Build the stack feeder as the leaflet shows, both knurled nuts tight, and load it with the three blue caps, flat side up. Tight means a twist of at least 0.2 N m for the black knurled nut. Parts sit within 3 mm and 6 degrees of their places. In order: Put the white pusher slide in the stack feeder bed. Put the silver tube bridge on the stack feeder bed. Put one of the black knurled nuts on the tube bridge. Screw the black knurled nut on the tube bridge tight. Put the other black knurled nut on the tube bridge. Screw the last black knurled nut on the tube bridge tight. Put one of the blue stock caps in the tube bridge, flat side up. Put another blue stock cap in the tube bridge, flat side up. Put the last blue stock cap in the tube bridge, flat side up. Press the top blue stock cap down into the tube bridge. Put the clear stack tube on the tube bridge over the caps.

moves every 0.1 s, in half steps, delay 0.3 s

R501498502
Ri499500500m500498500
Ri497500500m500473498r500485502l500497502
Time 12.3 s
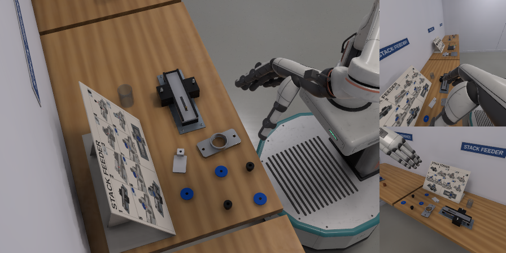C557 R535743424439577481477506597136t521485675i530648677m506649678r482650673l460647646e629706498

Ri494500500m501437479r501441491l502469509
R500500504i493500499m502423446r502416458l509424494
Rm503445439r503429424l510414454
Rm502477457r501468434l507445436
Rr501494465l501486451
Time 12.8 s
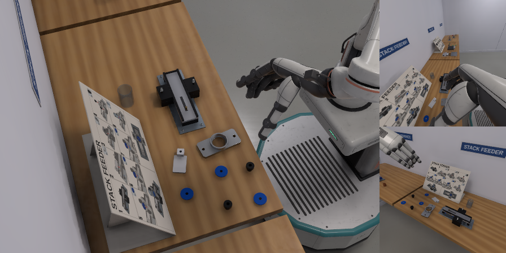C557 R535743424439577481477506597118t521484675i525648677m506600666r483608670l461627654e629706498

Rm500498491l501501482
Ri499501500m500500493r501500497l501501491
R497500503502496495500t500506501i500496500
R493500505508490486500t500511501i500490500
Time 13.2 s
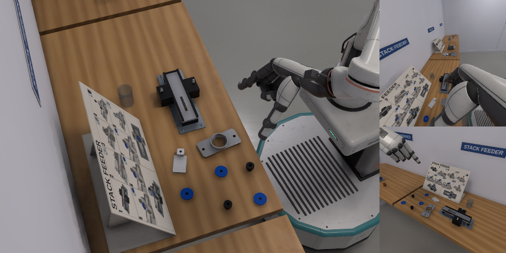C557 R535743424439577481477506597097t521484675i522643678m509562612r485557596l469555591e629705498

R489502504509484479500t500513501i500488500
R489502504511480474500t500513500i500489500
R487504505513478472500t500512500i500488500
R487504505511478474500t500512500i500488500
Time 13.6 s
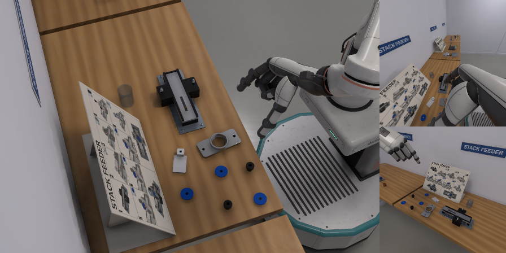C557 R535744425445582481473505596084t522493676i522635678m509562605r486557593l470555585e629706498

R487506505511478474500t500513500i500489500
R489504504511478474500t500512500i500488500
R487506505511478474500t500511500i500488500
R489508504510478475500t500510500i500488500
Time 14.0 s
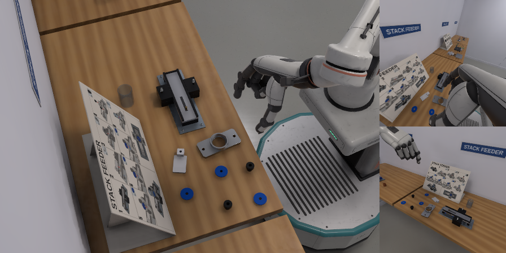C557 R533746425467593482458503591061t522508677i522620678m509562605r486557593l470555585e626706496

R487508505510478475500t500510500i500488500
R487508505507478474500t500510500i500495500
R487510505507476474500t500510500i500495500
R487512505505474474500t500503500i500494499l500501499
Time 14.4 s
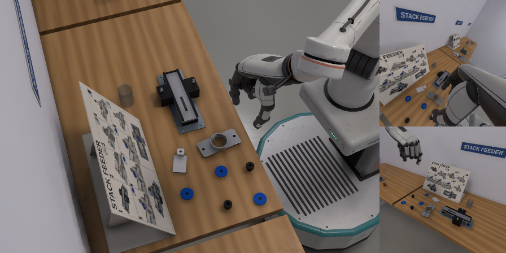C557 R532748426490599486444506583040t522522677i522606678m509562605r486557593l470555585e622707491

R489512504503474475500t501512497i502482496m500500496r500501497l500501497
R490514506503474475500t500502500i499500500m500500501r500501500l500501500
R490514506501474476500t500508499i500496499m500500499r500501499l501500499
R487516505499474477500t499496502i498509502m500500503r500500502l501499502
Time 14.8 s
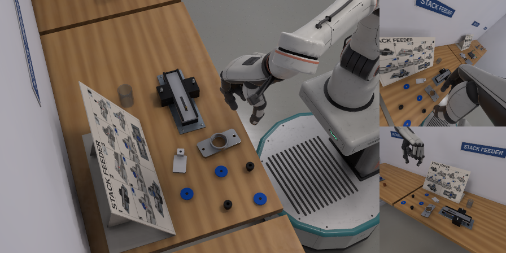C557 R530751426513599491432515572026t522532677i522598678m509562605r486557593l470555584e615710487

R488516507499474477500m500500501
R488516507498472477500l500500501
R488516507496472478500
R488518507494472479500
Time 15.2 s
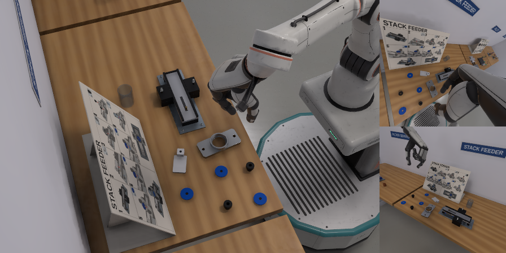C557 R528754427533594497423529557021t521536676i522595678m509562605r486557593l470555584e608712483

R486518508492472480500
R487518510490472480500
R488520509490472480500
R487520510489472483500
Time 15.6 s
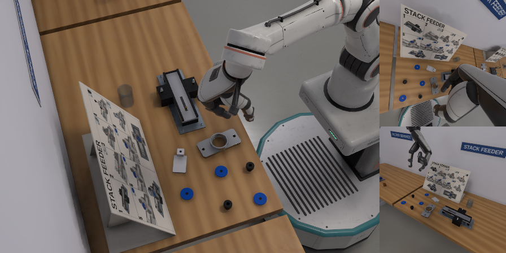C557 R526758429549587504419544538025t521534677i521599678m509562605r486557594l470556585e601716481

R484520508487472484500
R484520508487472484500
R485522510486472486500
R485524510484470487500
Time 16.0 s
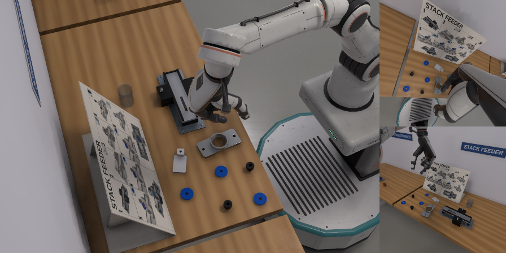C557 R523763431561578511421560513025t521534677i521599678m509562605r486557594l470556585e593720481

R483524511482470488500
R482526509481472490500
R483526511482474492500
R481526512480472493500
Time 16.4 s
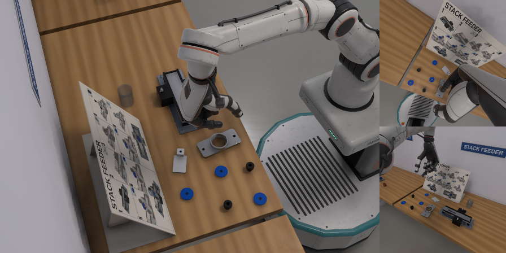C557 R520768432566573517427568491025t521534677i521599678m509562605r486557594l470556585e588723481

R479528512478472493500
R479530512479472495500
R479532512478472498500
R478534515476474499500
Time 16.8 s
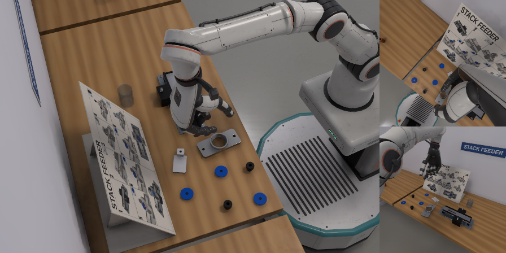C557 R515775435567571522439570463025t521534677i521599678m509562605r486557594l470556585e582727483

R478534515475474501500
R476534516475474503500
R477536513475476503500
R474540516474476506500
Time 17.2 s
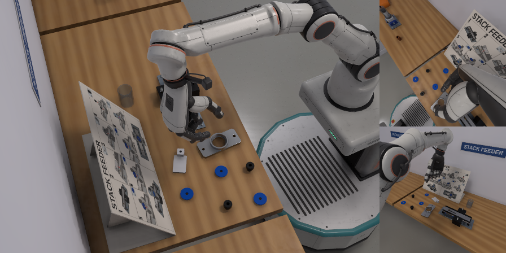C557 R510782437564573523449563442025t521534677i521599678m509562605r486557594l470556585e578728485

R474542516473476508500
R474544516474476510500
R474546516475478512500
R475548518475478514500
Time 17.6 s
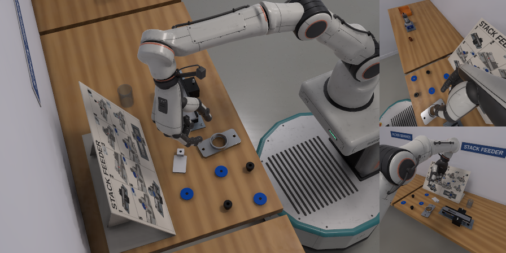C557 R504792440556580521463547419025t521534677i521599678m509562605r486557594l470556585e574731489

R473550519474478516500
R472550517474480516500
R473550519476482516500
R477548518478484515500
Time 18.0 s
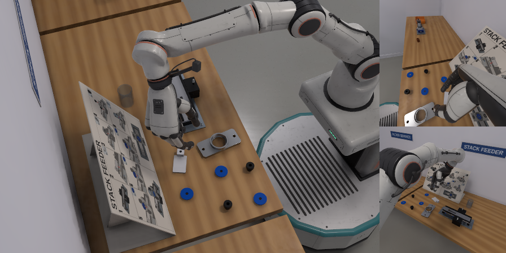C557 R498802443546587515474530408025t521534677i521599678m509562605r486557594l470556585e572732492

R479542517480486514500
R482536514484488513500
R487528510487490511500
R492520507490492508500
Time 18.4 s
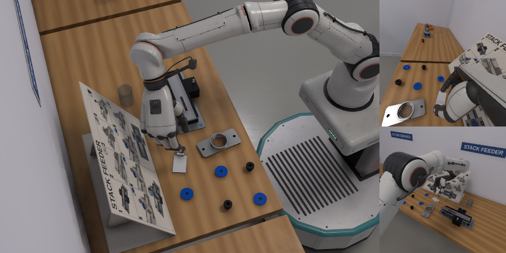C557 R491813446535594505486510402025t521534677i521599678m509562605r486557594l470556585e569734496

R496510506493496505500
hold
hold
hold
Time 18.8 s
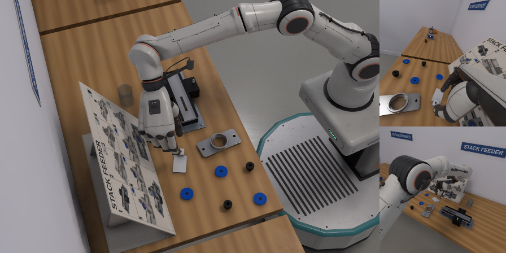C557 R488819447528596498493500400025t521534677i521599678m509562605r486557594l470556585e567736498

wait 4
R503496501
hold
hold
hold
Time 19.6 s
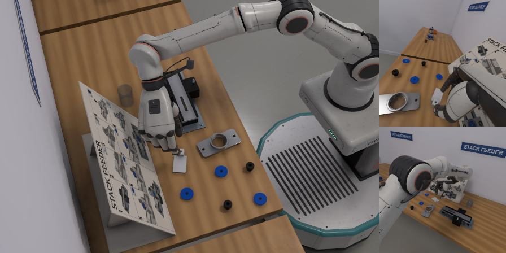C557 R488819448527596498492500400025t521534677i521599678m509562605r486557594l470556585e567736498

R506522500
R508546499
R510552498
R508540499
R507528502
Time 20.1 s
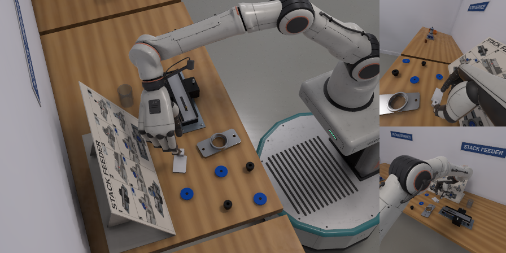C557 R488821447527596498492500400025t521534677i521599678m509562605r486557594l470556585e567736498

R505520502
hold
R500502500
hold
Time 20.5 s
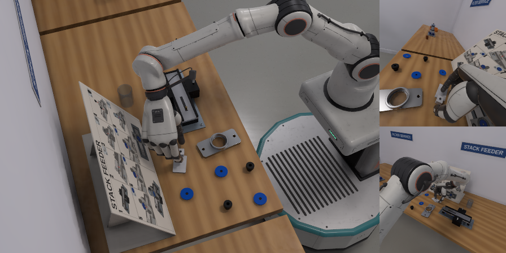C557 R490831447528596498493500400025t521534677i521599678m509562605r486557594l470556585e566738498

hold
Rt500506500i500497500
Rt500511500i500492500
Rt500515499i500488500
Rt500508500i501488500
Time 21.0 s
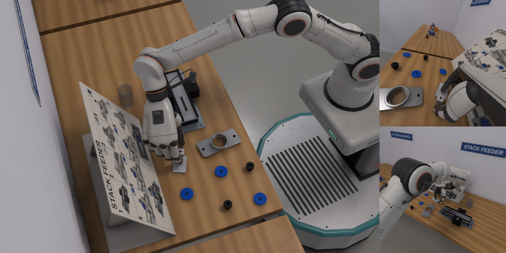C557 R489832447528596497492500400025t521534677i521598678m509562605r486557594l470556585e566738498

Rt500504500i500494500
Rt500500499i500499500
R503500501t501508497i501493497m500500498r500500498l501500498
Rt501515495i502486495m500499495r500500496l501500496
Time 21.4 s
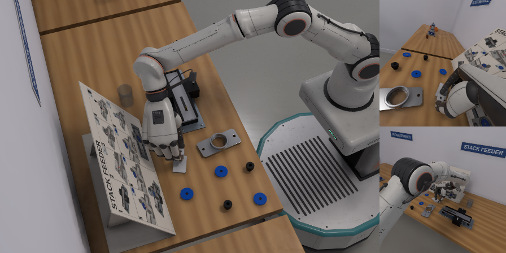C557 R489832447527596497492499400007t521546677i522587678m509562605r486557594l470556585e566738498

Rt502520494i503482494r500500496
Rm500500495r500500496l501501496
Rt501513497i502489497m500500495r500500496l501501496
Rt501507498i501494498r500501496
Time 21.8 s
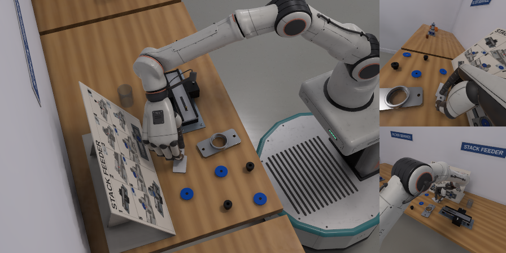C557 R489832447527596497492500400005t521547676i522585678m509562603r486557592l470556583e566738498

Rm500500496r500501496l500501497
R503494501m500500496r500501496l500501497
R503478503500502500500m500500496r499501496l500501497
R502462506500508500500m500500496r499501496l500501497
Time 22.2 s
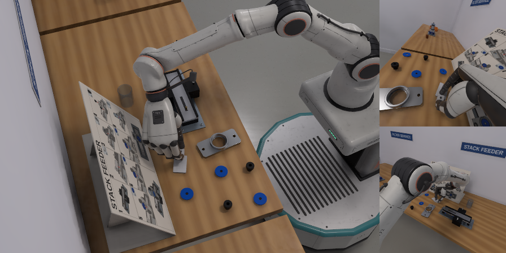C557 R489832447527596497492500400005t521547676i523585678m509561597r486557586l470557578e566738498

R504462509500520500500
R505468513500532500500t501508498i501491498m500501497r500502498l500501498
R504474516500536500500m500502498
R504478516499536503500t501510497i501489497r500502499
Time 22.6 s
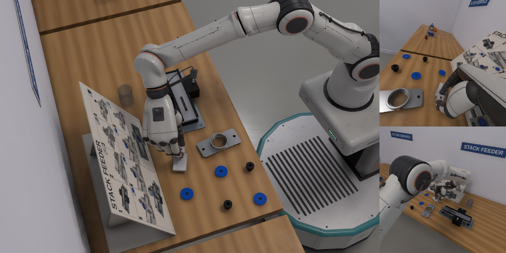C557 R490828448527596497490500401005t522547676i523586678m509562593r486558582l469558574e568735498

R504480516499536503500t501512497i501487496m500501499r499502499
R504478516501536502500t502514496i502485495
R503480514501536502500t502516495i503484494
R505480513501536502500t502518495i503482494
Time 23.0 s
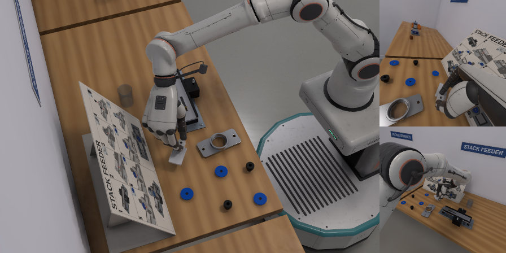C557 R490822451525596489461500408006t522547676i522586678m509564589r486560580l469559572e579724502

R506480515501536502500
R506478515501536502500
R506480515501536502500
R506480515501536502500
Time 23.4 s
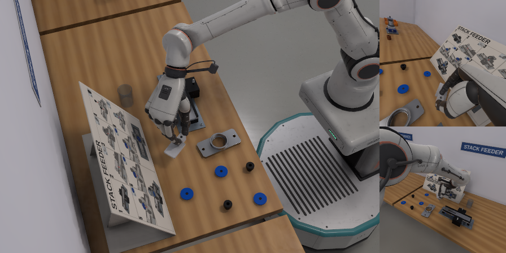C557 R490819453522596483440500420005t522548676i523585678m509564589r485561579l469559572e587718503

R506482515501534502500
R506484515501534502500
R507486517501536502500
R507488519501536502500
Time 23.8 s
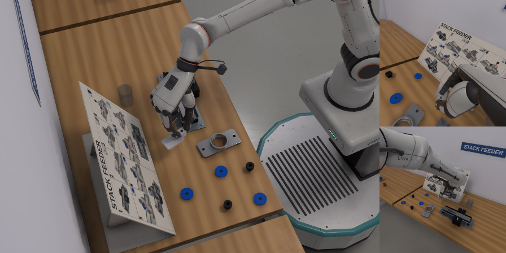C557 R491814456515596477418499443005t522548676i522586678m509564589r485561579l469559572e601711505

R507490519502536499500
R507494519502536499500
R508494520501536502500
R508496520503534501500
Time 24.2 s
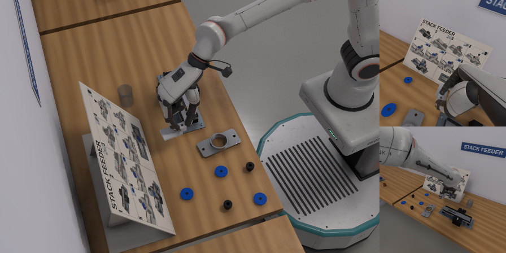C557 R492812460508596473405499468005t522548676i522586678m509564589r485561579l469559572e610708505

R506496521503532501500
R505498517502530499500
R507498517502530499500
R505500517503528501500
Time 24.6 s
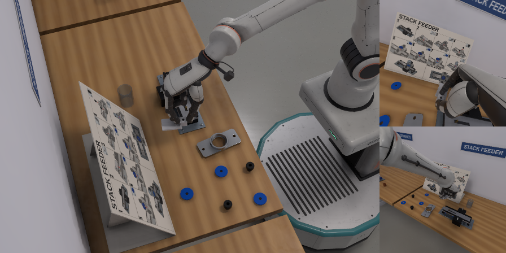C557 R492811464501596472400499492005t522548676i522586678m509564589r485561579l469559572e616707505

R505500517503528501500
R505500517502530499500
R505500519502532499500
R506500521502534499500
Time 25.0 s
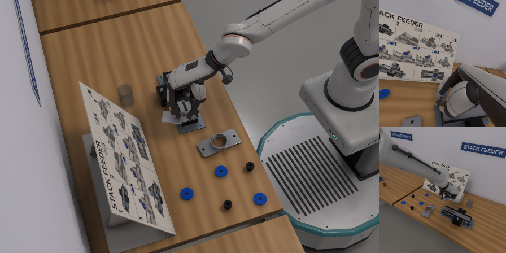C557 R493811468494596473401498515005t522548676i522586678m509564589r485561579l469559572e621706505

R504502522502536499500
R504502522504536499500
R504504522504536500500
R504504520503536501500
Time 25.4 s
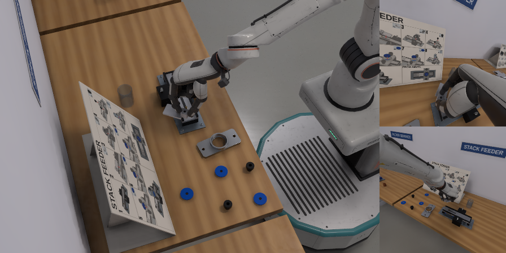C557 R494811472487596475409499542005t522548676i522586678m509564589r485561579l469559572e623706505

R504506522502538499500
R504506522502538499500
R504506520502536499500
R504508520502536499500
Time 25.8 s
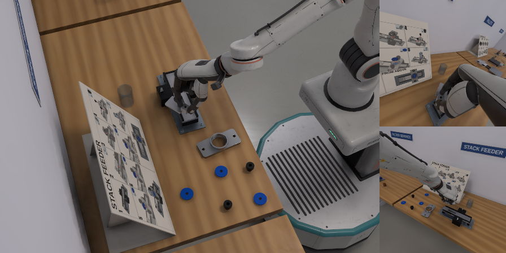C557 R494812476481596479422498562005t522548676i522586678m509564589r485561579l469559572e622706504

R504510520502536499500
R505508517502536499500
R504508516502532499500
R501508514502526499500
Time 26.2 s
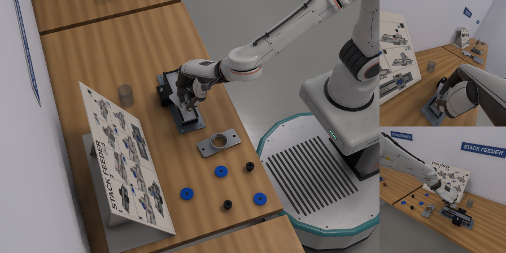C557 R495813481476596485442498581005t522548676i522586678m509564589r485561579l469559572e619706502

R502508512501522497500
R501512508501516497500
R502516506502508499500
R501512504t501516495i503483494
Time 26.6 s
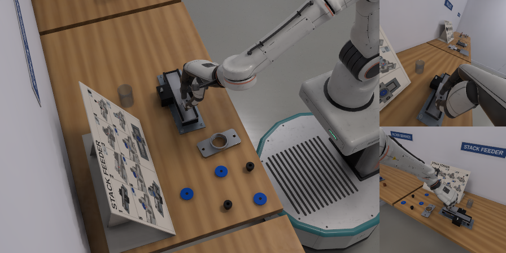C557 R495815485473596491463498593005t522548676i522586678m509564589r485561579l469559572e613708499

Rt501509497i502489496
Rt500506498i501492497
Ri501493498
hold
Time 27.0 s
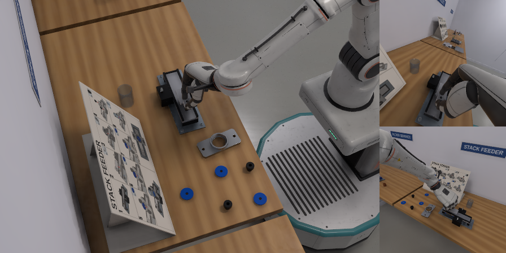C557 R496818486473596494470497595005t522548676i523586678m509564589r485561579l469559572e610709497

hold
R500500500
R497504499
R497506499
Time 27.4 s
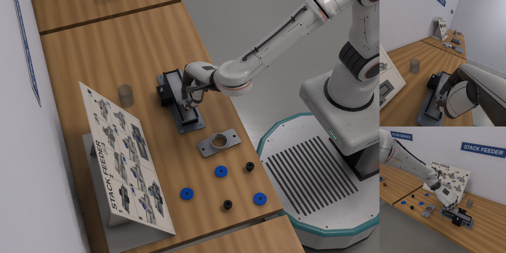C557 R496818486473596494470497595006t521547676i523586678m509564589r485561579l469559572e610709497

R500506500
R503508501
R503508501
R501508502
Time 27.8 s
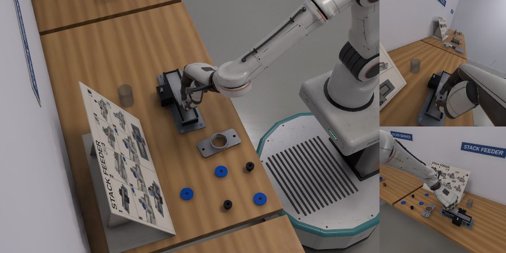C557 R495819485473596494470497595006t521547676i523586678m509564589r485561579l469559572e609709497

R501508502
R501508502
R503506501
R503506501
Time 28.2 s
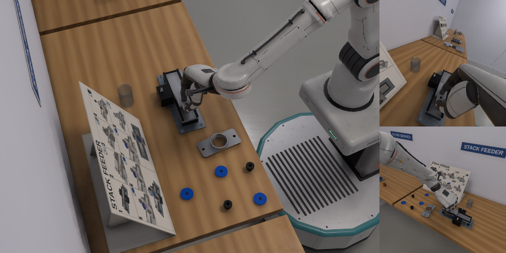C557 R495822486473596494470497595006t521547676i523586678m509564589r485561579l469559572e608710496

R503508501
R501508502
Rt502508498i501492498
Rt502510497i501490497
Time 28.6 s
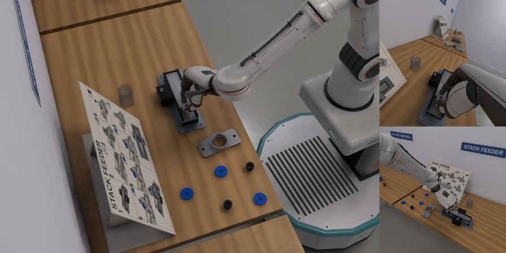C557 R495823485473596494470497595006t521547676i523586678m509564589r485561579l469559572e607710496

Rt502512496i501488496
Rt502514496i502486496
R503502501t501509498i501492498
Rt500501500i500499500
R503500501t500499500i500501500
Rt500498500i500502500
R503498501t500498500i500502500
Rt500497500i500503500
R504488499t500493500i499508500m500498504r500498503l501498503
R508466493499498503500t500487500i499513500m500499506r500499505l500498505
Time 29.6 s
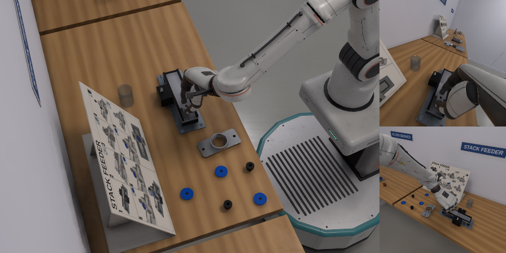C557 R495824486473596494470497595009t521545676i523587678m509564589r485561579l469559572e607710496

R524458480497496508500t500483500i499517500m500496508r501495507l501497508
R551480461494494513500t500482500i499518500m499500509r500498508l501498507
R569506445491492516500t500486500i500514500m499500509r500500506l501500504
R575514439489490517500m500502507r500501505l501500502
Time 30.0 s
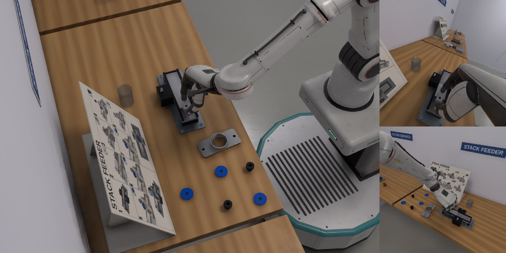C557 R497818483471595493469498595027t521532676i522601678m509562595r486559584l469557577e612708497

R572514442489490517500r500500503l501500503
R567514446491492516500m500500502r500500503l500500502
R557514454492492512500r500500502l500500502
R548512462493492509500
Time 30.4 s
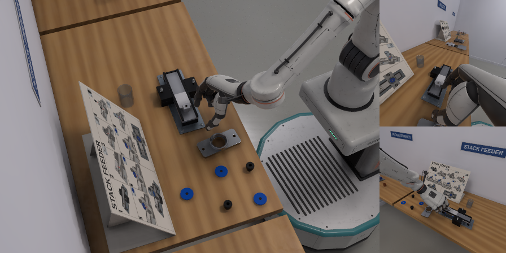C557 R512820470459590485463499593048t521519676i522614678m509562604r486557592l470556582e623706501

R538508470492494507500
R527506476493496505500
R518504486497496503500
R507502495
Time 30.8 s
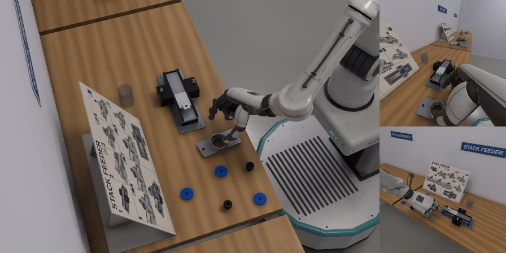C557 R522822461451585479459499591048t521518676i522615678m509562605r486557594l469556584e628705502

hold
hold
hold
hold
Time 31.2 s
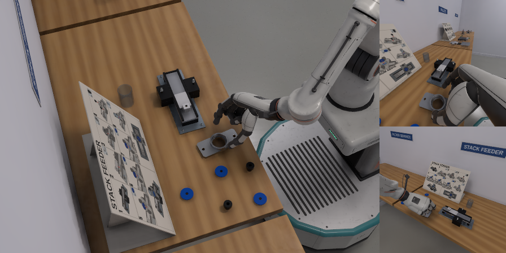C557 R524823459450583477457499590048t521518676i522615678m509562605r486557594l469556584e629705503

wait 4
R496520500
R490538497
R488542496
R490532497
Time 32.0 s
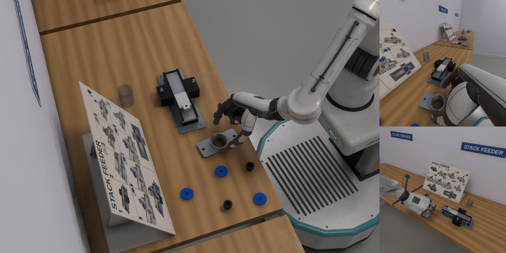C557 R524823459450584477457500590048t521518676i522615678m509562605r486557594l469556584e627705501

R496524500
R497516499
hold
R498500501
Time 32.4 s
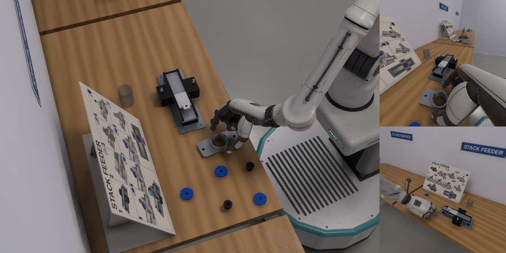C557 R522832458450584477457500590048t521518676i522615678m509562605r486557594l469556584e622707496

hold
R501500502
Rt500503500i500497500
Rt500509500i500492500
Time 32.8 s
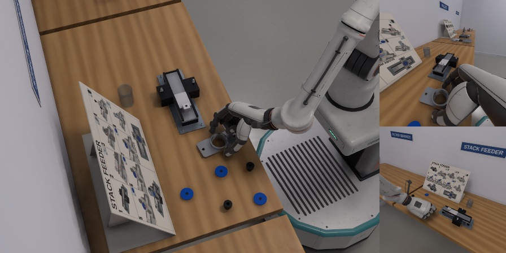C557 R521833457450584477457500590048t521518676i522615678m509562605r486557594l469556584e621707495

Rt500512500i500488500
Rt500511500i500488500
Rt500510500i500489500
Rt500502500i500496500
Rt501513498i502485497m500500497r500500497l501500497
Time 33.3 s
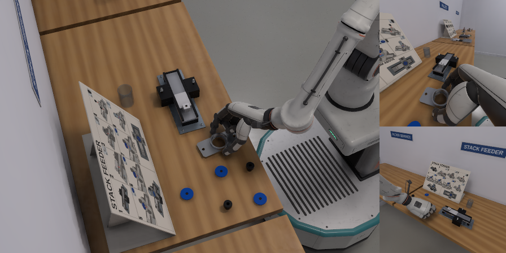C557 R521833457450584477457500590037t521526676i522607678m509562605r486557594l469556584e621707495

Rt502525494i503473493m500500495r500500496
Rt503529493i504470492r500500496l501501496
Rt503532492i504468491m500500495r500500496l501501496
Rm500500496r500500496
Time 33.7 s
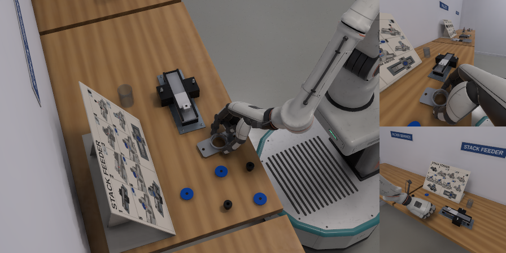C557 R522833458450584477457500590032t521529677i522603678m509562603r486557592l470556583e621707495

Rt502532492m500500496r500501496l500501497
Rm500500496r500501496l500501497
R501496502m500500496r500501496l500501497
R499480503m500500496r499501496l500501497
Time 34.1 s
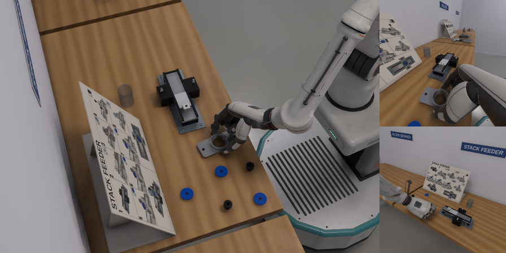C557 R522833457450584477457500590031t522530677i522603678m509562597r486557587l470557578e621707495

R498460505m500501496r499501496l500501497
R488442520500502500500
R476432537500504500500m500502498r500502498l500501498
R468426551500504500500
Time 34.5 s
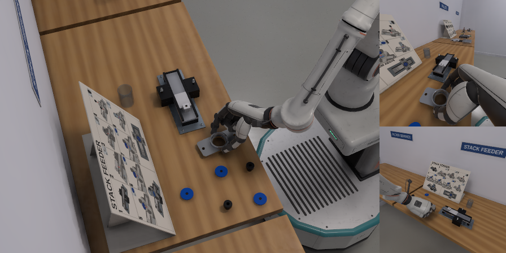C557 R521831458450584477457500590031t521530677i522603678m509562592r486559582l469558574e622707496

R465428559500506500500
R457440566500506500500
R452456575501506502500
R448474581501506502500
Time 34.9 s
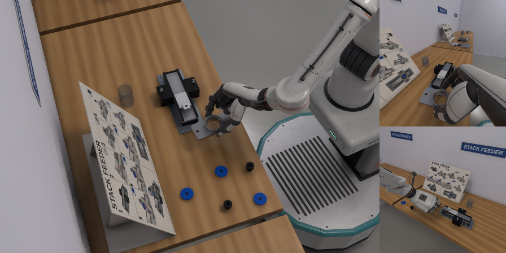C557 R516816466450584477459500591032t521530677i522603678m509564590r486560580l469560572e629705504

R448488581501508502500
R447500583503508501500
R448506581503506503500
R454514574501506504500
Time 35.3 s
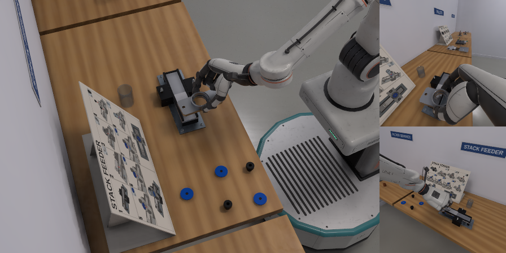C557 R504808485450584479463501593032t521530677i522603678m509564590r486560579l469560572e632705507

R459516565501506502500t504532492m500500499
R468516551501506502500
R475516540
R485518523503504501500
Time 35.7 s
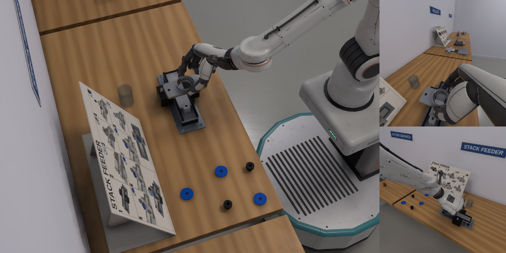C557 R493811501449584481466501594032t521530677i522603678m509564589r486560579l469560572e626705506

R495520510
R501512502
hold
hold
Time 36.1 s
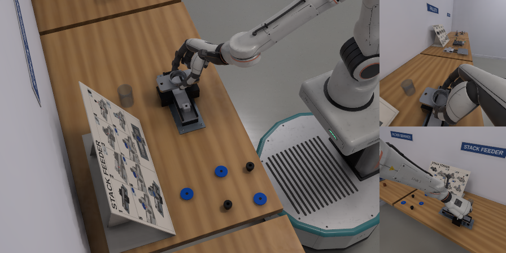C557 R489815507449584482468501595032t521530677i522603678m509564589r486560579l469560572e620706505

hold
hold
R502500499
R500504500499500503500
R500506500
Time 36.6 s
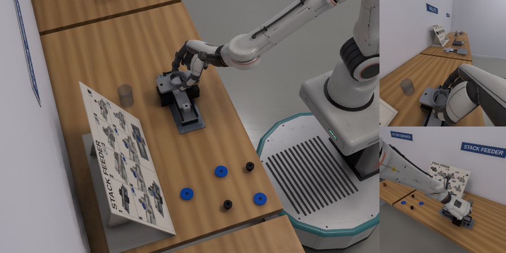C557 R489816507449584483469500595032t521530677i522603678m509564589r486560579l469560572e620706505

R502508499
R502508499
R501508502
R501506502
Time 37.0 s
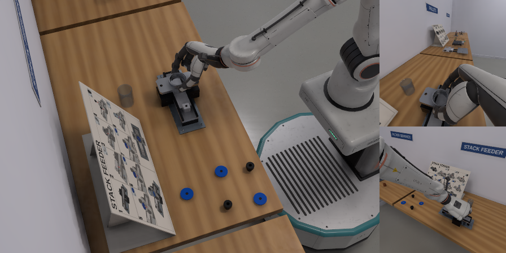C557 R489817507448583483469500595032t521530677i522603678m509564589r486560579l469560572e619706505

R503508501
R503508501
R502508499
R502508499
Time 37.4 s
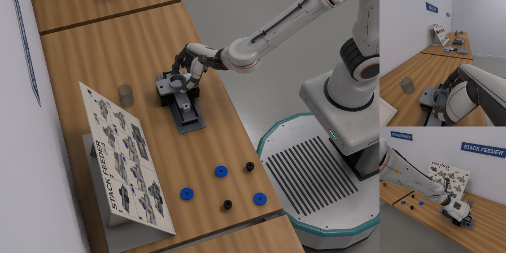C557 R489819507448583483469500595032t521530677i522603678m509564589r486560579l469560572e618706505

R501508502
R501508502
R503508501
R503506501
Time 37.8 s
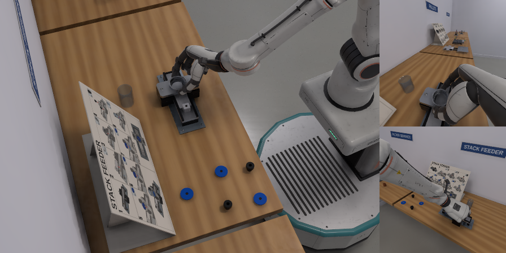C557 R489822507448583483469500595032t521530677i522603678m509564589r486560579l469560572e616707504

hold
hold
Rt502516497i501484497
Rt499500500i499500500
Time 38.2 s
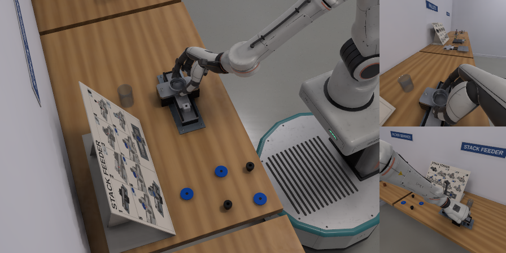C557 R489823507448583482468500595033t522529677i522603678m509564589r486560579l469560572e615707504

R500498500t500499500i500501500
Rt500499500i501501500
R500496500t500499500i501501500
R502492499t500498500i500502500
R509470490501498497500t500492500i499508500m500499506r500500504l501498504
R517448478503494497500t500493500m500499508r500498505l500498504
R535448452508486493500t500496500i499505500m500499508r500497510l501497508
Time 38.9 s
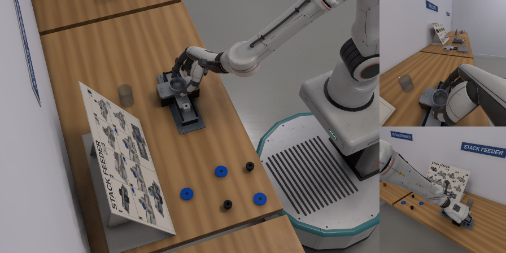C557 R489822507448583483469500595037t522527677i522606678m509564589r486560579l469560572e616707504

R554464430511480485500i500501500m500500509l500499505
R562478416511478483500i500499500m500500508r500500505l500500504
R562486411511476483500m500499506r500500503l500500502
R561492414511476483500m500499503r500500503l501500502
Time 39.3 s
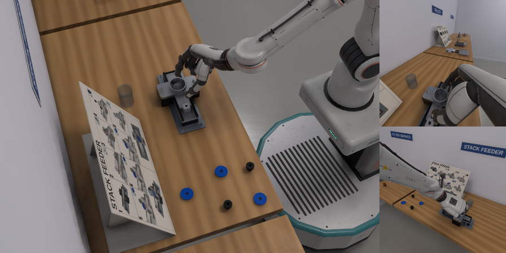C557 R495814499453586483462498593046t522520677i521613678m509562597r486558587l469557579e624705505

R561496414511476483500l501500502
R562498411511476483500m500500501r500500502l501500502
R562500411511476483500l500499502
R561500410510476481500
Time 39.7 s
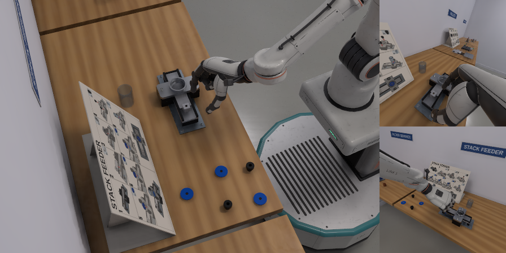C557 R509811480466593485447494585045t521521677i521612678m509561605r486557592l469557582e632705507

R560504412510476481500l500499501
R562512411512476480500
R561518414512476480500
R557524420510478481500
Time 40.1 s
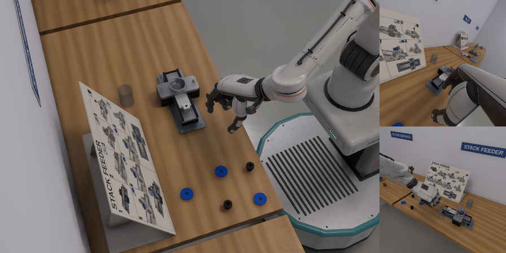C557 R525811458481598490431494572045t521521677i521612678m509562605r486557594l469556584e632705506

R550530429509480484500l501500500
R540532442506482487500
R530530456504486488500
R523524470503488490500
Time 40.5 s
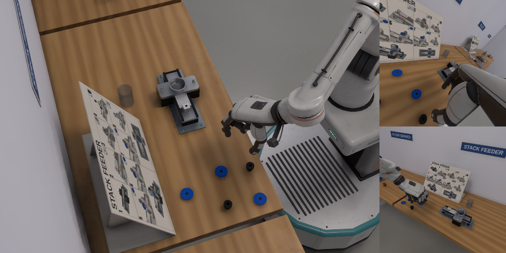C557 R538817441494600498420496560045t521521677i521612678m509562605r486557594l469555584e627706499

R515518479502492493500
R509508490
hold
hold
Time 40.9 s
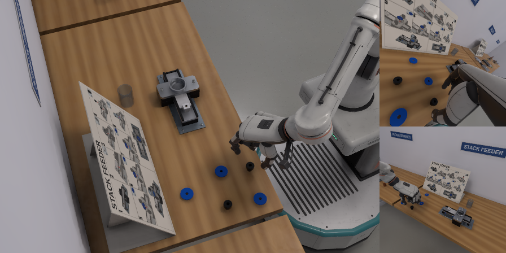C557 R543822434500600501416499554045t521521677i521612678m509562605r486557594l470555584e625706495

hold
hold
R497516503t500506500i500494500
R495532504t500512500i500489500
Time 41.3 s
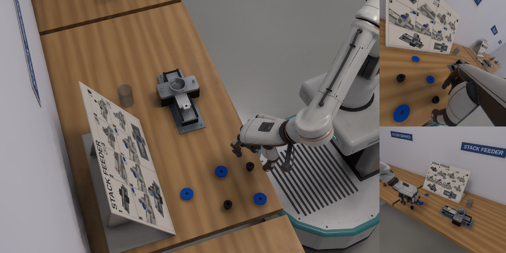C557 R544822433501600501415500553045t521521677i521612678m509562605r486557594l470555584e624707494

R498534505t500512500i500488500
R500526504t500509499i500491499m500500499r500500499l500500499
R501518502t500499500i500498500m500501500r500499500l500500501
R500512500t500501499i500496499l500500501
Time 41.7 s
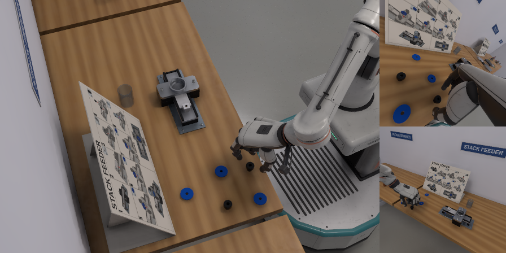C557 R543828434501600501415500553030t522531677i522603678m509562605r486557594l470555584e623707492

R501506502t501512497i502486497m500500497r500500497l500500498
Rt500501500i500499500m500500501r499500500l501500500
Rt500503500i500497500m500499500r500501500l500500499
Rt499494502i498508502m500500502r500500502l500500501
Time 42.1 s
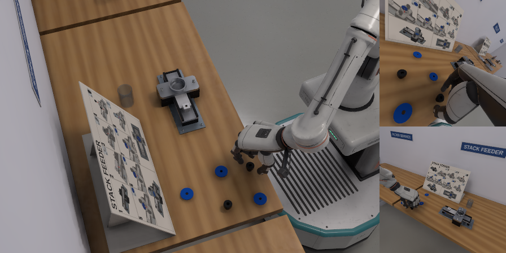C557 R543831434501600501415500553026t522533676i522598678m509562605r486557594l470555585e622708490

Rt500499501i499500501
Rt499505501i499495501
Rt500512500i501488500
Rt500502499i500497499
Rt501506499i501493498m500500499r500500499l501500499
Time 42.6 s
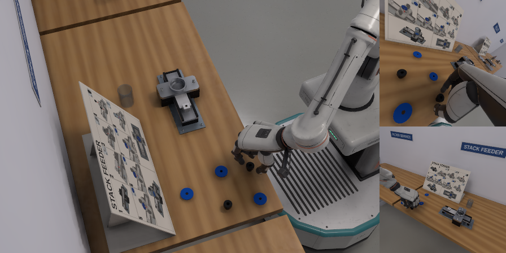C557 R543831434501600501415500553023t521535676i522597678m509562605r486557594l469555584e622708490

Rt501510497i501490497m500500496r500500496l501501496
Rt501515497i502486497m500499495
Rm500500495r500500496l501501496
Rm500500495r500500496l501501497
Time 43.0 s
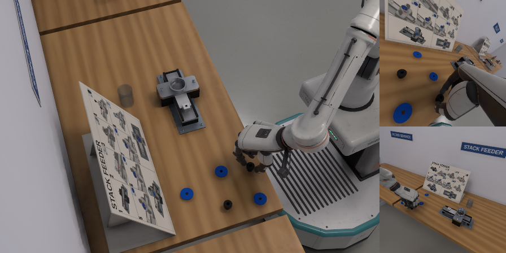C557 R543831434501600501415500553012t521542676i522589678m509562605r486557594l470555584e622708490

Rm500500496r500500496l501501497
Rm500500496r500501496l500501497
R499496503m500500496r500501496l500501497
R498480505
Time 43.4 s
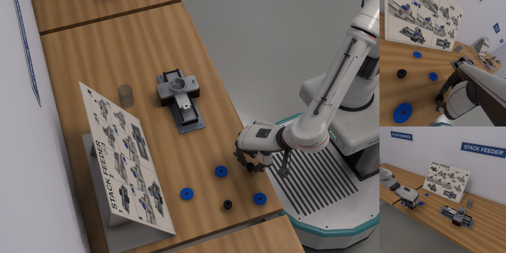C557 R543831434501600501415500553008t522545676i523586678m509562599r486557588l470557579e622708490

R494464513500502500500i501488496m500500496r499501496l500501497
R478462543500508500500
R462472573500512500500m500501497r499501497l500501498
R451480590500516500500
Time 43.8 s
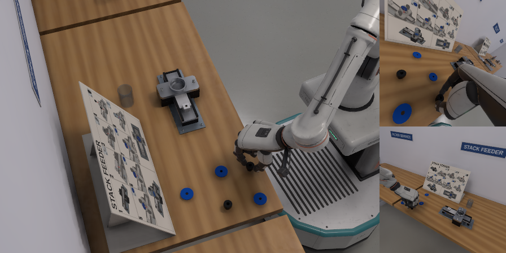C557 R543830434501600501415500553008t522545676i523586678m509562594r487558584l470558575e622707491

R449482595500518500500m500502498r500502499
R449482595501518502500
R448482598501518502500
R448480598503516501500r499502499l500500499
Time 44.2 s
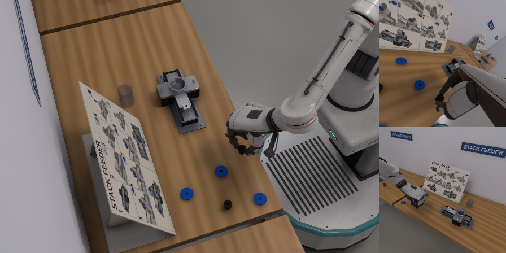C557 R535823447501600500420501560009t522544676i522586678m510563590r486558580l469559573e624706498

R449480595503518501500
R449482595503518503500
R449482595503518503500
R448482598503518501500
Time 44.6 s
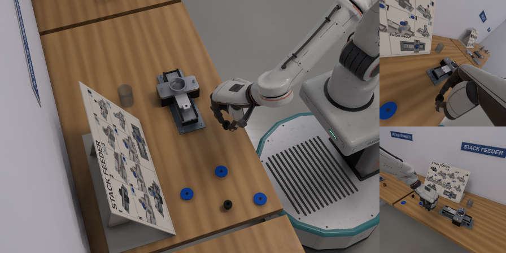C557 R524819468502600499428502570009t522544676i522586678m510564589r486560580l469559573e625706502

R448482593503516501500
R452484587503516503500
R458484581503516503500
R464486568503512503500
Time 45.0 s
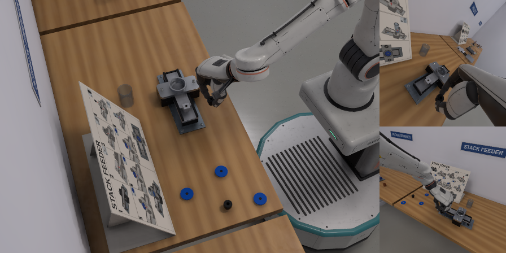C557 R513815489502600499438502579009t522544676i522586678m510564589r485561579l468559572e622706503

R470490555503510501500
R481504535503506501500
R491514516
R498512505
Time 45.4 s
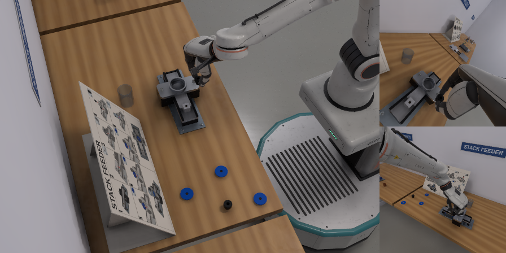C557 R503812506501600499447502585009t522544676i522586678m510564589r485561579l468559572e617707504

hold
hold
hold
hold
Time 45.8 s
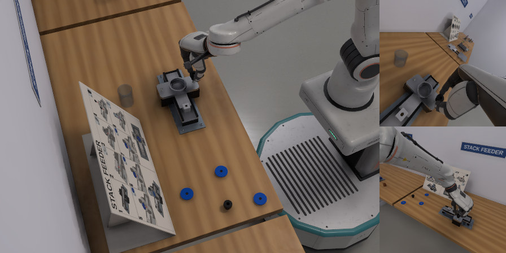C557 R501814511501600499449501586009t522544676i522586678m510564589r485561579l468559572e614707504

R502500499
R502506499500502500500
R501508502
R501508502
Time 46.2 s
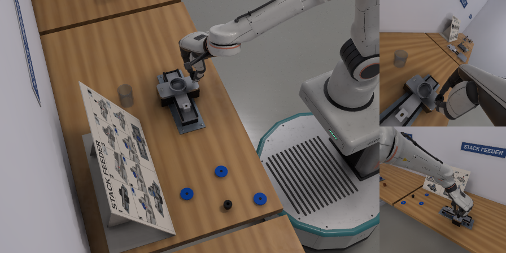C557 R501814511501600500449500586009t522544676i522586678m510564589r485561579l468559572e614707504

R501508502
R502508499
R502508499
R501508502
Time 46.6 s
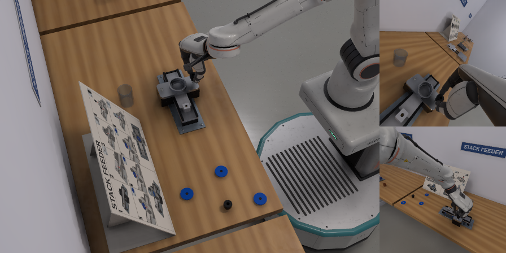C557 R501816511501600500450501587009t522544676i522586678m510564589r485561579l468559572e613708504

R501506502
hold
R501498502
hold
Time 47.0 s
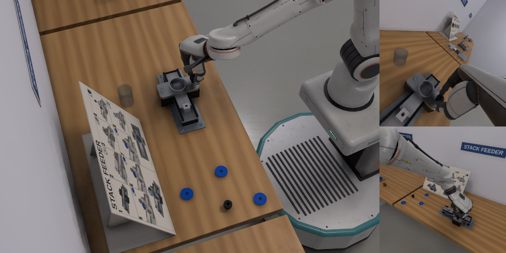C557 R501817511501600500450500587009t521544676i522586677m510564589r485561579l468559572e612708504

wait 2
R500500500
hold
Ri502487496m500500501r500500501l500500501
Rt500500499i500500499m500500502r500499502l500499502
Rt500495500i501505500m500499504r500499503l501499503
Rt495496500i504504500m500499504r500499503
Rt489500500i511500500m500500504r500500503l501500502
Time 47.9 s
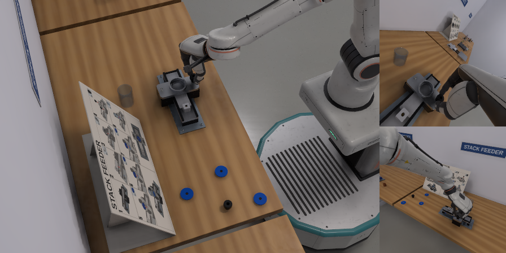C557 R501817511501600500450501587009t521544676i522586678m510564590r485561580l468559572e612708504

R503498501t484506500i515495500l501500502
Rt485509500i514492500m500500502r500500502
Rt493509500i506491500m500500502r500499502l500499502
Rt503511499i498489498
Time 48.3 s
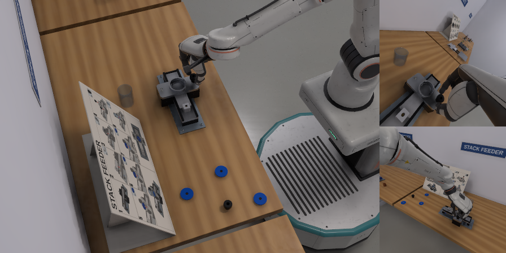C557 R500817511501600500450500587015t516540676i527590677m510563594r485560583l469558575e612708504

Rt510514498i493486496m500500502
Rt513509500r500500501l501500501
Ri495491497
Rt513508499i495491497r500500501
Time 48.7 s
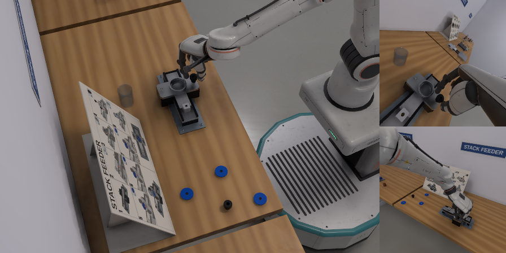C557 R501817511501600500450500587000t504551676i538578677m510564597r486559586l468557578e612708504

Rt513509498i494491496
Rt514509497i493491495m500500501r500500501
Rt515511496i493490495
Rt515512496i493489495
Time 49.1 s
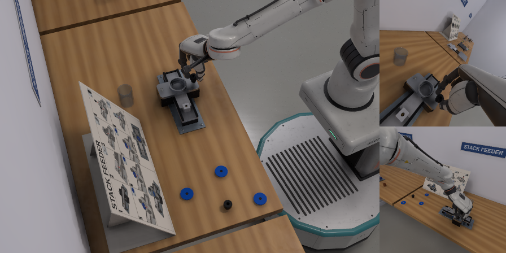C557 R501817511501600500450500587000t507550677i536579678m510564598r486559587l469557578e612708504

Rt513514495i494488495
Rt512515495i496487495
Rt504500500i496501500
Rt502498500i498503500
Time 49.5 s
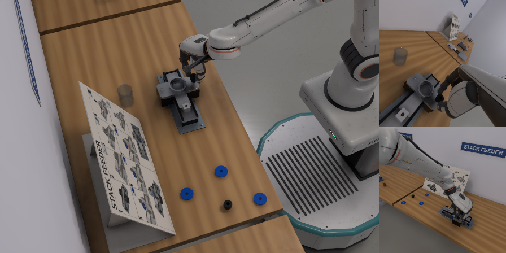C557 R501817511501600500450500587007t514545677i529584678m510564599r486559587l469557579e612708504

Rt501496500i500505500
R500500500t499497499i503503499l500500501
Rt492499500i508501500
Rt485504500i513496500
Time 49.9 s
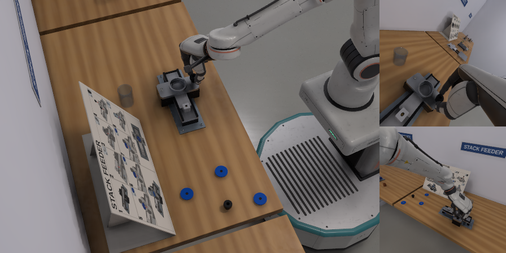C557 R501817511501600500450500587011t520542677i522587678m510564599r486559587l469557579e613708504

Rt484508500i515492500
Rt490510500i510491500
Rt500511500i502490499
Rt508513499i495488497
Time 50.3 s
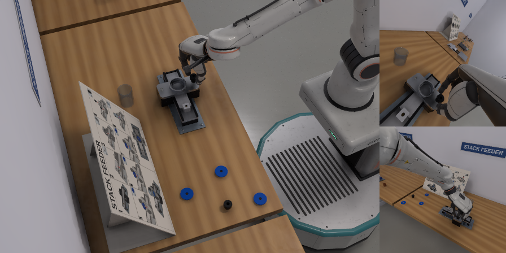C557 R501817511501600500450500587014t513541677i530589678m510564599r486559588l469557579e612708504

Rt511514498i492486496
Rt512509499i494491497
Rt513508498
Rt514508498i495491496
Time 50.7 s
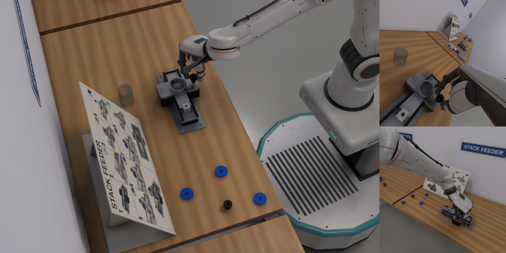C557 R501817511501600500450501587000t505551677i539578677m510564599r486559588l469557579e612708504

Rt514510497i494491495
Rt514511497i493491495
Rt514512496i493490495
Rt514514495i494489495
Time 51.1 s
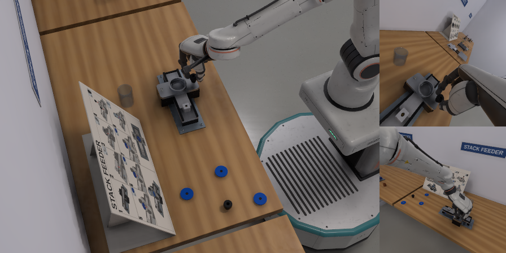C557 R501817511501600500450500587001t508549677i536579678m510564599r486559588l469557579e612708504

Rt513515495i495487495
hold
Rt502499500i497502500
Rt500496499i499505500
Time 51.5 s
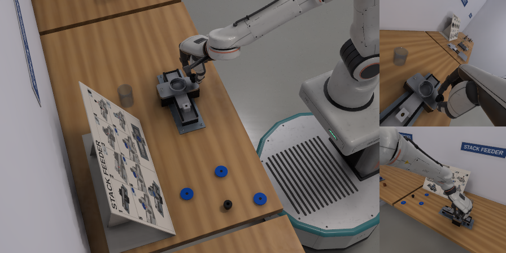C557 R501817511501600500450500587008t516544677i527584678m510564599r486559588l469557579e612708504

Ri500505500
Rt495498500i506503500
Rt488502500i512498500
Rt483507500i515493500
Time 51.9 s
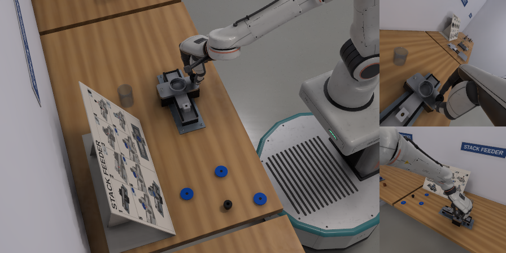C557 R501817511501600500450500587012t521542677i522587678m510564599r486559588l469557579e612708504

Rt486509500i513492500
Rt495510500i505491499
Rt505512499i497489497
Rt511514498i492486496
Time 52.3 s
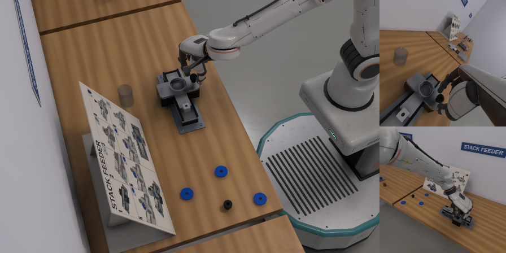C557 R501817511501600500450500587011t509542676i534587678m510564599r486559588l469557579e612708504

Rt513509499i494490497
Ri495491497
Rt513508499i495491497
Rt514509498i494491496
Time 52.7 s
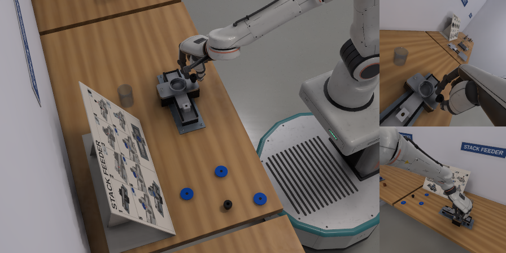C557 R501817511501600500450501587000t505552676i538578677m510564599r486559588l469557579e612708504

Rt514510497i493491495
Rt514511496i493490495
Rt514513496i494489495
Ri495488495
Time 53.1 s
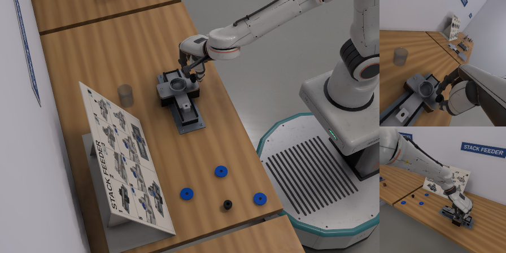C557 R501817511501600500450500587002t509548677i534580678m510564599r486559588l469557579e612708504

Rt511516495
Rt504500499i497501500
Rt502497499i499504500
Rt501496499i500505500
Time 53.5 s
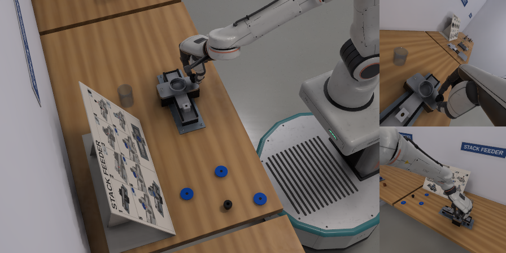C557 R501817511501600500450500587009t517544677i525585678m510564599r486559588l469557579e612708504

Rt498497500i503503500
Rt490500500i509500500
Rt484505500i514495500
Rt484509500i515492500
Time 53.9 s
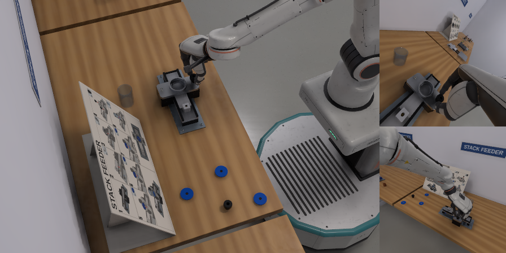C557 R501817511501600500450500587013t521541676i522588677m510564599r486559588l469557579e612708504

Rt492510500i509491500
Rt502511499i500490498
Rt510514498i494487496
Rt511513498i492487495
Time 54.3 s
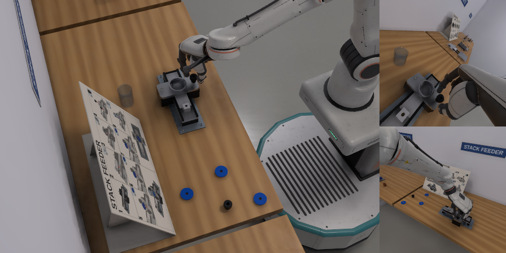C557 R501817511501600500450500587009t505544676i537585678m510564599r486559588l469557579e612708504

Rt512508500i494491497
Rt513508499
Rt514509498i495491496
Rt514510497i494491495
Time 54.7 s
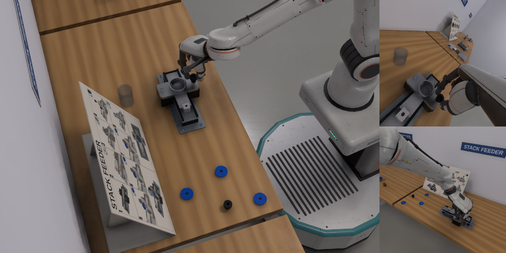C557 R501817511501600500450500587000t505551676i537578677m510564599r486559588l469557579e612708504

Rt514511496i493490495
Rt514512496i493489495
Rt514513496i494488496
Ri495487496
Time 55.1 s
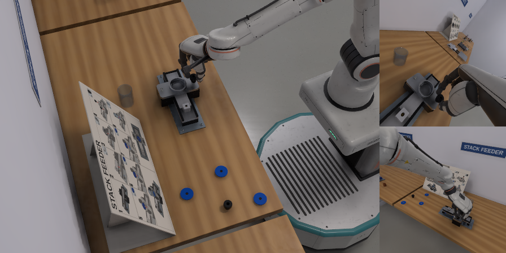C557 R501817511501600500450500587003t509548677i534581678m510564599r486559588l469557579e612708504

Rt510516495
Rt503499499i498503499
Rt501496499i500505499
Rt499496500i502505500
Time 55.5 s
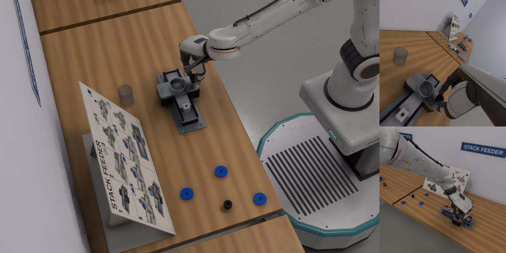C557 R501817511501600500450500587009t519544677i524585678m510564599r486559588l469557579e612708504

Rt493499500i507502500
Rt486503500i513497500
Rt483508500i515493500
Rt488509500i511492500
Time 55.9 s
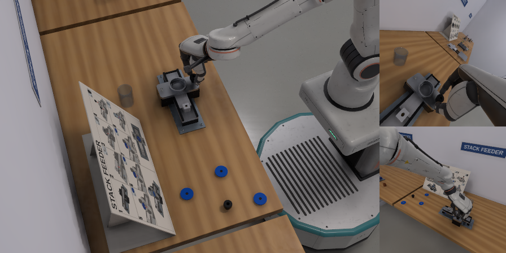C557 R501817511501600500450500587014t521541676i523589677m510564599r486559588l469557579e612708504

Rt498510500i503491499
Rt507513499i496488497
Rt511514498i492486496
Rt512509499i494490497
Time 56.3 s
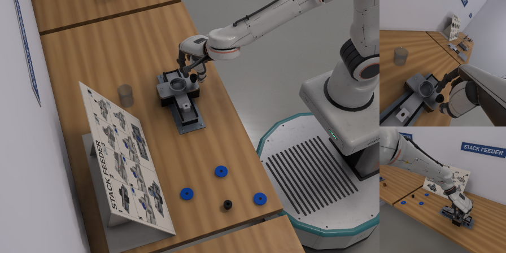C557 R501817511501600500450500587006t503546677i540584678m510564599r486559588l469557579e612708504

Rt513508499i495491497
Ri495491496
Rt514510498i494491496
Rt514510496i493491495
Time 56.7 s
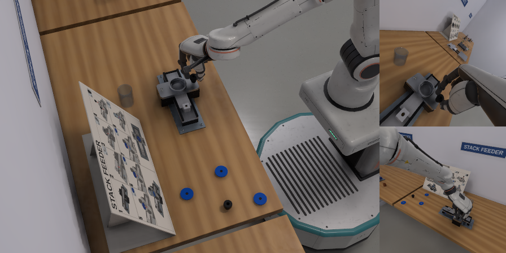C557 R501817511501600500450500587000t506551677i537578677m510564599r486559588l469557579e612708504

Rt514512496i493490495
Rt514513495i494489495
Rt512515495i495488495
Rt511516495
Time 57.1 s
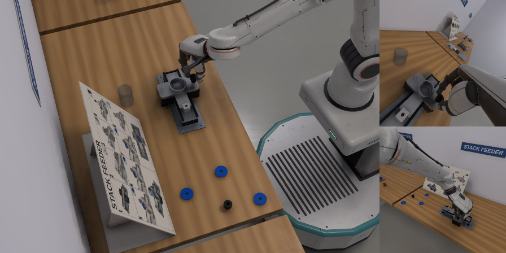C557 R501817511501600500450500587004t511547677i532582678m510564599r486559588l469557579e612708504

Rt504500500i497502500
Rt502497499i499504500
Rt500496499i499505500
R500500500t496498500i504503500
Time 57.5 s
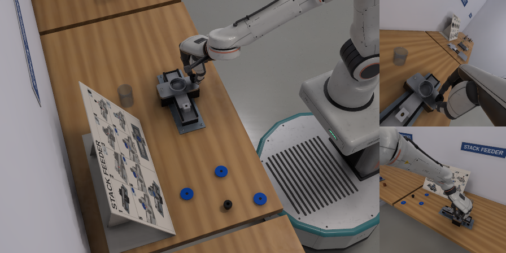C557 R501818511501600500450500587009t520544677i524585677m510564599r486559588l469557579e612708504

Rt489501500i511499500
Rt484506500i515494500
Rt485509500i514492500
Rt493510500i506491500
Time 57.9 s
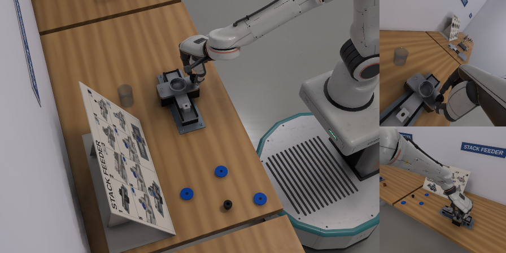C557 R501817511501600500450500587015t520540676i523590677m510564599r486559588l469557579e612708504

Rt503512499i498489498
Rt511514498i493486496
Rt514509499
Ri495491497
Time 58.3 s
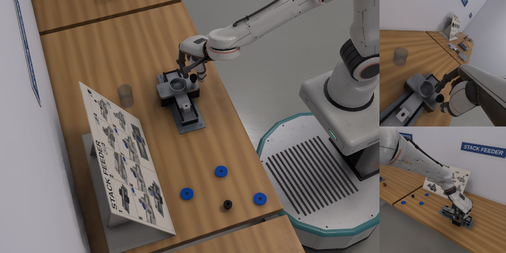C557 R501818511501600500450500587001t503550677i540581678m510564599r486559588l469557579e612708504

Rt513508499i495491496
Rt513509498i494491496
Rt514510497i493491495
Rt514511496i492490495
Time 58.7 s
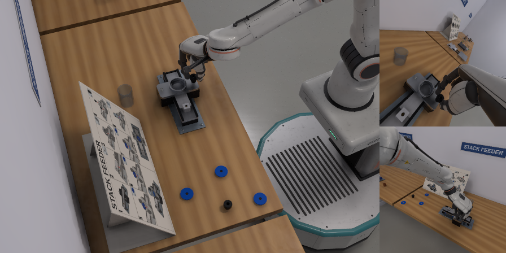C557 R501818511501600500450500587000t507550677i537579678m510564599r486559588l469557579e612708504

Rt515512496i493489495
Rt514514495i494488495
Rt512515495i496487495
Rt505500500i496501500
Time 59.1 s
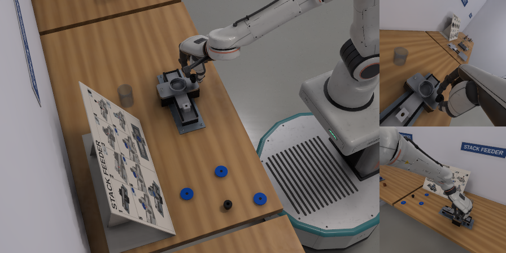C557 R501818511501600500450500587005t511546677i531583678m510564599r486559588l469557579e612708504

Rt502498500i498503500
Rt501496500i500505500
Rt499497500i503504500
Rt492500500i509501500
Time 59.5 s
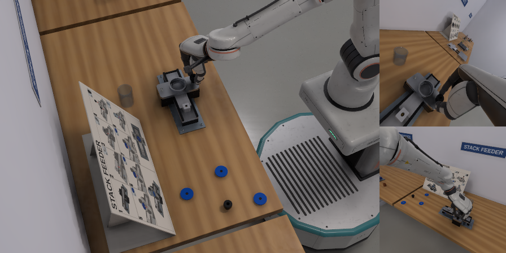C557 R501818511501600500450500587011t520543677i522586678m510564599r486559588l469557579e612708504

Rt485505500i514496500
Rt484509500i515492500
Rt489509499i509491499
Rt500510499i501490498
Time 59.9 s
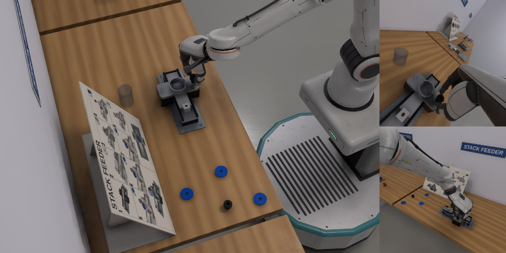C557 R501818511501600500450500587016t518540677i526590678m510564599r486559588l469557579e612708504

Rt508513499i494487497
Rt512514498i493486496
Rt512509499i494491497
Rt513508499
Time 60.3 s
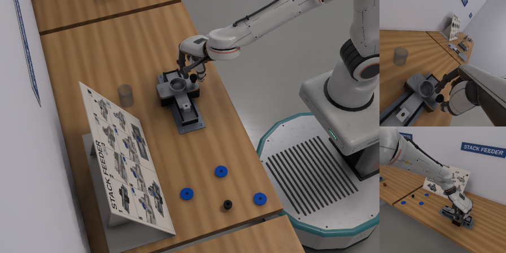C557 R501818511501600500450500587001t503550676i540580677m510564599r486559588l469557579e612708504

Rt513508498i494492496
Rt513509497i494491495
Rt514511496i493491495
Rt514512496i493490495
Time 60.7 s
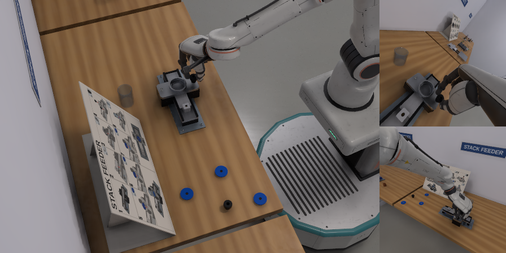C557 R501817511501600500450500587001t507550677i536579678m510564599r486559588l469557579e612708504

Rt513514496i494488496
Rt512515496i496487496
hold
Rt503499499i498502499
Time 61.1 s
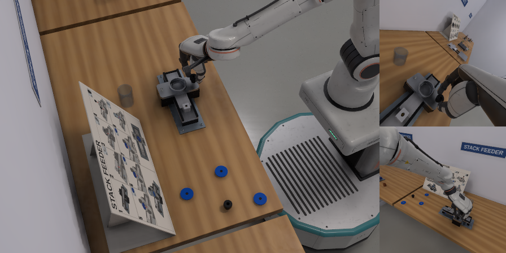C557 R501818511501600500450500587008t515545677i527584677m510564599r486559588l469557579e612708504

Rt501496499i499505499
Rt500496499i500505500
Rt495498500i506503501
Rt488502500i512498500
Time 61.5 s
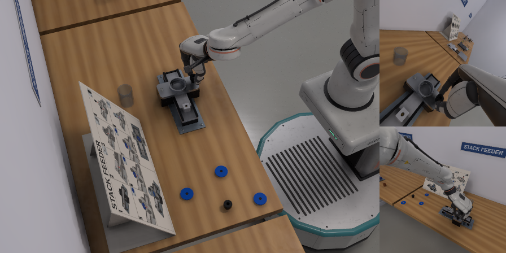C557 R501818511501600500450500587010t521543677i523586678m510564599r486559588l469557579e612708504

Rt484507500i516493500
Rt486509500i513491500
Rt495510500i504491499
Rt505512499i496488497
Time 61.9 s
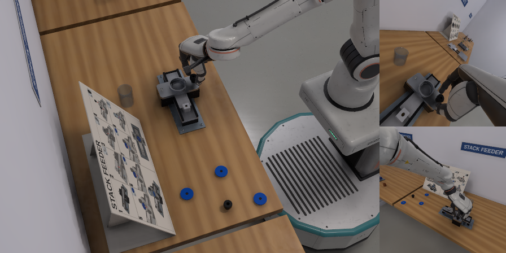C557 R501818511501600500450500587015t515540676i529590678m510564599r486559588l469557579e612708504

Rt511514498i492486495
Rt513509499i494490497
Ri495491497
Rt513508499i495491497
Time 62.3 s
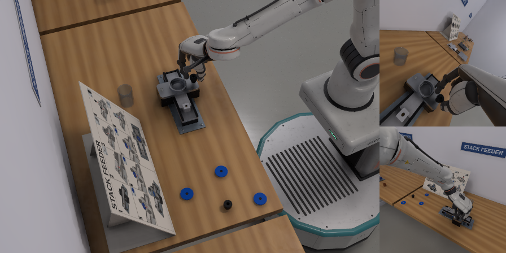C557 R501818511501600500450501587000t505551676i538578677m510564599r486559588l469557579e612708504

Rt513509498i494491496
Rt514510497i493491495
Rt515511496i494490495
Rt514513496i494489495
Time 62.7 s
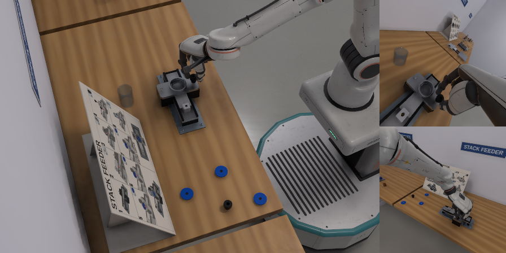C557 R501817511501600500450500587001t507549677i535580678m510564599r486559588l469557579e612708504

Rt513515495i495488495
hold
Rt504500499i497501500
Rt502497499i499504500
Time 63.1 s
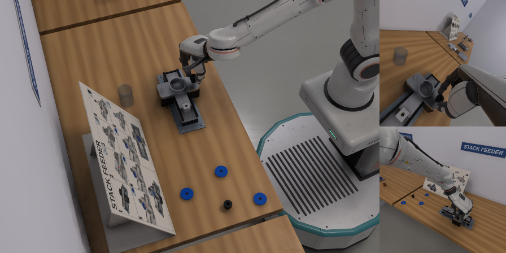C557 R501818511501600500450500587008t515545677i528584678m510564599r486559588l469557579e612708504

Rt501496500i499505500
Rt498498500i503503500
R503500501t490500500i509500500
Rt485505500i515495500
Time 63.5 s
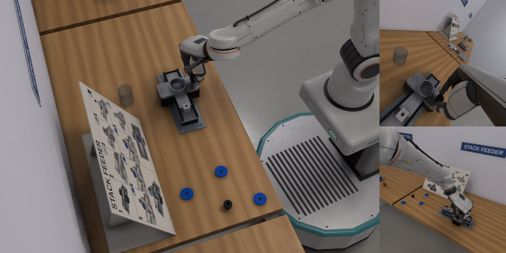C557 R501818511501600500450500587013t521542676i522588678m510564599r486559588l469557579e612708504

Rt484509500i515492500
Rt491510500i508492500
Rt501511499i499490498
Rt510513498i494487496
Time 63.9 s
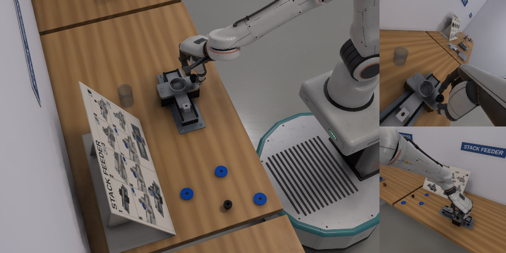C557 R501818511501600500450500587011t509543677i535587678m510564599r486559588l469557579e612708504

Rt512513498i493486496
Rt513508499i495490497
Ri494491496
Rt513508499i494491496
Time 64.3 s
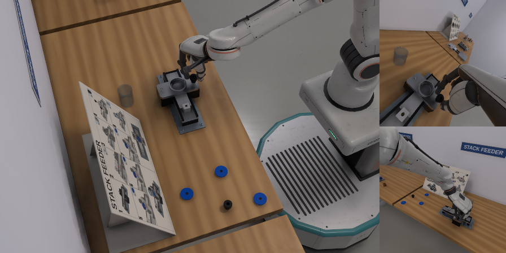C557 R501818511501600500450500587000t505552676i538579677m510564599r486559588l469557579e612708504

Rt513509497i493491495
Rt514510496i493490495
Rt514512496i493489495
Rt514513496i495488495
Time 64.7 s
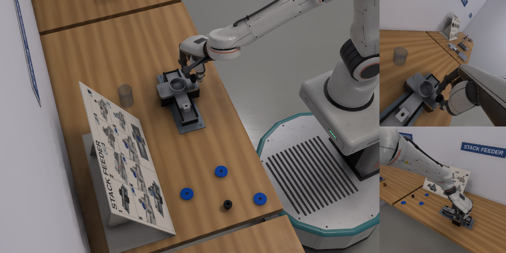C557 R501818511501600500450500587002t508549677i534581678m510564599r486559588l469557579e612708504

Rt512515496i496487496
Rt510516495
Rt503498500i498502500
Rt501495499i500505499
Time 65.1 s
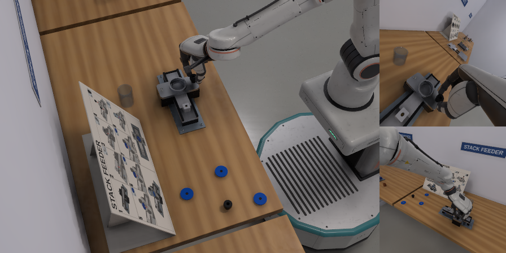C557 R501818511501600500450500587008t517544677i525585678m510564599r486559588l469557579e612708504

Rt499496500i501505500
Rt493499500i507502500
R500500500t487503500i513497500
Rt484508500i516493500
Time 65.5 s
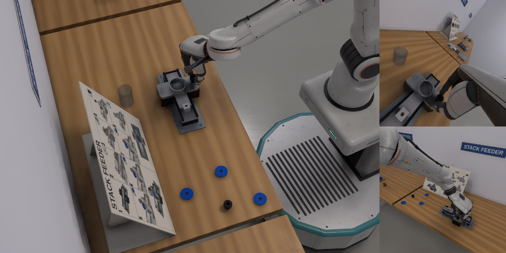C557 R501818511501600500450500587012t521542677i522587678m510564599r486559588l469557579e612708504

Rt488509500i511491500
R503498501t497510499i503491499
Rt507513499i496488497
Rt512514498i493486496
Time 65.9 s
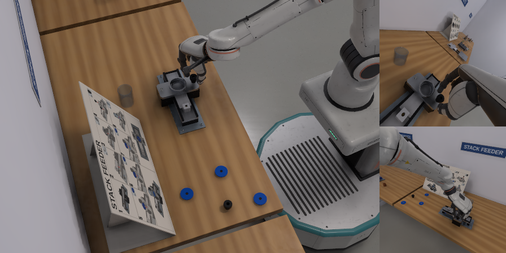C557 R501818511501600500450500587011t508543677i536587678m510564599r486559588l469557579e612708504

Rt512509499i494490497
Rt512508499i494491497
Rt513508499i494491496
Rt514509497i494491495
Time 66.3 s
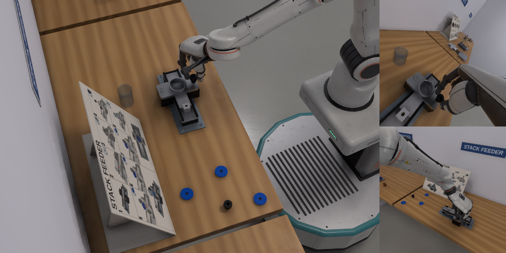C557 R501818511501600500450500587000t505552677i538578677m510564599r486559588l469557579e612708504

Rt514510497i493491495
Rt514511496i493490495
Rt514513496i494488495
Rt512515495i495487495
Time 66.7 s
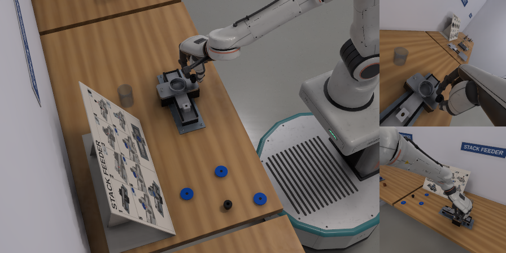C557 R501818511501600500450500587002t508548677i534581678m510564599r486559588l469557579e612708504

Rt510516495
Rt503500500i497501500
Rt501497499i499504500
Rt500496500i500505500
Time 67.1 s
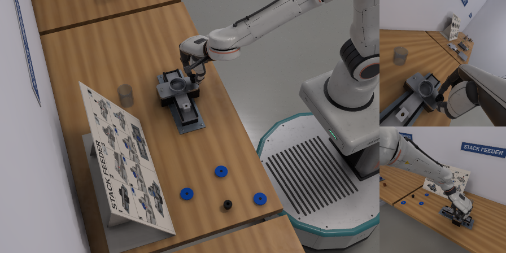C557 R501818511501600500450500587009t518544677i525585678m510564599r486559588l469557579e612708504

Rt497498500i505503500
Rt489501500i511500500
Rt484506500i515494500
Rt485509500i514492500
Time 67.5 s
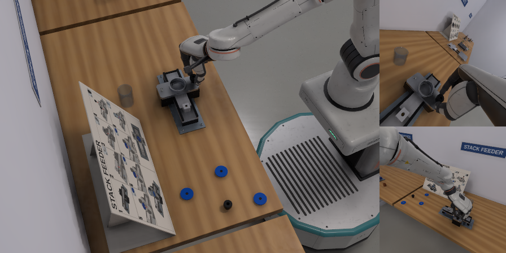C557 R501818511501600500450500587013t520541676i522588678m510564599r486559588l469557579e612708504

Rt493510499i506491499
Rt503512499i498489498
Rt511514498i493486496
Rt514509500i494490497
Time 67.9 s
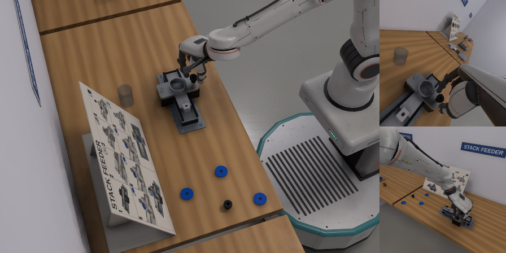C557 R501818511501600500450500587008t505545677i538585678m510564599r486559588l469557579e612708504

Rt513508499
Ri495491497
Rt513509498i494491496
Rt513510497i493491495
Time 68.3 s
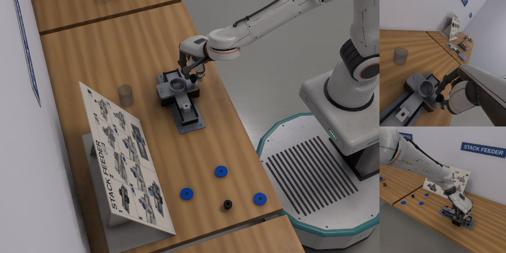C557 R501818511501600500450500587000t506551677i537579678m510564599r486559588l469557579e612708504

Rt515511496i493490495
Rt514512496i493489495
Rt513514495i494488495
Rt512515495
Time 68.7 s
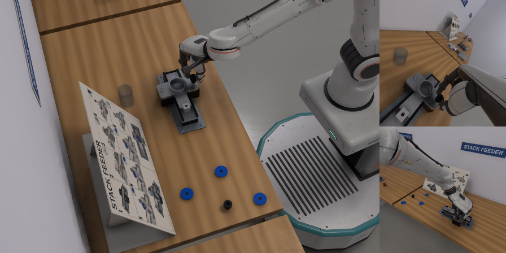C557 R501818511501600500450500587004t510548677i533582678m510564599r486559588l469557579e612708504

Rt505500500i497501500
Rt503498500i499503500
Rt501496500i499505500
Rt498497499i502503499
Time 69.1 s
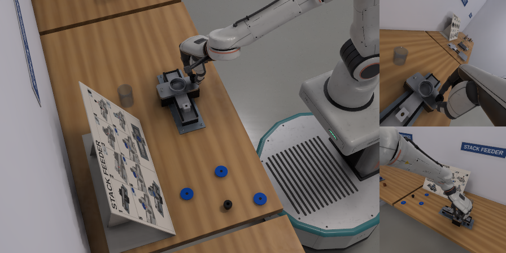C557 R501818511501600500450500587009t520544677i523585678m510564599r486559588l469557579e612708504

Rt491499500i508501500
Rt485504500i514496500
Rt484508500i515492500
Rt490510500i510491500
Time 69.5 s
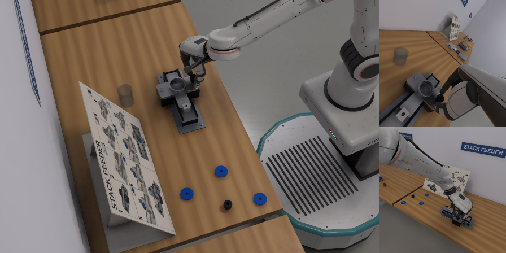C557 R501818511501600500450500587015t520540676i524590677m510564599r486559588l469557579e612708504

Rt500511499i502490499
Rt509513499i495488497
Rt512514498i493486496
Rt512508499i494491497
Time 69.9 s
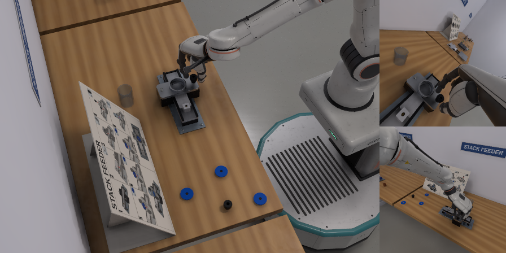C557 R501818511501600500450500587003t502548677i540581678m510564599r486559588l469557579e612708504

Rt512508499
Rt514508498i494491496
Rt514509497i493491495
Rt515510497i493491495
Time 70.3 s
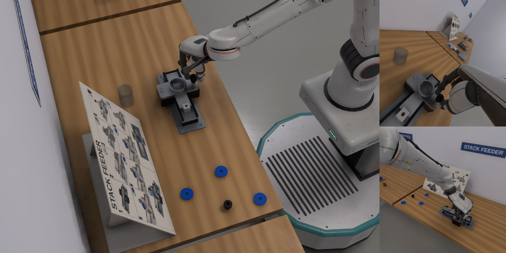C557 R501818511501600500450500587000t506551677i537578678m510564599r486559588l469557579e612708504

Rt514512496i493490495
Rt513514496i494488495
Rt512515495i495487495
hold
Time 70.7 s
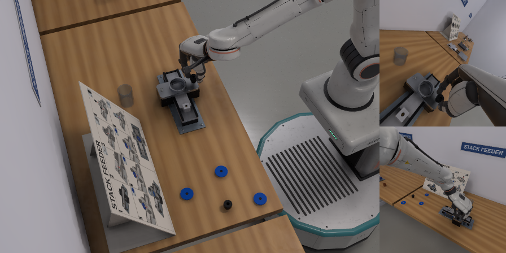C557 R501818511501600500450500587005t511546677i532582678m510564599r486559588l469557579e612708504

Rt503499499i497502500
Rt501496500i499505500
Ri500505500
R500500500t495498500i506503500
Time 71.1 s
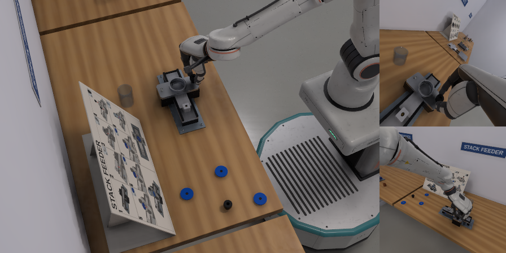C557 R501818511501600500450500587009t520544677i523585678m510564599r486559588l469557579e612708504

Rt488502500i512498500
Rt483507500i515493500
Rt486509500i513492500
Rt495510499i505491499
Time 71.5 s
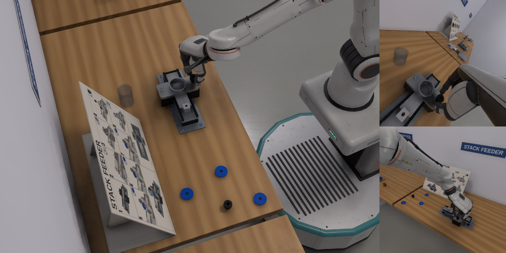C557 R501818511501600500450500587015t520540677i524590678m510564599r486559588l469557579e612708504

Rt505512499i497489498
Rt511514498i492485496
Rt513509499i494490497
Rt513508499i495491497
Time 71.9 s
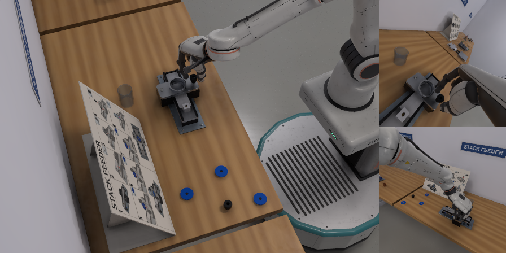C557 R501818511501600500450500587003t503549677i540582678m510564599r486559588l469557579e612708504

Rt513508499i495492496
Rt513509498i494491496
Rt514510497i494491495
Rt514511496i493490495
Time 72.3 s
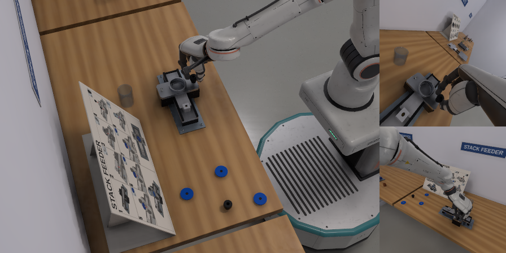C557 R501818511501600500450500587000t506550677i536578678m510564599r486559588l469557579e612708504

Rt514513496i494489495
Rt514514495i495488495
Ri497487495
Rt505500500i497501500
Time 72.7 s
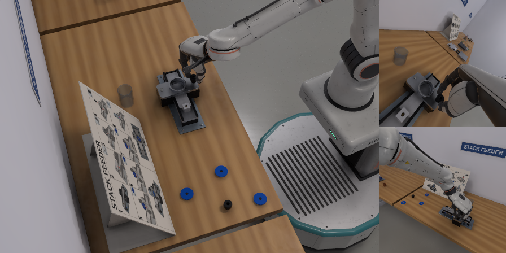C557 R501818511501600500450500587006t512546677i530583678m510564599r486559588l469557579e612708504

Rt502497500i499504500
Rt501496500i500505500
Rt497497500i503503500
Rt490500500i509500500
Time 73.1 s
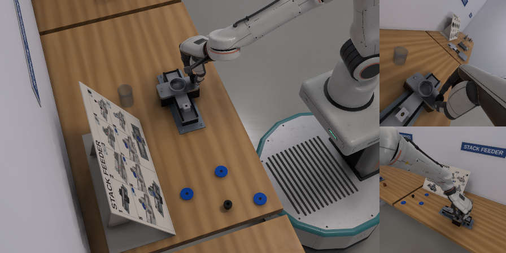C557 R501818511501600500450500587010t521543677i523585678m510564599r486559588l469557579e612708504

Rt484505500i514495500
Rt484509500i514492500
Rt491510499i508492499
Rt502512499i500490498
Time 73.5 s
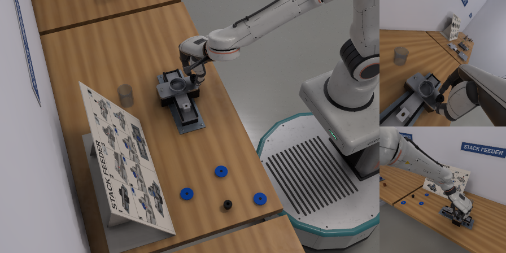C557 R501818511501600500450500587015t514540677i529589678m510564599r486559588l469557579e612708504

Rt510514498i494487496
Rt512513498i493486496
Rt513508499i495491497
Ri495491497
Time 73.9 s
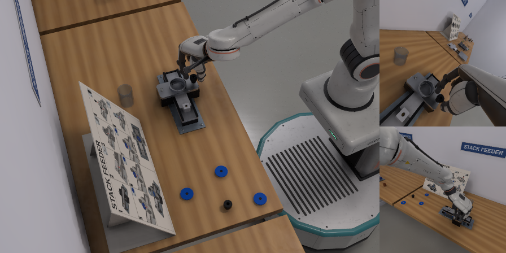C557 R501818511501600500450500587000t503550676i539580677m510564599r486559588l469557579e612708504

Rt514508498i494492496
Rt514510497i493491495
Rt515511496i493491495
Rt515512496i494489495
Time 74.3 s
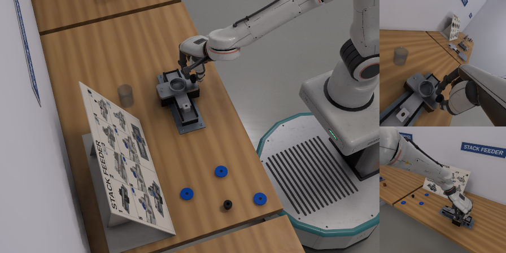C557 R501818511501600500450500587001t507549677i536579678m510564599r486559588l469557579e612708504

Rt514514496i495488496
Ri496487496
Rt510516496
Rt503499499i498503499
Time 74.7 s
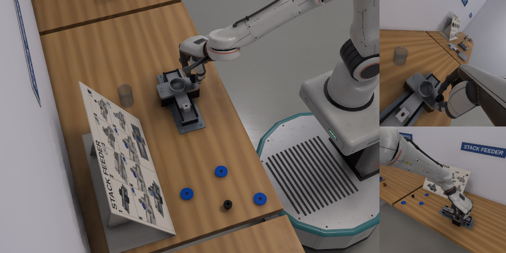C557 R501818511501600500450500587007t514545677i529584677m510564599r486559588l469557579e612708504

Rt501496499i499505499
Rt499496499i501505500
Rt494499500i507502501
Rt487503500i513497500
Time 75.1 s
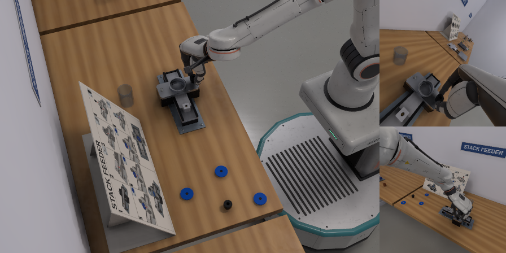C557 R501818511501600500450500587011t520543677i522587677m510564599r486559588l469557579e612708504

Rt484508500i516492500
Rt488509500i511491500
Rt497510500i503491499
Rt506512499i495488497
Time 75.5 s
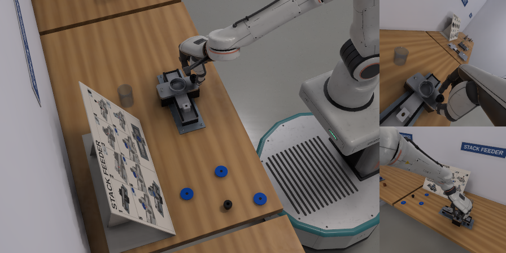C557 R501818511501600500450500587014t514541676i530589678m510564599r486559588l469557579e612708504

Rt511514498i492486495
Rt513509499i494491497
hold
Rt513509498i495491496
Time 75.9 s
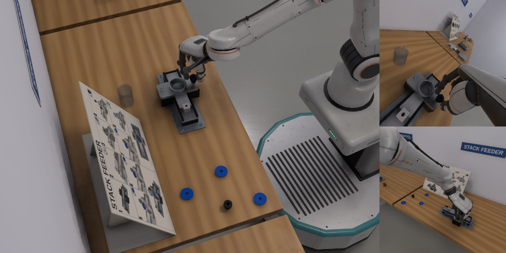C557 R501818511501600500450501587000t504551676i538578677m510564599r486559588l469557579e612708504

Rt513510498i494491496
Rt514510496i493491495
Rt515512496i494490495
Rt514513496i494489495
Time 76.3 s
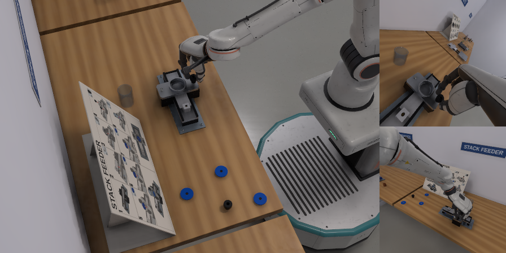C557 R501818511501600500450500587001t507549677i535580678m510564599r486559588l469557579e612708504

Rt513515496i495488496
hold
Rt503500499i497501500
Rt502497499i499504500
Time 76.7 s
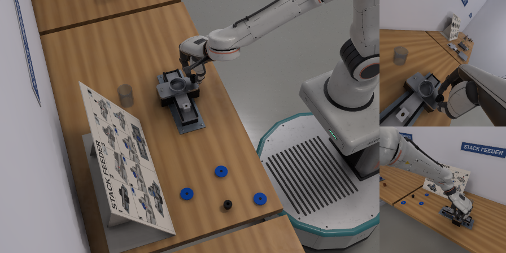C557 R501818511501600500450500587008t515545677i528584678m510564599r486559588l469557579e612708504

Rt501496499i500505499
Rt496498500i504503500
Rt489501500i511500500
R503500501t484506500i515494500
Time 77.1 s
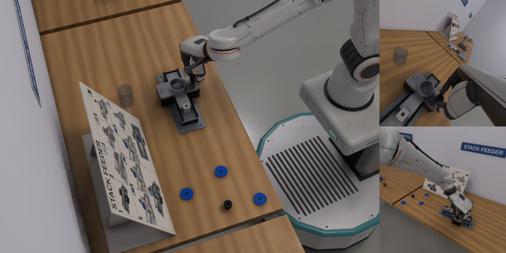C557 R501818511501600500450500587012t520542677i522587678m510564599r486559588l469557579e612708504

Rt485509500i514491500
Rt493510500i506491500
Rt503512499i498489498
Rt511514498i493486496
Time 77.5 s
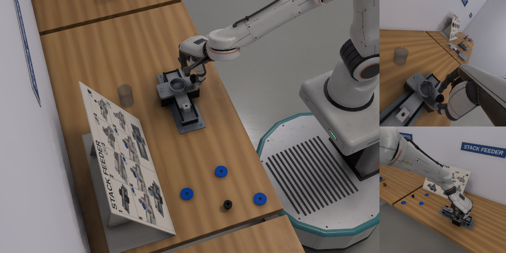C557 R501818511501600500450500587012t510542676i533588678m510564599r486559588l469557579e612708504

Rt513509499i494490496
Rt513508499
Rt513508499i495491496
Rt513509498i494491496
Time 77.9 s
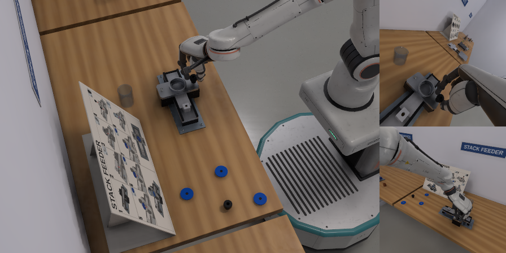C557 R501818511501600500450500587000t505552676i538578677m510564599r486559588l469557579e612708504

Rt514509497i493491495
Rt515510496i493490495
Rt514512496i493489495
Rt513514496i494488496
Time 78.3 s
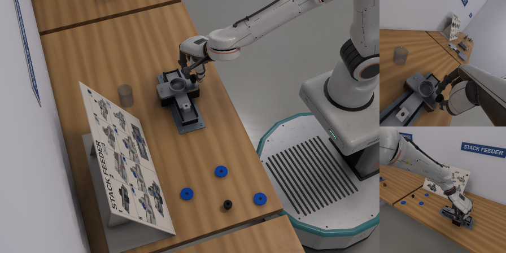C557 R501818511501600500450500587001t508549677i535580678m510564599r486559588l469557579e612708504

Rt512515496
Rt505500500i497501500
Rt502498499i498503499
Rt501496499i499505499
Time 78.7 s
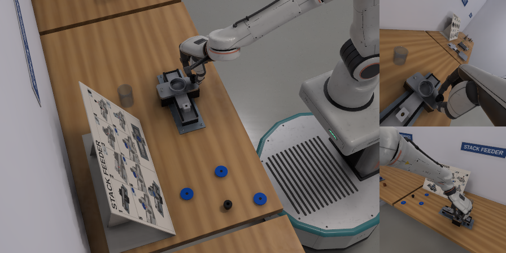C557 R501818511501600500450500587009t518544677i524585678m510564599r486559588l469557579e612708504

Rt499497500i502503500
Rt492499500i508501500
Rt486504500i514496500
Rt484509500i515492500
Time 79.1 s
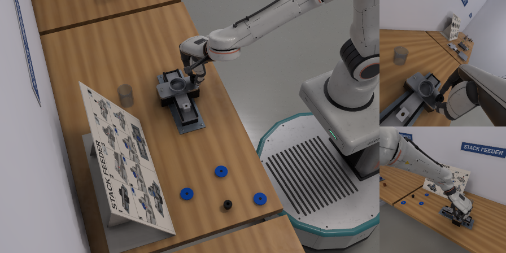C557 R501818511501600500450500587014t521541676i522589677m510564599r486559588l469557579e612708504

Rt490510500i510492500
Rt499511500i501490499
Rt508513499i495487497
Rt512513498i493486496
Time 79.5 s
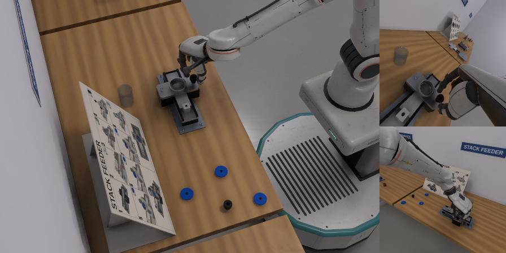C557 R501818511501600500450500587010t507544677i536586677m510564599r486559588l469557579e612708504

Rt513508499i495491497
Ri494491497
Rt513508498i494491496
Rt513509497i493491495
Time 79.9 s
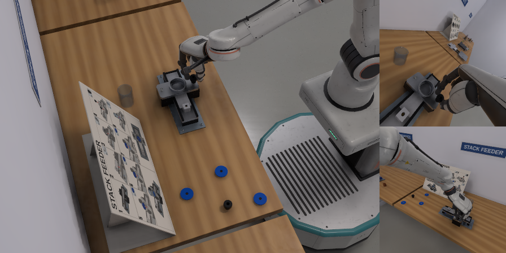C557 R501818511501600500450500587000t505552677i538578677m510564599r486559588l469557579e612708504

Rt514511496i493491495
Rt514512496i493490495
Rt513514495i494488495
Rt512515495i496487495
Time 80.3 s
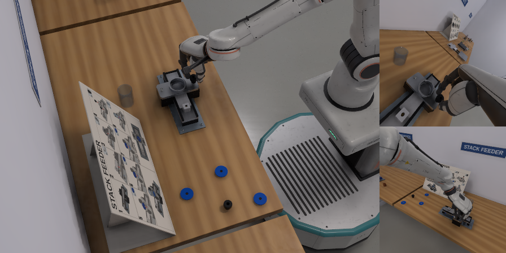C557 R501818511501600500450500587003t509548677i534581678m510564599r486559588l469557579e612708504

Rt510516495
Rt503499500i498502500
Rt501496500i499505500
Rt500496500i501505500
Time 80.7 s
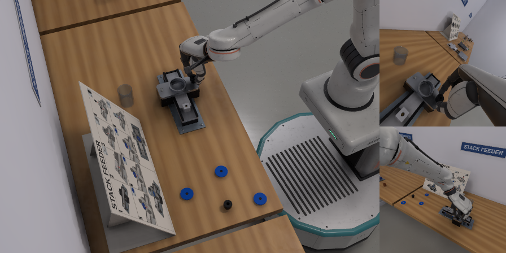C557 R501818511501600500450500587009t520544677i523585677m510564599r486559588l469557579e612708504

Rt495498500i506503500
Rt487502500i512498500
Rt483507500i515493500
Rt486509500i513492500
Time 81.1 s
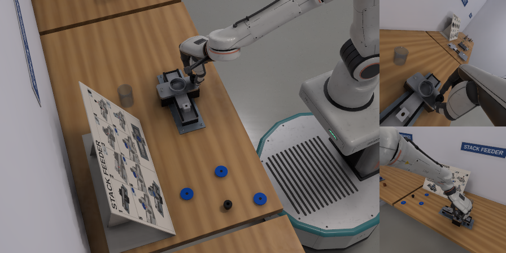C557 R501818511501600500450500587015t521540677i523590677m510564599r486559588l469557579e612708504

Rt496510499i505491499
Rt506512499i497489498
Rt511514498i492485496
Rt513509499i494490497
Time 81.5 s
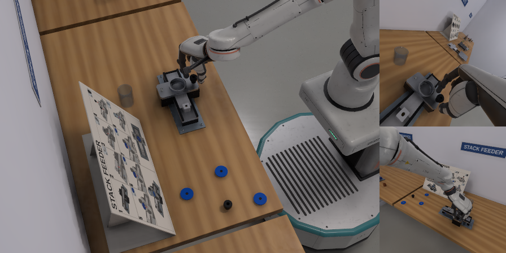C557 R501818511501600500450500587005t503547677i540583678m510564599r486559588l469557579e612708504

R500500500i494491497
Rt513508499
Rt514509498i494491496
Rt514510497i493491495
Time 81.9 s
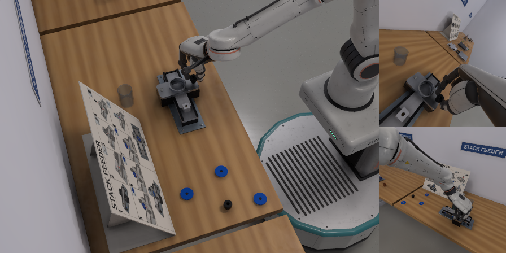C557 R501818511501600500450500587000t505551677i537578678m510564599r486559588l469557579e612708504

Rt515511496i493490494
Rt515513496i494489495
Rt513514495i495488495
Rt511515496
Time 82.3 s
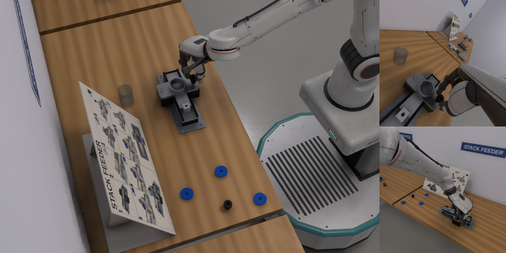C557 R501818511501600500450500587004t510547677i533582678m510564599r486559588l469557579e612708504

Rt504500500i496501500
Rt503497500i499504500
Rt502496499i500505500
Rt498497499i503503500
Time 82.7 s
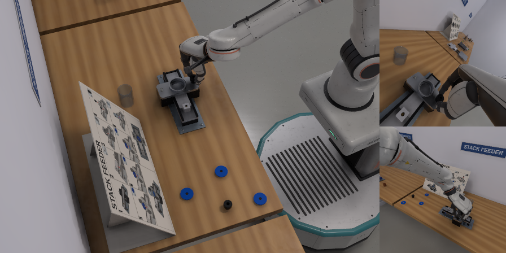C557 R501818511501600500450500587009t519544677i524585677m510564599r486559588l469557579e612708504

Rt490500500i509500500
Rt484505500i514495500
Rt484509500i515492500
Rt491510500i508491500
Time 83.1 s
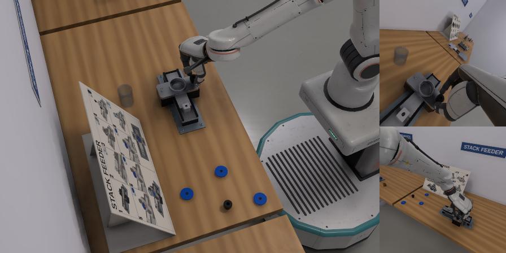C557 R501818511501600500450500587015t521540676i523590678m510564599r486559588l469557579e612708504

Rt502511499i500490498
Rt510513498i494487496
Rt512513498i493487495
Rt512508500i494491497
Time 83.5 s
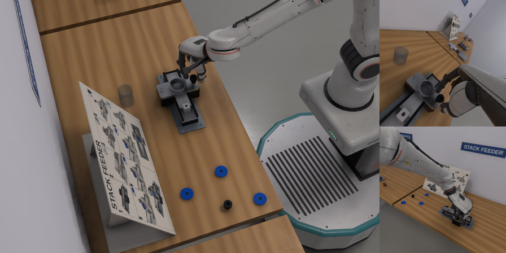C557 R501818511501600500450500587004t503547676i540582678m510564599r486559588l469557579e612708504

Rt513508499
Rt513508498i494491496
Rt514509497i494491495
Rt514511497i493490495
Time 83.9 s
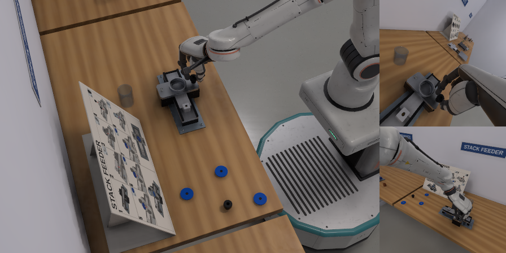C557 R501818511501600500450500587000t506551677i536579677m510564599r486559588l469557579e612708504

Rt514512496i493489495
Rt513514496
Rt513515495i496487495
hold
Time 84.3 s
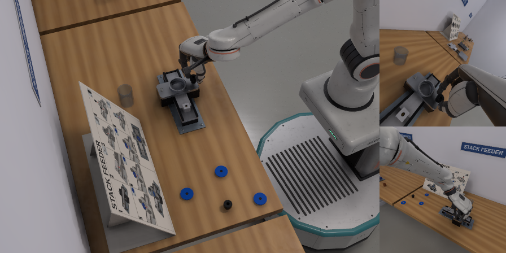C557 R501818511501600500450500587005t511546677i531583677m510564599r486559588l469557579e612708504

Rt504499499i498503500
Rt501496499i500505500
Rt499496500i502505500
Rt493499500i507502500
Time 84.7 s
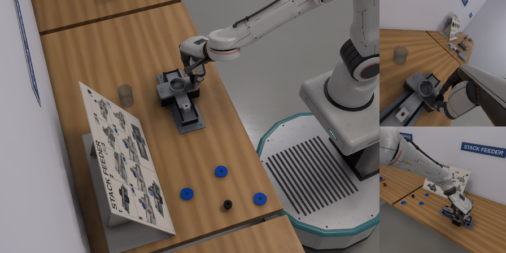C557 R501819511501600500450500587009t521544677i523585677m510564599r486559588l469557579e612708504

R503500501t486503500i512497500
Rt483508500i515493500
Rt488509500i511491500
Rt497510500i503491499
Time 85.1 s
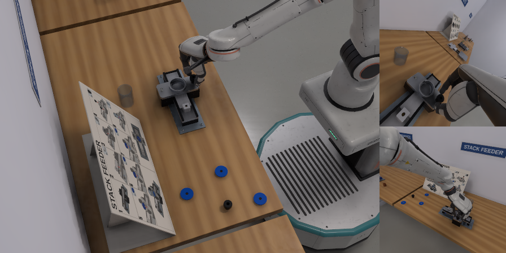C557 R500818511501600500450500587015t519540676i525590677m510564599r486559588l469557579e612708504

Rt507512499i496488497
Rt511514498i492486496
Rt513509499i494490497
Ri495491497
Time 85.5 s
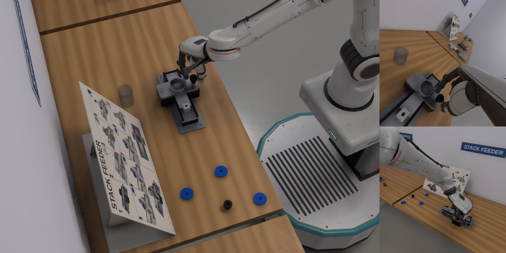C557 R501818511501600500450500587000t504551676i539579677m510564599r486559588l469557579e612708504

Rt513508498i495491496
Rt514509498i494491496
Rt514510497i493491495
Rt514511496i493490495
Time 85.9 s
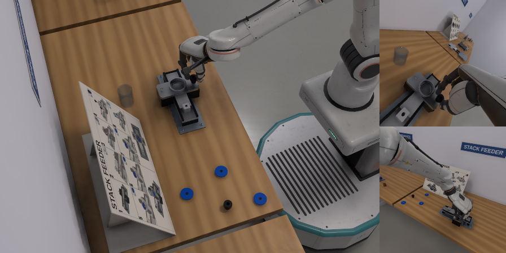C557 R501818511501600500450500587000t507550677i536579678m510564599r486559588l469557579e612708504

Rt514513496i494489495
Rt512514495i495487495
Rt511516495
Rt504500500i497501500
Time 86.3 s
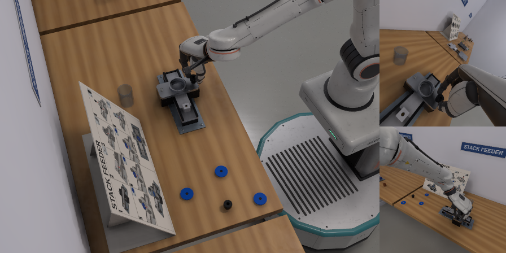C557 R501818511501600500450500587007t514545677i528584678m510564599r486559588l469557579e612708504

Rt502497500i499504500
Rt500496500i500505500
Rt496498500i504503500
Rt489501500i511499500
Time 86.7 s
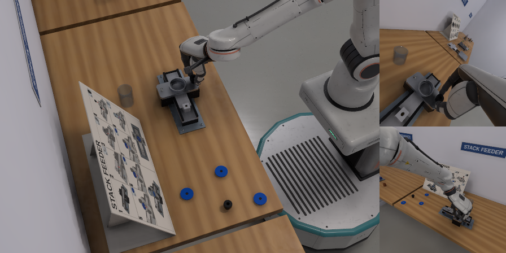C557 R501819511501600500450500587010t521543677i523585678m510564599r486559588l469557579e612708504

Rt484506500i515494500
Rt485509500i514492500
Rt493510499i506492499
Rt503512499i498489498
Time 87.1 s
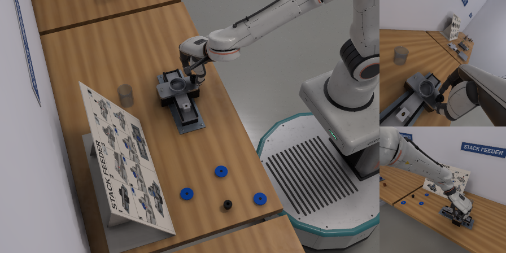C557 R501818511501600500450500587015t516540677i527590678m510564599r486559588l469557579e612708504

Rt511514498i493486496
Rt513509499i494490497
Rt513508499
Ri495491496
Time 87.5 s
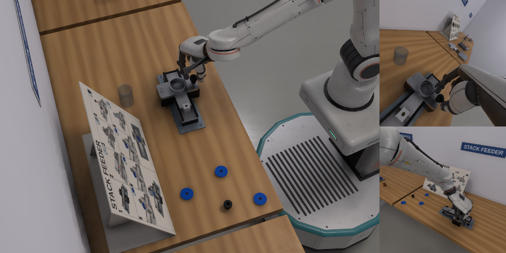C557 R501818511501600500450500587000t503551676i539579677m510564599r486559588l469557579e612708504

Rt513509498i494491496
Rt514510497i493491495
Rt515511496i493490495
Rt514512496i493489495
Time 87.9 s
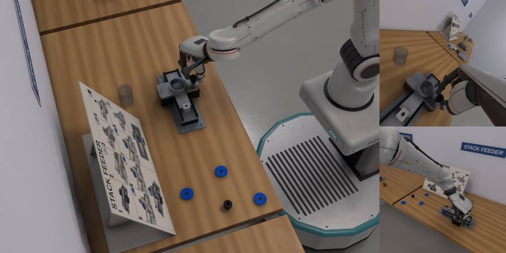C557 R501818511501600500450500587000t507550677i536579678m510564599r486559588l469557579e612708504

Rt514514495i495488495
Ri497487495
Rt504500499i497501500
Rt502498500i498503500
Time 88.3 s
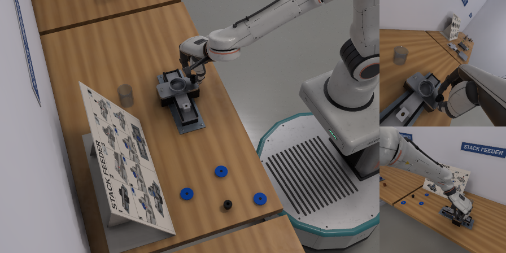C557 R501819511501600500450500587008t516545677i526585678m510564599r486559588l469557579e612708504

Rt501496500i499505500
Rt499497500i502504500
Rt492499500i508501500
Rt485504500i514496500
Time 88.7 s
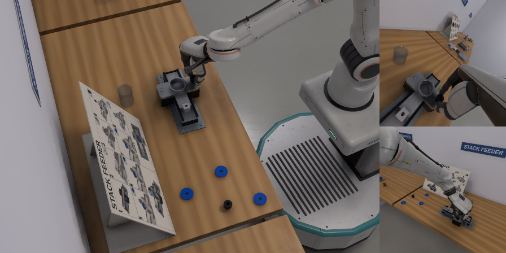C557 R501819511501600500450500587011t520542677i522587678m510564599r486559588l469557579e612708504

Rt484509500i515492500
Rt490510500i510491500
Rt500511499i501490498
Rt508513499i494487497
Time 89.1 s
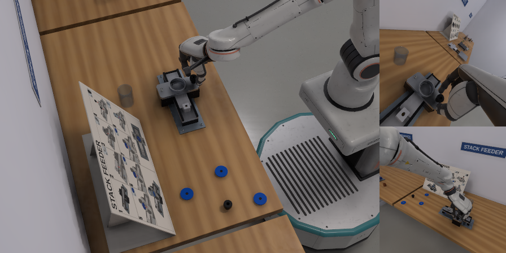C557 R501818511501600500450500587012t509542677i534588678m510564599r486559588l469557579e612708504

Rt511513498i492486496
Rt513508499i495491497
Ri495491496
Rt514508498i495491496
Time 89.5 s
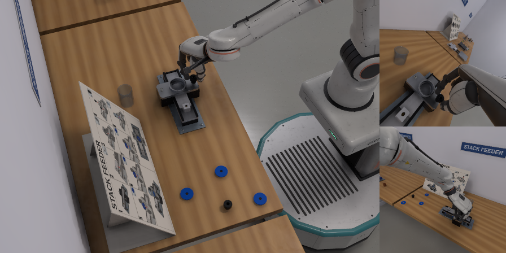C557 R501818511501600500450501587000t505551677i538578677m510564599r486559588l469557579e612708504

Rt514510497i494491495
Rt514511496i493490495
Rt514512496i493490495
Rt514513496i494488496
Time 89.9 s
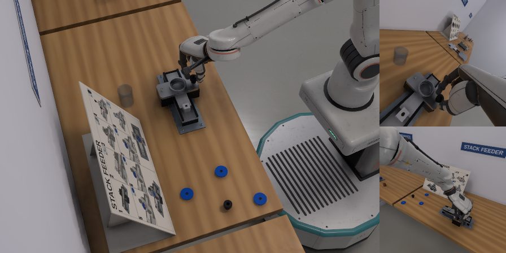C557 R501818511501600500450500587001t508549677i535580678m510564599r486559588l469557579e612708504

Rt512515496i495487496
Rt511516496
Rt504499500i497502500
Rt503496499i499505499
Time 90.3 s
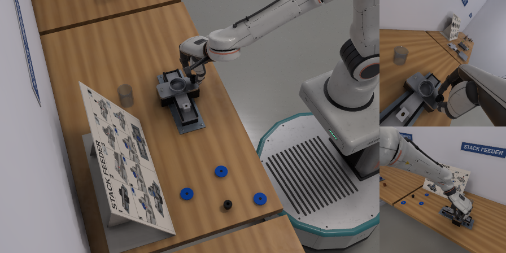C557 R501819511501600500450500587008t516544677i526585678m510564599r486559588l469557579e612708504

Rt502496499i500505499
Rt496498500i506503500
Rt488502500i512498500
R501500502t484507500i516493500
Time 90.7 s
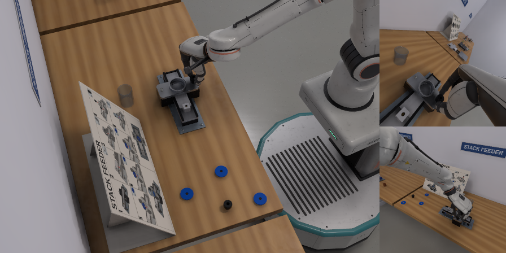C557 R501818511501600500450500586012t520542677i522587678m510564599r486559588l469557579e612708504

Rt486509500i513492500
Rt495510500i504491500
Rt505512499i496489498
Rt511514498i492486496
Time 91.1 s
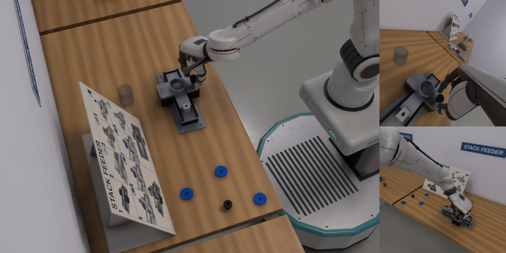C557 R501819511501600500450500587011t509543676i534587677m510564599r486559588l469557579e612708504

Rt513509499i494490497
Rt513508499
Rt514508499i496491496
Rt514509498i494491495
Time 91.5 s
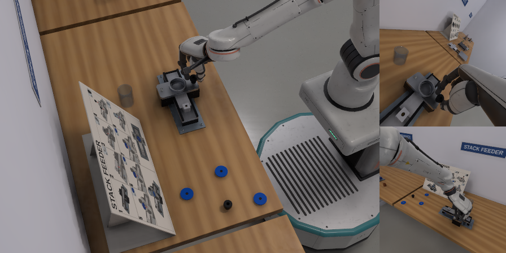C557 R501819511501600500450501587000t505552676i537578677m510564599r486559588l469557579e612708504

Rt515509497i493491495
R502498499t517510497i493491495
Rt518511496i494490495
Rt518512497i495489496
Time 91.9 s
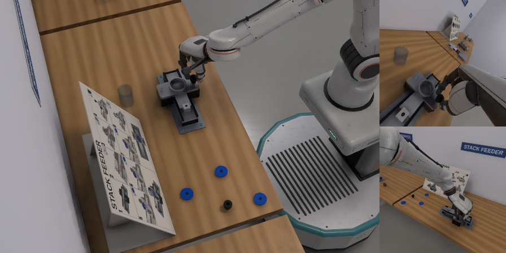C557 R500819511501600500450500586001t506550676i534580678m510564599r486559588l469557579e612708504

Rt517513497i496488496
Rt513512497
Rt511505499i499494498
Rt510496500i499503499
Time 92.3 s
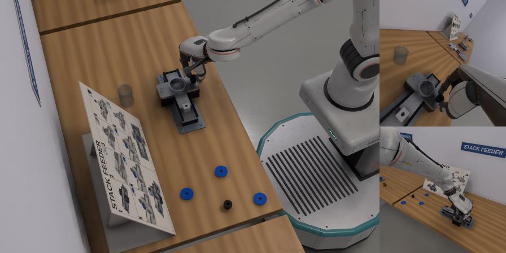C557 R501819511501600500450500586005t510547675i527584677m510564599r486559588l469557579e612708504

Rt510493501i499506500
hold
hold
hold
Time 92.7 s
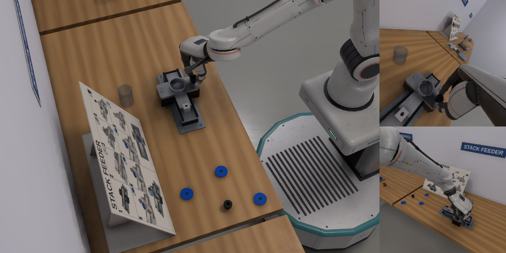C557 R501819511501600500450500586011t517543676i523587677m510564599r486559588l469557579e612708504

hold
Rm500500501
Rt500501500i499502500m499498505r500498504l500499502
Rm499498506r500497505l501498504
Rt500502500m499499505r500498505l501498505
Rt500505500i500494501
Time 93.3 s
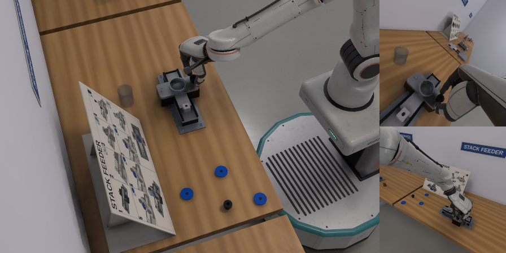C557 R501819511501600500450500587016t521540676i522590677m510564600r486559588l469557580e612708504

R503496501i501492501
Rt500504500i500496500
Ri500496499
R502498499500510500500t501514496i502486495m500500497r500501498l501501498
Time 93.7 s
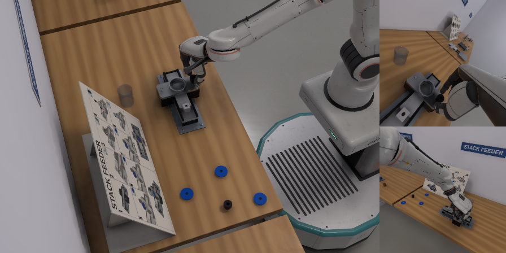C557 R501819511501600500450500587012t521542677i522589678m509562605r486557593l469555585e612708504

R503498501500524500500t502525492i504475491m500499495r500500496l501501496
R503498501500530500500t503529490i505471489r500500496l502501496
R503498501500532500500m500500495r500500496l501501496
R503498501500532500500t505529490m500500495r500500496l501501496
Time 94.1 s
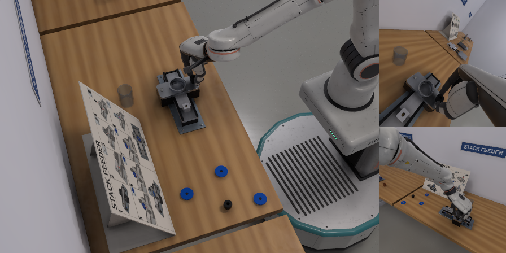C557 R501818511501600500453500588009t521544677i522587678m509562605r486557593l469555584e611708503

R503498501500532500500t506528490r500501496
R503498501499532498500t507527491i504474490m500500496r500501496l500501497
R504498500499532498500i504475491m500500496r500501496l500501497
R504498500500532500500t510526492i504476491m500500496r500501496l500501497
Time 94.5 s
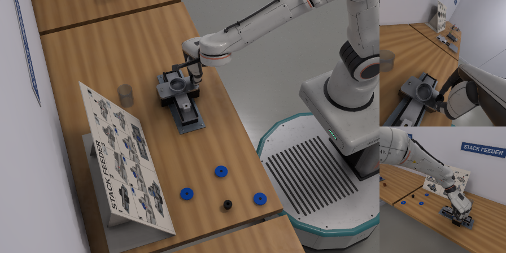C557 R501818511500600500475500597007t518545676i522585678m509562599r486557588l470557579e605710502

R506498500499532498500t512525493i504477492m500500496r500501496l500501497
R504498500499526498500t512524493i502478492m500501496
R502498499500518500500t512523493i502479492r499502498l500501498
R502498499500512500500t513522493i502480493m500502498
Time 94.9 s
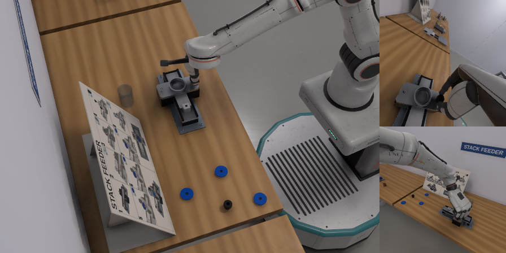C557 R501818511499600500499500600007t515545676i524584678m509562594r486558583l470558575e599713500

R502498499499510498500i503481493m500501499r499502499
R502498499499512498500t514521494
R500498500500512500500
R502498499500512500500t515522493
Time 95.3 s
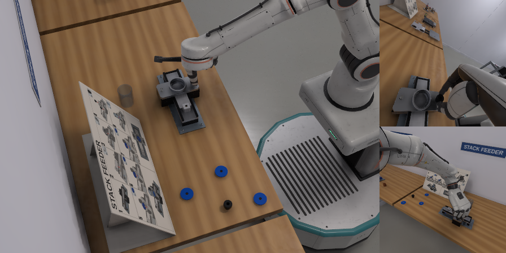C557 R501818511500600500514500599008t515545676i523585678m509564589r486560580l469560572e594715499

R502498499500512500500
R500498500500512500500
R503498501500496500500
Rt514523493i501479493
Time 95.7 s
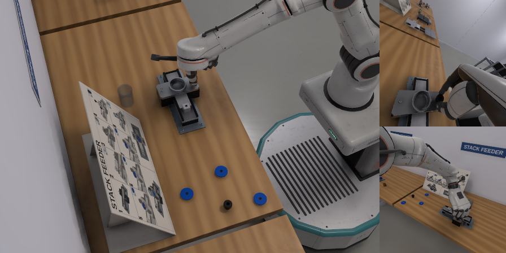C557 R501818511500600500521500598008t516545676i524585678m509564589r486561580l469560572e593716499

hold
hold
hold
Rt507513497i501489497
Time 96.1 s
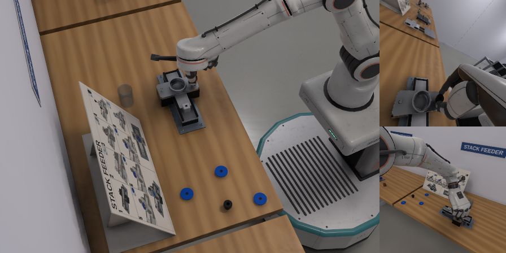C557 R501818511500600501520499598008t519545676i522585678m509564589r486561580l469560572e593716499

Rt500501500i500499500
R500496500t499499500i500501500
R501496502t500499500i500501500
R501496502t501498499i500502499
R502490499t501498500
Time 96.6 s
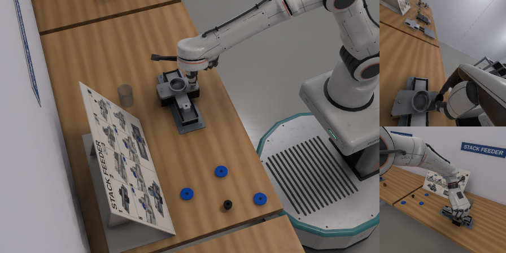C557 R501818511500600501521499598009t519544676i522586678m509564589r486561580l469560572e593716499

R505468490500496500500t501492500i499509500m500500503r500498503l500499502
R509450473500492500500t501491500i499511500m500498509r500497509l501497507
R515452440500482500500t502494500m500499506r500499507l501498505
R522468412500472500500m500499509r500499504l501498508
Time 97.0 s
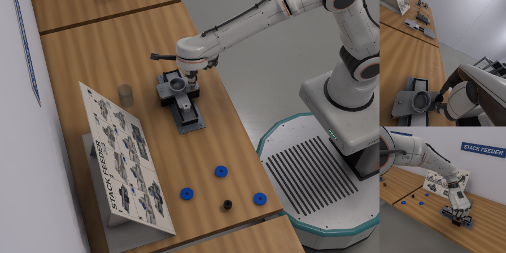C557 R501817511500600501521499598013t519542676i522589678m509564589r486561580l469560572e593716499

R525480398500468500500m500499508r500500503l501499506
R524488396500468500500
R524492396497468499500i500499500m499500503r500500503
R524496396497470499500m499501502r500500503l500500501
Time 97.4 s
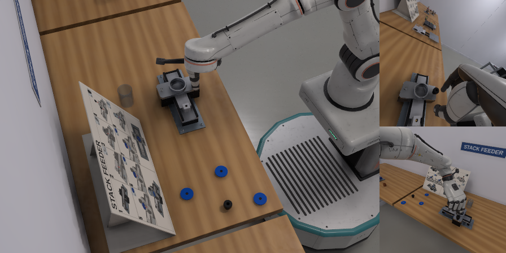C557 R504808496500600501505499600026t521534676i521600678m509562599r486558587l469556580e601712495

R524498396497468499500r500500503
R522498397497468499500r500500503
R522498397497468499500m500500501r500499502l501500501
R524498396498468501500
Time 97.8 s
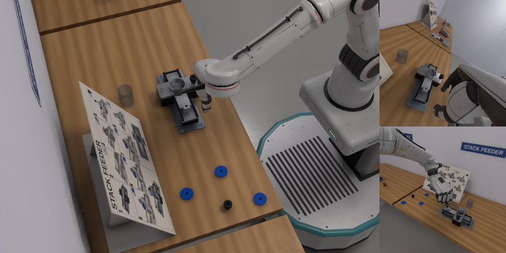C557 R509806473500600501481499598025t521534676i521600678m509562604r486558591l469556584e605712490

R524500396496468501500
R524500396496468500500
R523504399497468499500
R523508399497468499500
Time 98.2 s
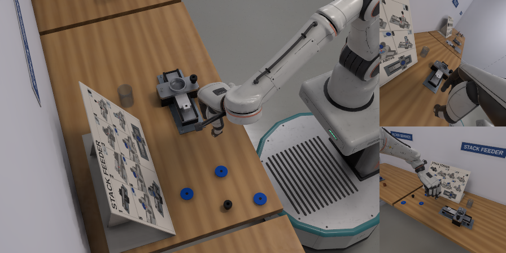C557 R514806450500600502458498591025t521534676i521600678m509562605r486557594l470556585e608712485

R521518400496468500500
R522526401496466500500
R520536413496468500500
R517540427496472500500
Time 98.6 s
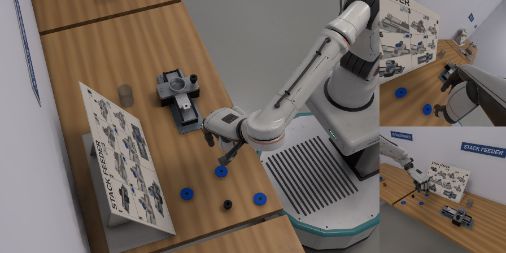C557 R518808427500600502437499578025t521534676i521600678m509562605r486557594l470556585e608715477

R514542441496476500500
R509536456496480501500
R505528470498486501500
R505520481498490501500
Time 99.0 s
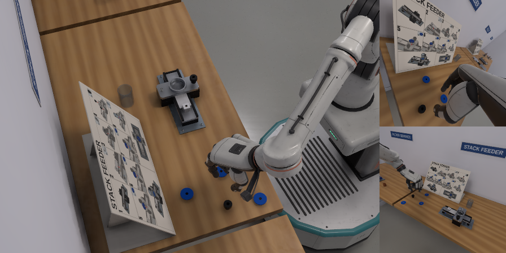C557 R522815410501600502422499563025t521534676i521600678m509562605r486557594l470556585e608717472

R503510492
hold
hold
hold
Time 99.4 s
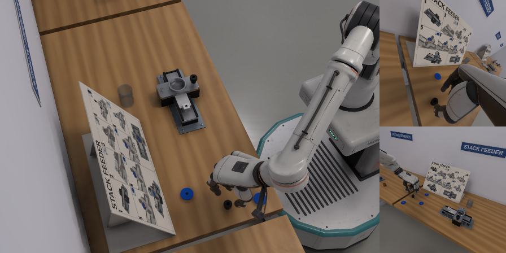C557 R524822401500600501415499553025t521534676i521600678m509562605r486557594l470556585e607719468

hold
hold
hold
hold
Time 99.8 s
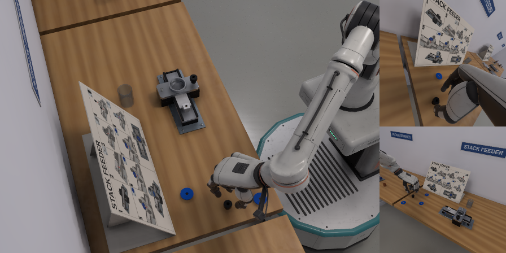C557 R524822401500600501415500553025t521534676i521600678m509562605r486557594l470556585e607719468

hold
R500514504
R498530507
R500534506
R501526504
R501520504
R501514504
R501506502
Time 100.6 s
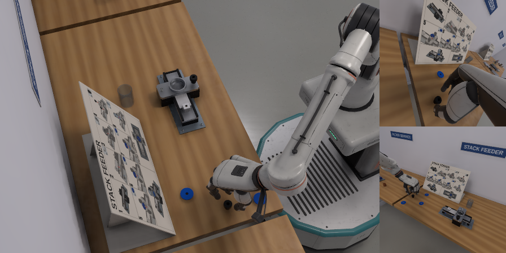C557 R524828402500600501415500553025t521534676i521600678m509562605r486557594l470556585e606720466

hold
hold
hold
Rt500505500i500495500
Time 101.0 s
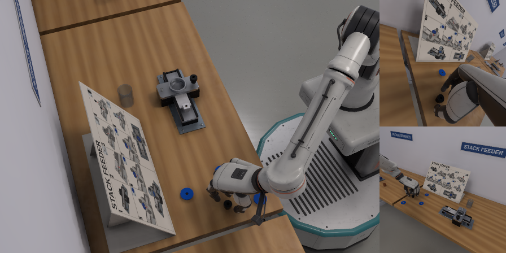C557 R524831402500600501415500553025t521534676i521600678m509562605r486557594l470556585e606721466

Rt500510500i500489500
Rt500511500i500488500
Rt500510500i500489500
Rt500502500i500497499r500500499l500500499
Rt501505498i501493497m500500497r500501496l500500497
Rt501511496i502488496m500500495r500500496l501500496
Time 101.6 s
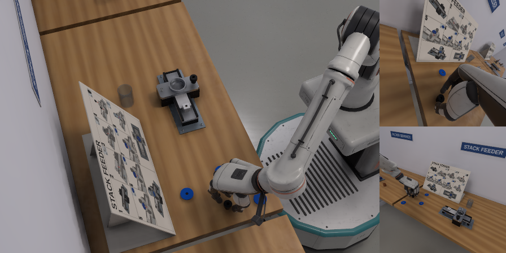C557 R524831402500600501415500553012t521542676i522591678m509562605r486557594l470556585e606721466

Rt502512496r500500496l501501496
Rt501512497m500500495r500500496l501501496
Rm500500496r500500496
Rm500500496r500501496l501501497
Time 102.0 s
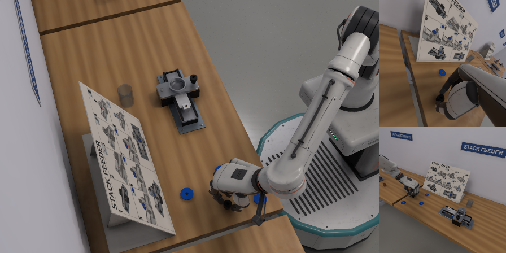C557 R524831402500600501415500553008t521544676i522587677m509562603r486557591l470556582e606721466

Rm500500496r500501496l500501497
Rm500500496r500501496l500501497
R498486505m500500496r500501496l500501497
R497468508m500500496l500501497
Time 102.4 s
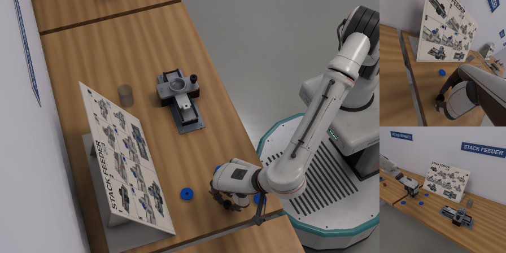C557 R524831402500600501415500553008t522545676i522587678m509562597r486557586l470557577e606721466

R486460529499504498500m500501496r499502498
R471470563499510498500
R459480587500512500500
R455484593500512500500m500501499r500502498
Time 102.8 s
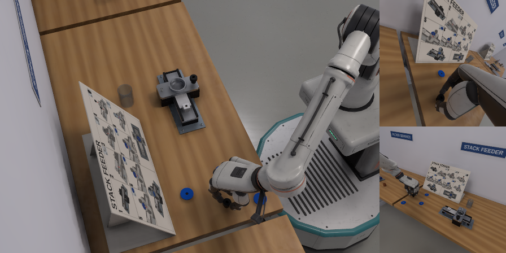C557 R523827403500600500416500554008t522545676i522587678m509562592r486558581l469559573e606719468

R454484597500514500500
R453484600501514502500
R452484598501514502500
R453484600503514501500
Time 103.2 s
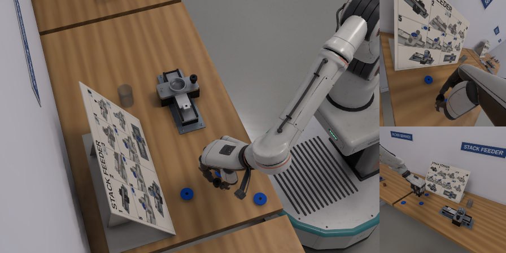C557 R514823421501600500421501561009t522545676i522587678m509564589r486561580l469559573e605716477

R452484598503512501500
R452484598503512501500
R452486598503514501500
R452486598501514502500
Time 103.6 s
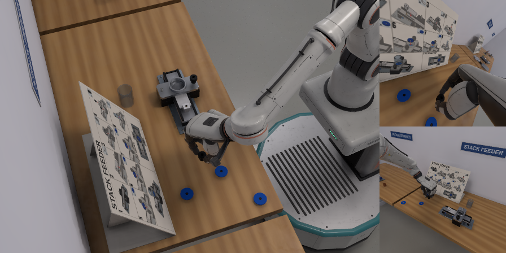C557 R505820440501600499427501568009t522545676i522587678m509564589r486561579l469559573e604714483

R454484597501514502500
R454484597503514501500
R452484598503514501500
R454486597501514502500
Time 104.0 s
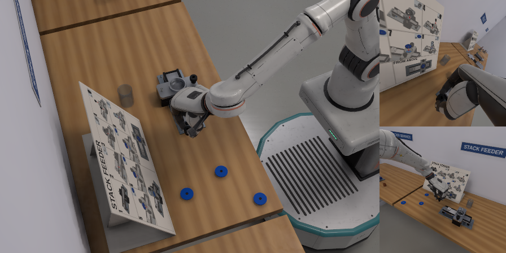C557 R493817464501600499434501575009t522545676i522587678m509564589r486561579l469559573e601713490

R456486592501514502500
R459486587503512501500
R463486577503510501500
R469488564503508501500
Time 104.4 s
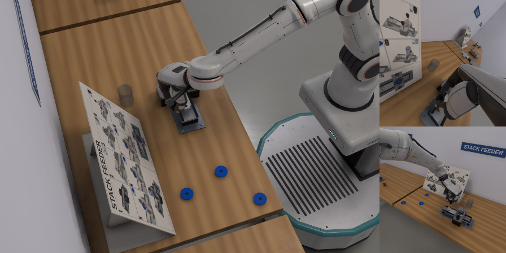C557 R484814482501600499442502581009t522545676i522587678m509564589r486561579l469559573e597714494

R479496545503506501500
R490510523501504502500
R497514508
hold
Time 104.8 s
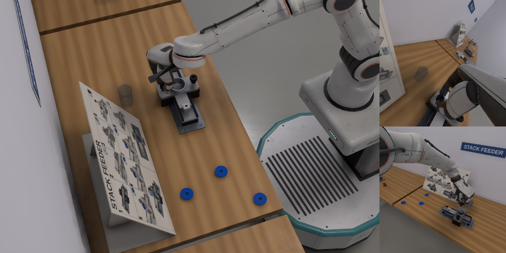C557 R475812500502600499449502586009t522545676i522587678m509564589r486561579l469559573e591717498

hold
hold
hold
hold
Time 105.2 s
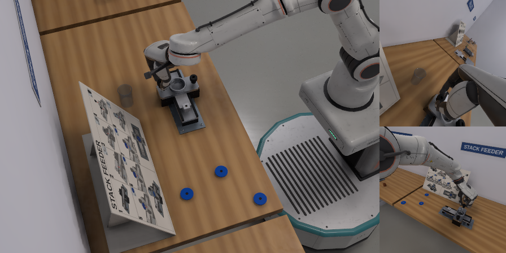C557 R474814502501600499450501586009t522545676i522587678m509564589r486561579l469559573e590717498

hold
hold
R502498499
hold
hold
R503498501
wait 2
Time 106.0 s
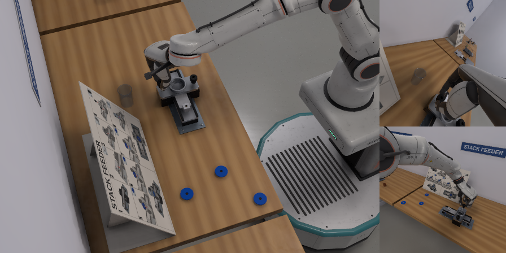C557 R474814502501600499450501586009t522545676i522587678m509564589r486561579l469559573e590717498

R504504499
R504508499
R504508499
R502508499
R503508501
R503508501
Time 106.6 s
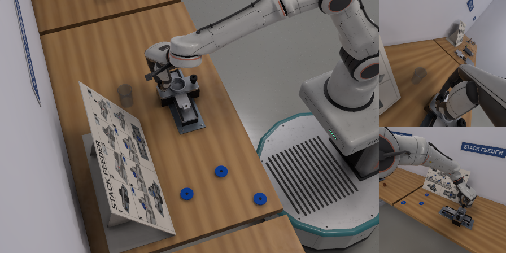C557 R474815502501600499450501586009t522545676i522587678m509564589r486561579l469559573e590717498

R503506501
R502506499
R503504501
R503504501
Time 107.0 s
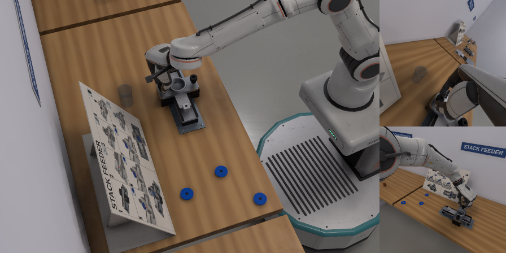C557 R474817502501600499449501586009t522545676i522587678m509564589r486561579l469559573e590717498

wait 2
Rt501510497i502491497m500500501r500500501l500500501
Rt500497500i500503500m500500503r500499502l500499502
Rt499495500i501505500m500499504r500499503l501499503
Rt493497500i506503500m500499504r500499503l501499503
Rt486501500i512499500m500500503r500500503l501500503
Rt483507500i515493500m500500503
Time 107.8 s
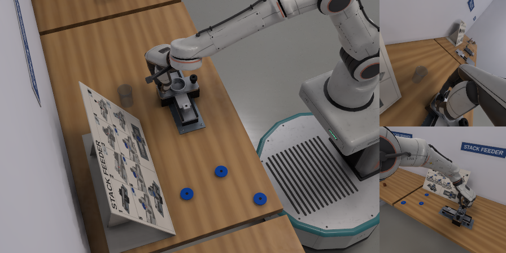C557 R474818502501600499449501586011t522544676i523589677m509564591r486560581l469558574e589718498

Rt488509500i512491500r500500502l500500502
Rt497510500i504491499m500500502
Rt506512499i496488498r500499502
Rt511514498i493486496m500500501l501500501
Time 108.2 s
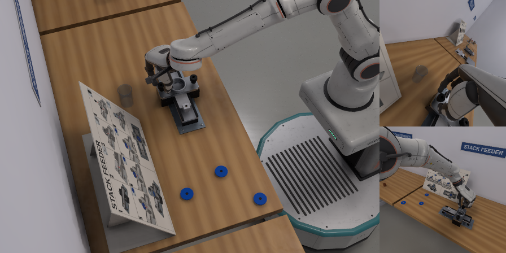C557 R474818502501600499450501586011t508544676i535588678m509564595r486560584l469558577e589718498

Rt513509499i495491497m500500501
Ri495492497
Rt513509498i495492496m500500501l500500501
Rt513509497i494492496r500500501
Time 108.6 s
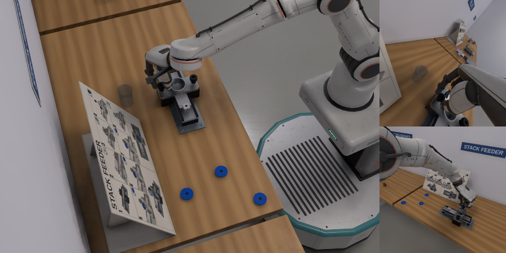C557 R474818502501600499450501586000t505552676i537579677m509563597r486559587l469558578e589718498

Rt514510496i494491495
Rt514511496i493490495m500500501
Rt514513496i493489496
Rt512514496i494488496
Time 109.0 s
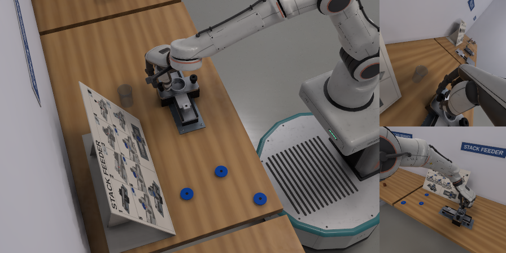C557 R474818502501600499450501586001t509550676i535582678m509563598r486559587l469558579e589718498

Rt511516495
Rt503500499i497501500
Rt501497499i499504500
Rt500496500i499505500
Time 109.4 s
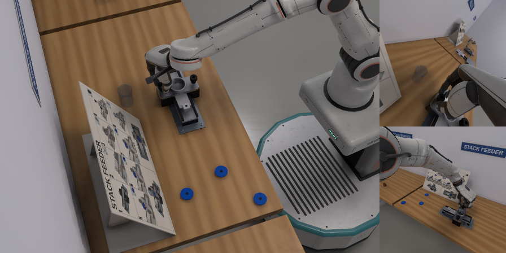C557 R474818502501600499450501586008t518545677i525586678m509563599r486559588l469558580e589718498

Rt497497500i504503500
Rt490501500i510500500
Rt484506500i515495500
Rt484509500i514492500
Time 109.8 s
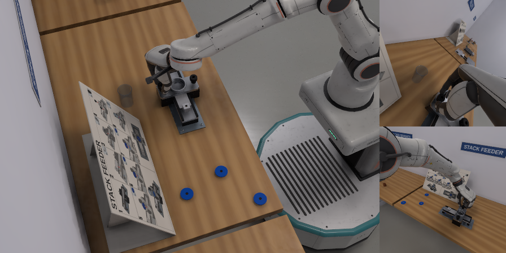C557 R474818502501600499449501586013t521543676i522590678m509564599r486559588l469558580e589718498

Rt492509499i507491499
Rt503511499i499489498
Rt510513498i494486496
Rt511513498i493487496
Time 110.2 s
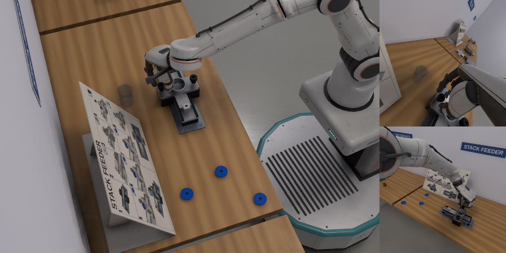C557 R474818502501600499450501586007t505546676i538587678m509564599r486559588l469558580e589718498

Rt513509499i495491497
Ri495492497
Rt514509498i494492496
Rt514510497i493491496
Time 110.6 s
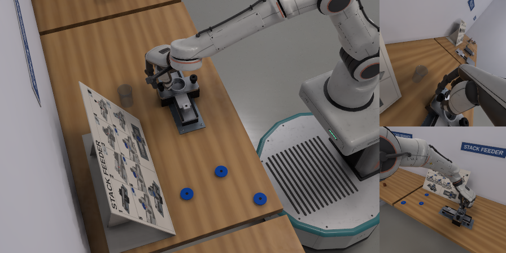C557 R474818502501600499450501586000t505553676i537579677m509564599r486559588l469558580e589718498

Rt515511496i493490495
Rt514512495i494489495
Rt514514495i495488495
Ri496487495
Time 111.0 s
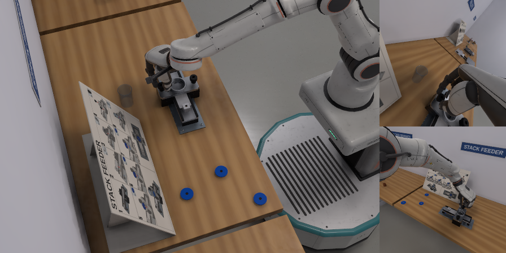C557 R474818502501600499449501586004t510548676i532584678m509564599r486559588l469558580e589718498

Rt510516496
Rt503498500i498503500
Rt501496499i500505500
Rt498496499i502505500
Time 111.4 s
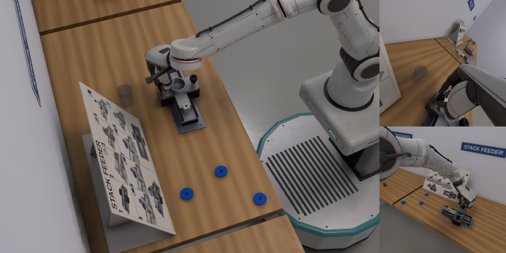C557 R474818502501600499450501586008t520545676i523586678m509564599r486559588l469558580e589718498

Rt492499500i508502500
R503500501t485503500i513497500
Rt483508500i515492500
Rt489509500i510491500
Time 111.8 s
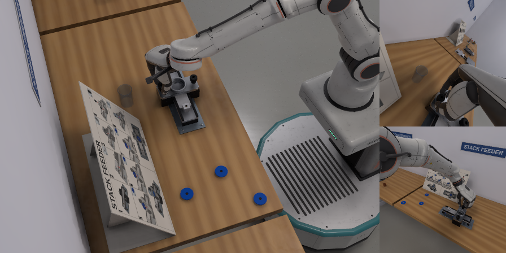C557 R474818501501600499449501586014t521541676i524591678m509564599r486559588l469558580e589718498

Rt499511500i502490499
Rt507513499i495488497
Rt511515498i493486496
Rt512509498i495491497
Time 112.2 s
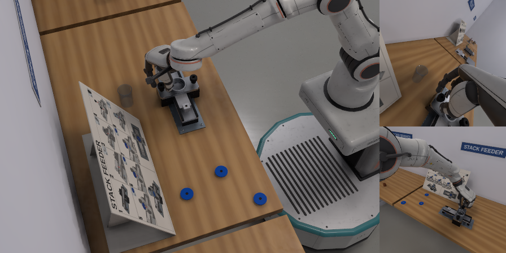C557 R474818501501600499450501586004t504548676i540583678m509564599r486559588l469558580e589718498

Rt512509498i495492497
Rt513509497i495492496
Rt513510497i494492496
Rt513511496i493491495
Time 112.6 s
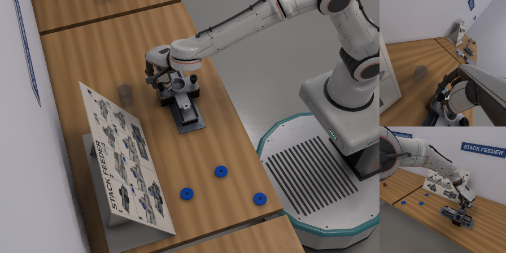C557 R474818501501600499450501586000t506552677i537579678m509564599r486559588l469558580e589718498

Rt513512496i493490496
Rt513514495i494489495
Ri495487496
Rt509516495
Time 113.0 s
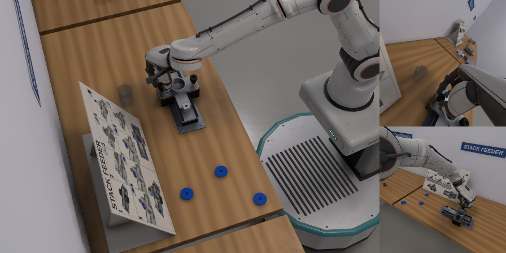C557 R474818502501600499450501586005t512547677i532583678m509564599r486559588l469558580e589718498

Rt502500499i497502500
Rt500496500i499504500
Ri500505500
Rt494498500i505503500
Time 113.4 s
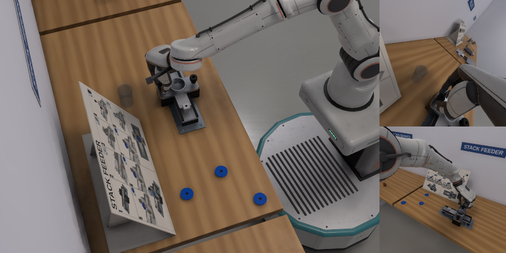C557 R474819502501600499450501586008t521545676i523587678m509563599r486559588l469558580e589718498

Rt488502500i512499500
Rt483506500i515494500
Rt486509500i514492500
Rt494510499i505491499
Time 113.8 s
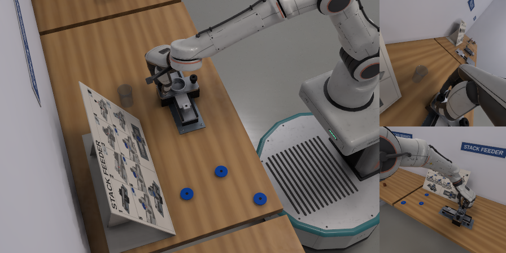C557 R474818502501600499450501586014t520542676i523591678m509564599r486559588l469558580e589718498

Rt505512499i498489498
Rt510515498i493486496
Rt512510499i494490497
Rt512509498
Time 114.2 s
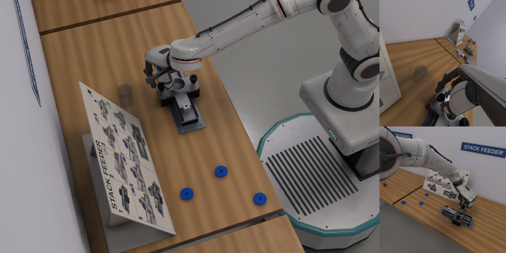C557 R474818501501600499450501586003t504549677i541583678m509564599r486559588l469558580e589718498

Rt512509498i495492497
Rt512510497i494491496
Rt513511496i493491495
Rt514512496i493490495
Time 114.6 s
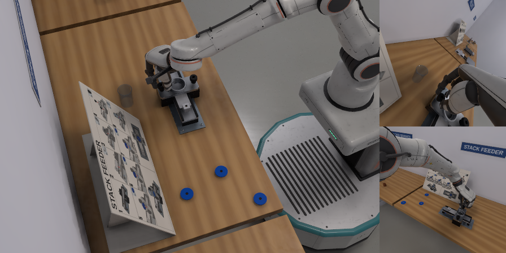C557 R474818501501600499450501586000t507551677i536580678m509564599r486559588l469558580e589718498

Rt514513495i494489495
Rt513514495i495488495
Rt510516495i496487496
Rt503500499i496501500
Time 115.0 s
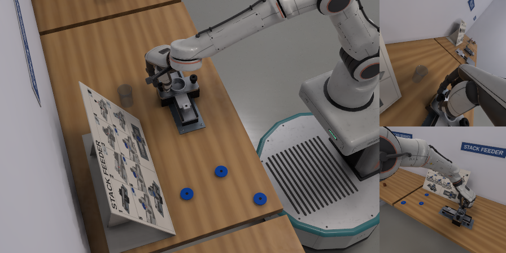C557 R474819502501600499450501586006t513547677i530584678m509564599r486559588l469558580e589718498

Rt500498499i498503500
Rt500496500i500505500
Rt497497500i503503500
Rt491500500i509501500
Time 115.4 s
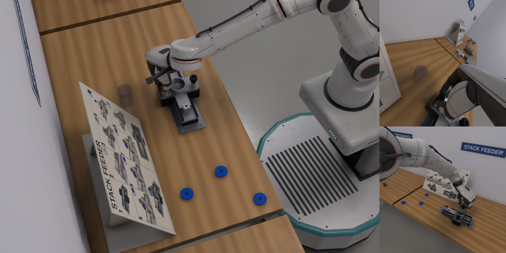C557 R474819502501600499450501586009t522545676i522587678m509563599r486559588l469558580e589718498

Rt484505500i514496500
Rt484509500i515492500
Rt491509500i509491500
Rt501511499i501490498
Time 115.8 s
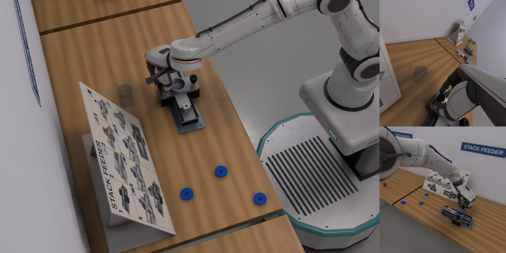C557 R474818502501600499450501586014t516542676i529591678m509564599r486559588l469558580e589718498

Rt508513498i494487496
Rt511514497i493486495
Rt512509499i495491497
R501498502i495492497
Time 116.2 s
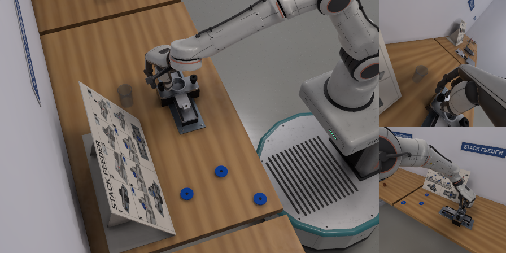C557 R474818501501600499450501586001t504550676i540581678m509564599r486559588l469558580e589718498

Rt513509498i494492497
Rt513510497i493492496
Rt514511496i493491496
Rt514513495i493490495
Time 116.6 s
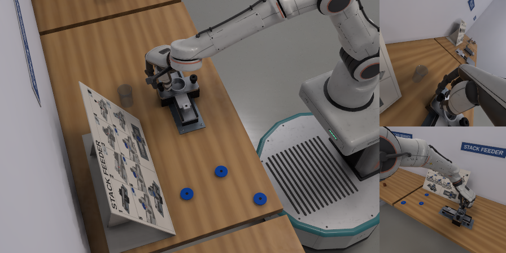C557 R474818501501600499450501586000t507551677i537580677m509564599r486559588l469558580e589718498

Rt513514495i494489495
Rt511515495i495487495
Rt509516495i498487496
Rt502499499i498502500
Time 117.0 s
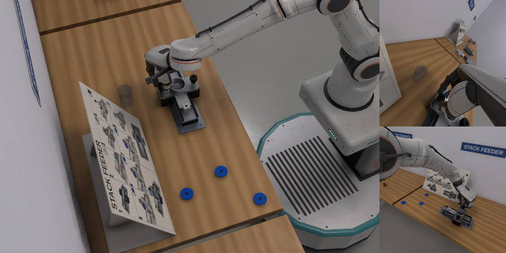C557 R474818502501600499450501586006t514546677i529585678m509564599r486559588l469558580e589718498

Rt500496499i500505500
Rt498496500i501505500
Rt493498500i506502500
Rt486503500i512498500
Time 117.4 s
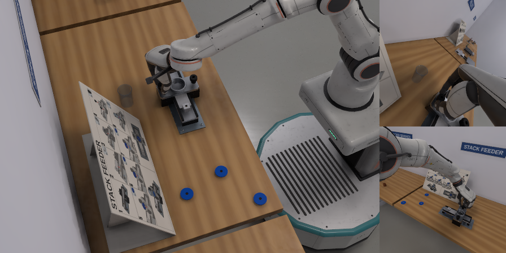C557 R474819502501600499450501586009t522545676i522587678m509563599r486559588l469558580e589718498

Rt483508500i515493500
Rt488509500i512491500
Rt497510499i504491499
Rt506512499i496488498
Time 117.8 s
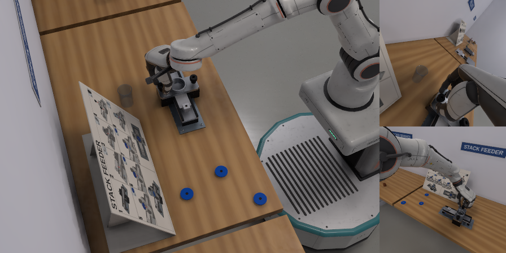C557 R474818502501600499450501586014t515542676i529591678m509564599r486559588l469558580e589718498

Rt510514498i493486496
Rt512510499i494491497
Rt512509499
Rt513509498i495492496
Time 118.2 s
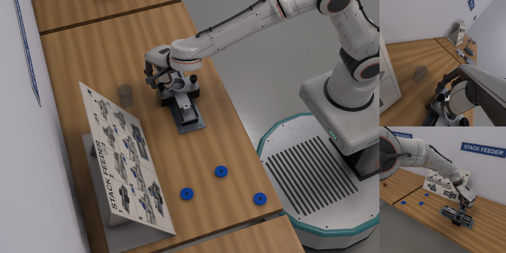C557 R474819501501600499450501586000t505551676i538579677m509564599r486559588l469558580e589718498

Rt513510497i495491496
Rt514511496i494491495
Rt514512496i493490496
Rt513513495i493489495
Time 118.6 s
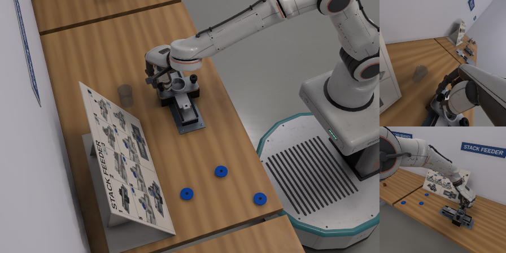C557 R474818501501600499450501586001t508549677i535581678m509564599r486559588l469558580e589718498

Rt512515495i494488495
Rt510516495
Rt503500499i497501500
Rt501497499i499504500
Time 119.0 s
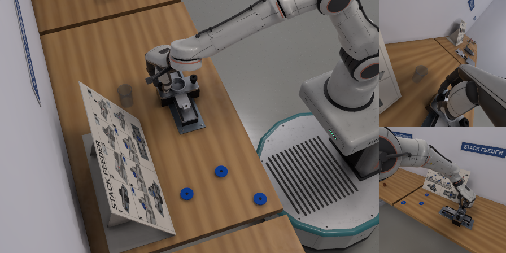C557 R474819502501600499450501586008t517545676i526586678m509564599r486559588l469558580e589718498

Rt500496499i500505500
Rt496498500i504503500
Rt489501500i510500500
R503500501t484506500i515495500
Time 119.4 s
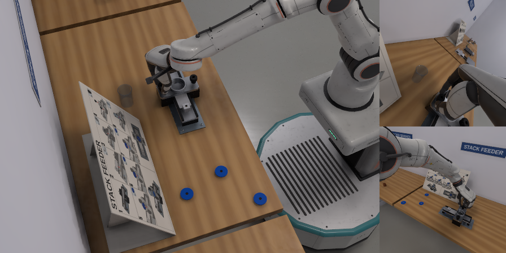C557 R474819502501600499450501586011t521543676i522588678m509564599r486559588l469558580e589718498

Rt485509500i514492500
Rt492509500i507491500
Rt502511499i499489498
Rt509514498i494486496
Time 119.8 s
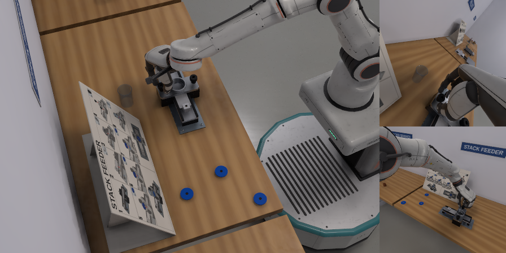C557 R474819502501600499450501586012t511543676i533590678m509564599r486559588l469558580e589718498

Rt510514498i493487496
Rt512509499i495492497
Ri494492497
Rt513509498i494492496
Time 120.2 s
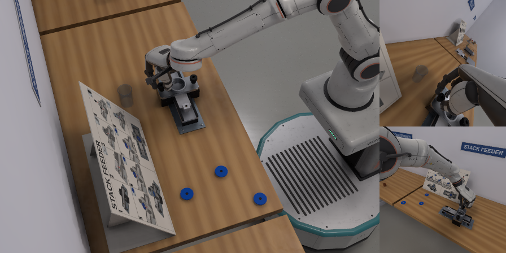C557 R474819501501600499450501586000t505552676i538579677m509564599r486559588l469558580e589718498

Rt513510497i493491496
Rt514511496i494490495
Rt514513495i494489495
Rt513514495i495488495
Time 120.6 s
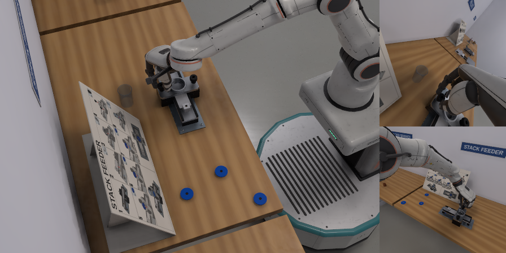C557 R474819501501600499449501586001t509549677i534581678m509564599r486559588l469558580e589718498

Rt511515495i496487495
Ri497486496
Rt501498499i498503500
Rt499496499i499505500
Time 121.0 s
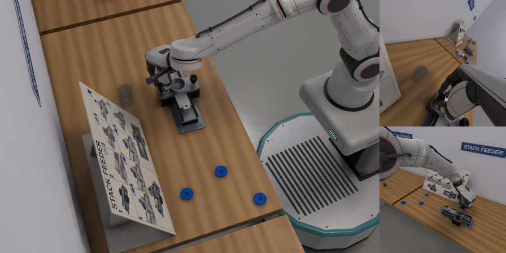C557 R474819502501600499450501586008t520545677i526586678m509564599r486559588l469558580e589718498

Rt497496500i502505500
Rt491499500i507502500
Rt485504500i513497500
Rt483508500i515492500
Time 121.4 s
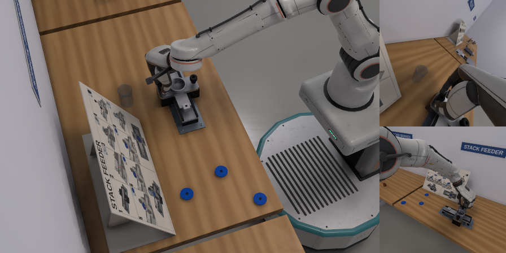C557 R474819502501600499450501586012t522543676i522589678m509564599r486559588l469558580e589718498

Rt489509500i511491500
Rt499510500i503490499
Rt508513499i496488497
Rt511515497i493486495
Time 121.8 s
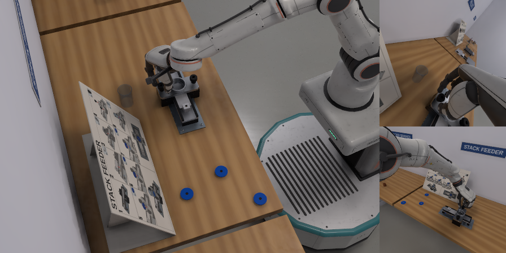C557 R474819502501600499450501586009t507545676i536588678m509564599r486559588l469558580e589718498

Rt512509499i494491497
Rt512509498i494492497
Rt513509498
Rt513510497i494491496
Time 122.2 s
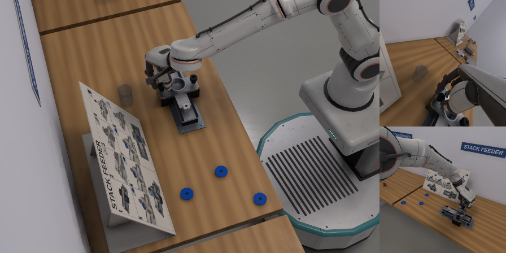C557 R474819501501600499450501586000t506552677i538579677m509564599r486559588l469558580e589718498

Rt513511496i493491495
Rt513513495i493490495
Rt513514495i494489495
Rt511515495i495487496
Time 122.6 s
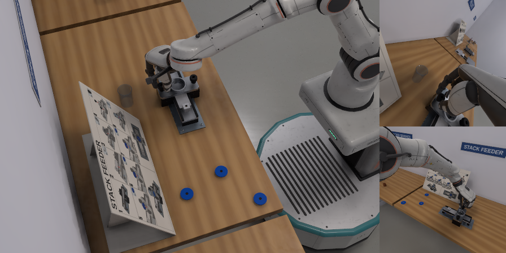C557 R474819502501600499450501586003t510548677i534582678m509564599r486559588l469558580e589718498

Rt510516495
Rt502500499i497502500
Rt499496499i499504499
Rt498496499i500505499
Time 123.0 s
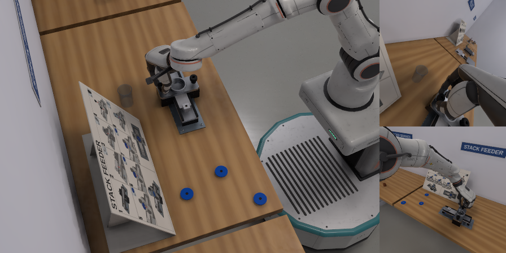C557 R474819502501600499450501586008t520545677i525586678m509564599r486559588l469558580e589718498

Rt494498500i505503500
Rt488502500i512499500
Rt484507500i516494500
Rt485509500i513491500
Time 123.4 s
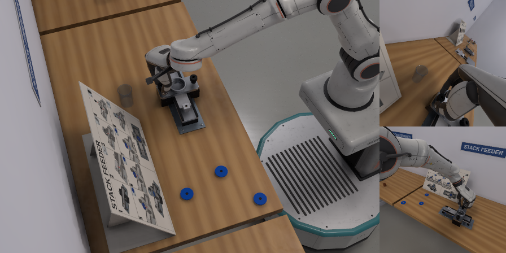C557 R474819502501600499450501586013t522542676i522590677m509564599r486559588l469558580e589718498

Rt494509500i505491500
Rt504511499i497489498
Rt510515498i493486496
Rt512510499i494490497
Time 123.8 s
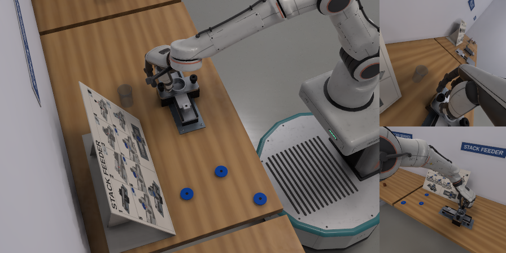C557 R474819502501600499450501586006t505547676i539586678m509564599r486559588l469558580e589718498

Rt512509499
Rt512509498i495492497
Rt512510497i494491496
Rt513511496i493491495
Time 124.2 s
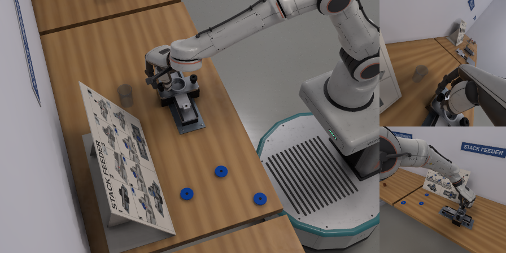C557 R474819501501600499450501586000t506551677i537579678m509564599r486559588l469558580e589718498

Rt514512496i493490495
Rt514513495i494489495
Ri495488495
Rt510516495i496487496
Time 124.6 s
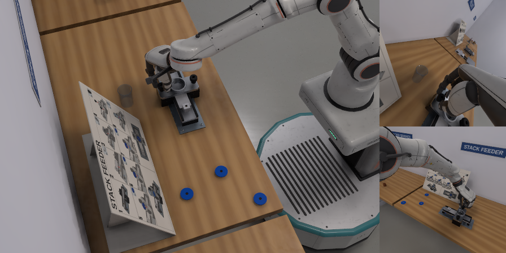C557 R474819502501600499450501586004t511548677i532583678m509564599r486559588l469558580e589718498

Rt503500499i496501500
Rt501498499i499503500
Rt500496500i500505500
Rt497497500i503503500
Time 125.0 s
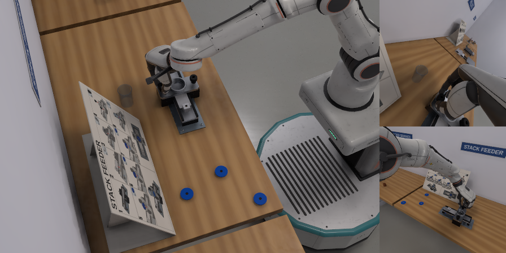C557 R474819502501600499450501586008t521545676i524586678m509564599r486559588l469558580e589718498

Rt491500500i509501500
Rt484505500i514496500
Rt484508500i515492500
Rt491509500i509491500
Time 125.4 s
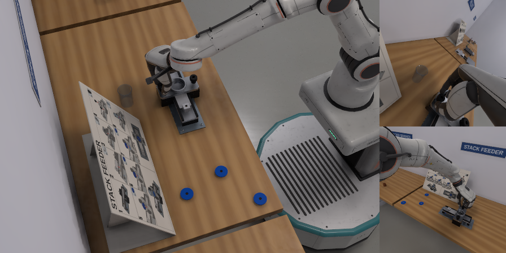C557 R474819502501600499450501586014t521542676i523591678m509564599r486559588l469558580e589718498

Rt501511499i501490498
Rt508514498i494487496
Rt511514497i493486495
Rt512509499i495491497
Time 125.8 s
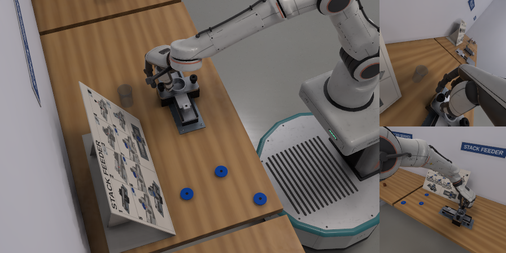C557 R474819502501600499450501586004t504548676i540584678m509564599r486559588l469558580e589718498

R501498502i495492497
Rt513509498i494492497
Rt513510497i493492496
Rt514511496i493491496
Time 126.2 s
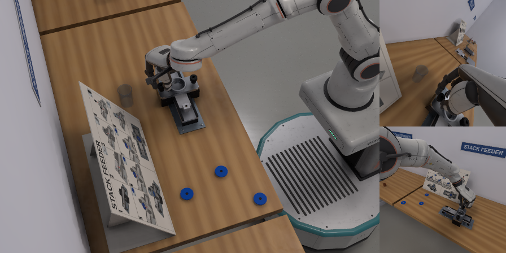C557 R474819501501600499450501586000t507551676i537579677m509564599r486559588l469558580e589718498

Rt514512495i493490495
Rt513514495i494489495
Rt512515495i496487495
Ri498487496
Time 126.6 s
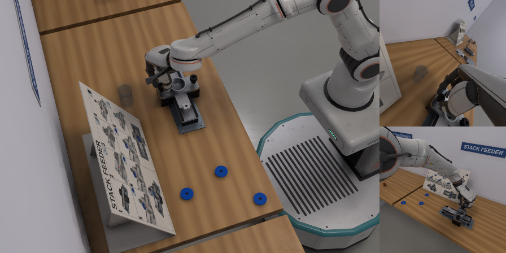C557 R474819502501600499450501586005t512547677i531583678m509564599r486559588l469558580e589718498

Rt502499499i498502500
Rt500496499i499505500
Rt499496500i501505500
Rt493498500i506502500
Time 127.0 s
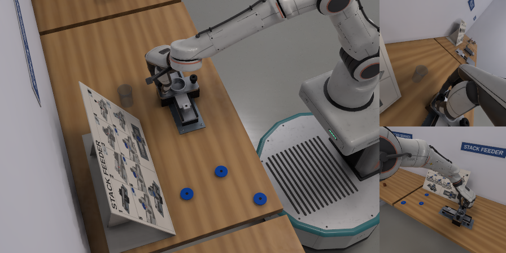C557 R474819502501600499450501586008t522545676i523587678m509563599r486559588l469558580e589718498

R503500501t486503500i512498500
Rt483508500i515493500
Rt488510500i512491500
Rt497510500i504491499
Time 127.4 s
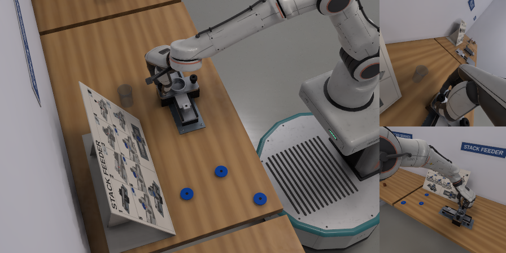C557 R474819501501600499450501586015t520541676i525591678m509564599r486559588l469558580e589718498

Rt506512499i497488498
Rt510514498i493486496
Rt512510499i494491497
Rt512509498
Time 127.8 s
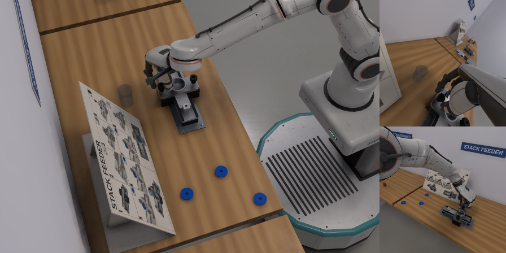C557 R474819501501600499450501586001t504550676i540582678m509564599r486559588l469558580e589718498

Rt513509498i495492497
Rt513510497i494492496
Rt513511496i493491495
Rt513512495i493490495
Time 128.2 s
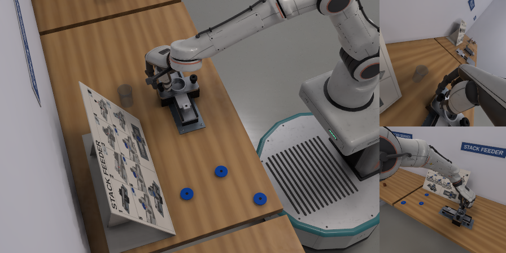C557 R474819501501600499450501586000t507551677i536580678m509564599r486559588l469558580e589718498

Rt513514495i494489495
Rt512515495i495488495
Rt510516495
Rt503500499i497501500
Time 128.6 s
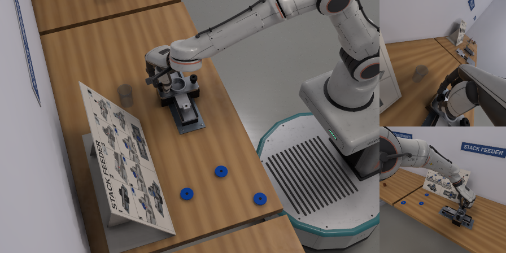C557 R474819502501600499450501586007t515546676i529585678m509564599r486559588l469558580e589718498

Rt500497499i498504500
Rt499496499i499505500
Rt496498500i504503500
Rt489501500i510500500
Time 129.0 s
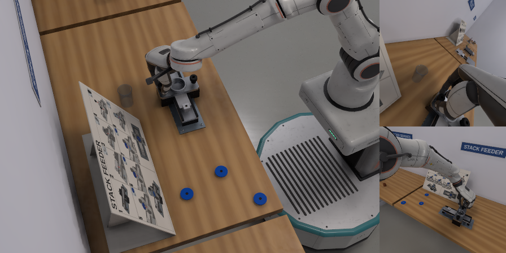C557 R474819502501600499450501586009t522545676i523587678m509564599r486559588l469558580e589718498

Rt484506500i515495500
Rt485509500i514492500
Rt492509500i507491500
Rt503511499i499489498
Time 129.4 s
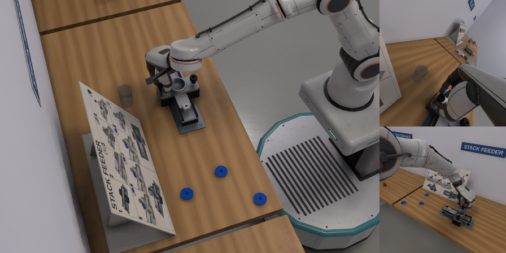C557 R474819502501600499450501586014t517542676i527591678m509564599r486559588l469558580e589718498

Rt509514498i493486496
Rt511514498i494487496
Rt512509499i495492497
Ri495492497
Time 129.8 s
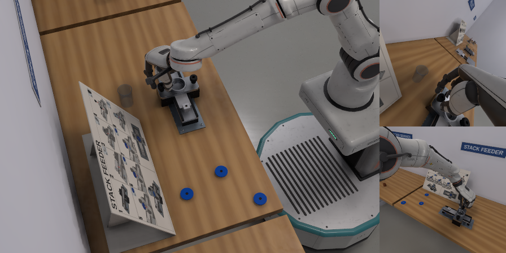C557 R474819501501600499450501586000t504551676i539580677m509564599r486559588l469558580e589718498

Rt513509497i494492496
Rt514510497i494491496
Rt514511496i493491495
Rt514513495i493490495
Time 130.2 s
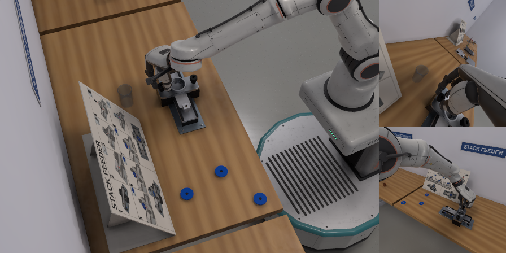C557 R474819501501600499450501586001t508550677i535581678m509564599r486559588l469558580e589718498

Rt513514495i494488495
Rt511515495i496487496
hold
Rt501498499i498503500
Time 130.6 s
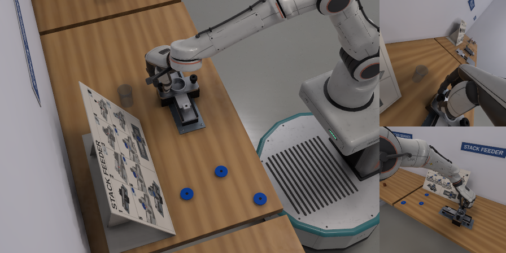C557 R474819502501600499450501586007t515546677i528585678m509564599r486559588l469558580e589718498

Rt499496500i499505500
Rt497496500i501505500
Rt492499500i508502500
Rt486504500i514497500
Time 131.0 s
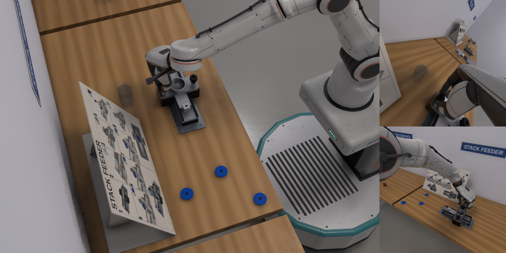C557 R474819502501600499450501586010t522544676i522588678m509564599r486559588l469558580e589718498

Rt484508500i516492500
Rt489509500i510491500
Rt498510499i502490498
Rt507513499i495488497
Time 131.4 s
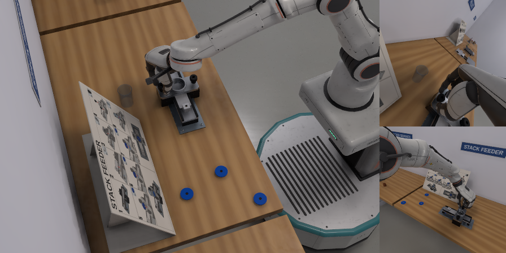C557 R474819502501600499450501586013t514542676i531591678m509564599r486559588l469558580e589718498

Rt511515498i493486496
Rt512510499i494491498
Rt512509498i495492497
Rt513509497i495492496
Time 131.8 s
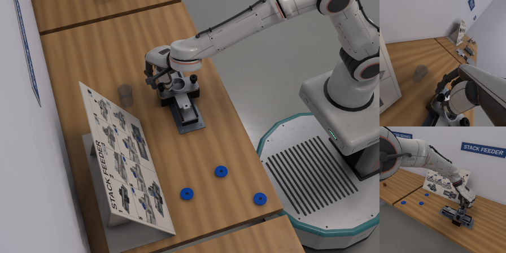C557 R474819501501600499450501586000t505551676i539579677m509564599r486559588l469558580e589718498

Rt513510497i494492496
Rt513511496i493491495
Rt514513496i493490496
Rt513514495i494489495
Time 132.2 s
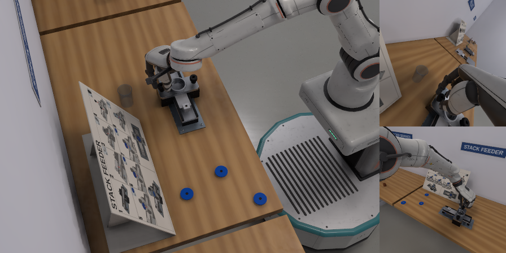C557 R474819502501600499450501586001t508549677i535580678m509564599r486559588l469558580e589718498

Rt512515495i495488496
Rt510516495
Rt502500499i497502500
Rt500496499i499505500
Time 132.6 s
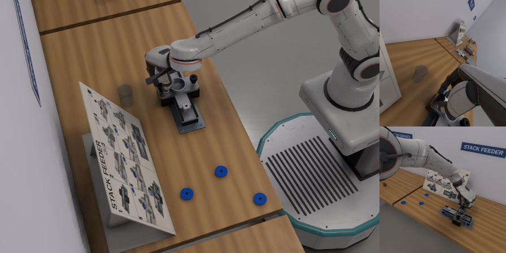C557 R474819502501600499450501586008t518545677i526586678m509564599r486559588l469558580e589718498

Rt499496499
Rt494498500i505503500
Rt487502500i511499500
Rt483507500i515494500
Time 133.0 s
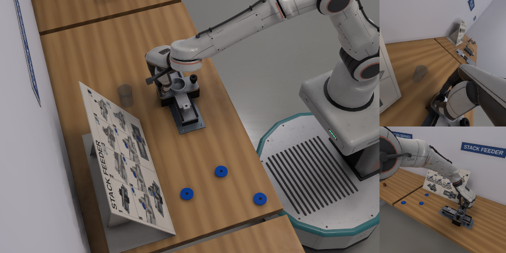C557 R474819502501600499450501586011t522543676i522589678m509564599r486559588l469558580e589718498

Rt486509500i514492500
Rt495509500i506491499
Rt505512499i498489497
Rt510515498i493486496
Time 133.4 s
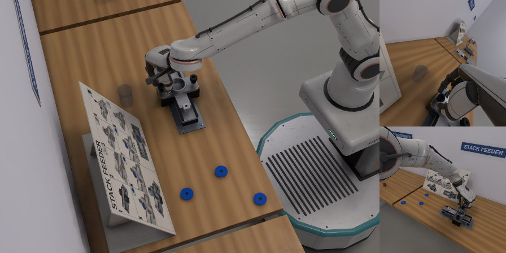C557 R474819502501600499450501586009t507545676i536587678m509564599r486559588l469558580e589718498

Rt512510499i494490497
Rt512509499
Rt512509498i495492497
Rt513510497i494492496
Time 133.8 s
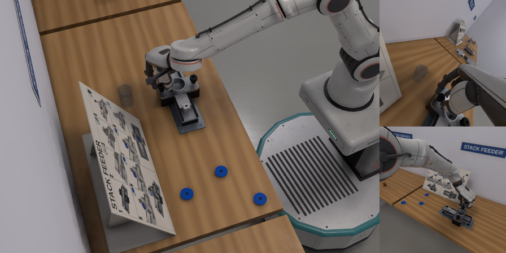C557 R474819501501600499450501586000t506552676i538579677m509564599r486559588l469558580e589718498

Rt514511497i493492496
Rt514512496i493491496
Rt513513495i493489495
Rt512515494i495488495
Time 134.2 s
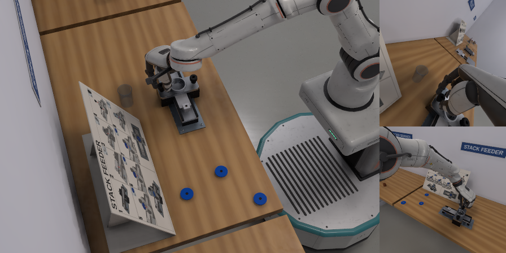C557 R474819502501600499450501586003t510548677i534582678m509564599r486559588l469558580e589718498

Rt510516495i496487496
Rt503500499i497501500
Rt501498499i499504500
Rt500496500i500505500
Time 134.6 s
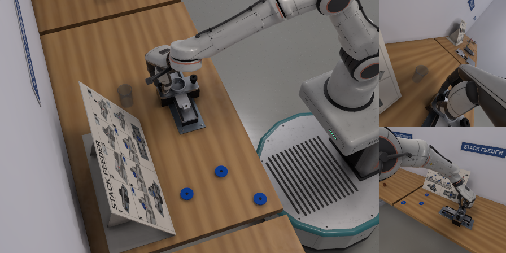C557 R474819502501600499450501586008t519545676i524586678m509564599r486559588l469558580e589718498

Rt498497500i503503500
Rt491500500i509500500
R503500501t484505500i514496500
Rt484509500i515492500
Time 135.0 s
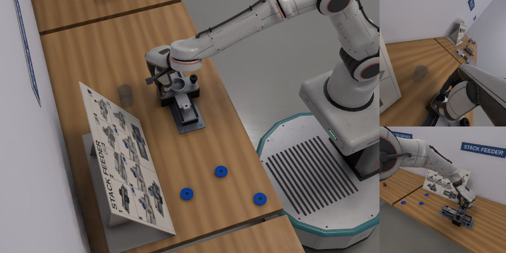C557 R474819502501600499450501586013t521542676i523591678m509564599r486559588l469558580e589718498

Rt491509500i509492500
Rt501511499i501490498
Rt508513498i494487496
Rt510514498i492486496
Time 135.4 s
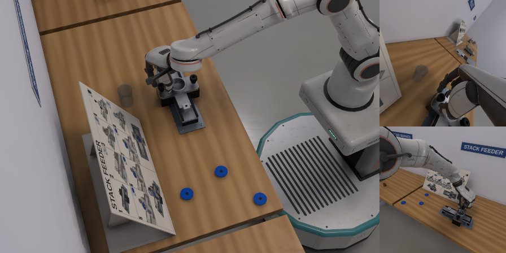C557 R474819502501600499450501586006t504547676i539585678m509564599r486559588l469558580e589718498

Rt512509499i495491497
R501498502i495492497
Rt513509497i495492496
Rt513510497i493492496
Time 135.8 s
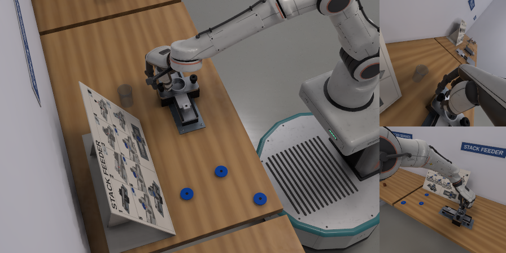C557 R474819501501600499450501586000t506552676i537579677m509564599r486559588l469558580e589718498

Rt514511496i493491496
Rt514513496i493490496
Rt513514495i494488495
Rt511515495
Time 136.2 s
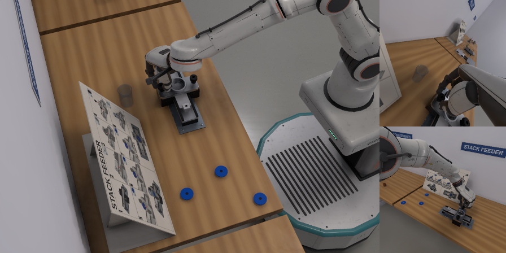C557 R474819502501600499450501586003t510548676i534582678m509564599r486559588l469558580e589718498

Rt509516495i498487496
Rt501499499i498502500
Rt500496499i499505500
Rt499496499i501505500
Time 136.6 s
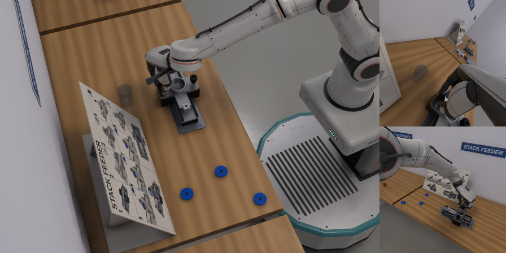C557 R474819502501600499450501586008t520545677i524586678m509564599r486559588l469558580e589718498

Rt493498500i506502500
Rt486503500i512498500
Rt483508500i515493500
Rt488510500i512492500
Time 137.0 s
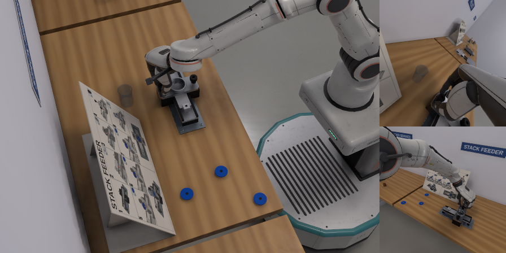C557 R474819502501600499450501586014t521541676i523591678m509564599r486559588l469558580e589718498

Rt497510500i504491499
Rt506512499i497488497
Rt510514498i493486496
Rt512510499i494491497
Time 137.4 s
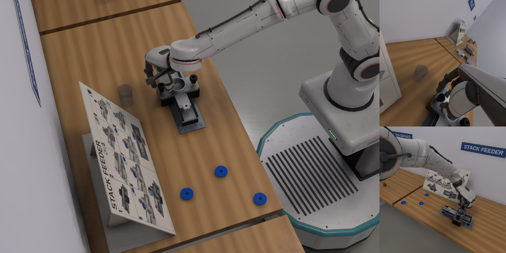C557 R474819502501600499450501586004t504549676i540584678m509564599r486559588l469558580e589718498

Rt512509498
Rt513509498i495492497
Rt513510497i494492496
Rt513511496i493491495
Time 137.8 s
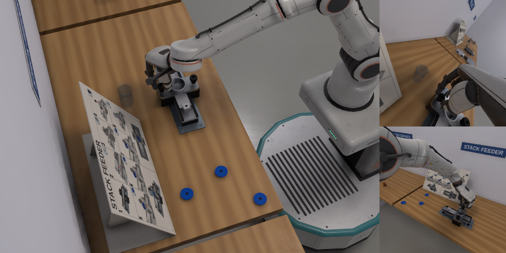C557 R474819501501600499450501586000t506551677i536579677m509564599r486559588l469558580e589718498

Rt513512495i493490495
Rt513514495i494489495
Ri495488495
Rt510516495i497487496
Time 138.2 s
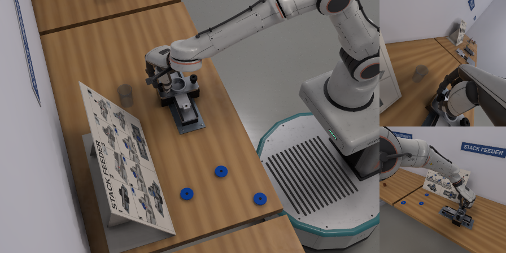C557 R474819502501600499450501586005t513547677i531584678m509564599r486559588l469558580e589718498

Rt503500499i497501500
Rt501497499i499504500
Rt500496500i500505500
Rt496498500i504503500
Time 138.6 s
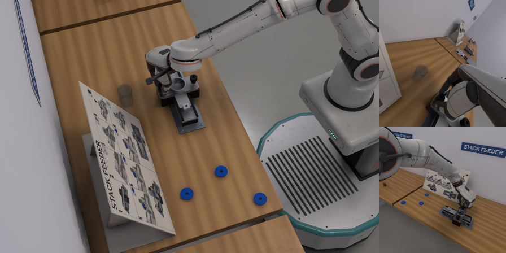C557 R474819502501600499450501586008t521545676i523586677m509563599r486559588l469558580e589718498

Rt489501500i510500500
Rt484506500i515495500
Rt484509500i514492500
Rt492509500i507491500
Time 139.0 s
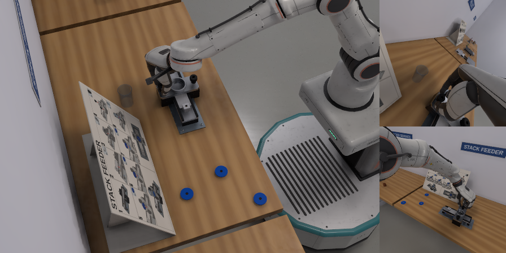C557 R474819502501600499450501586014t521542676i523591678m509564599r486559588l469558580e589718498

Rt502511499i499489498
Rt509514498i493486496
Rt511514498i493487496
Rt512509499i495492497
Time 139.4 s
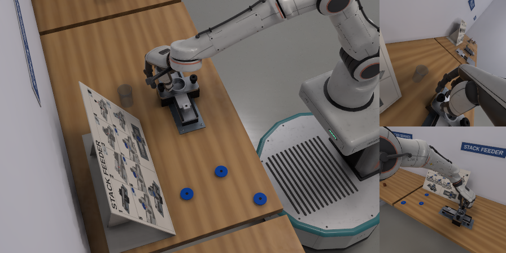C557 R474819501501600499450501586003t503549676i540584678m509564599r486559588l469558580e589718498

Rt513509498
Rt514509497i495492496
Rt514510497i494491496
Rt514511496i493491495
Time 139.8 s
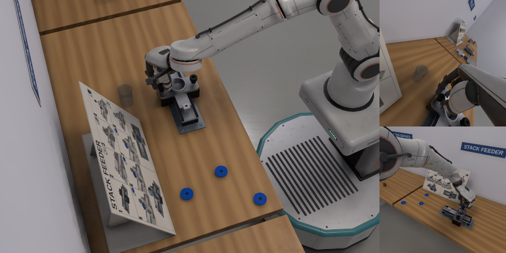C557 R474819501501600499450501586000t506551677i536579678m509564599r486559588l469558580e589718498

Rt514513495i493490495
Rt513514495i494489495
Ri495487496
Rt508516495
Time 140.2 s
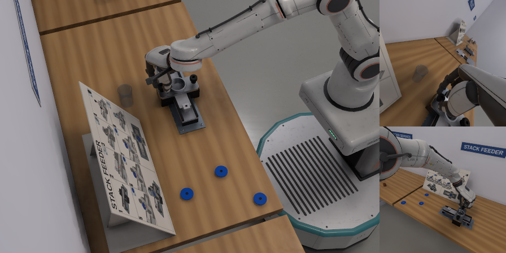C557 R474819502501600499450501586005t512547677i532583678m509564599r486559588l469558580e589718498

Rt502499499i498503500
Rt500496500i499505500
R502498499t498496500i502505500
Rt492499500i508502500
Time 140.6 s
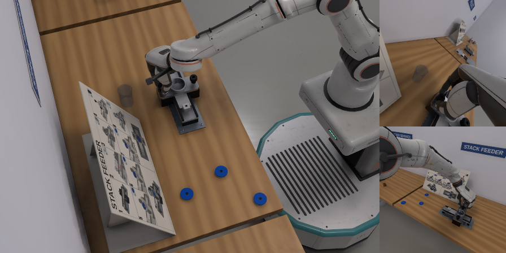C557 R474819502501600499450501586008t522545676i522587678m509563599r486559588l469558580e589718498

Rt485504500i513497500
Rt483508500i515492500
Rt489509500i510491500
Rt498510499i502490499
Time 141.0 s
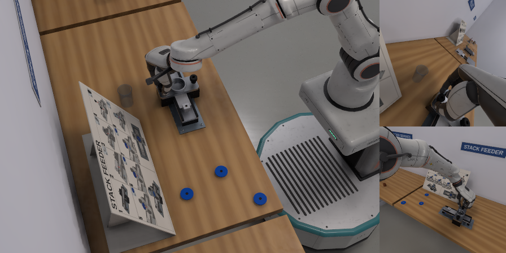C557 R474819501501600499450501586015t519541676i525591678m509564599r486559588l469558580e589718498

Rt507513498i495488497
Rt511515497i493486495
Rt512509499i495491497
Rt512509499i495492497
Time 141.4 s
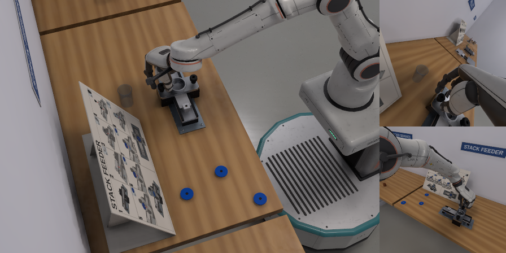C557 R474819501501600499450501586001t504550677i540581678m509564599r486559588l469558580e589718498

Rt513509498i495492496
Rt513510497i494491496
Rt513511496i493491495
Rt514512496i493490496
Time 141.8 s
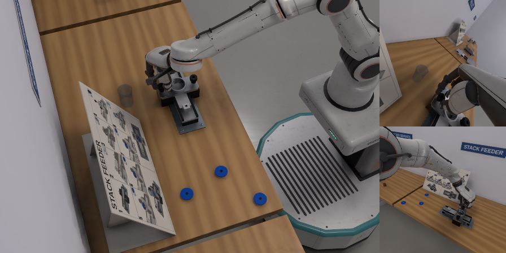C557 R474819501501600499450501586000t508550677i536581678m509564599r486559588l469558580e589718498

Rt513513495i493489495
Rt512515495
Ri497486496
Rt502499499i497501500
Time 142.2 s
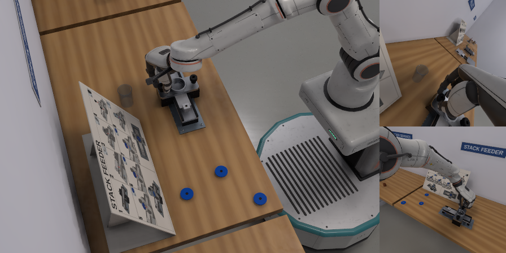C557 R474819502501600499450501586007t515546677i529585678m509564599r486559588l469558580e589718498

Rt500496499i498504500
Rt499496499i500505499
Rt494498500i505503500
Rt488502500i512499500
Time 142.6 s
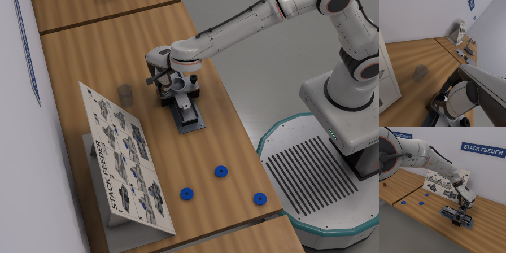C557 R474819502501600499450501586009t522545676i523587678m509563599r486559588l469558580e589718498

Rt484507500i516494500
Rt486509500i513491500
Rt494509500i505491499
Rt504511499i497489498
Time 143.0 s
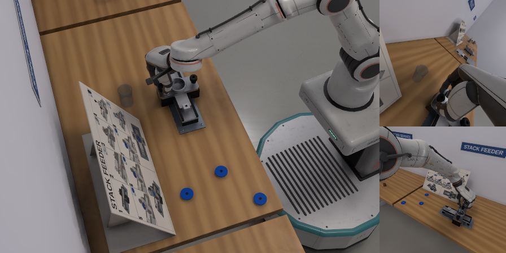C557 R474819501501600499450501586013t513543676i531590678m509564599r486559588l469558580e589718498

Rt510515498i493486496
Rt512510499i494490497
Rt512509499
Rt512509498i495492497
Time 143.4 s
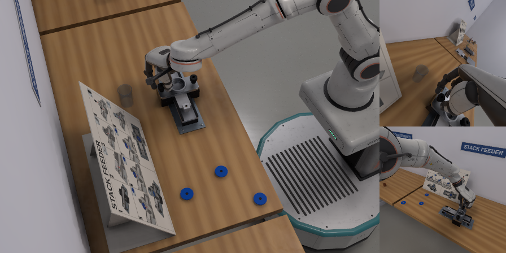C557 R474819501501600499450501586000t505552676i538579677m509564599r486559588l469558580e589718498

Rt513510497i495492496
Rt513511497i493491496
Rt514512496i493490495
Rt513513495i493489495
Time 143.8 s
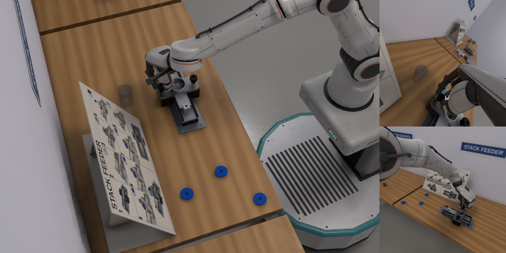C557 R474819501501600499450501586000t508550677i536580678m509564599r486559588l469558580e589718498

Rt512514495i494488495
Rt510515495
Rt504500499i497501500
Rt501498499i499503500
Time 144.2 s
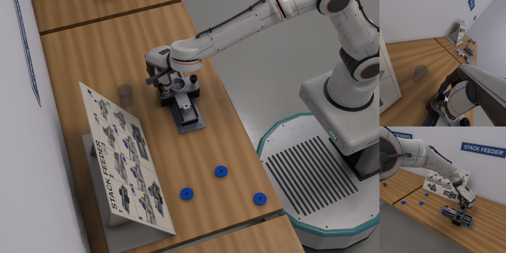C557 R474819502501600499450501586007t516546677i528585678m509564599r486559588l469558580e589718498

Rt500496499i500505500
Rt497497500i502503500
Rt491500500i509500500
R501500502t484505500i514496500
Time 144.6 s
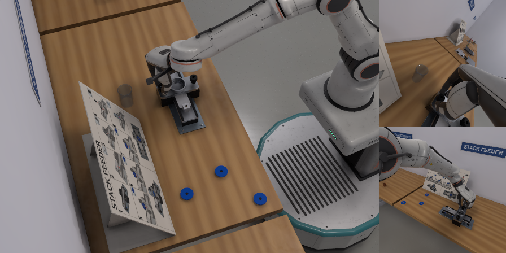C557 R474819502501600499450501586011t521544676i522588678m509564599r486559588l469558580e589718498

Rt484509500i515492500
Rt491509500i509492500
Rt501510499i501490498
Rt508513498i494487496
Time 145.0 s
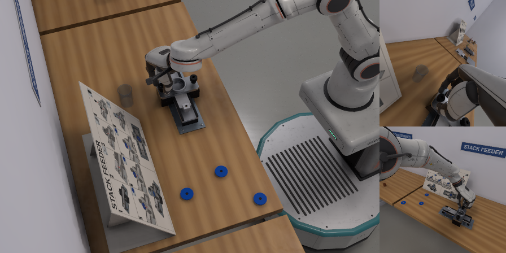C557 R474820502501600499450501586010t509544676i534589678m509564599r486559588l469558580e589718498

R503498501t511515498i493486496
Rt512509499i495492498
Rt512509499i495492497
Rt513509498i494492496
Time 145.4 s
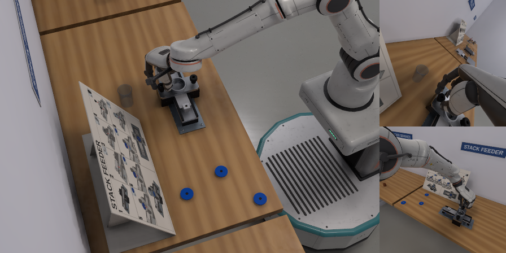C557 R474820501501600499450501586000t505552676i538579677m509564599r486559588l469558580e589718498

Rt513510497i494491496
Rt513511496i493491496
Rt513513495i493490495
Rt513514495i494489495
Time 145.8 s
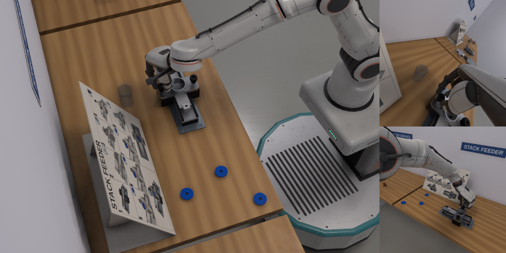C557 R474819502501600499449501586001t509549677i535581678m509564599r486559588l469558580e589718498

Rt512515495i496487495
Rt509516495
Rt502499499i498502500
Rt500496499i499505500
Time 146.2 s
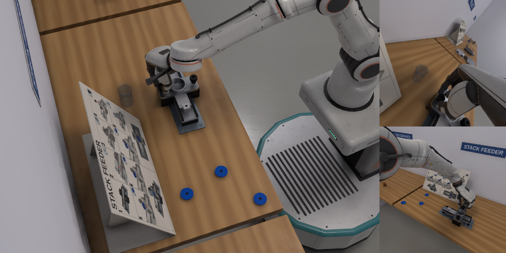C557 R474820502501600499450501586008t517545676i526586678m509564599r486559588l469558580e589718498

Rt498496499i500505500
Rt493498500i506502500
Rt486503500i512498500
Rt483508500i515493500
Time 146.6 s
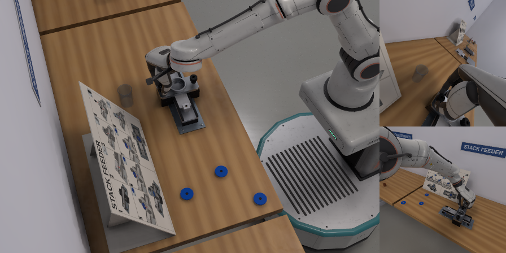C557 R474820502501600499450501586011t522543676i523589678m509564599r486559588l469558580e589718498

Rt487510500i512492500
Rt496510500i504491499
Rt506512499i497488497
Rt510515498i493486496
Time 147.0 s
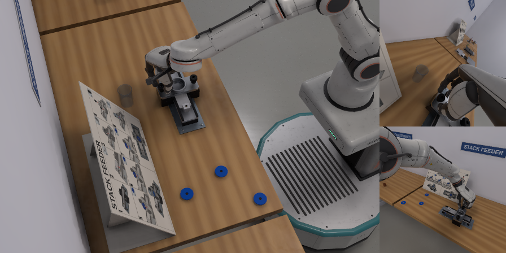C557 R474819502501600499450501586010t508544676i535588678m509563599r486559588l469558580e589718498

Rt512510499i494491498
Rt512509498i495492497
Rt513509498i495492497
Rt513510497i494492496
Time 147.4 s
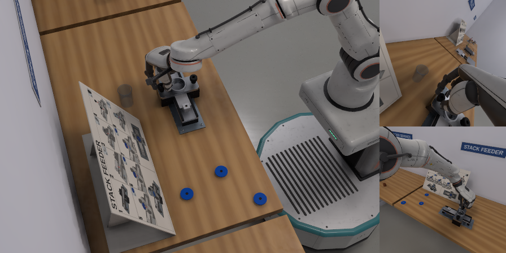C557 R474820501501600499450501586000t505552676i538579677m509563599r486559588l469558580e589718498

Rt513511496i493491495
Rt513512495i493490495
Rt513514495i494489495
Ri495488495
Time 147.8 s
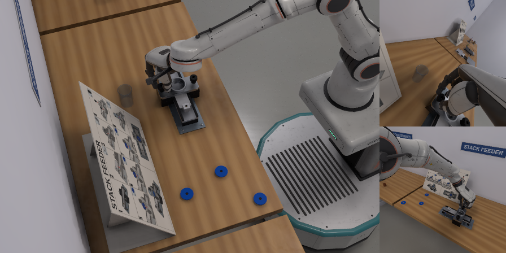C557 R474819502501600499450501586002t509549677i534582678m509563599r486559588l469558580e589718498

Rt510516495i497487496
Rt502500499i497501500
Rt501497499i499504500
Rt500496500i500505500
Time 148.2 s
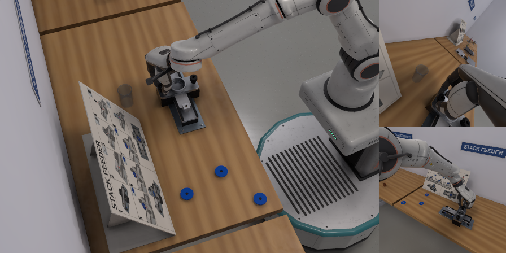C557 R474820502501600499450501586008t520545676i524586677m509563599r486559588l469558580e589718498

Rt496498500i504503500
Rt489501500i510500500
Rt484506500i515495500
Rt484509500i514492500
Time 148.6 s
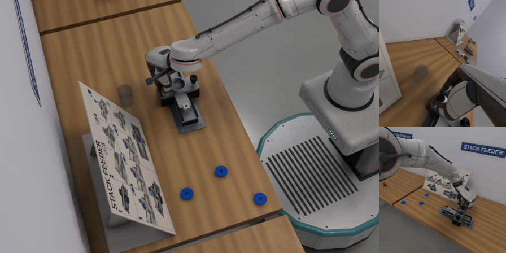C557 R474819502501600499450501586013t522542676i522590678m509564599r486559588l469558580e589718498

Rt492509500i507491500
Rt503511499i499489498
Rt510514498i494486496
Rt511514498i494487496
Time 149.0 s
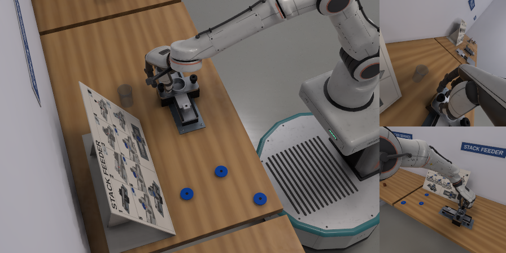C557 R474819502501600499450501586007t505546676i538587678m509564599r486559588l469558580e589718498

Rt512509499i495492497
Rt512509498i494492497
Rt513509497i494492496
Rt513510497i493491496
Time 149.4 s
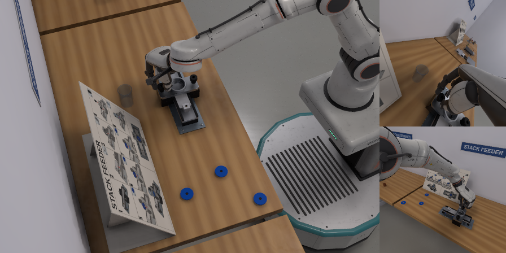C557 R474820501501600499450501586000t506552676i538578677m509564599r486559588l469558580e589718498

Rt514512496i493491495
Rt514513495i493490495
Rt514514495i495489495
R503498501t513515495i496487496
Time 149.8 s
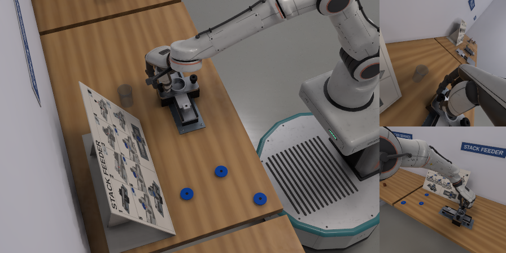C557 R474820502501600499449501586003t510548676i533582678m509564599r486559588l469558580e589718498

hold
Rt506498500i497504500
R503498501500502500500t505496500i498506500
Rt503496500i501506500
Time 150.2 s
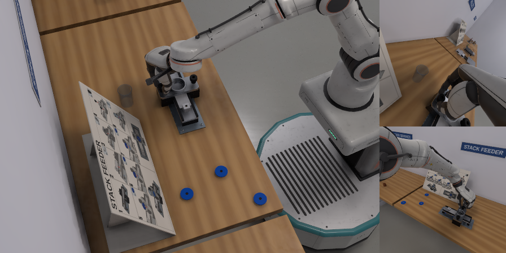C557 R474820502501600499449501586008t516545676i524586678m509564599r486559588l469558580e589718498

R502498499t493499500i507502500
Rt486504500i513497500
Rt483508500i515492500
Rt489509500i511491500
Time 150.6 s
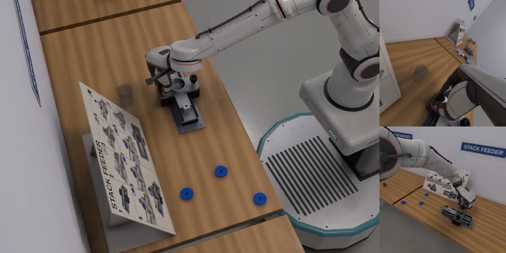C557 R474820502501600500450501586014t521542676i523591678m509564599r486559588l469558580e589718498

Rt499510499i503490499
Rt507513498i495488497
Rt511515498i493486496
Rt512509499i494491497
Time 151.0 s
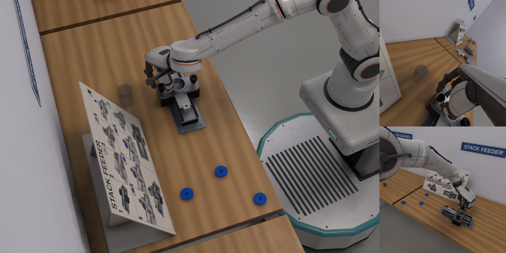C557 R474820502501600499450501587005t504548676i540584678m509563599r486559588l469558580e589718498

Ri495492497
Rt513509498i494492496
Rt514509497i494492496
Rt516510497i493492496
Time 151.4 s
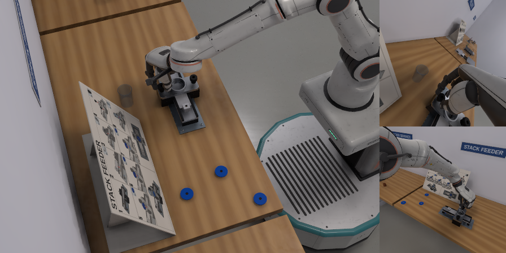C557 R474820501501600499450501586000t506551676i536579678m509564599r486559588l469558580e589718498

Rt517510497i493491496
Rt518511497i493490496
Rt518513496
Rt518514496i496488495
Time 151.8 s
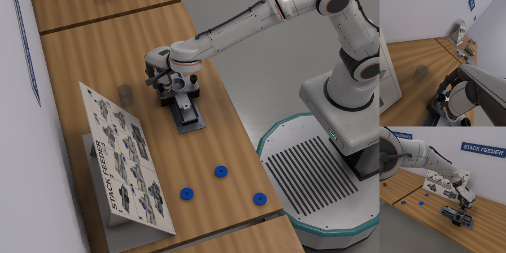C557 R474820502501600500449501586002t507549675i531583678m509564599r486559588l469558580e589718498

Rt513512497i498490496
Rt511504499i499497498
Rt509495500i499505500
Rt509494500i499506500
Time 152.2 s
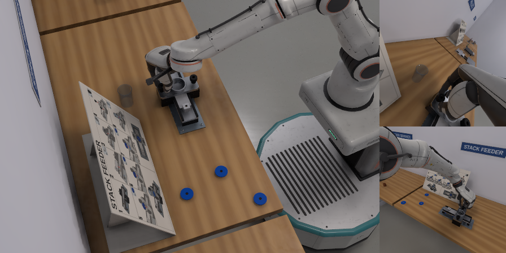C557 R474820502501600500449501586006t512547675i523585678m509564599r486559588l469558580e589718498

hold
hold
hold
hold
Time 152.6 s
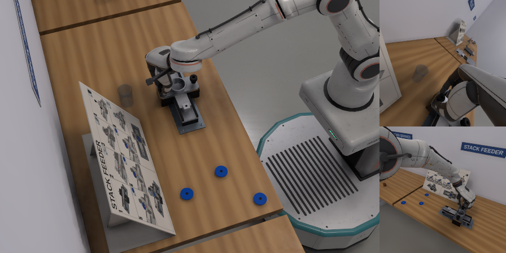C557 R474820502501600500450501586014t521541675i522591677m509564599r486559588l469558580e589718498

Rm500499502r500500501
Rt500500502i499501501m499500503r499500503l500500502
Rm499500503
Rt500498501i499501500m500499505r500498505l501498505
R503496501t500504500i500495500m500499504
R503490503t500506500i500494500
R503490503
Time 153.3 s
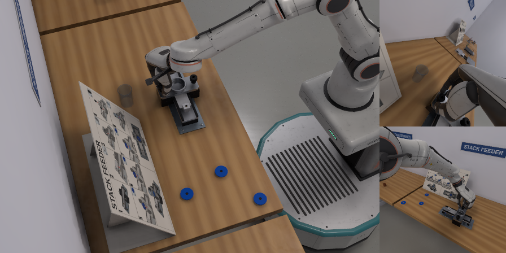C557 R474820502501600499450501587016t521540677i521593678m509563602r485559590l469558582e589718498

R503494501t500505500i501494500
R503498501500508500500t501508498i502492498m500500499r500500499l500500499
R503498501500522500500t502518494i503481494m500500496r500500496l501500496
R503498501500530500500t503526491i504475490m500500495
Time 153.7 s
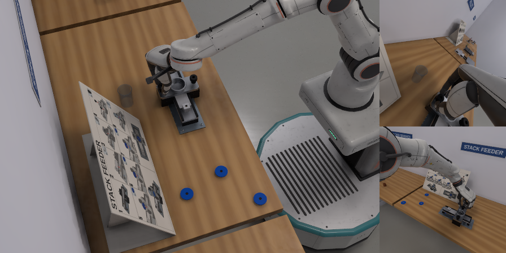C557 R474818502501600499450501587010t521544677i522589679m509562605r486557594l470556585e589717498

R502498499502532499500t503522492i503479492m500500495r500500496l501501496
R502496499502532499500t504523493i503478493m500500496r500500496l501501496
R503496501500532500500t505524493i503478493m500500496r500500496
R503496501499530498500t506526492i503476491m500500496r500501496l500501497
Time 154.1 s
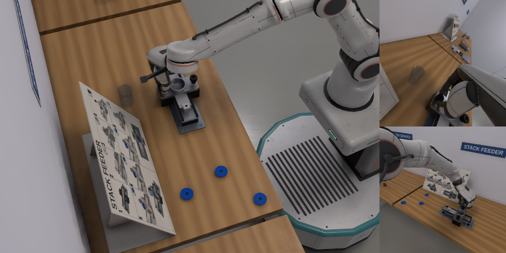C557 R474819502500600499462501593008t520545677i523586678m509562602r486557590l470556582e586720497

R504498500499532498500t508526492i503477491m500500496r500501496l500501497
R504498500499532498500t509523493i502480493m500500496r500501496l500501497
R506498500499532498500t511522494i502482494m500500496r499501496l500501497
R506498500499532498500t512521494m500500496l500501497
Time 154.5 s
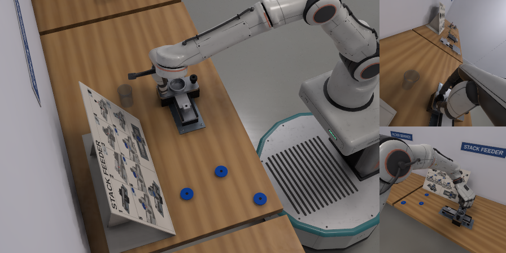C557 R474818502500600500485500599007t517545676i523585678m509562597r486557586l470557578e580724495

R502498499500532500500i503483494m500501496r499502498
R500498500500534500500t511520495i502484495l500501499
R500498500499534498500t512519495r500502499
R500498500499532498500
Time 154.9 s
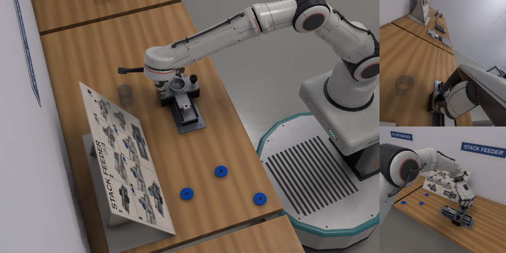C557 R475818502500600500512500599007t516545676i522585678m509563591r486558581l469559573e573731493

R498498501500530500500t513518495i502485495r500502499
R499498503500524500500t513517495
Rt514516496i502486496
R497498503
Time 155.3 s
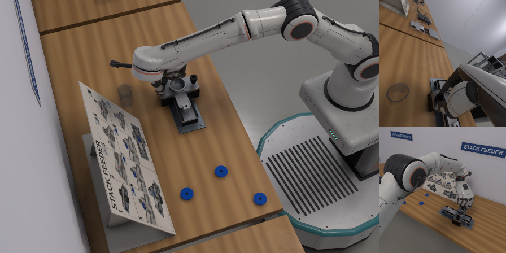C557 R475818502501600500534500594006t516547676i522585678m509564589r486560580l469560573e568737492

hold
R501498502t513515496i501487496
hold
R499498503
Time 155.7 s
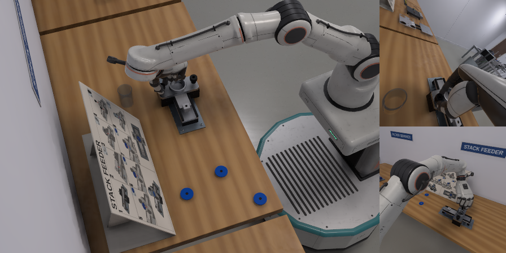C557 R475818501501600500543500590006t516547676i522586678m509564589r486561579l469560573e565740492

hold
hold
Rt506507499i501492498
Rt501501500i500499500
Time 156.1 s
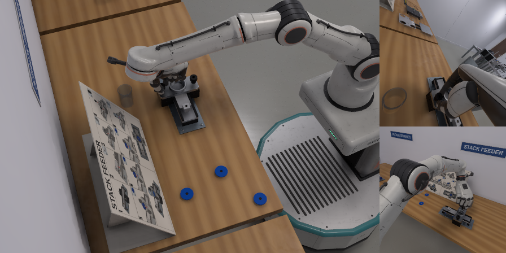C557 R476819501501600500543500590006t517547676i522586678m509564589r486561579l469560573e565740492

Rt500499500i500501500
Rt501499500i500501500
Rt502498500i500502500
Rt502498500i500502500
Rt503493500i499507499m500500503r500499502l500499502
Rt504492500m500498510r500499505l501497507
Rt503495500i499504500m500500508r500498505l500498505
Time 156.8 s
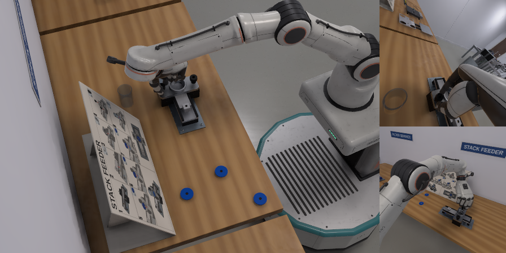C557 R475818501501600500544500590009t517545676i522588679m509564589r486561579l469560573e565740492

Rt502499500m500500504r500497509l501498507
Ri500499500m500498506r500498507l501499506
Rr500499507
Ri500498499r500500503
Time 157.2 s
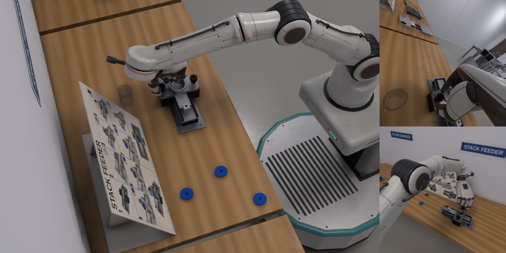C557 R475819502501600500543500590020t521537676i521595678m509562597r486560584l469557578e565740492

Ri500499500m499501503r500499502l501500501
hold
R501498502500494500500r500500501
R499498503500484500500m500501502
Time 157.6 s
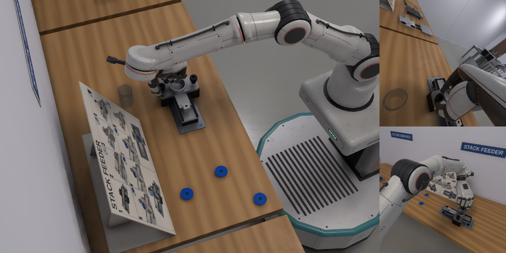C557 R475819502501600500543500590017t521538676i521594678m509560603r486557593l470556584e565740492

R497496503498474501500m500501502
R499496503498466501500
R501496502501462502500
R502496499501462502500
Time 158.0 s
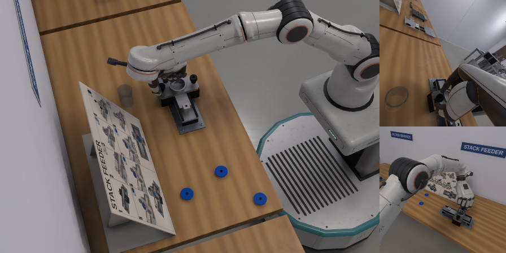C557 R475819502501600500536500593018t521538676i521595678m509561604r486557593l470556584e566739492

R500496500501462502500
R501496502501462502500
R503496501499462503500
R500496500499462503500
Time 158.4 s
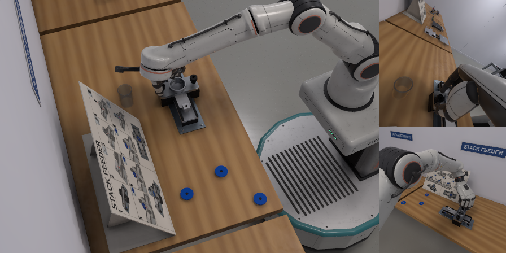C557 R474818502501600500508500600018t521538676i521595678m509561605r486557594l470556584e573731493

R500496500498464501500i500499500
R501498502500466500500m499500500
R501496502501468502500
R503496501499472503500
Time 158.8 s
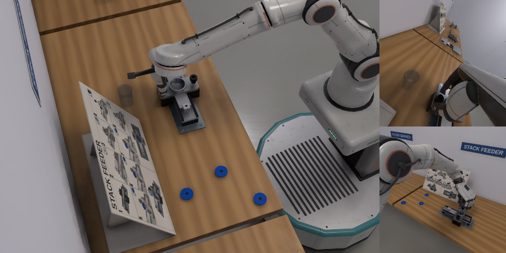C557 R474818502501600499479501598018t521538676i521595678m509561605r486557594l470556584e581724495

R503496501499478503500
R503498501501482502500i501500499
R503498501500488500500
R501498502i501500500
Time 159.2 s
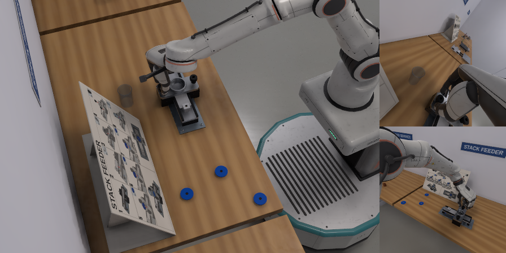C557 R474818502501600499455501589018t521538676i522594678m508561605r486557594l470556584e588719498

Rm499500500
hold
hold
Rt500504500i499496500
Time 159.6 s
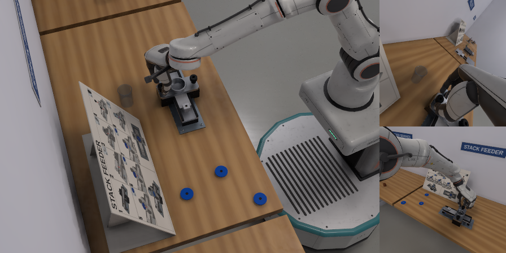C557 R474818502501600499450501587018t521538676i523594678m508561605r486557594l470556584e589718498

hold
Rt500504500i499496500m501500500
Rt500499500i500495500
Ri499495500
Ri500494500
Ri500494500
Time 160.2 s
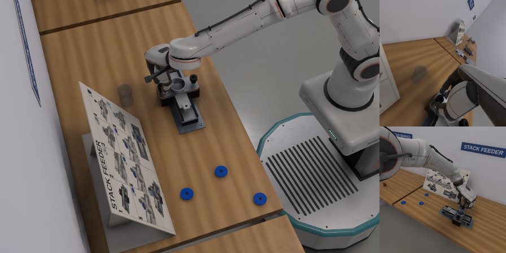C557 R474818502501600499450501587013t521541677i523590678m508561605r486557594l470556584e589718498

Ri500494500
Rt500504500i500496499
Rt501510498i501491496m500501497r500500497l500500498
Rt501515496i502486494m501500495r500500496l500500496
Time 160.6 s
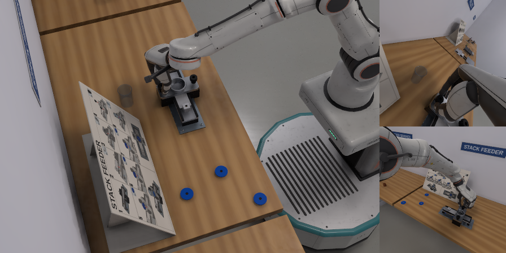C557 R474818502501600499450501587012t521539677i523585679m508561605r486557594l470556584e589718498

Rt501515496i502485495r500500496l501500496
Rt501515496m500500495r500500496l501501496
Rm500500495r500500496l501501496
Ri503485495r500501496
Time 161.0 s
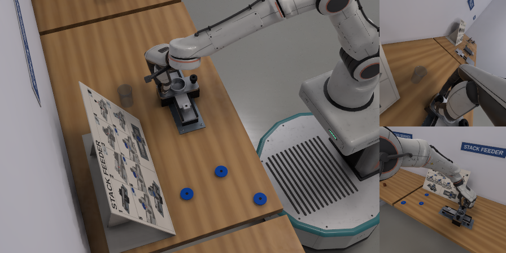C557 R474818503501600499450501587010t521541676i522583678m509562602r486557590l470556581e589718498

Rm500500496r500501496l500501497
Rm500500496r499501496l500501497
hold
Rm500500496r499501497l500501497
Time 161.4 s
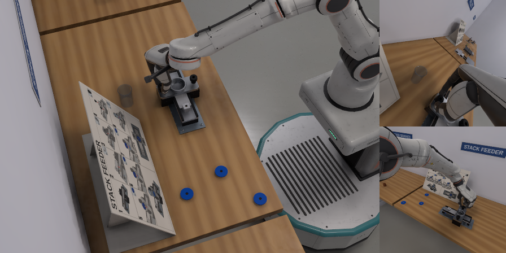C557 R474818503501600499450501587009t521542676i522583678m509562597r486557586l470557577e589718498

hold
Rm500501497r500502498l500501498
hold
hold
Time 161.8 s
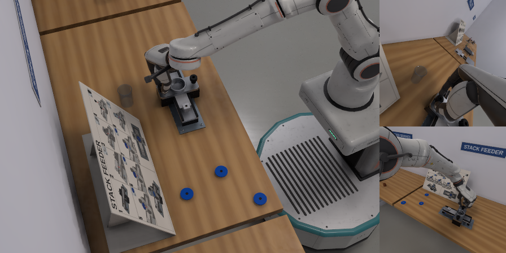C557 R474818503501600499450501587009t521542676i523583678m509562593r486558582l469558574e589718498

Rm500501499r499502499
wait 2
Rt501509498i501491497m500499502r500499502l500500501
Rt500497500i500503500m500499503r501498503l500499502
Rt498495500i501505500m500499504r500498504l501499503
Rt492497500i507503500m500500504r500499503l501499503
Rt486502500i513498500m500500504r500500503
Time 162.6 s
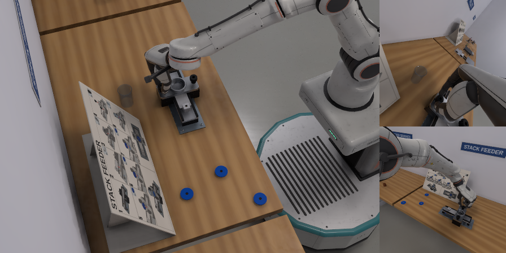C557 R474818503501600499450501587010t521542676i523583678m509564590r485561580l469559572e589718498

Rt484508500i516492500l501500502
Rt489510500i511491500m500500502r500500502
Rt498511500i502490499m500500502l501500502
Rt507513499i494487497r500500502
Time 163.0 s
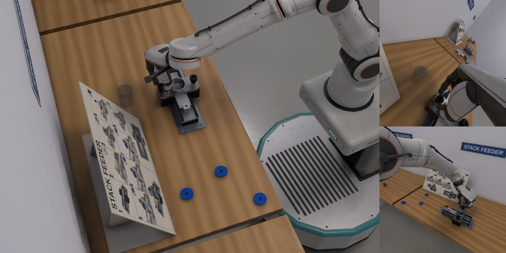C557 R474818502501600499450501587014t511539676i533586678m509563595r486559585l469558576e589718498

Rt512514498i491485495
Rt514509499i494489496m500500501
Rl500500501
Rt514509498i494490495
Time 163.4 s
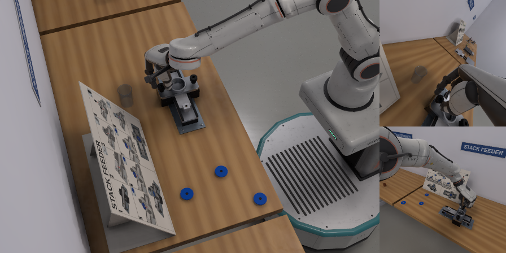C557 R474818502501600499450501587000t505549677i538575678m509563598r486559587l470558578e589718498

Rt515509498i492490495r500499501
Rt517510497i492490495m500500501
Rt519511497i493489495
Rt520512497i493488495
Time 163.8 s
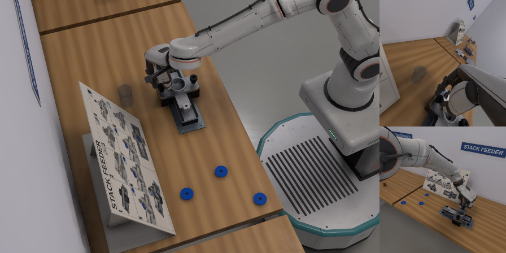C557 R474818502501600499450501587001t506548676i535577678m509563598r486559588l469558579e589718498

Rt520513496
Ri497486495
Rt515512497i500487495
Rt513503500i499496498
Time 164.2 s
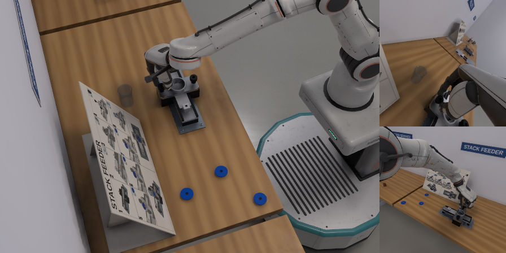C557 R474818503501600500450501586004t508546675i526581679m509563599r486558588l469558579e589718498

Rt513494501i498505500
Rt513492501i498507500
hold
Rt501498500i500502500
Ri501501500
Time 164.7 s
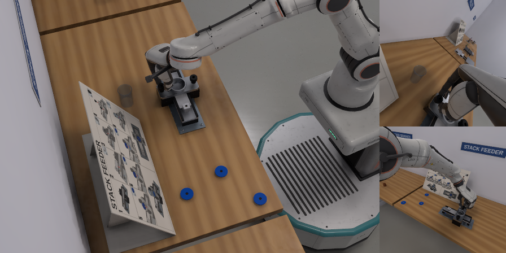C557 R474819503501600500450501587009t514542676i523583678m509563599r486558588l469558579e589718498

hold
Rt500501500i499502500m500500501
Rt499504501i498505500m499500503r500500503l501498503
Ri499504500l501498504
Rt499501500i500497500m499499505r500499505l501498505
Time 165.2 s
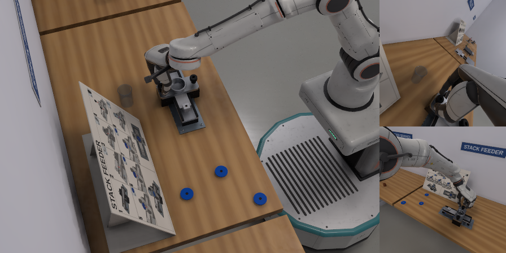C557 R474818502501600499450501587017t522537676i523587678m509563599r486558588l469558579e589718498

R504498499t500501500
R507498497i500495500
Rt500504499i500497499
R504498500500502500500t501513497i502488496m500500497r500500497l500501497
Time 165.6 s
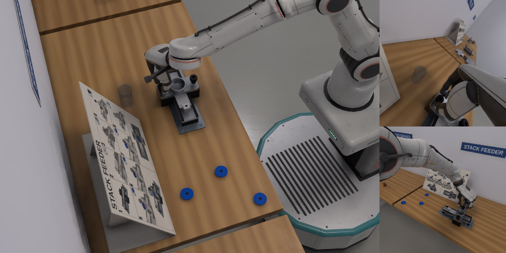C557 R474818502501600499450501587014t521540677i522589678m509562604r486557593l470555584e589718498

R503500501500514500500t502523493i504478492m500499495r500500496l501500496
R502498499500526500500t503529490i505471488r500500496l501500496
R502498499500530500500m500500495r500500496l501501496
R502498499500532500500t504528491i504471489m500500495r500500496l501501496
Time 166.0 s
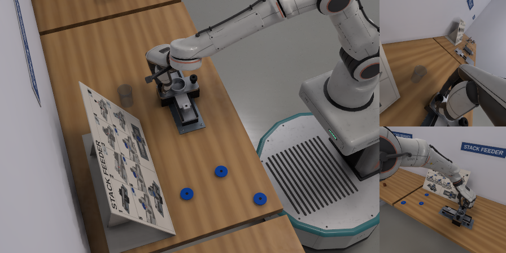C557 R474818502501600499454501589008t521544676i523586678m509562603r486557591l470556582e588718498

R504498499500532500500t506528491r500500496
R504498500499532498500t507526492i504475491m500500496r499501496l500501497
R504498500499532498500t509527491i505474489m500500496r499501496l500501497
R504500500499532498500t510528491i505473489m500500496r500501496l500501497
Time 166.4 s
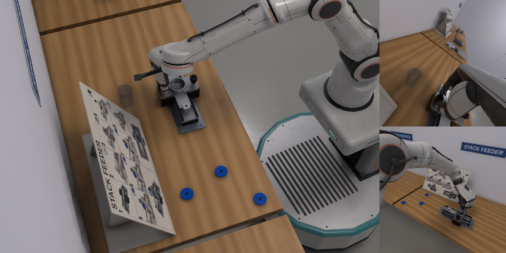C557 R474818502500600499477501597007t517545676i522585678m509562597r486557586l471556578e583722496

R506498500499532498500m500500496r500501497l500501497
R504498499499532498500t512529490m500501496
R504500499501534497500t513529490r499502498l500501498
R504498499499534498500
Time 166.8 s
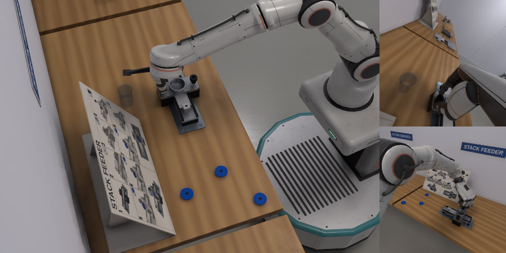C557 R474818502500600499500501600007t515545675i524584678m509562592r486558582l470558574e577727494

R502498499499532498500
R500498500500530500500t514528491m500501499r500502499
R497498499500522500500
R498498501500516500500t517527491i503474490
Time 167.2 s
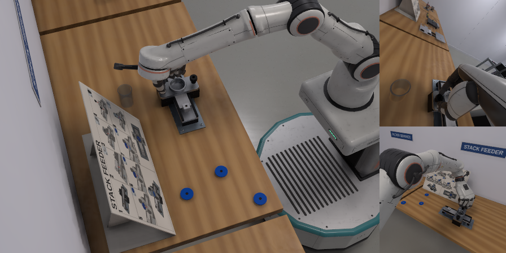C557 R475818502500600499522501597006t515546675i524584677m509563590r486559580l469559572e572732493

R498498501498512501500t517526491i503475490
R496498501498510501500t517525492i503476491
R496498501500510500500
R496498501500512500500t518524492i504478491
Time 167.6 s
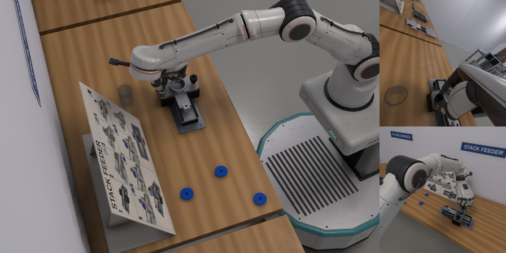C557 R475818502500600500537500593005t515547675i522584677m509564589r486561579l469559572e567737493

hold
Rt519522493i504478492
Rt519523492i504477491
Rt519525491i504475490
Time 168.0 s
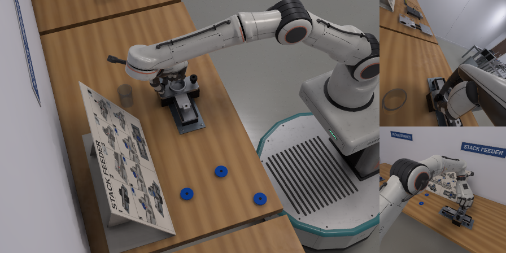C557 R475818502501600500544500590005t515547675i522585677m509564589r486561579l469559572e565740493

R501498502500500500500
hold
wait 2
Rt514521493i503479492
Rt506509498i501491497
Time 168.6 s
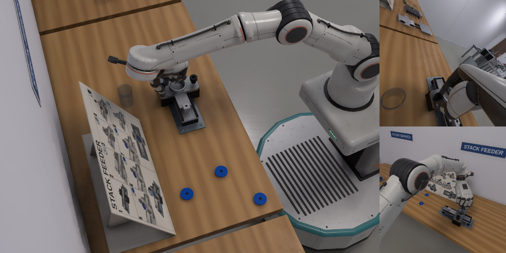C557 R476818501501600499544500590004t519548675i523584677m509564589r486561579l469559572e565740492

Rt500499500i500501500
Rt500499500
Rt501498500i500501500
Rt502498500i500501500
Rt502496500i500503500m500500501r500500501l500500501
Rt504495501i499505500m500500503r500499502l499499502
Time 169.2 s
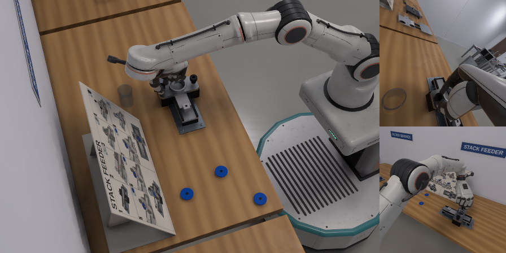C557 R476818501501600499544500590008t517546675i523587678m509564589r486561579l469559572e565740492

Rt504494501i498505500m500498510r501497509l500497507
Rt502496501m500499506r500498506l500498505
Rt500499501m500499510l502498508
Rm500500508r499498505
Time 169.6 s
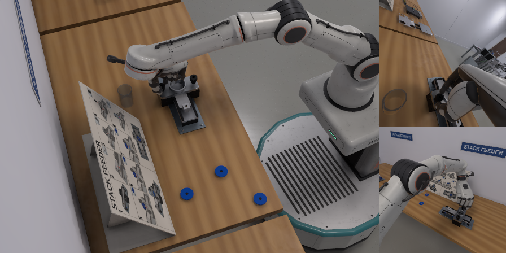C557 R475818502501600499544500590015t520541675i523591678m509564591r486560581l468558573e565740493

Ri500501500l501499505
Rr500498504
Rm500500502r500500503l500500502
Ri499500501r500501502
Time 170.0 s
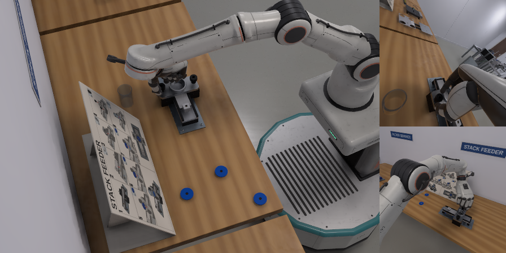C557 R475818502501600499544500590017t521539677i522593678m509562603r486557589l470555582e565740493

R500498500500490500500r500501502
R497498503500478500500
R497498503498468501500
R499498503498464501500i500499499
R500496500501464502500
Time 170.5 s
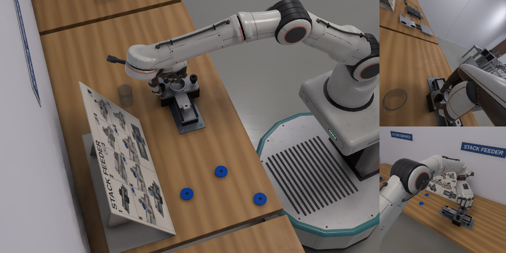C557 R475818502501600499541500591018t521539677i521595679m509562605r486557593l469555585e566739493

R500496500501462502500
R500496500501462502500
R500496500499462503500
R502496499499462503500
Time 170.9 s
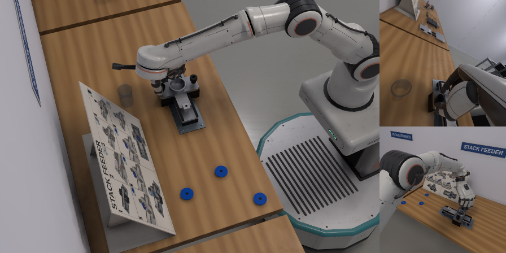C557 R474818502501600499513501599017t521539677i521593678m509562605r486557594l469555585e573730493

R501496502501462502500
R500496500501464502500
R500498500499466503500
R501498502499470503500
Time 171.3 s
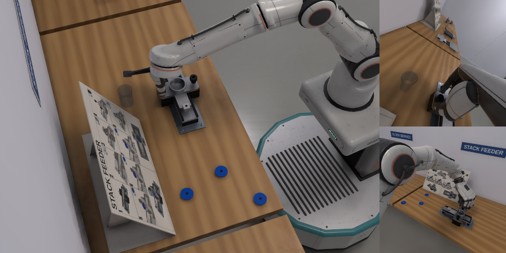C557 R474818502501600499487501599017t521539677i521593678m509562605r486557594l469555585e579725495

R501496502501474502500
R501496502500480500500
R503498501498484501500
R503498501
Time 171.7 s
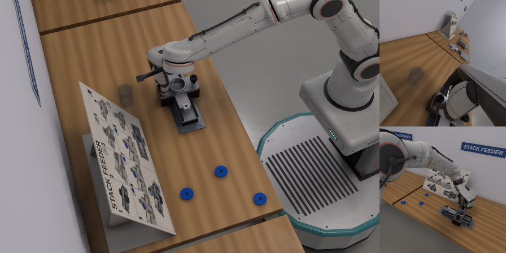C557 R474818502501600499459501591017t521539677i521593678m509562605r486557594l469555585e587719497

R503496501501498502500
hold
hold
Rt500505500i500497500
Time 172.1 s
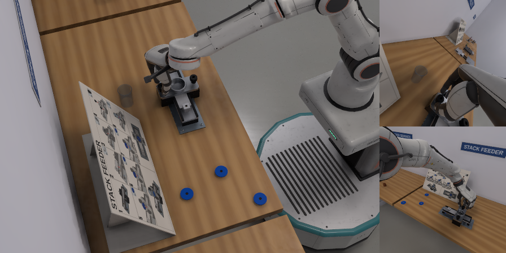C557 R474818502501600499451502587017t521539677i521593678m509562605r486557594l469555585e589718498

Ri500496500
Rt500505500
Rt500500499i500496500
Ri500496500
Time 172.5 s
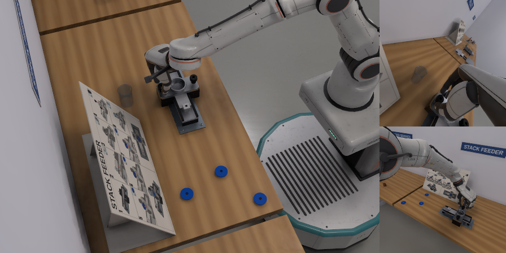C557 R474818502501600499451501587015t521541677i521592678m509562605r486557594l469555585e589718498

Ri500496500
Ri500496500
R501498502t501500500i501496500
Ri500498500
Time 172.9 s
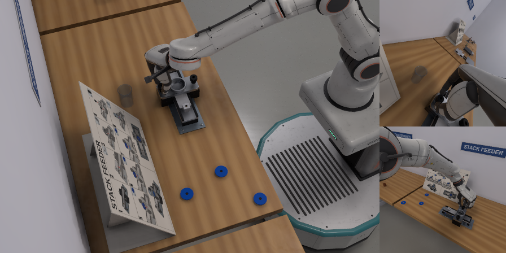C557 R474818502501600499451501587012t521541676i522587678m509562605r486557594l469555585e589718498

Rt501505499i501496498m499500499r500500499l501500499
Rt501512498i501491497m500500496r500500496l501501496
Rt501516496i502487495m500499495
Rm500500495r500500496l501501496
Rt501515496i502487496m500500495r500500496l501501496
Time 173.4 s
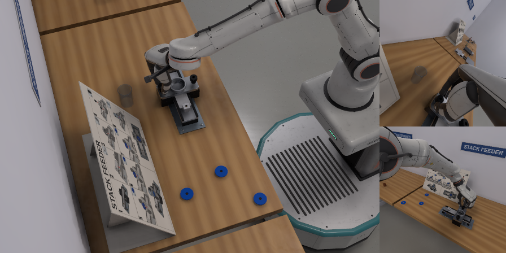C557 R474818502501600499451501587010t521541676i522584678m509562604r486557592l470556583e589718498

Rm500500496r500500496
Rm500500496r500501496l500501497
Rm500500496r500501496l500501497
hold
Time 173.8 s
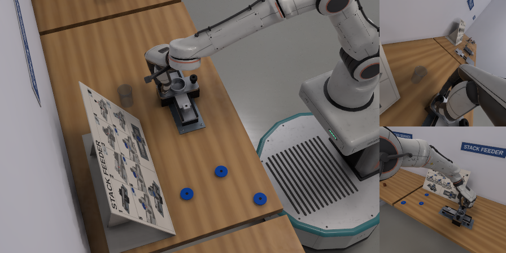C557 R474818502501600499451501587009t521542676i522584677m509562598r486557587l470557579e589718498

Rm500500496r499501496l500501497
Rm500500496l500501497
hold
Rm500501497r500502498
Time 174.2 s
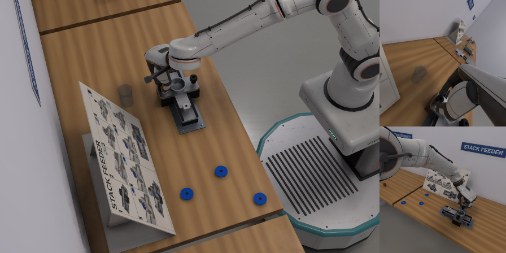C557 R474818502501600499451501587009t521542676i522584678m509562594r486558583l470558575e589718498

hold
hold
hold
hold
Rt501511498i502490497m500500501r500500501l500500501
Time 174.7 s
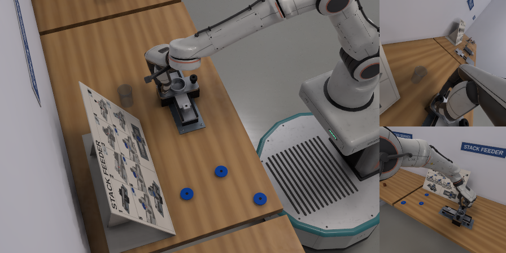C557 R474818502501600499451501587010t521542676i522584678m509563589r486560580l469559573e589718498

Rt500497500i500503500m500500503r500499503l500499502
Rt499495500i501505500m500499504r500499504l501499503
Rt493497500i506503500m500499504l501499503
Rt487502500i513498500m500500503r500500503l501500503
Rt483507500i515493500m500500503
Rt487510500i511491500r500499502
Rt496510500i503491499m500500502l500499501
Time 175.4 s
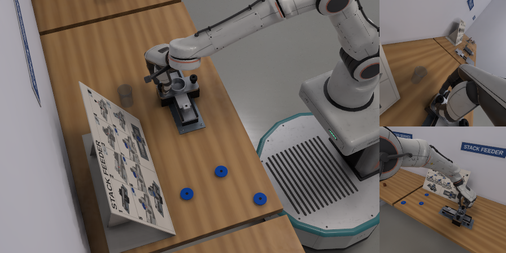C557 R474818502501600499451501587015t514539676i529587678m510563594r486559584l469558576e589718498

Rt507513499i496488497m500500502r500499502
Rt512515498i492485495l501500501
Rt514509499i494490497l501500501
hold
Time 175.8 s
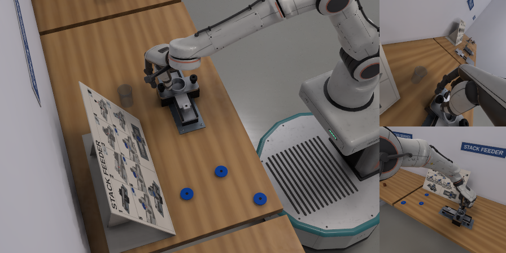C557 R474818502501600499451501587000t503548677i539577677m510563597r486558586l469557578e589718498

Rt515509498i495491495m500500501l500500501
Rt516510498i494491495r500500501
Rt517510497i493491495
Rt518511497i493490495
Rt519511497i493490495
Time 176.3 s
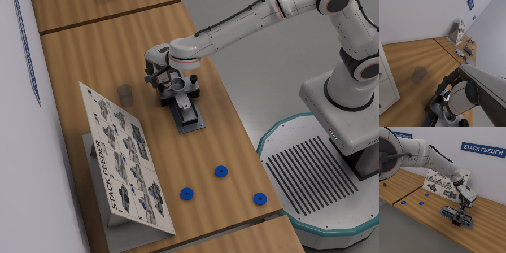C557 R474818502501600499450501587000t505548676i535576677m509563598r486558588l470557579e589718498

Rt520512497i495488495
Ri497488495
Rt515512497
Rt513504499i499496498
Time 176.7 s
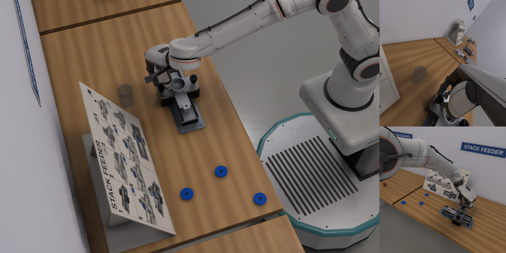C557 R473818503501600500450501587003t506547675i528580677m509563599r486558588l469557580e589718498

Rt512494501i499505500
Rt512492502i499507501
Rt509494501
hold
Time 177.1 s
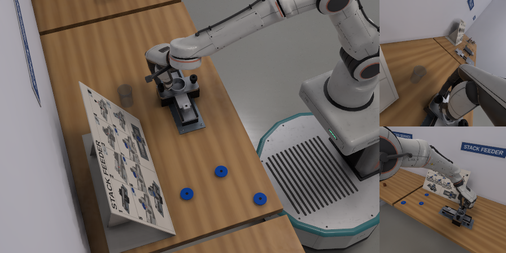C557 R474819503501600500450501587005t509546675i524581677m510563599r486558588l469557580e589718498

hold
hold
Rt500501500i499501500m500500501
Rt501503500i499504500m499499505r500500503l500499502
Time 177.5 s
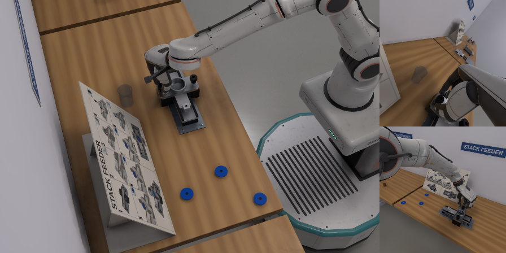C557 R473818502501600499450501587016t521537676i523588678m510563599r486558588l469557580e589718498

Ri499504500m499498506
Ri499499500m499499505r500500505l501498505
R504498499t500506500i500497500m500500502
R506498498t500510500i500496500
R506498498t500498500i500496500
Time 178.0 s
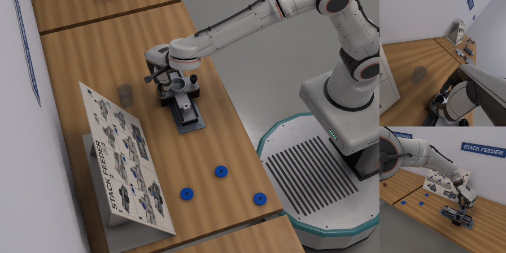C557 R474818502501600499451501587015t521540676i522591678m509561604r486557591l469556581e589718498

Rt500496500i500499500
R503500501500512500500t500509497i501490497m500500499r499500498l500501498
R503500501500526500500t502523494i503480493m500500496r499500496l501500496
R502500499499530498500t503532490i505471489m500500495r500500496l501500496
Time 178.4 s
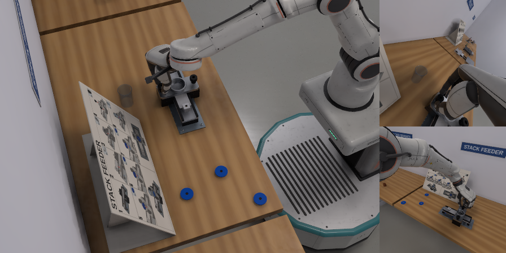C557 R474818502501600499451501587011t521542677i522588678m509561605r486557594l470555585e589718498

R504500500499532498500i505472489m500500495r500500496l501501496
R504500500500532500500m500500495r500500496l501501496
R503500501500532500500t506529490m500500496r500500496
R503500501499532498500t507529490m500500496r500501496l500501497
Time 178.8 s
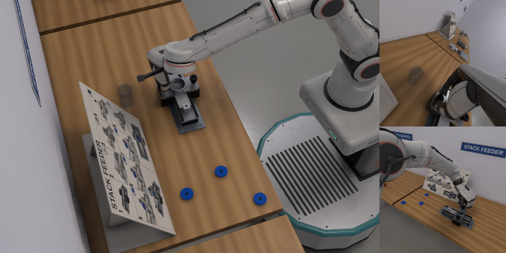C557 R474818502501600499467501595007t519545676i523586678m509562601r486557590l470555581e586720497

R504500500499532498500m500500496r500501496l500501497
R504500500501532497500
R504500500501532497500t511529490m500500496r500501496l500501497
R504500500499532498500
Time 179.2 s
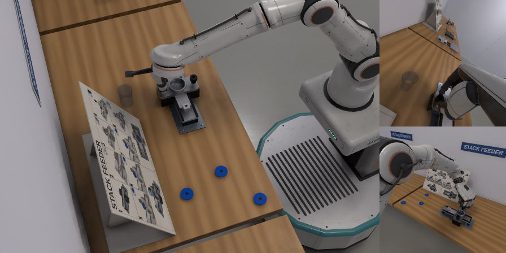C557 R474818502500600499494501600006t516546676i525585678m509562595r486558584l470557576e578726494

R506500500499532498500t515529490m500501497r499501497l500501498
R506500500499532498500t516529490m500502498r499502498l500501499
R502498499499532498500
R500500500499524498500t516528490m500501499r500502499
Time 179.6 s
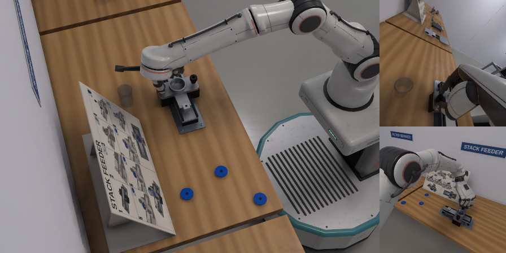C557 R474818502500600499515501599006t513546675i525584677m509562591r486559581l469558573e573731493

R500500500500516500500
R500498500500512500500t517528491i502475490
R499498503500512500500
R497498503498512501500
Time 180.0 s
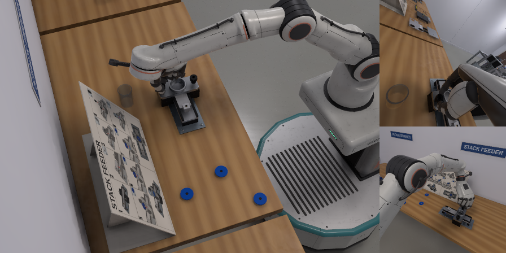C557 R475818502501600499534500594006t515547675i525585677m509564589r486560580l469559572e568737493

R497498503498510501500t517527491
R497498503500506500500
Rt518526491i503476491
hold
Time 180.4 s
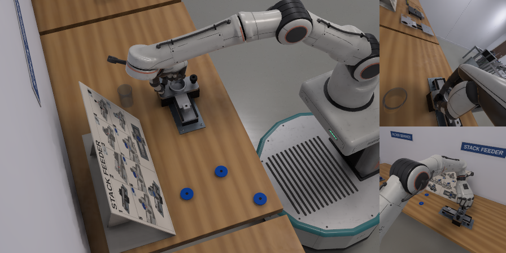C557 R475818502501600499543501590006t516547675i523585677m509564589r486561579l469559572e565740493

hold
R501498502500500500500
hold
hold
hold
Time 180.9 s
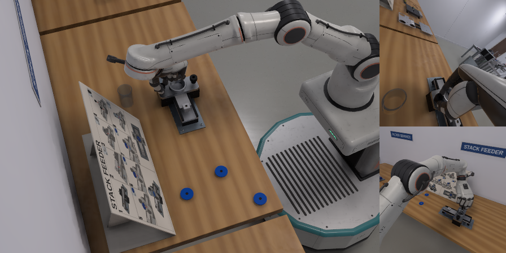C557 R476818501502600499544500590005t517547675i522585677m509564589r486561579l469559572e565740493

Rt514523492i504478492
Rt507511497i501489497
Rt499500500i499500500
Rt500499500i500501500
Rt501498500i500501500
Rt503498500i500501500
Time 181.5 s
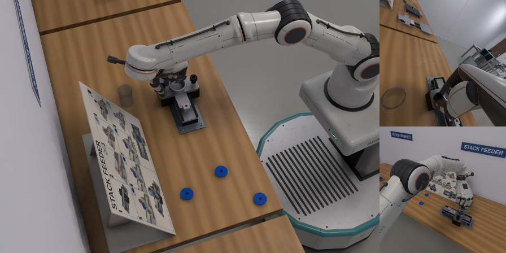C557 R476818501502600499544500590005t519548675i522585678m509564589r486561579l469559572e565740492

Rt503498500i500502500
Rt503495501i499506500m500501505r500497504l500500503
Rt503494501i499506500m500500507r500497509l500499505
Rt503494501m500496509r500497509l500498505
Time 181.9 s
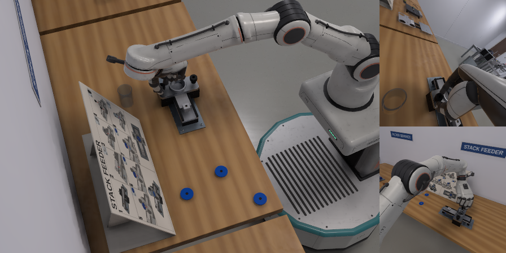C557 R475818501502600499544500590010t518544675i522588678m509564589r486561579l469559572e564741493

Rt501498500m500498509r500499504l501497508
Ri500501500m499501505r500500503
Rt499501500m499502505r500500503l501498504
Rm500500503l501500502
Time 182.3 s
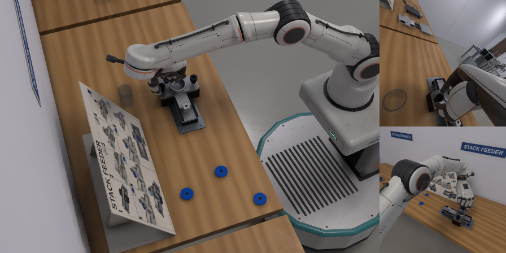C557 R475818502501600499544500590018t522538677i521593678m509561597r486557588l469558578e565740493

Rm500499504r500500503l501500502
Rr500500503
R500498500501492502500
R497498503501480502500
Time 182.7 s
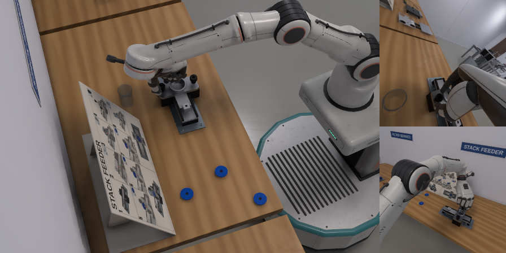C557 R475818502501600499544500590018t521539676i522594678m509562604r486557592l470556584e565740493

R499498503500472500500
R499498503498466501500
R500496500499462503500
R500496500501462502500
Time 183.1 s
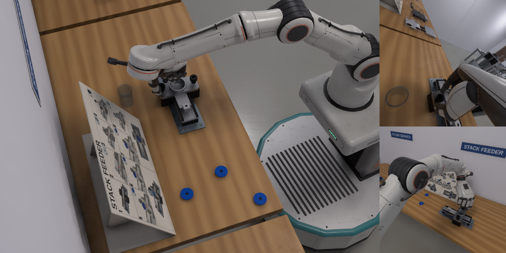C557 R475818502501600499535500594018t521539676i522595678m509562605r486557594l470556585e566738493

R502498499501462502500
R500498500501462502500
R502496499501462502500
R500496500501462502500
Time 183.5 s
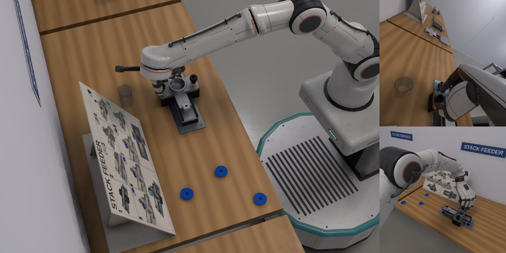C557 R474818502501600499507501600018t521539676i522595678m509562605r486557594l470556585e573731493

R501496502499464503500
R501496502499466503500
R503496501501470502500
R503498501501474502500
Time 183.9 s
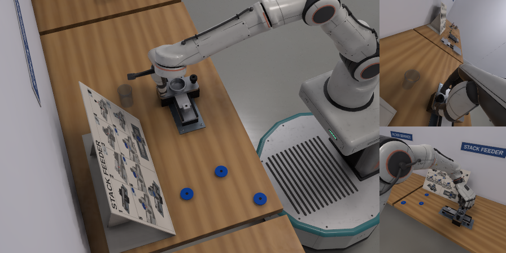C557 R474819502501600500478501598018t521539676i522595678m509562605r486557594l470556585e581724495

R501498502499478503500
R501498502498484501500
R503496501500490500500
hold
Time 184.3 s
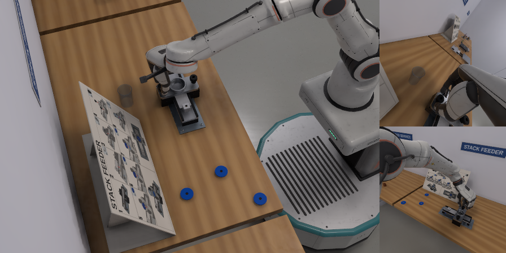C557 R474818502500600500455501589018t521539676i522595678m509562605r486557594l470556585e588719497

hold
hold
Rt500503500i500498500
Rt500505500i500496500
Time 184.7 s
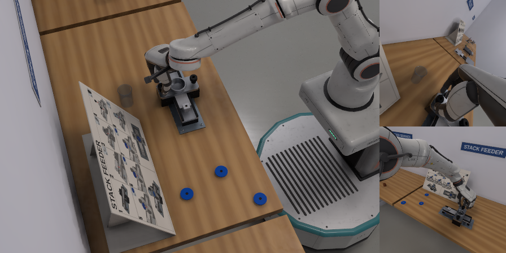C557 R474818502501600500451501587018t521539676i522595678m509562605r486557594l470556585e589718498

hold
Rt500499500i500496500
Ri500496500
Ri500496500
Ri500495500
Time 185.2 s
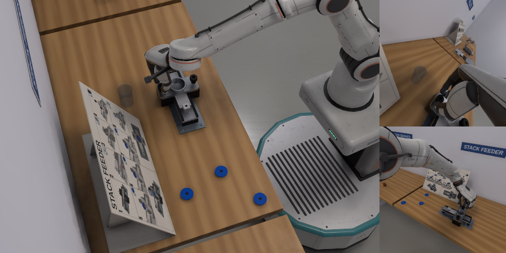C557 R474818502501600500451501587014t521541677i522591678m509562605r486557594l470556585e589718498

Ri500495500
Ri500495500
Rt500501500i500499500
Rt501507499i501494498m500500499r500500499l500500498
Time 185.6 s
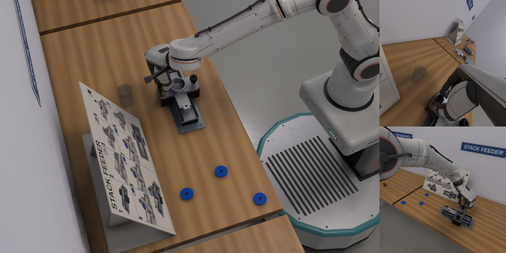C557 R474818502501600500451501587013t521540677i522586678m509562605r486557594l470556585e589718498

R502500499t501513497i502489496m500500495r500500496l500500496
Rt501516496i502486495l501500496
Rm500500495r500500496l501501496
Ri502485495m500500496r500500496l501501496
Rm500500496r500500496
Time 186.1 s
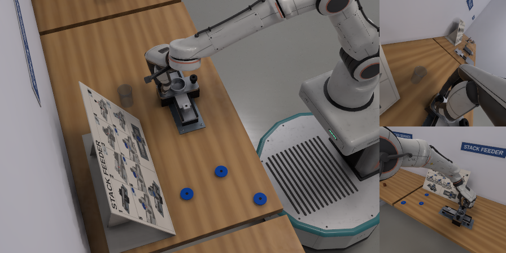C557 R474818502501600500451501587010t521542676i522584678m509562602r486557591l470556582e589718498

Rm500500496r500501496l500501497
Rm500500496r500501496l500501497
Rm500500496r499501496l500501497
Rm500500496r499501496l500501497
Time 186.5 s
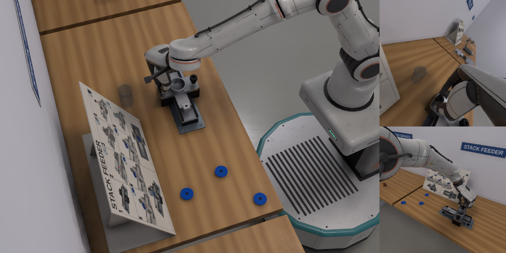C557 R474818502501600500451501587009t521542676i522583678m509562597r486557586l470557578e589718498

Rt502515496m500500496l500501497
hold
Rm500501497r500502499l500501499
hold
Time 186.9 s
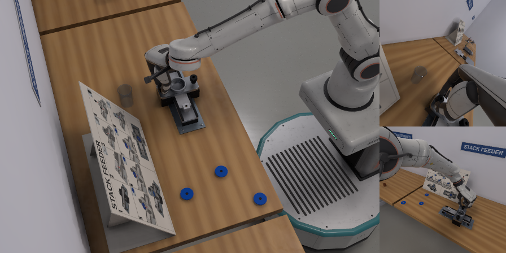C557 R474818502501600500451501587009t521542676i522584678m509563592r486558581l469558574e589718498

hold
Ri502486496r499502499
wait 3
Rt501513497i502487496m500500501r500500501l500500501
Rt500500499i500500499m500500503r500499502l500499502
Rt500495500i501505500m500499504r500499503l501499503
Rt495496500i505504500m500499504r500499503l501499503
Rt488500500i511500500m500500503r500500503
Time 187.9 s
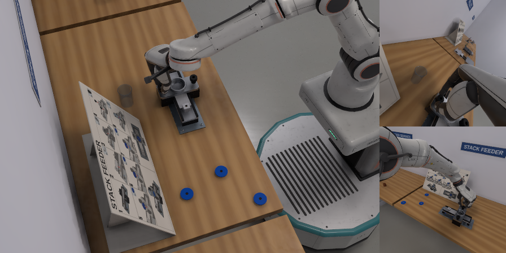C557 R474818502501600500451500587010t521542676i522584678m509564589r485561580l468560573e589718498

Rt483506500i515494500m500500503l501500502
Rt485509500i513492500r500500502
Rt495510500i506491499m500500502r500499502l501500502
Rt505513499i497488497
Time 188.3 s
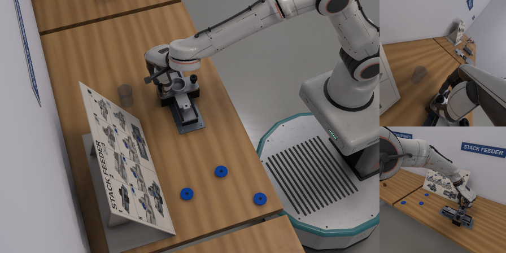C557 R474818502501600500451501587015t516538676i528588678m509563594r485560584l469558576e589718498

Rt511516498i492485496m500500502
Rt513510499r500500501
Rt513510499i494490497l500500501
Rt514510498i495491496
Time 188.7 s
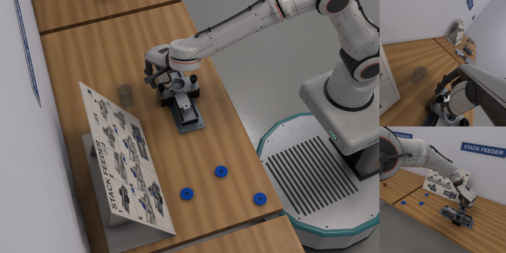C557 R474818502501600500451501587000t504548676i539576677m509563596r486559586l469558578e589718498

Rt515510497i494491495r500500501
Rt516511497i494490495
Rt517511497i493490495m500500501
Rt518512497i493490495
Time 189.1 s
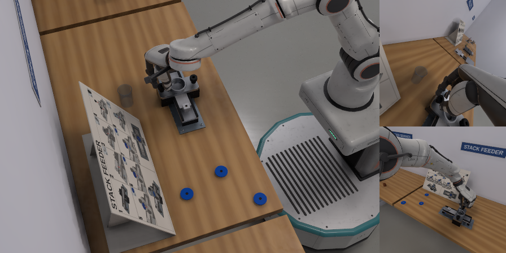C557 R473818502500600500451500587001t506548676i535577678m509563598r486559587l469558579e589718498

Rt518514496i494489495
Rt518515496
Rt513515496
Rt511508498i499493497
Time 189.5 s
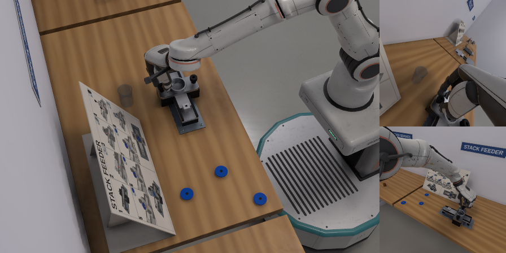C557 R473818502500600500450500587006t509545676i527581678m509563598r486559588l469558579e589718498

Rt510498500i499502500
Rt510494501i499506501
hold
hold
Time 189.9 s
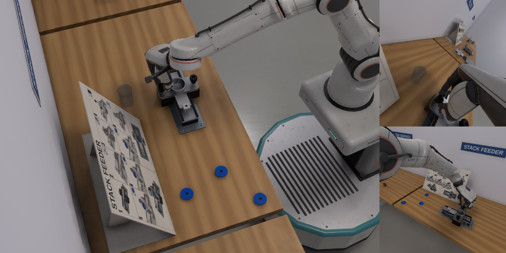C557 R474819503501600500451500587009t513543675i523583678m509563599r486559588l469558579e589718498

Rt500499500i500502500
hold
hold
Rt500502500i499503499m499500503r500500503l500499502
Rt500503500r500497505l501498504
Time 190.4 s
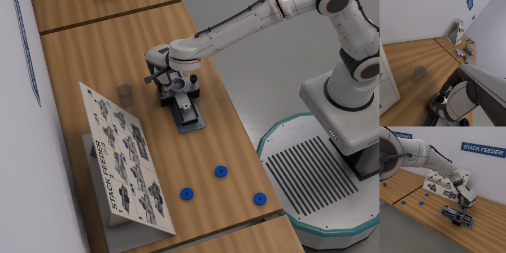C557 R474818502501600500451501587016t521538676i523588679m509563599r486559588l469558579e589718498

Rt500501500i499498500m500499506r500498505l501497505
R503498501t500505500
R506496500t500509500i500496500m500499503
Rt500501500
Rt500507498i501491497m500500498r500501498l501501499
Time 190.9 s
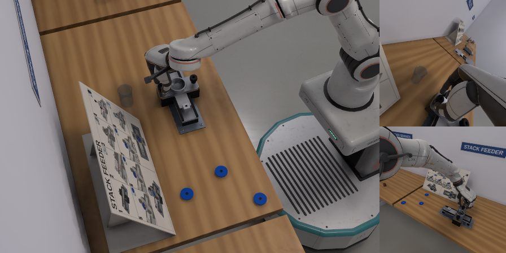C557 R474818502501600500451501587014t521540676i522589678m509562604r486557593l470556584e589718498

R503498501500510500500t501517494i503479493m500500495r500500496l501501496
R503498501500522500500t502529490i505471488r500500496
R502498499500530500500i505472489m500500495r500500496l501501496
R504498499500532500500t504529490i505471489m500500496r500500496l501501496
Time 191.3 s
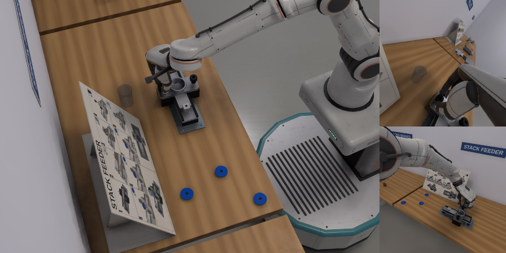C557 R474818502501600500451500587010t522543676i522587678m509562605r486557593l470555584e589718498

R504498500500532500500i505472489m500500496r500501496
R504498500499532498500t507529490m500500496r500501496l500501497
R504498500499532498500m500500496r500501496l500501497
R504498500499532498500t509529490m500500496r500501496l500501497
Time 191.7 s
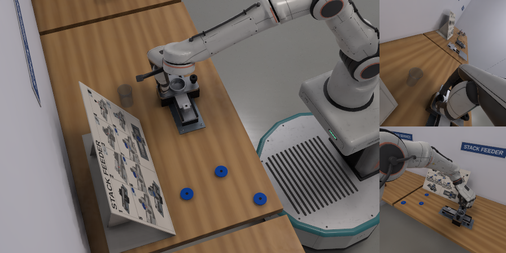C557 R474818502500600500470500595008t519544676i522585677m509562599r486557588l470557579e585721496

R504498500499532498500m500500496r500501496l500501497
R504498500499532498500t511528490i504473489m500500496r499501497
R506498500499534498500
R506498498499534498500t514527491i503475490m500502498r499502499l500501499
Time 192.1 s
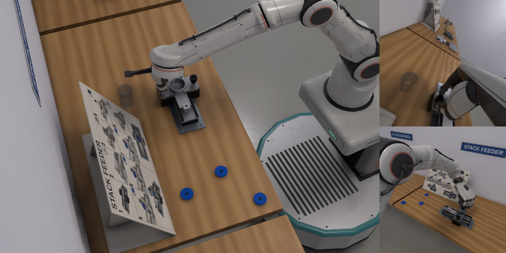C557 R474818502500600499493501600007t516545676i523584678m509562594r486558583l470558575e578726494

R504498499500526500500
R502498499500516500500t515527491r500502499
R500498500499512498500
R498498501499512498500
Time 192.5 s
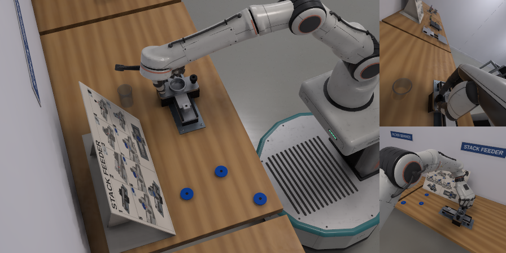C557 R475818502500600500518500598007t515545675i523584677m510563590r486559580l469559573e572732493

R498498501498512501500
R498498501498512501500t515527491
R496498501500516500500
R496498501500524500500
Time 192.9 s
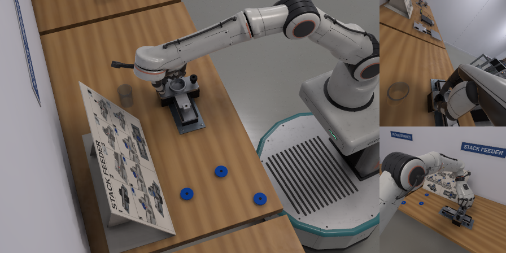C557 R475818502501600500528500596007t516546675i522584677m510564589r486561579l469560572e569735493

R496498501500522500500t516526491
hold
hold
R497496503t515523493i504478492
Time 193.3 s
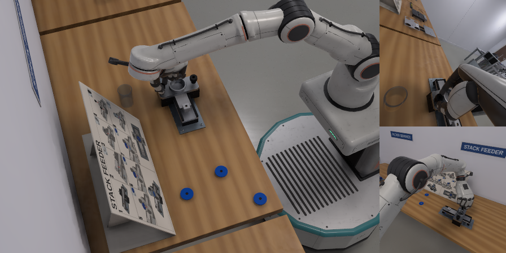C557 R475818502501600500541500591006t516546675i522584677m510564589r486561579l469560572e566739493

Rt508510498i502490497
R497494503t500499500i500501500
hold
R497494503t501498500i499501500
R499490503t501498500i499501500
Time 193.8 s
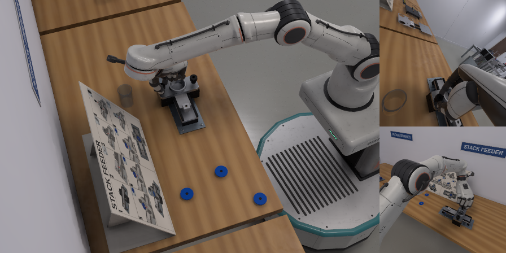C557 R475818502501600500544500590007t515546675i523585678m510564589r486561579l469560572e565740493

R501478502t501497500i499503500
R503468501t504493501i500509500m500497505r500500504l501497504
R503470501t505494501m500499505r500498505l500498504
R503478501m499499510r500497510l500498506
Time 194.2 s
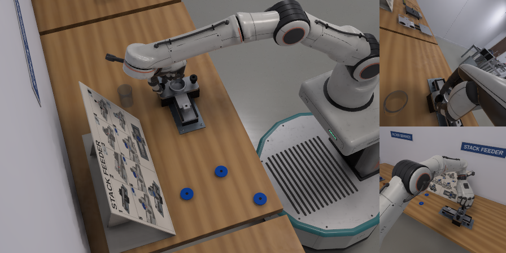C557 R474817502501600500545500590012t515543675i522588678m510564589r486561579l469560572e564741493

R503488501t503499501m499500506r500499506
Ri499500500r500500505l502497505
Rm500500503r500500503l502498504
Rm500500503r500500503l501498504
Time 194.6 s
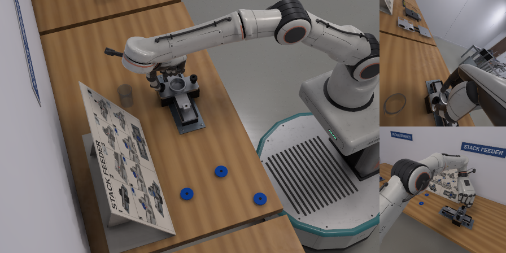C557 R475811502500600500545500589021t520537676i522597678m509562599r486558588l469557578e565740493

Rm500500503r500500503l500500502
Rt500495501i499507502m500500503r500499502
Rt500479503i499524503
Rt500463502i499538501m500500503r500499501
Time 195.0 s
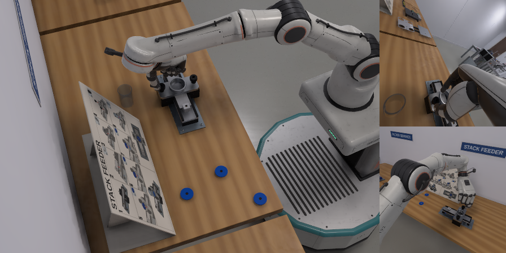C557 R475811502501600500545500589021t521537677i521597678m509562601r486558592l470555583e565740493

Rt501458498i501537497l500501501
Rt501468495i502527495m500500502
hold
Ri500506498
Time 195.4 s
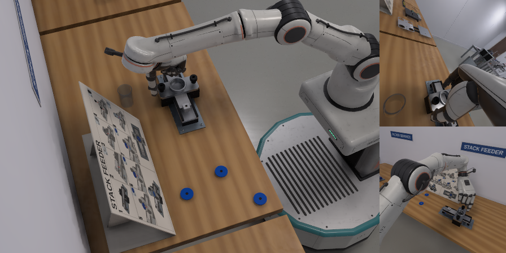C557 R475811502501600500545500590066t521508680i520629681m509561604r486557594l470555583e565740493

hold
R502494499t500502501i500498501
R505478485500494500500t500508501i500494501
R511468468500488500500t500511501i500489501
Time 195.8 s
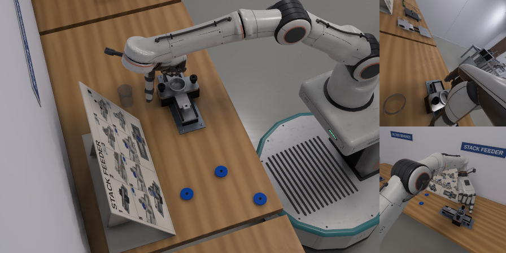C557 R475811502501600500545500590098t522484675i522646677m509562606r486557594l469556584e565740493

R519484439501476502500t500513501i500488501
R524514418500466500500i500489500
R530526407500464500500i500490499
R534528405501462502500i500490499
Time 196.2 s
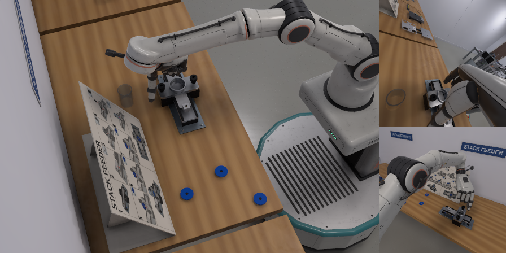C557 R476807495500600500535500594082t522494676i522635678m509562606r486557594l469556584e569736490

R535526409501462502500t499501498i499489500
R538526410498464501500t500508499i500487496
R538528410498464501500t500510500i500487492
R538528410498462501500t500511500i501488485
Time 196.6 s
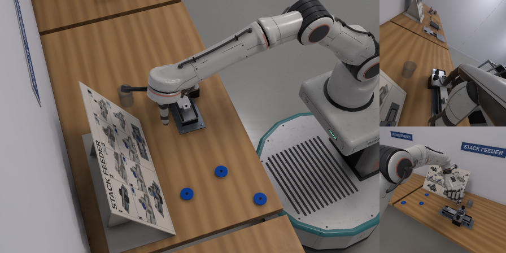C557 R482813477500600501511499599071t522500677i522623678m509562606r486557594l469556584e576731484

R537526413498462501500t500511500i500495491
R539526412498462501500t500510499i501496491
R538526410500464500500t500509495i501498495
R536526411500464500500t500510489
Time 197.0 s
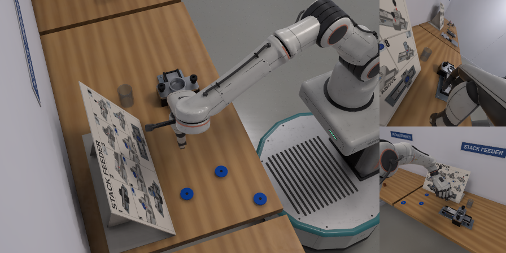C557 R490820457500600501482499598050t521512677i522605666m509562606r486557594l469556584e584727478

R530526411498462501500t501510483i500501500
R524524413498462501500t501511495i500495498m500500498r500500498l501500499
R514522420498464501500t500498503i500500499m500501500r499500500l501500500
R502518428498468501500t500499498r499500500
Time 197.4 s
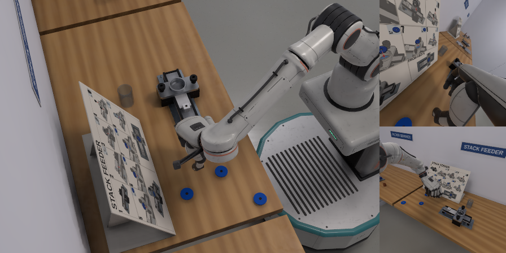C557 R498827434500600502452498588033t522528666i523603660m509562606r486557594l469556584e591725471

R490510442497474499500t499501496i500499500m500500501r500500501
R481506452497478499500t500509494i501493498m500500496r500501496l500500497
R479504468496484501500t500500497i500500501m500499500r501500500l500500501
R483502479496488501500t500498496i499504501m500500501r500500501l500500501
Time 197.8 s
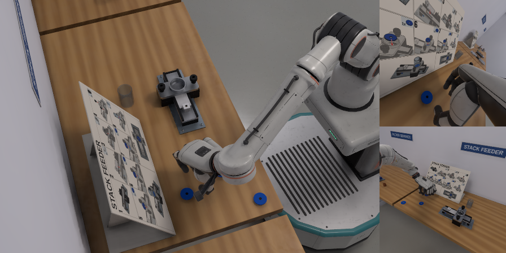C557 R499831420500600502434498575031t523529664i523602658m509562605r485557594l470556584e593727466

R490496491t500496497
R496496500
hold
hold
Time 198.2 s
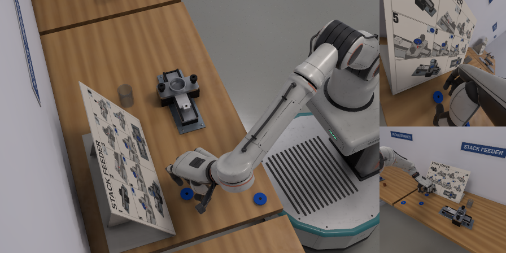C557 R496832412500600501426499567029t522531659i523602659m509562605r486557593l469556584e591731463

hold
hold
hold
R500498504
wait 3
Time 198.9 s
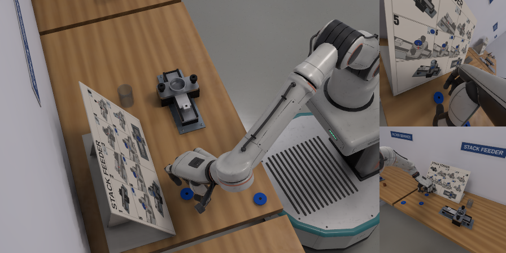C557 R495832412500600501426499567030t522531658i523603659m509562606r486557594l469556585e591731463

R498514505
R496532506
R498534505500498500500
R499520503
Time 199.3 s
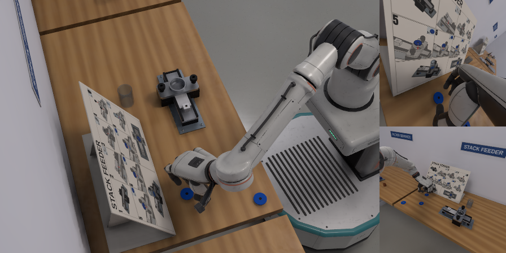C557 R495833413500600501426499567030t522531658i523603659m509562606r486557594l469556585e590731463

R501506502
R501502504
hold
hold
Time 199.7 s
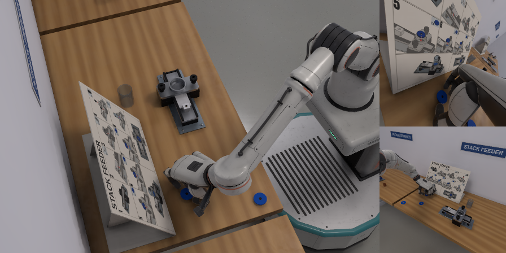C557 R494839413500600501425499566030t522531658i523603659m509562606r486557594l469556585e589732462

Rt501505497i501495498
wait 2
Ri500497499
Ri501494500
hold
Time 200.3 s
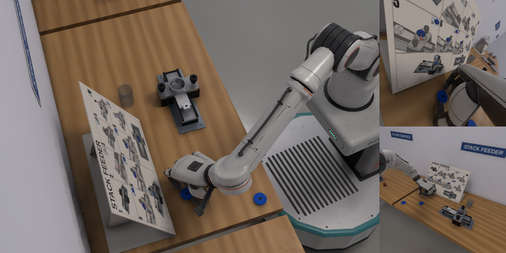C557 R494839413500600501425499566024t523535655i524598657m509562606r486557594l469556585e589732462

Rt501505500i501495500
Ri501494500
Rt500499500i500498500
Rt500500499i500497498m500500499r500500499l501500499
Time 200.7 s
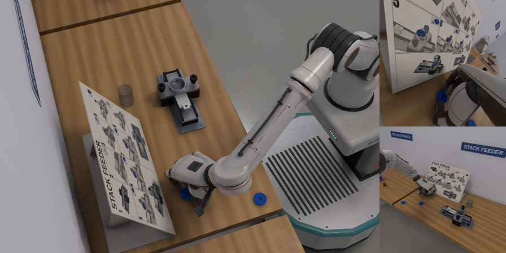C557 R494839413500600501425499566020t523536655i524593657m509562605r486557594l469556585e589732462

Rt500503498i500497497m500500495r500500496l501500496
Ri500498499
Rt501505499i501496499m500500495r500500496l501501496
Rm500500496r500500496l501501496
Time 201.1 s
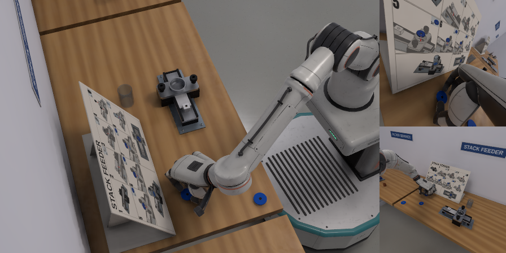C557 R494839413500600501425499566018t524536655i525591657m509562605r486557594l470556584e589732462

Rm500500496r500500496
Rm500500496r500501496l500501497
Rt500504499m500500496l500501498
R501492502
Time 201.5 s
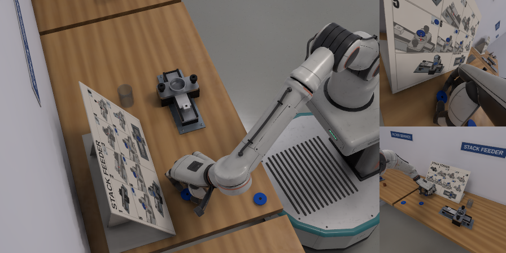C557 R494839413500600501425499566018t524537654i525591656m509562599r486557588l470557579e589732462

R501480502m500501498r499502498l500500499
R499470515500502500500
R498466539
R496468568500504500500
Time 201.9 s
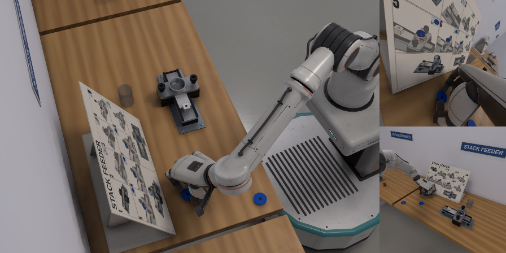C557 R494838413500600501425499566018t524537655i525591657m509562594r486558585l470558576e589732463

R497470591500508500500
R500472605500510500500
R505472607500508500500
R510470608502508499500
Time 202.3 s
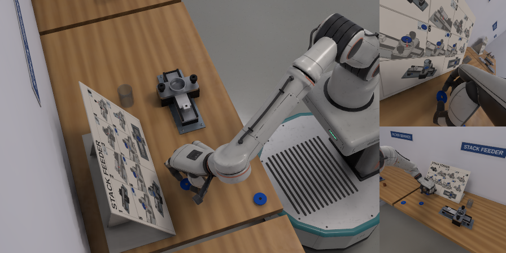C557 R494832421499600501426499568018t524537655i525591657m509563593r486559583l469558576e591727468

R511468605502510499500
R510468608502510499500
R508470609502510499500
R502474609502510499500
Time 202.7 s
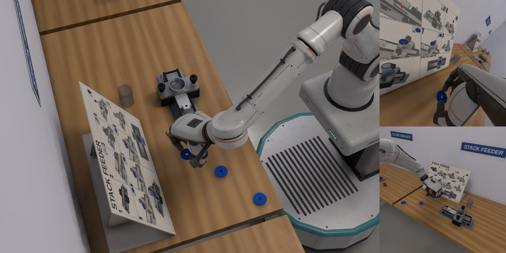C557 R495826444499600500431500572018t524537655i525591657m509563593r486559583l469558576e597718480

R495478609502510499500
R489482609502508499500
R482486608502510499500
R476490604503510501500
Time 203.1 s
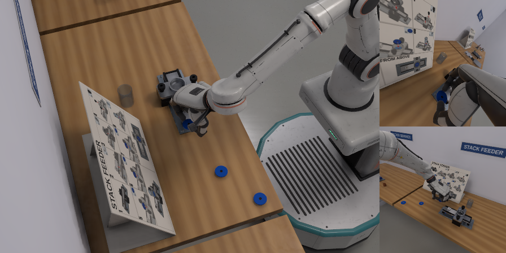C557 R496820467500600500436500577018t524537655i525591657m509563593r486559583l469558576e603712491

R474494594503508501500
R476496582503506501500
R480498570503506501500
R487502548
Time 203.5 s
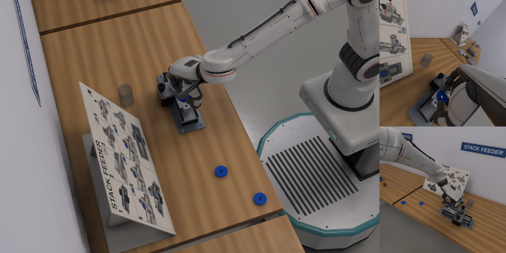C557 R492817493500600500442500581018t524537655i525591657m509563593r486559583l469558576e605710499

R493512526503502501500
R497514510503502501500
hold
R500500500
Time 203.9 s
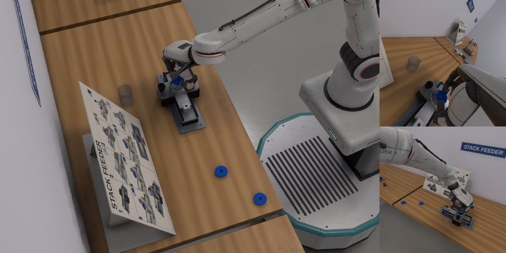C557 R488818506500600500445500583018t524537655i525591657m509563593r486559583l469558576e602711502

hold
hold
R503498501
hold
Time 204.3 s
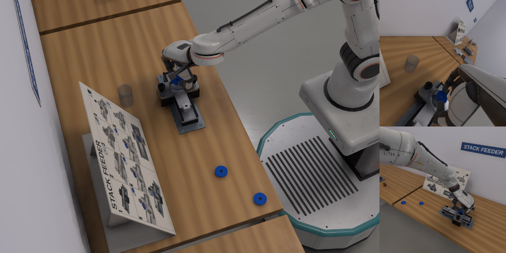C557 R488819507500600501445499584018t524537655i525591657m509563593r486559583l469558576e602711501

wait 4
R502498499
hold
R502500499
hold
hold
R502506499
R504516499
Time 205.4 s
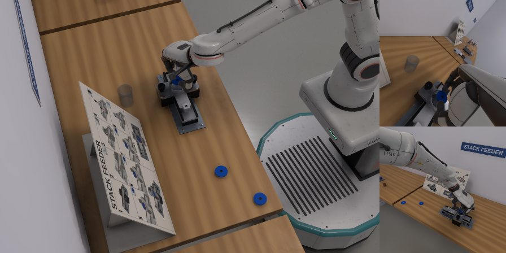C557 R488819507500600501445499584018t524537655i525591657m509563593r486559583l469558576e602711501

R504518499
R503512501
R501504502
hold
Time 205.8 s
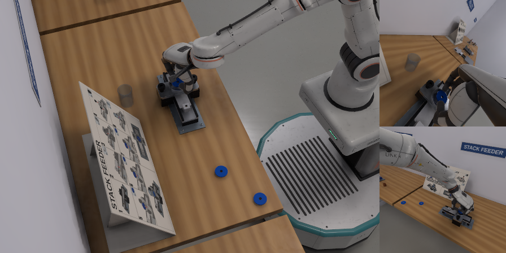C557 R488822507500600501445500584018t524537655i525591657m509563593r486559583l469558576e601712501

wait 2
Rt500502499i500498499
Rt500501500i500499500
Rt500499500i500501500
Rt500498500i500502500
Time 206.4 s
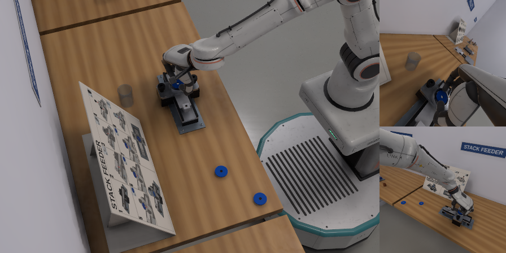C557 R488823507500600501445499584018t524537655i525591657m509563593r486559583l469558576e600712501

Rt500497500i500503500
Rt499494500i499508500m500499504r500499503l500499502
Ri499508500m500499508r500501505l501497504
Rt500498500m500500508r500500505l501498504
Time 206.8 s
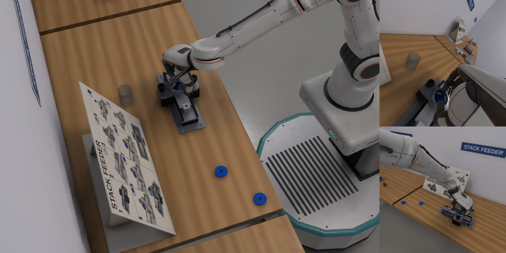C557 R488823507500600501445499584020t524536655i525592657m509563593r486559583l469558576e600712501

Ri499504500m500500507r500501505l501498504
Rt500501500m500500505r500500503l501500502
Ri499500500r500500503l501500503
Ri500499500r500499502
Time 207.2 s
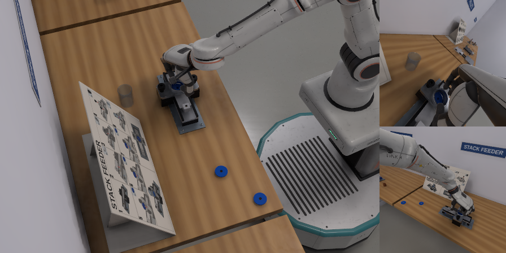C557 R488823507500600501445499584028t524532655i524601657m509562602r486559589l469555580e600712501

Rr500499502l500500502
Rl500501502
Rr500499502
R505488492t499498503i499502503
R511466479500498500500r500499501
R520462453500494500500
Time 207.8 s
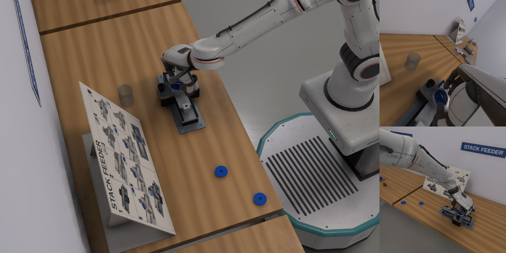C557 R488823507500600501445499584028t523532655i523601657m509562605r486558593l469555584e600712501

R530482424500492500500
R539504403500492500500
R544514399500490500500
R547520400499490498500
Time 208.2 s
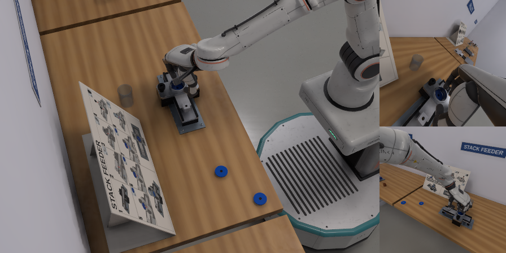C557 R492818496500600501442499582031t522530657i523603660m509562605r486557594l469556585e605710499

R548522404499490498500
R549524406497490499500
R549526406497490497500
R549526406499490496500
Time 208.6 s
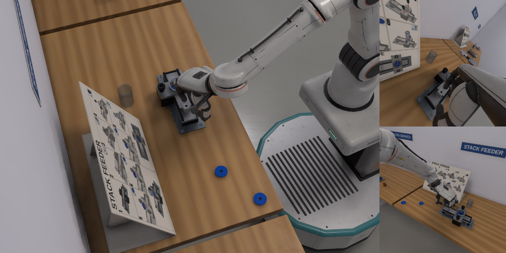C557 R500821477499600502437498578031t522530657i523603660m509562605r486557594l469556585e607710496

R548526404497490499500
R547524406497490499500
R544522414497490497500
R537518425497492497500
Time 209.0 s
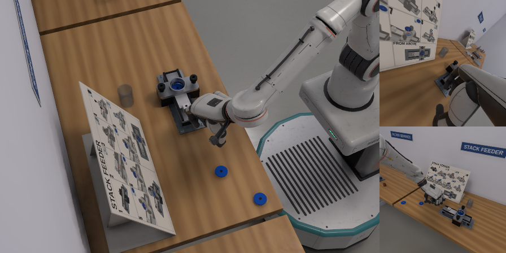C557 R511827453499600502431498572031t522530657i523603660m509562605r486557594l469556585e608711488

R531514436497494499500
R524510452497494499500
R519508467
R510504481497498499500
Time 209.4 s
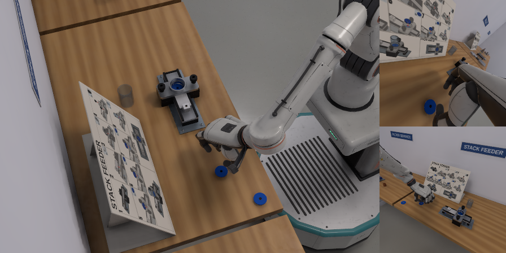C557 R520831436499600502427498568031t522530657i523603660m509562605r486557594l469556585e608713481

hold
hold
R501498504
hold
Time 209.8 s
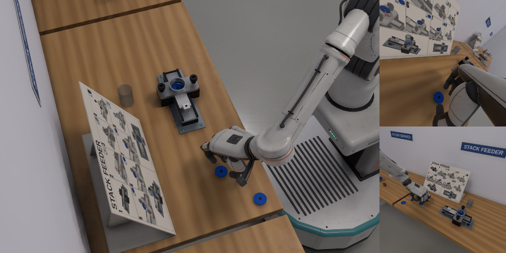C557 R522832431499600501426498567031t522530657i523603660m509562605r486557594l469556585e608714478

R501498502
hold
hold
hold
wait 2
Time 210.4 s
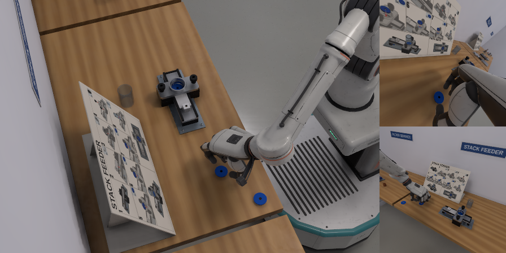C557 R522832431500600501426499567031t522530657i523603660m509562605r486557594l469556585e608714479

hold
R498516505
R497532508
R498532507
R500520504
R501510502
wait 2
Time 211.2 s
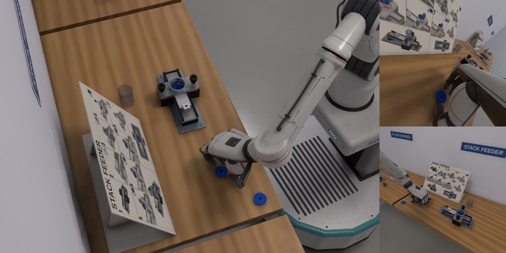C557 R521838432500600501426499567031t522530657i523603660m509562605r486557594l469556585e606715477

Rt501504497i501498497
Rt501506497i501495497
hold
Ri501495500
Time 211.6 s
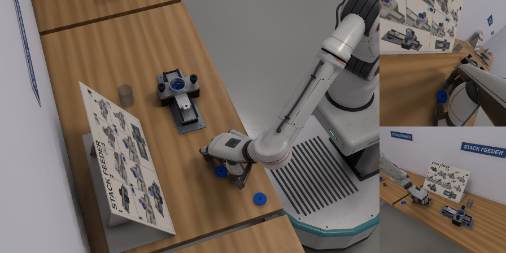C557 R521839432499600501426499567030t523531657i523602658m509562605r486557594l469556585e606716476

Ri500496500
Rt501502500i501495500
Rt501504500i500495500
Rt501504500i501495500
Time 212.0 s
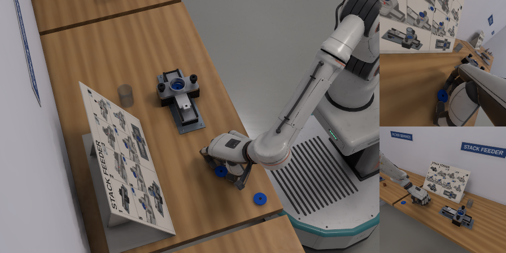C557 R521839432499600501426499567022t523536654i524596656m509562605r486557594l469556585e606716476

Rt500501500i500499500
Rt500503499i500498499m500500497r500500497l501500497
Ri500498498m500499495r500500496
Rt500504498i500496498r500500496l501501496
Rt500504499m500500495r500500496l501501496
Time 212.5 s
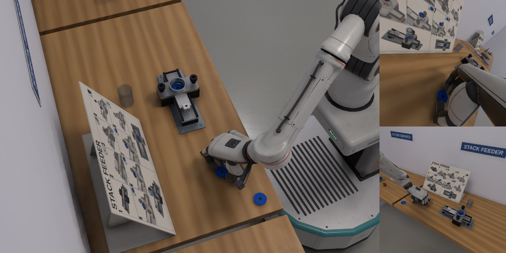C557 R521839432499600501426499567019t524537655i524593657m509562605r486557593l470556584e606716476

Rm500500495r500500496
Rr500501496l500501497
R501498504m500501496r500501496l500501497
R501488504
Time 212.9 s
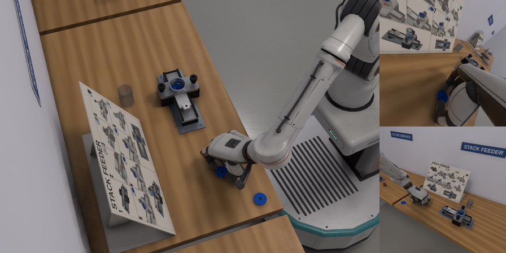C557 R521839432499600501426499567017t524539654i524593656m509562599r486557588l470557580e606716476

R498476507r499502498l500500498
R490466523500502500500
R480464547500504500500
R468468573500508500500i501496499r500501499
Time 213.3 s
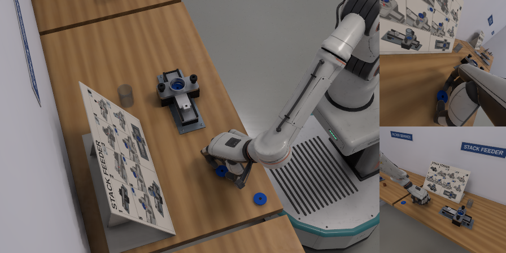C557 R521837432500600501426499567017t524539654i524592656m509563594r486558584l469558576e607715478

R458470590500510500500
R453466594500508500500
R452460592501508502500
R452458592503510501500
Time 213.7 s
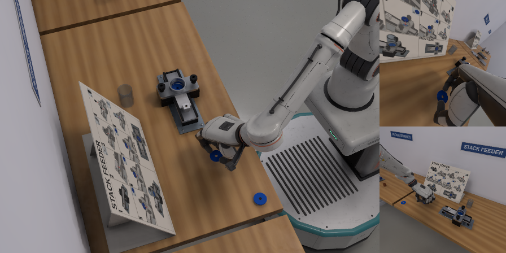C557 R515830446500600501429500571017t524539655i525591656m509563594r486560583l469558575e608712485

R452462592503510501500
R453468594501510502500
R455474599501512502500
R458482602503512501500
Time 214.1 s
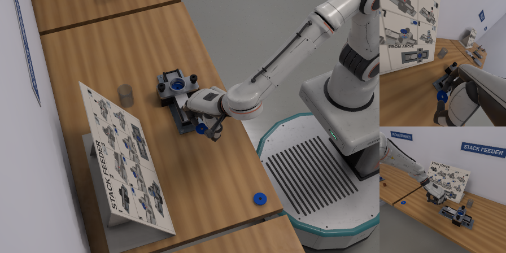C557 R504822466500600500434500575017t524539655i525591656m509563594r486560583l469558575e608710493

R462488601503510501500
R466492595503508501500
R468494590503508501500
R475496574503508501500
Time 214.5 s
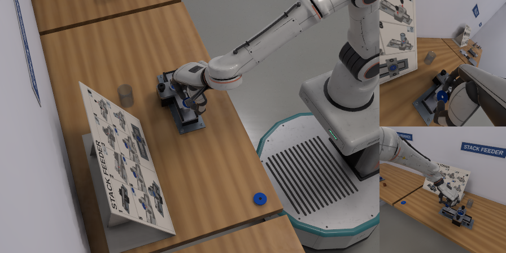C557 R494818488501600500440501580017t524539655i525591656m509563594r486560583l469558575e606710498

R480500559503506503500
R489508537
R494514517501502502500
R500512504
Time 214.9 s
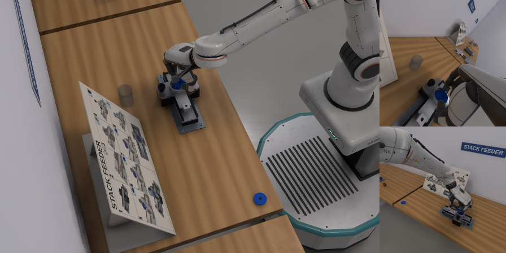C557 R489817505501600500444500583017t524539655i525591656m509563594r486560583l469558575e603711501

hold
hold
hold
hold
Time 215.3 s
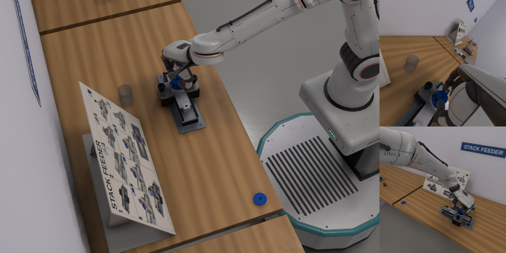C557 R488819507500600500445500583017t524539655i525591656m509563594r486560583l469558575e602711501

R501498502
R501500502
R502508499
R502516495t501504499i500497500
R501516497
R500512500
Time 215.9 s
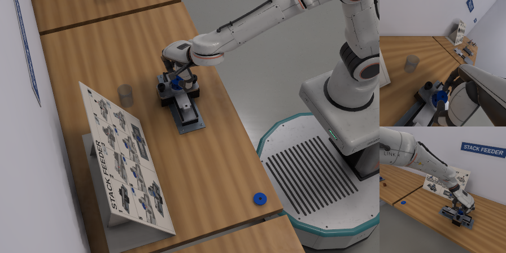C557 R487820507500600501445500584017t524539655i525591656m509563594r486560583l469558575e601711501

R501506502
hold
hold
hold
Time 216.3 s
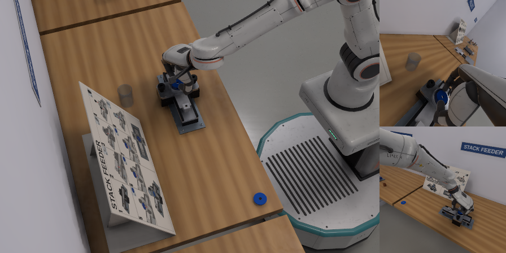C557 R487823506500600501445500584017t524539655i524591657m509563594r486560583l469558575e600712501

Rt500503499i500498499
Rt500501500i500499500
Rt500499500i500501500
Rt500498500i500502500
Rt500498500i500503500
Rt500497500i500503500
Rt499494500i499508500m500500502r500499502l500500501
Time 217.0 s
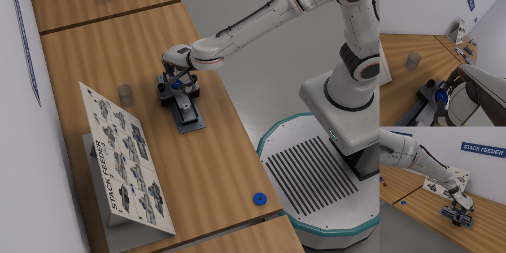C557 R487823506500600501445499583017t524539655i524591657m509563594r486560583l469558575e600712501

Ri498510500m500499506r500498506l501498504
Rt499497500i498509500m500499508r500498507l501497504
Ri499506500m500499508r500499507l501497504
Ri500499500m500500505r500499504l501499503
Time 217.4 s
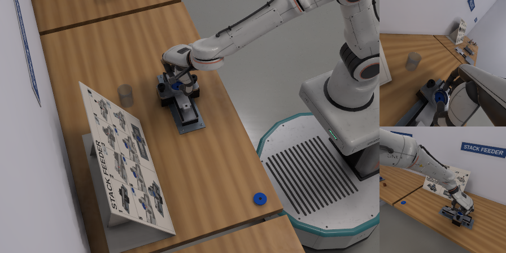C557 R488823506500600501445499583022t524535655i524595656m509563594r486560583l469558575e600712501

Rm500500503r500500503
Ri500497500r500500502l501500502
Rm500500501l500500502
Rt501501500i500499500r500500501l500501502
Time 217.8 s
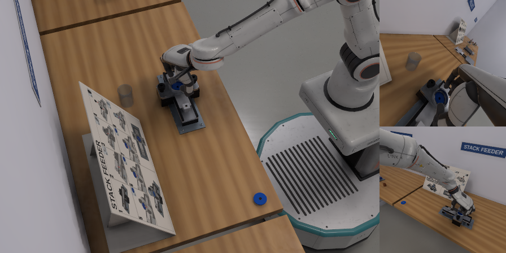C557 R487823506500600501445500583029t523532655i523604656m509561604r486557591l470554581e600712501

hold
Rl500501501
R502498499
hold
R502498499
hold
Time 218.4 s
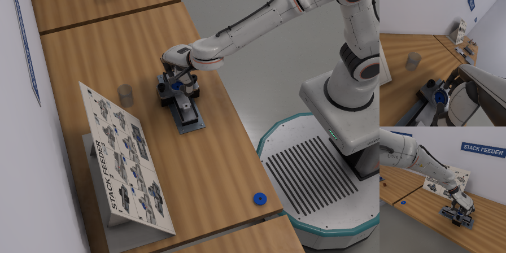C557 R488823506500600501445500584027t524533655i523601656m509562605r486557594l469555584e600712501

hold
R510478487500498500500t499498503i499502503
R521462470500494500500
R537472445501490502500t499498502
R552500424500486500500
R559514410499484498500
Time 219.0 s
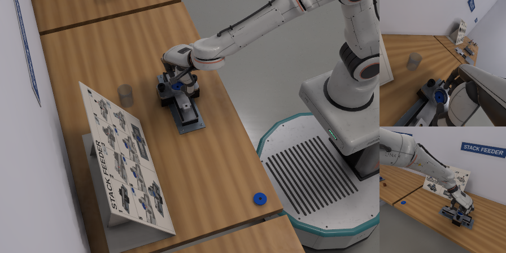C557 R489820504500600501444499583029t523532656i523602658m509562605r486557594l469555584e601711501

R559514410499484498500
R558514411499484498500
R559514410499484498500
R559514410497484499500
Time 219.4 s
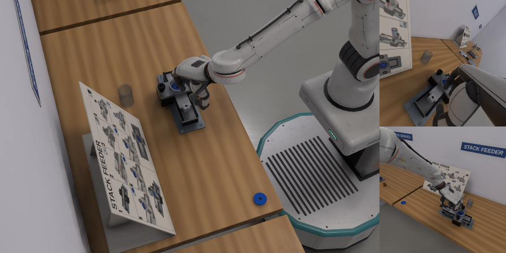C557 R501820485499600502434498576030t523530657i523603659m509562605r486557594l469555584e611708498

R559514410497484499500
R558514413497484497500
R559516410499484496500
R558514411499484496500
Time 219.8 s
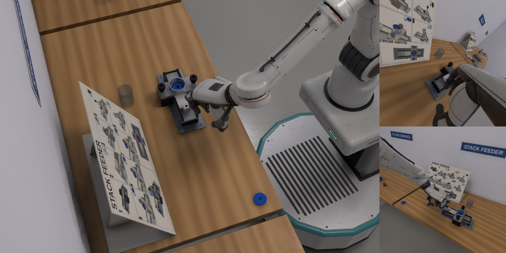C557 R512823468498600502427497568030t523530657i523603659m509562605r486557594l469555584e615708497

R559514410497484497500
R560514412497484499500
R558514413497484499500
R558514411497482497500
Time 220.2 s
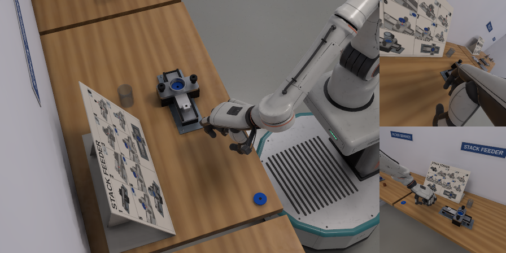C557 R524826448499600502419498559030t523530657i523603659m509562605r486557594l469555584e617708493

R556514412497482497500
R553512417497484497500
R548512425499486498500
R541510439499488498500
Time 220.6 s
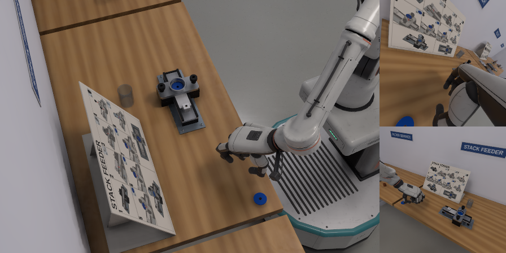C557 R538830426498600502412498547030t523530657i523603659m509562605r486557594l469555584e619709486

R534508450497490497500
R524504463497494497500
R517502476497496499500
R510502487
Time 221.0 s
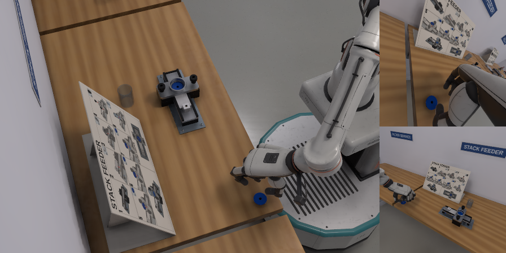C557 R548832412499600502408498539030t523530657i523603659m509562605r486557594l469555584e619711479

hold
hold
hold
hold
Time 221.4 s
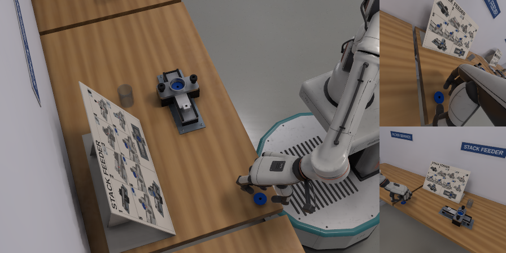C557 R550833408499600502407498537030t523530657i523603659m509562605r486557594l469555584e620712477

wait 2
R500498504
hold
R499498503
hold
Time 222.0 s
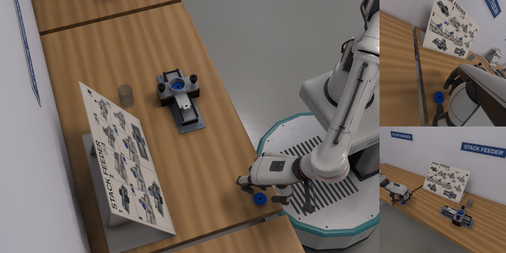C557 R550833408499600501407499537030t523530657i523603659m509562605r486557594l469555584e620711478

hold
R498514505
R496532506
R495532504
R499522503
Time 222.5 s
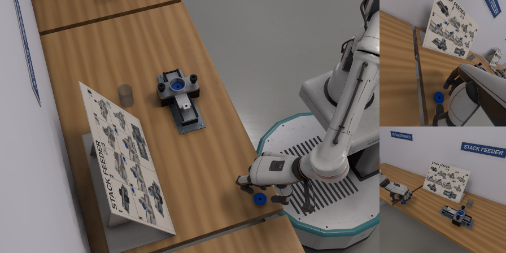C557 R549834408499600501407499537030t523530657i523603659m509562605r486557594l469555584e619712477

hold
R501504504
hold
hold
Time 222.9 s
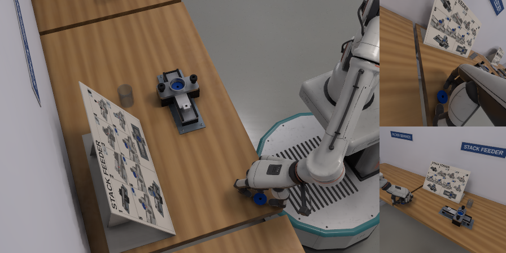C557 R549839408499600501407499538030t523530657i523603659m509562605r486557594l469555584e618713475

Rt501506498i501495498
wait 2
Rt500501499i500496499
R501500502i501495500
Rt500496501i501495500
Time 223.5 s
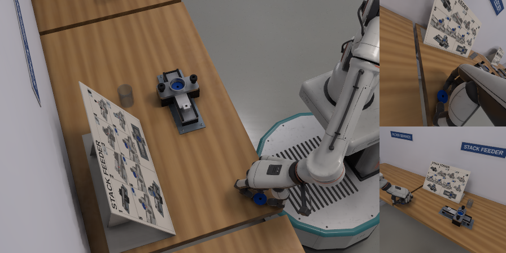C557 R549839408499600501407499538023t524536655i524598657m509562605r486557594l469555584e618713475

Rt500495501i501495500
Ri500495500
Ri500495500
Ri500495500
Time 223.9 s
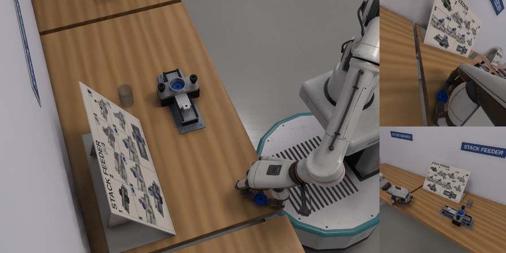C557 R549839408499600501407499537022t523534655i525593656m509562605r486557594l469555584e618713475

Rt500505499i500499499
Rt501508498i501498498m500500498r500500497l501501498
R501500502500498500500m500499495r500500496l501501496
Rt501506499i501496499r500500496
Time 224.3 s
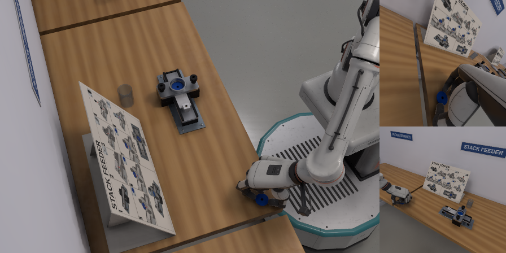C557 R549839408499600501407499537022t523532655i525589657m509561605r486557594l469555584e618713475

Rm500500495r500500496l501501496
Rm500500495r500500496l500501497
Rr500501496l500501497
R501494502m500501496r500501496l500501497
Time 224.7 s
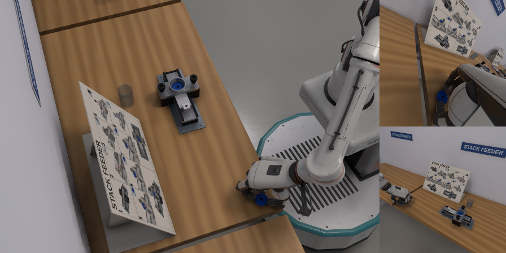C557 R549839408499600501407499537018t524535655i525590656m509561600r486557589l470557580e618713475

R499482503
R492474514500502500500m500502498r499502498
R481468533500506500500
R466472556500510500500
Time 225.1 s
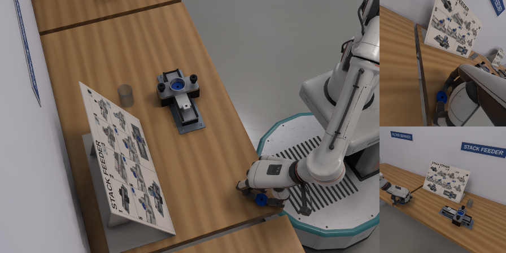C557 R549838408499600501407499537017t524536655i525589656m509562595r486558585l470558576e618713475

R453476576500514500500
R444480586500516500500
R442482589501516502500
R442480589503516501500
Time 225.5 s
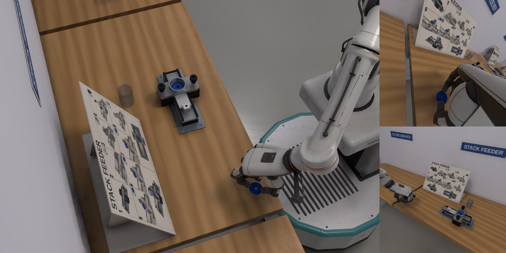C557 R543833417500600501409499542018t524536655i525589656m509563593r486559583l469558576e619711480

R441480590503516501500
R440480588501516502500
R440480588501516502500
R439480590503516501500
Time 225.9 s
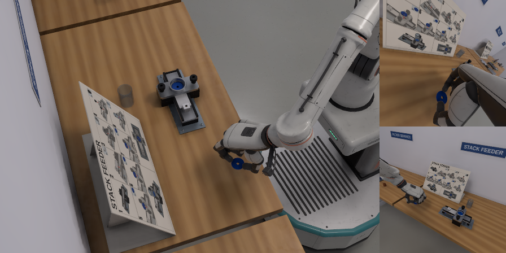C557 R529828438500600501415500553018t524536655i525589656m509563593r486559583l469558576e618708490

R439480590503518503500
R442480587501518504500
R440480588501516502500
R440480588503516501500
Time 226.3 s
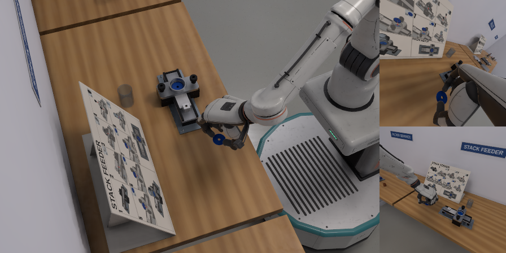C557 R516824458501600501423500563018t524536655i525589656m509563593r486559583l469558576e616708494

R441480590503518503500
R443482591503518503500
R446484592503516503500
R449486591501516502500
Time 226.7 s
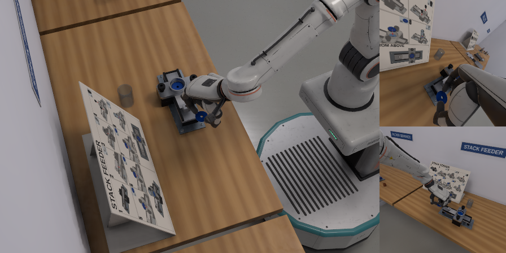C557 R503820477501600500431500573018t524536655i525589656m509563593r486559583l469558576e612708497

R456490586501514502500
R467494575503512503500
R473494564503512503500
R483502545503508501500
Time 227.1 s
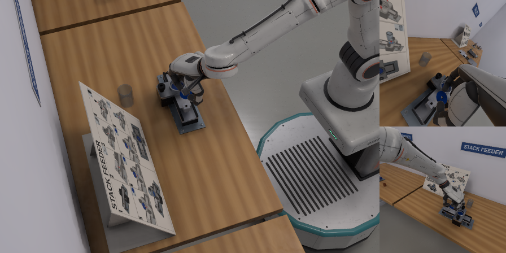C557 R492818496501600500440501580018t524536655i525589656m509563593r486559583l469558576e606710500

R490512525503504501500
R497514510
hold
R501500502
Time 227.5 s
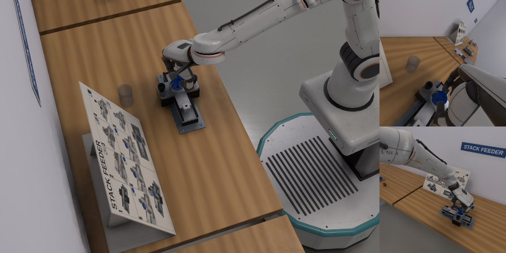C557 R488818506501600500445500583018t524536655i525589656m509563593r486559583l469558576e603711501

hold
hold
hold
hold
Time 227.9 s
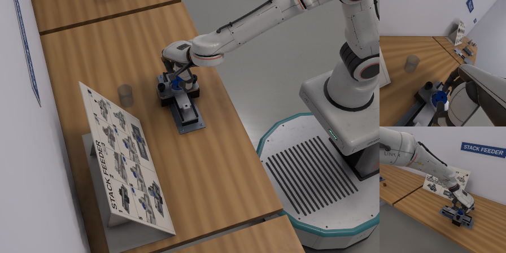C557 R487819507500600501445499584018t524536655i525589656m509563593r486559583l469558576e601711501

R502498499
R504498499
hold
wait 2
R503508501
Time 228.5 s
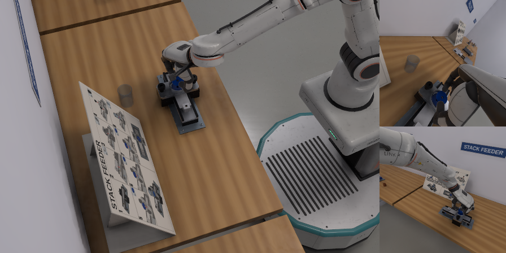C557 R488819507500600501445499584018t524536655i525589656m509563593r486559583l469558576e602711501

R503516501
R502516499
R500512500
hold
hold
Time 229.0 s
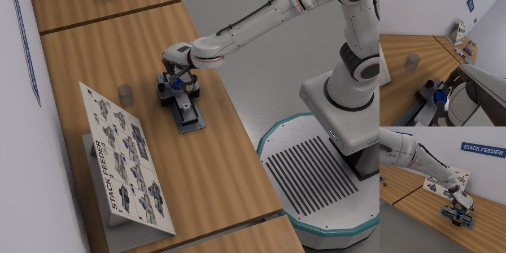C557 R488822507500600501445499584018t524536655i525589656m509563593r486559583l469558576e601712501

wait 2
Rt500503499i500497499
Rt500501500i500499500
Rt500499500i500501500
Rt500498500
Rt500497500i500502500
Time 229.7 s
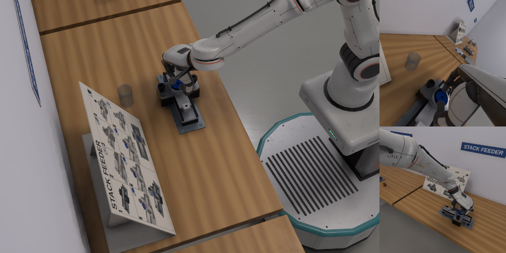C557 R488823507500600501445499584018t524536655i525589656m509563593r486559583l469558576e600712501

Rt499496500i499506500m500500502r500499502l500499501
Rt499494503i499510500m500499506r500499503l501498504
Rt500497500i499509500m500499508l501498505
Rt500499500i499505500m500499508r500500503l501499506
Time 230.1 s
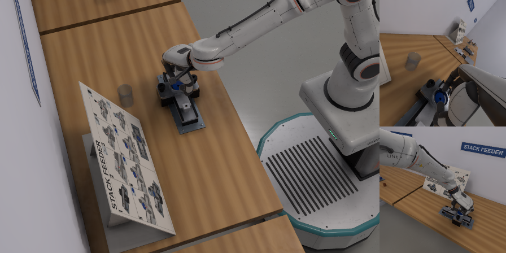C557 R488823507500600501445499584020t524535655i525590657m509563593r486559583l469558576e600712501

Rt500500499m500500506r500500503l500499505
Rt500501499r500500503l500500503
Rr500500503l501500502
Rr500500503l501500501
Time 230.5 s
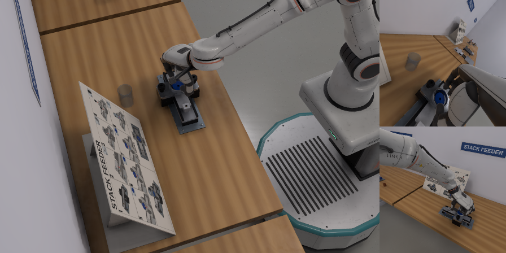C557 R488823507500600501445499584029t523531655i524601657m509562603r486558588l470556582e600712501

Rt500501500
Rr500499502
R503496501
R503482501r500499501
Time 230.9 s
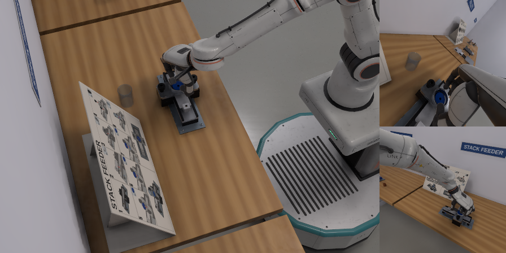C557 R488823507500600501445499583028t523532655i523601657m509562605r486558592l470555585e600712501

R502470499
R502468499r500500501
R502476499
hold
hold
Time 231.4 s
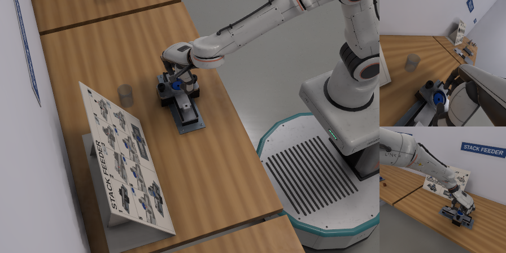C557 R488819506500600501445499584027t523532655i523601657m509562605r486557593l470555585e602711501

hold
R503498501
hold
Rt501497505i499505507
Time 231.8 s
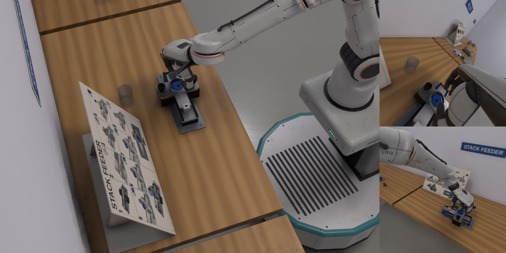C557 R488817506500600501445499584027t523532655i523601657m509562605r486557594l470555585e602711501

R501498502t500485517i497520518
Rt500468522i497537520
Rt499462515i500535512
Rt500469504i502525501
Rt498485498
Rt498493498i500504499
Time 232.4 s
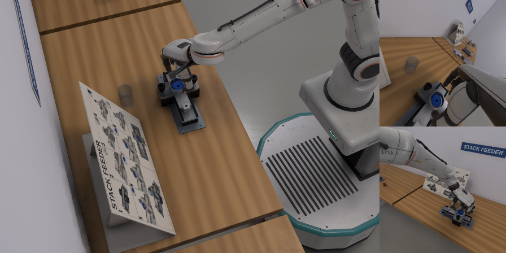C557 R488817506500600501445499584077t523501677i520638678m509562605r486557594l470555585e602711501

hold
hold
hold
R507484497490502506500t500509501i500496501
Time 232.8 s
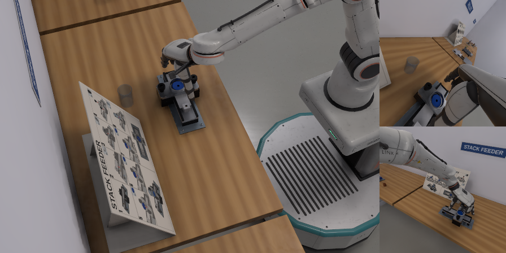C557 R488817506500600501445499584098t521485676i522647677m509562605r486557594l470555585e602711501

R513468495478502511500t500512502i500490502
R518460491471502513500t500513501i500486501
R520464486467504515500t500512500i500486500
R523480482467504515500t500510500i500489500
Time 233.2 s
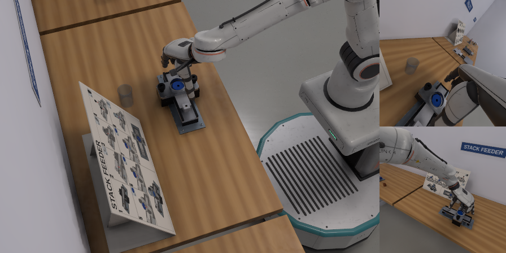C557 R489814505496600494446503584089t521492677i521643678m509562605r486557594l470555585e607709503

R526500479471502513500t500511500i500488500
R521514483475502512500t500512500i500487500
R516518487478502511500t500511500i500488500
R512518493483502507500t500510500i500495500
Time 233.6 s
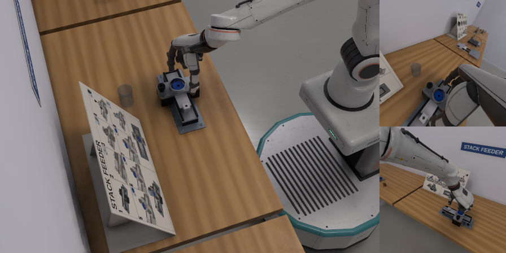C557 R492809501486595474447515583069t521505677i522628678m509562605r486557594l470555585e617707506

R509514495489502504500t500502500i500495500
Rt500502500
Rt500503500
Rt500502500i500498500m500500499r500500498l500500499
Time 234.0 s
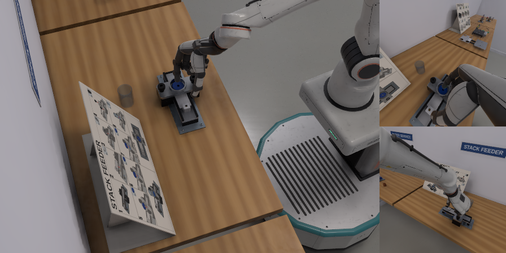C557 R495813497479589460447523581049t521518677i522615678m509562605r486557594l470555585e623706507

Ri499500500m500500501r500499500l501500500
Rt500502500i500498500m499500500r500500499
Rt500501500i500501500m500500501r500500501l500500501
R503502501
R501512502i500501500
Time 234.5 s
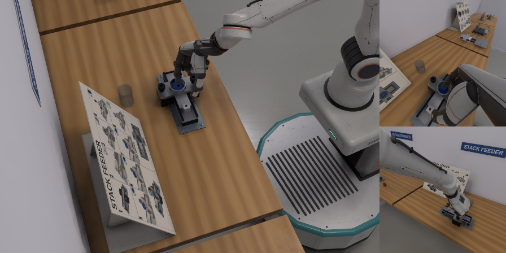C557 R495814497479589459447524581045t521520677i521612678m509562605r486557593l470555584e623705507

R501522502
R500522500
R503516501
R503508501
hold
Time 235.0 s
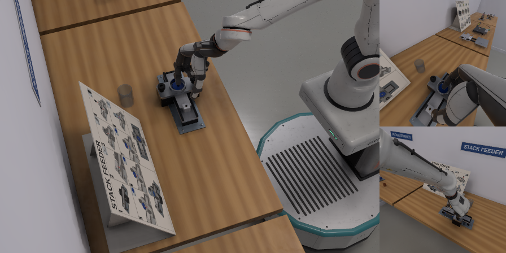C557 R495816497479589459447524581045t522521677i521612678m509562606r486557594l469555585e622706507

hold
R500506500i499503501
Ri499504501
R500506500
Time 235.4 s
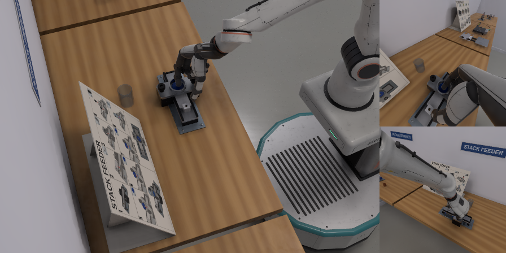C557 R495818497478589460447523581044t522521677i522610678m509562606r486557594l469555585e621706507

Ri499506500
R500506500
R500502500i499507500
R500494500i499507500
R498480505i499507500
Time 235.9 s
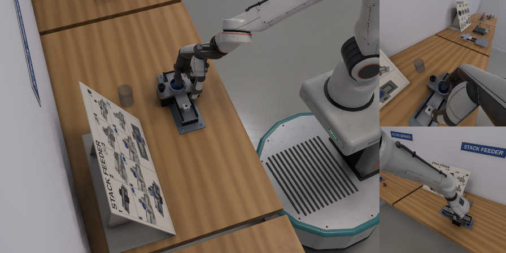C557 R494818498478589460447523581043t522521677i522609678m509562606r486557594l469555585e621706507

R494468511
R491472514i501498500
R491482514i501496500
R495492510
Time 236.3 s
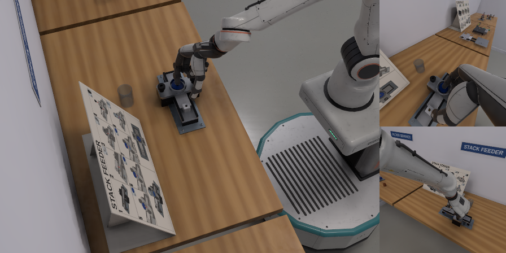C557 R494815498478589460447524581047t522521677i521616678m509562606r486557594l469555585e622706507

Ri500498500
Ri500499500
hold
hold
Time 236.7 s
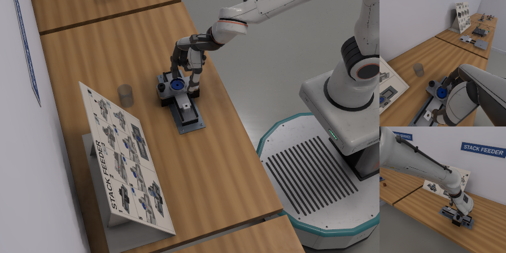C557 R492812501479589459447524581045t521521677i521613678m509562606r486557594l469555585e622706508

R508510488
R515520479
R513522484
R504520494
R500518500
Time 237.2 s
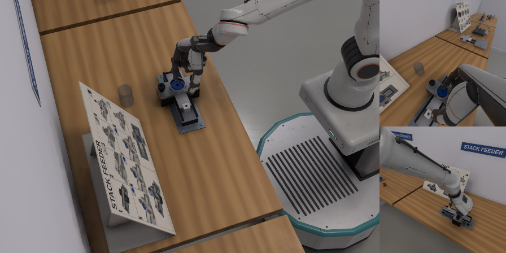C557 R493813499479589459447524581045t522520677i521612678m509562606r486557594l469555585e622706507

R503514501
R503508501
hold
hold
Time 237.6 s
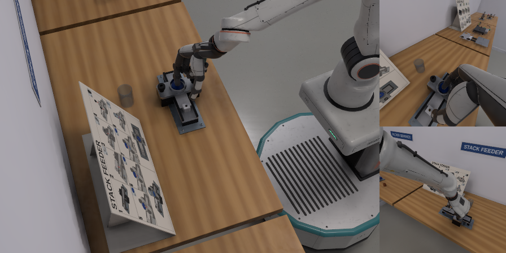C557 R494817498478589460447524581045t522520677i521611678m509562606r486557594l469555585e621706507

R503506497
R505506496i499502501
Ri499502501
hold
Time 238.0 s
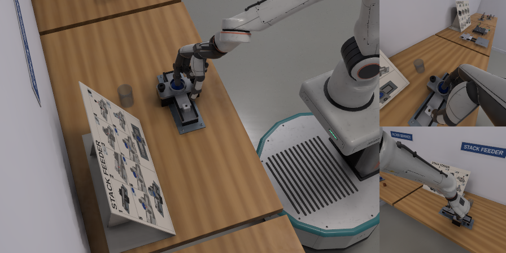C557 R494817498478589460447523581044t522520677i522611678m509562606r486557594l469555585e621706507

R504506499i499502500
R504502499
R502496499
R498480505
R494468511
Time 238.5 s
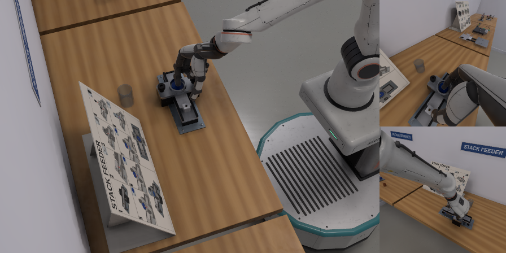C557 R495817497478589460447523581045t521521677i521612678m509562606r486557594l469555585e621706507

R491470516i501499500
R491482516
R495492510
hold
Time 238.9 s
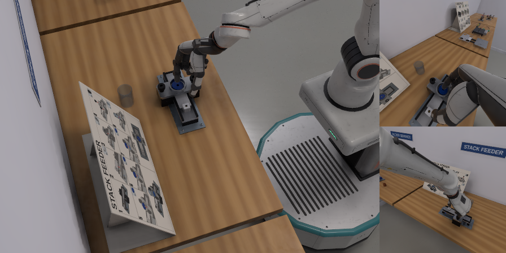C557 R494813499478589460447524581045t521521677i521613678m509562606r486557594l469555585e622706507

hold
R500500500
hold
hold
hold
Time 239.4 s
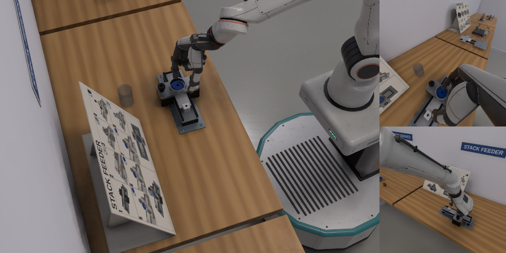C557 R493811501479589459447524581045t521521677i522612678m509562606r486557594l469555585e622706508

R489478500501502504500
R471462498503506507500
R442478499504512511500
R416508499508516514500
R404522497509518518500
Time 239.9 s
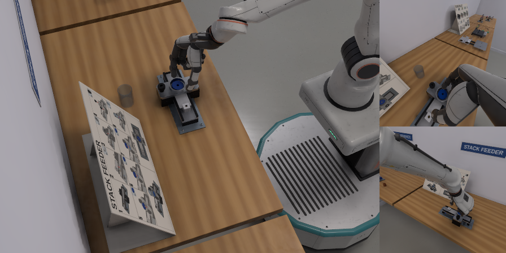C557 R489807501475589461448522582045t521521677i522612678m509562606r486557594l469555585e622706507

R404520497508520520500
R412518496508518520500
R419516497508516520500
R435512498507514517500
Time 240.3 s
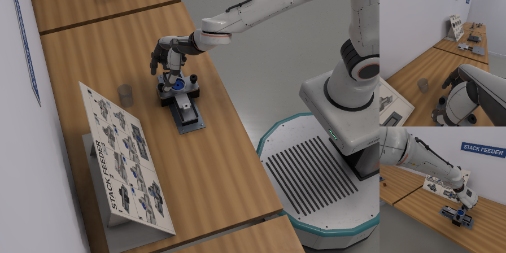C557 R471810501463588469456513589045t521521677i522612678m509562606r486557594l469555585e610708505

R446510500505512513500
R461508498504510511500
R474506499504508509500
R487500499
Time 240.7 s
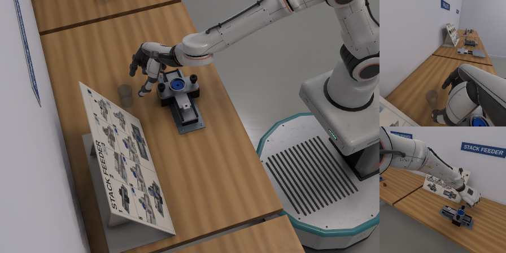C557 R453813501449584479465503594045t521521677i522612678m509562606r486557594l469555585e592716501

hold
hold
hold
hold
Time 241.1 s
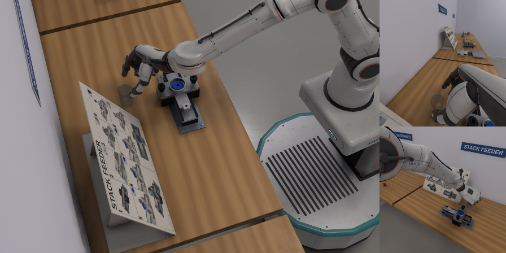C557 R448814501446582482469500595045t521521677i522612678m509562606r486557594l469555585e589718500

R496520500
R489538498
R488542496
R492532497
R495526498
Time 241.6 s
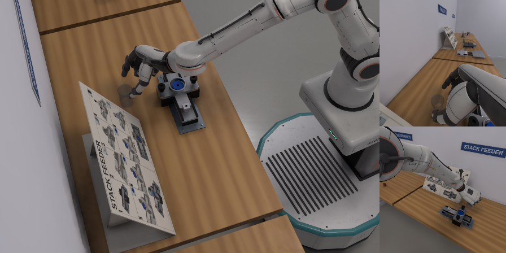C557 R448815501446582482469500595045t521521677i522612678m509562606r486557594l469555585e588718499

R496518500
R500508500
hold
hold
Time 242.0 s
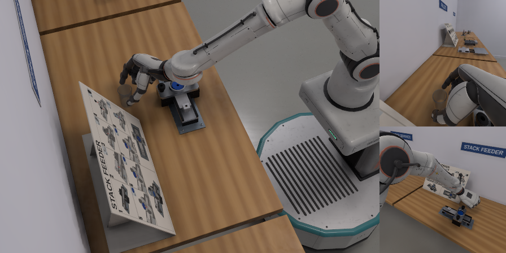C557 R446824500446582482469500595045t521521677i522612678m509562606r486557594l469555585e583722498

hold
Rt500503500i500497500
Rt500509500i500491500
Rt500512500i500488500
Rt500512500i500487500
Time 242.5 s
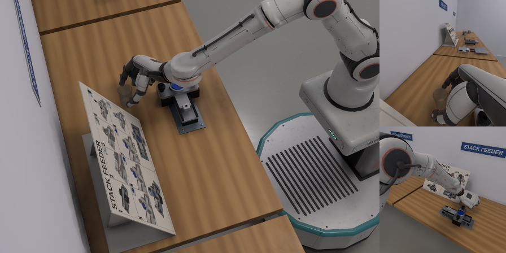C557 R445825500445582482469500595045t521521677i522612678m509562606r486557594l469555585e582722498

Rt500502499i500496499
Rt501510498i501489498m500500497r500501497l501500497
Rt501519495i502481495m500499495r500500496l501501496
Rt502525494i503476494r500500496
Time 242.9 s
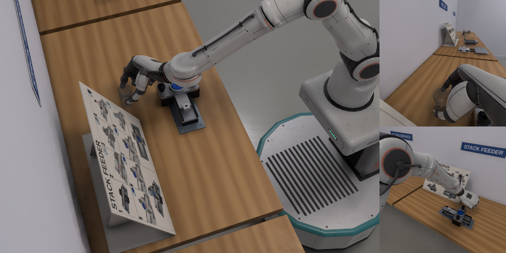C557 R445825500445582482469500595027t521532677i522600679m509562606r486557594l469555585e582722498

Rm500500495r500500496l501501496
Rt502524494i503476493m500500495r500500496
Rr500500496l501501497
Rm500500496r500501496l500501497
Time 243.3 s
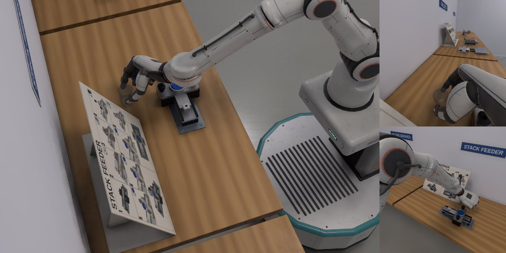C557 R445825500446582482469500595024t522534676i522598678m509561601r486557590l470556581e582722498

Ri503477494m500500496r500501496l500501497
R502496499
R503480501m500501496r499501496l500501497
R507460502
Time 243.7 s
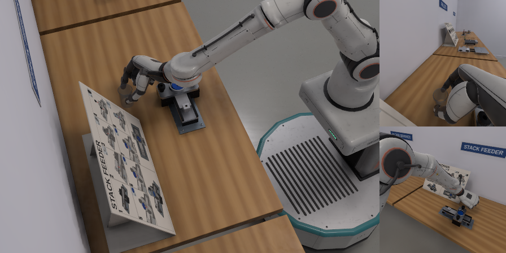C557 R445825500446582482469500595024t522534676i521598678m509562594r486558584l470558576e582722498

R520440503500504500500
R534430504500508500500m500502498r500502498l500501499
R547424505500512500500
R559424507499514498500
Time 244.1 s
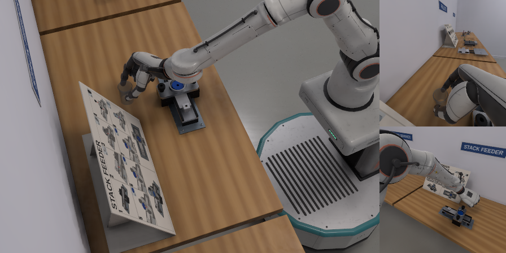C557 R447817500445582483470500595025t522534676i521598678m509563590r486559581l469559573e586719499

R572438508499514498500
R583456510500514500500
R591480512500514500500
R591498512499512498500
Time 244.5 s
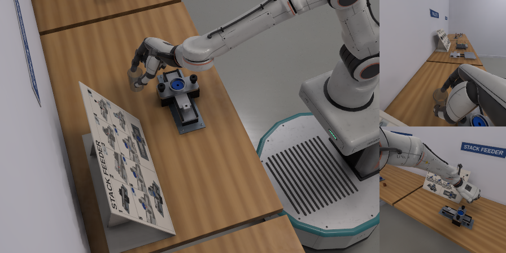C557 R459802502443582488479500598026t522534676i521598678m509564589r486560579l469560573e599712500

R584512512501510497500
R575518510501510497500
R561520508499510498500
R546520508499508498500
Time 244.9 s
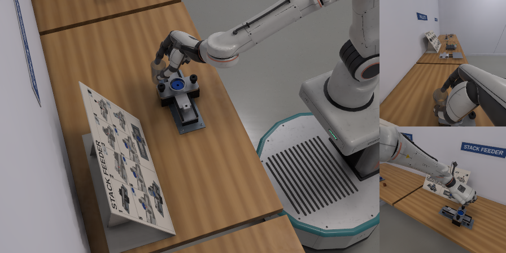C557 R476800504442581493488500599026t522534676i521598678m509564589r486560579l469560573e611708502

R527522504
R511522502
R504514500
hold
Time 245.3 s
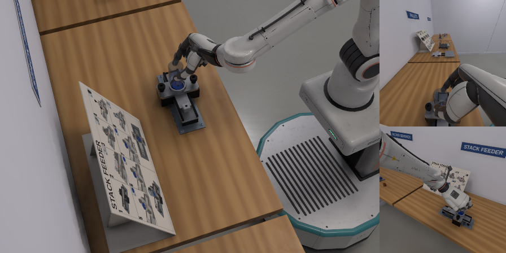C557 R488804506442581496494500600026t522534676i521598678m509564589r486560579l469560573e618706503

hold
hold
hold
R498500501500500494500
R494502500501500485500
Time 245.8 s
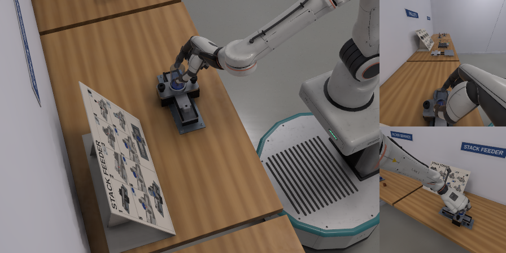C557 R489807506443582496494500600026t522534676i521598678m509564589r486560579l469560573e618706503

R492504501501502480500
R492506501502500482500
R494506500
R496504500
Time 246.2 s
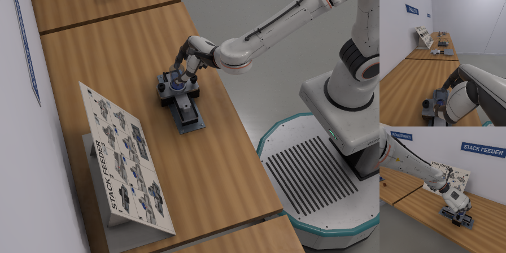C557 R488807506449586497494500600026t522534676i521598678m509564589r486560579l469560573e616707503

R500502500500500504500t501524494r499501500
R503502501500500506500
R505506502499500509500
R507508502498500511500
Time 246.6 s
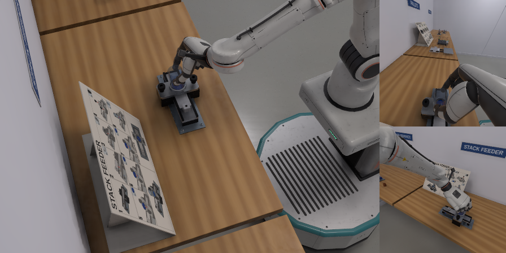C557 R487809506454589497494500600026t522534676i521598678m509564589r486560579l469560573e612708502

R511510502499500513500
R511510502501500513500
R509510501499500509500
R504506500
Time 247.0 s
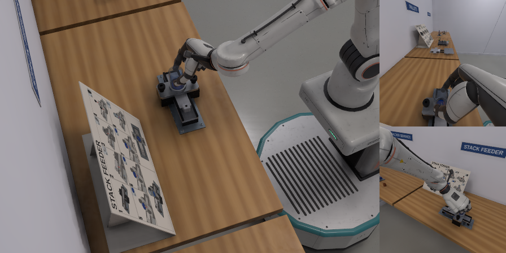C557 R488810506448585497494500600026t521534676i521598678m509564589r485561580l469560573e613707502

hold
hold
Rt500515497i502485497
R503498501t500502500i500497500
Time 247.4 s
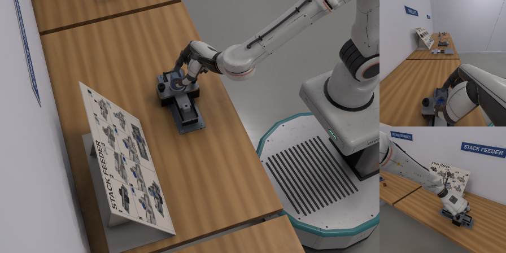C557 R489812506443582496494500600026t521534676i521598678m509564589r485561580l469560573e615707502

Rt500499500i500501500
R501496502t500499500i500501500
Rt500498500i500502500
R500492500t500498500i500502500
R502470499t500493500i500508500m500499505r500499502l501498503
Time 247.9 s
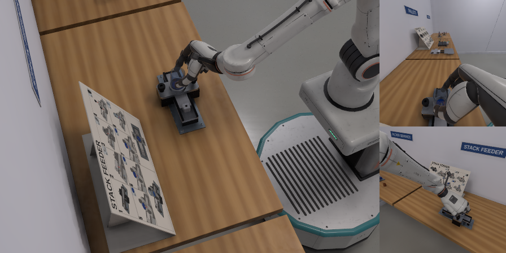C557 R489812506443582496494500600029t521532676i521600678m509564589r485561580l469560573e615707502

R505444502t500488500i500513500m500498510r501495505l500498504
R516426507t500484500i500517500m500497511r500497509l501497508
R528418511t500482500i500517500m499499510r500499505l500499505
R539418513t500486500i500513500m499500506r500500504l500500504
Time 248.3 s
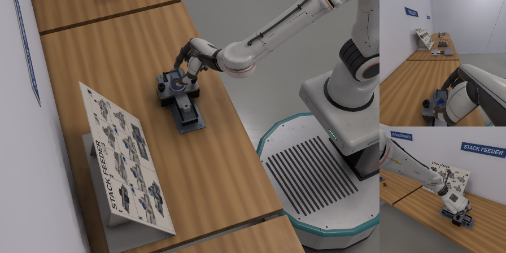C557 R489807506443582496494500600036t521527676i521605678m509564592r485560581l469559574e616707503

R544424515m500501504r500500503l501500502
R543430516i500503500m500500502l501500502
R537440513r500500503l501500502
R530450510r500500503l500500502
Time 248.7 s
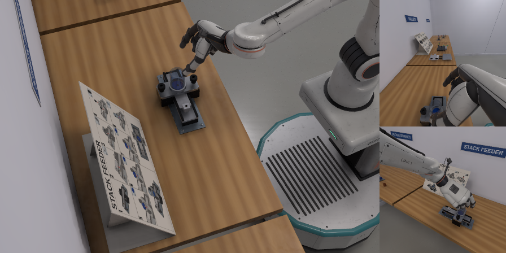C557 R495790508443582496494500600064t521507677i521625678m509562604r486557588l469557581e629705507

R524458508r500500503
R517470506l501499501
R513480506l501499501
R506488504
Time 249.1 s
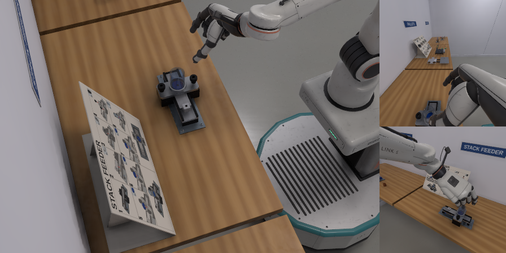C557 R503777511443582496494500600067t521506676i521627678m509562605r486557592l469557583e641705511

R503496501
hold
hold
hold
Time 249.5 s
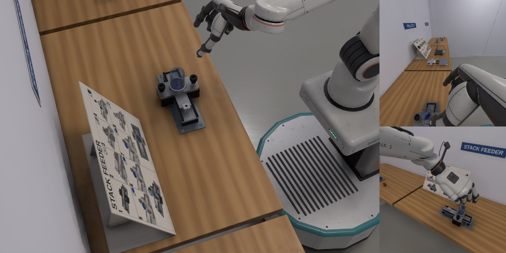C557 R505773512443582496494500600067t521506676i521627678m509562605r486557594l470556584e645706512

hold
hold
R499500503
hold
R500500500
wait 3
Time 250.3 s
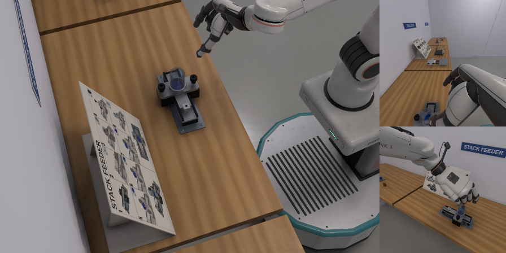C557 R505774512443582496494500600067t521506676i521627678m509562605r486557594l470556584e645706512

hold
hold
hold
hold
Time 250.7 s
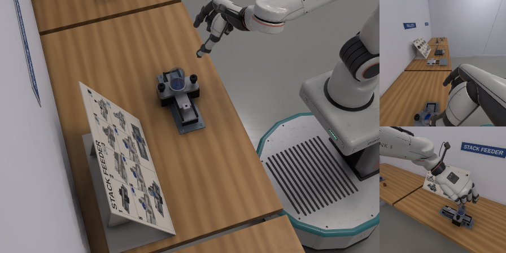C557 R505774512443582496494500600067t521506676i521627678m509562605r486557594l470556584e645706512

hold
hold
hold
hold
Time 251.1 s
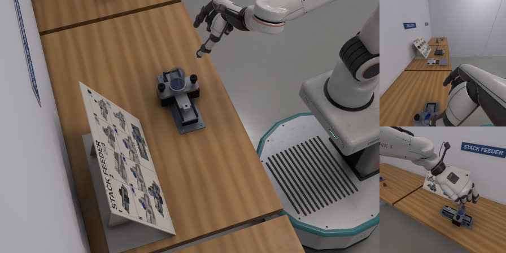C557 R505774512443582496494500600067t521506676i521627678m509562605r486557594l470556584e645706512

done
